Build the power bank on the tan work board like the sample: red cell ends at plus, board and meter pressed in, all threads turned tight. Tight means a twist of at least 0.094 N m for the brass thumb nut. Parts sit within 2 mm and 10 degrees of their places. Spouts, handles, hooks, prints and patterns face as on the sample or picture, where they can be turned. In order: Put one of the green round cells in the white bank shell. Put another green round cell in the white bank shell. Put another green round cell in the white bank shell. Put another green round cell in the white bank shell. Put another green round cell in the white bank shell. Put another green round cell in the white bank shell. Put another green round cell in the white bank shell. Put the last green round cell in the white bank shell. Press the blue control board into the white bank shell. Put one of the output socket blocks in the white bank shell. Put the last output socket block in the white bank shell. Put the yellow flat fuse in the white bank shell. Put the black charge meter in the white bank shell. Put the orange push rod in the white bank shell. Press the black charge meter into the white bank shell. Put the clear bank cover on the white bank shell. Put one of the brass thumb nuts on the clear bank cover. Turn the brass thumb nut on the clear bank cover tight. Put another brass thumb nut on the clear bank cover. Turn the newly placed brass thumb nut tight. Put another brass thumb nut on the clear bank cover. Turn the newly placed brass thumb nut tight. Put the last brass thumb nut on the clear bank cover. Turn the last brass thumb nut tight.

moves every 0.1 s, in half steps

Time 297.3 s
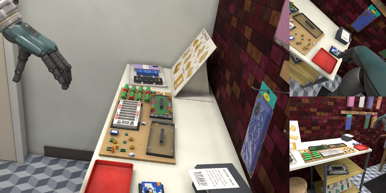C525 R449570405500600501600500504096t515488623i521606624m504606625r487607622l472604602e359511353

R499498503
R499494503
R499482503e498488496
R496466502e498470496
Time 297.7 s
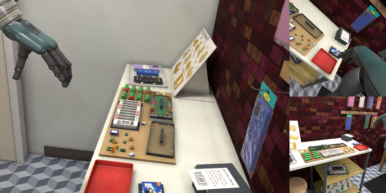C525 R449567405500600501600500504096t515488623i521606624m504606625r487607622l472604602e359510353

R497452503e497458497
R497444503e496458500
R499450503e497462499
R499456503e498464496
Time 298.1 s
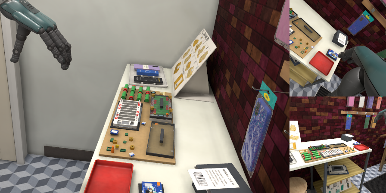C525 R449557405500600501600500504096t515488623i521606624m504606625r487607622l472604602e358500353

R499460503e498464496
R498460501e498464496
R496460502e498464496
R497464503e500464496
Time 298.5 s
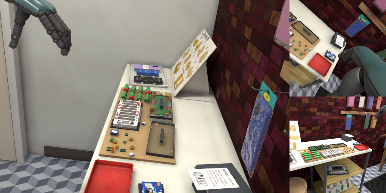C525 R449548404500600501600500504096t515488623i521606624m504606625r487607622l472604602e358491353

R497476503e500474496
hold
R499498503
hold
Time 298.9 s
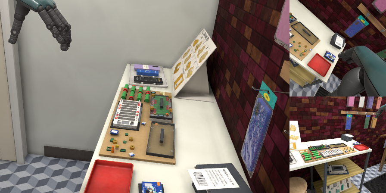C525 R449546405500600501600500504096t515488623i521606624m504606625r487607622l472604602e359488353

hold
hold
B502501500
B507506500
B515514500
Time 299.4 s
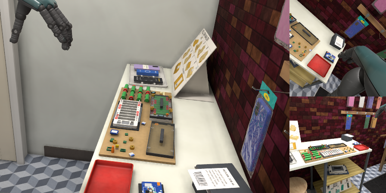C525 R450546405500600501600500504096t515488623i521606624m504606625r487607622l472604602e360487353

B524523500
B533530500
B539536500
B544541501
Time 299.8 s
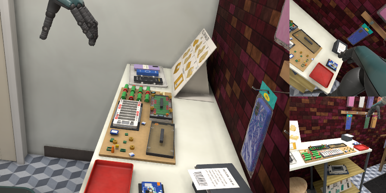C525 R464546420500600500600500504096t515488623i521606624m504606625r487607622l472604602e372487366

B547544501
B548545500
B548544499
B547543500
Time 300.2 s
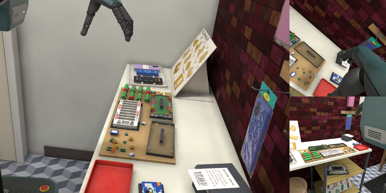C525 R484546440500600501600500504096t515488623i521606624m504606625r487607622l472604602e392487386

B545541500
B540537500
B534531500
B527525500
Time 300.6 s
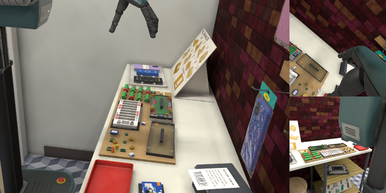C525 R500546456500600500600500504096t515488623i521606624m504606625r487607622l472604602e408488402

B519518500
B510510500
hold
hold
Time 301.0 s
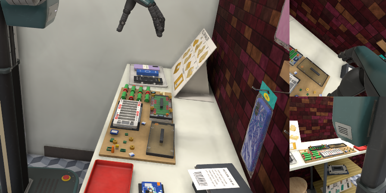C525 R504546460500600501600500504096t515488623i521606624m504606625r487607622l472604602e413488407

hold
hold
hold
hold
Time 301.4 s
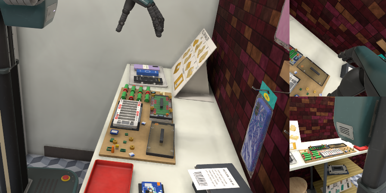C525 R504546460500600501600500504096t515488623i521606624m504606625r487607622l472604602e414487408

hold
hold
hold
Ri499500500m500495500r500499500
Ri497500500m500471496r500482501l500495503
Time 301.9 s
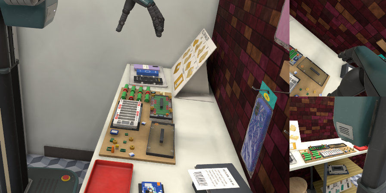C525 R504546460500600501600500504096t515488623i521606624m504605625r487606622l472604602e414487408

Ri495500500m501447477r501452490l503467506
Rm502448460r502438461l507440489
Ri497500500m502470456r502457450l507444460
Rl502472455
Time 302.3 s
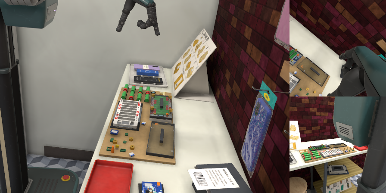C525 R504546460500600501600500504072t515488623i516604624m506545586r489542586l478543591e414487408

Rm500499489r501498481
Rm500499497l500502491
Rr500500495l501500496
R498500501
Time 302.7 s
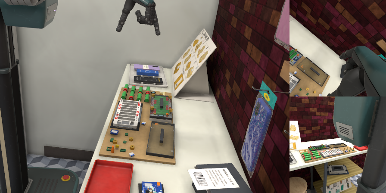C525 R504546460500600501600500504072t515488623i515605624m506544575r490540567l478539562e414487408

R498504496
R499510487503498501500
R500520480
R501528476504496500500
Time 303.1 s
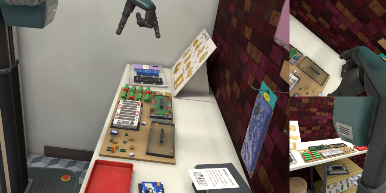C525 R504549457499600502600501505072t515488623i515605624m506543575r490540566l479539560e413491406

R503538475505494502500e494570470
R501548478508492503500e498584470
R504560483508488503500e499592472
R504570494508484503500e506598478
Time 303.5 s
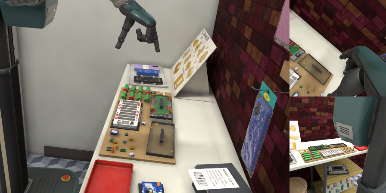C525 R505559452497600507599502511072t515488623i515605624m506543575r490540566l479539560e412508400

R506580508508480503500e515608483
R509588527506474504500e527610491
R511592547506468504500e539606499
R510594565506464504500e546606511
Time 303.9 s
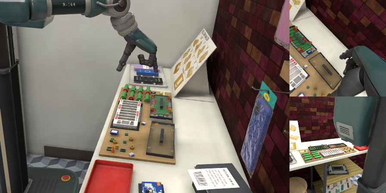C525 R506578456492599512595504530072t515488623i515605624m506543575r490540566l479539560e418532398

R510586587504458500500e553596519
R506584602504454498500e560592529
R504574613503450497500e568584539
R501566621500450496500e571574546
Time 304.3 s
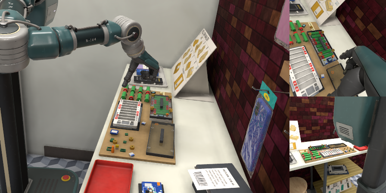C525 R509595476488599512580502560072t515488623i515605624m506543575r490540566l479539560e432553404

R496556625499450492500e574562553
R491546623498450490500e571552555
R488536616497450488500e566540555
R485528604495454487500e561530552
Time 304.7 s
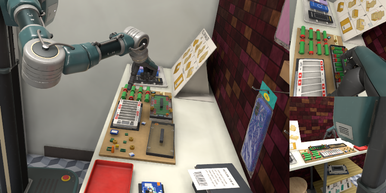C525 R508606502491599506553500585072t515488623i515605624m506543575r490540566l479539560e448564416

R484522591495460489500e553522549
R485516578496466491500e545516544
R487510562496472491500e534510535
R488508544497480493500e525504524
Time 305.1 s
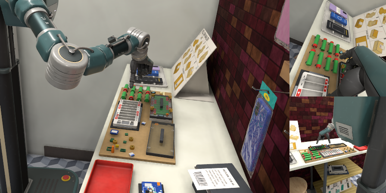C525 R505610518498600501528500596072t515488623i515605624m506543575r490540566l479539560e458568426

R492504527498488496500
hold
R497500503
hold
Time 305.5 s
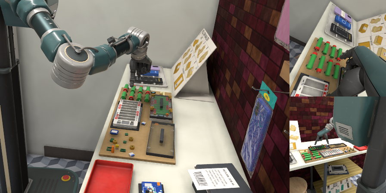C525 R505611522499600500523500597072t515488623i515605624m506543575r490540566l479539560e460568428

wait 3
R497498503
R495498504
hold
hold
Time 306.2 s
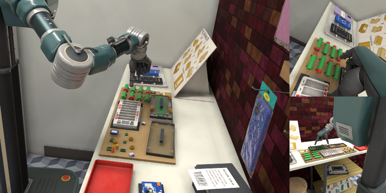C525 R504611522499600500523500597072t515488623i515605624m506543575r490540566l479539560e460568428

R488492514499494498500t500501500i500495501
R477486529501490497500t500506501i500489501
R464492548502484499500t500511501i500485501
R456506560500482500500t500515501i500488500
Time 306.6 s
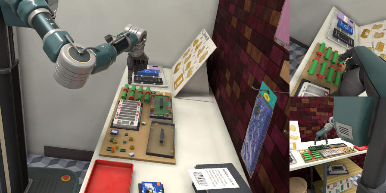C525 R500609527500600501517499599060t515494624i515594625m506543575r490540566l479539560e462569431

R459536556500484500500t500512500i500494500
R468564542500486500500t500512501i500488500m500500499r500500499l500500499
R480576524t500502500i500499500r500501500
R488568512502496499500t499500500i500502500r500501500
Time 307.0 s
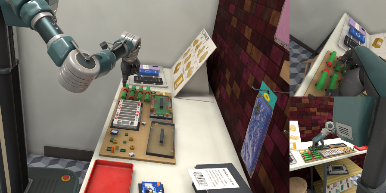C525 R494621536500600500507500600040t515508625i515582625m506543574r490540566l479539560e463576437

R493556505t500498499r500500501
R497540503t500499500m500500501
R499522503
hold
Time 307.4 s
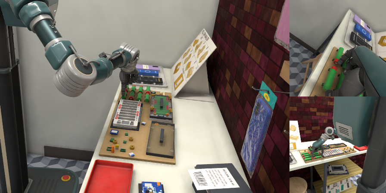C525 R493630537500600501506499600045t515506624i515587625m506543574r490540566l478539559e460579438

hold
hold
R497502499
R498506496
R498514496
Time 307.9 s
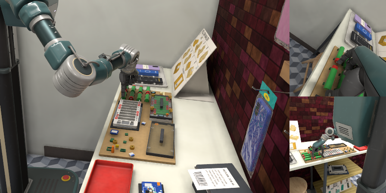C525 R493631536500600501506499600045t515506625i515587625m506543575r490540566l478539559e460579438

R500518500
R499516503
R499510503
hold
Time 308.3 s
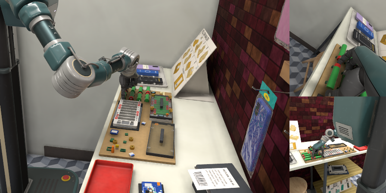C525 R494634536500600501506499600045t515506625i515587625m506543575r490540566l478539559e459580438

hold
Rt500502500i500497500
Rt500504500i500494500
hold
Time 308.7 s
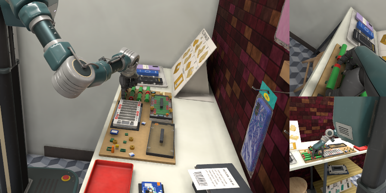C525 R494634536500600501506499600041t515508625i515584625m506543575r490540566l478539559e459581438

Rt500503500i500499500
Rt500503500i500496500m500500499r500500499
Rt500510500i500489500m500500497r500500497l500500498
Rt501516499i502482499l501500497
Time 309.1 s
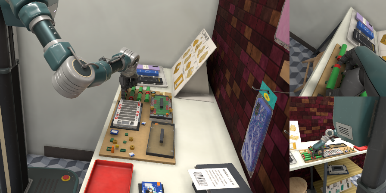C525 R494634536500600501506499600039t515508625i515582626m506543573r490540565l478539558e459581438

Rt501517498i502483498m500500497r500500497
Rt501519498i502482497m500500497r500500497l501501497
R498494501m500500497r500500497
R498486501i501483498m500500497r500500497l500500498
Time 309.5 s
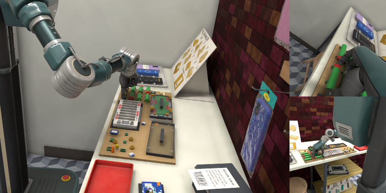C525 R494633536500600501506499600039t515509624i516581625m506543569r490540561l479540555e459580438

R498474501m500500497r500500497l500500498
R497468503
R499478503m500500497r500501497l500501498
hold
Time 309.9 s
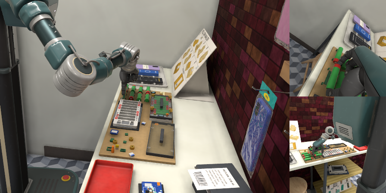C525 R494628536500600501506499600039t515509624i515582625m506544566r490541558l478540552e460579438

R498498501m500500497
Rm500501498r500501499l500501499
R498496501498502501500
R499486498498508501500
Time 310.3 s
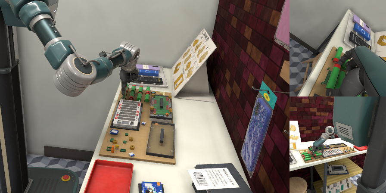C525 R494628536500600500507500600039t515509624i515582625m506544563r490541557l478542551e460579438

R502474495499518498500r499501499
R505476487499536498500
R506486482500550500500
R507494480500556500500
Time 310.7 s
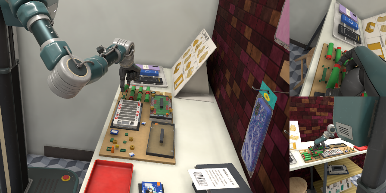C525 R495624532500600500535500594039t515509624i515582625m506544563r490542556l478542551e457579435

R509498479500560500500
R509500481498562501500
R509498481499560503500
R510498478500560500500
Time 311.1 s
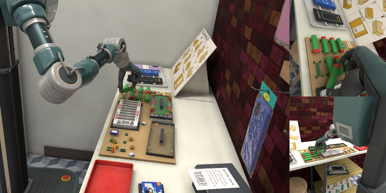C525 R497624528499600500572501569039t515509624i515582625m506544563r490542556l478542551e451584434

R510500476500560500500e479524511
R509500479500560500500e484524518
R509498481500560500500
R509498479498560501500t502518499r500501500
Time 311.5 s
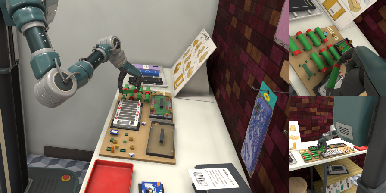C525 R500624522499600501595501532039t515509624i515582625m506544563r490542556l478542551e446590438

R507500480498558501500
R506506482500552500500
R506514484500544500500
R504522490498530501500
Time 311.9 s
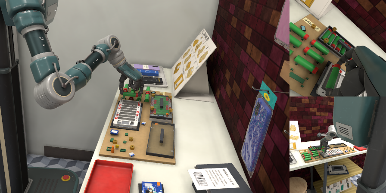C525 R501626518499600501600501496039t516509625i515582625m506544563r490543556l478542551e443596444

R501526497498516501500
R498520501
R498508501500502500500
R498500501
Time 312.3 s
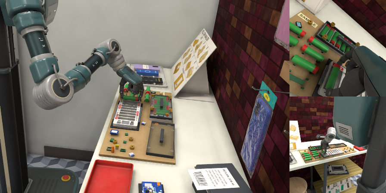C525 R502629518498600501600502491039t516509625i515582625m506544563r490543556l478542551e442598446

hold
hold
R498502501500498500500
R500506500501496502500e504492490
R500508500
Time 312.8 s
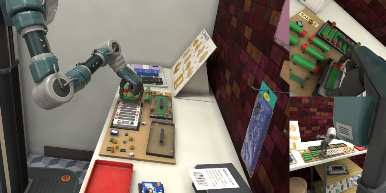C525 R502630518498600501600503493039t516509625i515582625m506544563r490543556l478542551e442597445

R500504500
R496506502
R496508502
R498510501
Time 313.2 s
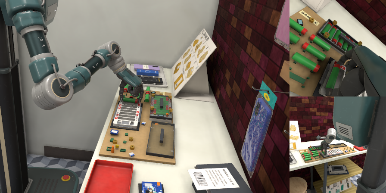C525 R502632518497600502600503493039t516509625i515582625m506544563r490543556l478542551e442597445

R498508501
R498506501
hold
hold
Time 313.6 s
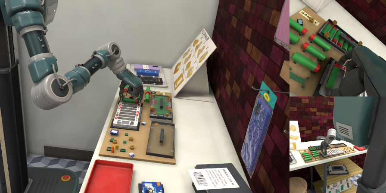C525 R502632518498600502600502493039t516509625i515582625m506544563r490543556l478542551e441597445

hold
hold
R498502501t500514499i501487499
R498498501t500505500i500496500
R498496501t500499500i500501500
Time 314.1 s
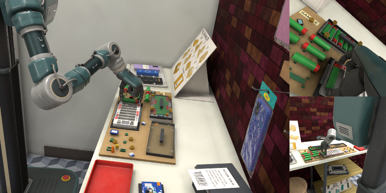C525 R502632518498600502600502493040t516509625i515582625m506544563r490543556l478542551e442597445

R498494501t500499500i500501500
R499490503t500498500i500501500
R497486503t500498500i500502500
R497484503497500497500t500497500i500503500
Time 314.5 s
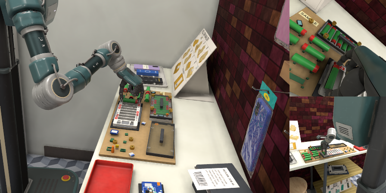C525 R502630518497600501600503493043t516506625i515584625m506544563r490543556l478542551e442597445

R494484502496500495500t499502500i500497500m500499511r500497510l501497509
R496488502t499508500i500490500
R498492501499500498500t500510500i500488500
R499496503t500510500i500495500
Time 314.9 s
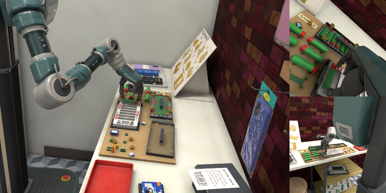C525 R502628518500600500600500493033t515512625i515577626m506543574r490540566l479539560e443597445

Rt500509500i500496500
Rt500501499i500495499l500501499
Rt500499500i500498500
R498502501t500499500
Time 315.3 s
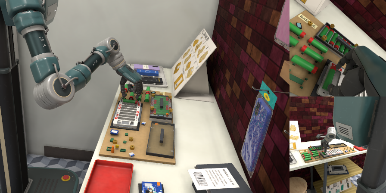C525 R502628518500600500600500493026t515517624i515572625m506543574r490540566l478539559e443597446

Rt500508499i500494499m500500499r500500499
R498502501t500503500i500499500m500500501r500501500l500500501
R498504501t500504500i500497500m500500501
R498516501t500499500i500503500r500500501
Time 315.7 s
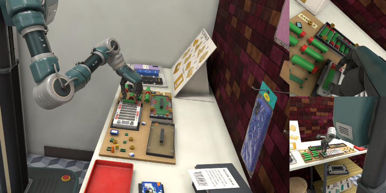C525 R502628518500600500600500493021t515521624i515571625m506543574r490541566l478539560e442597445

R496526502i500502500
R496526500
R497526499
R497526499
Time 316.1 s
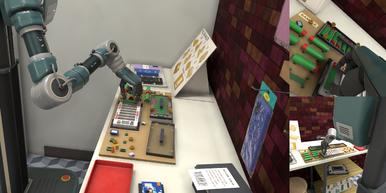C525 R502630518501600501600499493021t514521623i515571625m506543575r490540567l478539560e441597445

Rt501505500i500496500m500500499r500500498l501500499
Rt501511499i501490499m500500497r500500497l501500497
Rt502514498i502487497
R497524497t502513498i501489498m500500497r500500497l501500497
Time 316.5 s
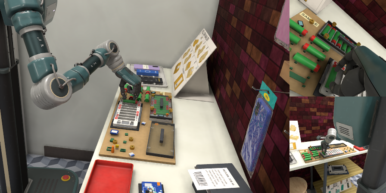C525 R501630518500600501600500493012t514525623i517561623m506543572r490540564l479539557e441597445

R500504496t502508500i500499500m500500497r500500497
R504478498497498499500t501494502i498514503m500500502r500500502l500500502
R504446509499490498500t500483502i498519502m500500502r500500502l500500504e524484494
R495428519499478498500t500480501i499521501m500500502r500500502l500500503e534478494
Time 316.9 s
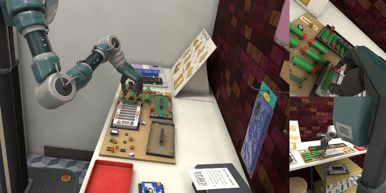C525 R502623518499600500600501498027t515517625i515575625m506543572r490540564l479539559e444596445

R490450532499464498500t500485500i500516500m500500502r500500502e527478491
R488480544499452498500e520482490
R490496548500446500500
R490500548500446500500
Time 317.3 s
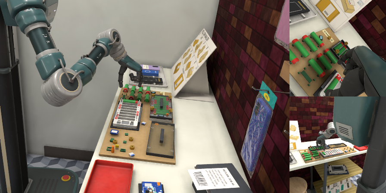C525 R500619527500600499595500533044t515506625i515588625m506543574r490540566l479539559e449592444

R490500548502446499500
R490500548502446499500
R489500546500446500500
R490500548500446500500
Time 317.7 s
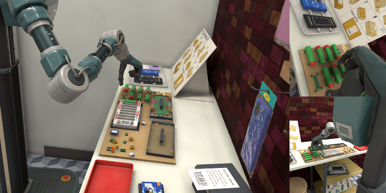C525 R498619537501600499574500567045t515506625i515588625m506543574r490540566l479539559e454589444

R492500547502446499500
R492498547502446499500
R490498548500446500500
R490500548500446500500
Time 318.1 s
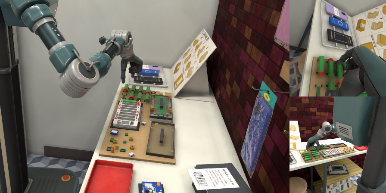C525 R496619547501600500542500591045t515506625i515588625m506543574r490540566l479539559e461584447

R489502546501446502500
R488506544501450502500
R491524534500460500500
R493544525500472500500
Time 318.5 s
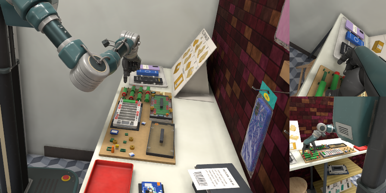C525 R495623555500600500510500599045t515506625i515588625m506543574r490540566l479539559e468581453

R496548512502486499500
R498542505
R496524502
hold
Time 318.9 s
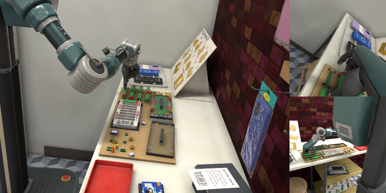C525 R494630556500600501507499600045t515506625i515588625m506543574r490540566l479539559e467584455

hold
hold
R498490501
R498478501
R501464502
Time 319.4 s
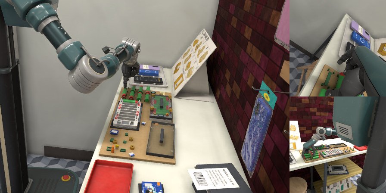C525 R494628556501600501507499600045t515506625i515588625m506543574r490540566l479539559e467583455

R499456503
R499462503
R498476501
R498488501
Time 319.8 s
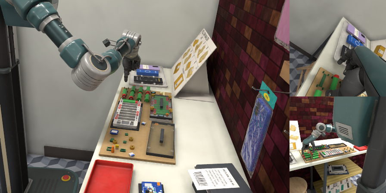C525 R494620556501600501507499600045t515506625i515588625m506543574r490540566l479539559e469581455

hold
hold
hold
R496494486498496501500
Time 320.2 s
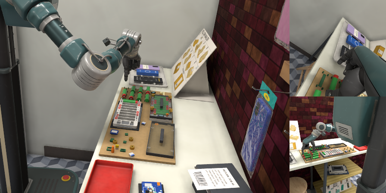C525 R494620556500600501506499600045t515506625i515588625m506543574r490540566l479539559e469581455

R496490465498494501500
R498496442500492500500
R496512432500492500500
R495534446500494500500e476494454
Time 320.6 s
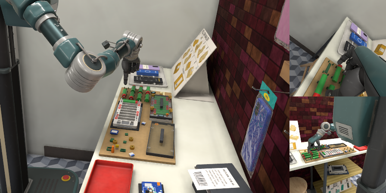C525 R494620543500600501501499600045t515506625i515588625m506543574r490540566l479539559e466578445

R495550467500494500500
R498552486
R498540496
R496522502
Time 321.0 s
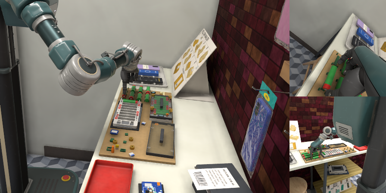C525 R494630540500600501499499600045t515506625i515588625m506543574r490540566l479539559e463580442

hold
R498500501
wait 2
R498502501
R499506503
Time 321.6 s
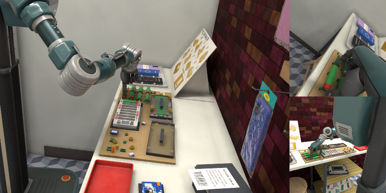C525 R494631540500600501499499600045t515506625i515588625m506543574r490540566l479539559e462580442

R499512503
R496514502
R496512502
R498508501
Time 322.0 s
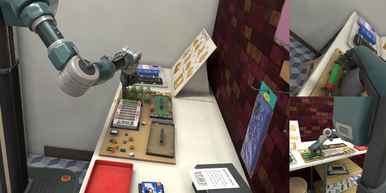C525 R494633540500600501499499600045t515506625i515588625m506543574r490540566l479539559e462581442

hold
hold
Rt500503500i500497500
Rt500505500i500495500
Ri500495500
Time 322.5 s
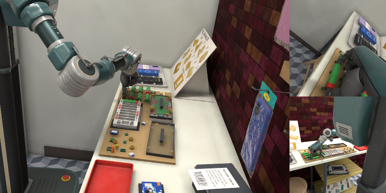C525 R494634540500600501499499600041t515509625i515585625m506543574r490540566l479539559e462581442

Rt500499500i500495500
Rt500505500i500494500r500500499
Rt501512499i501488499m500500497r500500497l500500497
Rt501520498i501484498
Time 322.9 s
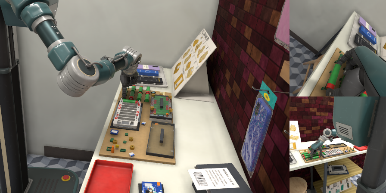C525 R494634540500600501499499600039t515509624i515582625m506543572r490540564l479539558e462581442

R499494503t501518498m500500497r500500497
R499488503t501519498i502482498m500500497r500500497l501501498
R499476503m500500497l501501498
R498468501m500500497r500500497l501501498
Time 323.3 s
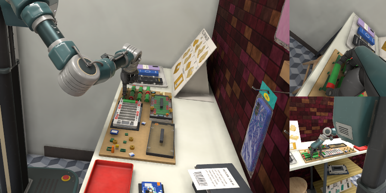C525 R494630540500600501499499600038t515510624i516583625m506543569r490540561l479540555e462580442

R496476502m500500497l500500498
Rm500500497r500501497l500500498
hold
Rm500500497r500501498l500501498
hold
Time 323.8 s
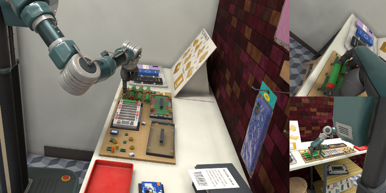C525 R494628540500600501499499600038t515510624i516583625m506543565r490541558l479541553e463580442

hold
R500484496500508500500m500502499r500501499l500501499
R502472488500518500500
R504474479499532498500
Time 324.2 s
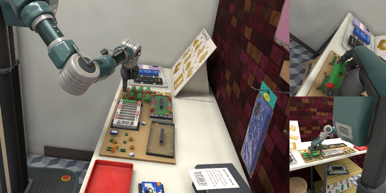C525 R494625539500600501505499600039t515510624i516583625m506545563r490541556l478542551e462579440

R504486472500544500500r499502499
R505494465500552500500
R507498465500556500500
R507500465500556500500
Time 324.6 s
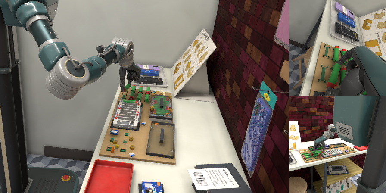C525 R496623531501600501540499592039t515510624i516583625m506545563r490543556l478542551e455580434

R507500465500556500500
R507498465499556498500
R508498462499556498500
R506500463500556500500
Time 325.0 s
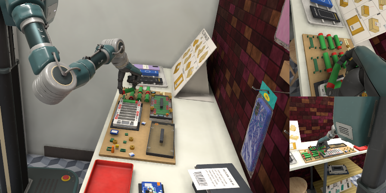C525 R497623523501600500574499568039t515510624i516583625m506545563r490543556l478542551e447584431

R507500465500556500500
R507498465498556501500e481516506
R507498465498554501500e483516507
R507500465499554498500e485518511
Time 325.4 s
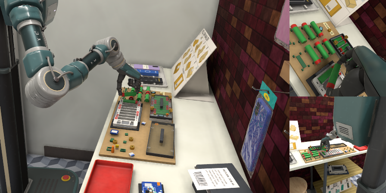C525 R499623515501600500595499533039t515510624i516583625m506545563r490543556l478542551e442588432

R505504465499552498500
R505508470500546500500
R503518477498538501500
R503526486498524501500
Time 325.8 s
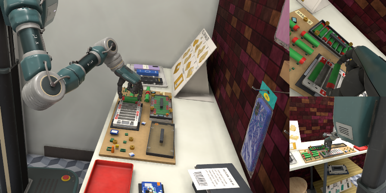C525 R501626508501600500600499499039t515510624i516583625m506545563r490543556l478542551e438592435

R501530493498512501500t503519498i501482498
R499520498
R498508501499502498500
hold
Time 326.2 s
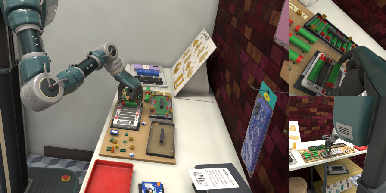C525 R501630507501600499600499493039t517510624i515583625m506545563r490543556l478542551e437594436

R497498503
R497498503500498500500t500519498
R499500503500496500500
R498504501497494499500
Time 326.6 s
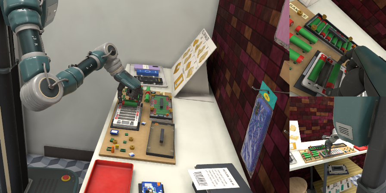C525 R501630507501600499600499494039t516510624i515583625m506545563r490543556l478542551e437594436

R498508501
R498510501
R498510501
R497508503
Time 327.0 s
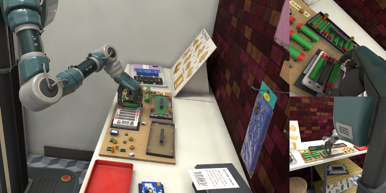C525 R501632507501600498600499496039t516510624i515583625m506545563r490543556l478542551e436594436

hold
R498504501
R498504501
R498504501500500500500
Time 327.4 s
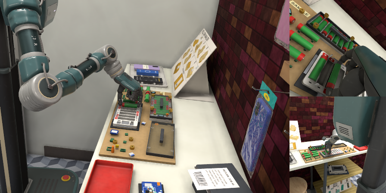C525 R501632507501600499600499496039t516510624i515583625m506545563r490543556l478542551e436594436

Rt501513499i501487499
R498500501t500504500i500496500
R498498501t500499500i500501500
R498496501t500499500i500501500
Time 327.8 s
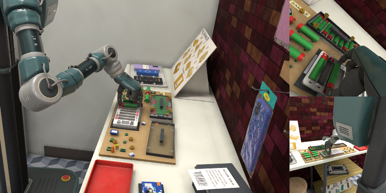C525 R501632507501600499600499496041t516509624i515584625m506545563r490543556l478542551e436594436

R498494501t500498500i500502500
R499488503t500498500i500502500
R499484503t500497500i500503500
R497482503t500498500m500499503r500499502l500499501
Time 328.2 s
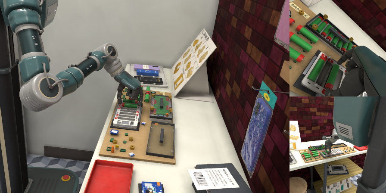C525 R501630507501600499600499496045t516506624i515587625m506545563r490543556l478542551e437594436

R496484502501500502500t499504500i500496500m500498512r500497510l501497509
R498488501t499510500i500489500
Rt499511500i500488500r500499507
R499498503t500511500i500494500
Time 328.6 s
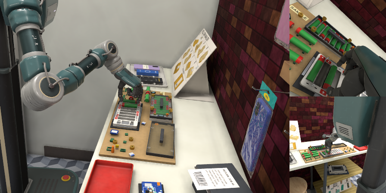C525 R501628507500600499600500496032t515514624i515578625m506543574r490540565l479539559e437593436

Ri500495500
Rt500502500
Rt500498500i500499500
Rt500504499i500494499m500500499r500500499l500500499
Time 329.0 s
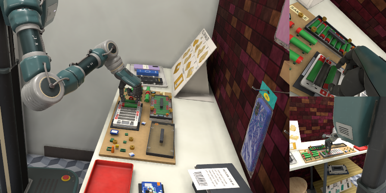C525 R501628507500600499600500496024t515519625i515574625m506543575r490540566l479539560e437593436

R498502501t500502500i500499500m500501500r501500500l500499500
R498504501t501506499i501494499m500500499r500500499l500500499
R498506501t500499500i500502500m500500501r500500501l501500500
R496516502t500499500
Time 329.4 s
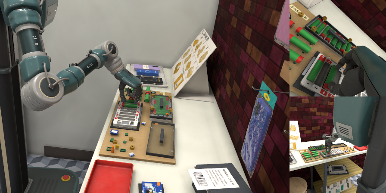C525 R501628507500600499600500496018t515523624i516570625m506543574r490540565l479539559e437594436

R496526502i499503501
R496526500
R497526497
R497526497t500498501e495498493
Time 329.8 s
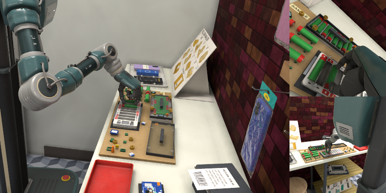C525 R501630507501600500600499496020t515523623i515572625m506543575r490540566l479539559e436594436

Rt500497501i500502500
hold
hold
Rt501496502i500502501
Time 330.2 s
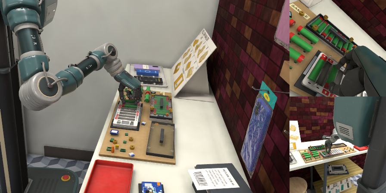C525 R501630507501600500600499496020t515523623i515572625m506543575r490540566l479539559e437593435

Rt500499501i500500501m500500499
Rt501505500i501494499m500500498r500500498l500500499
Rt501509499i501490498m500500497r500500497l500500497
Rt501506499i501493499m500500497r500500497
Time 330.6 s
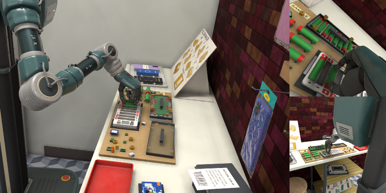C525 R501630507500600500600500496016t515524623i516567624m507543573r490540565l479539558e437593435

R499526498t501503500i499500500m500500497r500500497l500500497
Rt500495501i499509501m500500502r500500502l500500502
Rt500494502i499510502m500500502r500500502
Rt500494502i499511502
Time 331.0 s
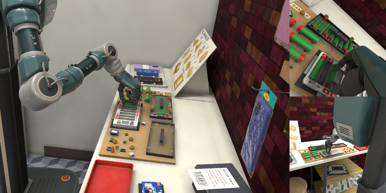C525 R501630507500600500600500496016t515524623i516567624m507543573r490540564l479539558e437593436

Rt501494502i499510501m500500502r500500502l500500501
Rt501494502i499510501l500500501
Rt501494502i499508501r500500501
Rt501493502i499505501
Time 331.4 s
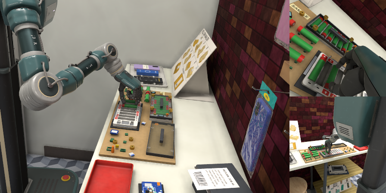C525 R501630507500600500600500496021t515523624i515575625m507543574r490540566l479539560e437593436

R497528497
Rt501493501i499501500
Rt501493501i501496499
R495512498i501495499
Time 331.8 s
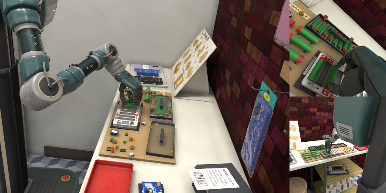C525 R501630507500600500600500496023t515522624i514577626m507543575r490540566l479539560e437593436

R495488498t501490501i501499500
R499464507498488496500t500483500i500506500
R504446520500472496500t499485499i500512500
R506458530499458498500t499492499i500511500
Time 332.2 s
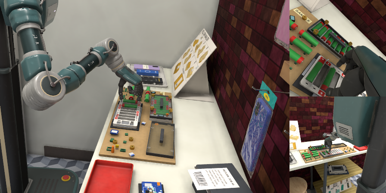C525 R502624508500600499600500505040t516507625i515581626m507543575r490540566l479539560e440591434

R508480536500448500500t499499500
R512496538500444500500
R512500538500444500500
R510500539502442499500e532468489
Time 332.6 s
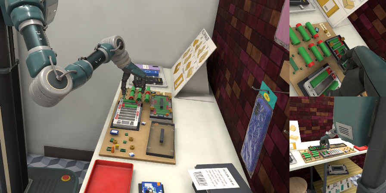C525 R504621516501600499590500543045t515506625i515587626m507543575r490540566l479539560e445586432

R512500538502442499500
R513500536500442500500
R512500538501442502500
R510500539501444502500
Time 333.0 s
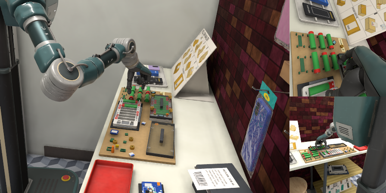C525 R507622524501600499564500577044t515506625i515587626m507543575r490540566l479539560e454580433

R510500539500444500500
R510500539502442499500
R511500537502444499500
R509512533500450500500
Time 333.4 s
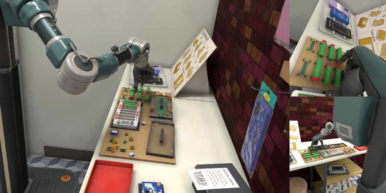C525 R510622532501600500527499596044t515506625i515587626m507543575r490540566l479539560e463576438

R507528527500460500500
R501538517500474500500
R499540507500488500500
R497528503
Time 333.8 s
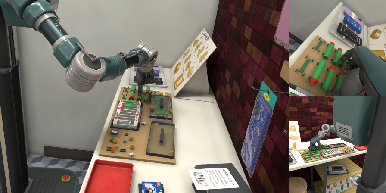C525 R511629535500600501507499600044t515506625i515587626m507543575r490540566l479539560e466578444

R498512501
hold
hold
R497502499
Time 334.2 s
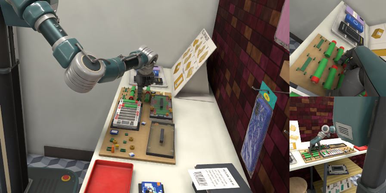C525 R511630535500600501507499600044t515506625i515587626m507543575r490540566l479539560e466578444

R497506497
R499512498
R500516500
R498512501
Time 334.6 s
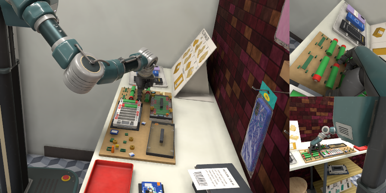C525 R511633535500600501507499600044t515506625i515588626m507543575r490540566l479539560e465579444

R496508502
hold
hold
Rt500501500i500498500
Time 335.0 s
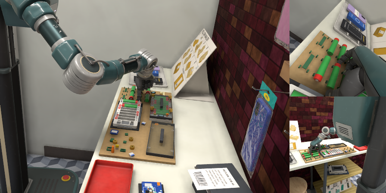C525 R511634535500600501507499600044t515506625i515588626m507543575r490540566l479539560e465579445

Rt500504500i500495500
hold
Ri500495500
Rt500501500i500497500
Rt501508500i501491500m500500498r500500498l500500498
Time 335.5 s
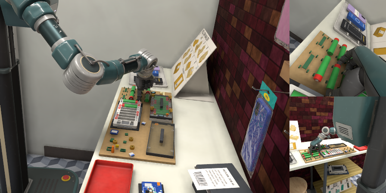C525 R511634535500600501507499600041t515508625i515584626m507543574r490540566l479539560e465579445

Rt501515499i501485499m500500497r500500497l501500497
Rt501518498i501484498m500500497r500500497
Rt501519498i501483498m500500497r500500497l501501497
R498494501i501482498m500500497r500500497
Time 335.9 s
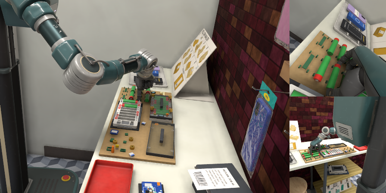C525 R511634535500600501507499600038t515510624i515582625m507543570r490540562l479540556e465579445

R498488501m500500497r500500497l500500498
R499476503m500500497r500500497l500500498
R499468503
R498476501m500500497r500501497l500501498
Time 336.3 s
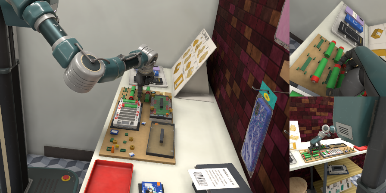C525 R511628535500600501507499600038t515510625i515582625m507543567r490540559l479540553e466578444

R498490501
Rm500500497l500501498
Ri502482498m500501498r499501499
R498496501
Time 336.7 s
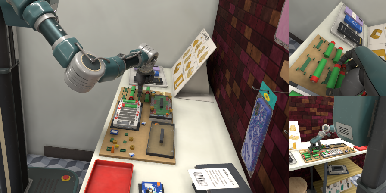C525 R511628535500600501507499600039t515510625i515582625m507544564r490541557l478541551e466578444

R497482499499504498500
R496470495499512498500m500501499r500502499l500501499
R491470489500528500500
R488480481500542500500
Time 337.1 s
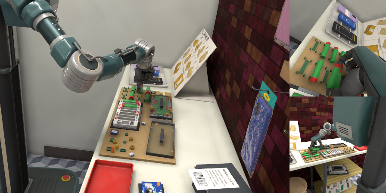C525 R510623533501600500521500598039t515510625i515582626m507545563r490543556l478542551e465576441

R488490477500550500500
R487496475500554500500
R487498475500554500500
R485500476500554500500
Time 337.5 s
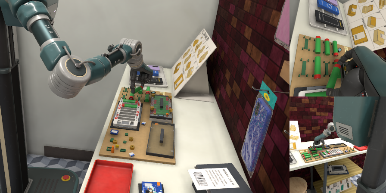C525 R508622527501600500557500582039t515510625i515582626m507545563r490543556l478542550e457579435

R487500475500556500500
R487498475500556500500
R487498475499556498500
R486500478499554498500
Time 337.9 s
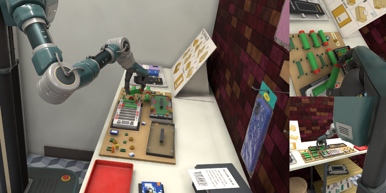C525 R505622521501600500585499553039t515510625i515582626m507545563r490543556l478542550e450584433

R486500478500554500500
R487498475500554500500e481522512
R487500475500554500500e485522515
R486504478498550501500e484524520
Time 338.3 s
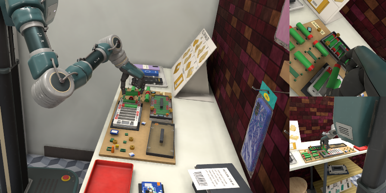C525 R503622515501600500599499516039t515510625i515582626m507545563r490543556l478542550e445590436

R488516481498542501500e483524520
R490526487500534500500e481520517
R494534492500520500500
R497532497498508501500
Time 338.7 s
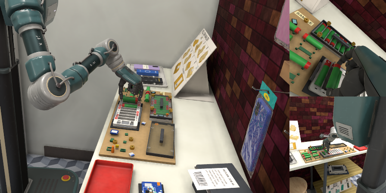C525 R501628512500600500600500495039t515510625i515582626m507545563r490543556l478542550e441594439

R498520501497502499500
hold
hold
R498500501500500500500
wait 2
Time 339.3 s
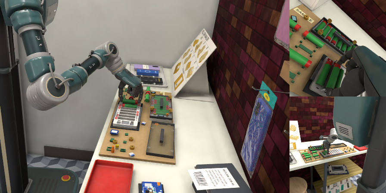C525 R501630512501600499600499495039t515510625i515582626m507545563r490543556l478542550e440595440

R497502503499502498500
R497506503
R497510503
R498510501
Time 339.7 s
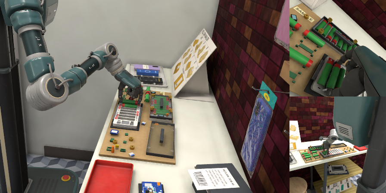C525 R501632513501600499600499494039t515510625i515582626m507545563r490543556l478542550e439595440

R498508501
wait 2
R500502500t500509500i500491500
R498498501t501500500i500499500
R498496501t500499500i500501500
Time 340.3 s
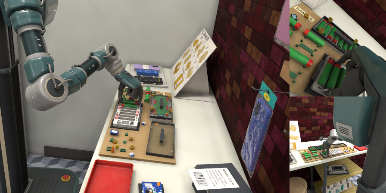C525 R501632513501600499600499494040t515509625i515583626m507545563r490543556l478542550e439596440

R498494501t500499500i500501500
R498490501t500498500i500502500
R498486501t500497500i500502500
R499482503499500503500i500502500
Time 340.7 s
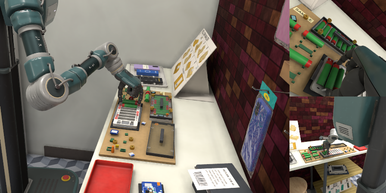C525 R501630512501600499600498494044t515506625i515586626m507545563r490543556l478542550e439595440

R499482503t500503500i500498500m500498512r500497510l501497509
R499488503t500509500i500492500
R498492501t500511500i500489500
Rt500510500i500489500
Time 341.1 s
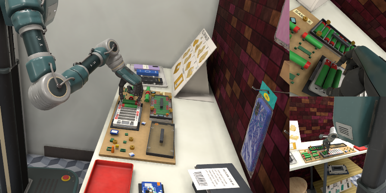C525 R501628512500600499600500494033t515513625i515579626m507543574r490540565l479539559e441595441

Rt500508500i500495500
Rt500500499i500496499
R499500503t501506499i501490498m500500498r500500498l500500499
R499502503t500502500i500499500m499500500r500500501l500500501
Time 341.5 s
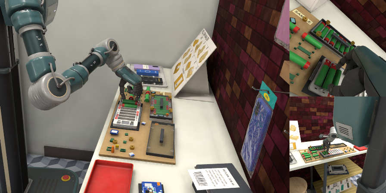C525 R501628512500600499600500494023t515519624i515570625m507543574r490540565l479539559e441595441

Rt500505500i500496500m500500499r500501500l501500500
R498502501t499500501i499505501m500500501r500500501l500500501
R498504501t500499500
R498516501
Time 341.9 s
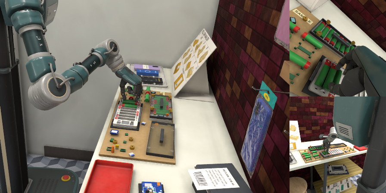C525 R501628512500600499600500494021t515522625i515572625m506543574r490540566l479539560e441595441

R496528502i500501500
R496528500
R495526498
hold
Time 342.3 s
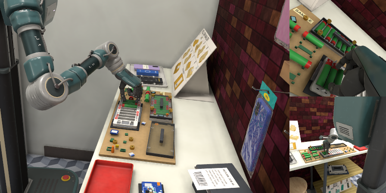C525 R502630512501600500600499494022t515521624i515572625m506543574r490540566l478539560e440595441

Rt500500501
hold
hold
R495504498
R496480500498498501500t500495501i500504500e510492494
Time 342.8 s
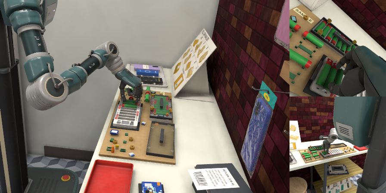C525 R501630512500600499600500494021t515522624i515573625m506543574r490540566l478539560e440595441

R502448510499490498500t500488501i500510500e524484494
R503430523499478498500t500485500i500514500e534478499
R505450537500464500500e534478499
R509480548500452500500t500495499
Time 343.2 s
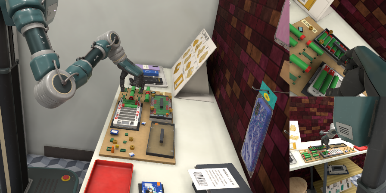C525 R502619516501600499600500509042t515508625i515586626m506543574r490540566l478539560e446592440

R511496552500446500500
R511500552500446500500
R511500552500446500500
R510500554502446499500
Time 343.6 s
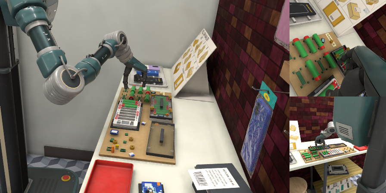C525 R505619527501600499588500547044t515506624i515587625m506543574r490540566l478539560e452588441

R510500554502446499500
R511500552500446500500
R511500552501446502500
R511500552503446501500
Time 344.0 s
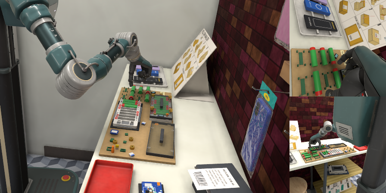C525 R508619538501600499563500578044t515506624i515587625m506543574r490540566l478539560e461584445

R511500552502446499500
R511498552500448500500
R511500552500448500500
R510506550500450500500
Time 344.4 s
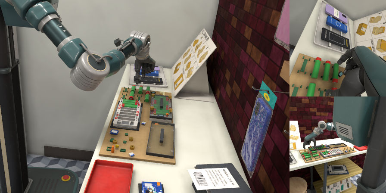C525 R511619549500600500529500596044t515506624i515587625m506543574r490540566l478539560e470579453

R507526538500460500500
R503544527500472500500
R499550513502486499500
R498542505502494499500
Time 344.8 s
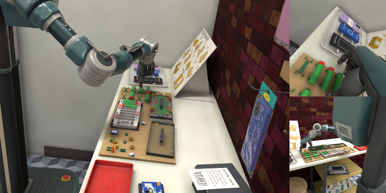C525 R512627555500600501507499600044t515506624i515587625m506543574r490540566l478539560e472580460

R498524501
hold
hold
hold
R498502501
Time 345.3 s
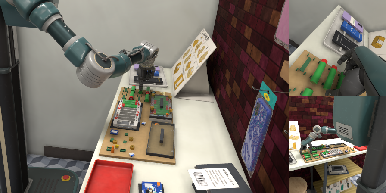C525 R512630555500600501506499600044t515506624i515587625m506543574r490540566l478539560e471581461

R498508501
R498514501
R497516503
R499514503
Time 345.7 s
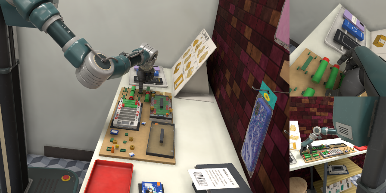C525 R512633555500600501506499600044t515506624i515587625m506543574r490540566l478539560e471582461

R498510501
R498504501
hold
Rt500504500i500497500
Rt500506500i500495500
Rt500506500
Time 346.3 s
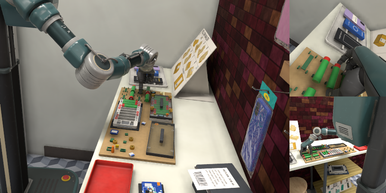C525 R512634555500600501506499600040t515509624i515585625m506543574r490540566l478539560e470582461

Rt500501500i500499500
Rt500507500i500493500m500500499r500500499l501500499
Rt501513499i501486499m500500497r500500497l501500497
Rt501518498i501482498
R498494501m500500497r500500497l501500497
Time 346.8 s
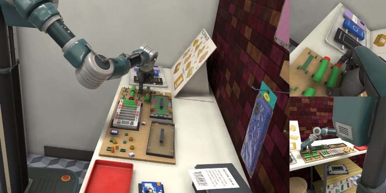C525 R512634555500600501506499600038t515511624i515584625m506543572r490540564l479539558e470582461

R498486501t501519498i502482498m500500497r500500497l501500497
R498474501m500500497r500500497
R499468503m500500497r500500497l500500498
R499478503m500500497r500501497l500500498
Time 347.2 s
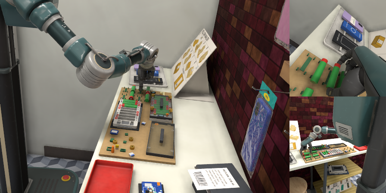C525 R512629555500600501506499600038t515511624i516583625m506543568r490540560l479539555e471581460

hold
R496498502i501482498m500500497r500501498l500501498
hold
R498496501
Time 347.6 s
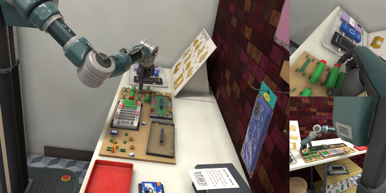C525 R512628555500600501506499600038t515511624i515583625m507543565r490541558l479540552e472580460

R497486493500506500500m500501498r499501499l500501499
R495474483500514500500
R491476467500528500500
R489486453498538501500m500501499r500501499l500501499e478498447
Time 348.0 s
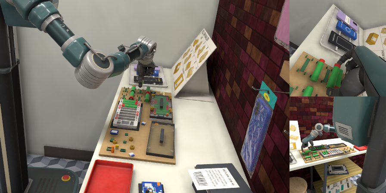C525 R511624551500600501517499599038t515511624i515583625m506544563r490542557l478541551e470580455

R488494444497544499500
R487498443497548499500
R485500443500548500500
R487498443500548500500
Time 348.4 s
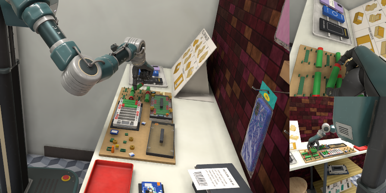C525 R509624538500600500549500587039t515511624i515583625m506545562r490542556l478542551e462582443

R486500441498548501500
R486500441498548501500
R486500441498548501500
R487500443498548501500
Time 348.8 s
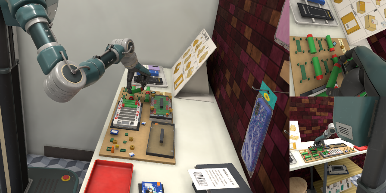C525 R506624525500600499576501565039t515511624i515583625m506545562r490542556l478542551e452584436

R487498443498548501500
R486498441498548501500
R486500441498548501500
R486500441498546501500
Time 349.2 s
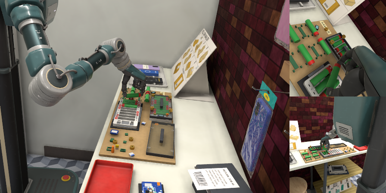C525 R503624512499600499594501534039t515511624i515583625m506545562r490542556l478542551e444586431

R487500443498546501500
R486502445498546501500e473500483
R489508453500540500500
R490516461500532500500
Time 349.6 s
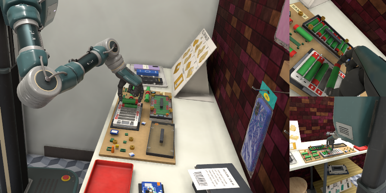C525 R501624500498600500600502502039t515511624i515583625m506545562r490542556l478542551e437586427

R494524474498520501500
R495528489498510501500
R497520499498504501500t503519498r500501500
hold
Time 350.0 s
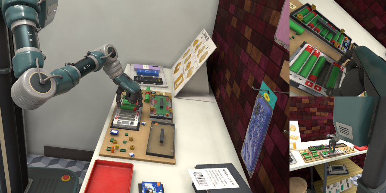C525 R500630496497600499600502491039t515511624i515583625m506545562r490543556l478542551e434588427

hold
hold
R496500502
R498504501
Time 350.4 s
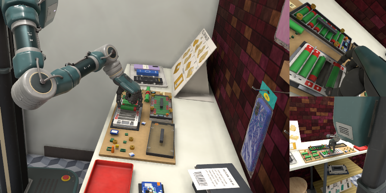C525 R500630496497600499600502491039t517511624i515583625m506545562r490543556l478542551e434588427

R498508501t500519498
R499510503
R499510503
R499510503
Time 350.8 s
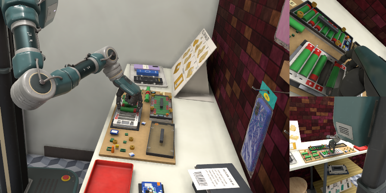C525 R500632496497600499600503491039t516511624i515583625m506545562r490543556l478542551e434588428

hold
hold
R498502501t500514499i501487499
R498500501t500505500i500496500
R498496501t500499500i500501500
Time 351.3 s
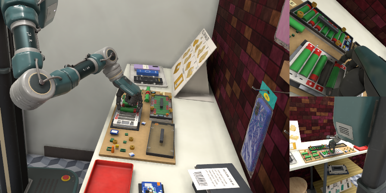C525 R500632496498600499600502491039t516510625i515583625m506545562r490543556l478542551e434588428

R498494501t500499500
R498490501t500498500i500502500
R499486503t500498500i500502500
R499484503500500496500t500497500i500503500
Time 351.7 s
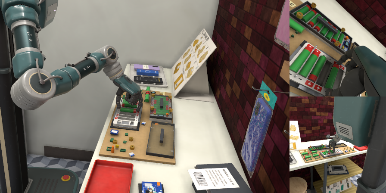C525 R500630496498600499600502491043t516508625i515586625m506545562r490543556l478542551e434588428

R499484503500500494500t499502500i500496500m500498512r500497510l501497509
R496488502t499509500i500490500
Rt499511500i500488500
R498498501t500510500i500495500
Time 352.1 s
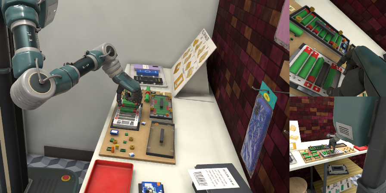C525 R500628496500600499600500491032t515514625i515578625m506543574r490540565l479539559e434588427

Rt500507500i500495500
Rt500502500i500496500
Rt500499500i500499500
Rt501505499i501494499m500500499r500500499l500500499
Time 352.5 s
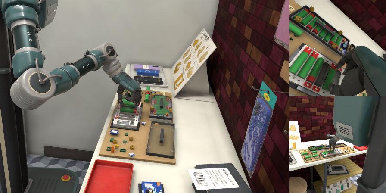C525 R500628496500600499600500491024t515519625i515574625m506543574r490540566l479539559e434588427

R499502503t500502500i500499500m500501500r500500501l500501500
Rt501505499i501495499r500500499
R496506502t500499500i500502500m500500501r500500501l500500501
R496516502
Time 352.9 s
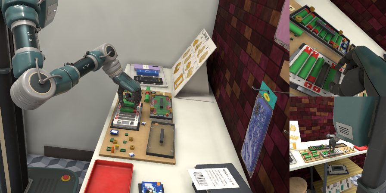C525 R500629496500600499600500491019t515523624i516570625m507544574r490540566l479540559e434588427

R497524499i499502501
R497526499
R497526497i499502501
R497528497
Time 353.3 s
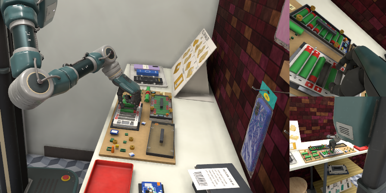C525 R501630497501600499600499492020t514522624i515571625m507543574r490540566l478539560e433588427

Rt501498501
Ri500503500
Ri500503501
R497524497i500504501
R497504497e501494493
R496480500498498501500t502494502i500508501
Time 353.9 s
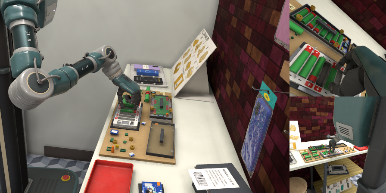C525 R500630496500600499600500492021t515521624i516572626m507543574r490540566l478539560e434588427

R499448507500490500500t501488501i499514500
R500428522500480500500t500487499i500514499
R498448536499464498500t499490499i500509499
R500480546499450498500i500503500
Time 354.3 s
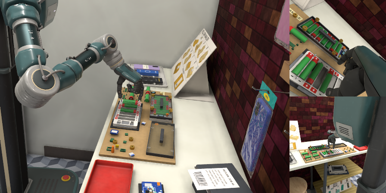C525 R501619500500600499600500507043t515508624i515588625m507543574r490540566l478539560e438584426

R500496548500446500500
R501500549500446500500
R499500550500446500500
R499500550502444499500
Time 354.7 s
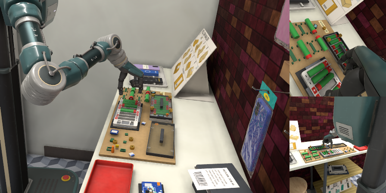C525 R501619510501600499589500545045t515506624i515588626m507543574r490540566l478539560e443582426

R501500549503444501500
R500500548501446502500
R499498550500446500500
R499498550502444499500
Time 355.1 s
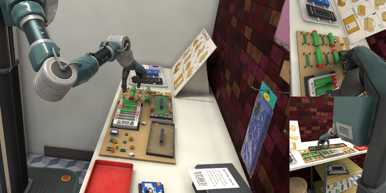C525 R501619520501600499564500577045t515506624i515588626m507543574r490540566l478539560e450579428

R499500550502444499500
R500500548500446500500
R500502548500446500500
R500506546500448500500
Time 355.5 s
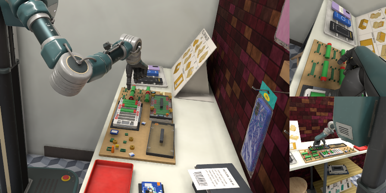C525 R502619530501600500528500596045t515506624i515588626m507543574r490540566l478539560e460576435

R498526538500460500500
R497546525500474500500
R498552512500486500500
R498542505
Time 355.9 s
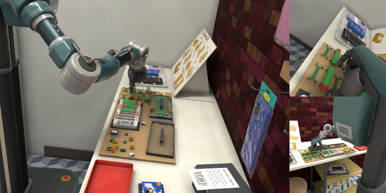C525 R502627536500600500507500600045t515506624i515588626m507543574r490540566l478539560e463578441

R496524502
R498508501
hold
hold
R500502500
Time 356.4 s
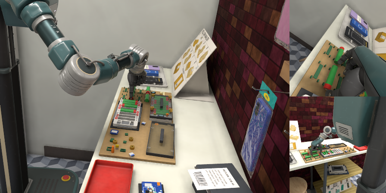C525 R502630536500600500507500600045t515506624i515588626m507543574r490540566l478539560e462580441

R499506498
R499512498e500496496
R498516501
R498514501
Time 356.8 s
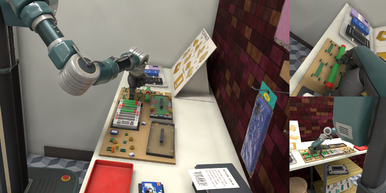C525 R502633535500600500507500600045t515506624i515588626m507543574r490540566l478539560e462579441

R496508502
hold
R499500503
R499500503t500505500i500496500
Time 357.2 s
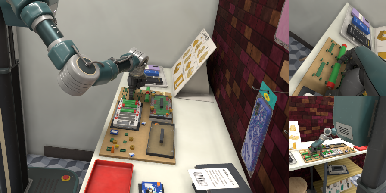C525 R502634535500600500507500600045t515506624i515587626m507543574r490540566l478539560e462580441

hold
Rt500505500i500496500
Rt500501500i501500500
Rt501507500i501493500m500500499r500500498l501500499
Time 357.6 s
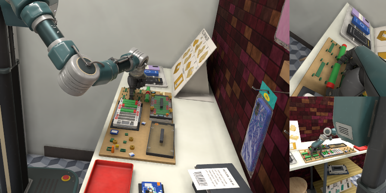C525 R502634535500600500507500600040t515509624i515585626m507543574r490540566l478539560e462580441

Rt501513499i501487499m500500497r500500497l501500497
Rt501517498i501483498r500500497
Rm500500497r500500497l501500497
R498496501t501519498i501482498m500500497r500500497l501500497
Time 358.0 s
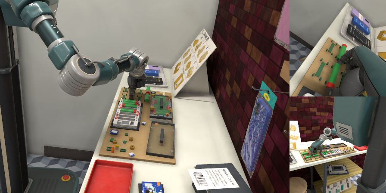C525 R502634535500600500507500600038t515511624i515583625m507543571r490540563l479539556e462580441

R498492501m500500497r500500497
R499482503m500500497r500500497l500500498
R499470503m500500497r500500497l500500498
R499470503
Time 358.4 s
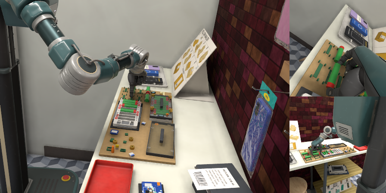C525 R503629535501600500507500600038t515511624i515583625m507543567r490540559l479539553e463579441

Rm500500497r500501498l500501498
R496496502
hold
Rm500501498r499501499l500501499
R497494499500504500500
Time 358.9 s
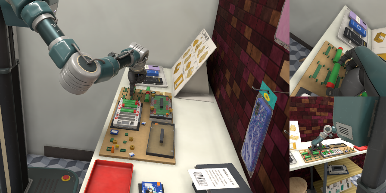C525 R502628535500600500507500600038t515511624i515583625m507544564r490541557l479540552e463578441

R499484492500512500500
R497480484500524500500m500501499r500502499l500501499
R497486473500536500500
R495492467499546498500
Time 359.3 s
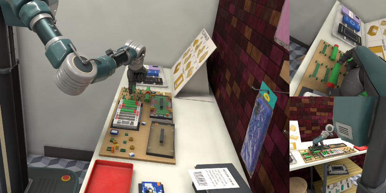C525 R502625532500600500523499597039t515511624i515583625m507545562r490543556l478542551e460578436

R495496463499552498500
R498498464500552500500
R498500464500552500500
R495500463499552498500
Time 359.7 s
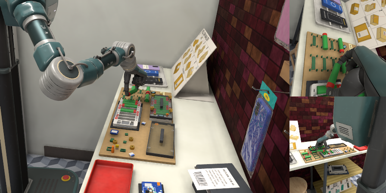C525 R502625523501600500557500582039t515511624i515583625m507545562r490543556l478542551e451580430

R495498463499554498500
R495498463500554500500
R496500465500552500500
R497500462500552500500
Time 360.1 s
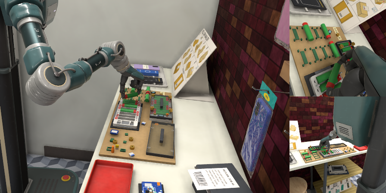C525 R501625515501600500584499554039t515511624i515583625m507545562r490543556l478542551e443584428

R497498462500554500500
R496500465498552501500
R495500467498550501500
R497504467498546501500e486514508
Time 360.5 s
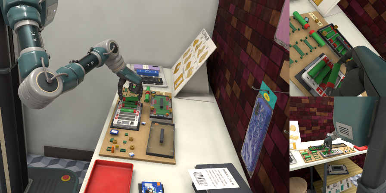C525 R501625507500600500598500518039t515511624i515583625m507545562r490543556l478542551e438588430

R497510471497540499500e488512507
R498516479499530498500
R498524490500518500500
R498522496498510501500
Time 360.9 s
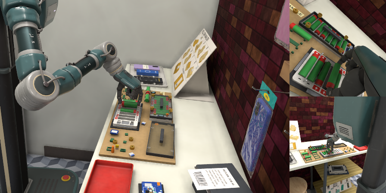C525 R501628502500600499600500495039t515511624i515583625m507545562r490543556l478542551e435591431

R497510499
R496502502500500500500
hold
hold
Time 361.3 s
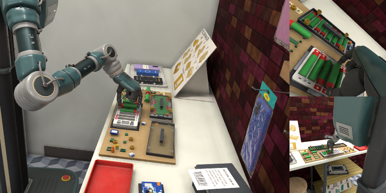C525 R500630501500600499600500493039t515511624i515583625m507545562r490543556l478542551e434591432

hold
R499502503500498500500
R499506503
R496508502
R496510502
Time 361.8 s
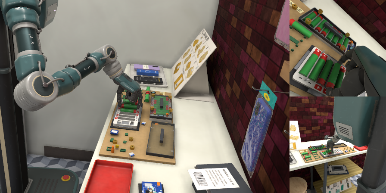C525 R500631502500600499600500494039t515511624i515583625m507545562r490543556l478542551e434591432

R498510501
R499506503
hold
hold
R498500501t501509500i501491500
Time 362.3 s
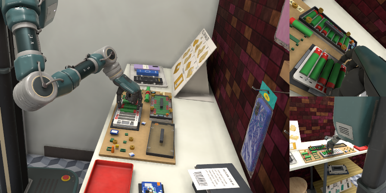C525 R500632502500600499600500494039t515510624i515584625m507545562r490543556l478542551e434592432

R498498501t500501500i501500500
R499496503t500499500i500501500
R499494503t500499500i500502500
R499490503t500498500i500502500
R499486503t500498500i500502500
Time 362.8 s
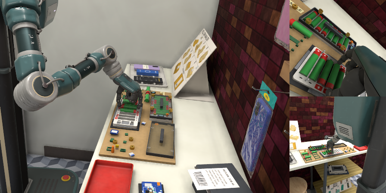C525 R500631502500600499600500494043t515508624i515586625m507545562r490543556l478542551e434592432

R499482503t500497500i500502500
R499482503t500502500i500497500m500498512r500497510l501497509
R499486503t500509500i500491500
Rt500511500i500488500
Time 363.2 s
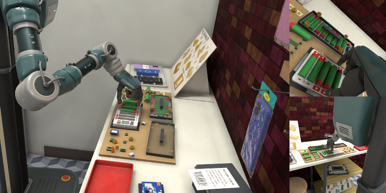C525 R501628502500600499600500494035t515512625i515581625m507543573r490540565l479539559e435591432

R498496501t500511500i500489500
Rt500507500i500495500
R498500501t500502500i500497500
Rt500498500i500499500
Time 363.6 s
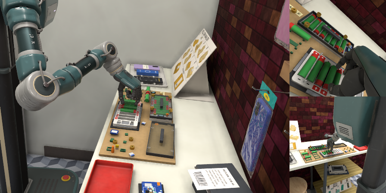C525 R501628502500600499600500494024t515520625i515573625m507543574r490540566l479539559e435591432

Rt500503499i500494499m500500499
R499502503t500502500i500499500m499500500
Rt500506499i500495499
R496504502t500500501i500502500m500500501
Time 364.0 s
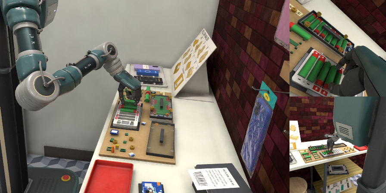C525 R501628502500600499600500494018t515523624i515569625m506543574r490540566l479539559e435591432

R496516502t500499500
R497526499
R497526499
R497526497i499502501
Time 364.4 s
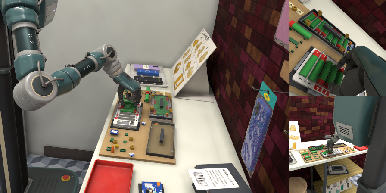C525 R501630502501600500600499494020t515522624i515571625m506543574r490540566l479539559e434591432

R497526499i499502501
Rt500502500i500499500m500500499
Rt501508499i501493499m500500497r500501498l500501498
R495526498t501511499i501491498r500500497l501500497
R495522498t501510499i501492499m500500497r500500497l501500497
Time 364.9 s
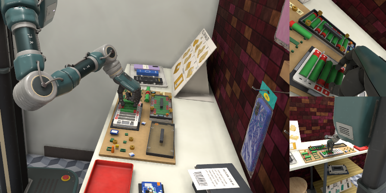C525 R500630502500600500600500494017t514523623i516566624m506543572r490540564l479539558e434592432

R498502496t501507500i500497500m500500497r500500497l501500497
R502478499499498498500t501504500i500502500e510490492
R504450516501488497500t500496501i499507501m500500499r500500499l500501500e523484493
R499436535499474498500t500484502i499516502m500500502r500500502l500500502e532482499
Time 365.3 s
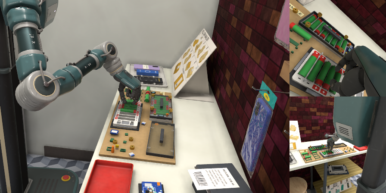C525 R501626502500600500600500498011t515528623i516566624m507543569r490540561l479540555e436590431

R499456550499460498500t500479501i499521501r500500504e532484504
R500484561500452500500t500483500i500517500m500500505r500501503
R500498563500448500500i500509500r500500502l500500502
R502500562502448499500i500503500r500500502
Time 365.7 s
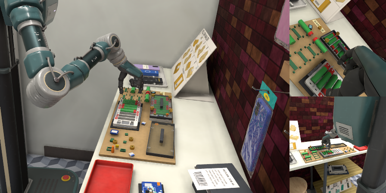C525 R501620514500600499595500530043t515508624i515587625m507543574r490540565l479539558e443588433

R500500563502448499500r500500501l500500502
R501500565500448500500
R501500565500448500500
R500498563502448499500
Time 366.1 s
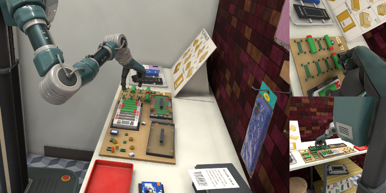C525 R502620527500600499577500564044t515506624i515588625m507543574r490540566l479539559e451586437

R500500563502450499500
R500500563500450500500
R502500562500448500500
R502498562500448500500
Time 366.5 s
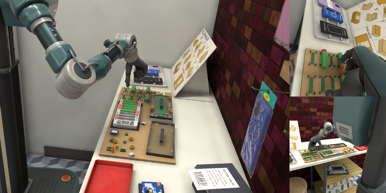C525 R503620541501600500547500588044t515506624i515588625m507543574r490540566l479539560e461583444

R500500563500448500500
R500504561500450500500
R499520550502460499500
R500536537502470499500
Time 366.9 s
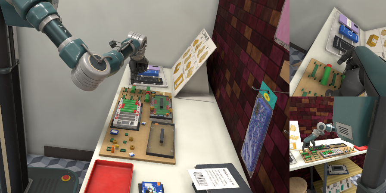C525 R503622553500600500514500599044t515506624i515588625m507543574r490540566l479539560e469581454

R498544520500482500500
R497540508
R498524501500498500500
R498508501
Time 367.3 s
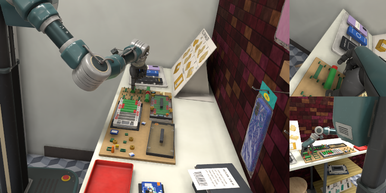C525 R503630555500600501506499600044t515506624i515588625m507543574r490540566l479539560e469583458

R499500503
hold
hold
R499502503
R500506504
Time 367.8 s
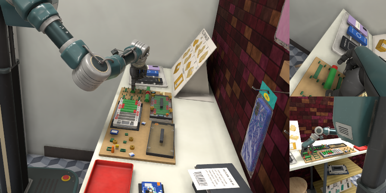C525 R503630555500600501506499600044t515506624i515588625m507543574r490540566l479539560e469583458

R497512503
R497516503
R498516501
R498510501
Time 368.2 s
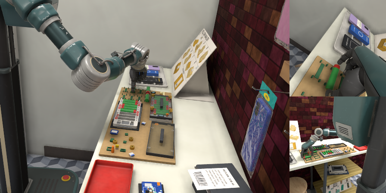C525 R503633556500600501506499600044t515506624i515588625m507543574r490540566l479539560e468584459

R498504501
hold
Rt500504500i500497500
Rt500506500i500495500
Ri500495500
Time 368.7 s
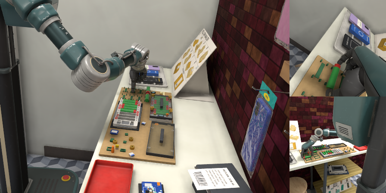C525 R503634556500600501506499600040t515509624i515585625m507543574r490540566l479539560e468584459

Rt500501500i500499500
Rt500507500i500493500m500500499r500500499l500500499
Rt500514499i501486499m500500497r500500497l500500497
Rt501518498i502482498
R498494501m500500497r500500497l501500497
R498488501t501519498i501482498m500500497r500500497l501501498
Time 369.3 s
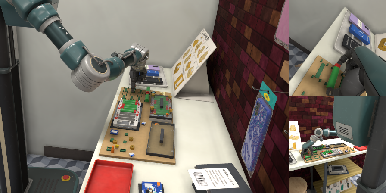C525 R503633556500600501506499600038t515511624i516583625m507543571r490540563l479539556e468584459

R499476503m500500497r500500497l501501498
R499468503m500500497r500500497l500500498
R499476503
R498490501m500500497r500501497l500500498
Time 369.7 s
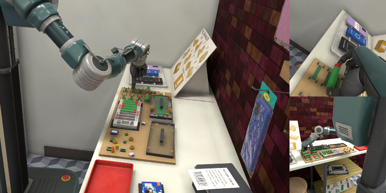C525 R503628556500600501506499600038t515511624i515583625m507543568r490540559l479540554e469582458

hold
Rm500500497l500501498
R498498501m500501498r499501498
R499490492500508500500
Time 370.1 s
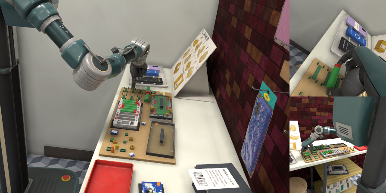C525 R503628556500600501506499600038t515511624i515583625m507544564r490541557l479541552e469582458

R498480479500516500500
R495482461500528500500m500501499r500502499l500501499
R495490448500538500500
R494496440499544498500
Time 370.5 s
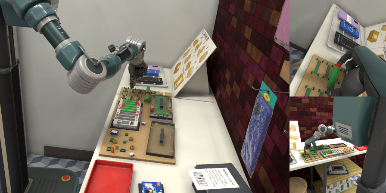C525 R503625548500600501525499597039t515511624i515583625m507545563r490543556l478542551e465583450

R495498437499544498500
R495500437500546500500
R495500437500546500500e456502451
R494500435500546500500e456500453
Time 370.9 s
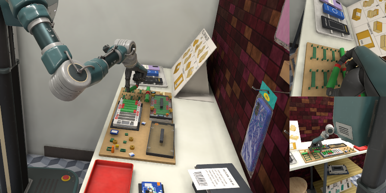C525 R502625534501600501556499583039t515511624i515583625m507545563r490543555l478542550e455584439

R494500435500546500500
R495500437500546500500
R495498437498546501500
R495498437498546501500
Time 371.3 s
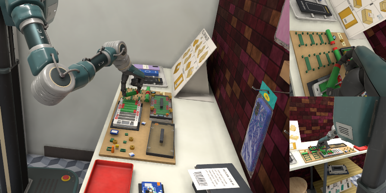C525 R501625520501600501580499560039t515511624i515583625m507545563r490543555l478542550e445585431

R495500437499546498500
R494500435499546498500
R495500437498546501500
R496500439498546501500
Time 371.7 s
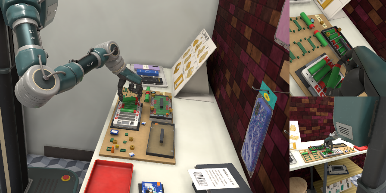C525 R501625505501600500596499529039t515511624i515583625m507545563r490543555l478542550e437585426

R495500441500544500500
R495504446500538500500
R496510454498532501500
R497520471498522501500e486498493
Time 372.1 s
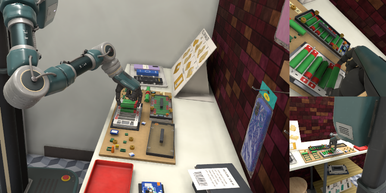C525 R500626493501600500600499501039t515511624i515583625m507545563r490543555l478542550e431585423

R497524484497512499500
R498516494
R498506501500502500500
hold
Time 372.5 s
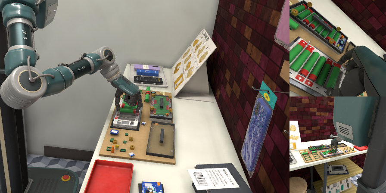C525 R500630491501600499600499495039t515511624i515583625m507545563r490543555l478542550e429585423

hold
hold
R499502503
R499506503
R497508503500502500500
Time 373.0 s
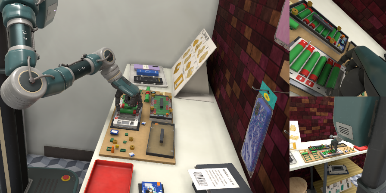C525 R500631491501600500600499494039t515511624i515583625m507545563r490543555l478542550e429585423

R497510503
R498512501
R498508501
hold
hold
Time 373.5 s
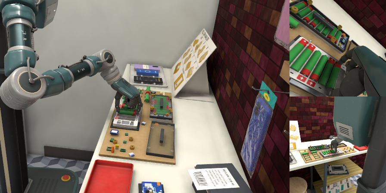C525 R500632491501600500600499494039t515511624i515583625m507545563r490543555l478542550e429586424

R499502503t501509500i501491500
R499498503t500501500i500500501
R498496501t500499500i500501500
R498494501t500499500i500501500
R498490501t500498500i500502500
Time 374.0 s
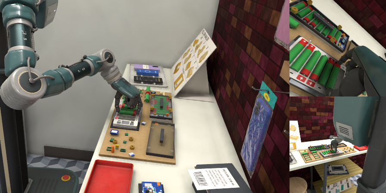C525 R500632491501600500600499494042t515509624i515585625m507545563r490543555l478542550e429586423

R499486503t500498500i500503500
R498484501t500497500
R498484501t500503500i500498500m500499511r500497511l501497509
R498488501t500510500i500491500
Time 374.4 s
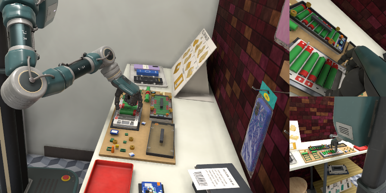C525 R500629491501600500600499494044t515507624i514587625m507544566r490542558l478541552e430585423

R499492503t500512500i500489500r500498508
Rt500511500i500489500
Rt500502500i501497500
Rt500507499i501492499m500500498r500500498l500500499
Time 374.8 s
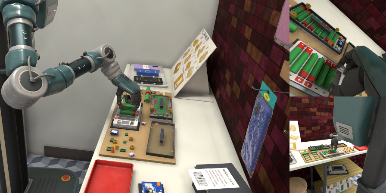C525 R500628491501600500600499494026t515519624i515575626m507544574r490540566l479539559e430585423

Rt500501500i500497500m500500501r500500501l500500501
R498502501t500502500i500495500m500500501r500500501l500501500
Rt501508498i501490498m500500499r500500498l500501498
R498502501t501500500i500501500m499500500r499500500l501500500
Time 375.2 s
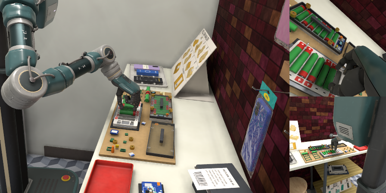C525 R500628491501600500600499494018t515523624i515568625m507544574r490540566l479540559e430585423

R497504503t500498500m500500501r500500501l500499501
R496516502
R498526501
R497528499t500499501
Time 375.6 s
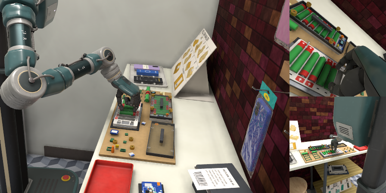C525 R500630491501600500600499494021t515522624i515571625m507544575r490540566l478539560e429586423

R495528498t500499501
R495530498499500503500i500502500
hold
hold
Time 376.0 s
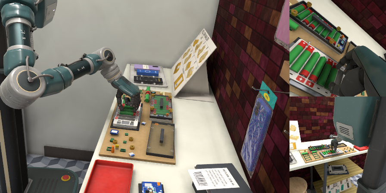C525 R500630491501600500600499494021t515522624i515572625m507544575r490540566l478539560e429586423

Rt500497502
R497526497t500501500i500498500m500500499r500500499
R497506497t501507499i501493499m500500497r500500497l501501498
R497482499t501509498i501490498r500500498l501500498
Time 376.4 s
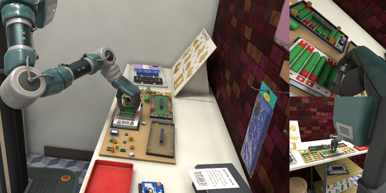C525 R500630491500600500600500494019t515524624i515571625m507544573r490540565l479539559e429586423

R501450513499492498500t500502500i500497500e521484493
R506426530499482498500t499487502i499513502m500500501r500500501l500500501
R511446547499468498500t499478502i499522502m499500502r500500502
R517478562500458500500t500481500
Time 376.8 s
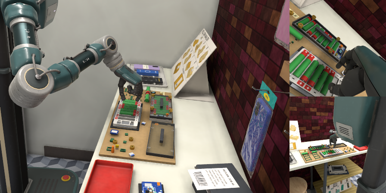C525 R502619496501600500600499507029t515517625i515578626m506544573r490540565l479539559e436583423

R520496568500452500500t500489500l500500501
R520500569500452500500m500500501
R520500568500452500500
R520500568502452499500
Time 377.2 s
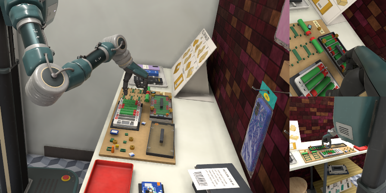C525 R506619510500600499591500541045t515506625i515587626m506544574r490540566l479539560e445584429

R520498569502452499500
R520500569500452500500
R520500568500452500500
R520500568502452499500
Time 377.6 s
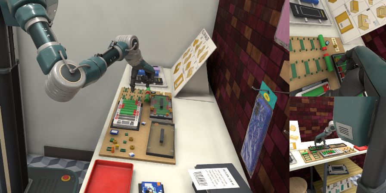C525 R511619525500600500571500570045t515506625i515587626m506544574r490540566l479539560e455583436

R518498568502454499500
R518498568501454497500
R520500568499452498500
R520500568500452500500
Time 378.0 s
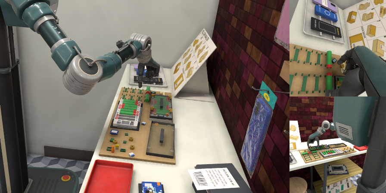C525 R516619539501600500543500590045t515506625i515587626m506544574r490540566l479539560e466580447

R520500568500452500500
R518504564502456499500
R513524551502464499500
R508544534500476500500
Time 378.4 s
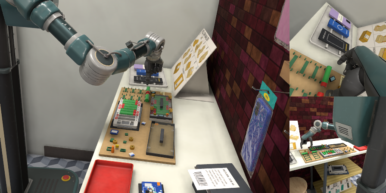C525 R520621552500600501512499599045t515506625i515587626m506544574r490540566l479539560e474578460

R503550518500486500500
R500542506
R496526502
hold
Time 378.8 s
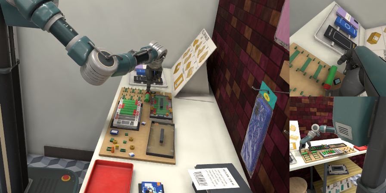C525 R521630554500600501506499600045t515506625i515587626m506544574r490540566l479539560e473580465

R499500503
hold
hold
R499502503499500498500
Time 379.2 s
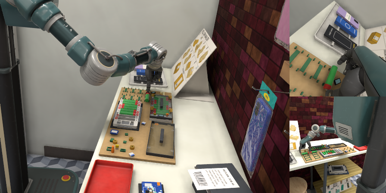C525 R521630554500600501506499600045t515506625i515587626m506544574r490540566l479539560e473580465

R498506505
R498512505
R499516503
R498514501
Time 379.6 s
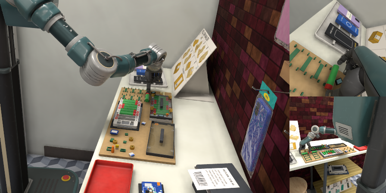C525 R521633555501600501506499600045t515506625i515587626m506544574r490540566l479539560e473581466

R496510502
hold
hold
R499498503t500501500i500499500
Rt500503500i500497500
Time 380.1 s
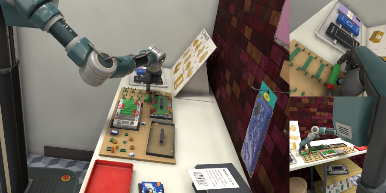C525 R521634555501600501506499600044t515506625i515587626m506544574r490540566l479539560e472582466

hold
Ri500497500
Rt500502500i500497500
Rt500501500i500499500
Rt501508500i501493500m500500498r500500498l500500498
Rt501515499i501486499m500500497r500500497l501500497
Rt501516498i501484498m500500497r500500497
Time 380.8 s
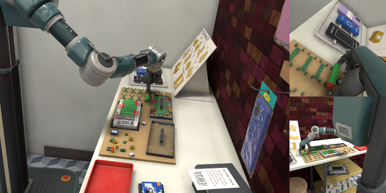C525 R521633555501600501506499600039t515509625i515583626m506544573r490540564l479539558e472582466

R498494501t501517498i501483498m500500497r500500497l501501497
R498488501t501518498i502482498m500500497r500500497
R498476501m500500497r500500497l500500498
R499468503i501483498m500500497r500500497l500500498
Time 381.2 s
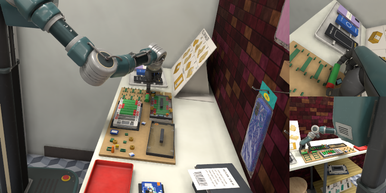C525 R521631555501600501506499600038t515510624i516582626m506544569r490540561l479540555e473581465

R499476503
Rm501500497r500501497l500501498
hold
R498498501m500500497l500501498
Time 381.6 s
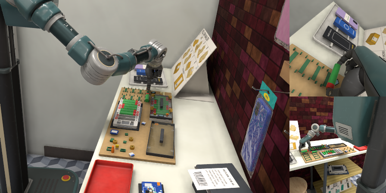C525 R521628555501600501506499600038t515510624i515582626m507544565r490541558l479541553e474580465

R497496499m500501498r499501499
R494484492500506500500
R491474480500514500500
R485476459500528500500m500500499r500501499l500501499e484496446
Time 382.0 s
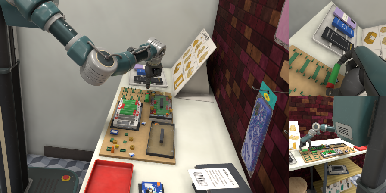C525 R520625553501600501511499599039t515510624i515582626m507545563r490541557l478541551e473580462

R480486443500538500500e471500430
R477494434500544500500
R476498432500546500500
R478500431500546500500
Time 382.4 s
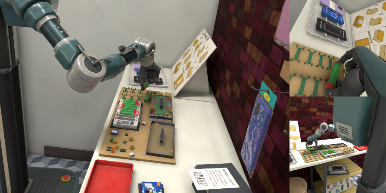C525 R516623539501600501541499591039t515510624i515582626m507545563r490542556l478542551e465581447

R478500431500546500500
R478500431500548500500
R476500432500548500500
R476500432500546500500
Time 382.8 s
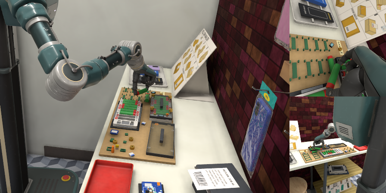C525 R511623524501600501570498572039t515510624i515582626m507545563r490542556l478542551e453583435

R478498431500546500500
R478498431500546500500
R478500431500546500500
R476500432498546501500
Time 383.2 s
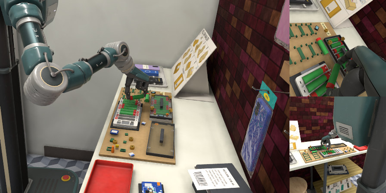C525 R507623509502600501590498544039t515510624i515582626m507545563r490542556l478542551e441583426

R476500432498546501500
R478500431500546500500
R479502435499546498500e462488471
R480508441497540499500e467490479
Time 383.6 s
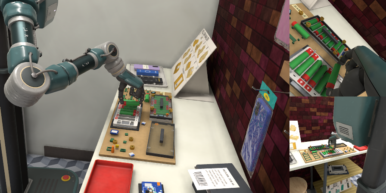C525 R502624494502600501599498512039t515510624i515582626m507545563r490542556l478542551e432582420

R482516453498532501500
R489524470500522500500t500518498r500501500
R493528483500512500500
R496520495
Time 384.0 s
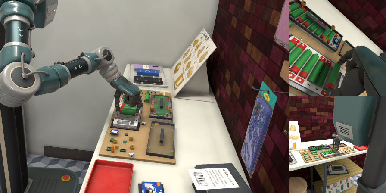C525 R500628486502600500600498494039t515510624i515582626m507545563r490543556l478542551e426582419

hold
hold
hold
R499502503
R499506503
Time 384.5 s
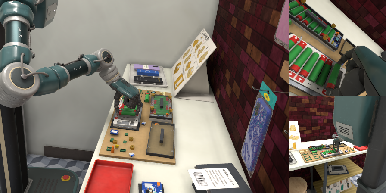C525 R500630486502600500600498494039t514510624i515582626m507545563r490543556l478542550e426582419

R498508501
R498510501
R499510503
R497510503
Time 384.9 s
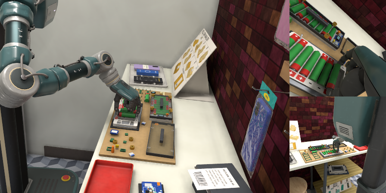C525 R500632486502600500600498494039t514510624i515582626m507545563r490543556l478542550e426583419

hold
R499500503
R498498501
hold
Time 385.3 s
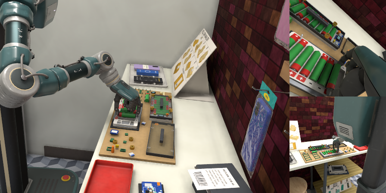C525 R500632486502600500600498494039t514510624i515583625m507545563r490543556l478542550e426583419

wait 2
R499500503
Rt501517499
Rt501508500i501492500
R498498501t501500500i500501500
Rt500499500
Rt500499500i500502500
Rt500498500i500502500
Rt500497500i500503500
hold
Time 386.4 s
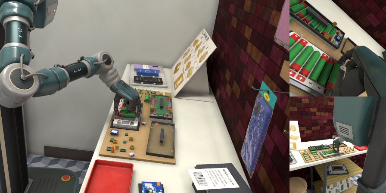C525 R500632486502600500600498494045t515506624i515587626m507545563r490543556l478542550e426583419

Rm500499505r500500503l500499501
Rm500498507r500499504l501498505
Rm500498507r500498507l500498504
R497494503m500500506l501498506
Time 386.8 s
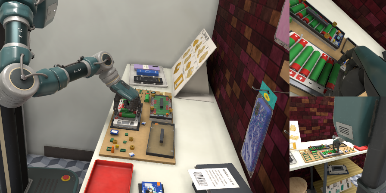C525 R500632486502600500600498494045t515505624i515588626m507542570r490541562l478540555e426583419

R497488503t500501500m500501505r500500503
R498484501501500502500r500500502l501500504
R498482501499500503500t501500500r500499503l500500502
R498484501t500505500i500495500
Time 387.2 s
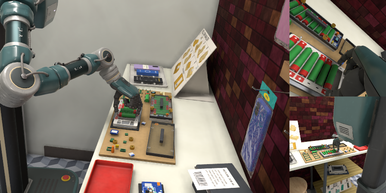C525 R500628486501600500600499494045t515505624i515587626m507544574r490540566l479539559e426582419

R499490503t500511500i500489500
Rt500511500i500489500
R498498501t500510500i500490500
Rt500503500
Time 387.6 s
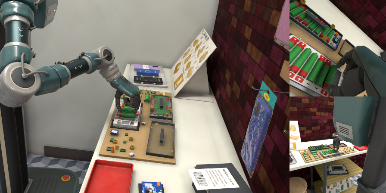C525 R500628486501600499600499494026t515518624i515574626m507544574r490540566l479539559e427582419

Rt501502499i501494499r500500499
R499500503t500499500i500499500r499500500
R499502503t500501500i500498500r499500500
Rt500507499i500493499m500500499r500500499l500500499
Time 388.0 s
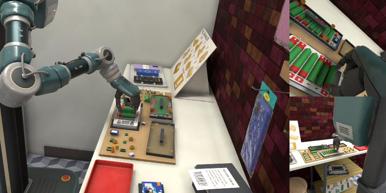C525 R500628486501600499600499494024t515518624i515571625m507544574r489540566l478539559e427582419

R498502501t500502500i500501500m499500500r501500500l501500500
R498512501t500501500
R496524500m500500501l500500501
R496528500
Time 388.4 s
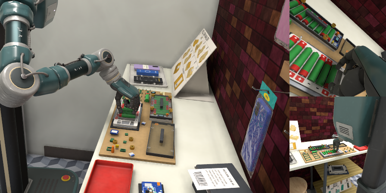C525 R500630486502600500600498494021t515522624i515571625m506544574r491540566l479539560e426582419

R496530500
R497530499499500503500t500499501
Ri500502500
hold
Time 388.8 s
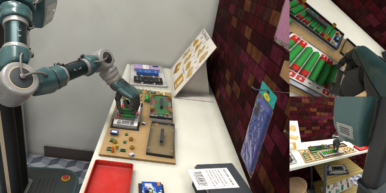C525 R500630486501600500600499494021t515522624i515572625m506544574r491540566l478539560e426582419

Rt500498502
Rt500499501i500500501
R497516497t501505499i501494499m500500498r500500499l501500499
R497496497t501511498i501488498r500500497l501500497
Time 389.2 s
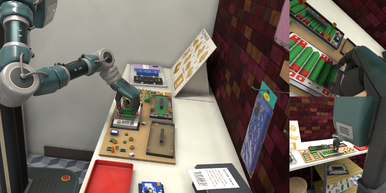C525 R500630486500600500600500494018t515524624i516570625m506544573r491540565l479539559e426582419

R499466503497496499500t501508499i501491499m500500498r500500498l501500498
R504432516499488498500t500494501i500506501m499500500l500501500
R509436531499476498500t500479502i499521502m500500502r499500502l500500502
R515466546500462500500t500478501i499522501m500500502
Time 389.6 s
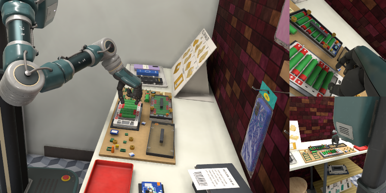C525 R501619489501600499600499507029t515516625i516578626m506543573r490540565l479539559e430580419

R518490553500454500500r500500502
R519496555500452500500
R519498555500450500500e538488508
R519500555502450499500
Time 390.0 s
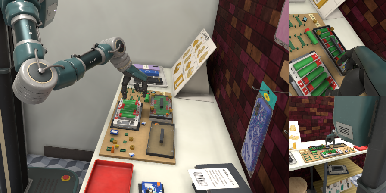C525 R506619501501600499591500542044t516507624i515587625m506543574r490540566l479539560e438579421

R519500555502452499500
R519500555500452500500
R520498557500452500500
R521500554502452499500
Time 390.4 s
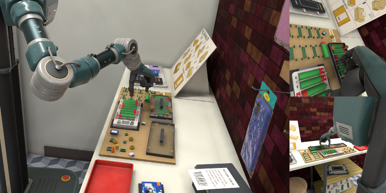C525 R510619513501600500570500571044t516506624i515587625m506543574r490540566l479539560e448578426

R519500555502452499500
R519500555500450500500
R519498555500450500500
R519498555500452500500
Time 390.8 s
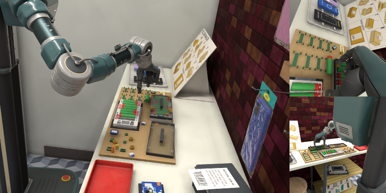C525 R515619524500600500540500591044t516506624i515587625m506543574r490540566l479539560e458577434

R518502553500452500500
R517504551500452500500
R514518544500462500500
R509540531501474497500
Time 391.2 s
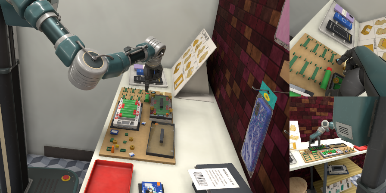C525 R519622534500600501511499599044t516506624i515587625m506543574r490540566l479539560e468576445

R503550516501484497500
R500546506
R499528503
R498514501
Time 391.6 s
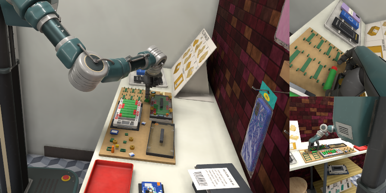C525 R519630535501600501506499600044t516506624i515587625m506543574r490540566l479539560e467579449

hold
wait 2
R498500501
R500504500
R500512500
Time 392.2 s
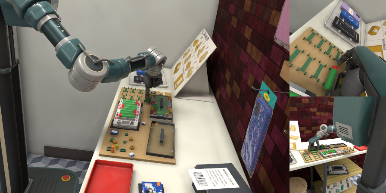C525 R520631535501600501506499600044t516506624i515587625m506543574r490540566l479539560e467580449

R498516501
R498514501
R499508503
hold
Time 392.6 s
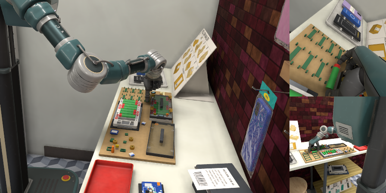C525 R520633535501600501506499600044t516506624i515587625m506543574r490540566l479539560e467580450

hold
R496500502t500505500i500497500
Rt500507500i500495500
R498500501
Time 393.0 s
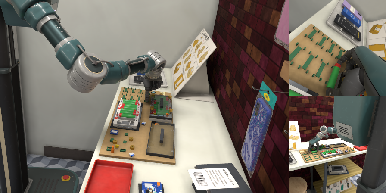C525 R520634535501600501506499600040t515510624i515585625m506543574r490540566l479539560e467581450

Rt500503500
Rt500509500i501490500m500500498r500501498l500500498
Rt500516499i501484499m500500497r500500497l500500497
Rt501518498i501482498m500500497l501500497
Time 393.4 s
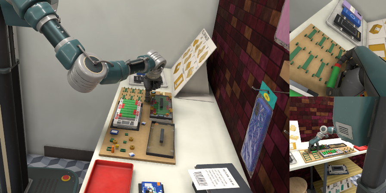C525 R520634535501600501506499600038t515511624i515584626m506544572r490540564l479539557e467581450

R498494501t501518498i501482498m500500497r500500497l501501497
R499486503m500500497r500500497
R499474503m500500497r500500497l500500498
R498468501m500500497r500500497l500500498
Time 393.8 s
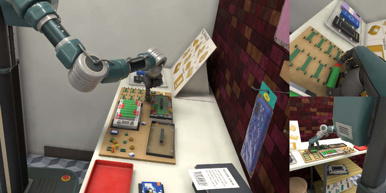C525 R520630535501600501506499600038t515511624i515584625m506544568r491540560l479540554e467580449

R498476501
Rm500500497r500501497l500501498
hold
Rm500500497l500501498
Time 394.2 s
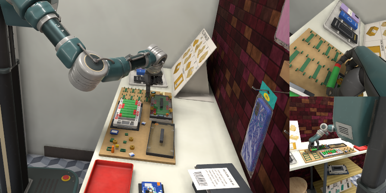C525 R520628535501600501506499600038t515511624i515584625m506544565r491541557l479541552e468579449

R498496501m500501498r499501499
R496482495500496500500
R493468488500488500500
R488470472498474501500r500501499l500501500
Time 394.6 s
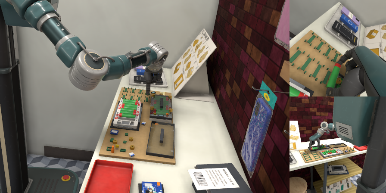C525 R519624533501600501500499600038t515511624i515584625m506545563r490542557l478541551e468577447

R482480458498462501500
R478490448498456501500
R477498445500454500500
R477500445500452500500
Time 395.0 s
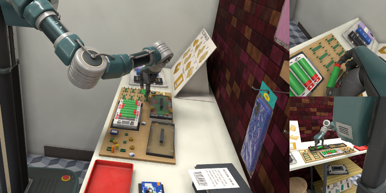C525 R515622521501600501468499595038t515511624i515584625m506545563r490542556l478542551e468574443

R479500444498452501500
R478498447498452501500
R477498445498452501500
R477500445498452501500
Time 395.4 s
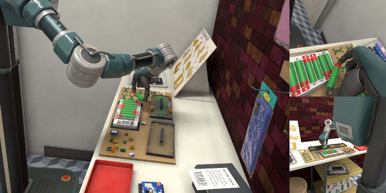C525 R510622509501600501437500578038t515511624i515584625m506545563r490542556l478542551e468572440

R477500445498452501500
R477498445498452501500
R479498444497452499500e502480484
R479500444499452498500
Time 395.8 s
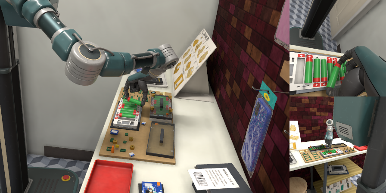C525 R506622497502600500414501551038t515511624i515584625m506545563r490542556l478542551e468568437

R477498445500452500500
R478498447498454501500
R478500448497456499500e499478481
R481510456498460501500e500472480
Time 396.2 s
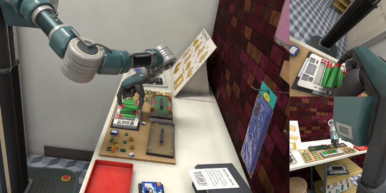C525 R501623485502600501402502519038t515511624i515584625m506545563r490542556l478542551e466565432

R485516463500468500500e498482486
R489526479500480500500e496498495
R494530490500490500500
R497520497498496501500
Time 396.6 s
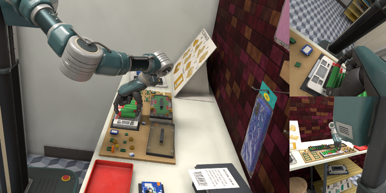C525 R500628481502600501400501506038t515511624i515584625m506545563r490542556l478542551e466563431

R498506501
hold
hold
hold
R499504503
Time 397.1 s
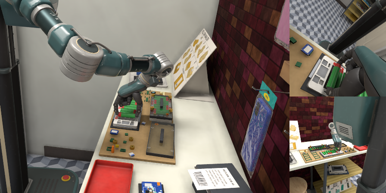C525 R500629481501600501400501506038t515511624i515584625m506545563r490542556l478542551e466564431

R499508503501500502500
R497510503
R499510503
R499510503
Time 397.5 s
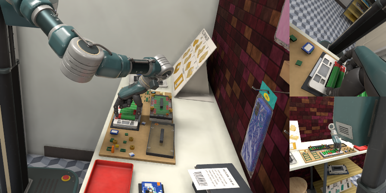C525 R500631481500600501400500506038t515511624i515584625m506545563r490542556l478542551e466565432

R499510503
hold
R498504501
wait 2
R498498501
hold
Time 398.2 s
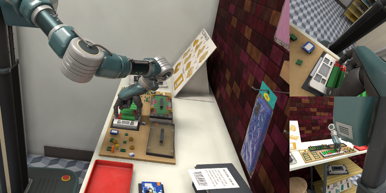C525 R500632481500600501400500506038t515511624i515584625m506545563r490542556l478542551e466565432

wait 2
R499500503
hold
Rt501509500i501491500
Rt499500500i500499500
R496498502t500499500i500501500
Rt500499500i500501500
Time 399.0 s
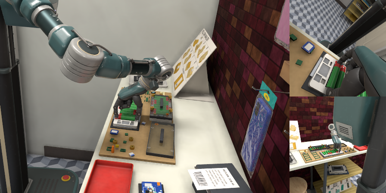C525 R500632481500600501400500506041t515509624i515586625m506545563r490542556l478542551e466565432

Rt500498500i500502500
Rt500498500i500503500
Rt500497500
Ri500501500m500500502r500499501l500499501
Rm500499506r500497503l500500503
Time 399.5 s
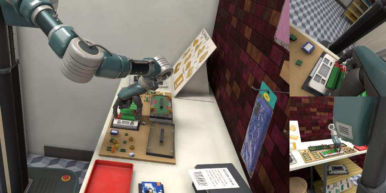C525 R500632481500600501400500506045t515506625i515588625m506544564r490541557l478541552e466565432

Rm500498507r500499506l500499504
R499494503m500499507r500499505l501497504
R498488501m500500505l501498504
R498482501r500500502l501499504
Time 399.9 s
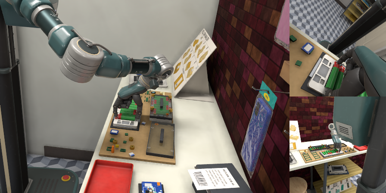C525 R500630481500600501400500506045t515506625i515588625m506543573r490540562l479539557e466565432

R496480502501500502500m500501502r500500502
R496484502t500505500i500494500r500500503l500500502
R496490502t500510500i500489500m500500501
Rt500511500i500488500
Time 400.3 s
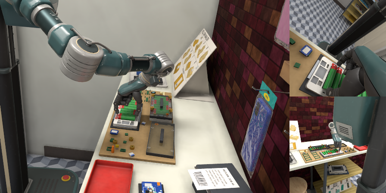C525 R499627481500600502400499506035t515512625i515580625m506544574r490540565l479539559e466564431

R498498501t500510500i500490500
Rt500507500i500495500
Rt500502500i500497500
Rt500498500
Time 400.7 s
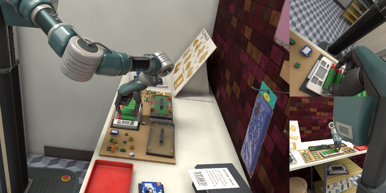C525 R499627481500600502400499506024t515520625i515573625m506543574r490540566l479539560e466564431

R499500503t500504499i500493499m500500499l500500499
R499502503t500502500i500499500m499500500l501500500
Ri500501500m500501500
R496510502m500500501l500500501
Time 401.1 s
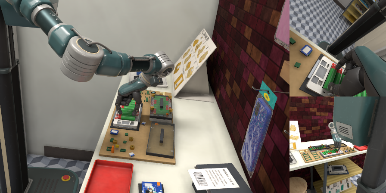C525 R499628481500600502400499506022t515521625i515572625m506544574r490540566l479539559e466564431

R496524500
R496530500
R496530500
R497530499
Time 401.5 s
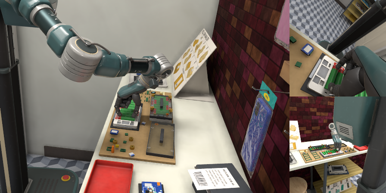C525 R499630480501600502400500506022t515521624i515572625m506543575r490540566l478539560e466564432

hold
R496530502
Rt500504500i500498500m500500499l500500499
Rt501508499i501493499m500500497r500501498l500500498
R496526502t501513498i501488498r500500497l501500497
R496518502m500500497r500500497
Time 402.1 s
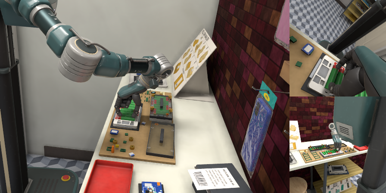C525 R500630480501600502400501506019t515522624i515569624m506543572r490540564l479539558e466565432

R494504500t501513498i501490499m500500497r500500497l501501497
R490486502t500496501i499509502m500500502r500500502l500500502
R493476503t500491502m500500502r500500502l500500502
Rl500499502
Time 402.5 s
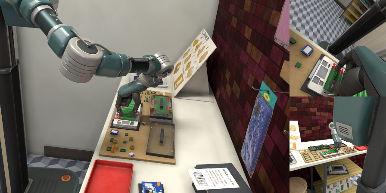C525 R499628480500600502400500506017t515524624i515569625m506543572r490540564l479539558e466564431

R496494502t500497500m500500502r500500502l500500502
Rl500500501
hold
Rt500498501i500503501
Rt500490502i500512502
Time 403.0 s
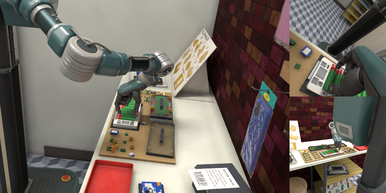C525 R499627480500600502400499506024t515520625i515575626m506543574r490540566l479539559e466564431

Rt500478501i500520501
Rt500475499i500526498
Rt501481498
Rt500486497i500512497
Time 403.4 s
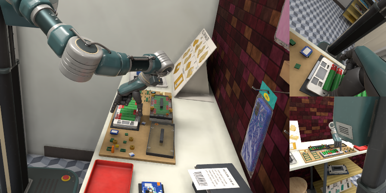C525 R499627480499600502400499506064t515494625i515602625m506543574r490540566l479539559e466564431

hold
hold
R497492499500510500500t500504501i500499500
R497486497499524498500t500511501i500493501
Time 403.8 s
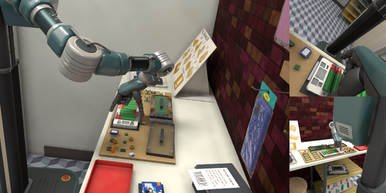C525 R499626480499600502401499511068t515491624i515604624m506543574r490540566l479539559e465564430

R494488492499538498500t500513501i500489501
R494494490500548500500t500511499i500486498
R493498488500556500500t500510494i500486491
R493500488500558500500t500512486i501486484
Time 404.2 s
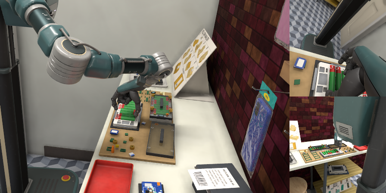C525 R498625477500600501411500546042t515507621i515584619m506543574r490540566l479539559e459563424

R493500488500558500500t500511484i501489486
R493500488500558500500t501508488i502490492
R491498489499558498500t501510494i501492497
R492498486499558498500t500502498i500499499e453478459
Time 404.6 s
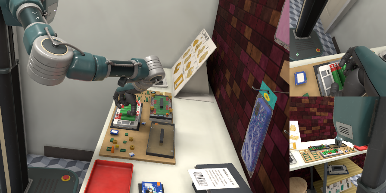C525 R497625474501600500438500579023t516520607i517572607m506543574r490540566l479539559e450562416

R492500486502558499500t500506499i500496499m500500498r500501498l500500498
R493500488502560499500t500502500i500498500m500501500r499500500l501500500
R491500489500560500500m500500501r500500501l500500501
R493498488500558500500t501501500m500500501l500500501
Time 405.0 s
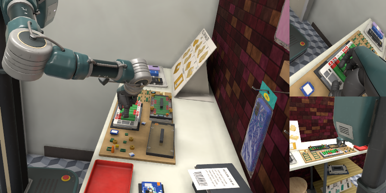C525 R496625471500600500478500598019t516523606i517570607m506544574r490540566l479539560e439556408

R493500488500558500500i500498500r500501500
R493500488499558498500t501505498i501494498m500500497r500500497l500500498
R493498488499558498500t500501500i500499500m499500500r499500500l501500500
R493498488500558500500i500502501m500500501r500500501l500500501
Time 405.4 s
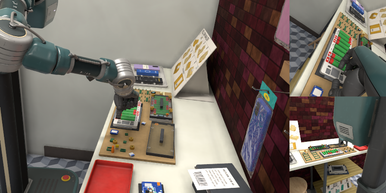C525 R495625468501600500521500598015t517525606i517567607m506543573r490540565l479539559e430550403

R493500488500558500500l500500501
R491500489500558500500
R491498489500558500500
R493498488499560498500
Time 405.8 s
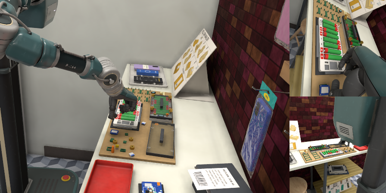C525 R493625465500600499560500580017t517524606i517569608m506543574r490541566l478539560e423543400

R493500488500558500500
R492500490502558499500
R494498490500558500500
R494498490500558500500
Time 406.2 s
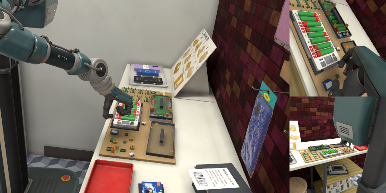C525 R492625462500600500587500549017t517524606i517569608m506543574r490541566l478539560e419539399

R496498486499560498500
R495498487499560498500
R495502489501560497500
R495510489501556497500
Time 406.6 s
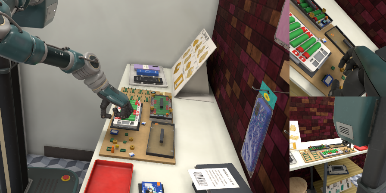C525 R491626459501600500600499507017t517524606i517569608m506543574r490541566l478539560e419541399

R494528492500546500500
R495542493500534500500
R497546497500520500500
R497540499498508501500
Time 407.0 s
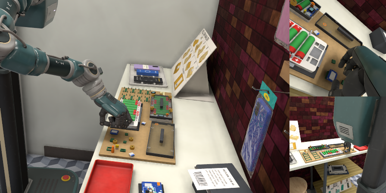C525 R490634458501600500599499486017t517524606i517569608m506543574r490541566l478539560e420550401

R497524503
R497508503
hold
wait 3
R501498502
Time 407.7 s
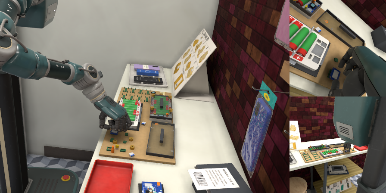C525 R490636458500600499599500486017t517524606i517569608m506543574r490541566l478539560e420553402

hold
hold
hold
R498504501
R499508503
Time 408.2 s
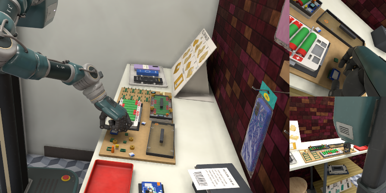C525 R491637458500600499599500486017t517524606i517569608m506543574r490541566l478539560e420553402

R499510503
R499506503
hold
hold
Rt500503500i500497500
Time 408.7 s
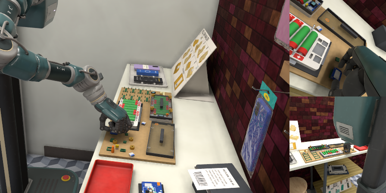C525 R491638458500600499599500486017t517524606i517569608m506543574r490541566l478539560e420554402

Rt500505500i500495500
Ri500495500
Rt501503500i501495500
Rt500499499i500498499
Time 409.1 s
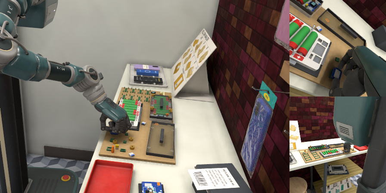C525 R491638458500600499599500486012t517528607i518565609m506543574r490541566l478539560e420554402

R498500501t500501499i500496498m500500498r500500498l501500499
Rt500504498i501495497m500500497r500500497l501500497
Rt501506498m500500497
Rt500507498i501493498m500500497r500500497l501500497
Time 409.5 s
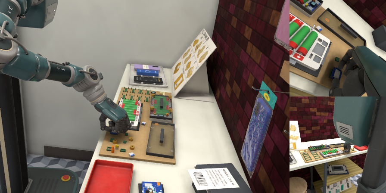C525 R491638458500600499599500486012t517527606i518565608m506544571r490540563l479539557e420554402

R499496503i501493497m500500497r500500497
R499492503m500500497l500500498
R498486501m500500497r500500497l500500498
R498482501
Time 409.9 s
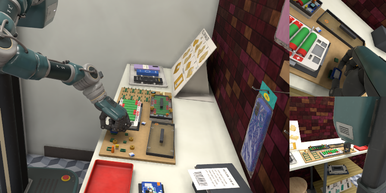C525 R491636458500600500599500486012t517527607i517565608m506544567r490540560l479539554e420553402

Rm500500497r500501497l500501498
hold
R497498503m500500497r500501498l500501498
hold
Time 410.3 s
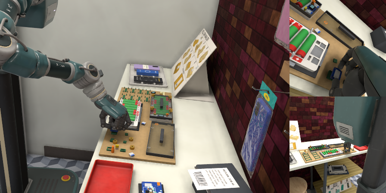C525 R491635458500600499599500486012t517527607i517565608m506544564r490541557l479540552e420552402

R500498504
R510492518m500501499r499501499l500501499
R520484537501496502500
R530488557502494504500
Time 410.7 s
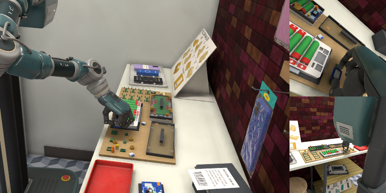C525 R494633463499600500599501488013t517527607i517565608m506545563r490542556l478541551e422555403

R534496566502494504500
R530506555502494504500
R520514537
R508510518
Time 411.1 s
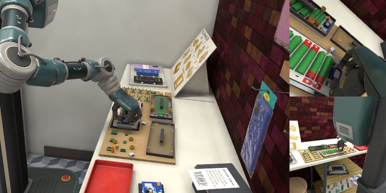C525 R499635473497600501600503491013t517527607i517565608m506545563r490542556l478541551e428566409

hold
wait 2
R499500503
hold
R496502502
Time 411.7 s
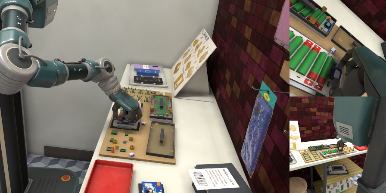C525 R499635473497600501600503491013t517527607i517565608m506545563r490542556l478541551e428567409

R496504502
R498506501
hold
hold
hold
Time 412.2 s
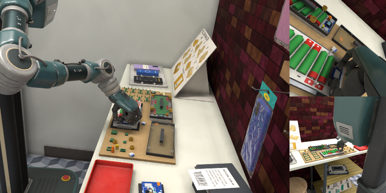C525 R499636473497600501600503491013t517527607i517565608m506545563r490542556l478541551e428567410

R498496501
R498494501
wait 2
R499498503
hold
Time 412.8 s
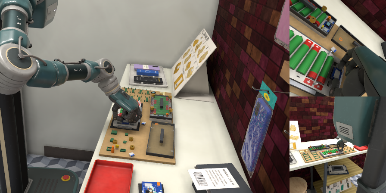C525 R499635473497600501600503491013t517527607i517565608m506545563r490542556l478541551e428567409

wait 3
R499500503
R499502503t501507496i501494498r500501499
R499504503
R498504501
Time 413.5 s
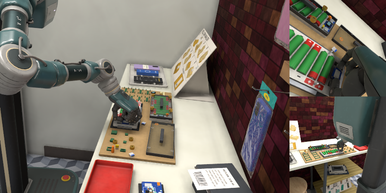C525 R499636473497600501600503491012t517528607i517565608m506545563r490543556l478542551e428567410

hold
hold
R499498503
R498494501
R498494501500498500500
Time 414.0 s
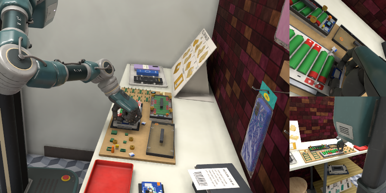C525 R499636473497600501600503491012t517528607i517565609m506545563r490543556l478542551e428567409

R498496501500496500500
hold
hold
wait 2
Ri501492496
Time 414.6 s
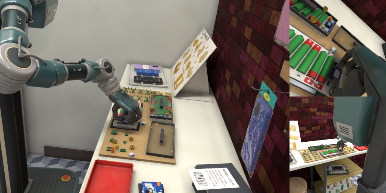C525 R499635473497600501600503492012t518528606i517566609m506545563r490543556l478542551e428567409

R497500503
hold
hold
hold
R498500501500498496500
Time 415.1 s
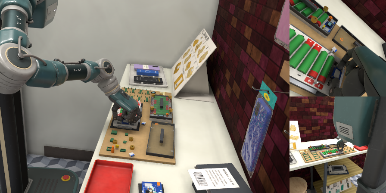C525 R499636473497600501600503493012t518528606i517566609m506545563r490543556l478542551e428567409

R496498502498494490500
R496498502498494490500
R496500502t499506498
R499502503
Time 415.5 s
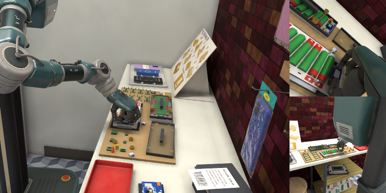C525 R499636473502600500600498496012t518528606i517566609m506545563r490543556l478542551e426566408

R499504503
R498504501
hold
hold
R496498502
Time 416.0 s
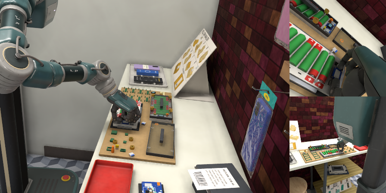C525 R499636473502600500600498496012t517528607i517565608m506545563r490543556l478542551e426567409

R496494502
R498494501500504500500
R498496501500508500500
hold
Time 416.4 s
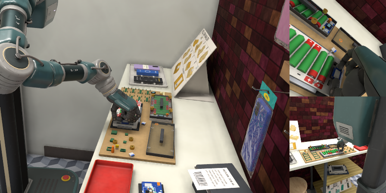C525 R499635473502600500600498493012t517528607i517565608m506545563r490543556l478541551e426567409

hold
hold
hold
R499500503500504500500
R499502503
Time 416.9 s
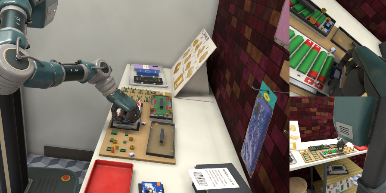C525 R499636473502600501600498490012t517528607i517565608m506545563r490543556l478542551e426567409

R499504503
R498504501
hold
hold
R496498502
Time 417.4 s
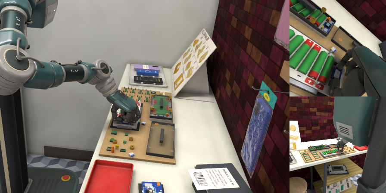C525 R499636473502600500600498490012t517528607i517565608m506545563r490543556l478542551e426568409

R496496502
R499496503
R499496503500498500500
hold
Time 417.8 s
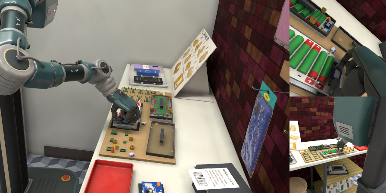C525 R499636473502600500600498491012t517528607i517565608m506545563r490543556l478542551e427568409

hold
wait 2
R498500501
hold
R498504501
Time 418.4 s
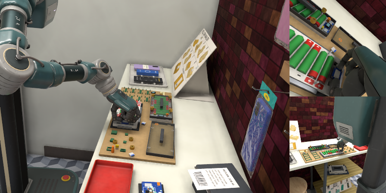C525 R499636473502600500600498491012t517528607i517565608m506545563r490543556l478541551e426567409

hold
hold
hold
R498498501
R498496501
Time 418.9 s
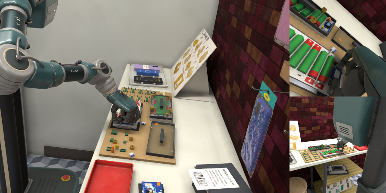C525 R499636473502600501600498491012t517528607i517565608m506545563r490543556l478542551e426568409

R499496503
hold
hold
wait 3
R499500503
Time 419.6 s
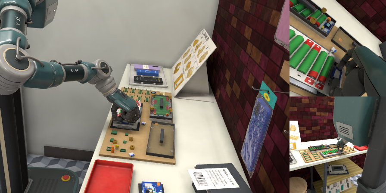C525 R499636473502600500600498491012t517528607i517565608m506545563r490543556l478541551e426568409

R499504503
hold
hold
Rt500504498i501494498
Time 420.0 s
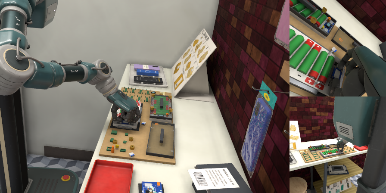C525 R499636473502600500600498491012t517528607i517565608m506545563r490543556l478542551e427568409

Rt500502499i500498499
Rt500499500i500501500
Rt500498500
Rt500497500i500502500
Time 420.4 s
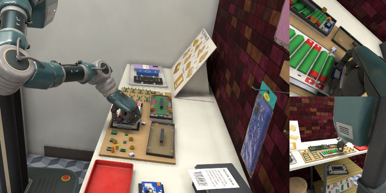C525 R499636473502600500600498491013t517527607i517566608m506545563r490543556l478542551e427568409

Ri500504500m500499504r500499502l500499501
Rm500499506
Ri500502500r500497503l501497503
R498498501m500500505r500499505l501499505
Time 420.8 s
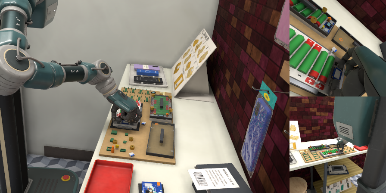C525 R499636473502600500600498491017t517525606i517570608m506543568r490541558l478540552e427568409

R498496501499500503500m500500505l501499504
R498494501497500503500t501503500i500496499m500500505r500500507l500500506
R499492503t501505500i501494500
R499494503i500495500
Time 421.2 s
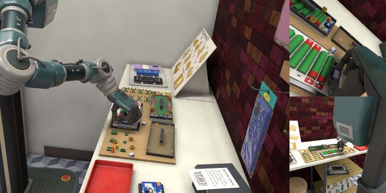C525 R499635473500600499600500491013t517527606i518566608m506543574r490540565l478539559e427568410

Ri500495500
Ri501495500
Rt500502500i501495500
Rt500503500i501495500
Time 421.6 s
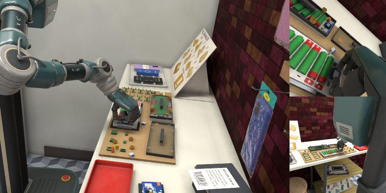C525 R499635473500600499600500491007t518530607i518560608m506543574r490540566l478539560e427568409

Rt500504500i500495500
R498500501t500504500i500495500
Rt500503500i501495500
Rt500503500i501495500
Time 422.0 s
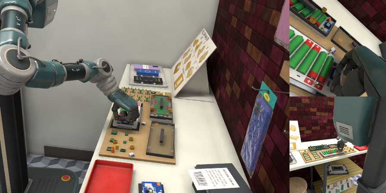C525 R499635473500600499600500491000t518535607i519554608m507543574r490540566l478539560e427568409

Rt500503499
Rt500503499i500498499
Rt500503500
Rt500504500
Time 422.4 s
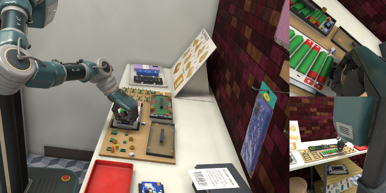C525 R499635473500600499600500491000t518538606i519551608m507543574r490540566l478539560e427568409

R499500503t500504500
R496504502t500502500
R496508502t500502498i500497498m500500499r500500498l501500499
R496510502m500500497r500500497l501500497
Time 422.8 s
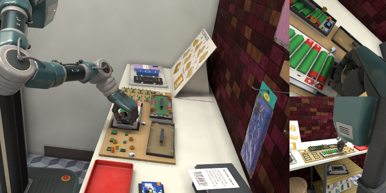C525 R499636473501600499600499491000t517540606i519551607m507544574r490540565l479539559e427568410

R494514500t501506497i501493497r500500497
R492518501t501510495i502490495m500500497r500500497l501500497
R492522501t502511494i502489494m500500497r500500497l501500497
R491526499m500500497r500500497
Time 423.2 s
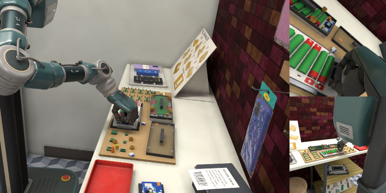C525 R499637473502600500600498491000t518540605i520550606m507544570r490540561l479539555e427568410

R489528500i502490495m500500497r500500497l500500498
R487532501m500500497r500500497l500500498
R487536501m500500497l500501498
R487538499m500500497r500501498
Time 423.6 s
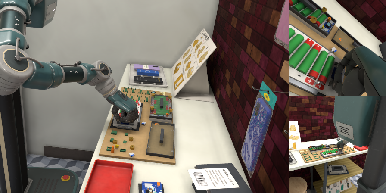C525 R499637473503600500600497491000t518540604i520551605m507544566r490540558l479540553e426568410

Rm500500497l500501499
Rm500501498l500501499
R503502501500500500500m500501498r499501499
Rl500501499
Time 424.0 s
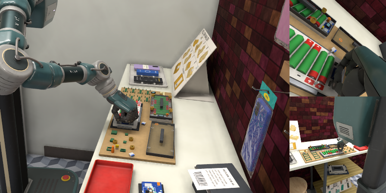C525 R500636473504600501600496492000t518540605i520550606m507545563r490541557l478541552e426568409

Rr500501499
Rr500501499l500501499
hold
Rr500501499
R497494499
R498476494499498503500
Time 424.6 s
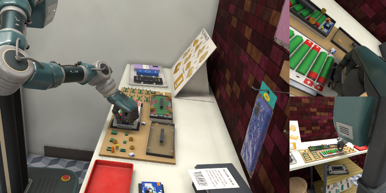C525 R500636473503600501600497492000t517540606i519550607m507545562r490543556l478542551e426568409

R503466475499490503500t502509495i502492495m500500501r500500501l500500501
R506470448499480503500t501502498i500501498m500500504r500500503l501499504
R510480426499474503500t500494500i499510500m499499509r500498508l501498506
R513492417499472503500t500490502i498513501m500499506r500498505l501498506
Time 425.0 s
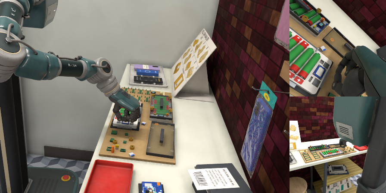C525 R501631463501600500600499504000t518539605i519553606m507544567r490542560l479541554e424555403

R513498417500470504500m500500503r500499503
R513500417500468504500t500495501m500500502r500500502l500499503
R513500417499470503500l500500502
R513500418499472503500t500500499m500500502r500500502
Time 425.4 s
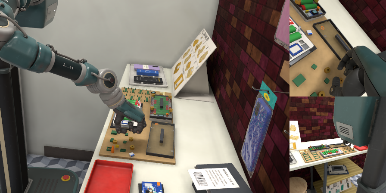C525 R504630444498600499597502526008t518530607i518563608m506544571r490541564l479539559e421542399

R512504426499474503500m500500502r500500502l500500501
R510512437499476503500m500500502
R506522456498482501500m500500502
R503530477498488501500
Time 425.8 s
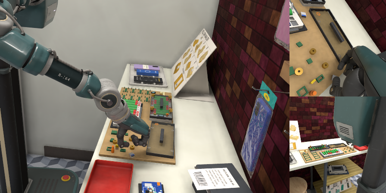C525 R507633430497600498591503541008t518531606i518563608m506543573r490541566l478539560e421540399

R500528494
R496514502
hold
R497500503
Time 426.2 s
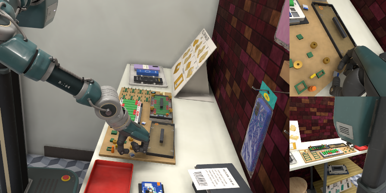C525 R507637429497600498590504543008t518531606i518563608m507543574r490541566l478539560e422543400

hold
hold
R500504504499500503500
R500508504
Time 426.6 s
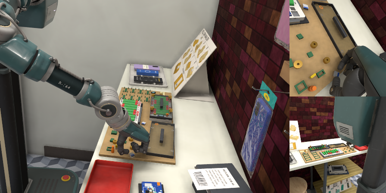C525 R507637429496600497590505543008t518531606i518563608m507543574r490541566l478539560e422543400

R500508504499500503500
R499506503
hold
hold
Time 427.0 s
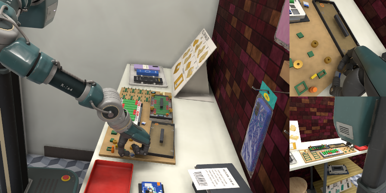C525 R508639429495600497590506543008t518531606i518563608m507543574r490541566l478539560e423545400

Rt500503500i500497500
Rt500505500i501495500
hold
Ri501495500
Rt500497500i500499500
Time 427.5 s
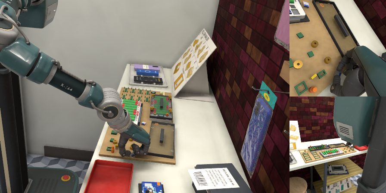C525 R508639429495600497590506543002t518534607i519559608m507544574r490541566l478539560e423545400

Rt500500498i500497498m500500499r500500499l501500499
Rt501503498i501496497m500500497r500500497l501500497
Rt501505498i501495498
Rt501506498i501494498m500500497r500500497l501500497
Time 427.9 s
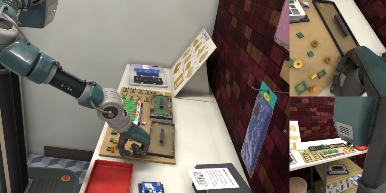C525 R508639429495600497590506543002t518533606i519558607m507544572r490541563l479539558e423545400

R497496503i501494497m500500497r500500497l501500497
R497492503t500507497m500500497
R498486501i501494497m500500497r500500497l500500498
R498482501m500500497l500500498
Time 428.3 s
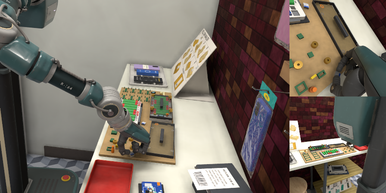C525 R507637429495600497590506543002t518533607i519558608m507544568r491540560l479539555e423544400

R499486503m500500497r499501497l500500498
hold
Rm500500497l500501498
hold
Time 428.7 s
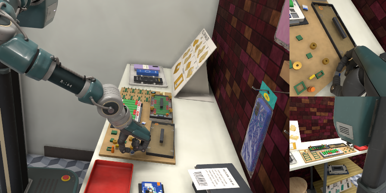C525 R507636429495600497590506543002t518533607i519558608m507544565r490541557l479540552e422543400

R498496505500502500500m500501498r500501499l500501499
R496484517500506500500
R497474534500512500500
R495478556500522500500r500501499l500501499
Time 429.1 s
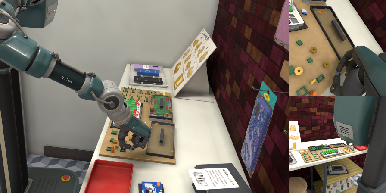C525 R507633432494600498592506539003t518533607i519558608m507545563r490542557l478541551e422542399

R493488577501530502500
R492494590501534502500
R494496594500536500500
R496496593500538500500
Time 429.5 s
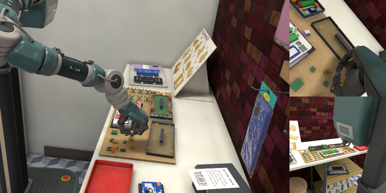C525 R506632450493600499598507517003t518533607i519558608m507545563r490543556l478542551e424548401

R495498591500538500500e531562526
R495500582500534500500
R496502573500528500500
R495508554501520502500
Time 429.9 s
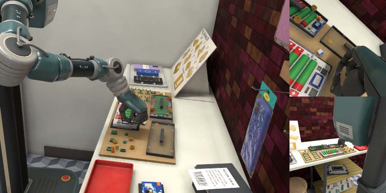C525 R505632467493600502599508493003t518533607i519558608m507545563r490543556l478542551e431562408

R496514536501514502500
R497510519500508500500
R497504508
hold
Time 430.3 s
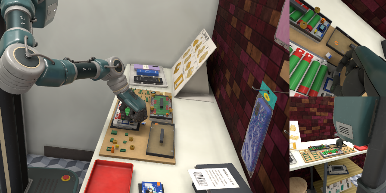C525 R505634472492600502599508486003t518533607i519558608m507545563r490543556l478542551e433567411

hold
hold
R498502501
R498506501
R496508502
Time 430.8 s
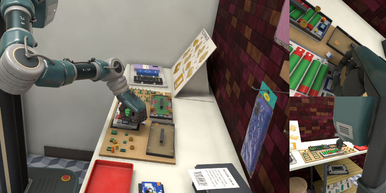C525 R505635472492600502599508486003t518533607i519558608m507545563r490543556l478542551e432567411

R497510503
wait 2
R498500501
hold
Rt501506497i501495498
Rt500502499i500498499
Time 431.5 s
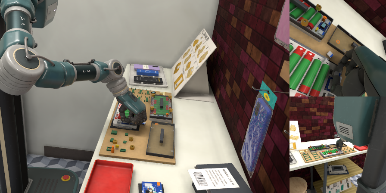C525 R505636472492600502599508486003t518533607i519558608m507545563r490543556l478542551e432568411

Rt500499500i500501500
hold
Rt500498500i500502500
Rt500497500i500503500
Rt500498500i500504500
Ri499503500
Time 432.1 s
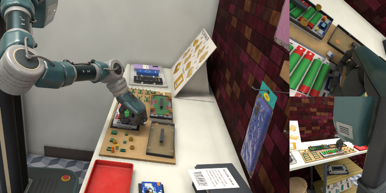C525 R505636472492600502599508486007t518530606i519561607m507545563r490543556l478542551e432568411

hold
Ri499501501
Ri500501501
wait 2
R499478503500496500500t500499500i500502500
R502458504499490498500
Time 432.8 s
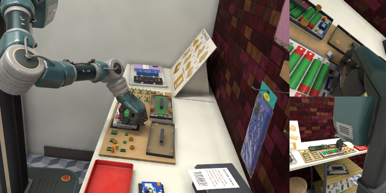C525 R505635472492600502599508487009t518530606i518563608m507545563r490543556l478542551e432567411

R507458506500474496500m500499504r500498502l500499501
R509472511500458494500m500499506r500498506l501498505
R512484512499446492500m500500507r500500505l500499504
R514494514501442491500i499500500m500500506r500500503l501499506
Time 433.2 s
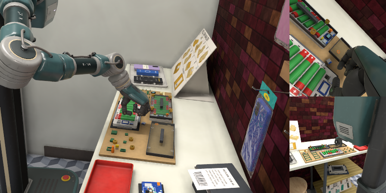C525 R507628473496600500599504515009t518529606i518564608m507544568r490541561l478540554e432561408

R514498514502440490500m500500505r500500502
R512500512503440492500r500500502l501499504
R512500512505440491500m500500502r500500502l500500502
R514500512505440491500r500500502
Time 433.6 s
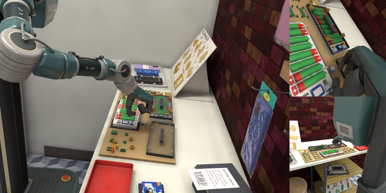C525 R511628476502600502583497555009t518529606i518564608m507543573r490541563l479539559e434557406

R515500509505442491500r500500502e529474501
R514498512506444493500e531484507
R514498512507444495500r500499501e527506513
R512502512507442497500r500499501
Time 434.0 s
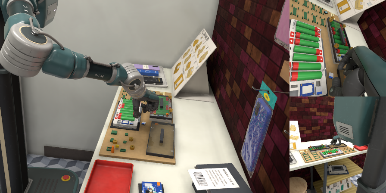C525 R515628478505600507554491584009t518529606i518564608m507543574r490541565l478539559e440554408

R512512512509448496500
R509526511507458497500
R504536509506474498500
R500536504501486497500
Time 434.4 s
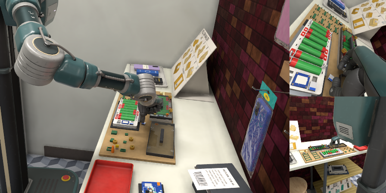C525 R517633480504599514526485595009t518529606i518564608m507543574r490540566l478539559e445561413

R496526502
hold
hold
hold
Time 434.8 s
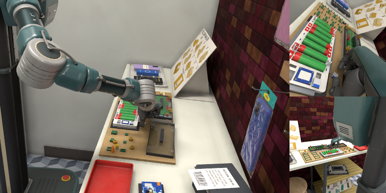C525 R517637480504599514524485596009t518529606i518564608m507543574r490540566l478539559e445563414

R498506501500502500500
R500512500
R498510501
R499504503
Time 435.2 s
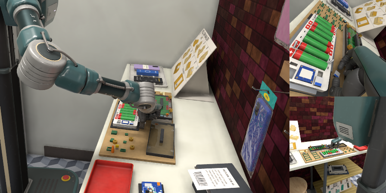C525 R517639480504599514524485596009t518529606i518564608m507543574r490540566l478539559e445564415

R499502503
hold
hold
Rt500503500i500497500
Rt500505500i501495500
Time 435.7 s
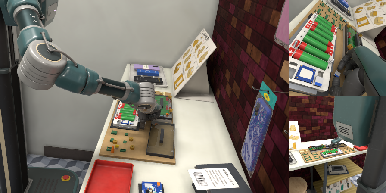C525 R517639480504599514525485596007t518531606i518563608m507543574r490540566l478539559e445565415

Ri501495500
Rt500503500i501495500
Rt500498499i500499499
Rt500500498i500497498m500500499r500500499
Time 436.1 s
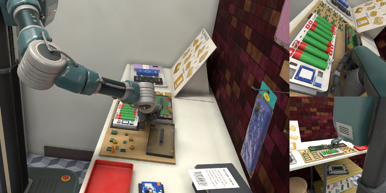C525 R517639480504599514525485596004t518532606i518559608m507543574r490540566l478539559e445565415

Rt500502498i500497498m500500497r500500497l501500497
Rt501504499i501496499
Ri501495498m500500497r500500497
R496496502t500505498i501494497m500500497r500500497l500500498
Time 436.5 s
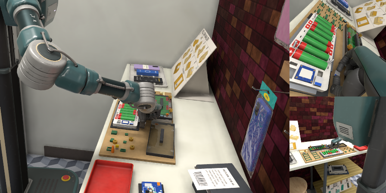C525 R517639480504599514525485596003t518533606i519559608m507544570r490540562l479539556e445565415

R496494502t500506498i501493497m500500497l500500498
R498486501t500506497m500500497r500500497l500501498
R499482503
R499486503m500500497r500501497l501501498
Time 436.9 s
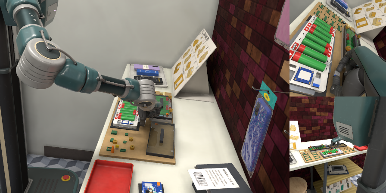C525 R517636480504599514525485596003t518533607i518558608m507544567r490540559l479540554e445563414

hold
Rt500507496m500500497l500501498
hold
R496496502m500501498r499501499
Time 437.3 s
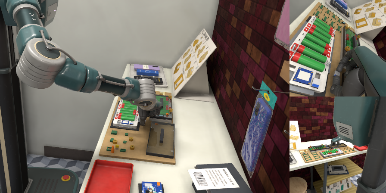C525 R517636480504599514524485596003t518533607i518558608m507544563r491541557l479541552e445563414

R492482501
R484468498500496500500
R464466491501490502500r500501499l500501499
R442472485503486503500e471470473
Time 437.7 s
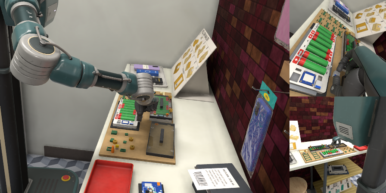C525 R512630478503599515520485597004t518533607i518558608m507545563r490542556l478542551e443560411

R427484481503482503500
R427494481502480504500
R433506485502482504500
R447514488502486504500
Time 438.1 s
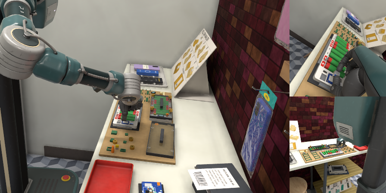C525 R497630474499599516508484598004t518533607i518558608m507545563r490542556l478542551e435555406

R465522493501492502500
R480524498501496502500
R491516499500498500500
hold
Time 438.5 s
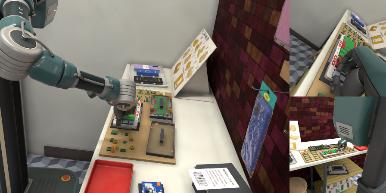C525 R494634473498599517505483598004t518533607i518558608m507545563r490542556l478542551e433556406

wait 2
R499500503
R499504503
R498506501
R498508501
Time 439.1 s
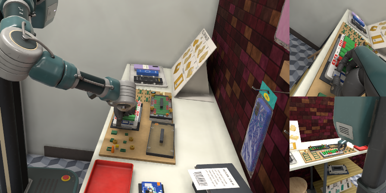C525 R494635473498599517505483599004t518533607i518558608m507545563r490542556l478542551e433556406

R499508503
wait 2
Rt501505498i501494497r500501500
Rt500502499i500498499
Rt500499500i500501500r500499500
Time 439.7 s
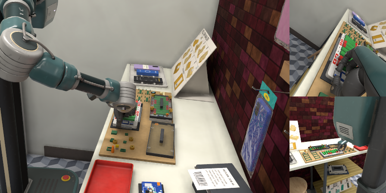C525 R494636473498599517505483599004t518533606i518559608m507545563r490543556l478542551e434557406

Rr500499500
Rt500497500i500502500
R498500501t500497501i500503500
Rt500497500i500504500
Rt500497500
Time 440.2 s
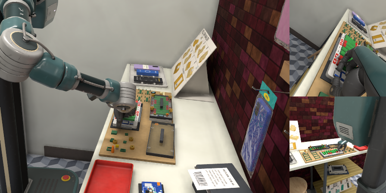C525 R494636473498599517505483598008t518530606i518562608m507545563r490542556l478542551e434557406

hold
hold
Rt500502500i499500500
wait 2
R498482490t499500500m499499511r500499510l501497509
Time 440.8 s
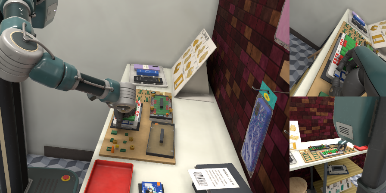C525 R494636473498599517505483598009t518530606i518563608m507545563r490542556l478542551e434557406

R500468474496500500500t500502499i500497499r500499509l501497508
R502470443491498499500t500505498i501495497m500500506r500500505l500499504
R502482417488494498500t501506498i501493497m500500497r500500497l500500498
R504492401488494496500t500499501i500500501m500500502r500500502l500500501
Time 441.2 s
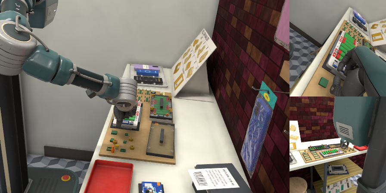C525 R494631461498599511503489599002t518534605i519558606m506543571r490541563l479540557e431551404

R504498401488494496500t500498502i499503502m500500502r500500502
R503504410488496496500m500500503r500500502l500499502
R503508425488496498500m500501502r500500501l500500501e497488497
R500514448491496499500e504494500
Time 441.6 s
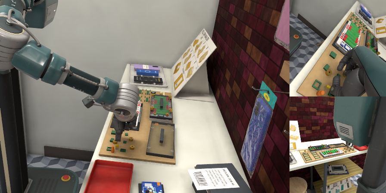C525 R495632441500600503499497600005t518532607i518561608m506543573r490540565l478539559e428548402

R500518470m500500501
R499514487497498499500
R498504496
hold
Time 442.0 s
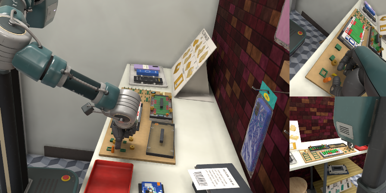C525 R496634437501600501498499600005t518532607i518562608m506543574r490540566l478539559e429548402

hold
R498506501
R498512501499498498500
R499510503
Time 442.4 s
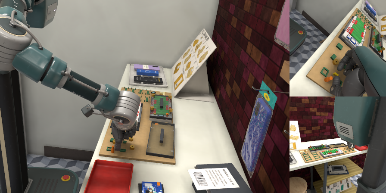C525 R496636437501600501497499600005t518532607i518562608m506543574r490540566l478539559e429549403

R499506503
hold
hold
Rt500503500i500497500
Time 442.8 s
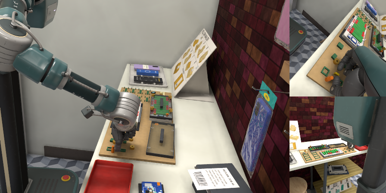C525 R496637437502600501497499600005t518532607i518561608m506543574r490540566l478539559e430549403

Rt500505500i501495500
Ri501495500
Ri501495500
Ri500495500
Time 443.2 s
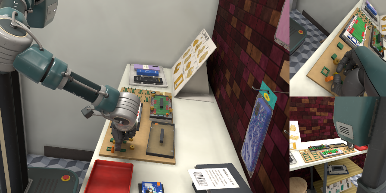C525 R496637437502600501497499600000t518537607i519555608m506543574r490540566l478539559e430549403

Rt500501500i500495500
Rt500502500
Rt500499499i500499499
Rt500502498i500497498m500500499
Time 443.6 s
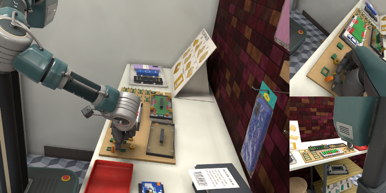C525 R496637437502600501497499600000t518537606i519553608m506543574r490540566l478539559e430549403

Rt501503497i501496497m500500497r500500497l501500497
hold
R496496502t501505498i501496498m500500497r500500497
R496492502t500505498m500500497r500500497l500500498
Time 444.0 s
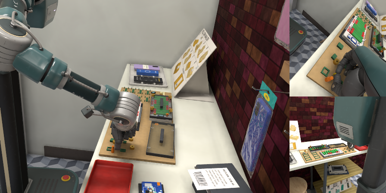C525 R496636437502600501497499600000t518537606i519552608m506543570r490540562l479539557e430549403

R499486503m500500497l500500498
R499482503m500500497r500500497l501501498
R498486501i501495497m500500497r500500497l501501498
hold
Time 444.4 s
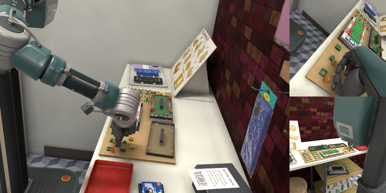C525 R496634437502600501497499600000t517537606i520552608m506543566r491540559l479540554e429548402

Rm500500497r499501498l500500498
hold
R498496505
R497486514499500503500m500501499r500501499l500501499
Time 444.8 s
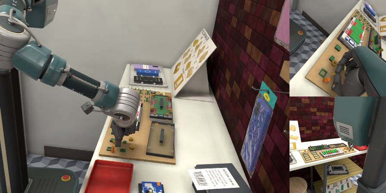C525 R496633437501600501497499600000t517537606i520552608m506543564r490541557l479540552e429548402

R497476529499502503500
R498478553500506504500
R496484573500510504500t501504498m500501499r500501499l500501499
R496492588500510506500
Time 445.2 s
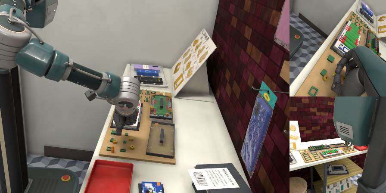C525 R495629449498600500502500600000t517537606i520552608m506545563r490542556l478542551e429547402

R494496594503510507500
R496498593503512507500
R495500587500512506500
R495502576500510504500
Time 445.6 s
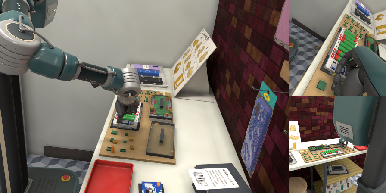C525 R494630468492600502510499600000t518537606i520552608m506545563r490542556l478542551e433552405

R495504565502508504500e522514512
R496508547
R498512531501502502500
R496510517
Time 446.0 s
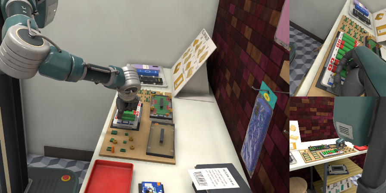C525 R494632477490599503513499599000t518537606i520552608m506545563r490542556l478542551e437555407

hold
hold
hold
R498498501500502500500
R498500501
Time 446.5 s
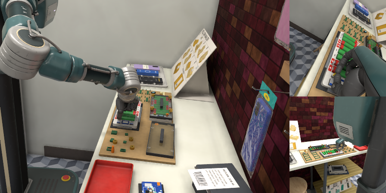C525 R494632477490599503514498599000t518537606i520552608m506545563r490542556l478542551e437555407

R499504503500504500500
R499508503
R499510503
R498510501
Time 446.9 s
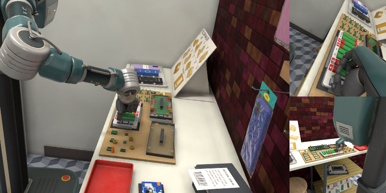C525 R494633477490599503515498599000t518537606i520552608m506545563r490542556l478542551e437556407

hold
R498498501
Rt502504499
hold
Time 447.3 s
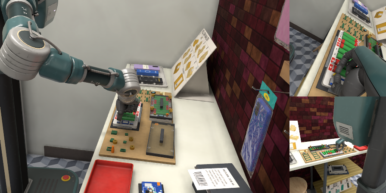C525 R494633477490599503515498599000t518537606i520552608m506545563r490542556l478542551e437556407

hold
hold
hold
R496502502t502506497i501494496m500500501
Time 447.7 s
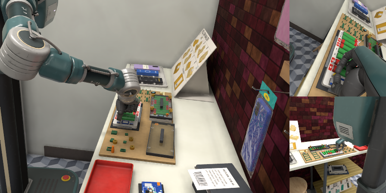C525 R494633477490599503515498599000t518537606i520552608m506545563r490542556l478542551e437556407

R496504502t502511495i501490493r500500501l500499501
R496508502t503515492i502486490
R498512501
R497516499r499501499l501501500
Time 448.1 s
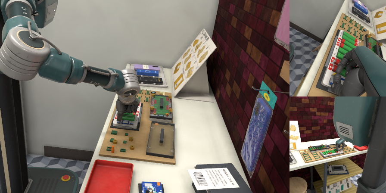C525 R494634477490599503515498599000t518537606i519552608m506545563r490542557l478541552e438556408

R497518499m500500499
hold
Rt501512495i502489493
R494506500t500504499i501496498m500500501
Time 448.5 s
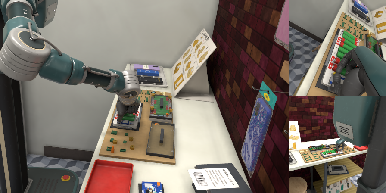C525 R495634477491599503515498599000t519537605i520552608m506545563r489543556l478542551e438557408

R493498503t500499500i500501500m500500501
R493496503t500498500
R494494502t500497500i499502500
R497490503t500497500i499503500
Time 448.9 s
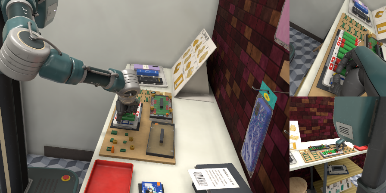C525 R494634477490599503515498599000t519535605i519554608m506545564r489543556l478542551e437556407

R499486503500504500500t498503501i500497500m500498511r501497510l501497508
R498490501499516498500
R498496501497532499500
R496500500495550498500t500504500l500500502
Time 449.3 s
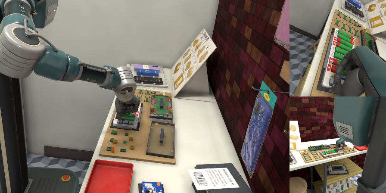C525 R494632477491600503531500595000t517538607i519552608m507543574r490540566l479539559e435554406

R496500500495562498500t500505500
R496498500496564495500t500502499i500499499
R494498502497564497500t501502498i501497498m500501499r500500499l500500499e468496490
R495498504497564497500m500500497r500500497l500500498e464518496
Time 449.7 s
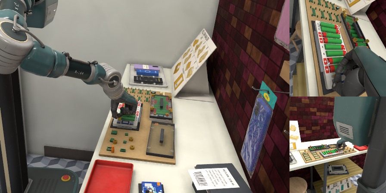C525 R493632476494600504571502571000t517540606i519552608m507543574r490540566l479539559e429551403

R496500502495566498500m500500497l500500497e460538502
R497500499494570496500m500500497r500500497
R499498498493576494500t500502499m500500497l500501498
R500496500493580494500r499501498
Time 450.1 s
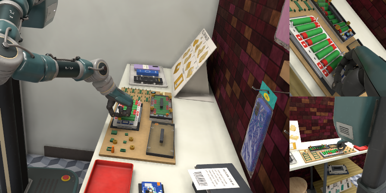C525 R493632476498600502597502526000t518540606i520551608m507543569r490540562l478540556e422560405

R500498500496570495500m500500498
R500500500496552495500
R498500501495530498500l501500499
Rr500500499
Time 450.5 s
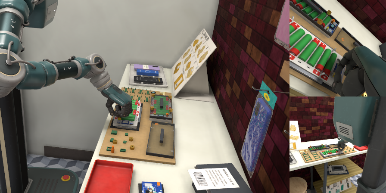C525 R493632476500600500600500494000t517540606i520551608m507544568r490541561l479540555e421571410

hold
hold
Rt500501499
R499502503
R499504503i500498499
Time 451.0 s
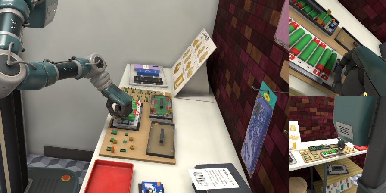C525 R493633476500600499600500494000t517539606i520551608m507543568r490541561l479540555e421572410

R496508502
R496510502
R496510502
R494514500t501506497i501495497
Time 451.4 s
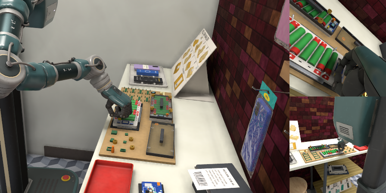C525 R493634476501600499600499494000t517539605i520551607m507543568r490541561l479540555e421572411

R494518500t502512494i502490493
R494522500t503516492i503486491m500501498r500501498l500501498
R491526499m500500497r500501497
R493530499t503515493m500500497l500501498
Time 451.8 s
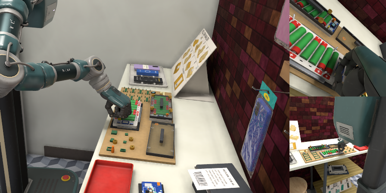C525 R493634476502600500600498494000t517540604i520550605m507544566r490542558l478541553e420572411

R492532497i503487493m500500497r500501498l500501498
R492536497m500501498r500501498
R491540495
R491540495m500501499r500501499
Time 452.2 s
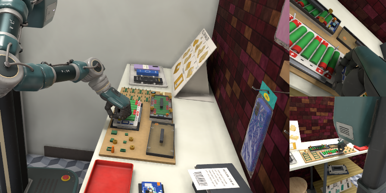C525 R493635476503600500600497494000t517540604i520551605m507545563r490542556l478542551e420573411

hold
R503502501500500500500
hold
hold
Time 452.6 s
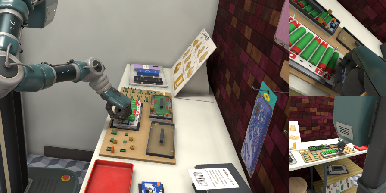C525 R493635476503600500600497494000t517540605i519550607m507545563r490543556l478542551e419573411

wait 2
Ri503487491
hold
R500492504
R501470508498498501500
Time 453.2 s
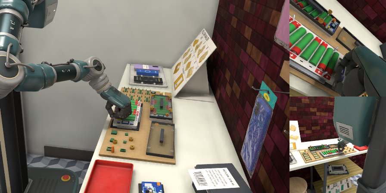C525 R493634476503600500600497494000t517541606i519550607m507545563r490543556l478542551e420573411

R513458531500492500500t502512493i502490493m500500501r500500501
R524462563501486502500t501502498i500501497m500499505r500499502l501498503
R534478586499480503500t500491500i498513500m500499509r500498505l501498506
R538490597499478503500t501486502i498515501m499499509r500498508l501498507
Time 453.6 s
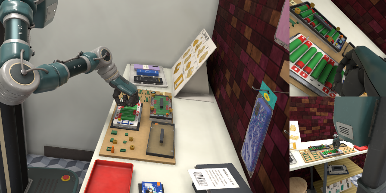C525 R499627490501600500600499506000t517537605i519558606m507544570r490541560l479540555e427579417

R539496599499478503500i498512502e566544564
R539496599501478502500t500494501m500500503r500499505l500499503
R539496599500478500500r500500502
R539498599500478500500t500500499m500500501
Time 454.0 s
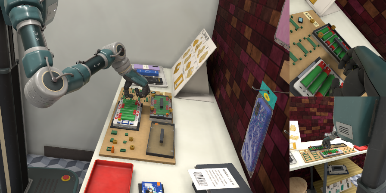C525 R508627511500600500598500522012t517528607i517566608m506544574r490540566l479539560e441588432

R539498599499476503500
R539498599499476503500
R539496599500478500500
R538496597500478500500e559496573
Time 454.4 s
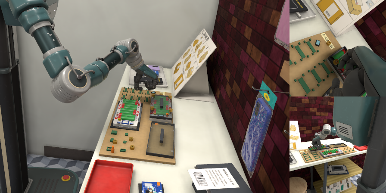C525 R517627532498600499592502538012t518528606i517566608m506544574r490540566l479539560e455591449

R538498597498478501500
R538500597499478503500
R532510586501480502500
R526526567500484500500
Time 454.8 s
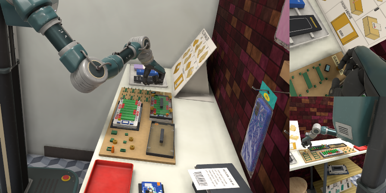C525 R525628550496600497585504552012t518528606i517566608m506544574r490540566l479539560e465589465

R516540543500490500500
R507544521
R500532506
hold
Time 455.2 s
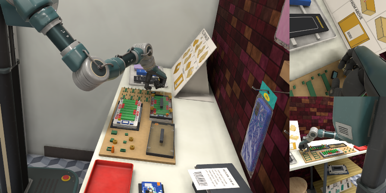C525 R527636555496600497584505555012t518528606i517566608m506544574r490540566l479539560e466590471

hold
hold
R501500502
R503502501
R503506501498500501500
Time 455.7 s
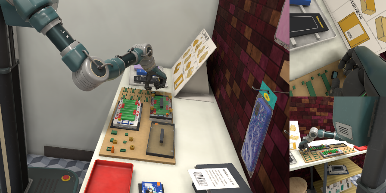C525 R527636554496600497584505555012t518528606i517566608m506544574r490540566l479539560e466590471

R503512501
R501516502
R498514501
R496510502
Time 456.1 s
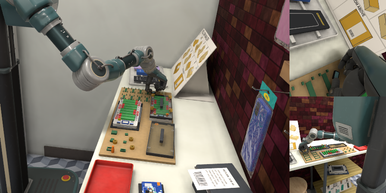C525 R528639554496600497584505555012t518528606i517566608m506544574r490540566l479539560e466590472

hold
hold
Rt500503500i500497500
Rt500505500i501495500
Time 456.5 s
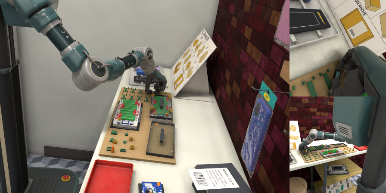C525 R528640554496600497584505555010t518529606i517565608m506544574r490540566l479539560e465590472

Ri501495500
Ri501495500
Rt500499500i500499500
Rt500500498i500497498m500500499r500500499l500500499
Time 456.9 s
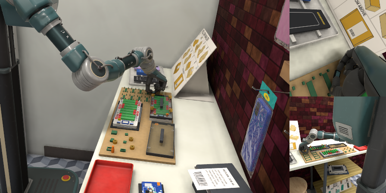C525 R528639555496600497584505555007t518531607i518562608m506544574r490540566l479539560e465590472

Rt500503498i500495497m500500497r500500497l501500498
R498500501t501505497i501495497l501500497
Rt500505498m500500497r500500497
R498496501t500506497i501493497m500500497r500500497l501500497
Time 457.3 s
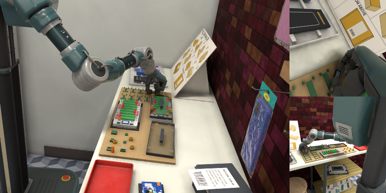C525 R528640554496600497584505555006t518531606i518562608m506544571r490540563l479539557e465590472

R498492501m500500497r500500497
R498486501m500500497r500500497l500500498
R498482501m500500497r500500497l500500498
hold
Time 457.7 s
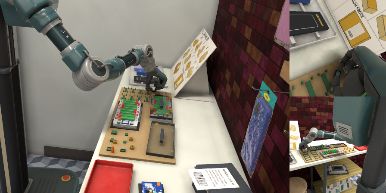C525 R528637554496600497584505555006t518531606i518561608m506544567r491540559l479539554e466590472

Rm500500497r499501498l500501498
hold
R499498503
Rm500501498r500501499l500501499
hold
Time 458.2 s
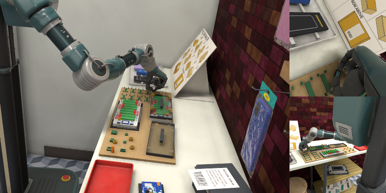C525 R528636554496600497584505555007t518531606i518561608m506544563r490541557l478540552e466590472

R497490497499502498500
R494470490r500501499l500501499
R488460470500508500500e501490467
R479462444501514502500
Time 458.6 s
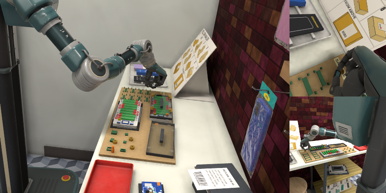C525 R526630550496600497586505551007t518531606i518561608m506545563r490542556l478542551e466589468

R469478420501520502500
R464492409500522500500
R465498406500524500500
R467500405500524500500
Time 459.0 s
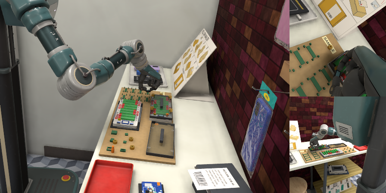C525 R519628530496600498593504536007t518531606i518561608m506545563r490542556l478542551e458590453

R468500407501522502500
R465502406501522502500e451488425
R465502406500524500500e449484426
R465500406500524500500e446480429
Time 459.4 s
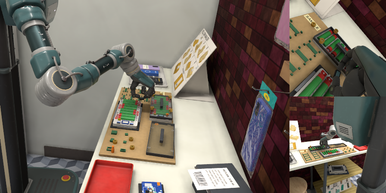C525 R512629510496600500598504519007t518531606i518561608m506545563r490542556l478542551e447588437

R465500406500522500500e445474430
R465500406500522500500
R466500408500524500500
R466500408501524502500
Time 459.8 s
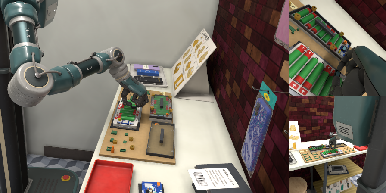C525 R505629489496600502600504502007t518531606i518561608m506545563r490542556l478542551e434582422

R469504415501520502500
R473510427500518500500
R479518446500514500500
R486524467498508501500
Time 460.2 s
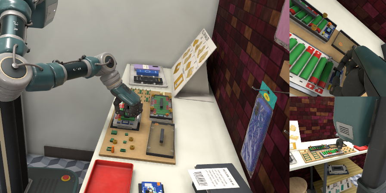C525 R500632475495600503599505491007t518531606i518561608m506545563r490542556l478542551e425574413

R491522484498504501500
R496512495
hold
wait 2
R499500503
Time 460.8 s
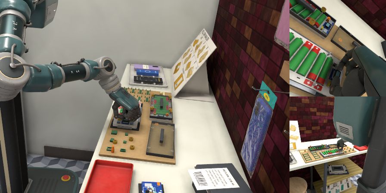C525 R499634474495600502599505490007t518531606i518561608m506545563r490542556l478542551e423574412

R499504503499500498500
hold
R496504502
R496504502
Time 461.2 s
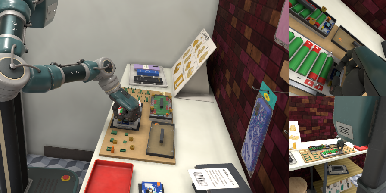C525 R499635474496600502599504490007t518531606i518561608m506545563r490542556l478542551e423574412

hold
Rt499505497r500501500
hold
hold
Rt500503499i501496499
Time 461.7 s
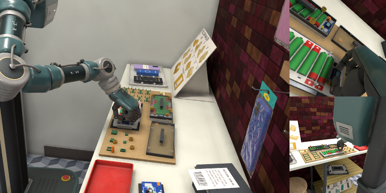C525 R499635474496600502599504490007t518531606i518562608m506545563r490543556l478542551e423574412

Rt501500500i500499500r500499500
Rt500499500i500501500
Rt500498500i500502500
Rt500497500i500503500
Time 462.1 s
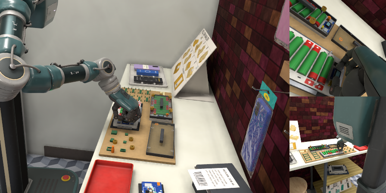C525 R499635474496600502599504489008t518531606i518562608m506545563r490542556l478542551e423574412

Rt500497500i500503500
Rt500497500
hold
hold
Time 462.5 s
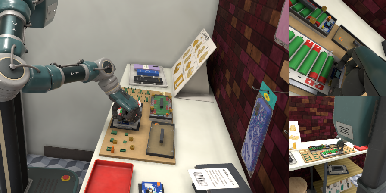C525 R499635474496600502599504490013t518527606i518565608m506545563r490542556l478542551e423574412

hold
R499498503499494498500t499505501i500496500m500499512r500498510l501497509
R499498503499488498500i500495500
R498500501499490498500i500495500
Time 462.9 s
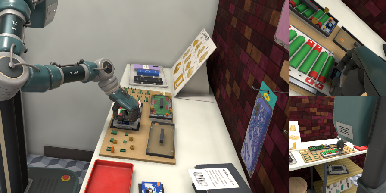C525 R499635474497600501600503495007t517531607i518562608m506543573r490540565l479538559e422573412

Rt500503500
Rt500499499i500498499
Rt501501498i501496498m500500498r500500499l500501499
Rt500504497i501494497m500500497r500500497l501500497
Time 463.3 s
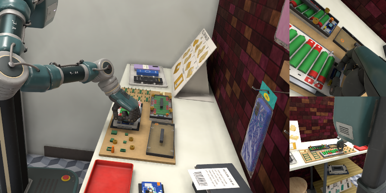C525 R499635474497600501600503495007t518530606i518561608m506544573r490540565l479539559e422573411

Rt500505497i501494497m500500497l501500497
Rt500506497i501493497m500500497r500500497l501500497
Rm500500497r500500497l500500497
Rm500500497r500500497
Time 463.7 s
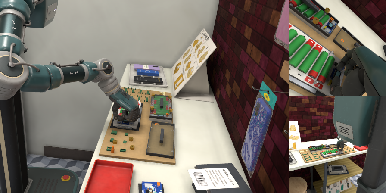C525 R499635474497600501600503495006t518531607i518561608m506544569r491540561l479539555e422573411

Rm500500497r500500497l500500498
R499500503500498500500
R499500503500492500500m500500497r500501497l500501498
R498500501500486500500
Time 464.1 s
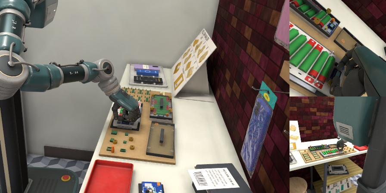C525 R499635474497600501600503499006t518531607i518561608m506544566r491540558l479540553e422572411

R498500501500488500500m500500497
Rt500504498i501494498
Rt500501499i500498499m500500501
Rt500499500i500501500r500500501
Rt500498500
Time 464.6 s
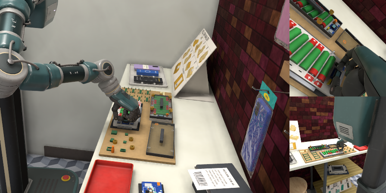C525 R499635474497600501600503503007t518531606i518562608m506544565r491541557l479540552e422571410

Rt500497500i500502500
Rt500497500i500503500
Ri499503500
Ri499503500m500500501l500500501
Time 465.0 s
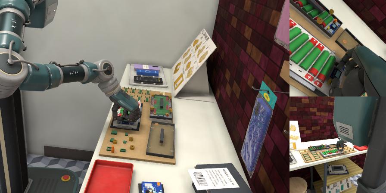C525 R499635473496600501600503503012t518528606i518565608m506544566r491541558l479540552e422571410

Rm500500503r500500502l500500503
Ri500501500l500500502
Rl500500502
Rr500499501l500499501
hold
R498496501
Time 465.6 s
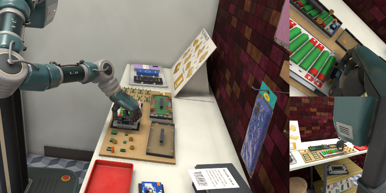C525 R499635474497600501600503503013t518527606i517566608m506544568r491540561l478539555e422571410

R497482499500494500500m500500502r500500502l501500501
R497470493500484500500t500503500i501497500m500500506r499500505l501500504
R494474481499468498500t500501499i500498499
R492486471499454498500t500504499i500496499m500500502r499501502l500500502
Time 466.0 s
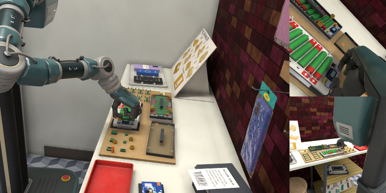C525 R499631471497600501599503515010t518529606i518564608m506544573r490540565l479539559e422564406

R490496465498446501500t500504500i500497500m500500501r500501501l500500501
R492498464500442500500t500501500i500498500
R492500466500442500500r500500501
R492498466499444498500i500499500
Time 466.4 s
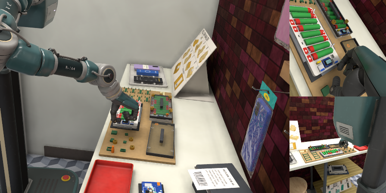C525 R497630464497600499584503554007t518531606i518562608m506543574r490540566l479539560e422550401

R492498466499446498500t500500501
R492500466501448497500t500501500
R491500469502448499500t500504499i501496499m500500498r500500498l500501498
R491500469500444500500t500501500i500500501m499500500r501500500l500501500
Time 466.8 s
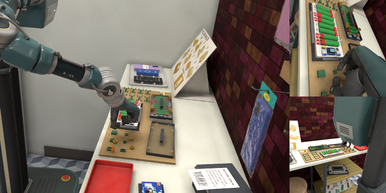C525 R496630456499600498558502581005t518532606i518561608m506543574r490540566l479539559e422545400

R491498469502440499500i500501500m500500501r500500501
R491498467502440499500r500500501l500500501
R492498464502442499500e516514506
R492498464499442498500e521518509
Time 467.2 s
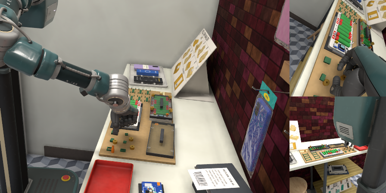C525 R495630448501600499519501598005t518532606i518561608m506543575r490540566l478540559e424547401

R492498464499440498500e522522510
R492500464500440500500e527524513
R493498464500442500500
R492498464500444500500
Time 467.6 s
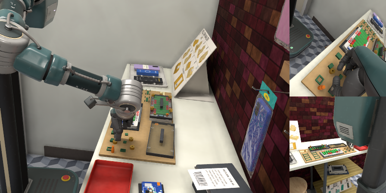C525 R494630440502600500476501597005t518532606i518561608m506543575r490540566l478540560e429551403

R493500468500448500500
R493506473501454502500
R493512479499464503500
R496518486498476501500
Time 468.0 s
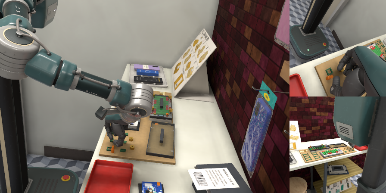C525 R492631434502600501445500584005t518532606i518562608m506543575r490540566l478540560e434555406

R498518494500488500500
R497508499500496500500
hold
hold
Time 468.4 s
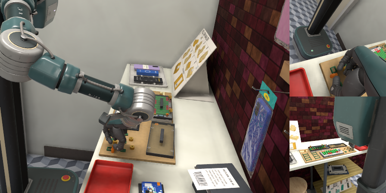C525 R492634433501600501441500581005t518532606i518562608m506543575r490540566l478540560e435557407

R499504503
R499510503
R497512503
R496508502
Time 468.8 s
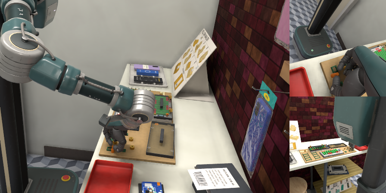C525 R492636433501600501441500581005t518532606i518562608m506543575r490540566l478540560e435558407

hold
hold
Rt500503500i500497500
Rt500505500i500495500
hold
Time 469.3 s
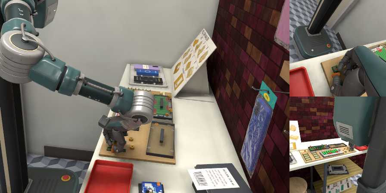C525 R492636433501600501441500581002t518535606i518559608m506543575r490540566l478540560e435558407

Ri501495500
Ri501495500
Rt500497500i500499500
R499498503t500499499i500500499m500500498r500500498l501500499
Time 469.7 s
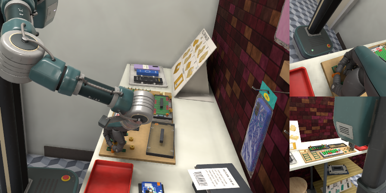C525 R492636433501600501441500581000t518535607i519555608m506543575r490540566l478540560e435558407

R499496503m500500497r500500497l501500498
R499492503t500503499i500497499m500500497l500500497
R498486501m500500497r500501498
R498482501r500501498
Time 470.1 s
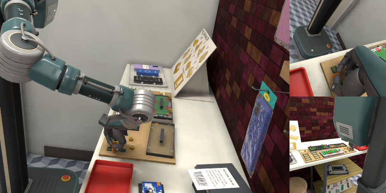C525 R492635433501600501441500581000t518536606i519554608m507544571r490540563l478540557e435557407

R498486501m500500498
hold
Rl501500499
hold
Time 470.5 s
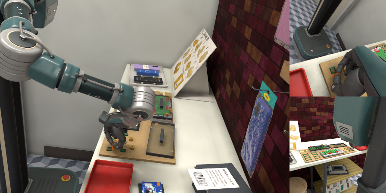C525 R492633433501600501441500581000t517536606i519554608m507544569r490541562l479540556e435557407

R498496505
R502482514
R505470528500498500500
R514470555500496500500
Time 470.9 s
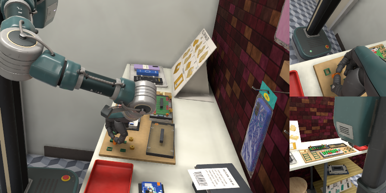C525 R493629437501600501440500580000t517536606i519554608m507544569r490541562l479540556e435556407

R523480581501496502500
R528490597503494503500
R529496601503494503500e550528536
R527498601503494501500
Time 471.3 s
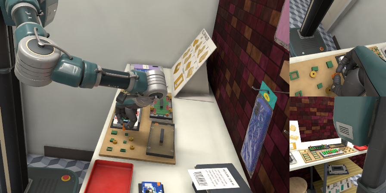C525 R500628457499600503437497578000t517536606i519554608m507544569r490541562l479540556e444561412

R528498597503494501500
R523504586503496501500
R519508572501496502500
R513514551
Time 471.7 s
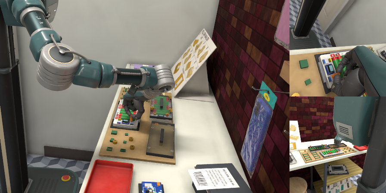C525 R505629474497600504434495575000t517536606i519554608m507544569r490541562l479540556e453567421

R507518532
R502514514502500499500
hold
hold
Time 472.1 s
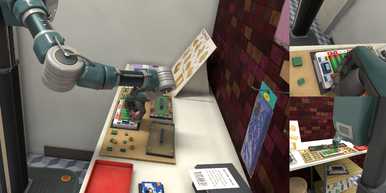C525 R506631476498600505434495575000t517536606i519554608m507544569r490541562l479540556e455569424

hold
R498500501
R498504501
R498508501499500498500
R499510503
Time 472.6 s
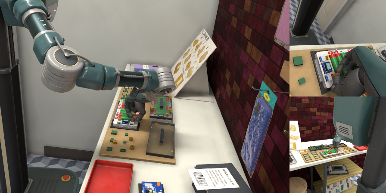C525 R506632476498600505434495575000t517536606i519554608m507544569r490541562l479540556e455570425

R497510503
R496512502
R498498501
hold
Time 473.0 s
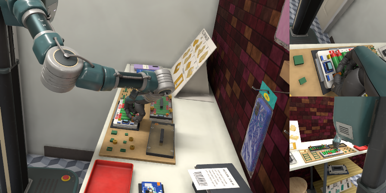C525 R506633476498600505434495575000t517536606i519554608m507544569r490541562l479540556e455570425

hold
hold
hold
hold
R499494503
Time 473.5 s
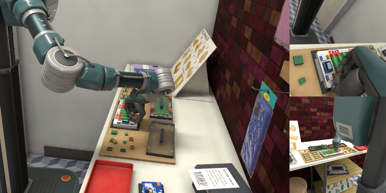C525 R506633476498600505434495575000t517536606i519554608m507543569r490541562l479540556e455570425

R498492501
R496492502504500500500
R494496500511500500500
hold
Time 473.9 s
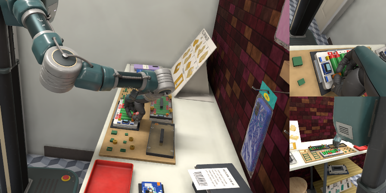C525 R505632476498600509434492575000t517536606i519554608m507543569r490541562l479540556e454570424

hold
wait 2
R498502501
R498504501
R498508501
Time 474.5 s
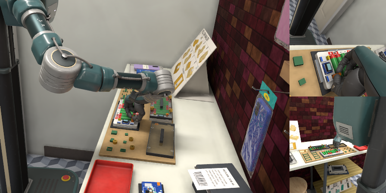C525 R505633476498600510434492575000t517536606i519554608m507543569r490541562l479540556e454570424

R498510501
R498512501
R498510501
hold
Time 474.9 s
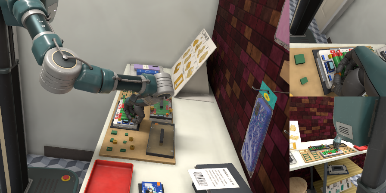C525 R505635476498600510434492575000t517536606i519554608m507543569r490541562l479540556e454571425

hold
R497500503499500498500
hold
Rt500501500i500499500
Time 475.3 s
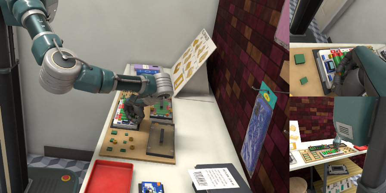C525 R505635476499600509434492575000t517536606i519554608m507543569r490541562l479540556e453571425

R498500501t500499500i500501500
Rt500498500i500502500
Rt500497500i500503500
Rt500497500i499503500
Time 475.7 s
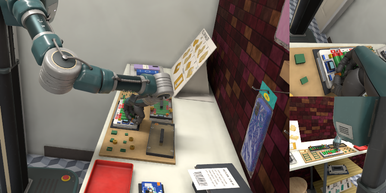C525 R505635476499600509434492575000t517534606i519555608m507543569r490541562l479540556e453571425

Rt500496500i499504500
Ri499504500
Rt500497500i499504500
Rt500499500
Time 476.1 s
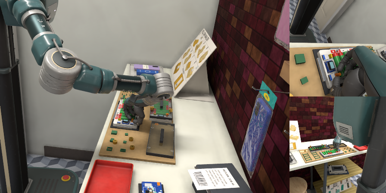C525 R505635476499600509434492575006t517530606i518560607m507543569r490541562l479540556e453571425

Rt500501500
hold
Rt500502500i500500501
hold
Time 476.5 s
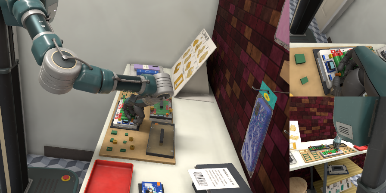C525 R505635476499600509434492575005t517532606i518561607m507543569r490541562l479540556e453571424

R499492503
R499486503
R498472501i499501500m500500501r500500501l500500501
R498460501i500501500m500500503r500500502l500500502
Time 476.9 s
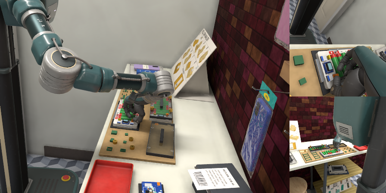C525 R505632476499600509434492575005t517532606i518561608m507543569r490541562l479540556e453570424

R498468501m500500504r500499503
R497486503m500500502r500500502l500500502
Rm500500502r500500502l500500502
hold
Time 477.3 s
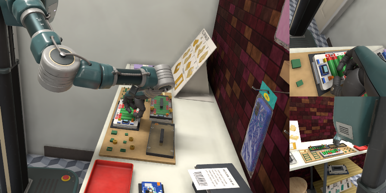C525 R505628476499600509434492575005t517532606i518561608m507543573r490541565l479539559e453569423

R498498501
Rt507503502i499506503m499500503
Rt528516502i498528510m499502520r500498509l500499503
Rt543533493i499554506m497537549r497512539l499502522
Rt539547479i506564491m498590538r493558553l490529543
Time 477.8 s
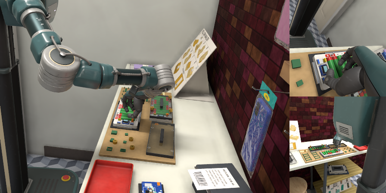C525 R505628476499600509434492575008t545547609i516591619m505548600r490539581l478538566e453569423

Rt517552468i510551479m499605502r491600522l482573529
Rt497541471i509527482r495585495l483578502
Rt495522482i505509492r500543481l487550483
Rt495507496i500497504m500503497l498514491
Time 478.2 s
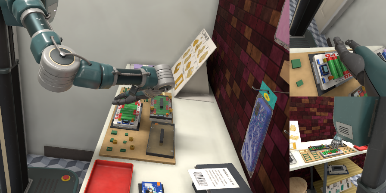C525 R505628476499600509434492575031t562601574i526642598m504652604r482637605l460617591e453569423

Rt497490508i493473521m500476516r501488508
Rt490475515i490441529m500422517r503444517l504476514
Rt479462511i493422520m502400481r506410490l512435506
Rt468457499i498438506m502425452r506421458l517425475
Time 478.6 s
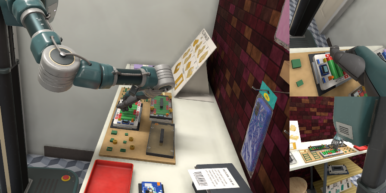C525 R505628476499600509434492575000t550579588i516586628m503573618r482578618l466588604e453569423

Rt473467493i500467498r508461453l512450458
Rt482482495m501495481l507486467
Rt492493498i500496499r500499492l503499487
Rt498498499i501496499r500500494l501500495
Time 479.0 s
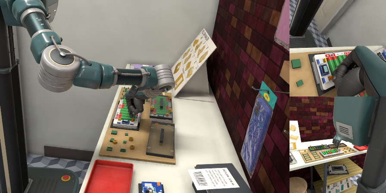C525 R505628476499600509434492575000t523547582i516552626m506544575r490540571l477539562e453569423

R498492501501506502500t498498499i501496499
R496482502501516502500
R494480500502530504500t499499499i500498499
R493488499503542503500
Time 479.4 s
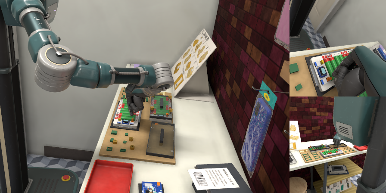C525 R505625476498599510443491582000t521545581i517548625m506543575r490540567l478539559e451568420

R493494499504552505500
R490498498504556505500i500499500e452484464
R491498499506556504500i500498500
R490500498508556503500i500499500
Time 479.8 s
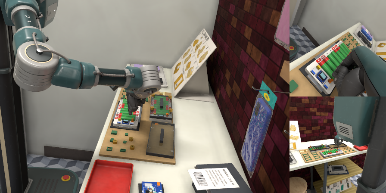C525 R503625476500599514480486597000t521545581i517547624m506543575r490540567l478539559e440565413

R490500498508558503500
R490500498507558501500i500501500
R491498499507556501500
R489498500507556501500
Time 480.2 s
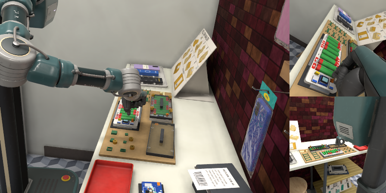C525 R502625475504598518521481596000t521544580i518546624m506543575r490540567l478539559e429560406

R491498499506556500500
R491500499506556498500
R491500499506550498500i500502501
R492498501506538498500
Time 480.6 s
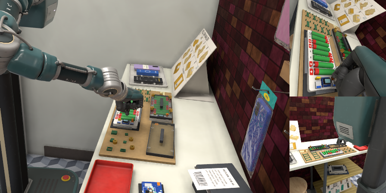C525 R501625474512597519557477579000t521544580i518546624m506543575r490540567l478539559e422551402

R494500502504530498500
R494500502504528498500
R495498504504530498500
R493498505504530498500e464526502
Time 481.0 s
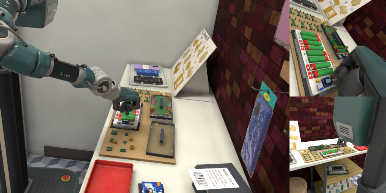C525 R500625474517597519572474564000t522544580i518548625m506543575r490540567l478539559e419550401

R493500503504530498500e454544509
R494500500504530498500e451546512
R494498500505538496500
R492498501504550494500
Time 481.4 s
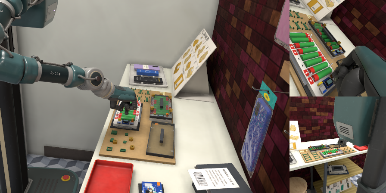C525 R499625475523596518584471545000t522544580i518548625m506543575r490540567l478539559e408561404

R490500498504558494500
R490500498504558494500
R491506499502550495500
R494510502500542496500e446580594
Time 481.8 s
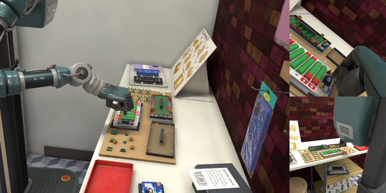C525 R497625473532594510594467508000t522544580i518548625m506543575r490540567l478539559e388585423

R497518503501530497500
R500526504501518497500
R499520503
R499508503
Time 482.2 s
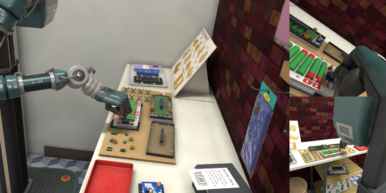C525 R497629473535593506593465493000t522544580i518548625m506543575r490540567l478539559e383594435

R499500503498500501500
hold
hold
hold
hold
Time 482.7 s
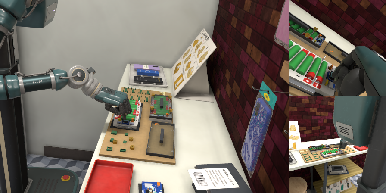C525 R497629473535594505594465493000t522544580i518548625m506543575r490540567l478539559e383594435

R501500502
hold
R501500502
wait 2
R499502503
R499506503
R499508503
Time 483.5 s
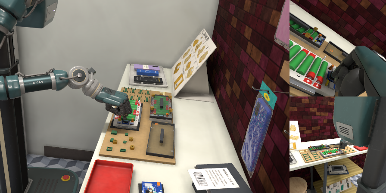C525 R497630473535594505594465493000t522544580i518548625m506543575r490540567l478539559e383594436

R498508501
R498510501
R498516501500500500500i499500500
R496520500
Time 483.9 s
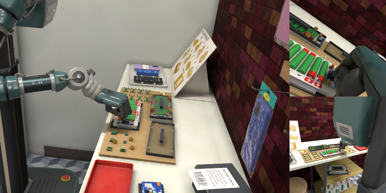C525 R497631474536593505593464493000t522544580i517548625m506543575r490540567l478539559e382595436

R496526500
R495530498
R497534497
R497534497i500497499
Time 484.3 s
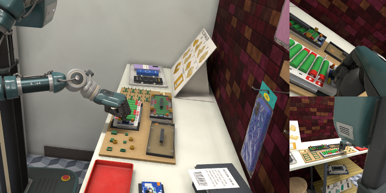C525 R497631474538592506592463494000t522544580i517550625m506543575r490540567l478539559e381595437

R498534496
hold
Ri501495499
R498532496
R498524496
R497510497i500495498
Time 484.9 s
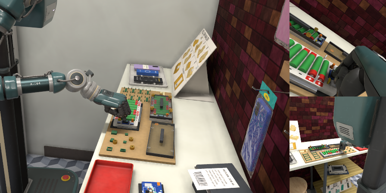C525 R497631474538592506593463493000t522544580i517550625m506543575r490540567l478539559e381595437

R499486498
R497466499
R498466501i500498499
R499484503
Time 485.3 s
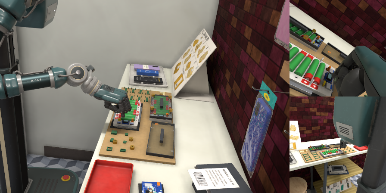C525 R496627473535593505593465493000t521544580i518544623m506543575r490540567l478539559e382593434

Ri500501500
Ri500501500
Ri499505502
Rt500501505i498513504m500500504
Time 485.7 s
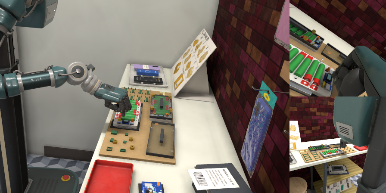C525 R497626473535593505594465493000t521544581i517547624m506543575r490540567l478539559e383593434

Rt498492529i497531505m499503520
Rt495468542i503545502m498523541
Rt494449534i505541499m500555543l501500500
Rt496456515i506528497m501551527
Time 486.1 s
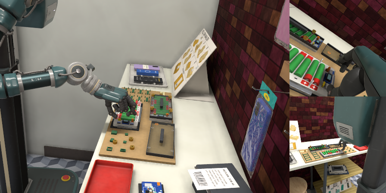C525 R497626473535593505594465493065t516506625i520592628m505580623r490540567l478539559e383593434

Rt498473501i505514498m502533508
Rt500489498i503511497m501515500
Rm500510500
hold
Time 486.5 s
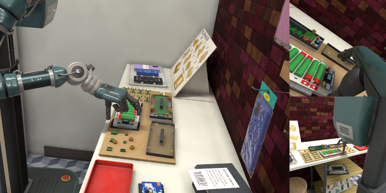C525 R497626473535593505594465493096t515488623i523606624m506605625r490540567l479539559e383593434

Rt500503501i500498501m500499500
R504496500t500510501i500492501m500491500
R512492497499500503500t500515501i500489501m500488500
R522490491499500507500t500512500i500488500m500488500
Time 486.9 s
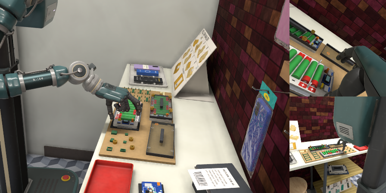C525 R498625472534594505594467493080t515501625i523595626m506596625r490540567l479539559e384593433

R531490487499502509500t500510500i500489500m500488500e551494472
R541494485498502512500t500512500i500489500m500488500
R549496482497502514500t500514500i500489500m500488500
R554498479497502514500t500512500i500489500m500488500
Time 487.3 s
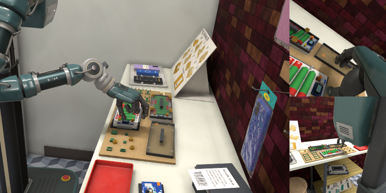C525 R507624468525597503597475492051t515515625i523581626m506580625r490540567l479539559e397593428

R555498477497502514500t500510500i500488500m500488500
R555498477497502514500t500509500i500488500m500488500
R555498477498502516500t500509500i500489500m500493500
R553498478498502516500t500503500i500494500m500495500
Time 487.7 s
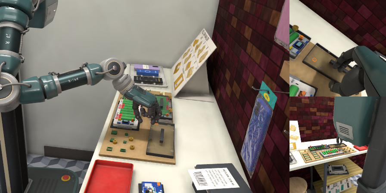C525 R519624463514599502599486491026t515526625i523567626m506568625r490540567l479539559e413592426

R550498479497502514500t500504500i500497500m500497500
R544500481498502512500t500503499i500497499m500497499r500501499
R541502485498502512500t500504499r500500497l500501498
R536504487498502510500t500501500i501500500m500499500r500501500l500501500
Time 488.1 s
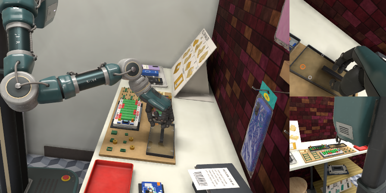C525 R529625458504600500599496490019t515530624i523563625m506564625r490540565l478539558e425591428

R528508490499502507500r500500501
R518512492500500504500i500501500
R511514495499500503500
R504512498
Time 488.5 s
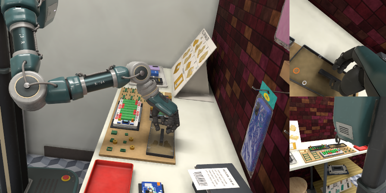C525 R532628457500600500599499489020t515529624i524564625m506564625r490540566l478539559e431591429

hold
hold
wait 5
R496500502
R496504502
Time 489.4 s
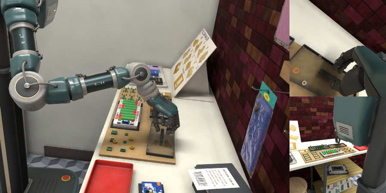C525 R532628457501600500599499489020t515529624i524564625m506564625r490540566l478539559e431591430

R496512502
R499518503
R499516503
R498510501
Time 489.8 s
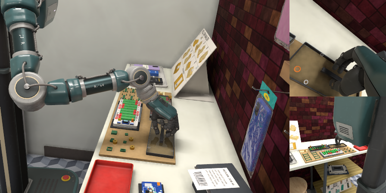C525 R532631457501600500599499489020t515529624i524564625m506564625r490540566l478539559e430592430

hold
hold
Rt500503500i500499500m500497500
Rt500505500i500496500m500495500
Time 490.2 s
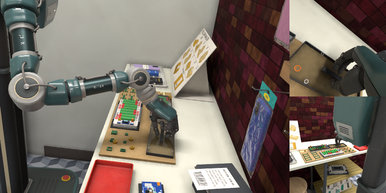C525 R532632456501600500599499489018t515531624i524564625m506563625r490540566l478539559e430592430

Rt500505500
Rt500505500i500496500m500495500
Rt500505500i500496500m500495500
Rt499500500i500496500m501500500
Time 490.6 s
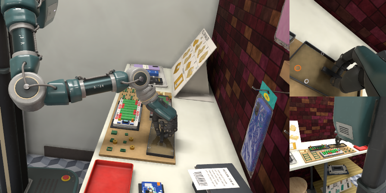C525 R532632456501600500599499489009t515534625i524559625m506558626r490540566l478539559e430592430

Ri500496500
Rt500507498i500499500m500496499r500500499
Rt502517495i499496498m499492497r500500497l501500498
Rt503524491i498493496m499489495
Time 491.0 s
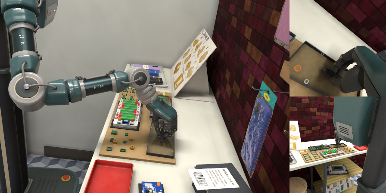C525 R532632456501600500599499489007t515536625i524558625m506558626r490540564l479540558e430592430

Ri498491496r500500497l501500497
R499496503m499489494r500500497
R499490503t502521492i498490497m499489495r500500497l500500498
R499482503r500500497l500500498
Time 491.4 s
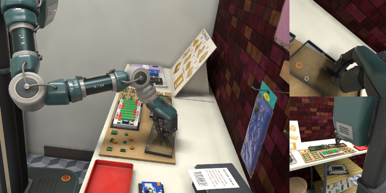C525 R532631456501600500599499489006t516537624i523559625m506557625r490540561l479540555e430592430

R498478501r500500497l500500498
R496484502
Rt501521492r500501497l500501498
hold
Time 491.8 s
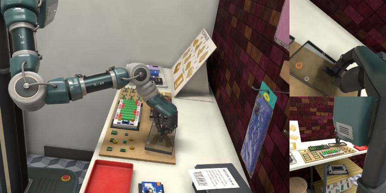C525 R532629456501600500599499489006t515537624i523558625m506557625r491541558l479540553e430591430

hold
R497476503500496500500i499490496r499501499l500501499
R496456506500490500500
R492450512499476498500
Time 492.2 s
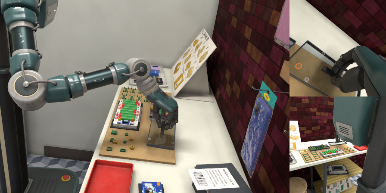C525 R532623457501600500600499494006t515537624i523558625m506557625r490542557l478541552e431589428

R484462520500458500500r500502499l500501499
R479478522500448500500
R478490525500442500500
R477498527500440500500
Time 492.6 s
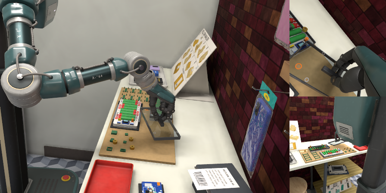C525 R528619462501600499594499533006t515537624i523558625m506557625r490543556l478542551e430583421

R479498526502440499500
R479500528502442499500
R480498526502442499500
R479500526501440502500
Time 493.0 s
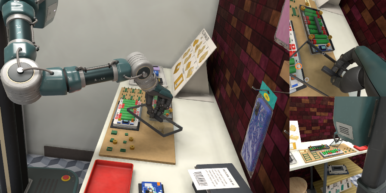C525 R524619467502600501572498570006t515537624i523558625m506557625r490543556l478542551e432578418

R479498526500440500500
R477498527500440500500
R477498527500440500500
R479498526500440500500
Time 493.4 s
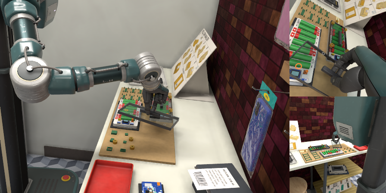C525 R519619473501600501535498594006t515537624i523558625m506557625r490543556l478542551e437577419

R479498526500440500500
R479498526501442502500
R479500526501442502500
R479500526500440500500
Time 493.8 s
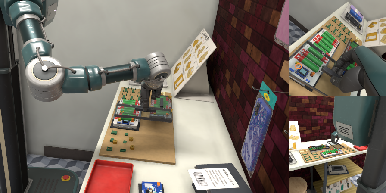C525 R515619478500600502492498600006t515537624i523558625m506557625r490543556l478542551e445578423

R479498526500440500500
R479498526500442500500
R479498528500442500500
R479498526500442500500
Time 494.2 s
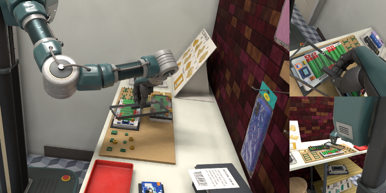C525 R511619483500600502450498587006t515537624i523558625m506557625r490543556l478542551e453578429

R479498526501440502500
R479498526499440503500e542480523
R479498528498442501500e546460511
R479498526500442500500e547452508
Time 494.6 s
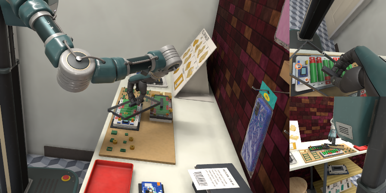C525 R507619489498600501418498557006t515537624i523558625m506557625r490543556l478542551e462573434

R478498525500442500500e547452513
R479498526500442500500e546452517
R479500526500444500500e546454522
R480504524499450503500e540458522
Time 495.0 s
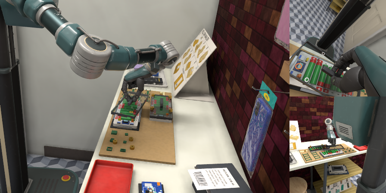C525 R502619494498600500402498518006t515537624i523558625m506557625r490543556l478542551e471563437

R484510520498458501500e533464523
R488520514500472500500e523476519
R492526508500484500500t500521492m499488494e512494514
R494518502500492500500
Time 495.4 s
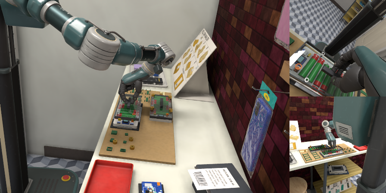C525 R501624496498600500400498500006t515536624i523558625m506557625r490543556l478542551e476558441

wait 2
R499498503
R499500503500502500500
R499504503500504500500
R498508501502506499500
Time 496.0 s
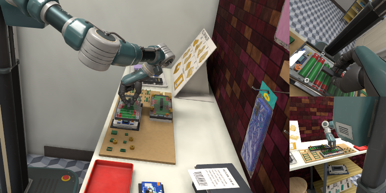C525 R501625496497600500400497500006t515536624i523558625m506557625r490543556l478542551e476559441

R498510501502506499500
R496510502
R496510502
R498510501
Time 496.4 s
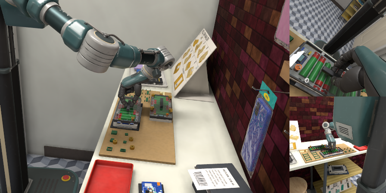C525 R500627496498600501400498503006t515536624i523558625m506557625r490543556l478542551e475560441

R498510501
R497506503
R497502503
hold
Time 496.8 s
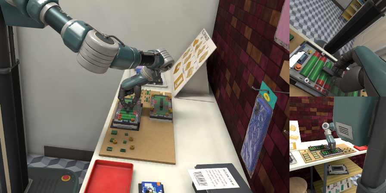C525 R500628496498600501400498503006t515536624i523558625m506557625r490543556l478542551e475561442

R498500501
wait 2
R498498501t501513496i499494498m500493497
Rt500502500i500499500m500499500
Rt500499500i500501500m500501500
Rt500499500i500502500m500502500
Rt500499499m500502499
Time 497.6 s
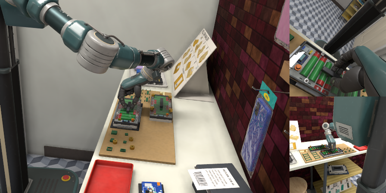C525 R500628496498600501400498503010t515534625i523560625m507559626r490543556l478542551e475561441

Rt500498500i500503500m500502500
Rt500497500i500503500m500503500
Rt500497500i500502500r500499501l500499501
R499498503r500499502l501498505
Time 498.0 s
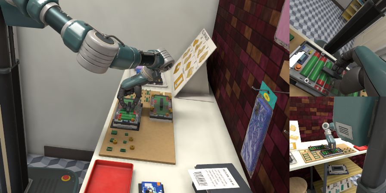C525 R500628496498600501400498503016t515532625i523563625m507562626r490543556l478542551e475561441

R499494503r500498506l500499503
R498488501r500499504l501498505
R496480502r500497504l500500503
R496478502r500498503
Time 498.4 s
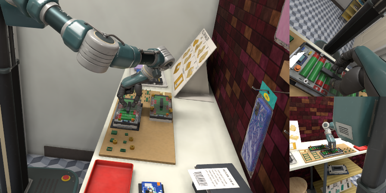C525 R500626496498600501400498503017t515531624i523563625m507563626r490541561l478540556e475560441

R498484501r500499503l500500502
hold
Rr500500502
Rr500501502l501500501
hold
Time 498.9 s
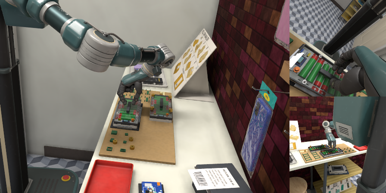C525 R500624496498600501400498503017t515531624i523563625m507563626r490540566l479540559e475559440

Rt500496501i500506502m499497497
Rt500483502i499520503m498486485
Rt500468501i497534501m499480467l500499500
Rt500464498i494534497m501486457
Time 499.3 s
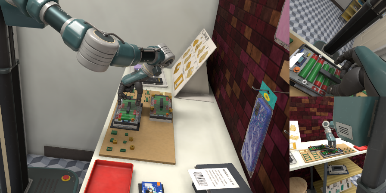C525 R500624496498600501400498503045t515507627i521591628m505544600r490540566l479539559e475559440

Rt500473496i494522495m501497469
Ri495510497m501501484
Rm500501494
hold
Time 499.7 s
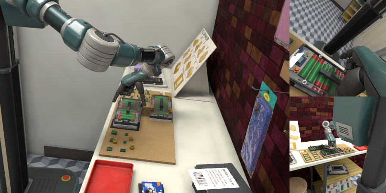C525 R500624496498600501400498503073t515488623i515606624m506544574r490540566l479539559e475559440

Rm500500499
R500498504500502500500t501508502i500491502
R505492511500510500500t501514502i500485502
R510486518500522500500t500515500i499484497
R516488528500536500500t500511496i500488492
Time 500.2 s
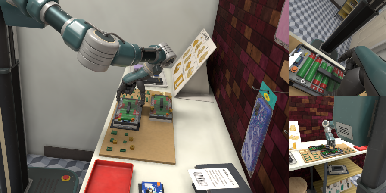C525 R502623498498600501401497511052t515500625i515591625m506544574r490540566l479539559e476559441

R519494535499544498500t500509490i500489485
R521498539499550498500t501512484i501489486e502502506
R523500540500552500500i501490491
R526500541502552499500t501511492i502490497
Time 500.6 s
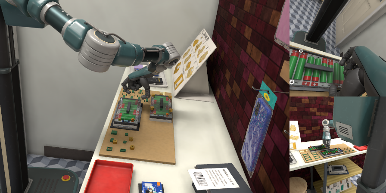C525 R507622506498600501411498545030t516515610i516576608m506544574r490540566l479539559e476560442

R524500542501552497500t500510497i501490500
R523498540499554498500t501509499i501495500
R523498540499554498500t501509499i501495500
R523500540499552498500e497504497
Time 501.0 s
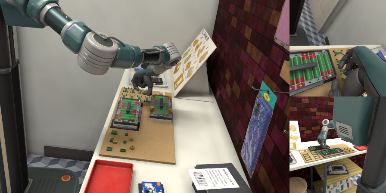C525 R513622514499600501435498576014t517526607i518567608m506544574r490540566l479539559e475562442

R524500542502552499500t499496499i500496499e497502497
R526498541502552499500t500499498i501493497m500500498r500500498l500500499
R524498542499552498500t500501500i500499500m500499500r499500500l500500501
R524498542499554498500r500500501l500500501
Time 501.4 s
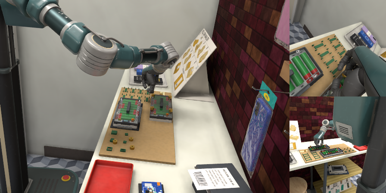C525 R518622523500600501468499595010t517527605i518561606m506544573r490540565l479539559e475563442

R523500540501554497500t500502501m500500501r500500501
R523500540501552497500t500502500
R523500540500552500500e508496508
R524498542500554500500
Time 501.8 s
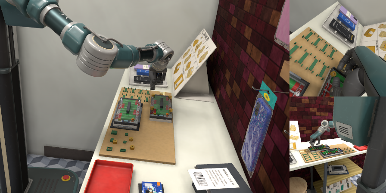C525 R524622531500600501507499600008t517530606i518563608m506543574r490540566l478539560e475563443

R526498541500554500500
R524498542500552500500
R524498542499554498500
R524498542499554498500
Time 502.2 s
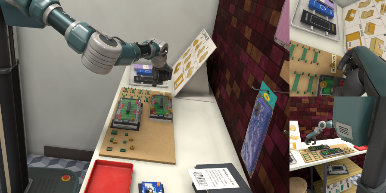C525 R530622539501600501544499590008t517531606i518563608m506543574r490540566l478539560e478564448

R524502542500554500500
R523512540500552500500
R522526536501546497500
R515544526499534498500
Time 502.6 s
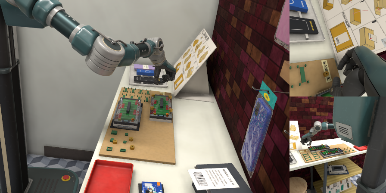C525 R536625547501600501574499568008t517531606i518563608m506543574r490540566l478539560e479569458

R507556517500522500500
R503552507
R500540504499504498500
R498522501
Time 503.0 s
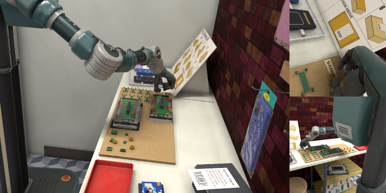C525 R537636549501600500580499559008t517531606i518563608m506543574r490540566l478539560e477575463

hold
hold
R496500502
R496506502e503496501
R498510501
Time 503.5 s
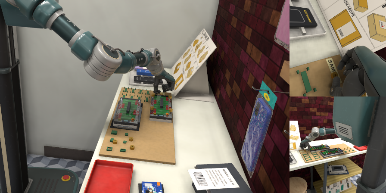C525 R537637549501600500580499559008t517531606i518563608m506543574r490540566l478539560e477575463

R500510500
R499508503
hold
hold
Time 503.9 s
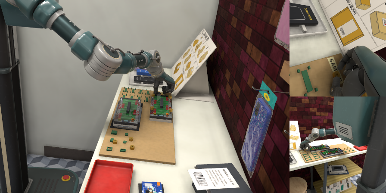C525 R537639549501600500580499559008t517531606i518563608m506543574r490540566l478539560e477575464

Rt500502500i500497500
Rt500505500i500495500
hold
Ri500495500
Rt500498499i500499499
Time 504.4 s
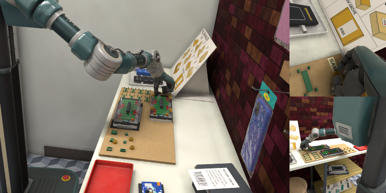C525 R537639549501600500580499559003t517534607i518560608m506543574r490540566l478539560e477575464

Rt501501498i501497497m500500499r500500498l500500499
Rt501504497i501495497m500500497r500500497l501500497
Rt501505498i501495498m500500497r500500497
Rt501505498i501494498m500500497r500500497l501501497
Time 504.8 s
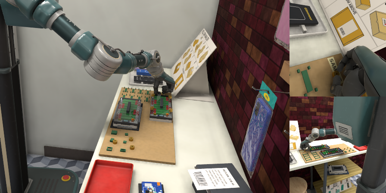C525 R537639549501600500580499559003t518533606i518558607m506543572r490540564l479539557e477575464

R498496501t500503499i500496499m500500497r500500497
R498494501t500502499i500498499m500500497r500500497l500500498
R498486501m500500497l500500498
R496482502m500500497r500501498l500501498
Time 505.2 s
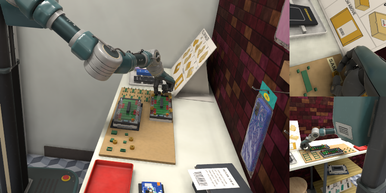C525 R537638549501600500580499559002t518533606i518558608m506544568r490540560l479540555e477575464

R499486503
R499494503
hold
hold
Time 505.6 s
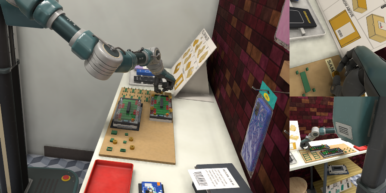C525 R537636549501600500581499559002t518534606i518558608m506544566r490541559l479541554e477574463

R496478500500496500500
R494460496500492500500
R491454489500478500500
R483462481500464500500
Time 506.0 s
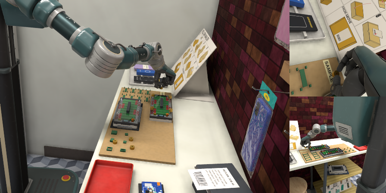C525 R536628548501600500573499568002t518534606i518558608m506544566r490541559l479541554e478571460

R479474476500454500500i501497499m500501501
R476490473500448500500
R475498471500446500500i501496498r500501500
R475500471500444500500t500503498m500500498r499501499l500500499
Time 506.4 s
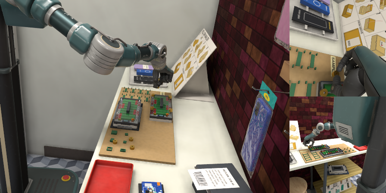C525 R531626541502600501543499590003t518534606i519558608m506544567r490541559l479541553e478565451

R478498473501444502500t500504498i500495498m500500497r499501498
R476500473501444502500l500501498
R476498473500446500500t500505497i501494497m500501498r500501498
R474500474500446500500t500504498i501495497
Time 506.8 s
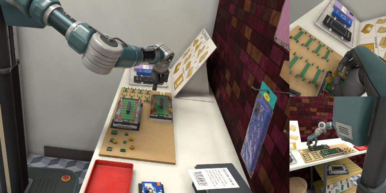C525 R526626535501600502504498600003t517534606i518558608m506545563r490542557l478542552e478564448

R476500473500444500500
R476500473500444500500t500501499i500497499
R476500473500446500500m500499502r500500501l501499501e509494511
R476500473500446500500r500500502l501499502
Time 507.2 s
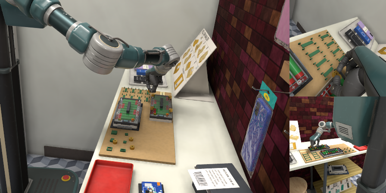C525 R521626529500600502464498593003t517534606i518558608m506545564r490542557l479541552e478564449

R477498471498446501500t500502499i501497498m500499502
R477498471498444501500
R478498473501444502500t500503498i501496497r500500499l500500499
R476500473501446502500t500504497m500501499
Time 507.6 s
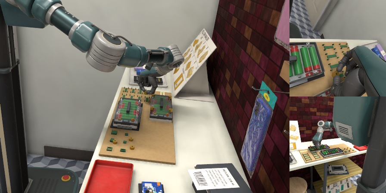C525 R517626523499600503430497571003t517533606i519558608m506544565r490542558l479541553e480563452

R476500473498448501500i501495497m500501498r500501498l500501498
R478500474498450501500t500505497e511488517
R480502478498454501500i501494497e511488515
R483504481498462501500m500500499
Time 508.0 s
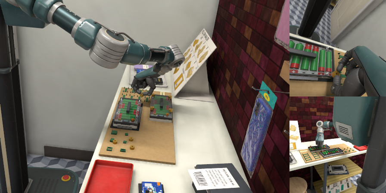C525 R512627518498600502410497543003t517534606i519558608m506545564r490543557l478542551e482561455

R486508486500472500500r500500499
R490512491500482500500
R494510496498490501500
hold
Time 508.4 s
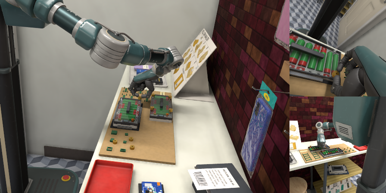C525 R511629516497600501405497532003t517534606i519558608m506545563r490543556l478542551e482562456

hold
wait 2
R497502503
R498506505
R497510503
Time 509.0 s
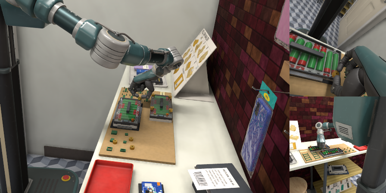C525 R511630516497600501405497532003t517534606i519558608m506545563r490543556l478542551e482562457

R499512503
R498508501
R498504501
hold
hold
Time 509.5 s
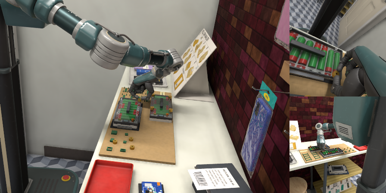C525 R511631516497600501405497532003t517534606i518558608m506545563r490543556l478542551e482563458

Rt500503499i500497499
Rt500501500i500499500
Rt500499500i500501500
Rt500498500i500502500
Rt500497500i500503500
Rt500497500i499504500m500500501r500500501
Rm500499505r500499502l500500503
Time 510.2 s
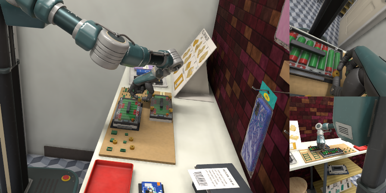C525 R511631516497600501405497532007t517531606i518561608m506545563r490543556l478542551e482563458

Rm500498507r500498506l500499504
Ri500501500m500499507r500499504l501498506
Rm500500506r500497504l500499503
Rr500498503
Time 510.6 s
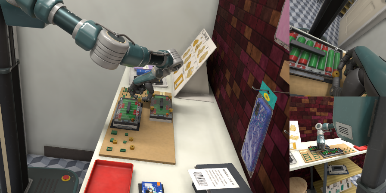C525 R511631516497600501405497532009t517530606i518563608m506543571r490541561l479540557e482563458

Rr500499503l500500502
Rm500500501r500500502
R498500501r500500502
R498504501500500496500m500500501r500501502
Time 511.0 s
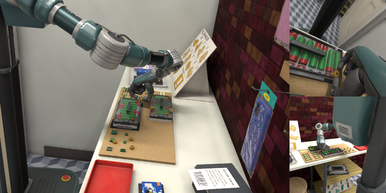C525 R511631516498600501405497532009t517530606i518564608m507543574r490539565l478540558e482563458

R500506500l500499501
R506504498
R509500501
R508498510l501500500
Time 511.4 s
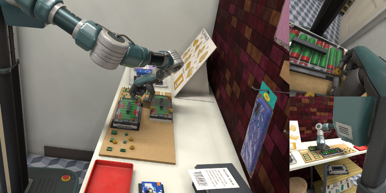C525 R513632516499600501405499532009t517530606i518565608m507543574r490540566l478539559e482563458

R512500514
R521500515
R504498516
R464498522i500498499
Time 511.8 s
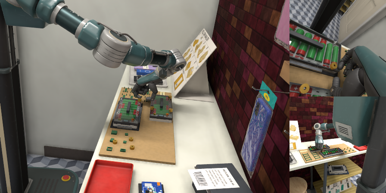C525 R514632519499600501405499532009t517530606i518564608m507543574r490540566l479539559e483563462

R449500513i500499500
R474498494e493498479
R496500480e497492482
R497500473500500500500
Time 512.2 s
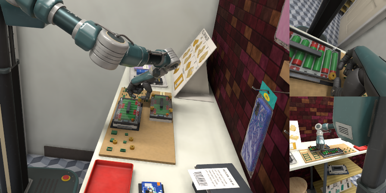C525 R509632518500600502405499532008t514530606i518563608m507543574r490540566l479539559e482563457

R485502469t503500501
R472502470t506500501
R483504475t508502499
R519504477
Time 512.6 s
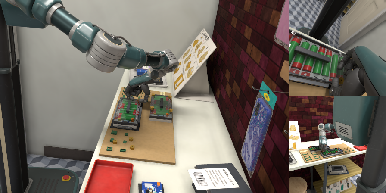C525 R508632512500600502405499532009t519530607i518563608m507543574r490540566l479539559e480563452

R541500489t502502498
R524500511t499500500
R503500527t498500500
R501500532
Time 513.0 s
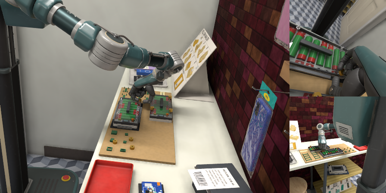C525 R512633512499600501405499532007t518531606i519562607m507544574r490540566l479539559e481563456

R511498537i499502501
R525496539
R512496545i498503502
R473496555i498502502e497502499
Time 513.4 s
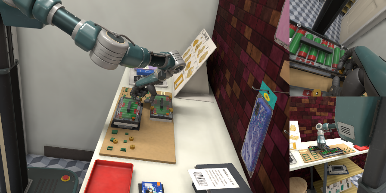C525 R513633514499600500405499531006t518531606i520560606m507544574r490540566l479539559e482563460

R458498546e493502483
R474496522502502499500i497508505
R491498484i499502501
R488500466i500499499
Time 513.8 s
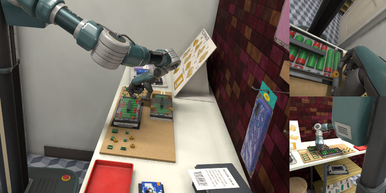C525 R510632519500600502405499531010t516529607i517565609m507544574r490540566l479539559e482563458

R479500465
R468500476
R491498484
R534500483
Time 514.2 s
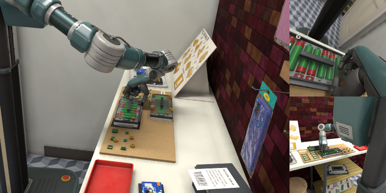C525 R508632513500600502405499532009t518530606i518564608m507544574r490540566l479539559e479563452

R548500491
R523500508
R500498522
R499498529
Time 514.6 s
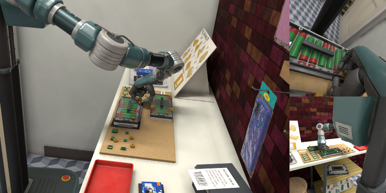C525 R513632514500600502405499532008t518530606i518564608m507544574r490540566l479539559e481563456

R510498528
R523498523
R509498527
R473502529i500493499e498500494
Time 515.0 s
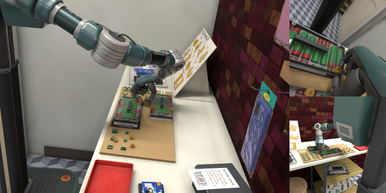C525 R514632519500600502405499532010t518530606i517566608m507544574r490540566l479539559e483563461

R457502516i501493498
R473498492i500498499
R490498476
R489500470i500501501
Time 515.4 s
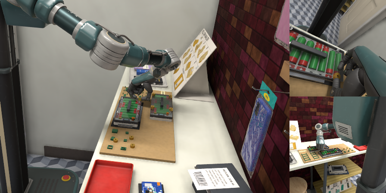C525 R510632518500600502405500532010t516529607i518563607m507544574r490540566l479539559e481563457

R479502472t503503499
R472500479t502503499i500501500
R493500483t500501500
R536500483
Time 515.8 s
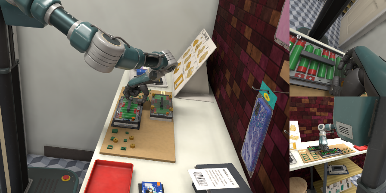C525 R508633512500600502405499532007t518531606i518564608m507544574r490540566l479539559e479564451

R548498491t499499500
R521498509
R499500524
R500500530
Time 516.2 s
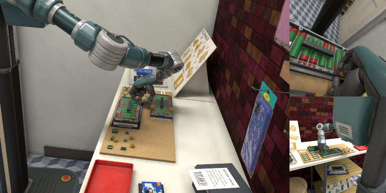C525 R513633514500600502405499532008t517530606i518564608m507544574r490540566l479539559e481563456

R512498528
R523498523
R509498527i499498500e509496520
R473502529i499493499e499500492
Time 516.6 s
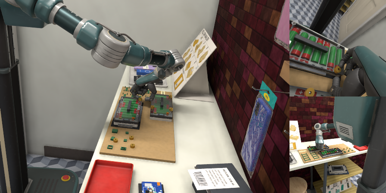C525 R514633519500600502405499532010t517530606i517566608m507544574r490540566l479539559e483563462

R456500514i500493498
R473498492i500498499
R491498480
R495500478t503504499i500501501
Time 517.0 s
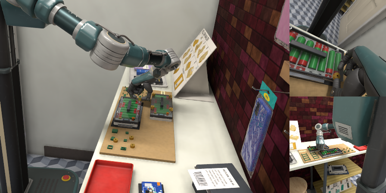C525 R510632518500600502405500532010t515528607i518563607m507544574r490540566l479539559e482563457

R497500482t504503499
R502500490i500501500
R508500499
Rt499500500
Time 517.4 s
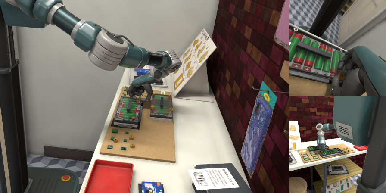C525 R511633516500600502405499532008t519531606i518564608m507544574r490540566l479539559e481563456

R501500502
Rt499499500
hold
hold
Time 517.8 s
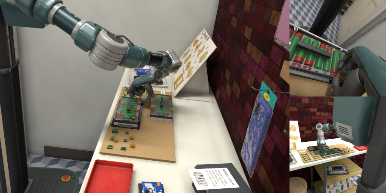C525 R511633516500600502405499532009t518530606i518564608m507544574r490540566l479539559e481563456

R506498508
R511498517
R513496521
R511498517
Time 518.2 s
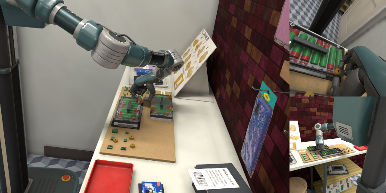C525 R513632519500600502405499532009t518530606i518565608m507544574r490540566l479539559e482563460

R519498514i500498500
R519498514
R484498520
R448500520
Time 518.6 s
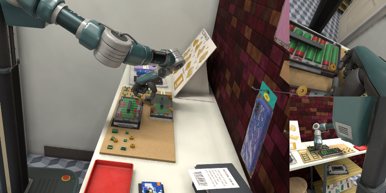C525 R513632522500600502405499532009t518530606i518563608m507544574r490540566l479539559e483563463

R456500503
R486500486500502500500e497494484
R498500475
R491500469
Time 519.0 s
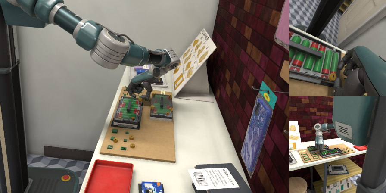C525 R509632520500600502405499532008t512530606i518563608m507544574r490540566l479539559e482563459

R479502470t505500500
R476502469t508501500
R505504465t511502499
R536506461t513503498
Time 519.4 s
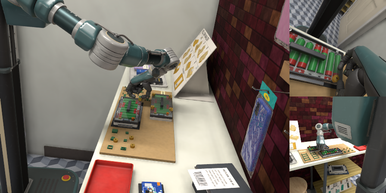C525 R510632517500600501405500532009t511529607i518563608m507544574r490540566l479539559e481563455

R533506475t516503498
R511500511t505501499
R502498532t500499500
R507500536t497499501
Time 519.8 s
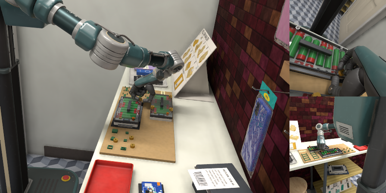C525 R513633515499600501406499533007t520531606i519563607m507544574r490540566l479539559e482563458

R519498535i499501500
R524498537i499501501
R493500531
R452498520i500497500
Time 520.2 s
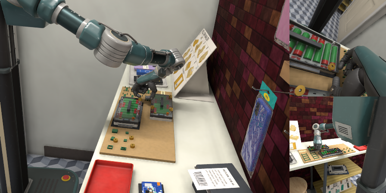C525 R513633523499600501405499532008t518531607i518564608m507544574r490540566l479539559e483564464

R456498499i500499500e492502471
R483498481
R498498475
R492502471
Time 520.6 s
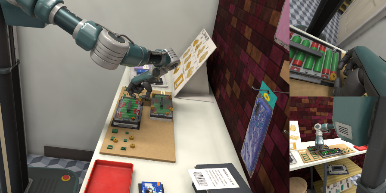C525 R510632520500600502405499532009t512530607i518564608m507544574r490540566l479539559e482564459

R479502470t505500500
R474502470t508500499
R500506470t511502498
R531508476t510505496
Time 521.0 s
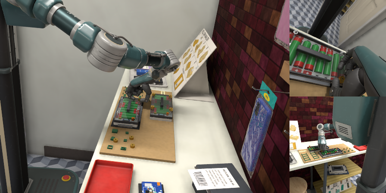C525 R510633514500600502405499533010t519529607i518564608m507544574r490540566l479539559e480563454

R534500499t503502498
R513498521t498501500
R502500532t497500501
R507500532
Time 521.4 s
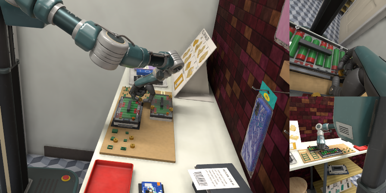C525 R513633516499600501405499533009t518531606i518565608m507544574r490540566l479539559e482563458

R519498535
R522500527
R488498522i500497499e504496505
R449498519
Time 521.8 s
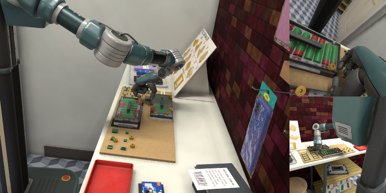C525 R513633523499600502405499532008t518530607i518564608m507544574r490540566l479539559e483563464

R457498501
R487500484
R502500480
R500500480
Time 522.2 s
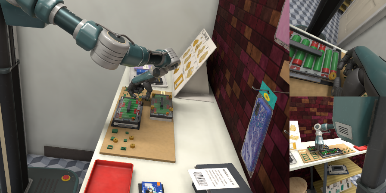C525 R510633521500600502405499532008t514531606i518564608m507544574r490540566l479539559e482564459

R504500483t504499500
R505502487
R504502494t505501499
hold
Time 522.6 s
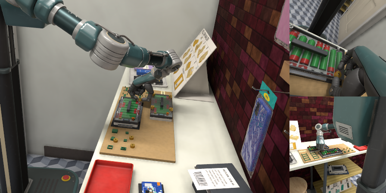C525 R511633518500600502406499533009t519530606i518564608m507544574r490540566l479539559e482564458

Rt500501500
Rt499500500
R499498503t498500500
hold
R503498501
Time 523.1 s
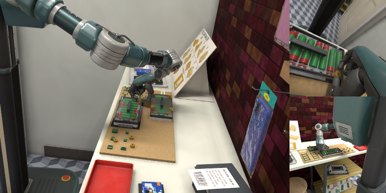C525 R511633518500600502406499533009t518530606i518564608m507544574r490540566l479539559e482563459

R508498499
R512498502
R510498509
R514498514
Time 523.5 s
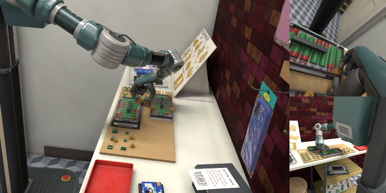C525 R513633519500600502405499533009t517530606i517565608m507544574r490540566l479539559e483563461

R523500514
R504500516
R461500521
R447498514
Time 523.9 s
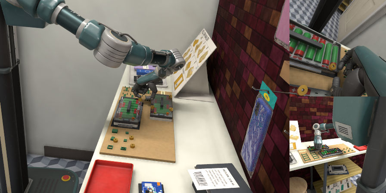C525 R513633522500600502405499533009t517530606i518564608m507544574r490540566l479539559e483564463

R472498495e496498480
R495500478
R497500471
R485502469t503500501
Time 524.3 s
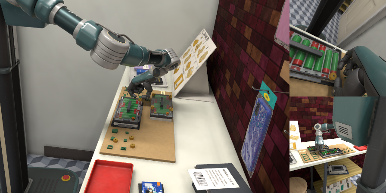C525 R510632520500600502405499532008t512531606i518564608m507544574r490540566l479539559e482563458

R472502470498500501500t506500501
R487504469t509501500
R519508468t511503498
R534506483t508504497
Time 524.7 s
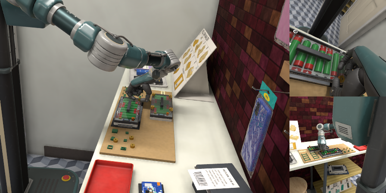C525 R510633514500600501405499532009t518530607i518564608m507544574r490540566l479539559e481563455

R522498510t501501499
R503500529t498500500
R502500532
R513498536t498499500
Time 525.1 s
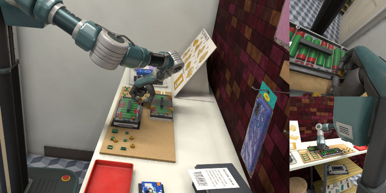C525 R513633515499600501405499533007t519531606i519562607m507544574r490540566l479539559e482563459

R527496539i499502501
R512496545
R474498552i499499501e500500500
R456498536i498500501
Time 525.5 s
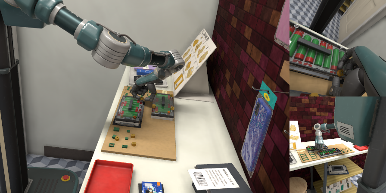C525 R513633522500600502405499532009t518530606i518564608m507544574r490540566l479539559e483564463

R475498497
R485500476t500503499
R488502470t502504498
R488502470
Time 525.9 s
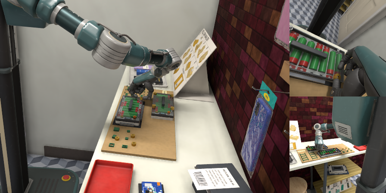C525 R511633520500600502405499532011t516527608i518564608m507544574r490540566l479539559e482563459

R487500473t503505498
R499500481t501501499
R511500491t500499500
R517500504
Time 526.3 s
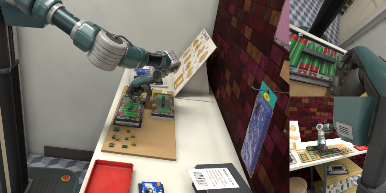C525 R510633515500600502405499533008t518531606i518564608m507544574r490540566l479539559e481563456

R516498517
R516498523
R522498527
R510500524
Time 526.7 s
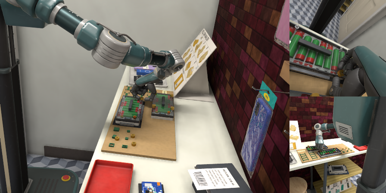C525 R514633519499600501405499532009t518530606i517566608m507544574r490540566l479539559e483563462

R486500519
R471500503i501497499
R471498484
R479498472i500499500
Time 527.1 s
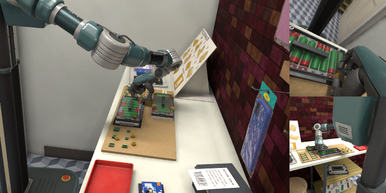C525 R511633520500600501405499532010t517529607i518564608m507544574r490540566l479539559e482564460

R484500472e495494472
R494500481
R510498492
R517500504
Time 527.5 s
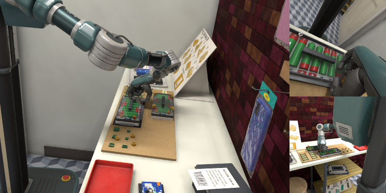C525 R510633515500600502405499533008t518530606i518563608m507544574r490540566l479539559e481563456

R516500517
R517500525
R524498527
R510498524
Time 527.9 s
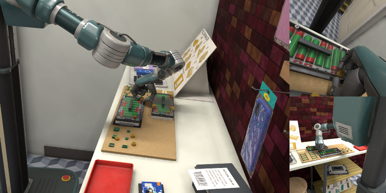C525 R515633519499600501405499532009t518530606i518566609m507544574r490540566l479539559e483563462

R486498519i500498499
R471500503
R471500484
R479498472
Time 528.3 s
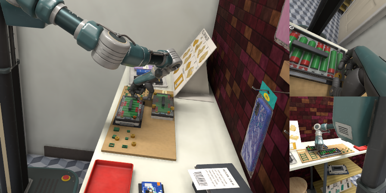C525 R511633520500600501405499532010t517529607i518564608m507544574r490540566l479539559e482564460

R482500473
R494498481
R510500492
R519498503
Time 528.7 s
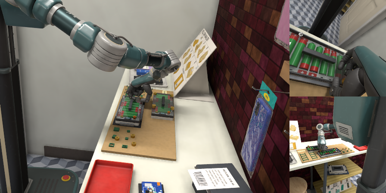C525 R510633515500600502405499533009t517530606i518564608m507544574r490540566l479539559e481564456

R516498517
R517498525
R522500527
R510500524
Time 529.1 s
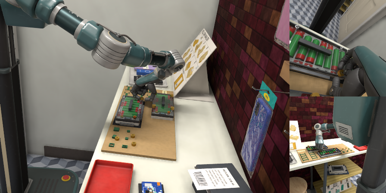C525 R514633519499600501405499532010t517530606i518566608m507544574r490540566l479539559e483564462

R485498521e504496505
R471500503i500497499
R473498481
R485500474
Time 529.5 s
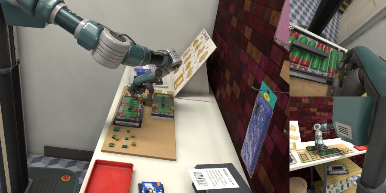C525 R511633520500600501405499532010t517529607i518564608m507544574r490540566l479539559e482563459

R497500488
R506500504
hold
hold
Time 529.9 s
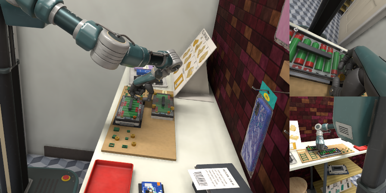C525 R512633518500600502405499532009t517530606i518564607m507544574r490540566l479539559e482563459

hold
hold
hold
R508498510
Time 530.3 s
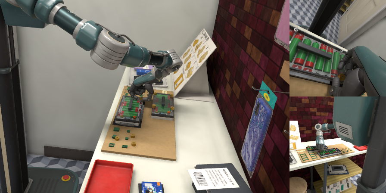C525 R512633518500600502405499533009t517530606i518564607m507544574r490540566l479539559e482563459

R519498518
R519498520
R514498518
R519498514i500499500
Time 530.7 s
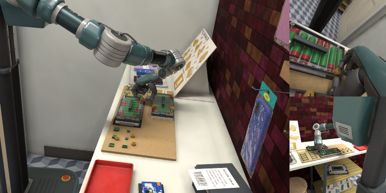C525 R515633522499600502405499532009t517530606i517565608m507544574r490540566l479539559e484563464

R518498516
R484498520500502500500
R450500521
R458500503
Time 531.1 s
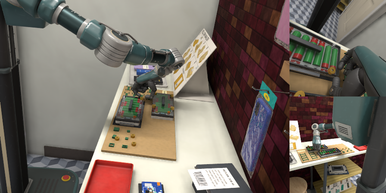C525 R513633525499600501406499533008t518530606i518564608m507544574r490540566l479539559e483564465

R485498485
R499500477
R500500474e499492483
R495500467t505500501
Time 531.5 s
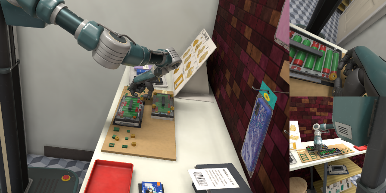C525 R512633523500600502405499533008t512530606i518564608m507544574r490540566l479539559e483564462

R492502464t507500501
R496502476t507501500
R511500495t503501499
R519500514t499500499
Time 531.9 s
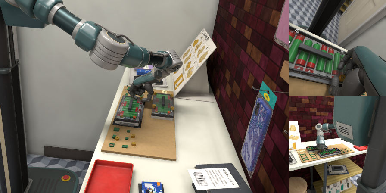C525 R512633517499600502406499533009t520530607i518564608m507544574r490540566l479539559e482563458

R519500525
R521498528t498500500
R521498528
R500498520
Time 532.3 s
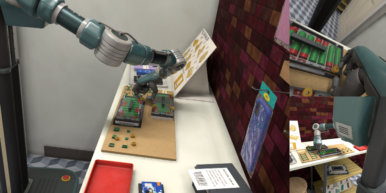C525 R516633523499600502406499533009t518530606i517565608m507544574r490540566l479539559e484563466

R473500509
R466500492
R475498478
R484498472
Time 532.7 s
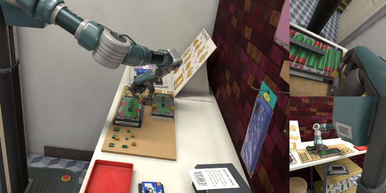C525 R512633522500600502406499533009t516530607i518564608m507544574r490540566l479539559e483564462

R486500471
R497502482
R512500497
R519498514
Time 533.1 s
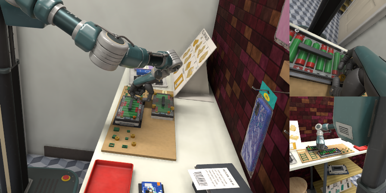C525 R512633518499600502406499533009t518530606i518564608m507544574r490540566l479539559e482564459

R518498523e514492533
R520500526
R521498528
R500500522
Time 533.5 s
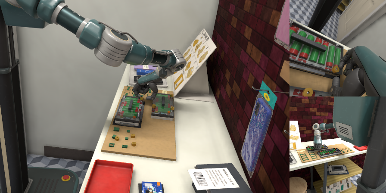C525 R516633523499600502406499533009t518530606i517565608m507544574r490540566l479539559e484563466

R473500509
R465500489
R477498475
R493498483
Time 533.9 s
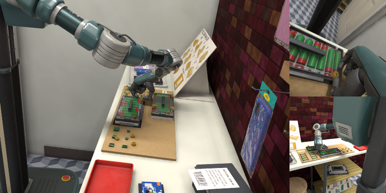C525 R512633521500600502406499533009t516530607i518564608m507544574r490540566l479539559e483564461

R503500497
hold
hold
hold
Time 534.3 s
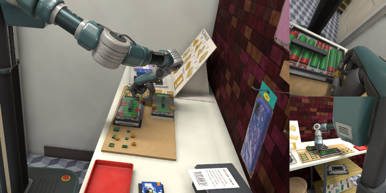C525 R513633521499600502406499533009t518530606i518564608m507544574r490540566l479539559e483564462

hold
R500500500
R500502500t500503500i500497500
R498502501t500505500i501495500
Ri501495500
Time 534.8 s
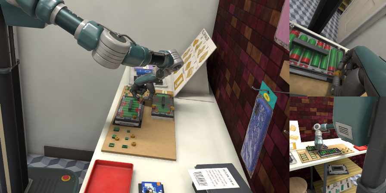C525 R513633521499600502406499533005t518533606i518561608m507544574r490540566l479539559e483564462

Rt500502500i501495500
Rt500503498i500496498r500500499
Rt501513492i502487492m500500497r500500497l500500498
Rt503521486i504480485
Rt503523484i505479484m500500497r500500497l500500497
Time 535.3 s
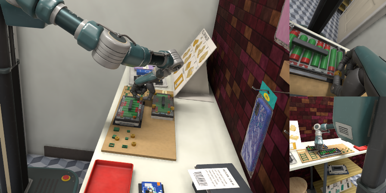C525 R513633521499600502406499533002t517534606i518559608m507544572r490540564l479539557e483564462

Rt503523485i505478485m500500497r500500497
R498498501500508500500t503519488i504481488m500500497l501501498
R498500501499520498500t502515492i503485492m500500497r500500497l501501498
R497500499499528498500t502511493i502488493m500500497l500501498
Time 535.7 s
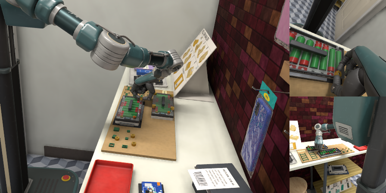C525 R513633521500600502409499542002t517534607i518559608m507544568r491540560l479540554e482564460

R497500497500534500500m500500497r500500497l500500498e490500472
R497500497500536500500t503513492i503487492m500500497l500500498
R496500495500536500500t503516491i503485491m500500497r499501497l500501498
R495500493500536500500t503518489i503483489m500501498
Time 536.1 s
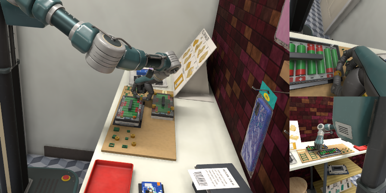C525 R513633521500600502423499564002t516534606i520559608m507544564r490541557l479541552e479565453

R494500492498538501500t504520487i502481487m500501498l500501499
R495500489498538501500t505523485i503479485m500501499r500502499
R495500489500536500500t506525484i504477483
R495500487500536500500
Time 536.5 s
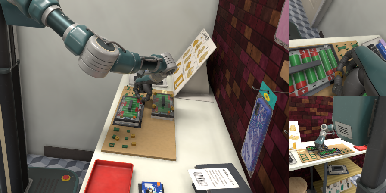C525 R513633520500600502443498582002t514535607i519559609m507545563r490543556l478542551e475566446

R494500485499538498500t507524483
R493502483497538499500i505476481e479496461
R492502482498536501500e480494463
R491502480498536501500
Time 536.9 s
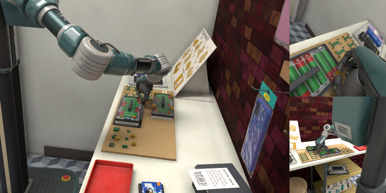C525 R513633520500600502466498594001t515537606i518561609m507545563r490543556l478542551e471566439

R491502480498538501500
R491502478498538501500
R491504478497536499500
R491504478497536499500t506519485
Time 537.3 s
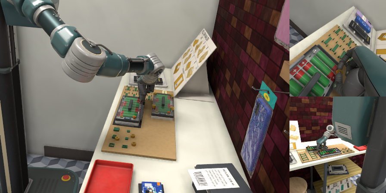C525 R513632518501600502493498600000t515540605i518565610m507545563r490543556l478542551e467565433

R491504480498538501500
R491506480498538501500
R493506477498538501500t505516487i506469478e484490477
R493506477496538502500
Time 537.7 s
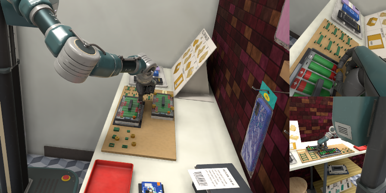C525 R512632518500600502520498598000t515543603i518568611m507545563r490543556l478542551e463564429

R495506478496538500500t505515488
R496506476496538500500t503509494
R497508471498538501500t501499504i506470479
R498508468498538501500t500497505
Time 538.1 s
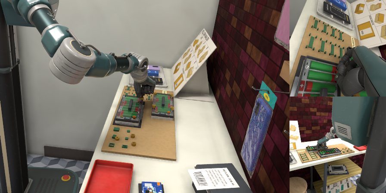C525 R511632519501600502544497590000t520556595i518564610m507545563r490543556l478542551e461565427

R498510468496526500500t500498503
Rt500500499
Rt501506498i506473481
Rt501506498i506475482l500500499
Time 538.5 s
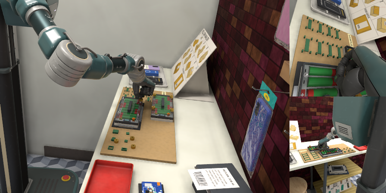C525 R511633517501600501551499586000t520555594i519552607m507545563r490543556l478542551e459566426

R499500498500500500500t500502502i504479486m500501498r500501498l500501498
Rt499499506i503486491m500501497
R505498502t499495508i502491494r500501498l500501498
Rt498491510i501496498m500501498r499501498
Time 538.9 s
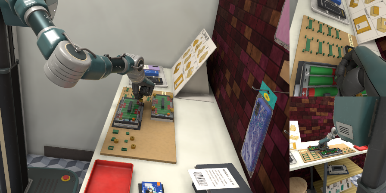C525 R510632516501600502551498586000t520554595i519549608m507546560r490544554l478543549e459567426

Rt498489511i500500499m499500500r499501499l499500500
R499500503m500499504r500499503l501498503 B500500500
Rm500498507r500498506l501498505
Ri500498498m500498507r500498506l502498505
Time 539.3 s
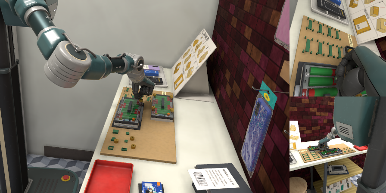C525 R510632517501600502551498586000t520553596i519551609m506544565r490542558l478541552e459567426

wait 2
R498500501500500500500m500500502r500500501l500500501
Rm500500502r500499502l500500502
Rm500500502
R499500503m500500502l501499501
Rr500500501l501499501
Ri500499497
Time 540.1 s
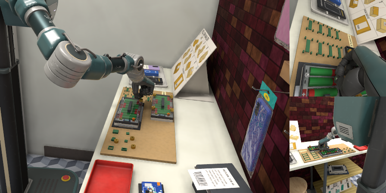C525 R510632517501600502551498586000t519552597i519551610m506543570r490541563l479539557e459567426

R498498501
hold
Ri501498497m500500501
Rt498487510i500502498m500500502r500500501l500500501
Rt498481511i499509498m500500502r500500502l500500502
Rt498479510i498512498m500500502r500500502
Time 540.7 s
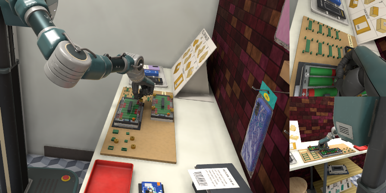C525 R510632517501600502551498586000t518543602i518558609m507543572r490541564l479539558e458566425

Rt499481508i499509498m500500502r500500502l500500502
hold
hold
hold
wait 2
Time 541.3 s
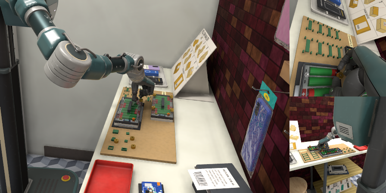C525 R510632517501600502551498586009t518530607i518564608m507543574r490541566l478539560e458566425

R509502501497486499500
R518502501496470500500
R515500500497450499500e537470517
R504500500497436499500e534476518
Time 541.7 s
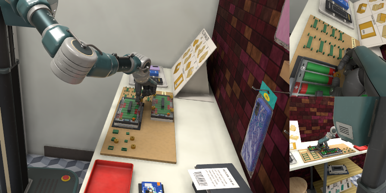C525 R513632516501600500532500595009t518530607i518564608m507543574r490541566l478539560e463563428

R500498500499424498500
R496500502500414500500
R499498503500406500500
R499498503498404501500
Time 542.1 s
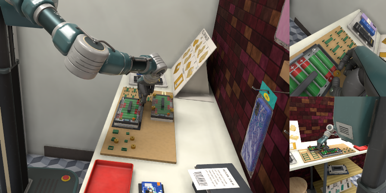C525 R513632516501600500473500596009t518530607i518564608m507543574r490541566l478539560e470563436

R499498503498404501500
R498498501498404501500
R498498501497404499500e546486583
R496500502497404499500
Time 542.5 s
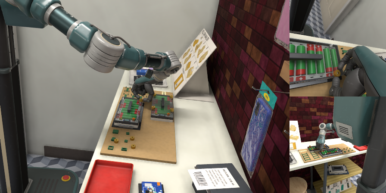C525 R513632516501600501417500556009t518530607i518564608m507543574r490541566l478539560e480562452

R498500505498416501500e537478578
R498502516498440501500
R499502518498466501500
R498502510498486501500
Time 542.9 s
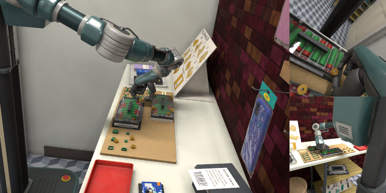C525 R513632519500600501401500513009t518530607i518564608m507543574r490541566l478539560e485559465

R499500503500496500500
hold
hold
hold
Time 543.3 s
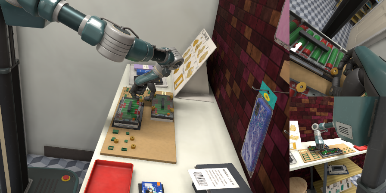C525 R513633519500600501401500511009t518530607i518564608m507543574r490541566l478539560e485559466

R493502494
R490504487t500503500i501497500
R493504488t500505500i501495500
Ri501495500
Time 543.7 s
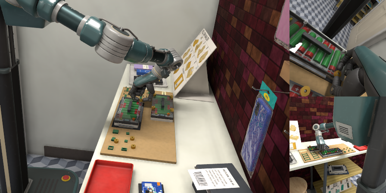C525 R512633517500600501401500511005t517532607i518560608m507543574r490541566l478539560e485560463

Rt500499500i500495500
Rt501502498i501496498
Rt502513492i502488492m500500498r500500498l501500498
Rt503522487i504481486m500500497r500500497
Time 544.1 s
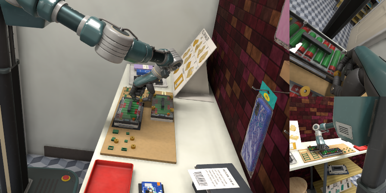C525 R512633517500600501401500511003t517533606i518559608m507543573r490541565l479539559e485560463

Rt503524485i505479484m500500497l501500497
R499498503500502500500t503525484i505477483m500500497r500500497
R499500503500510500500m500500497r500500497l501500497
R497500503500520500500t503523485i505478484m500500497
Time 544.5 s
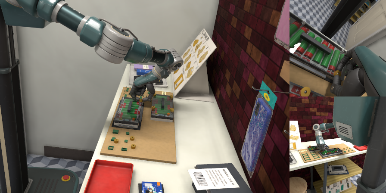C525 R512633517500600501401499516002t518534606i519559608m507543569r490540561l479539555e485560463

R498500505499528498500t502519489i504481488m500500497r500500497l500500498
R498500505499534498500t502518489m500500497l500500498
R498500505502538499500t501519489m500500497r500501497l500500498
R497500503502540499500t502521487i505479486m500500497l500501498e491500469
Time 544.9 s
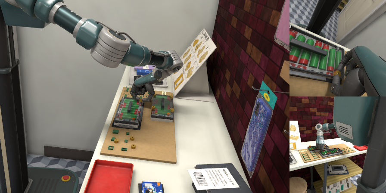C525 R512633517500600502408499540002t519534606i518558608m507543565r490541558l479539553e482562458

R497500503500538500500t502523485i505478483m500501498
R496500502500538500500t502525484i506477482r499501499l500501499
R496500502499538498500m500502499l500501499
R496500502499538498500m500501499r500501499
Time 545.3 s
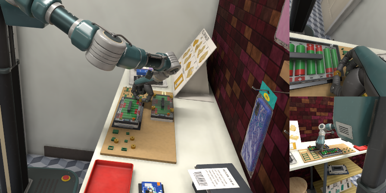C525 R513633517500600501423500564003t518534607i518558608m507545563r490542557l478541551e480562451

R496500500500538500500
R496500500500540500500
R496500500500540500500
R496500500499538498500
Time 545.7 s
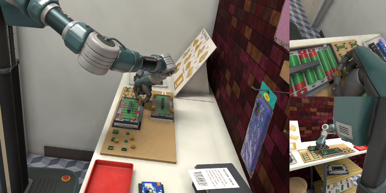C525 R513633517500600501444499583003t515534607i518559609m507545562r490542556l478541551e476563444

R496500500499538498500e482496467
R496500500499538498500
R495500498500538500500
R497500497500538500500
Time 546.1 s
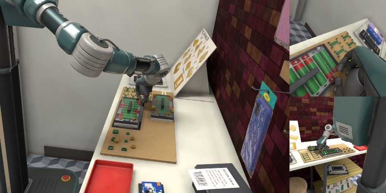C525 R512633517500600501469499595003t512534607i518559609m507545562r490542556l478541551e472562437

R497500497499538498500
R497500497499538498500
R497500497499540498500
R498500496499540498500e485488476
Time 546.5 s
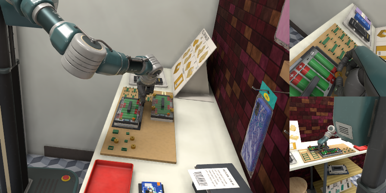C525 R512633516501600501497499600002t511534606i518559609m507545562r490542556l478541551e468562432

R498500496500538500500t511524483r499501499l500501500
R498500496500536500500
R498500494497530499500
R498500494497520499500
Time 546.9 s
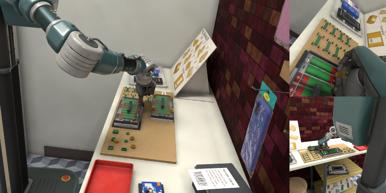C525 R512633516501600501520499598002t512535606i518559609m507545562r489543556l478542551e465560428

R498500496497514499500
R498500494499514498500
R498500494499514498500
R498500494498514501500
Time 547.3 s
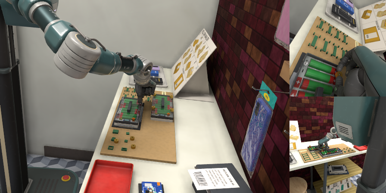C525 R512633516501600502529498596002t512535606i518559609m507545562r489543556l478542551e464560427

R500500494498514501500
R500500494497514499500t512524484
R500500494497514499500
R500500494497514499500e498496496
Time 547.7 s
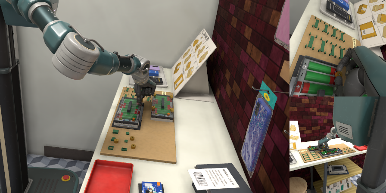C525 R512633516501600502538498592002t513535606i518559609m507545562r489543556l478542551e463561426

R500500494497514499500
R500500494497514499500
R500500494497514499500
R500502494497514499500
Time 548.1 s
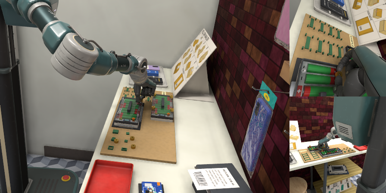C525 R512633516501600501547498588002t513535606i518559609m507545562r489543556l478542551e463561426

R498498501500500500500
hold
hold
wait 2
Rt510522486i505478483
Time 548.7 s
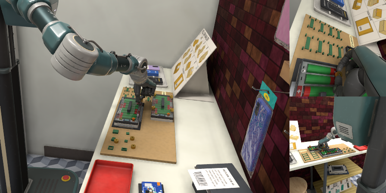C525 R512633516501600502546498589002t513535606i518559609m507545562r489543556l478542551e463561426

Rt505511495i502489494
Rt500499500i500500501
Ri500501500
R498500501t500498500i500502500
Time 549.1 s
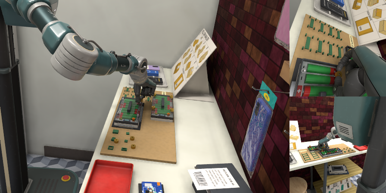C525 R512633516501600502546498589004t513534607i519560610m507545562r489543556l478542551e463561426

Rt500497500i499502499
Rt500496500i499504499
Rt502496500i499505499m500499505r500498504l501498503
Rt503498500i500503499m500498507r500499504l500499503
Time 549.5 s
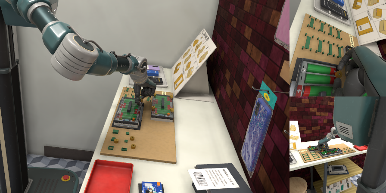C525 R512633516501600501546498589010t514529606i518565609m507544565r490542558l478541553e463561426

Rt503500500m500498508r500498507l500499504
Rm500500506
Rt502500500i500499500m500501505r500500504
Rt501500500r500500502l501498503
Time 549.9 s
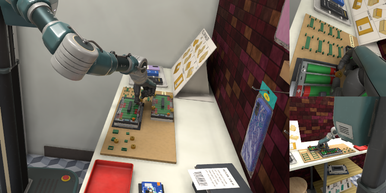C525 R512633516501600501546498589010t517529606i518565608m507544573r490541564l478540556e463561426

Rr500500502
Rl501499503
Rr500500501
R497486499500498500500
R496466495t500501500
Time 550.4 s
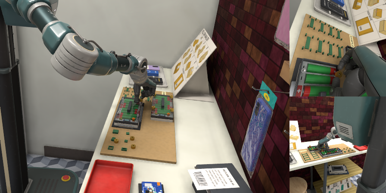C525 R512632516501600502545498589010t517529606i518564608m507544574r490540566l479539559e463561426

R496460476499490498500
R495466452500478500500
R494480433498470501500
R493492422498468501500
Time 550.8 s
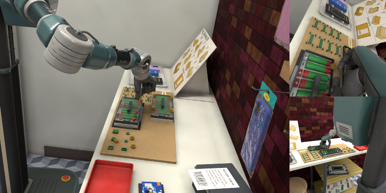C525 R511625507501600501533499594009t517530607i518564608m507544574r490540566l479539559e460554420

R493498421498466501500
R493498421498464501500
R492498423500464500500
R491500421500466500500
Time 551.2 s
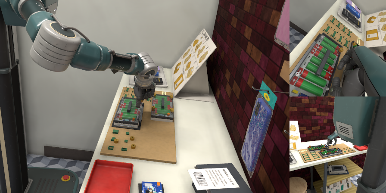C525 R510625489501600501508499600009t517530607i518564608m507544574r490540566l479539559e453551414

R493500421500466500500
R493498421498464501500
R493498421497464499500e492490492
R493498421497466499500e495488493
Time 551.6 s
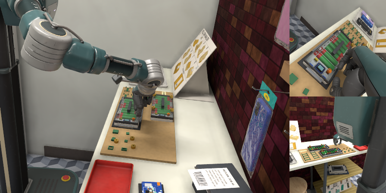C525 R509625472501600501483499598009t517530607i518564608m507544574r490540566l479539559e450550411

R493502422498466501500e499496498
R492510425498468501500
R492524440500474500500
R493540457500480500500
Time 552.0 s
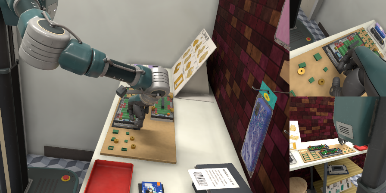C525 R508627456501600501461500592009t517530607i518564608m507544574r490540566l479539559e449550411

R497546477498488501500
R499540492
R498524501
R496510502
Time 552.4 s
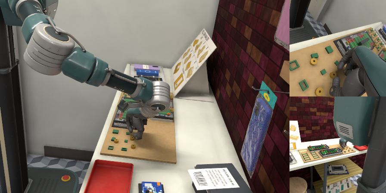C525 R507635453501600501456500590009t517530607i518564608m507544574r490540566l479539559e451554413

hold
hold
R498506501
R498512501
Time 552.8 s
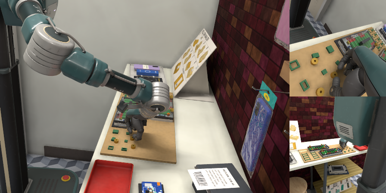C525 R507636453501600500456500590009t517530607i518564608m507544574r490540566l479539559e451554413

R496512502502500499500
R497508503
hold
hold
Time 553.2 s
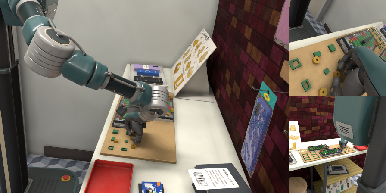C525 R507639453501600501456499590009t517530607i518564608m507544574r490540566l479539559e451555414

Rt500502500i500497500
Rt500504500i500495500
Rt500504500i500495500
Rt500503500i501495500
Rt500502500i501494500
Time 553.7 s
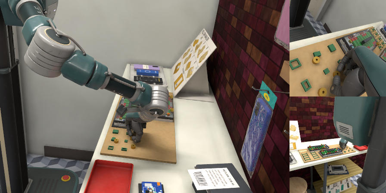C525 R507639453501600501456499590003t517534607i518559609m507544574r490540566l479539559e451555414

Rt500499499i500498499
R498500501t501502497i501497497m500500498r500500498l500501499
Rm500500497r500500497l501500497
Rt501505498i501496498m500500497l501500497
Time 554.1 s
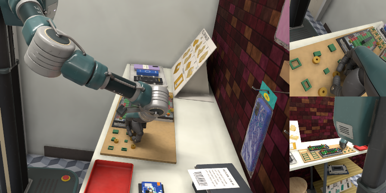C525 R507639453501600501456499590003t518533606i519559608m507544572r490540564l478539558e451555414

R499496503i500494498m500500497r500500497l501501498
R499492503t500505498m500500497r500500497l501501498e504492500
R498484501t500506497i501493497m500500497l500500498
R498480501m500500497r500500497l500500498
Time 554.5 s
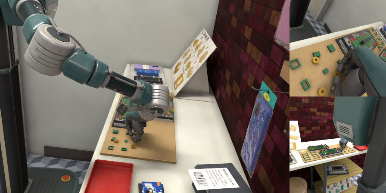C525 R507637453501600501456500590003t518533606i518558608m507544569r490540561l479540555e451553413

hold
R497494503m500500497r500501497l500501498
hold
Rm500500497r500501498l500501498
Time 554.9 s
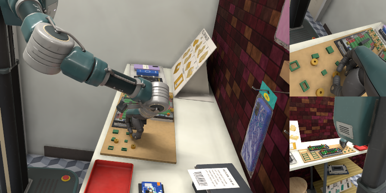C525 R507636453501600501456499590003t518533606i518558608m507544565r490541558l478541552e451553413

R499496503
R496480506500498500500
R493460514498494501500m500501499r500501499l500501499
R482454536498486501500
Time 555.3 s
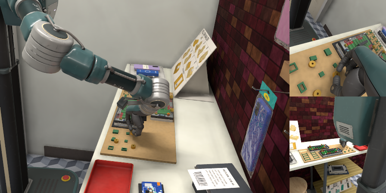C525 R507632454501600501455500589003t518533606i518558608m507544563r490542556l478541551e450551412

R472460557498478501500
R465476571499472503500
R462490579499470503500
R461498582499470503500e528508521
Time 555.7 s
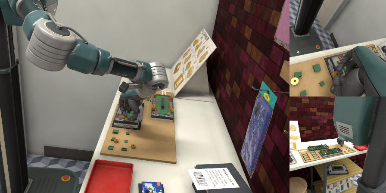C525 R500626468500600500439500579003t518533606i518558608m507545563r490542556l478542551e453551414

R461500577498470501500e532508525
R466502569498474501500e531510526
R470504558499478503500
R479510543499484503500
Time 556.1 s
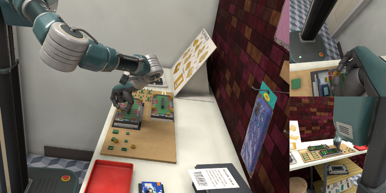C525 R493627482499600498424500565003t518533606i518558608m507545563r490542556l478542551e459553419

R486512530500490500500
R491510515500494500500
hold
hold
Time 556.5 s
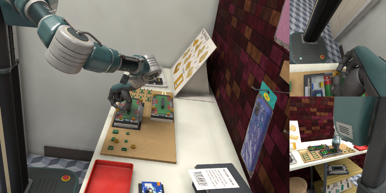C525 R491629486498600498421500561003t518533606i518558608m507545563r490542556l478542551e461555421

hold
R498500501
R499504503
R499508503
R499510503
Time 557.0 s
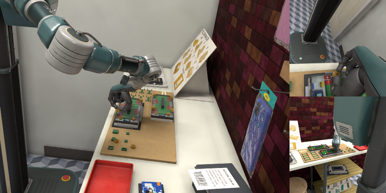C525 R491630486498600498421500561003t518533606i518558608m507545563r490542556l478542551e461555421

R498510501
R498506501
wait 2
Rt501503498i501496498
Rt501500500i500499500
Rt500499500i500501500
Rt500498500i500502500
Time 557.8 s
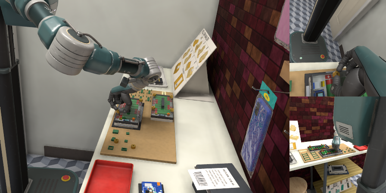C525 R491631486498600498421500561004t518533606i518558608m507545563r490542556l478542551e461556422

Rt500497500i500503500
Rt500496500i500503500
Rt500498500i499504500m500500501r500500501l500500501
Rm500499505r500500503l501498503
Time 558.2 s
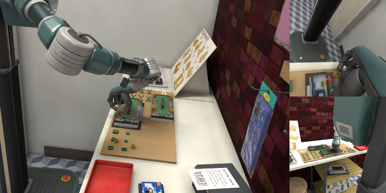C525 R491631486498600498421500561010t518529606i518562608m507545563r490542556l478542551e461556422

Rt500501500m500499506r500499504l501497504
Rm500500506r500498507l500499503
Ri500500499m499500506r500499505l500500502
Rm499499505l500500502
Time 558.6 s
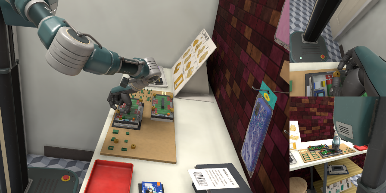C525 R491631486498600498421500561009t518530606i518564608m507544570r490540563l478540555e461556422

Rm500500502r500500502
R499502503501500497500m500500502r500500502l500500502
R499504503505500496500
R501504497506502498500r500500501l501500502
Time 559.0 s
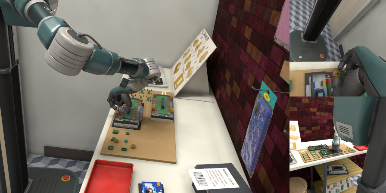C525 R492632486500600500421500561009t518530606i518564608m506544574r490540565l478540557e460556421

R506502493
R510500498
R511498506l500500501
R516498508l500499501
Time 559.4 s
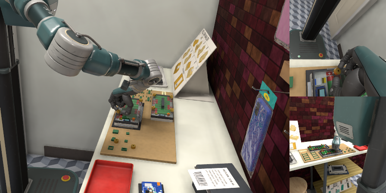C525 R493632486500600501422499562009t518530606i517565608m506544574r490540566l479540559e461557422

R525500507i500498500
R512500512
R477500527i501497500
R461498525i500499500
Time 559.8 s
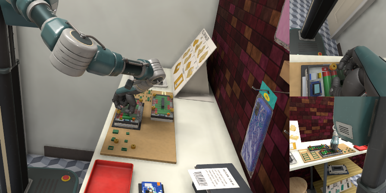C525 R495632489500600501422499562009t518530606i518564608m506544574r490540566l479539559e462558424

R471498503
R483500485
R482500477
R473500477
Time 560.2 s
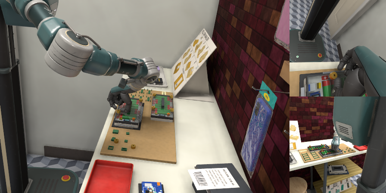C525 R491632488501600501422500562009t513530607i518563608m506544574r490540566l479539559e460557421

R463502483t506501500e483490481
R477502486t505502499
R509502479t504503498
R535500479t500501499
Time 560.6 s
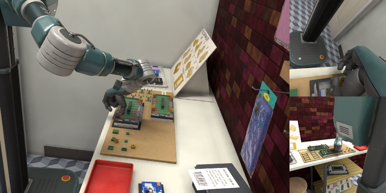C525 R488632483500600501422500562008t519530606i518563608m506544574r490540566l479539559e457555418

R526500500t499500500
R514500518
R513498525
R523498525
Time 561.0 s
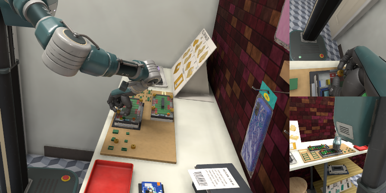C525 R492632485500600501422499562009t518530606i518565609m506544574r490540566l479539559e460556421

R532500515
R515498515
R479498526i500497499
R461498525i500499499
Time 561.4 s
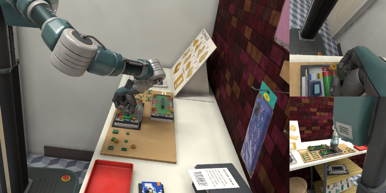C525 R495632489500600501422499562008t518530606i518564608m506544574r490540566l479539559e462558424

R471500503
R483500485
R481500475
R473500477
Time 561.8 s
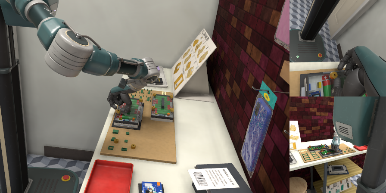C525 R491632488501600501422500562009t514529607i518563607m506544574r490540566l479539559e460557421

R464502487t504501499e484490483
R478502490t504502498
R512500478t502503498
R535498479
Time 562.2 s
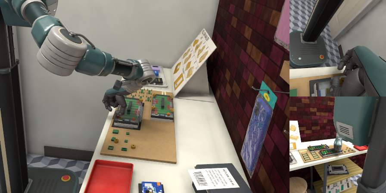C525 R488632483500600501422500562008t519530606i518563607m506544574r490540566l479539559e457555418

R525500498t499500500
R511500515
R507498521
R505498522i500501501
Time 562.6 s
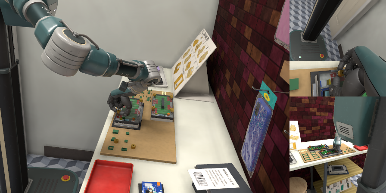C525 R492632484500600501422499562008t518530606i518564607m506544574r490540566l479539559e459556420

R499498518
R492500508
hold
hold
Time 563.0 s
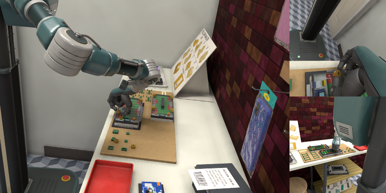C525 R492632486500600501422499562009t518530606i518564608m506544574r490540566l479539559e460556421

hold
hold
R504498498
R507498497
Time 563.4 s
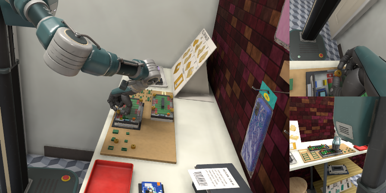C525 R492632486500600501422499562009t518530606i518564608m506544574r490540566l479539559e460556421

R512498502
R515500509
R523500508i500498499
R523498508i500497499
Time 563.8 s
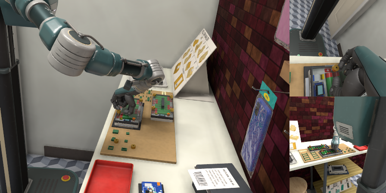C525 R496632487500600501422499562010t518530606i517566609m506544574r490540566l479539559e462557423

R495498519
R465500530i500497499
R461500516i500499500
R478498494i500501500
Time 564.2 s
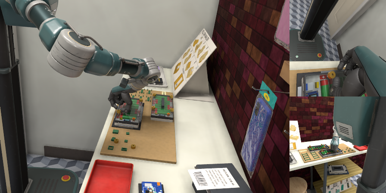C525 R492632490500600501422500562009t517530606i518563608m506544574r490540566l479539559e461558423

R485498480i500501500
R479500476t502500500
R468500481e483488481
R465500489t504501500
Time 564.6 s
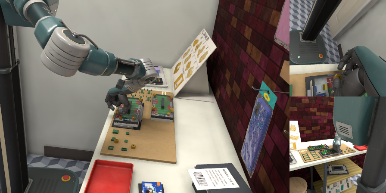C525 R489632486501600501422500562011t516528608i518564608m506544574r490540566l479539559e458556419

R491502484t504502499
R529500475t502502499
R536498487t500501500
R519500509t499500500
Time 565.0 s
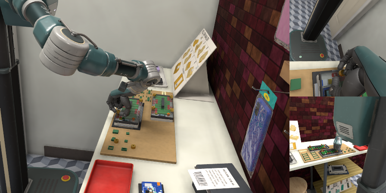C525 R492632483500600501422499562008t519530607i518564608m506544574r490540566l479539559e458555419

R512500523
R518498527
R529498523i499499500
R527500513i500497500
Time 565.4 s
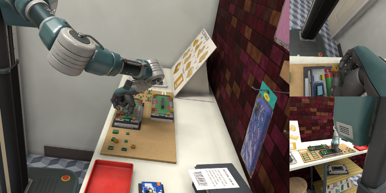C525 R496632487500600501422499562009t518530606i517565608m506544574r490540566l479539559e462557423

R497500519
R463500531
R461498516
R478498494
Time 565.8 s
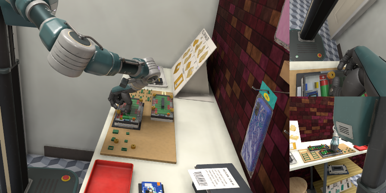C525 R492632490500600501422500562009t517530607i518563608m506544574r490540566l479539559e462558423

R485500480
R478500474
R470500480
R467502488t505502499
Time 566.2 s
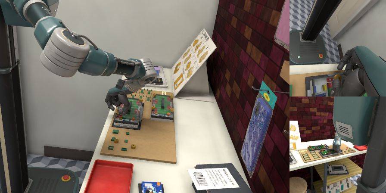C525 R489632486501600501422500562012t516527608i518563608m506544574r490540566l479539559e458556419

R491502484t504504498e498492494
R527500476
R536500487t500501500
R519500509t499500500
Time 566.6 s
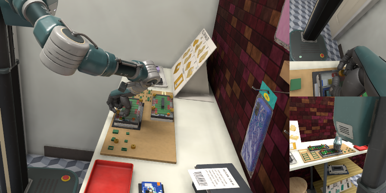C525 R492633483500600501422499562008t519531606i518563608m506544574r490540566l479539559e458555419

R512500523
R518498527t499499500
R530498524i499500499
R530498515
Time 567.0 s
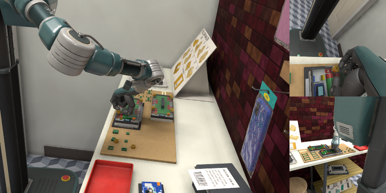C525 R496633487500600501422499562009t518530606i517565608m506544574r490540566l479539559e462557423

R500498520
R464498528i500499500
R460500514
R478500494
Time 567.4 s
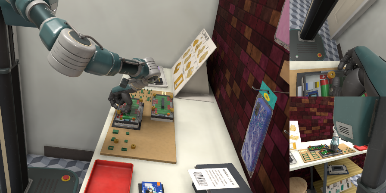C525 R492632490500600501422500562009t517530606i518564608m506544574r490540566l479539559e462557423

R485500480
R479500476
R468500481t504500500
R466500491
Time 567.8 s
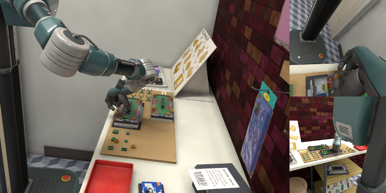C525 R489632485501600501422500562011t516528608i518564608m506544574r490540566l479539559e458556419

R492502486t504503498
R529500475
R533500486t500501500e515494509
R519500509t499500500
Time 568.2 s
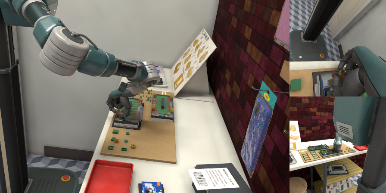C525 R492633483500600501422499562008t519531606i518564608m506544574r490540566l479539559e458556419

R512498523
R518498527
R531498522
R528500514
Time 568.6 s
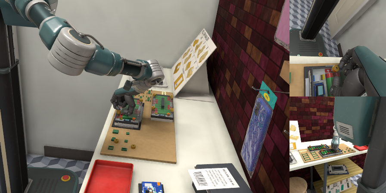C525 R496633487500600501422499562009t518531606i517565608m506544574r490540566l479539559e462557423

R497500519i500497499
R464498528
R461498516
R479498496
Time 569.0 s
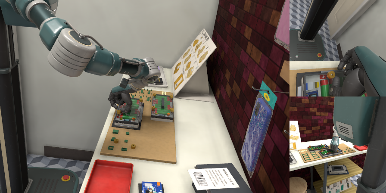C525 R492632490500600501422500562009t517530606i518564608m506544574r490540566l479539559e462557423

R485500480i500500501
R478500474i500501500
R468500481i500500499
R466502491t504501500i500500499
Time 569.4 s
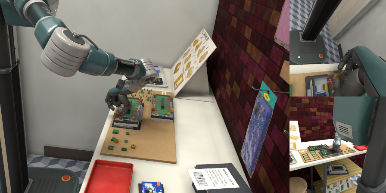C525 R489632486501600501422500562010t516528607i518564607m506544574r490540566l479539559e458556419

R491502484t504502499
R525502477
R533500486t500501500
R519500509t499500500
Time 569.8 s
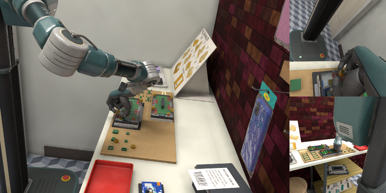C525 R492633483500600501422499562008t518531606i518564607m506544574r490540566l479539559e458556419

R509498520
R506498519e515498511
R503498516i500499501
R494498511
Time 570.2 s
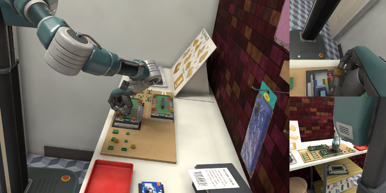C525 R493633486500600501422499562009t518530606i518564608m506544574r490540566l479539559e460556421

R492498506
hold
R496500502i500500499
hold
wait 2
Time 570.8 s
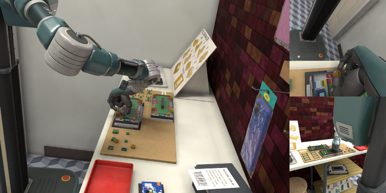C525 R492633486500600501422499562008t518530606i518564607m506544574r490540566l479539559e460556421

R504498498
R507500497
R512500502
R514500507
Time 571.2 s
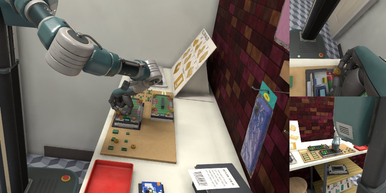C525 R494633486500600501422499562009t518530606i518565608m506544574r490540566l479539559e461556422

R521498509i500498500
R523498508
R495500519i500497500
R463500531i500499500
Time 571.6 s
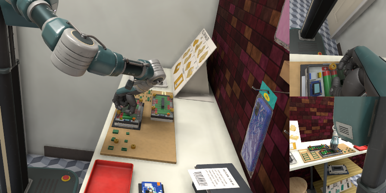C525 R495633489500600501422499562008t518530606i518563608m506544574r490540566l479539559e463557424

R461500516
R478498494
R489500483
R490500480
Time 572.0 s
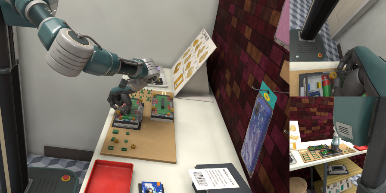C525 R491633489501600501422500562008t514530606i518563608m506544574r490540566l479539559e461557422

R484500477t503500500
R480500478t504500500
R491500484
R510500492t503501500
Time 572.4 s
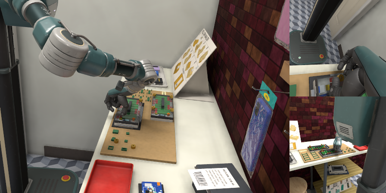C525 R489633484500600501422499562009t518530607i518563608m506544574r490540566l479539559e458556419

R520500502t500501500
R523500514t499500500
R527498517
R529498516e524498520
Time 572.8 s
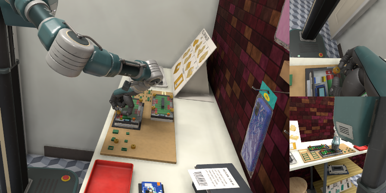C525 R495633486500600501422499562009t518530607i518565609m506544574r490540566l479539559e461557422

R506498519
R477500518
R466500506
R469498489
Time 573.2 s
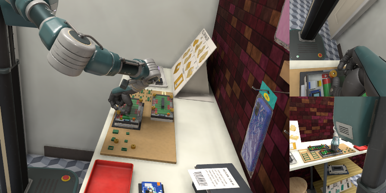C525 R492633488500600501422500562009t517530607i518564608m506544574r490540566l479539559e461557422

R476498480
R479500481
R493500483
R510500492t501501499
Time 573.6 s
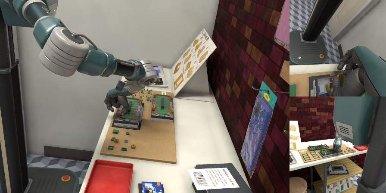C525 R490633484500600501422499562009t517530607i518564608m506544574r490540566l479539559e458556419

R522500506
R521500519
R507498517
R492498508500498500500
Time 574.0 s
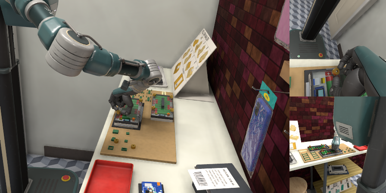C525 R493633487500600501421499562009t518530606i518564608m506544574r490540566l479539559e461557422

R487496499500486500500
R491494495500470500500
R497494499499446498500
R499498503499430498500e540496538
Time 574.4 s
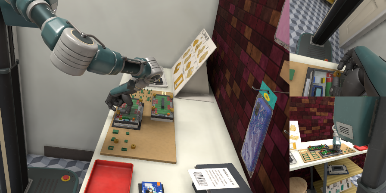C525 R491632486500600501407500537008t518530606i518564608m506544574r490540566l479539559e463557424

R500500504500438500500
R498502505498458501500
R495502504498478501500
hold
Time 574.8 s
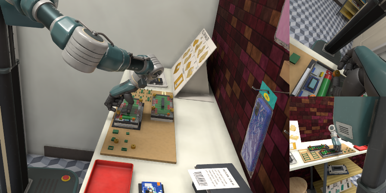C525 R491632486500600501401500510008t518530606i518564608m506544574r490540566l479539559e469557430

R498498501
hold
hold
R496502502
R496504502t500503500i500497500
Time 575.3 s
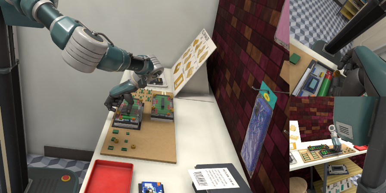C525 R491633486500600501401500510008t518530606i518563608m506544574r490540566l479539559e469557430

Rt500505500i501495500
Ri501495500
R496500502t500499500i501495500
Rt500502498i500496497
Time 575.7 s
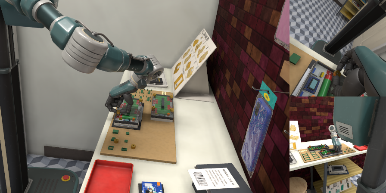C525 R491633486500600501401500511004t518532607i519559609m506544574r490540566l479539559e469557430

Rt501513493i502487492m500500497r500500498l500501498
Rt503522487i504481486r500500497l501500497
Rt503524485i505479484m500500497l501501497
R498500501500502500500t503525484i505477483m500500497r500500497l501501498
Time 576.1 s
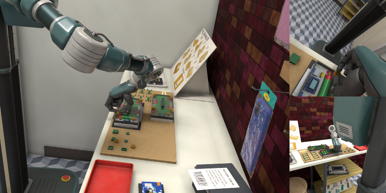C525 R491633486500600501401500511003t518534606i518559608m506544571r490540563l479540556e469557430

R498500501500510500500m500500497r500500497l500500498
R498500501500520500500m500500497l500500498
R498500501499530498500m500500497r500500497l500500498
R498500501499536498500
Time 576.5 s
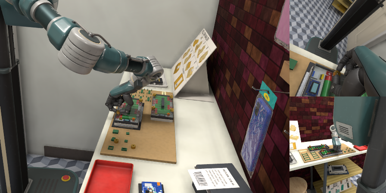C525 R491633486500600501404500527002t518534606i519559608m506544567r490540559l479540554e467557428

R498500501500538500500m500500497r500501497l500501498
R498500501500538500500
R498502501500538500500m500500497l500501498
R498502501500538500500m500501498r499501499e480494478
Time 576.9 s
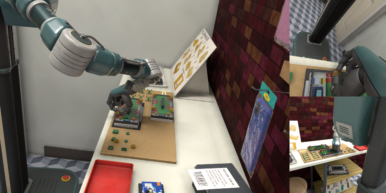C525 R491633486500600501415499553002t518534606i519559608m506544564r490541557l478541552e462557424

R498500501500540500500
R498500501500540500500
R498500501499538498500i505476482r500501499
R498500501499538498500
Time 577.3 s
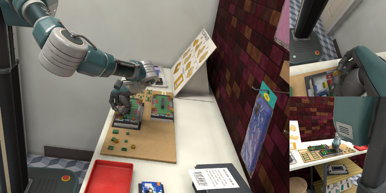C525 R492633486500600501433500574003t518534606i519559609m506545563r490542556l478541551e458556419

R498500501500538500500
R498500501502538499500
R498500501501538497500
R498500501499538498500
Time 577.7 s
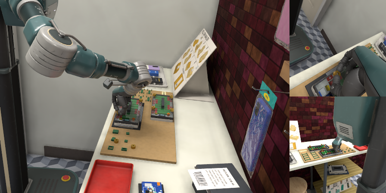C525 R492633486501600501456499590003t518534607i518559609m506545563r490542556l478541551e452555414

R498500501500540500500e477488481
R498500501500540500500
R498500501500538500500
R498500501500538500500
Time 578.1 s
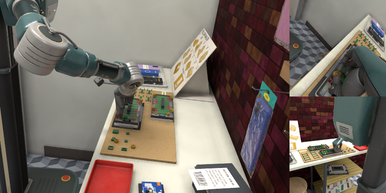C525 R492633486500600501484499599003t518534607i518559609m506545563r490542556l478541551e447553411

R498500501499538498500
R498500501499538498500
R498500501500538500500
R498500501500538500500
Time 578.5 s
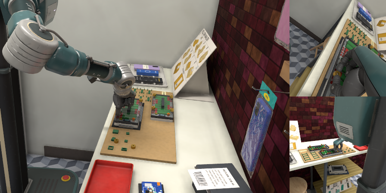C525 R492633486501600501512499599003t518534607i518559609m506545563r490542556l478541551e442551408

R498500501500538500500
R498500501499538498500
R498500501499530498500
R499500503500518500500
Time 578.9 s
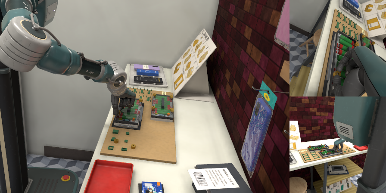C525 R492633485502600500534499594003t517534607i519559609m506545563r490542556l478541551e439550406

R499500503500514500500
R501500502500514500500
R501500502500514500500e499494498
R501500502500514500500
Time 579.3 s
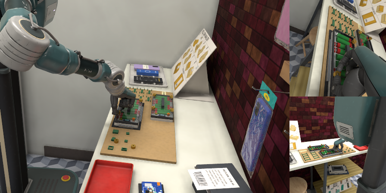C525 R492633485501600501543499590003t517534607i519559609m506545563r490542556l478541551e438549405

R500500500500524500500
R500500500499532498500
R501500502499526498500
R501500502500516500500
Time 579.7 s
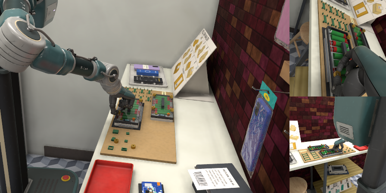C525 R492633485502600500558499581003t516534607i519559609m506545563r490542556l478541551e436550405

R501500502498510501500
R501500502498508501500
R501502502500508500500
R500500500500508500500
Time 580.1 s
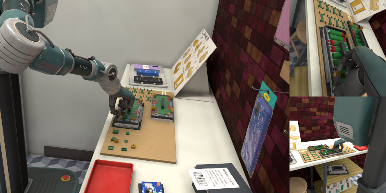C525 R492633485501600500563499578003t515534607i519559609m506545563r490542556l478541551e435551405

R500500500500506500500
hold
hold
Rt506519488i504481486
Rt502507497i501493496
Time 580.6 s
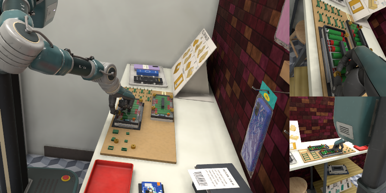C525 R492633485501600501564499577003t515534607i519559609m506545563r490542556l478541551e435551405

Rt500499500i500501500
Rt500499500
Rt500498500i500502500
R499500503t500497500i500503500
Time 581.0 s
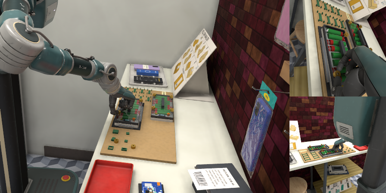C525 R492633485501600500564499577005t515533607i519560609m506545563r490542556l478541551e435551405

Rt500494501i499506500m500500502r500499501l500499501
R497500503t501496500i499504499m500499506r500497503l501498503
Rt502499500m500500506r500499506l500498505
Rt502502499m500500506r500499505
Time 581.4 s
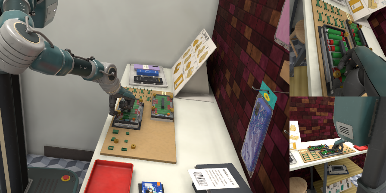C525 R492633485501600500564499577012t516528607i518565608m506544568r490540560l479539554e435551405

Rm500500505l500500502
Ri500499500m500499504r500500502l501500502
Rm500499503r500500502
Rr500500502
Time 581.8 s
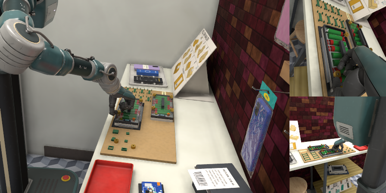C525 R492633485501600500564499577009t517530606i518564608m506543574r490540564l479539558e435551405

Rm500500501r500500502l500500502
Rr500500502
hold
R499490498
R501476493
R508470473498498501500
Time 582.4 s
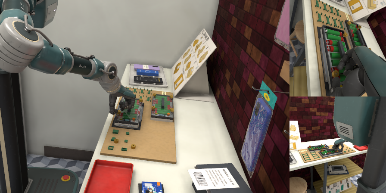C525 R493631484501600500564499577009t517530606i518564608m506543574r490540566l478539559e434550404

R518478445498496501500
R527488424500494500500
R531494413500494500500
R535498412500494500500
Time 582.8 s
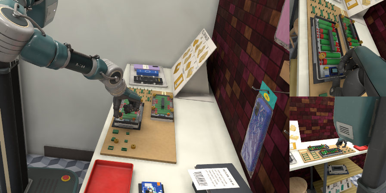C525 R498627469501600500561500579009t517530606i518564608m506543574r490540566l478539559e430542401

R534500410500494500500
R533500413499494498500
R530504416499494498500
R525514426500494500500
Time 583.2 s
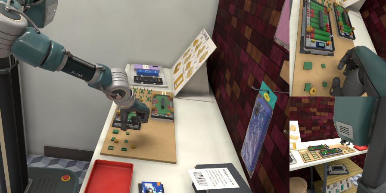C525 R505628450502600500558499581009t517530606i518564608m506543574r490540566l478539559e428541400

R522526443500494500500
R513532464
R506534482
R500526496
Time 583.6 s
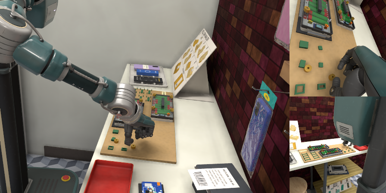C525 R509634441501600500556499583009t517530606i518564608m506543574r490540566l478539559e430544401

hold
hold
hold
R498506501
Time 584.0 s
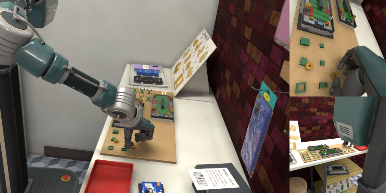C525 R509636440502600500556499583009t517530606i518564608m506543574r490540566l478539559e430545402

R498512501
R498512501
R496506502
hold
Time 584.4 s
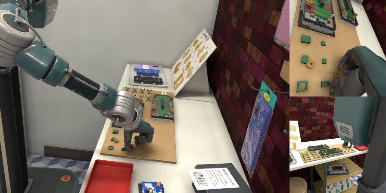C525 R509639440502600500556499583009t517530606i518564608m506543574r490540566l478539559e431546402

hold
Rt500503500i500497500
Rt500505500i500495500
Ri501495500
Ri501494500
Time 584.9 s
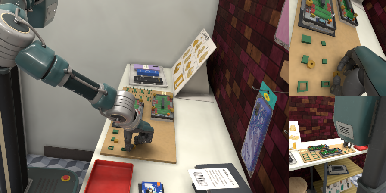C525 R509639440502600500556499583003t517534606i518560608m506543574r490540566l478539559e431546402

Rt501500500i501494500
R499500503t501499499i500498498
Rt501502498i500498497m500500498r500500498l501501498
Rm500500497r500500497
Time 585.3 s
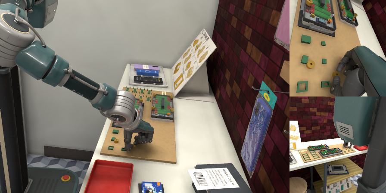C525 R509639440502600500556499583003t518533606i518558607m506543574r490540565l479539559e431546402

Rt500505498i500496499m500500497r500500497l501500497
R498496501i501495498m500500497r500500497l500500498
R498492501t500505498i501494498m500500497r500500497l500500498
R499486503t500506497i501493497m500500497r500500497l500500498
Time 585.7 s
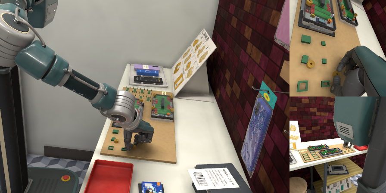C525 R509638440501600500556499583002t518533606i518558608m506543570r490540561l479540556e431546402

R497480503
Rm500500497r500501497l500501498
R499494503
R499498503501500502500m500500497l500501498
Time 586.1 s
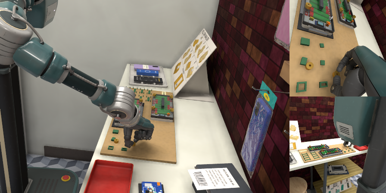C525 R509636440502600500556499583002t517533606i518558608m506543566r490541558l479540553e430545402

Rm500501497r500501498l500501498
hold
R499496503
R499478507500502500500m500501499r499501499
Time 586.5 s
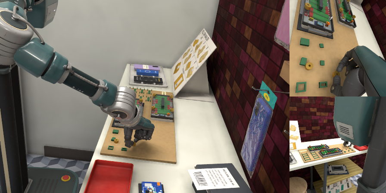C525 R509636440501600500556499583003t517533606i518558608m506544563r490542556l478541551e430545402

R500460515500506500500
R500454537500514500500
R501460558500522500500e498482496
R501476575500528500500e509488501
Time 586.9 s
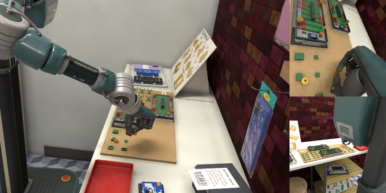C525 R509627447501600500564499577003t517533606i518558608m506545563r490542556l478542551e429541401

R502490582502532499500
R501496586503532501500
R501498584503532501500
R503498584502532499500e521540515
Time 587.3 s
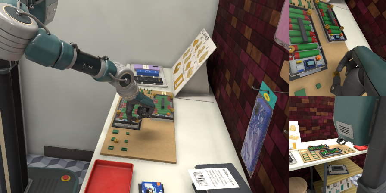C525 R510626464500600502579499561003t517533606i518558608m506545563r490542556l478542551e433543402

R502500582502532499500
R502500573502530499500
R502502562501526497500
R502508545501518497500
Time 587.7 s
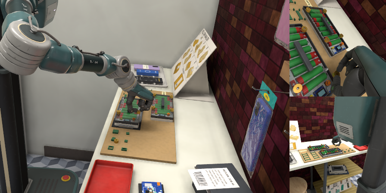C525 R511627480501600503590498543003t517533606i518558608m506545563r490542556l478542551e439553407

R500512530502512499500
R500508515
R499504507500502500500
R498500501
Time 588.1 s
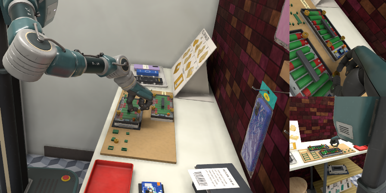C525 R511629484501600504593498538003t517533606i518558608m506545563r490542556l478542551e440557409

hold
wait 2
R498500501
R498504501
R498508501
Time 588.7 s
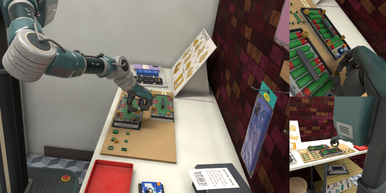C525 R511629484501600503593498538003t517533606i518558608m506545563r490542556l478542551e440557409

R498510501
R498510501
hold
R497502503
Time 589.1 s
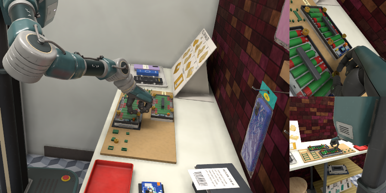C525 R511631483501600503593498538003t517534606i518558608m506545563r490542556l478542551e440558409

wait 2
Rt500504498i501496498
Rt500501500i500499500
Rt500499500i500501500
Rt500498500i500502500
Rt500497500i500503500
Rt500497500i499503500
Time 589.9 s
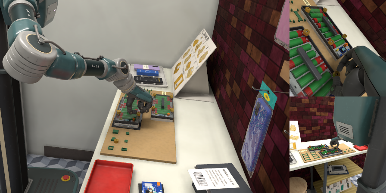C525 R511631484501600503593498538006t517532606i518560608m506545563r490542556l478542551e440558410

Ri499504500m500499505r500498503l500499503
Rm500499506r500498506
Rm500500506l501497504
Rm500500506l501499504
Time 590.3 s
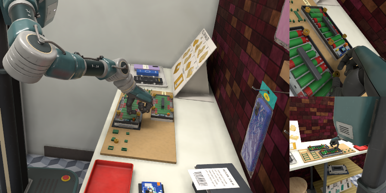C525 R511631484501600503593498538009t517530606i518564608m506544568r490540561l478540554e440558410

Ri500500499m500499505r500500502l501499504
Rm500500502r500500502l500501503
Rm500500502r500500502l500500502
R498500501497500499500r500500502
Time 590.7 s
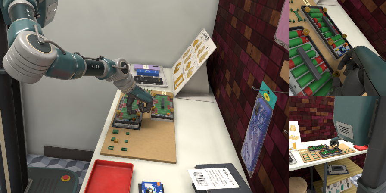C525 R511631484501600503593498538009t517530606i518564608m506544572r490540564l478539559e440558410

R499504503494500500500r500500502
R495506504494500500500
R489502500
R489500494
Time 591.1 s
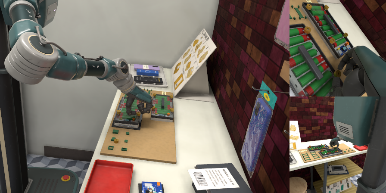C525 R510632483501600500593499538009t517530606i518564608m506544574r490540566l478539559e441559410

R493498488
R495500483i500499500
R490500476498502501500
R499500483
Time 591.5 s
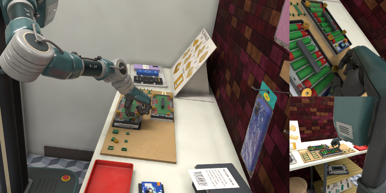C525 R509632480501600500593499537010t517530606i517565608m506544574r490540566l478539559e438557408

R528500505500500500500i500498500
R542498522
R519498525e522506512
R494498522t500501500
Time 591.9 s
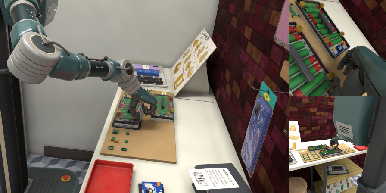C525 R515632482501600500593500537009t516529606i518563608m506544574r490540566l478539559e443559411

R483498527t501501500
R486500534
R495500541t505500500
R489500537t509500500
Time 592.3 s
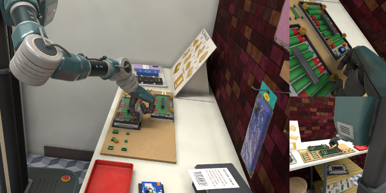C525 R513632484501600499593500537009t508529607i518563608m506544574r490540566l478539559e444560412

R463502520t511502500
R451502508t515502499
R475500493t510502498
R502500480t500500499
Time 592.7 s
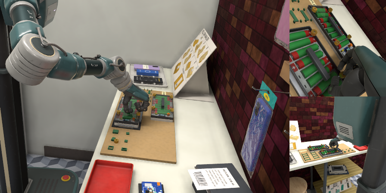C525 R508632487501600500593499538008t522531606i518563608m506544574r490540566l478539559e441560411

R512500471t496499500
R507500469
R496500465i500499499
R500500478
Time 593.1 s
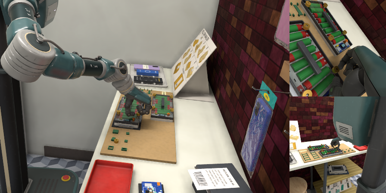C525 R509632480501600500593499537009t518530606i517565608m506544574r490540566l478539559e439557408

R526500504
R540498522
R519498525
R494498522
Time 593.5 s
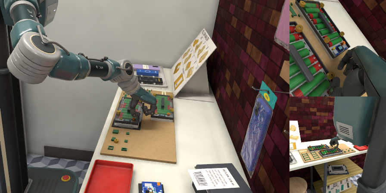C525 R515632482501600499593500537009t517530606i518564608m506544574r490540566l478539559e442559411

R483500527
R487500536
R496500543t505500501e520512516
R488500538t508500501
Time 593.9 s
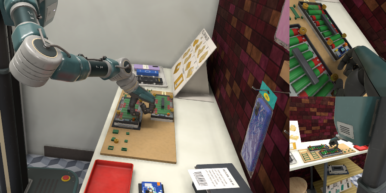C525 R513632484501600499593500537009t508530606i518564608m506544574r490540566l478539559e444561412

R461502521
R448502506t513502499
R471500497t514502498
R502500480t503500499
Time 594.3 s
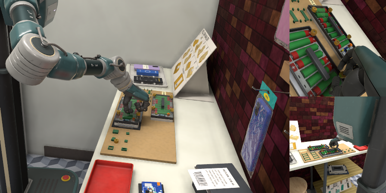C525 R508632486501600500593499538008t520531606i518564608m506544574r490540566l478539559e441560411

R512502471t498499500
R507500469
R494500466i500499500
R498500479
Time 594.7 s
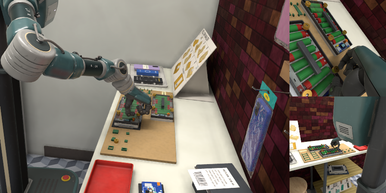C525 R509632480501600500593499537009t518530606i517565608m506544574r490540566l478539559e439557408

R526500504
R540500522
R522500526
R494498522
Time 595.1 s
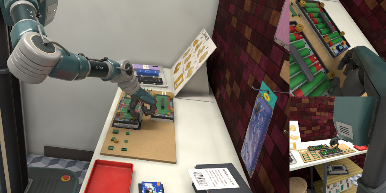C525 R515633482501600500593500537009t517530606i518564608m506544574r490540566l478539559e442559411

R483496527
R487498536
R498498542
R493500535t506502500
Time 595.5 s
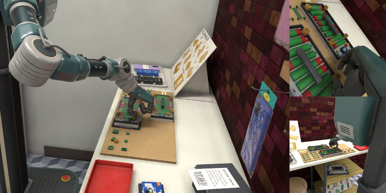C525 R512633486500600499593500537012t515527608i518564608m506544574r490540566l478539559e444561412

R473498509t505504498
R462500488
R477498477t499501499
R500498478t498500500e495480489
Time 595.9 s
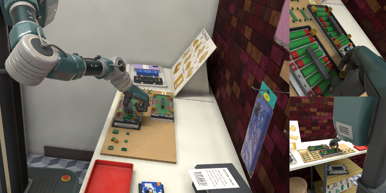C525 R508632486501600500593499538008t519531606i518564608m506544574r490540566l478539559e440560411

R511500476
R510500468
R497502462
R500500478
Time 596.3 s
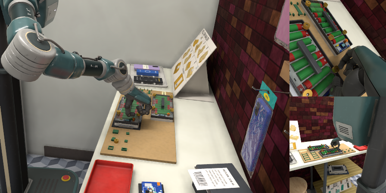C525 R509633480501600499593499537009t517531606i517565608m506544574r490540566l478539559e439557408

R526498506i500498499
R541498524i500499500
R521500524
R493500520
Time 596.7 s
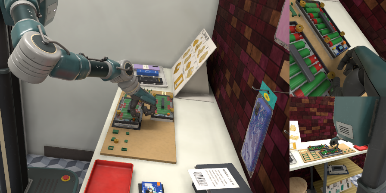C525 R515633482501600500593500537009t517530606i518564608m506544574r490540566l478539559e443559411

R483498527t501500500
R487498536
R496500543t505500500
R489500537t509500500
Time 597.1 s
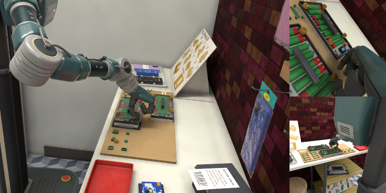C525 R513632484501600499593500537010t509529607i518563608m506544574r490540566l478539559e444561412

R465502519t511502499
R453502507t513503498
R479500487t506502498
R502500480t499500500
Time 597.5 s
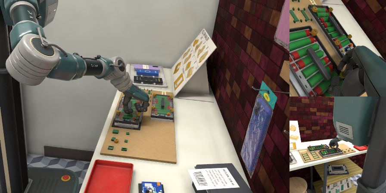C525 R508633487501600499593499538008t520531606i518563608m506544574r490540566l478539559e441560411

R511500480
R510498487
R511500495
R508500503t499500500
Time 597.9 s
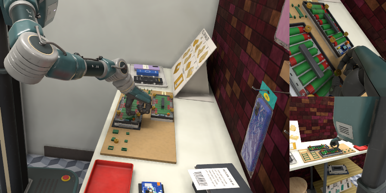C525 R510633483501600500593499537008t518530606i518564608m506544574r490540566l478539559e441559410

hold
R500498504
hold
hold
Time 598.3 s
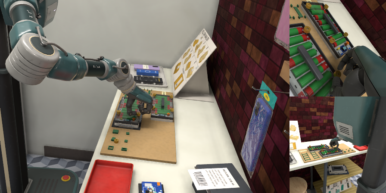C525 R511633484501600500593499537008t517530606i518564608m506544574r490540566l478539559e441560411

R493498499
R488496496
R490498491
R495500487
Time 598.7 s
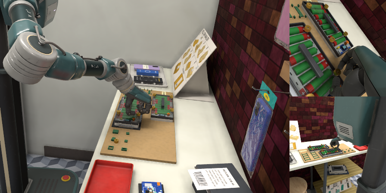C525 R510632483501600500593499537009t517530606i517565608m506544574r490540566l478539559e440559410

R491500480
R491500478
R515500494i500498499
R540498518
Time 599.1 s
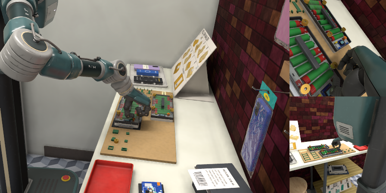C525 R510633479501600500593499537008t517530606i518564608m506544574r490540566l478539559e439557408

R531498526e531508517
R503498523
R484498524
R483498531
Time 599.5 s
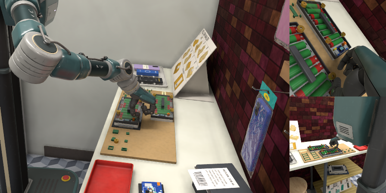C525 R514633483501600499593500537008t514530606i518563608m506544574r490540566l478539559e443559411

R493498540t505500500
R498500542t508500500
R480500526t510502499
R464500502t507504497
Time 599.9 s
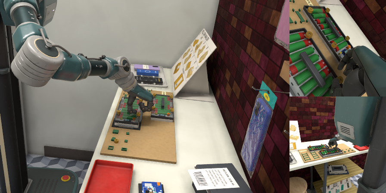C525 R511632488501600500593499538010t518529607i518563608m506544574r490540566l478539559e444561413

R471502482t501502499
R493500477t498500500
R507500475
R510500472t498500500
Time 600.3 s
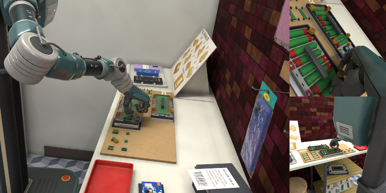C525 R509632485501600500592499538009t519530606i518564608m506544574r490540566l478539559e441559410

R502500464t499500500i500499500
R495500472
R513500495
R538498519
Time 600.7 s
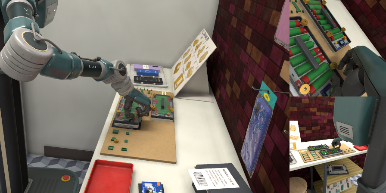C525 R510633479501600500593499537009t518530606i518564608m506544574r490540566l478539559e439557408

R531498526
R503498523
R484498524
R483500531
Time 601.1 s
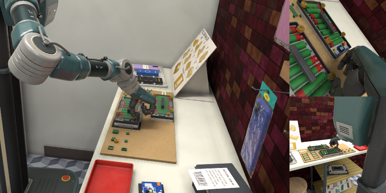C525 R514633483501600499593499537009t514530606i518564608m506544574r490540566l478539559e443560411

R493500540t504500500
R498500542t507500500
R482500525t509502499
R465498499t506504497
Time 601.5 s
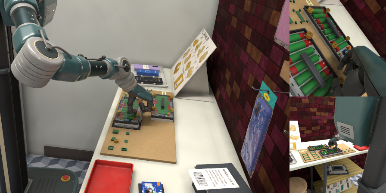C525 R511632488501600500593499538010t518529607i518564608m506544574r490540566l478539559e444562413

R470500480t501502499
R493498477t498500500
R510498476e499480492
R511500474
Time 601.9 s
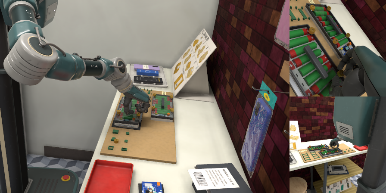C525 R509632485501600500593499538009t518530606i518564608m506544574r490540566l478539559e441559410

R501500467t499500500
R493500473i500499499
R515500494
R539500516
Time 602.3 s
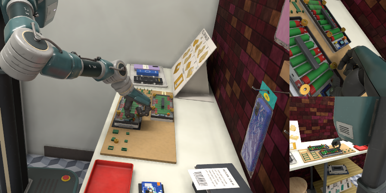C525 R510633479501600500593499537009t518530606i518564608m506544574r490540566l478539559e439557408

R530498524
R501498523
R484498524
R483500533
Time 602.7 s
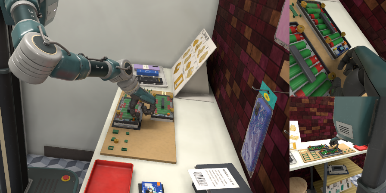C525 R514633483501600499593499537009t514530606i518564608m506544574r490540566l478539559e443559411

R493500540t504500500
R496500543t508500500
R475500528
R451502512t512502499
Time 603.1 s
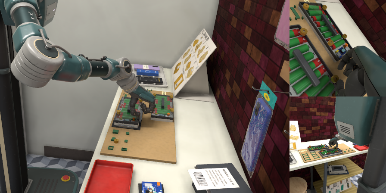C525 R513632485501600498593500537009t507530607i518564608m506544574r490540566l478539559e443561412

R458502504t514501499
R494500485
R511500476t500499500
R511500469t498500500
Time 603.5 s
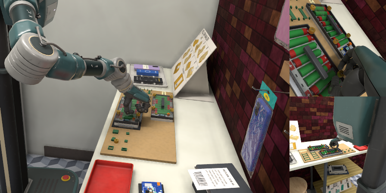C525 R509633485501600500593499538008t520531606i518564608m506544574r490540566l478539559e441560410

R499498468
R494498474
R514498496t499500501
R540498518i500499500
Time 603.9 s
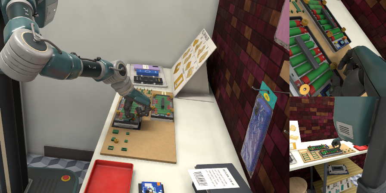C525 R510633479501600500593499537008t518531606i518564608m506544574r490540566l478539559e439557409

R531498526
R502500521e514502507
R485498517
R482498519
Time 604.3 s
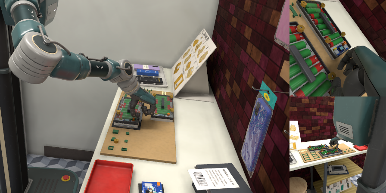C525 R514633482501600499593499537008t515531607i518564608m506544574r490540566l478539559e443559411

R480498515
R482500510t505500499
R489500505t505500499
hold
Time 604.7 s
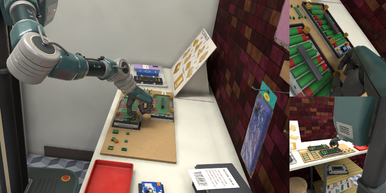C525 R511633484501600500593499538009t518530606i518564608m506544574r490540566l478539559e442559411

hold
Rt499500500
hold
R498500501
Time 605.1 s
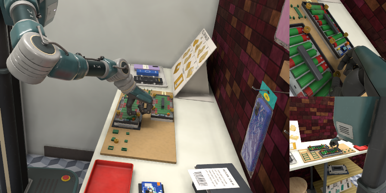C525 R511633484501600500593499537009t518530606i518564608m506544574r490540566l478539559e442559411

R497500499
hold
hold
hold
R491498499
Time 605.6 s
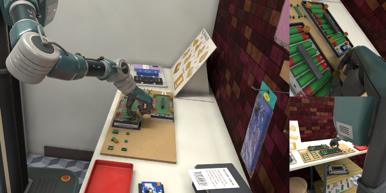C525 R511633483501600500593499537009t518530606i518564608m506544574r490540566l478539559e442559411

R485498495
R489498489
R495500487
R491500480
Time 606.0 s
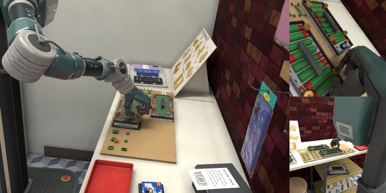C525 R509633482501600500593499537010t518530606i517565608m506544574r490540566l478539559e440558409

R491500478
R515500494
R539500516
R530500524
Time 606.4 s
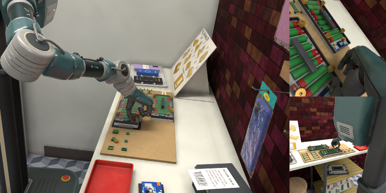C525 R513633480501600500593499537009t518530606i518564608m506544574r490540566l478539559e441558410

R503498523
R486498523
R483498531500502500500
R493498540t503501500
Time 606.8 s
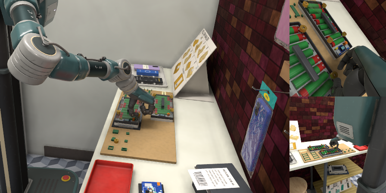C525 R512633484501600499593500537009t515529606i518564608m506544574r490540566l478539559e443560411

R502498536
R485498515t503503499
R461500490
R467500477
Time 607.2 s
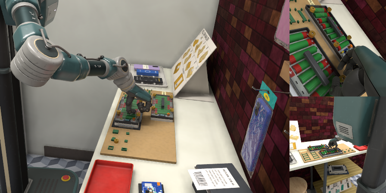C525 R509633487500600499593500537008t518531606i518564608m506544574r490540566l478539559e442561412

R492498482t499499500
R509498485t499499500
R512500482
R508500468
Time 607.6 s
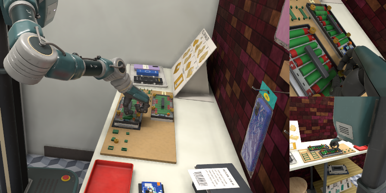C525 R508633485500600500593499537009t518530606i518564608m506544574r490540566l478539559e440560410

R504500457i499500500
R509500481
R522498510
R519498531i500499500e526510515
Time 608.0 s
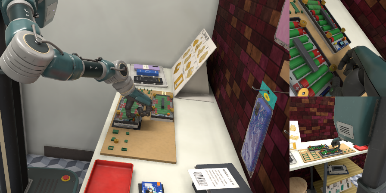C525 R511633480501600500593500536009t517530606i518564608m506544574r490540566l478539559e440559409

R501498534
R489498531
R486498528
R485500515t502501500
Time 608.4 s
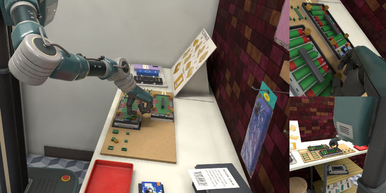C525 R511633486501600500593500536009t517530606i518564608m506544574r490540566l478539559e443561412

R483500496
R488500481
R494498476
R496500469t499500500
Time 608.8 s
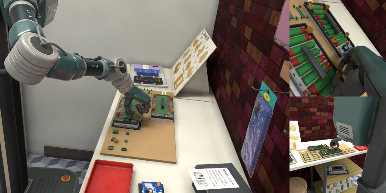C525 R509633484501600500593499537009t518531607i517565608m506544574r490540566l478539559e441559410

R497500467
R510502483
R524500510i500497499
R517498530i500499499
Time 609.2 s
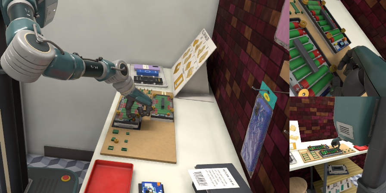C525 R511633480500600500593500536008t517530607i518564608m506544574r490540566l478539559e440558410

R499498533
R488498518
R488498503500496500500t502500500
R492496497500486500500
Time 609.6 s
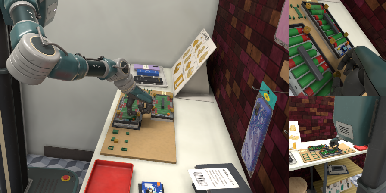C525 R511633484500600499593500537009t517530607i518563607m506544574r490540566l478539559e442560411

R494494500500472500500
R495496504500456500500e513460490
R497498503498444501500
R498498501498438501500
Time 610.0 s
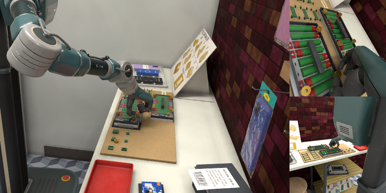C525 R510632484500600499578500563009t518530607i518563607m506544574r490540566l478539559e444553409

R497498499500438500500
R498498501500440500500
R499498503500440500500
R497500503501432502500
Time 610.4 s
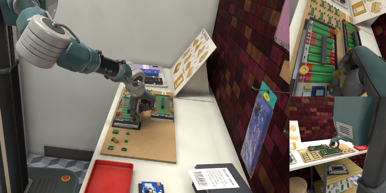C525 R510632484501600499543501590009t518530607i518563607m506544574r490540566l478539559e449548410

R497500503501426502500
R497498503501420502500
R497498503500412500500
R500498504502422499500
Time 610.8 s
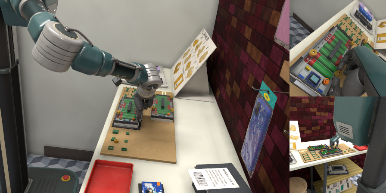C525 R510632484501600500486501599009t518530607i518563607m506544574r490540566l478539559e456553417

R503500507503446501500
R502500506503470501500
R499500503500488500500
hold
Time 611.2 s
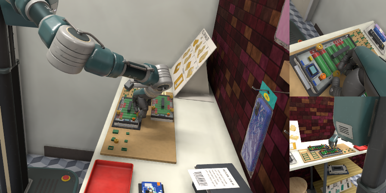C525 R511632485500600502460499592009t518530607i518563607m506544574r490540566l478539559e461555422

hold
hold
hold
R499500503
R500500504
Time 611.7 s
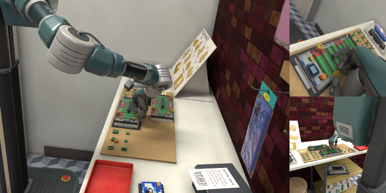C525 R511632485500600501461499592009t518530607i518563607m506544574r490540566l478539559e461555422

hold
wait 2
R497502503
R497504503t499503500i500498501
Rt500505500i501496501
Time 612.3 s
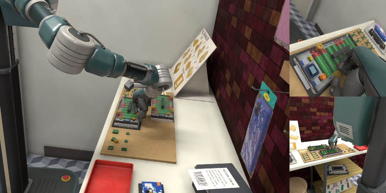C525 R511633485500600501461499592008t518530607i518563608m506544574r490540566l478539559e462555422

Ri501495500
Rt500499500i501494500
Ri500499499
Rt501508495i501491495m500500499r500500499l501500499
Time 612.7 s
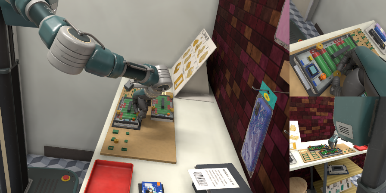C525 R511633485500600501461499592005t517531607i519559609m506544574r490540566l478539559e462555422

Rt502519489i503484489m500500497r500500497l501500497
Rt503525484i505479484
Rt503524485m500500497r500500497l501500497
R499498503500510500500t503525484i505477484m500500497r500500497
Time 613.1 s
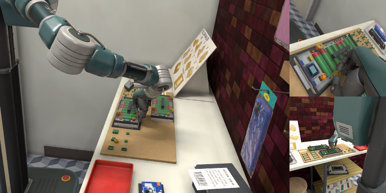C525 R511633485500600501461499592003t518534606i518558608m507544571r490540562l479539556e462555422

R499500503499520498500i505477483m500500497l500501498e491492489
R499500503499530498500m500500497r500500497l500500498
R498500501500536500500
R498500501500540500500m500500497r500501497l500501498
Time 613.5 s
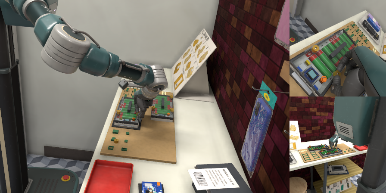C525 R511633485501600501480499598002t517534607i519558608m507544567r490540559l479539554e458554419

R498500501500538500500
R498500501500528500500m500500497
R498500501500518500500m500501498r500501499l500501499
R498500501499514498500
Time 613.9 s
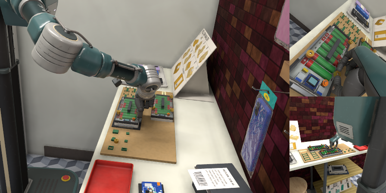C525 R511633485500600501501499600002t516534607i519558608m507544564r490541557l478541552e455553416

R498500501499514498500
R498500501500514500500m500500499r500501499
R498500501500516500500
R498500501500524500500
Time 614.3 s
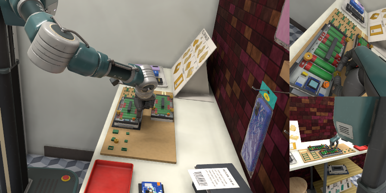C525 R511633485501600501512499599003t516534607i519558608m507545563r490542556l478541551e453552414

R498500501498534501500e488486488
R498500501498538501500
R498500501499540498500
R498500501499540498500
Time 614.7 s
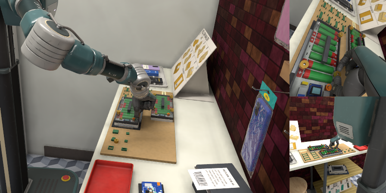C525 R511633484501600501537499593003t515534607i519558608m507545562r490542556l478541551e450550411

R498500501500538500500
R500500500500530500500
R498500501500520500500t507524483r499501499
R498500501498516501500
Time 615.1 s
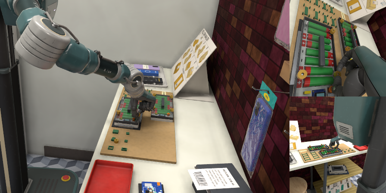C525 R511633484501600501556499583003t515534607i519558608m507545562r490542556l478541551e448549410

R500500500498514501500e499496498
R498500501500514500500
R498500501500514500500
R497500499498514501500
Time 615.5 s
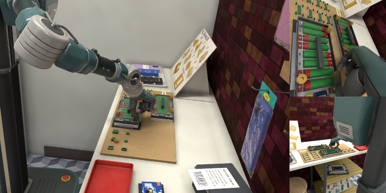C525 R511633484501600501563499577003t515534607i519558608m507545562r490543556l478542551e448549410

R498500501498514501500
R498500501500516500500
R498500501500516500500
R498500501498514501500
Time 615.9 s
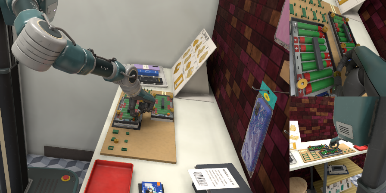C525 R511633484501600501571499570003t515534607i519558608m507545562r490543556l478542551e446550410

R499498503500494500500t508525482
hold
hold
hold
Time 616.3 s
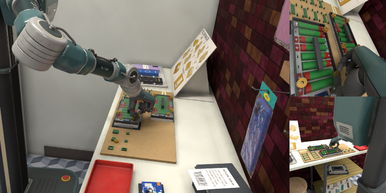C525 R511633484501600501569499573002t515534607i519558608m507545562r490543556l478542551e447550410

hold
Rt504514492i502487492
Rt500501500i500499500
Rt500499500i500501500
Rt500498500i500502500
Rt500498500i500503500
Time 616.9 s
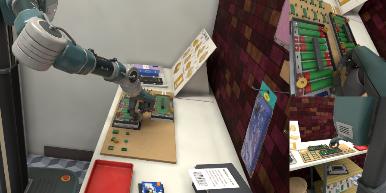C525 R511633484501600501569499572005t515533607i519560609m507545562r490543556l478542551e447550410

Rt501497500i500503500
R496500502t501495499i499504499m500499504r500499504l500499502
R496500502t502497499m500499506l501498505
Rt502500499m500501507r500498507l500499504
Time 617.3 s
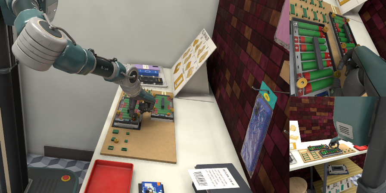C525 R511633484501600501569499572011t516528606i518564608m507544566r490542559l478540554e447550410

Rm500500506
Rt501501500m500500505r500501503l500500502
Rm500499504r500500502
Rr500500502l501500502
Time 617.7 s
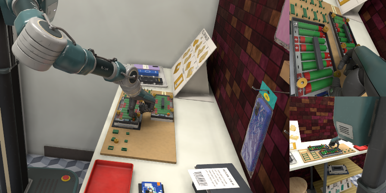C525 R511633484501600501569499572010t518529606i518564608m507544573r490541564l478540557e447550410

hold
Rr500500502l501500502
R495488498500502500500
R492470490500504500500
R483462470499508498500t500502500i500498500l500499500
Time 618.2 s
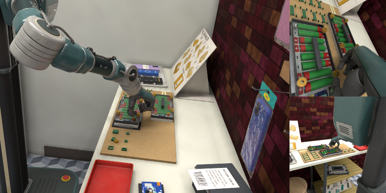C525 R510630483500600501570499571010t518529606i518564608m507543574r490541566l479540559e445548408

R471472441499516498500t500504499i500496499m500500498r500500498l500500499
R461486417500524500500t500501500i500499500m499500500r500499500l500499500
R455494408498526501500i500501500
R455500408498526501500r500500501
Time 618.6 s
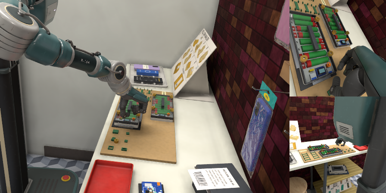C525 R503626467501600500580499560007t518531606i518563608m506543574r490540566l478539559e431541401

R456502410500526500500m500500501
R460514419500522500500
R467530436498518501500
R478544457498512501500
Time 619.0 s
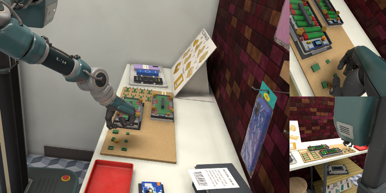C525 R495629449501600500589499546008t518530606i518564608m506543574r490540566l478539559e419535398

R489544479500506500500
R494534496
R496516502
hold
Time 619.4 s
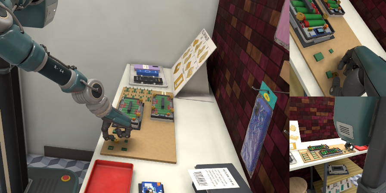C525 R494637446501600500590499543008t518530606i518564608m506543574r490540566l478539559e420537398

hold
R498504501
R497508499
R498508501
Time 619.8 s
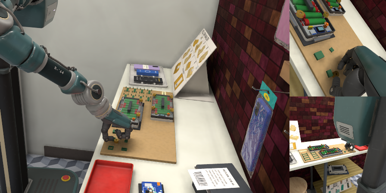C525 R494638446501600500590499543008t518530606i518564608m506543574r490540566l478539559e421537398

R499506503
hold
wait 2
Rt500505500i500495500
hold
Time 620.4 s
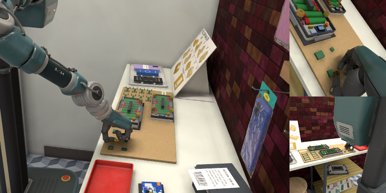C525 R494638446501600500590499543007t518531606i518563608m506543574r490540566l478539559e421537398

Ri501495500
Ri501495500
Rt500499499i500498499r500500499
Rt500501498i500496497m500500498r500500498l501501499
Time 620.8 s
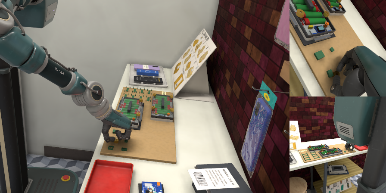C525 R494638446501600500590499543003t517533607i518559609m506543574r490540566l478539559e421537398

Rt501505497i501495496m500500497r500500497l501501497
Rm500500497r500500497
Rt500506497i501494497m500500497r500500497l501500497
R497494503m500500497r500500497
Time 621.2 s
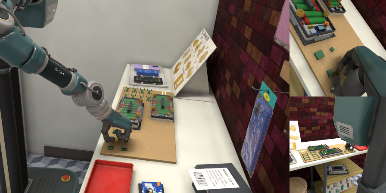C525 R494638446501600500590499543003t518533606i518559608m506543571r490540563l479540556e421537398

R497488503m500500497r500500497l500500498
R496482502t501506497m500500497r500500497l500500498
R496484502
Rm500500497r500501497l500501498
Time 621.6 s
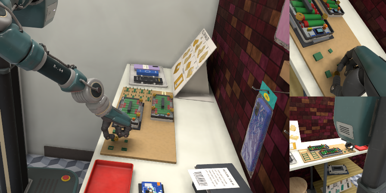C525 R494636446501600500590499543003t518533606i518559608m506543567r490540559l479540554e420536398

R499498503
Rm500500497l500501498
hold
R498488505m500501498r500501499l500501499
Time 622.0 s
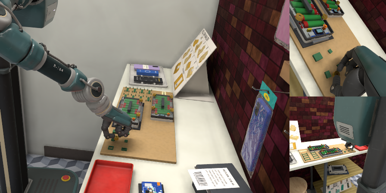C525 R494635446501600500590499543003t518533606i518559608m506543564r490541557l478541551e420536398

R497468514500502500500
R498456536500504500500
R499458570500508500500m500501500r499501499
R499470596498510501500
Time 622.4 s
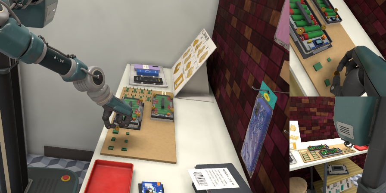C525 R494628453501600500591499541003t518533606i518559608m506544563r490542556l478542551e420535398

R500486608500510500500e551538513
R499496611500510500500
R499498611500512500500
R497500612501512502500
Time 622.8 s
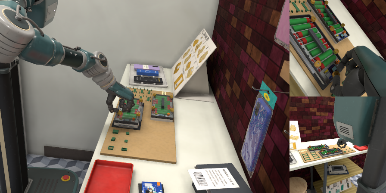C525 R494626476500600499594500533004t518533606i518559608m506545563r489542556l478542551e432546402

R497498612501512502500
R497498612500512500500
R499498611500512500500e575568570
R498500603500510500500e568560574
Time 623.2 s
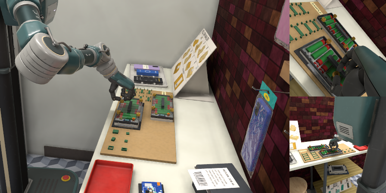C525 R494626500499600500597501525004t518533606i518559608m506545563r489542556l478542551e449561415

R499502590500508500500e556552572
R497508571500506500500
R498512551500506500500
R497512529
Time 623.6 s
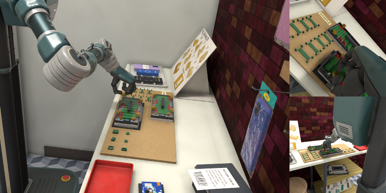C525 R494628515499600500598501519004t518533606i518559608m506545563r489542556l478542551e458571429

R498508512
R499502503
hold
hold
R498502501
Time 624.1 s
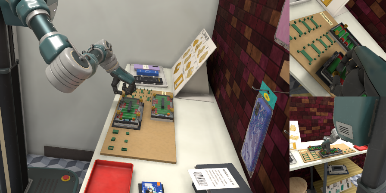C525 R494629517499600500598501519004t518533606i518559608m506545563r489542556l478542551e458572430

R498506501
R496510502
R497512503
R499510503
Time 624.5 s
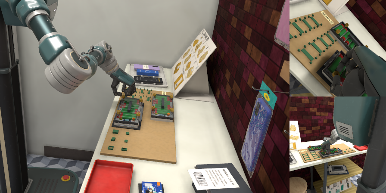C525 R494631517499600500598501519004t518533606i518559608m506545563r489542556l478542551e458573430

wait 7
Rt499506497r500501500
Rt500503499i501497499
Rt500499500i500501500r500499500
Rr500499500
Rt500498500i499502500
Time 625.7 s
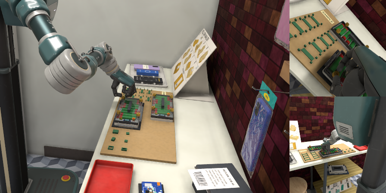C525 R494632517499600500598501519005t518533606i518560608m506545563r490542556l478542551e458573430

Rt500497500i499503500
Rt500498500i500504500m500499503r500499502l500499502
Rm500499506r500499504l500499503
Rm500500506l501497504
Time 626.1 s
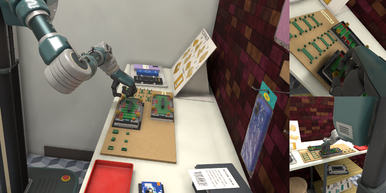C525 R494632517499600500598501519009t518530606i518564608m506544567r490541559l478540553e458573430

Rm500500506r500499506l501499505
Rt499500500m500500505
Rm500499504r500500504l501500503
Rr500500502l500500502
Rr500500502
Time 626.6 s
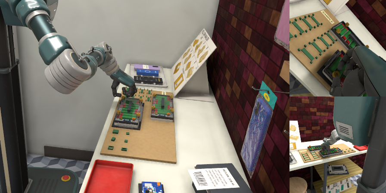C525 R494632517499600500598501519008t517530606i518564608m506543573r490540565l479539558e458573430

R497502503499500498500m500500501l500500501
R497506503498500496500
R494506500
R488502498
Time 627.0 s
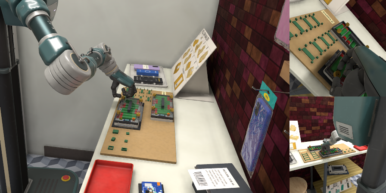C525 R494632517500600500598500519008t517530606i518564608m506543574r490540566l478539559e457574430

R489500494
R491500489
R489500483
R484498478i499498499
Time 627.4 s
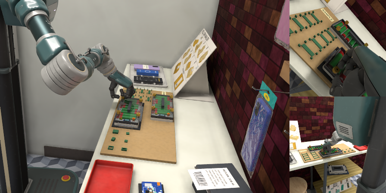C525 R492633514500600500598500519009t517530606i518565608m506543574r490540566l478539559e455573428

R505500487
R537500506
R540498518i500499500
R515498520
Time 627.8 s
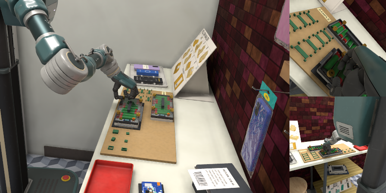C525 R497633514500600500598500519008t517530606i518564607m506543574r490540566l478539559e456573428

R492500523
R487498531
R495498539t504500501e519510529
R504498542t508499501
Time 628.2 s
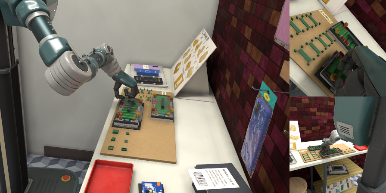C525 R496632517500600499598500518008t509530606i518564608m506543574r490540566l478539559e458575432

R488500533t510500501
R457502520t513500500
R449502513t515500500
R474500505t516500500
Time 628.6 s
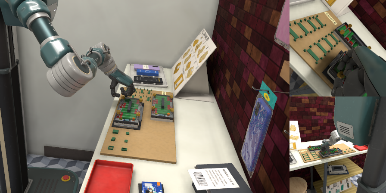C525 R491633520500600500598500520008t517530607i518564608m506543574r490540566l478539559e458576433

R502500480t503500500
R508500466t498500500
R497500467t496500500
R486500471i500499500e487482473
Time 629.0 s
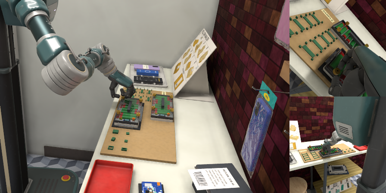C525 R492633515500600500598500519009t519530606i518565608m506543574r490540566l478539559e455574428

R503500486
R537498506
R539500516
R513500521
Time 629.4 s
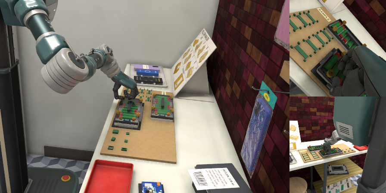C525 R497633514500600500598500519008t518530606i518564608m506543574r490540566l478539559e457572428

R493498525
R489498531
R497498538t504500500
R504498542t507500500
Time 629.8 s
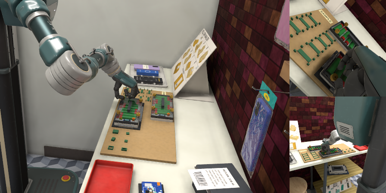C525 R497633517500600499598500518008t509530606i518564608m506543574r490540566l478539559e458575432

R486498534
R455500521e494508502
R449500513t515500500
R472500505t516500500
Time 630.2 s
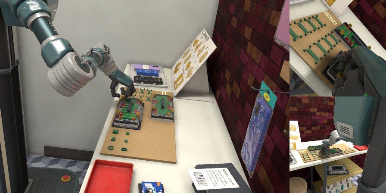C525 R492632520500600500598500520008t516530606i518564608m506543574r490540566l478539559e459576433

R500502480t504500500
R506500467t498500500
R497500467
R486500471
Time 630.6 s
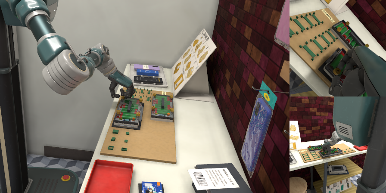C525 R492633515500600500598500519009t519531606i517565609m506543574r490540566l478539559e456574428

R503500486i500498499
R536498504
R541498515
R515500520
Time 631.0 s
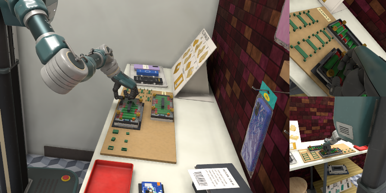C525 R497633514500600500598500519008t518531606i518564608m506543574r490540566l478539559e456573428

R493500525
R488498533e515510524
R495498539
R504500542t507499501
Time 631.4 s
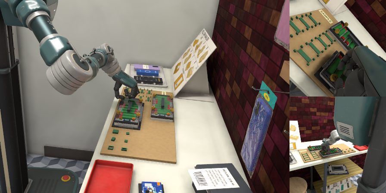C525 R497633517500600499598500518008t509531606i518564608m506543574r490540566l478539559e459574432

R486500534t510500501
R455500521t513500501
R448504511t515499501
R464502507t517496502
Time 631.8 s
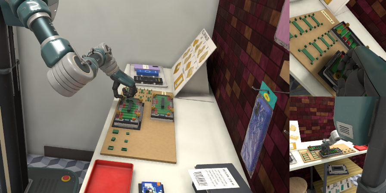C525 R492633519499600500598500520007t513531606i518564608m506543574r490540566l478539559e458576432

R495500487t510498501
R507500469t500499500
R499500466t496500500e488478470
R488500466
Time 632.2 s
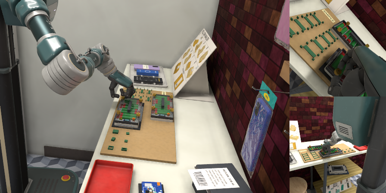C525 R492633515500600500598500519009t520530606i517565608m506543574r490540566l478539559e456574429

R504500483
R535500505
R540500518
R513500521
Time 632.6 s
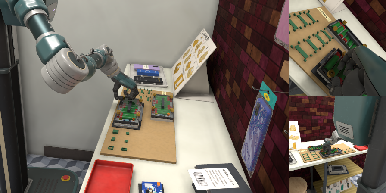C525 R497633514500600500598500519008t518530606i518564608m506543574r490540566l478539559e457572429

R492498523
R489498531
R497498538
R506498541t507500500
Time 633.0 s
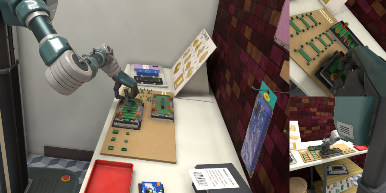C525 R496633517500600499598500518009t509530607i518564608m506543574r490540566l478539559e458575432

R490500532e510508518
R459502521t513502498e494508502
R453500513t515502498
R481500495t511501498
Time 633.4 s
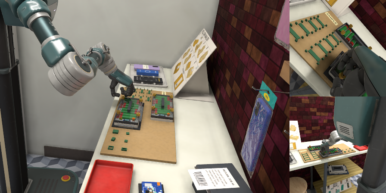C525 R492633521500600500598500520008t518531606i518564608m506543574r490540566l478539559e459576434

R502500480t501500500
R507500475t498499501
R507500486t496499501
R508500499
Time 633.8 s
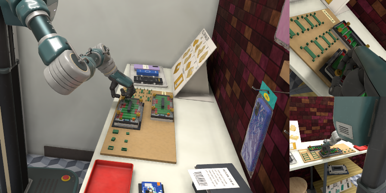C525 R493633517500600500598500519008t519530606i518564608m506543574r490540566l478539559e457574430

R509500505
hold
hold
hold
hold
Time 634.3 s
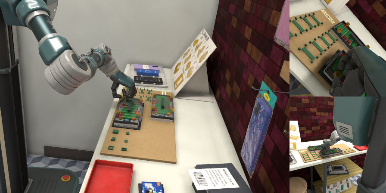C525 R494633517500600500598500519009t517530606i518564608m506543574r490540566l478539559e457574431

R496498502
R496496500
R491496499
R488498498
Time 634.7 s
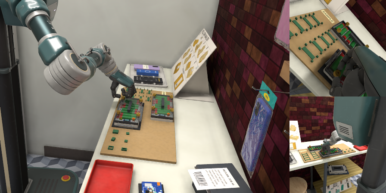C525 R493633517500600500598500519009t517530606i518564608m506543574r490540566l478539559e457574430

R489500494
R491500489
R488500481i500499500
R487500479
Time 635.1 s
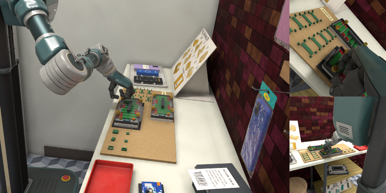C525 R491633513500600500598500519009t517530606i517565608m506543574r490540566l478539559e455573428

R514500492
R542500508e522490510
R536500518
R507498523
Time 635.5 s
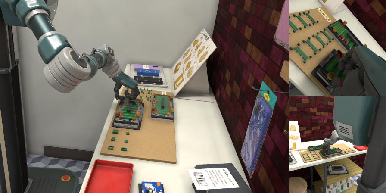C525 R497633514500600499598500519009t517530606i518564608m506543574r490540566l478539559e457572429

R489498526
R490498532
R498498538t505500501
R502498540
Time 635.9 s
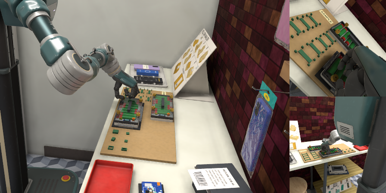C525 R497633517500600499598500518009t507530607i518564608m506543574r490540566l478539559e459574432

R478498531t510501500
R451500518t516501499
R456500508t518501499
R488500488t508501499
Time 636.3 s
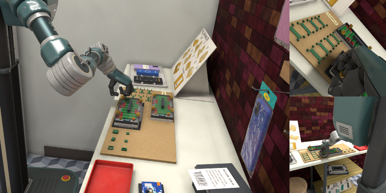C525 R491633520500600500598500520008t522530606i518564608m506543574r490540566l478539559e458576433

R505500472t498500500e492480475
R506500467e490478472
R495502467t496500500e486482471
R487500475t498500500
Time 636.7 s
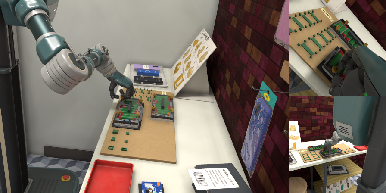C525 R491633513500600500598500519009t518530606i517565608m506543574r490540566l478539559e456573428

R511500491i500498499
R542500508
R534500518
R507498521
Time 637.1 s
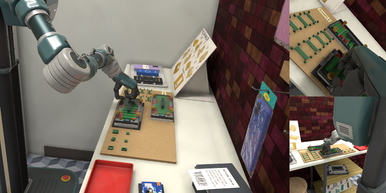C525 R497633514500600499598500519009t517530606i518564608m506543574r490540566l478539559e457572429

R491498525
R490498532
R499498539t504500500
R504498540t508500500
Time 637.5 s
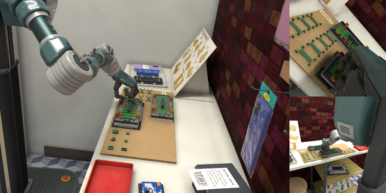C525 R496633517500600499598500518010t507529607i518564608m506543574r490540566l478539559e459574432

R482500529t510501500e505506513
R457502516t516502499
R465502504t516503498
R489500483t504501499
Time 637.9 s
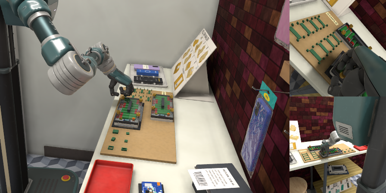C525 R491633520500600500598500519008t522531606i518564608m506543574r490540566l478539559e458576433

R503498471t497500500
R502500469
R493502468i500499500
R489500474
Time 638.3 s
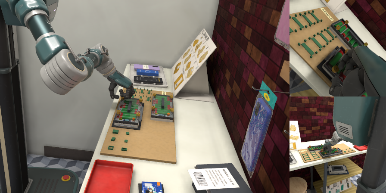C525 R491633513500600500598500519009t518530606i517565608m506543574r490540566l478539559e455573428

R513500490t499500500i500498499
R541500509
R535500520e525496518
R507500523
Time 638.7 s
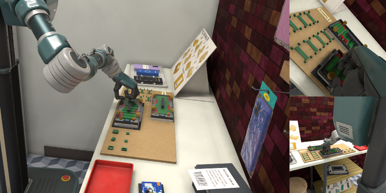C525 R497633514500600499598500519009t516530606i518564607m506543574r490540566l478539559e457572429

R491498525
R490498532
R498498538t505500500
R501498539t509500500
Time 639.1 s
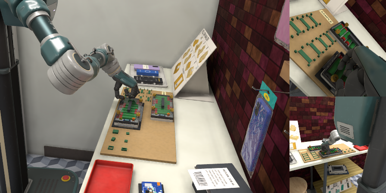C525 R497633517500600499598500518009t507530606i518564607m506543574r490540566l478539559e459574432

R477500529t511501500
R451500518t513501500
R454498510t516501500
R485500491t511501499
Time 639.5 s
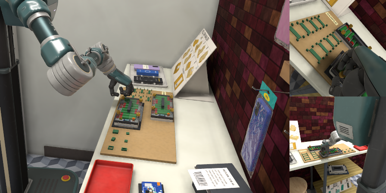C525 R491633520500600500598500520008t520531606i518564607m506543574r490540566l478539559e458576433

R504502472t501500500
R503500466t497499500
R494500466t496499500i500499500e488480472
R489500474
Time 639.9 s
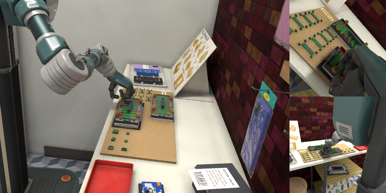C525 R491633513500600500598500519009t518530606i517565608m506543574r490540566l478539559e456573428

R513500490
R541500509
R534500518
R507500523
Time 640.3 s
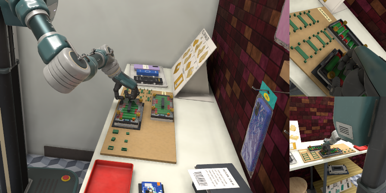C525 R497633514500600499598500519009t517530606i518564608m506543574r490540566l478539559e457572429

R491498525
R492498532t502500501
R499498539
R504498540t508500501
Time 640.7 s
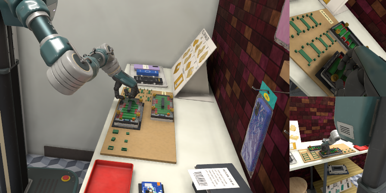C525 R496633517500600499598500518010t507529607i518564608m506543574r490540566l478539559e459574432

R480500530t510501500e505506513
R455502517t516502499
R461502505t517503498
R489500485t505501499
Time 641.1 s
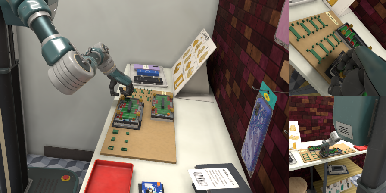C525 R491633520500600500598500519008t522531606i518564608m506543574r490540566l478539559e459576433

R503500477t498500500
R507500480t496499500
R509500490
R509500501t498500500
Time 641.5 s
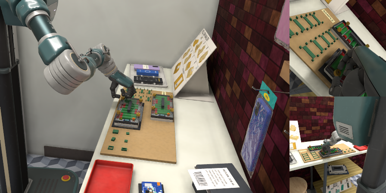C525 R493633516500600500598500519008t518530606i518564608m506543574r490540566l478539559e457574430

R507500506
hold
hold
R498498501
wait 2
R491498499
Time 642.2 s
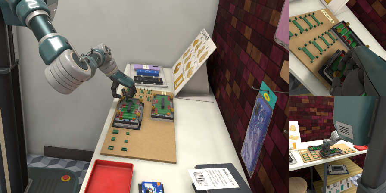C525 R494633517500600500598500519008t517530606i518564608m506543574r490540566l478539559e458574430

R484498498
R486500493
R490500487
R486500482
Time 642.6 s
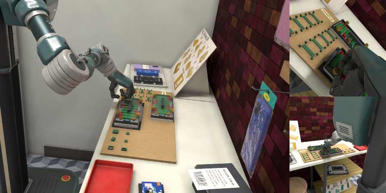C525 R492633515500600500598500519009t517530606i517565608m506543574r490540566l478539559e456573429

R487500479
R514502492i500497499e504488494
R542500508e522490510
R536498519i500499500
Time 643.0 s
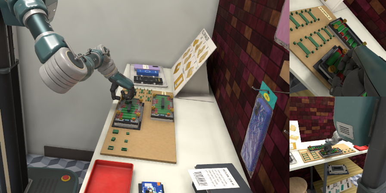C525 R495633513500600500598500519008t517530606i518563608m506543574r490540566l478539559e456572427

R507498523i500501500
R491498525
R490498532t502500500
R498498538
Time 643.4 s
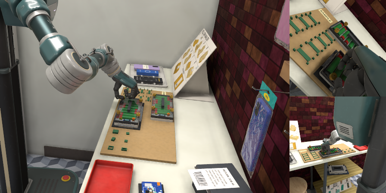C525 R496633516500600499598500518008t511531606i518564608m506543574r490540566l478539559e459573431

R501500539t508499501i500499500
R477500529t510500500
R451500518t513500500
R456500508t516500500e487502490
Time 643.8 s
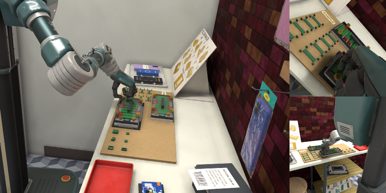C525 R492633520500600500598500520009t514530607i518564608m506543574r490540566l478539559e459576433

R488500488
R504500472t500501500
R504500468t497500500
R496502465
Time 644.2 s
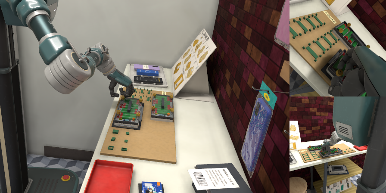C525 R492633517500600500598500519009t519531606i518566608m506543574r490540566l478539559e457573430

R488502472
R512502488498500501500t499500500
R542498508
R535498520
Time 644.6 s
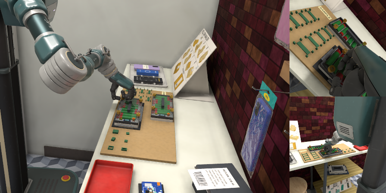C525 R495633513500600499598500519008t518530606i518564608m506543574r490540566l478539559e456572428

R506500524
R491498525e511506517
R492498532e514508522
R500498537t505501500e515510526
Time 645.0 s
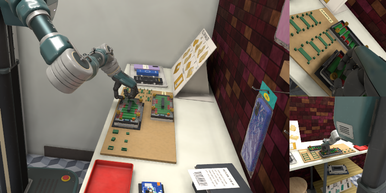C525 R496633516500600499598500519010t511529607i518564608m506543574r490540566l478539559e459573431

R505500537t508502499e515512524
R487500521t508504498e501508508
R460502497e484506487
R462500481t500501500
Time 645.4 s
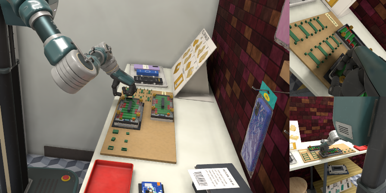C525 R492633521500600499598501519008t520531606i518564608m506543574r490540566l478539559e460575434

R489498479t498499500
R506498484
R507500482t498499500
R500500470i499500500
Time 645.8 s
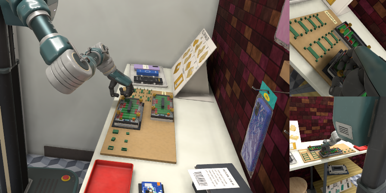C525 R492633518500600499598500520009t518530606i518565608m506543574r490540566l478539559e458574431

R493502464
R506502482
R525500507
R524498527
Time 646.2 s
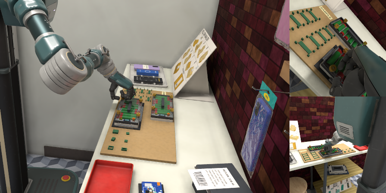C525 R494633513500600499598500519009t517530606i518564608m506543574r490540566l478539559e456572428

R508500534
R496500532e516508522
R492498527
R488498514
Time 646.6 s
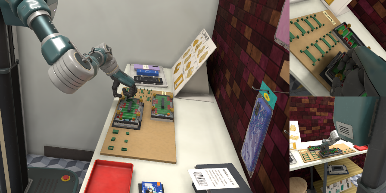C525 R494633519500600499598500519009t517530606i518564608m506543574r490540566l478539559e460574433

R482500499t501501500
R485500485
R492500475
R491500469
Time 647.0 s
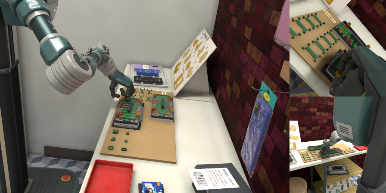C525 R492633517500600499598500519008t518531606i517564608m506543574r490540566l478539559e458574431

R489500470
R505500485
R524500505
R523500525e521500519
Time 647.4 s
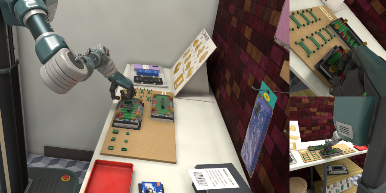C525 R494633513500600499598500519008t518531606i518564608m506543574r490540566l478539559e456572428

R507500532
R496498532
R493498529
R487498516
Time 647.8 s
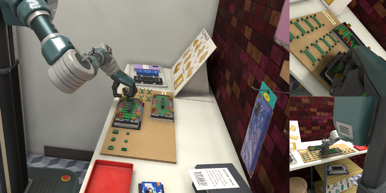C525 R494633519500600499598500519009t517530607i518564608m506543574r490540566l478539559e460574433

R482500499
R484500483
R492500475
R492500471
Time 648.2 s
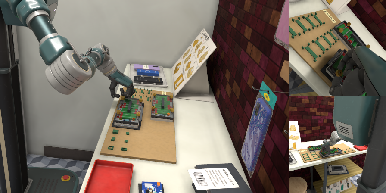C525 R492633517500600499598500519008t518531606i517565608m506543574r490540566l478539559e457574431

R489500470
R506500484
R524500505e515492505
R522500527
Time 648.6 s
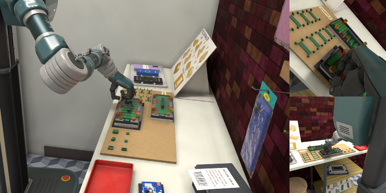C525 R494633513500600499598500519008t518531606i518564608m506543574r490540566l478539559e457572428

R505500533
R493498518
R488498503499498498500
R491496499499486498500
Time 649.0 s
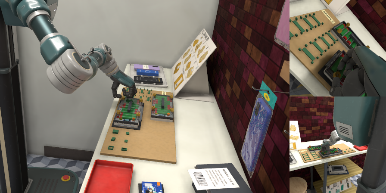C525 R494633517500600499598500520008t518530607i518564608m506543574r490540566l478539559e458574431

R494494502500472500500
R497494503500454500500
R496498502500444500500e501452467
R498498501500462500500
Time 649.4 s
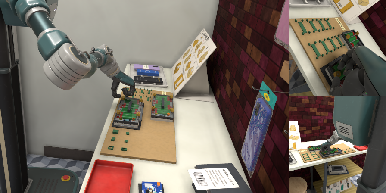C525 R493632517501600499588500548008t518531606i518564608m506543574r490540566l478539559e458567426

R500498500500486500500
hold
hold
R496500502501472502500
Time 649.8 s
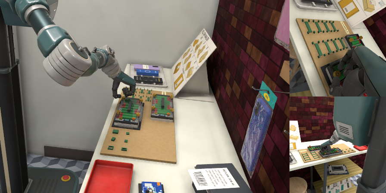C525 R493632517501600499584500554008t518531606i518564608m506543574r490540566l478539559e459565425

R496502502501442502500
R498500501500432500500
R498500501500434500500
R503500501500446500500
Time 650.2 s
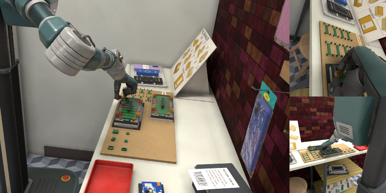C525 R493632517500600499553501585008t518531606i518564608m506543574r490540566l478539559e462555422

R505500502502462499500e532448510
R503500501502480499500
R500498500500492500500
R496500502
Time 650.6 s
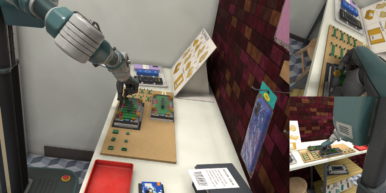C525 R494632517501600500537499593008t518531606i518564608m506543574r490540566l478539559e467548424

hold
hold
hold
R498502505
R499506507t500502500i501497500
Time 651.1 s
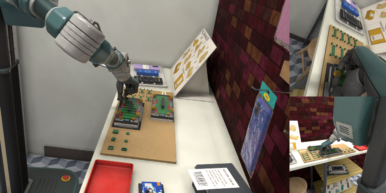C525 R494633518501600500537500593008t518531606i518564608m506543574r490540566l478539559e467548424

R500506504t500504500i501495500
Rt500504500i501495500
Rt499499500i500495500
Ri500499500
Rt501508495i502492495m500500499r500500499l501500499
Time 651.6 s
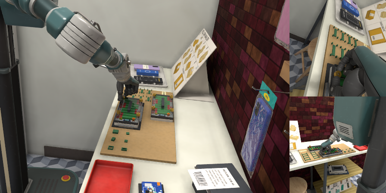C525 R494633518501600500537499593005t517531607i518559608m506543574r490540566l478539559e467549425

Rt502519489i503484489m500500497r500500497l501500497
Rt503525485i504479484
R496498502500502500500m500500497r500500497l501500497
R497498503500510500500t504525485i504477484m500500497r500500497
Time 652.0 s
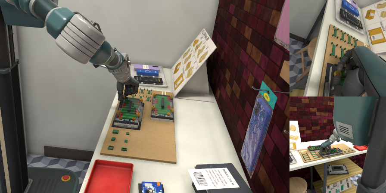C525 R494633518501600500537500593002t517534606i519558608m506543571r490540563l479539556e467549424

R499500503500518500500t504524484m500500497l501501498
R498500501500526500500i505477483m500500497r500500497l500500498
R498500501500534500500
R498500501500538500500t504525483m500500497r500501497l500500498
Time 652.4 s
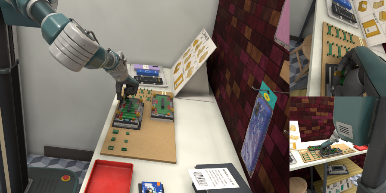C525 R494633518500600500553500585002t517534607i518558608m506543567r490540560l479539554e463555423

R498500501500538500500
R498500501500536500500m500500497r500501498l500501498
R498500501500536500500
R498500501499536498500
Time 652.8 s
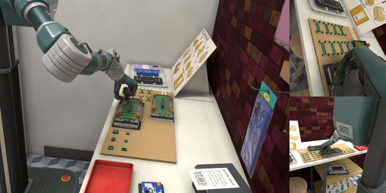C525 R494633517500600500574500567002t517534607i518558609m506543564r490541557l479540552e459562423

R498500501499536498500i506477482m500501499r500501499l500501499
R498500501500536500500
R498500501500536500500e500522515
R498498501500536500500m500501499r499502499l500501500
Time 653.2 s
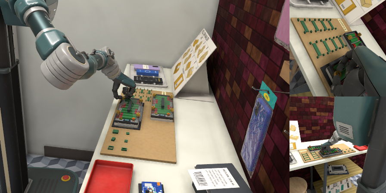C525 R494633517500600500589500545003t517534607i518558609m506544563r490542556l478541551e457569426

R498498501500536500500
R498498501498536501500
R498498501497536499500
R498498501499536498500
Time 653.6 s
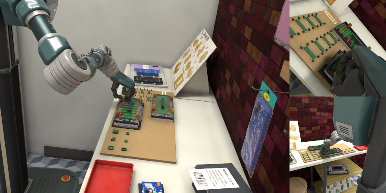C525 R494634517500600499598500520003t517534607i518558609m506545562r490543556l478542551e457574431

R498498501500538500500
R498498501500538500500e505522528
R496500502500536500500
R496498502500536500500
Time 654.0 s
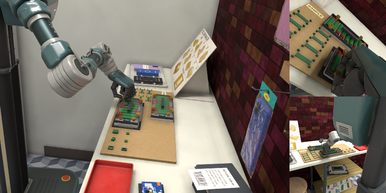C525 R494634517500600500600500493003t516534607i518558609m506545562r490543556l478542551e457580437

R496498502498536501500
R498500501498536501500
R498500501500536500500
R497498499500526500500
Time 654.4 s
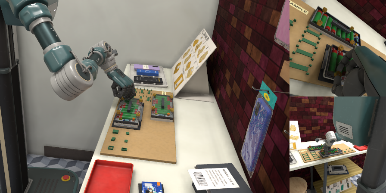C525 R494634517500600500594500467003t515534607i518558609m506545562r490543556l478542551e457586444

R498498501500514500500e505504511
R498500501500508500500
R498500501500506500500
R498498501498508501500
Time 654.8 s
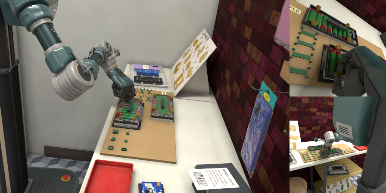C525 R494634517500600500591499459003t515534607i518558609m506545562r490543556l478542551e457587446

R498498501498508501500
hold
hold
Rt506519488i504481487
Rt502507497i501493497
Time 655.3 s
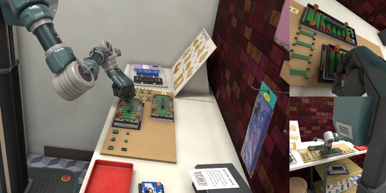C525 R494634517500600499590499456003t515534607i519558609m506545562r490543556l478542551e457587447

Rt500499500i500501500
Rt500499500
Rt500498500i500502500
R498500501t500497500i500503500
Rt500495499i499506499m500499502r500499501l500499501
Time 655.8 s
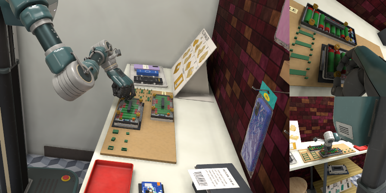C525 R493633517500600499590499456007t515531607i518561609m506545562r490543556l478542551e457587447

Rt501496499i499504499m500499506r500499502l501497503
Rt502500499r500498506l501497504
Rm500500506r500499504l501499505
Rm500500506r501497504l500500504
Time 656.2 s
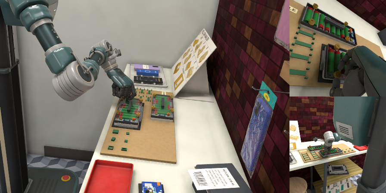C525 R493634517500600499590500456011t516529606i518565608m506544569r490541561l478539555e457587447

Rt501501500r500499505
Rm500500503l500500502
hold
Rm500500501l501500502
R499496503r500500501
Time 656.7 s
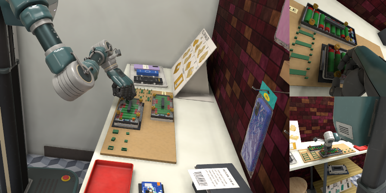C525 R493634517500600499590500456010t517530606i517565608m506544574r490540565l478539559e457587447

R499488503
R496474502t500497500i500503500
R492450501t499491502i499508500
R487432501t499490501i499509500e518484501
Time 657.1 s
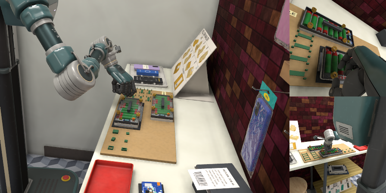C525 R493628517500600499590500456015t517526607i517568608m506544574r490540566l479539559e458586447

R482438503500500500500t499493500e524480501
R479452507e558440498
R478460505e582406498
R481460501e576400501
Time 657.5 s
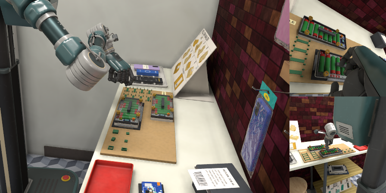C525 R489616518501600499590499456025t516520607i516574608m506544574r490540566l479539559e470575447

R473460503e568402508
R462454503e565396520
R464460502e549414523
R473472503e529442518
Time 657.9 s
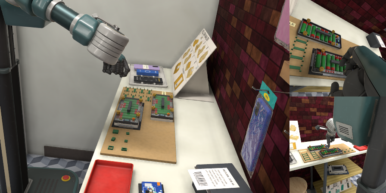C525 R483608518501600499590499456025t516520607i516574608m506544574r490540566l479539559e482555451

R484486503e515468509
hold
hold
hold
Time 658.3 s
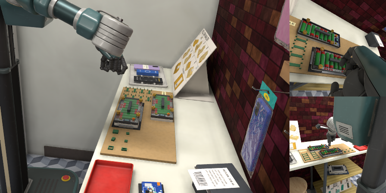C525 R481606518500600499590500456025t516520607i516574608m506544574r490540566l479539559e484551452

hold
hold
hold
hold
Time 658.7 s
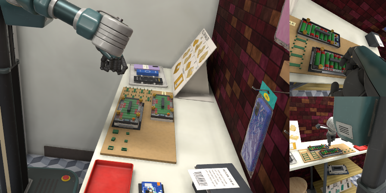C525 R481606518500600499590500456025t516520607i516574608m506544574r490540566l479539559e484551452

hold
hold
hold
hold
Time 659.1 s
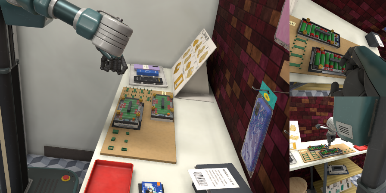C525 R481606518500600499590500456025t516520607i516574608m506544574r490540566l479539559e484551452

done
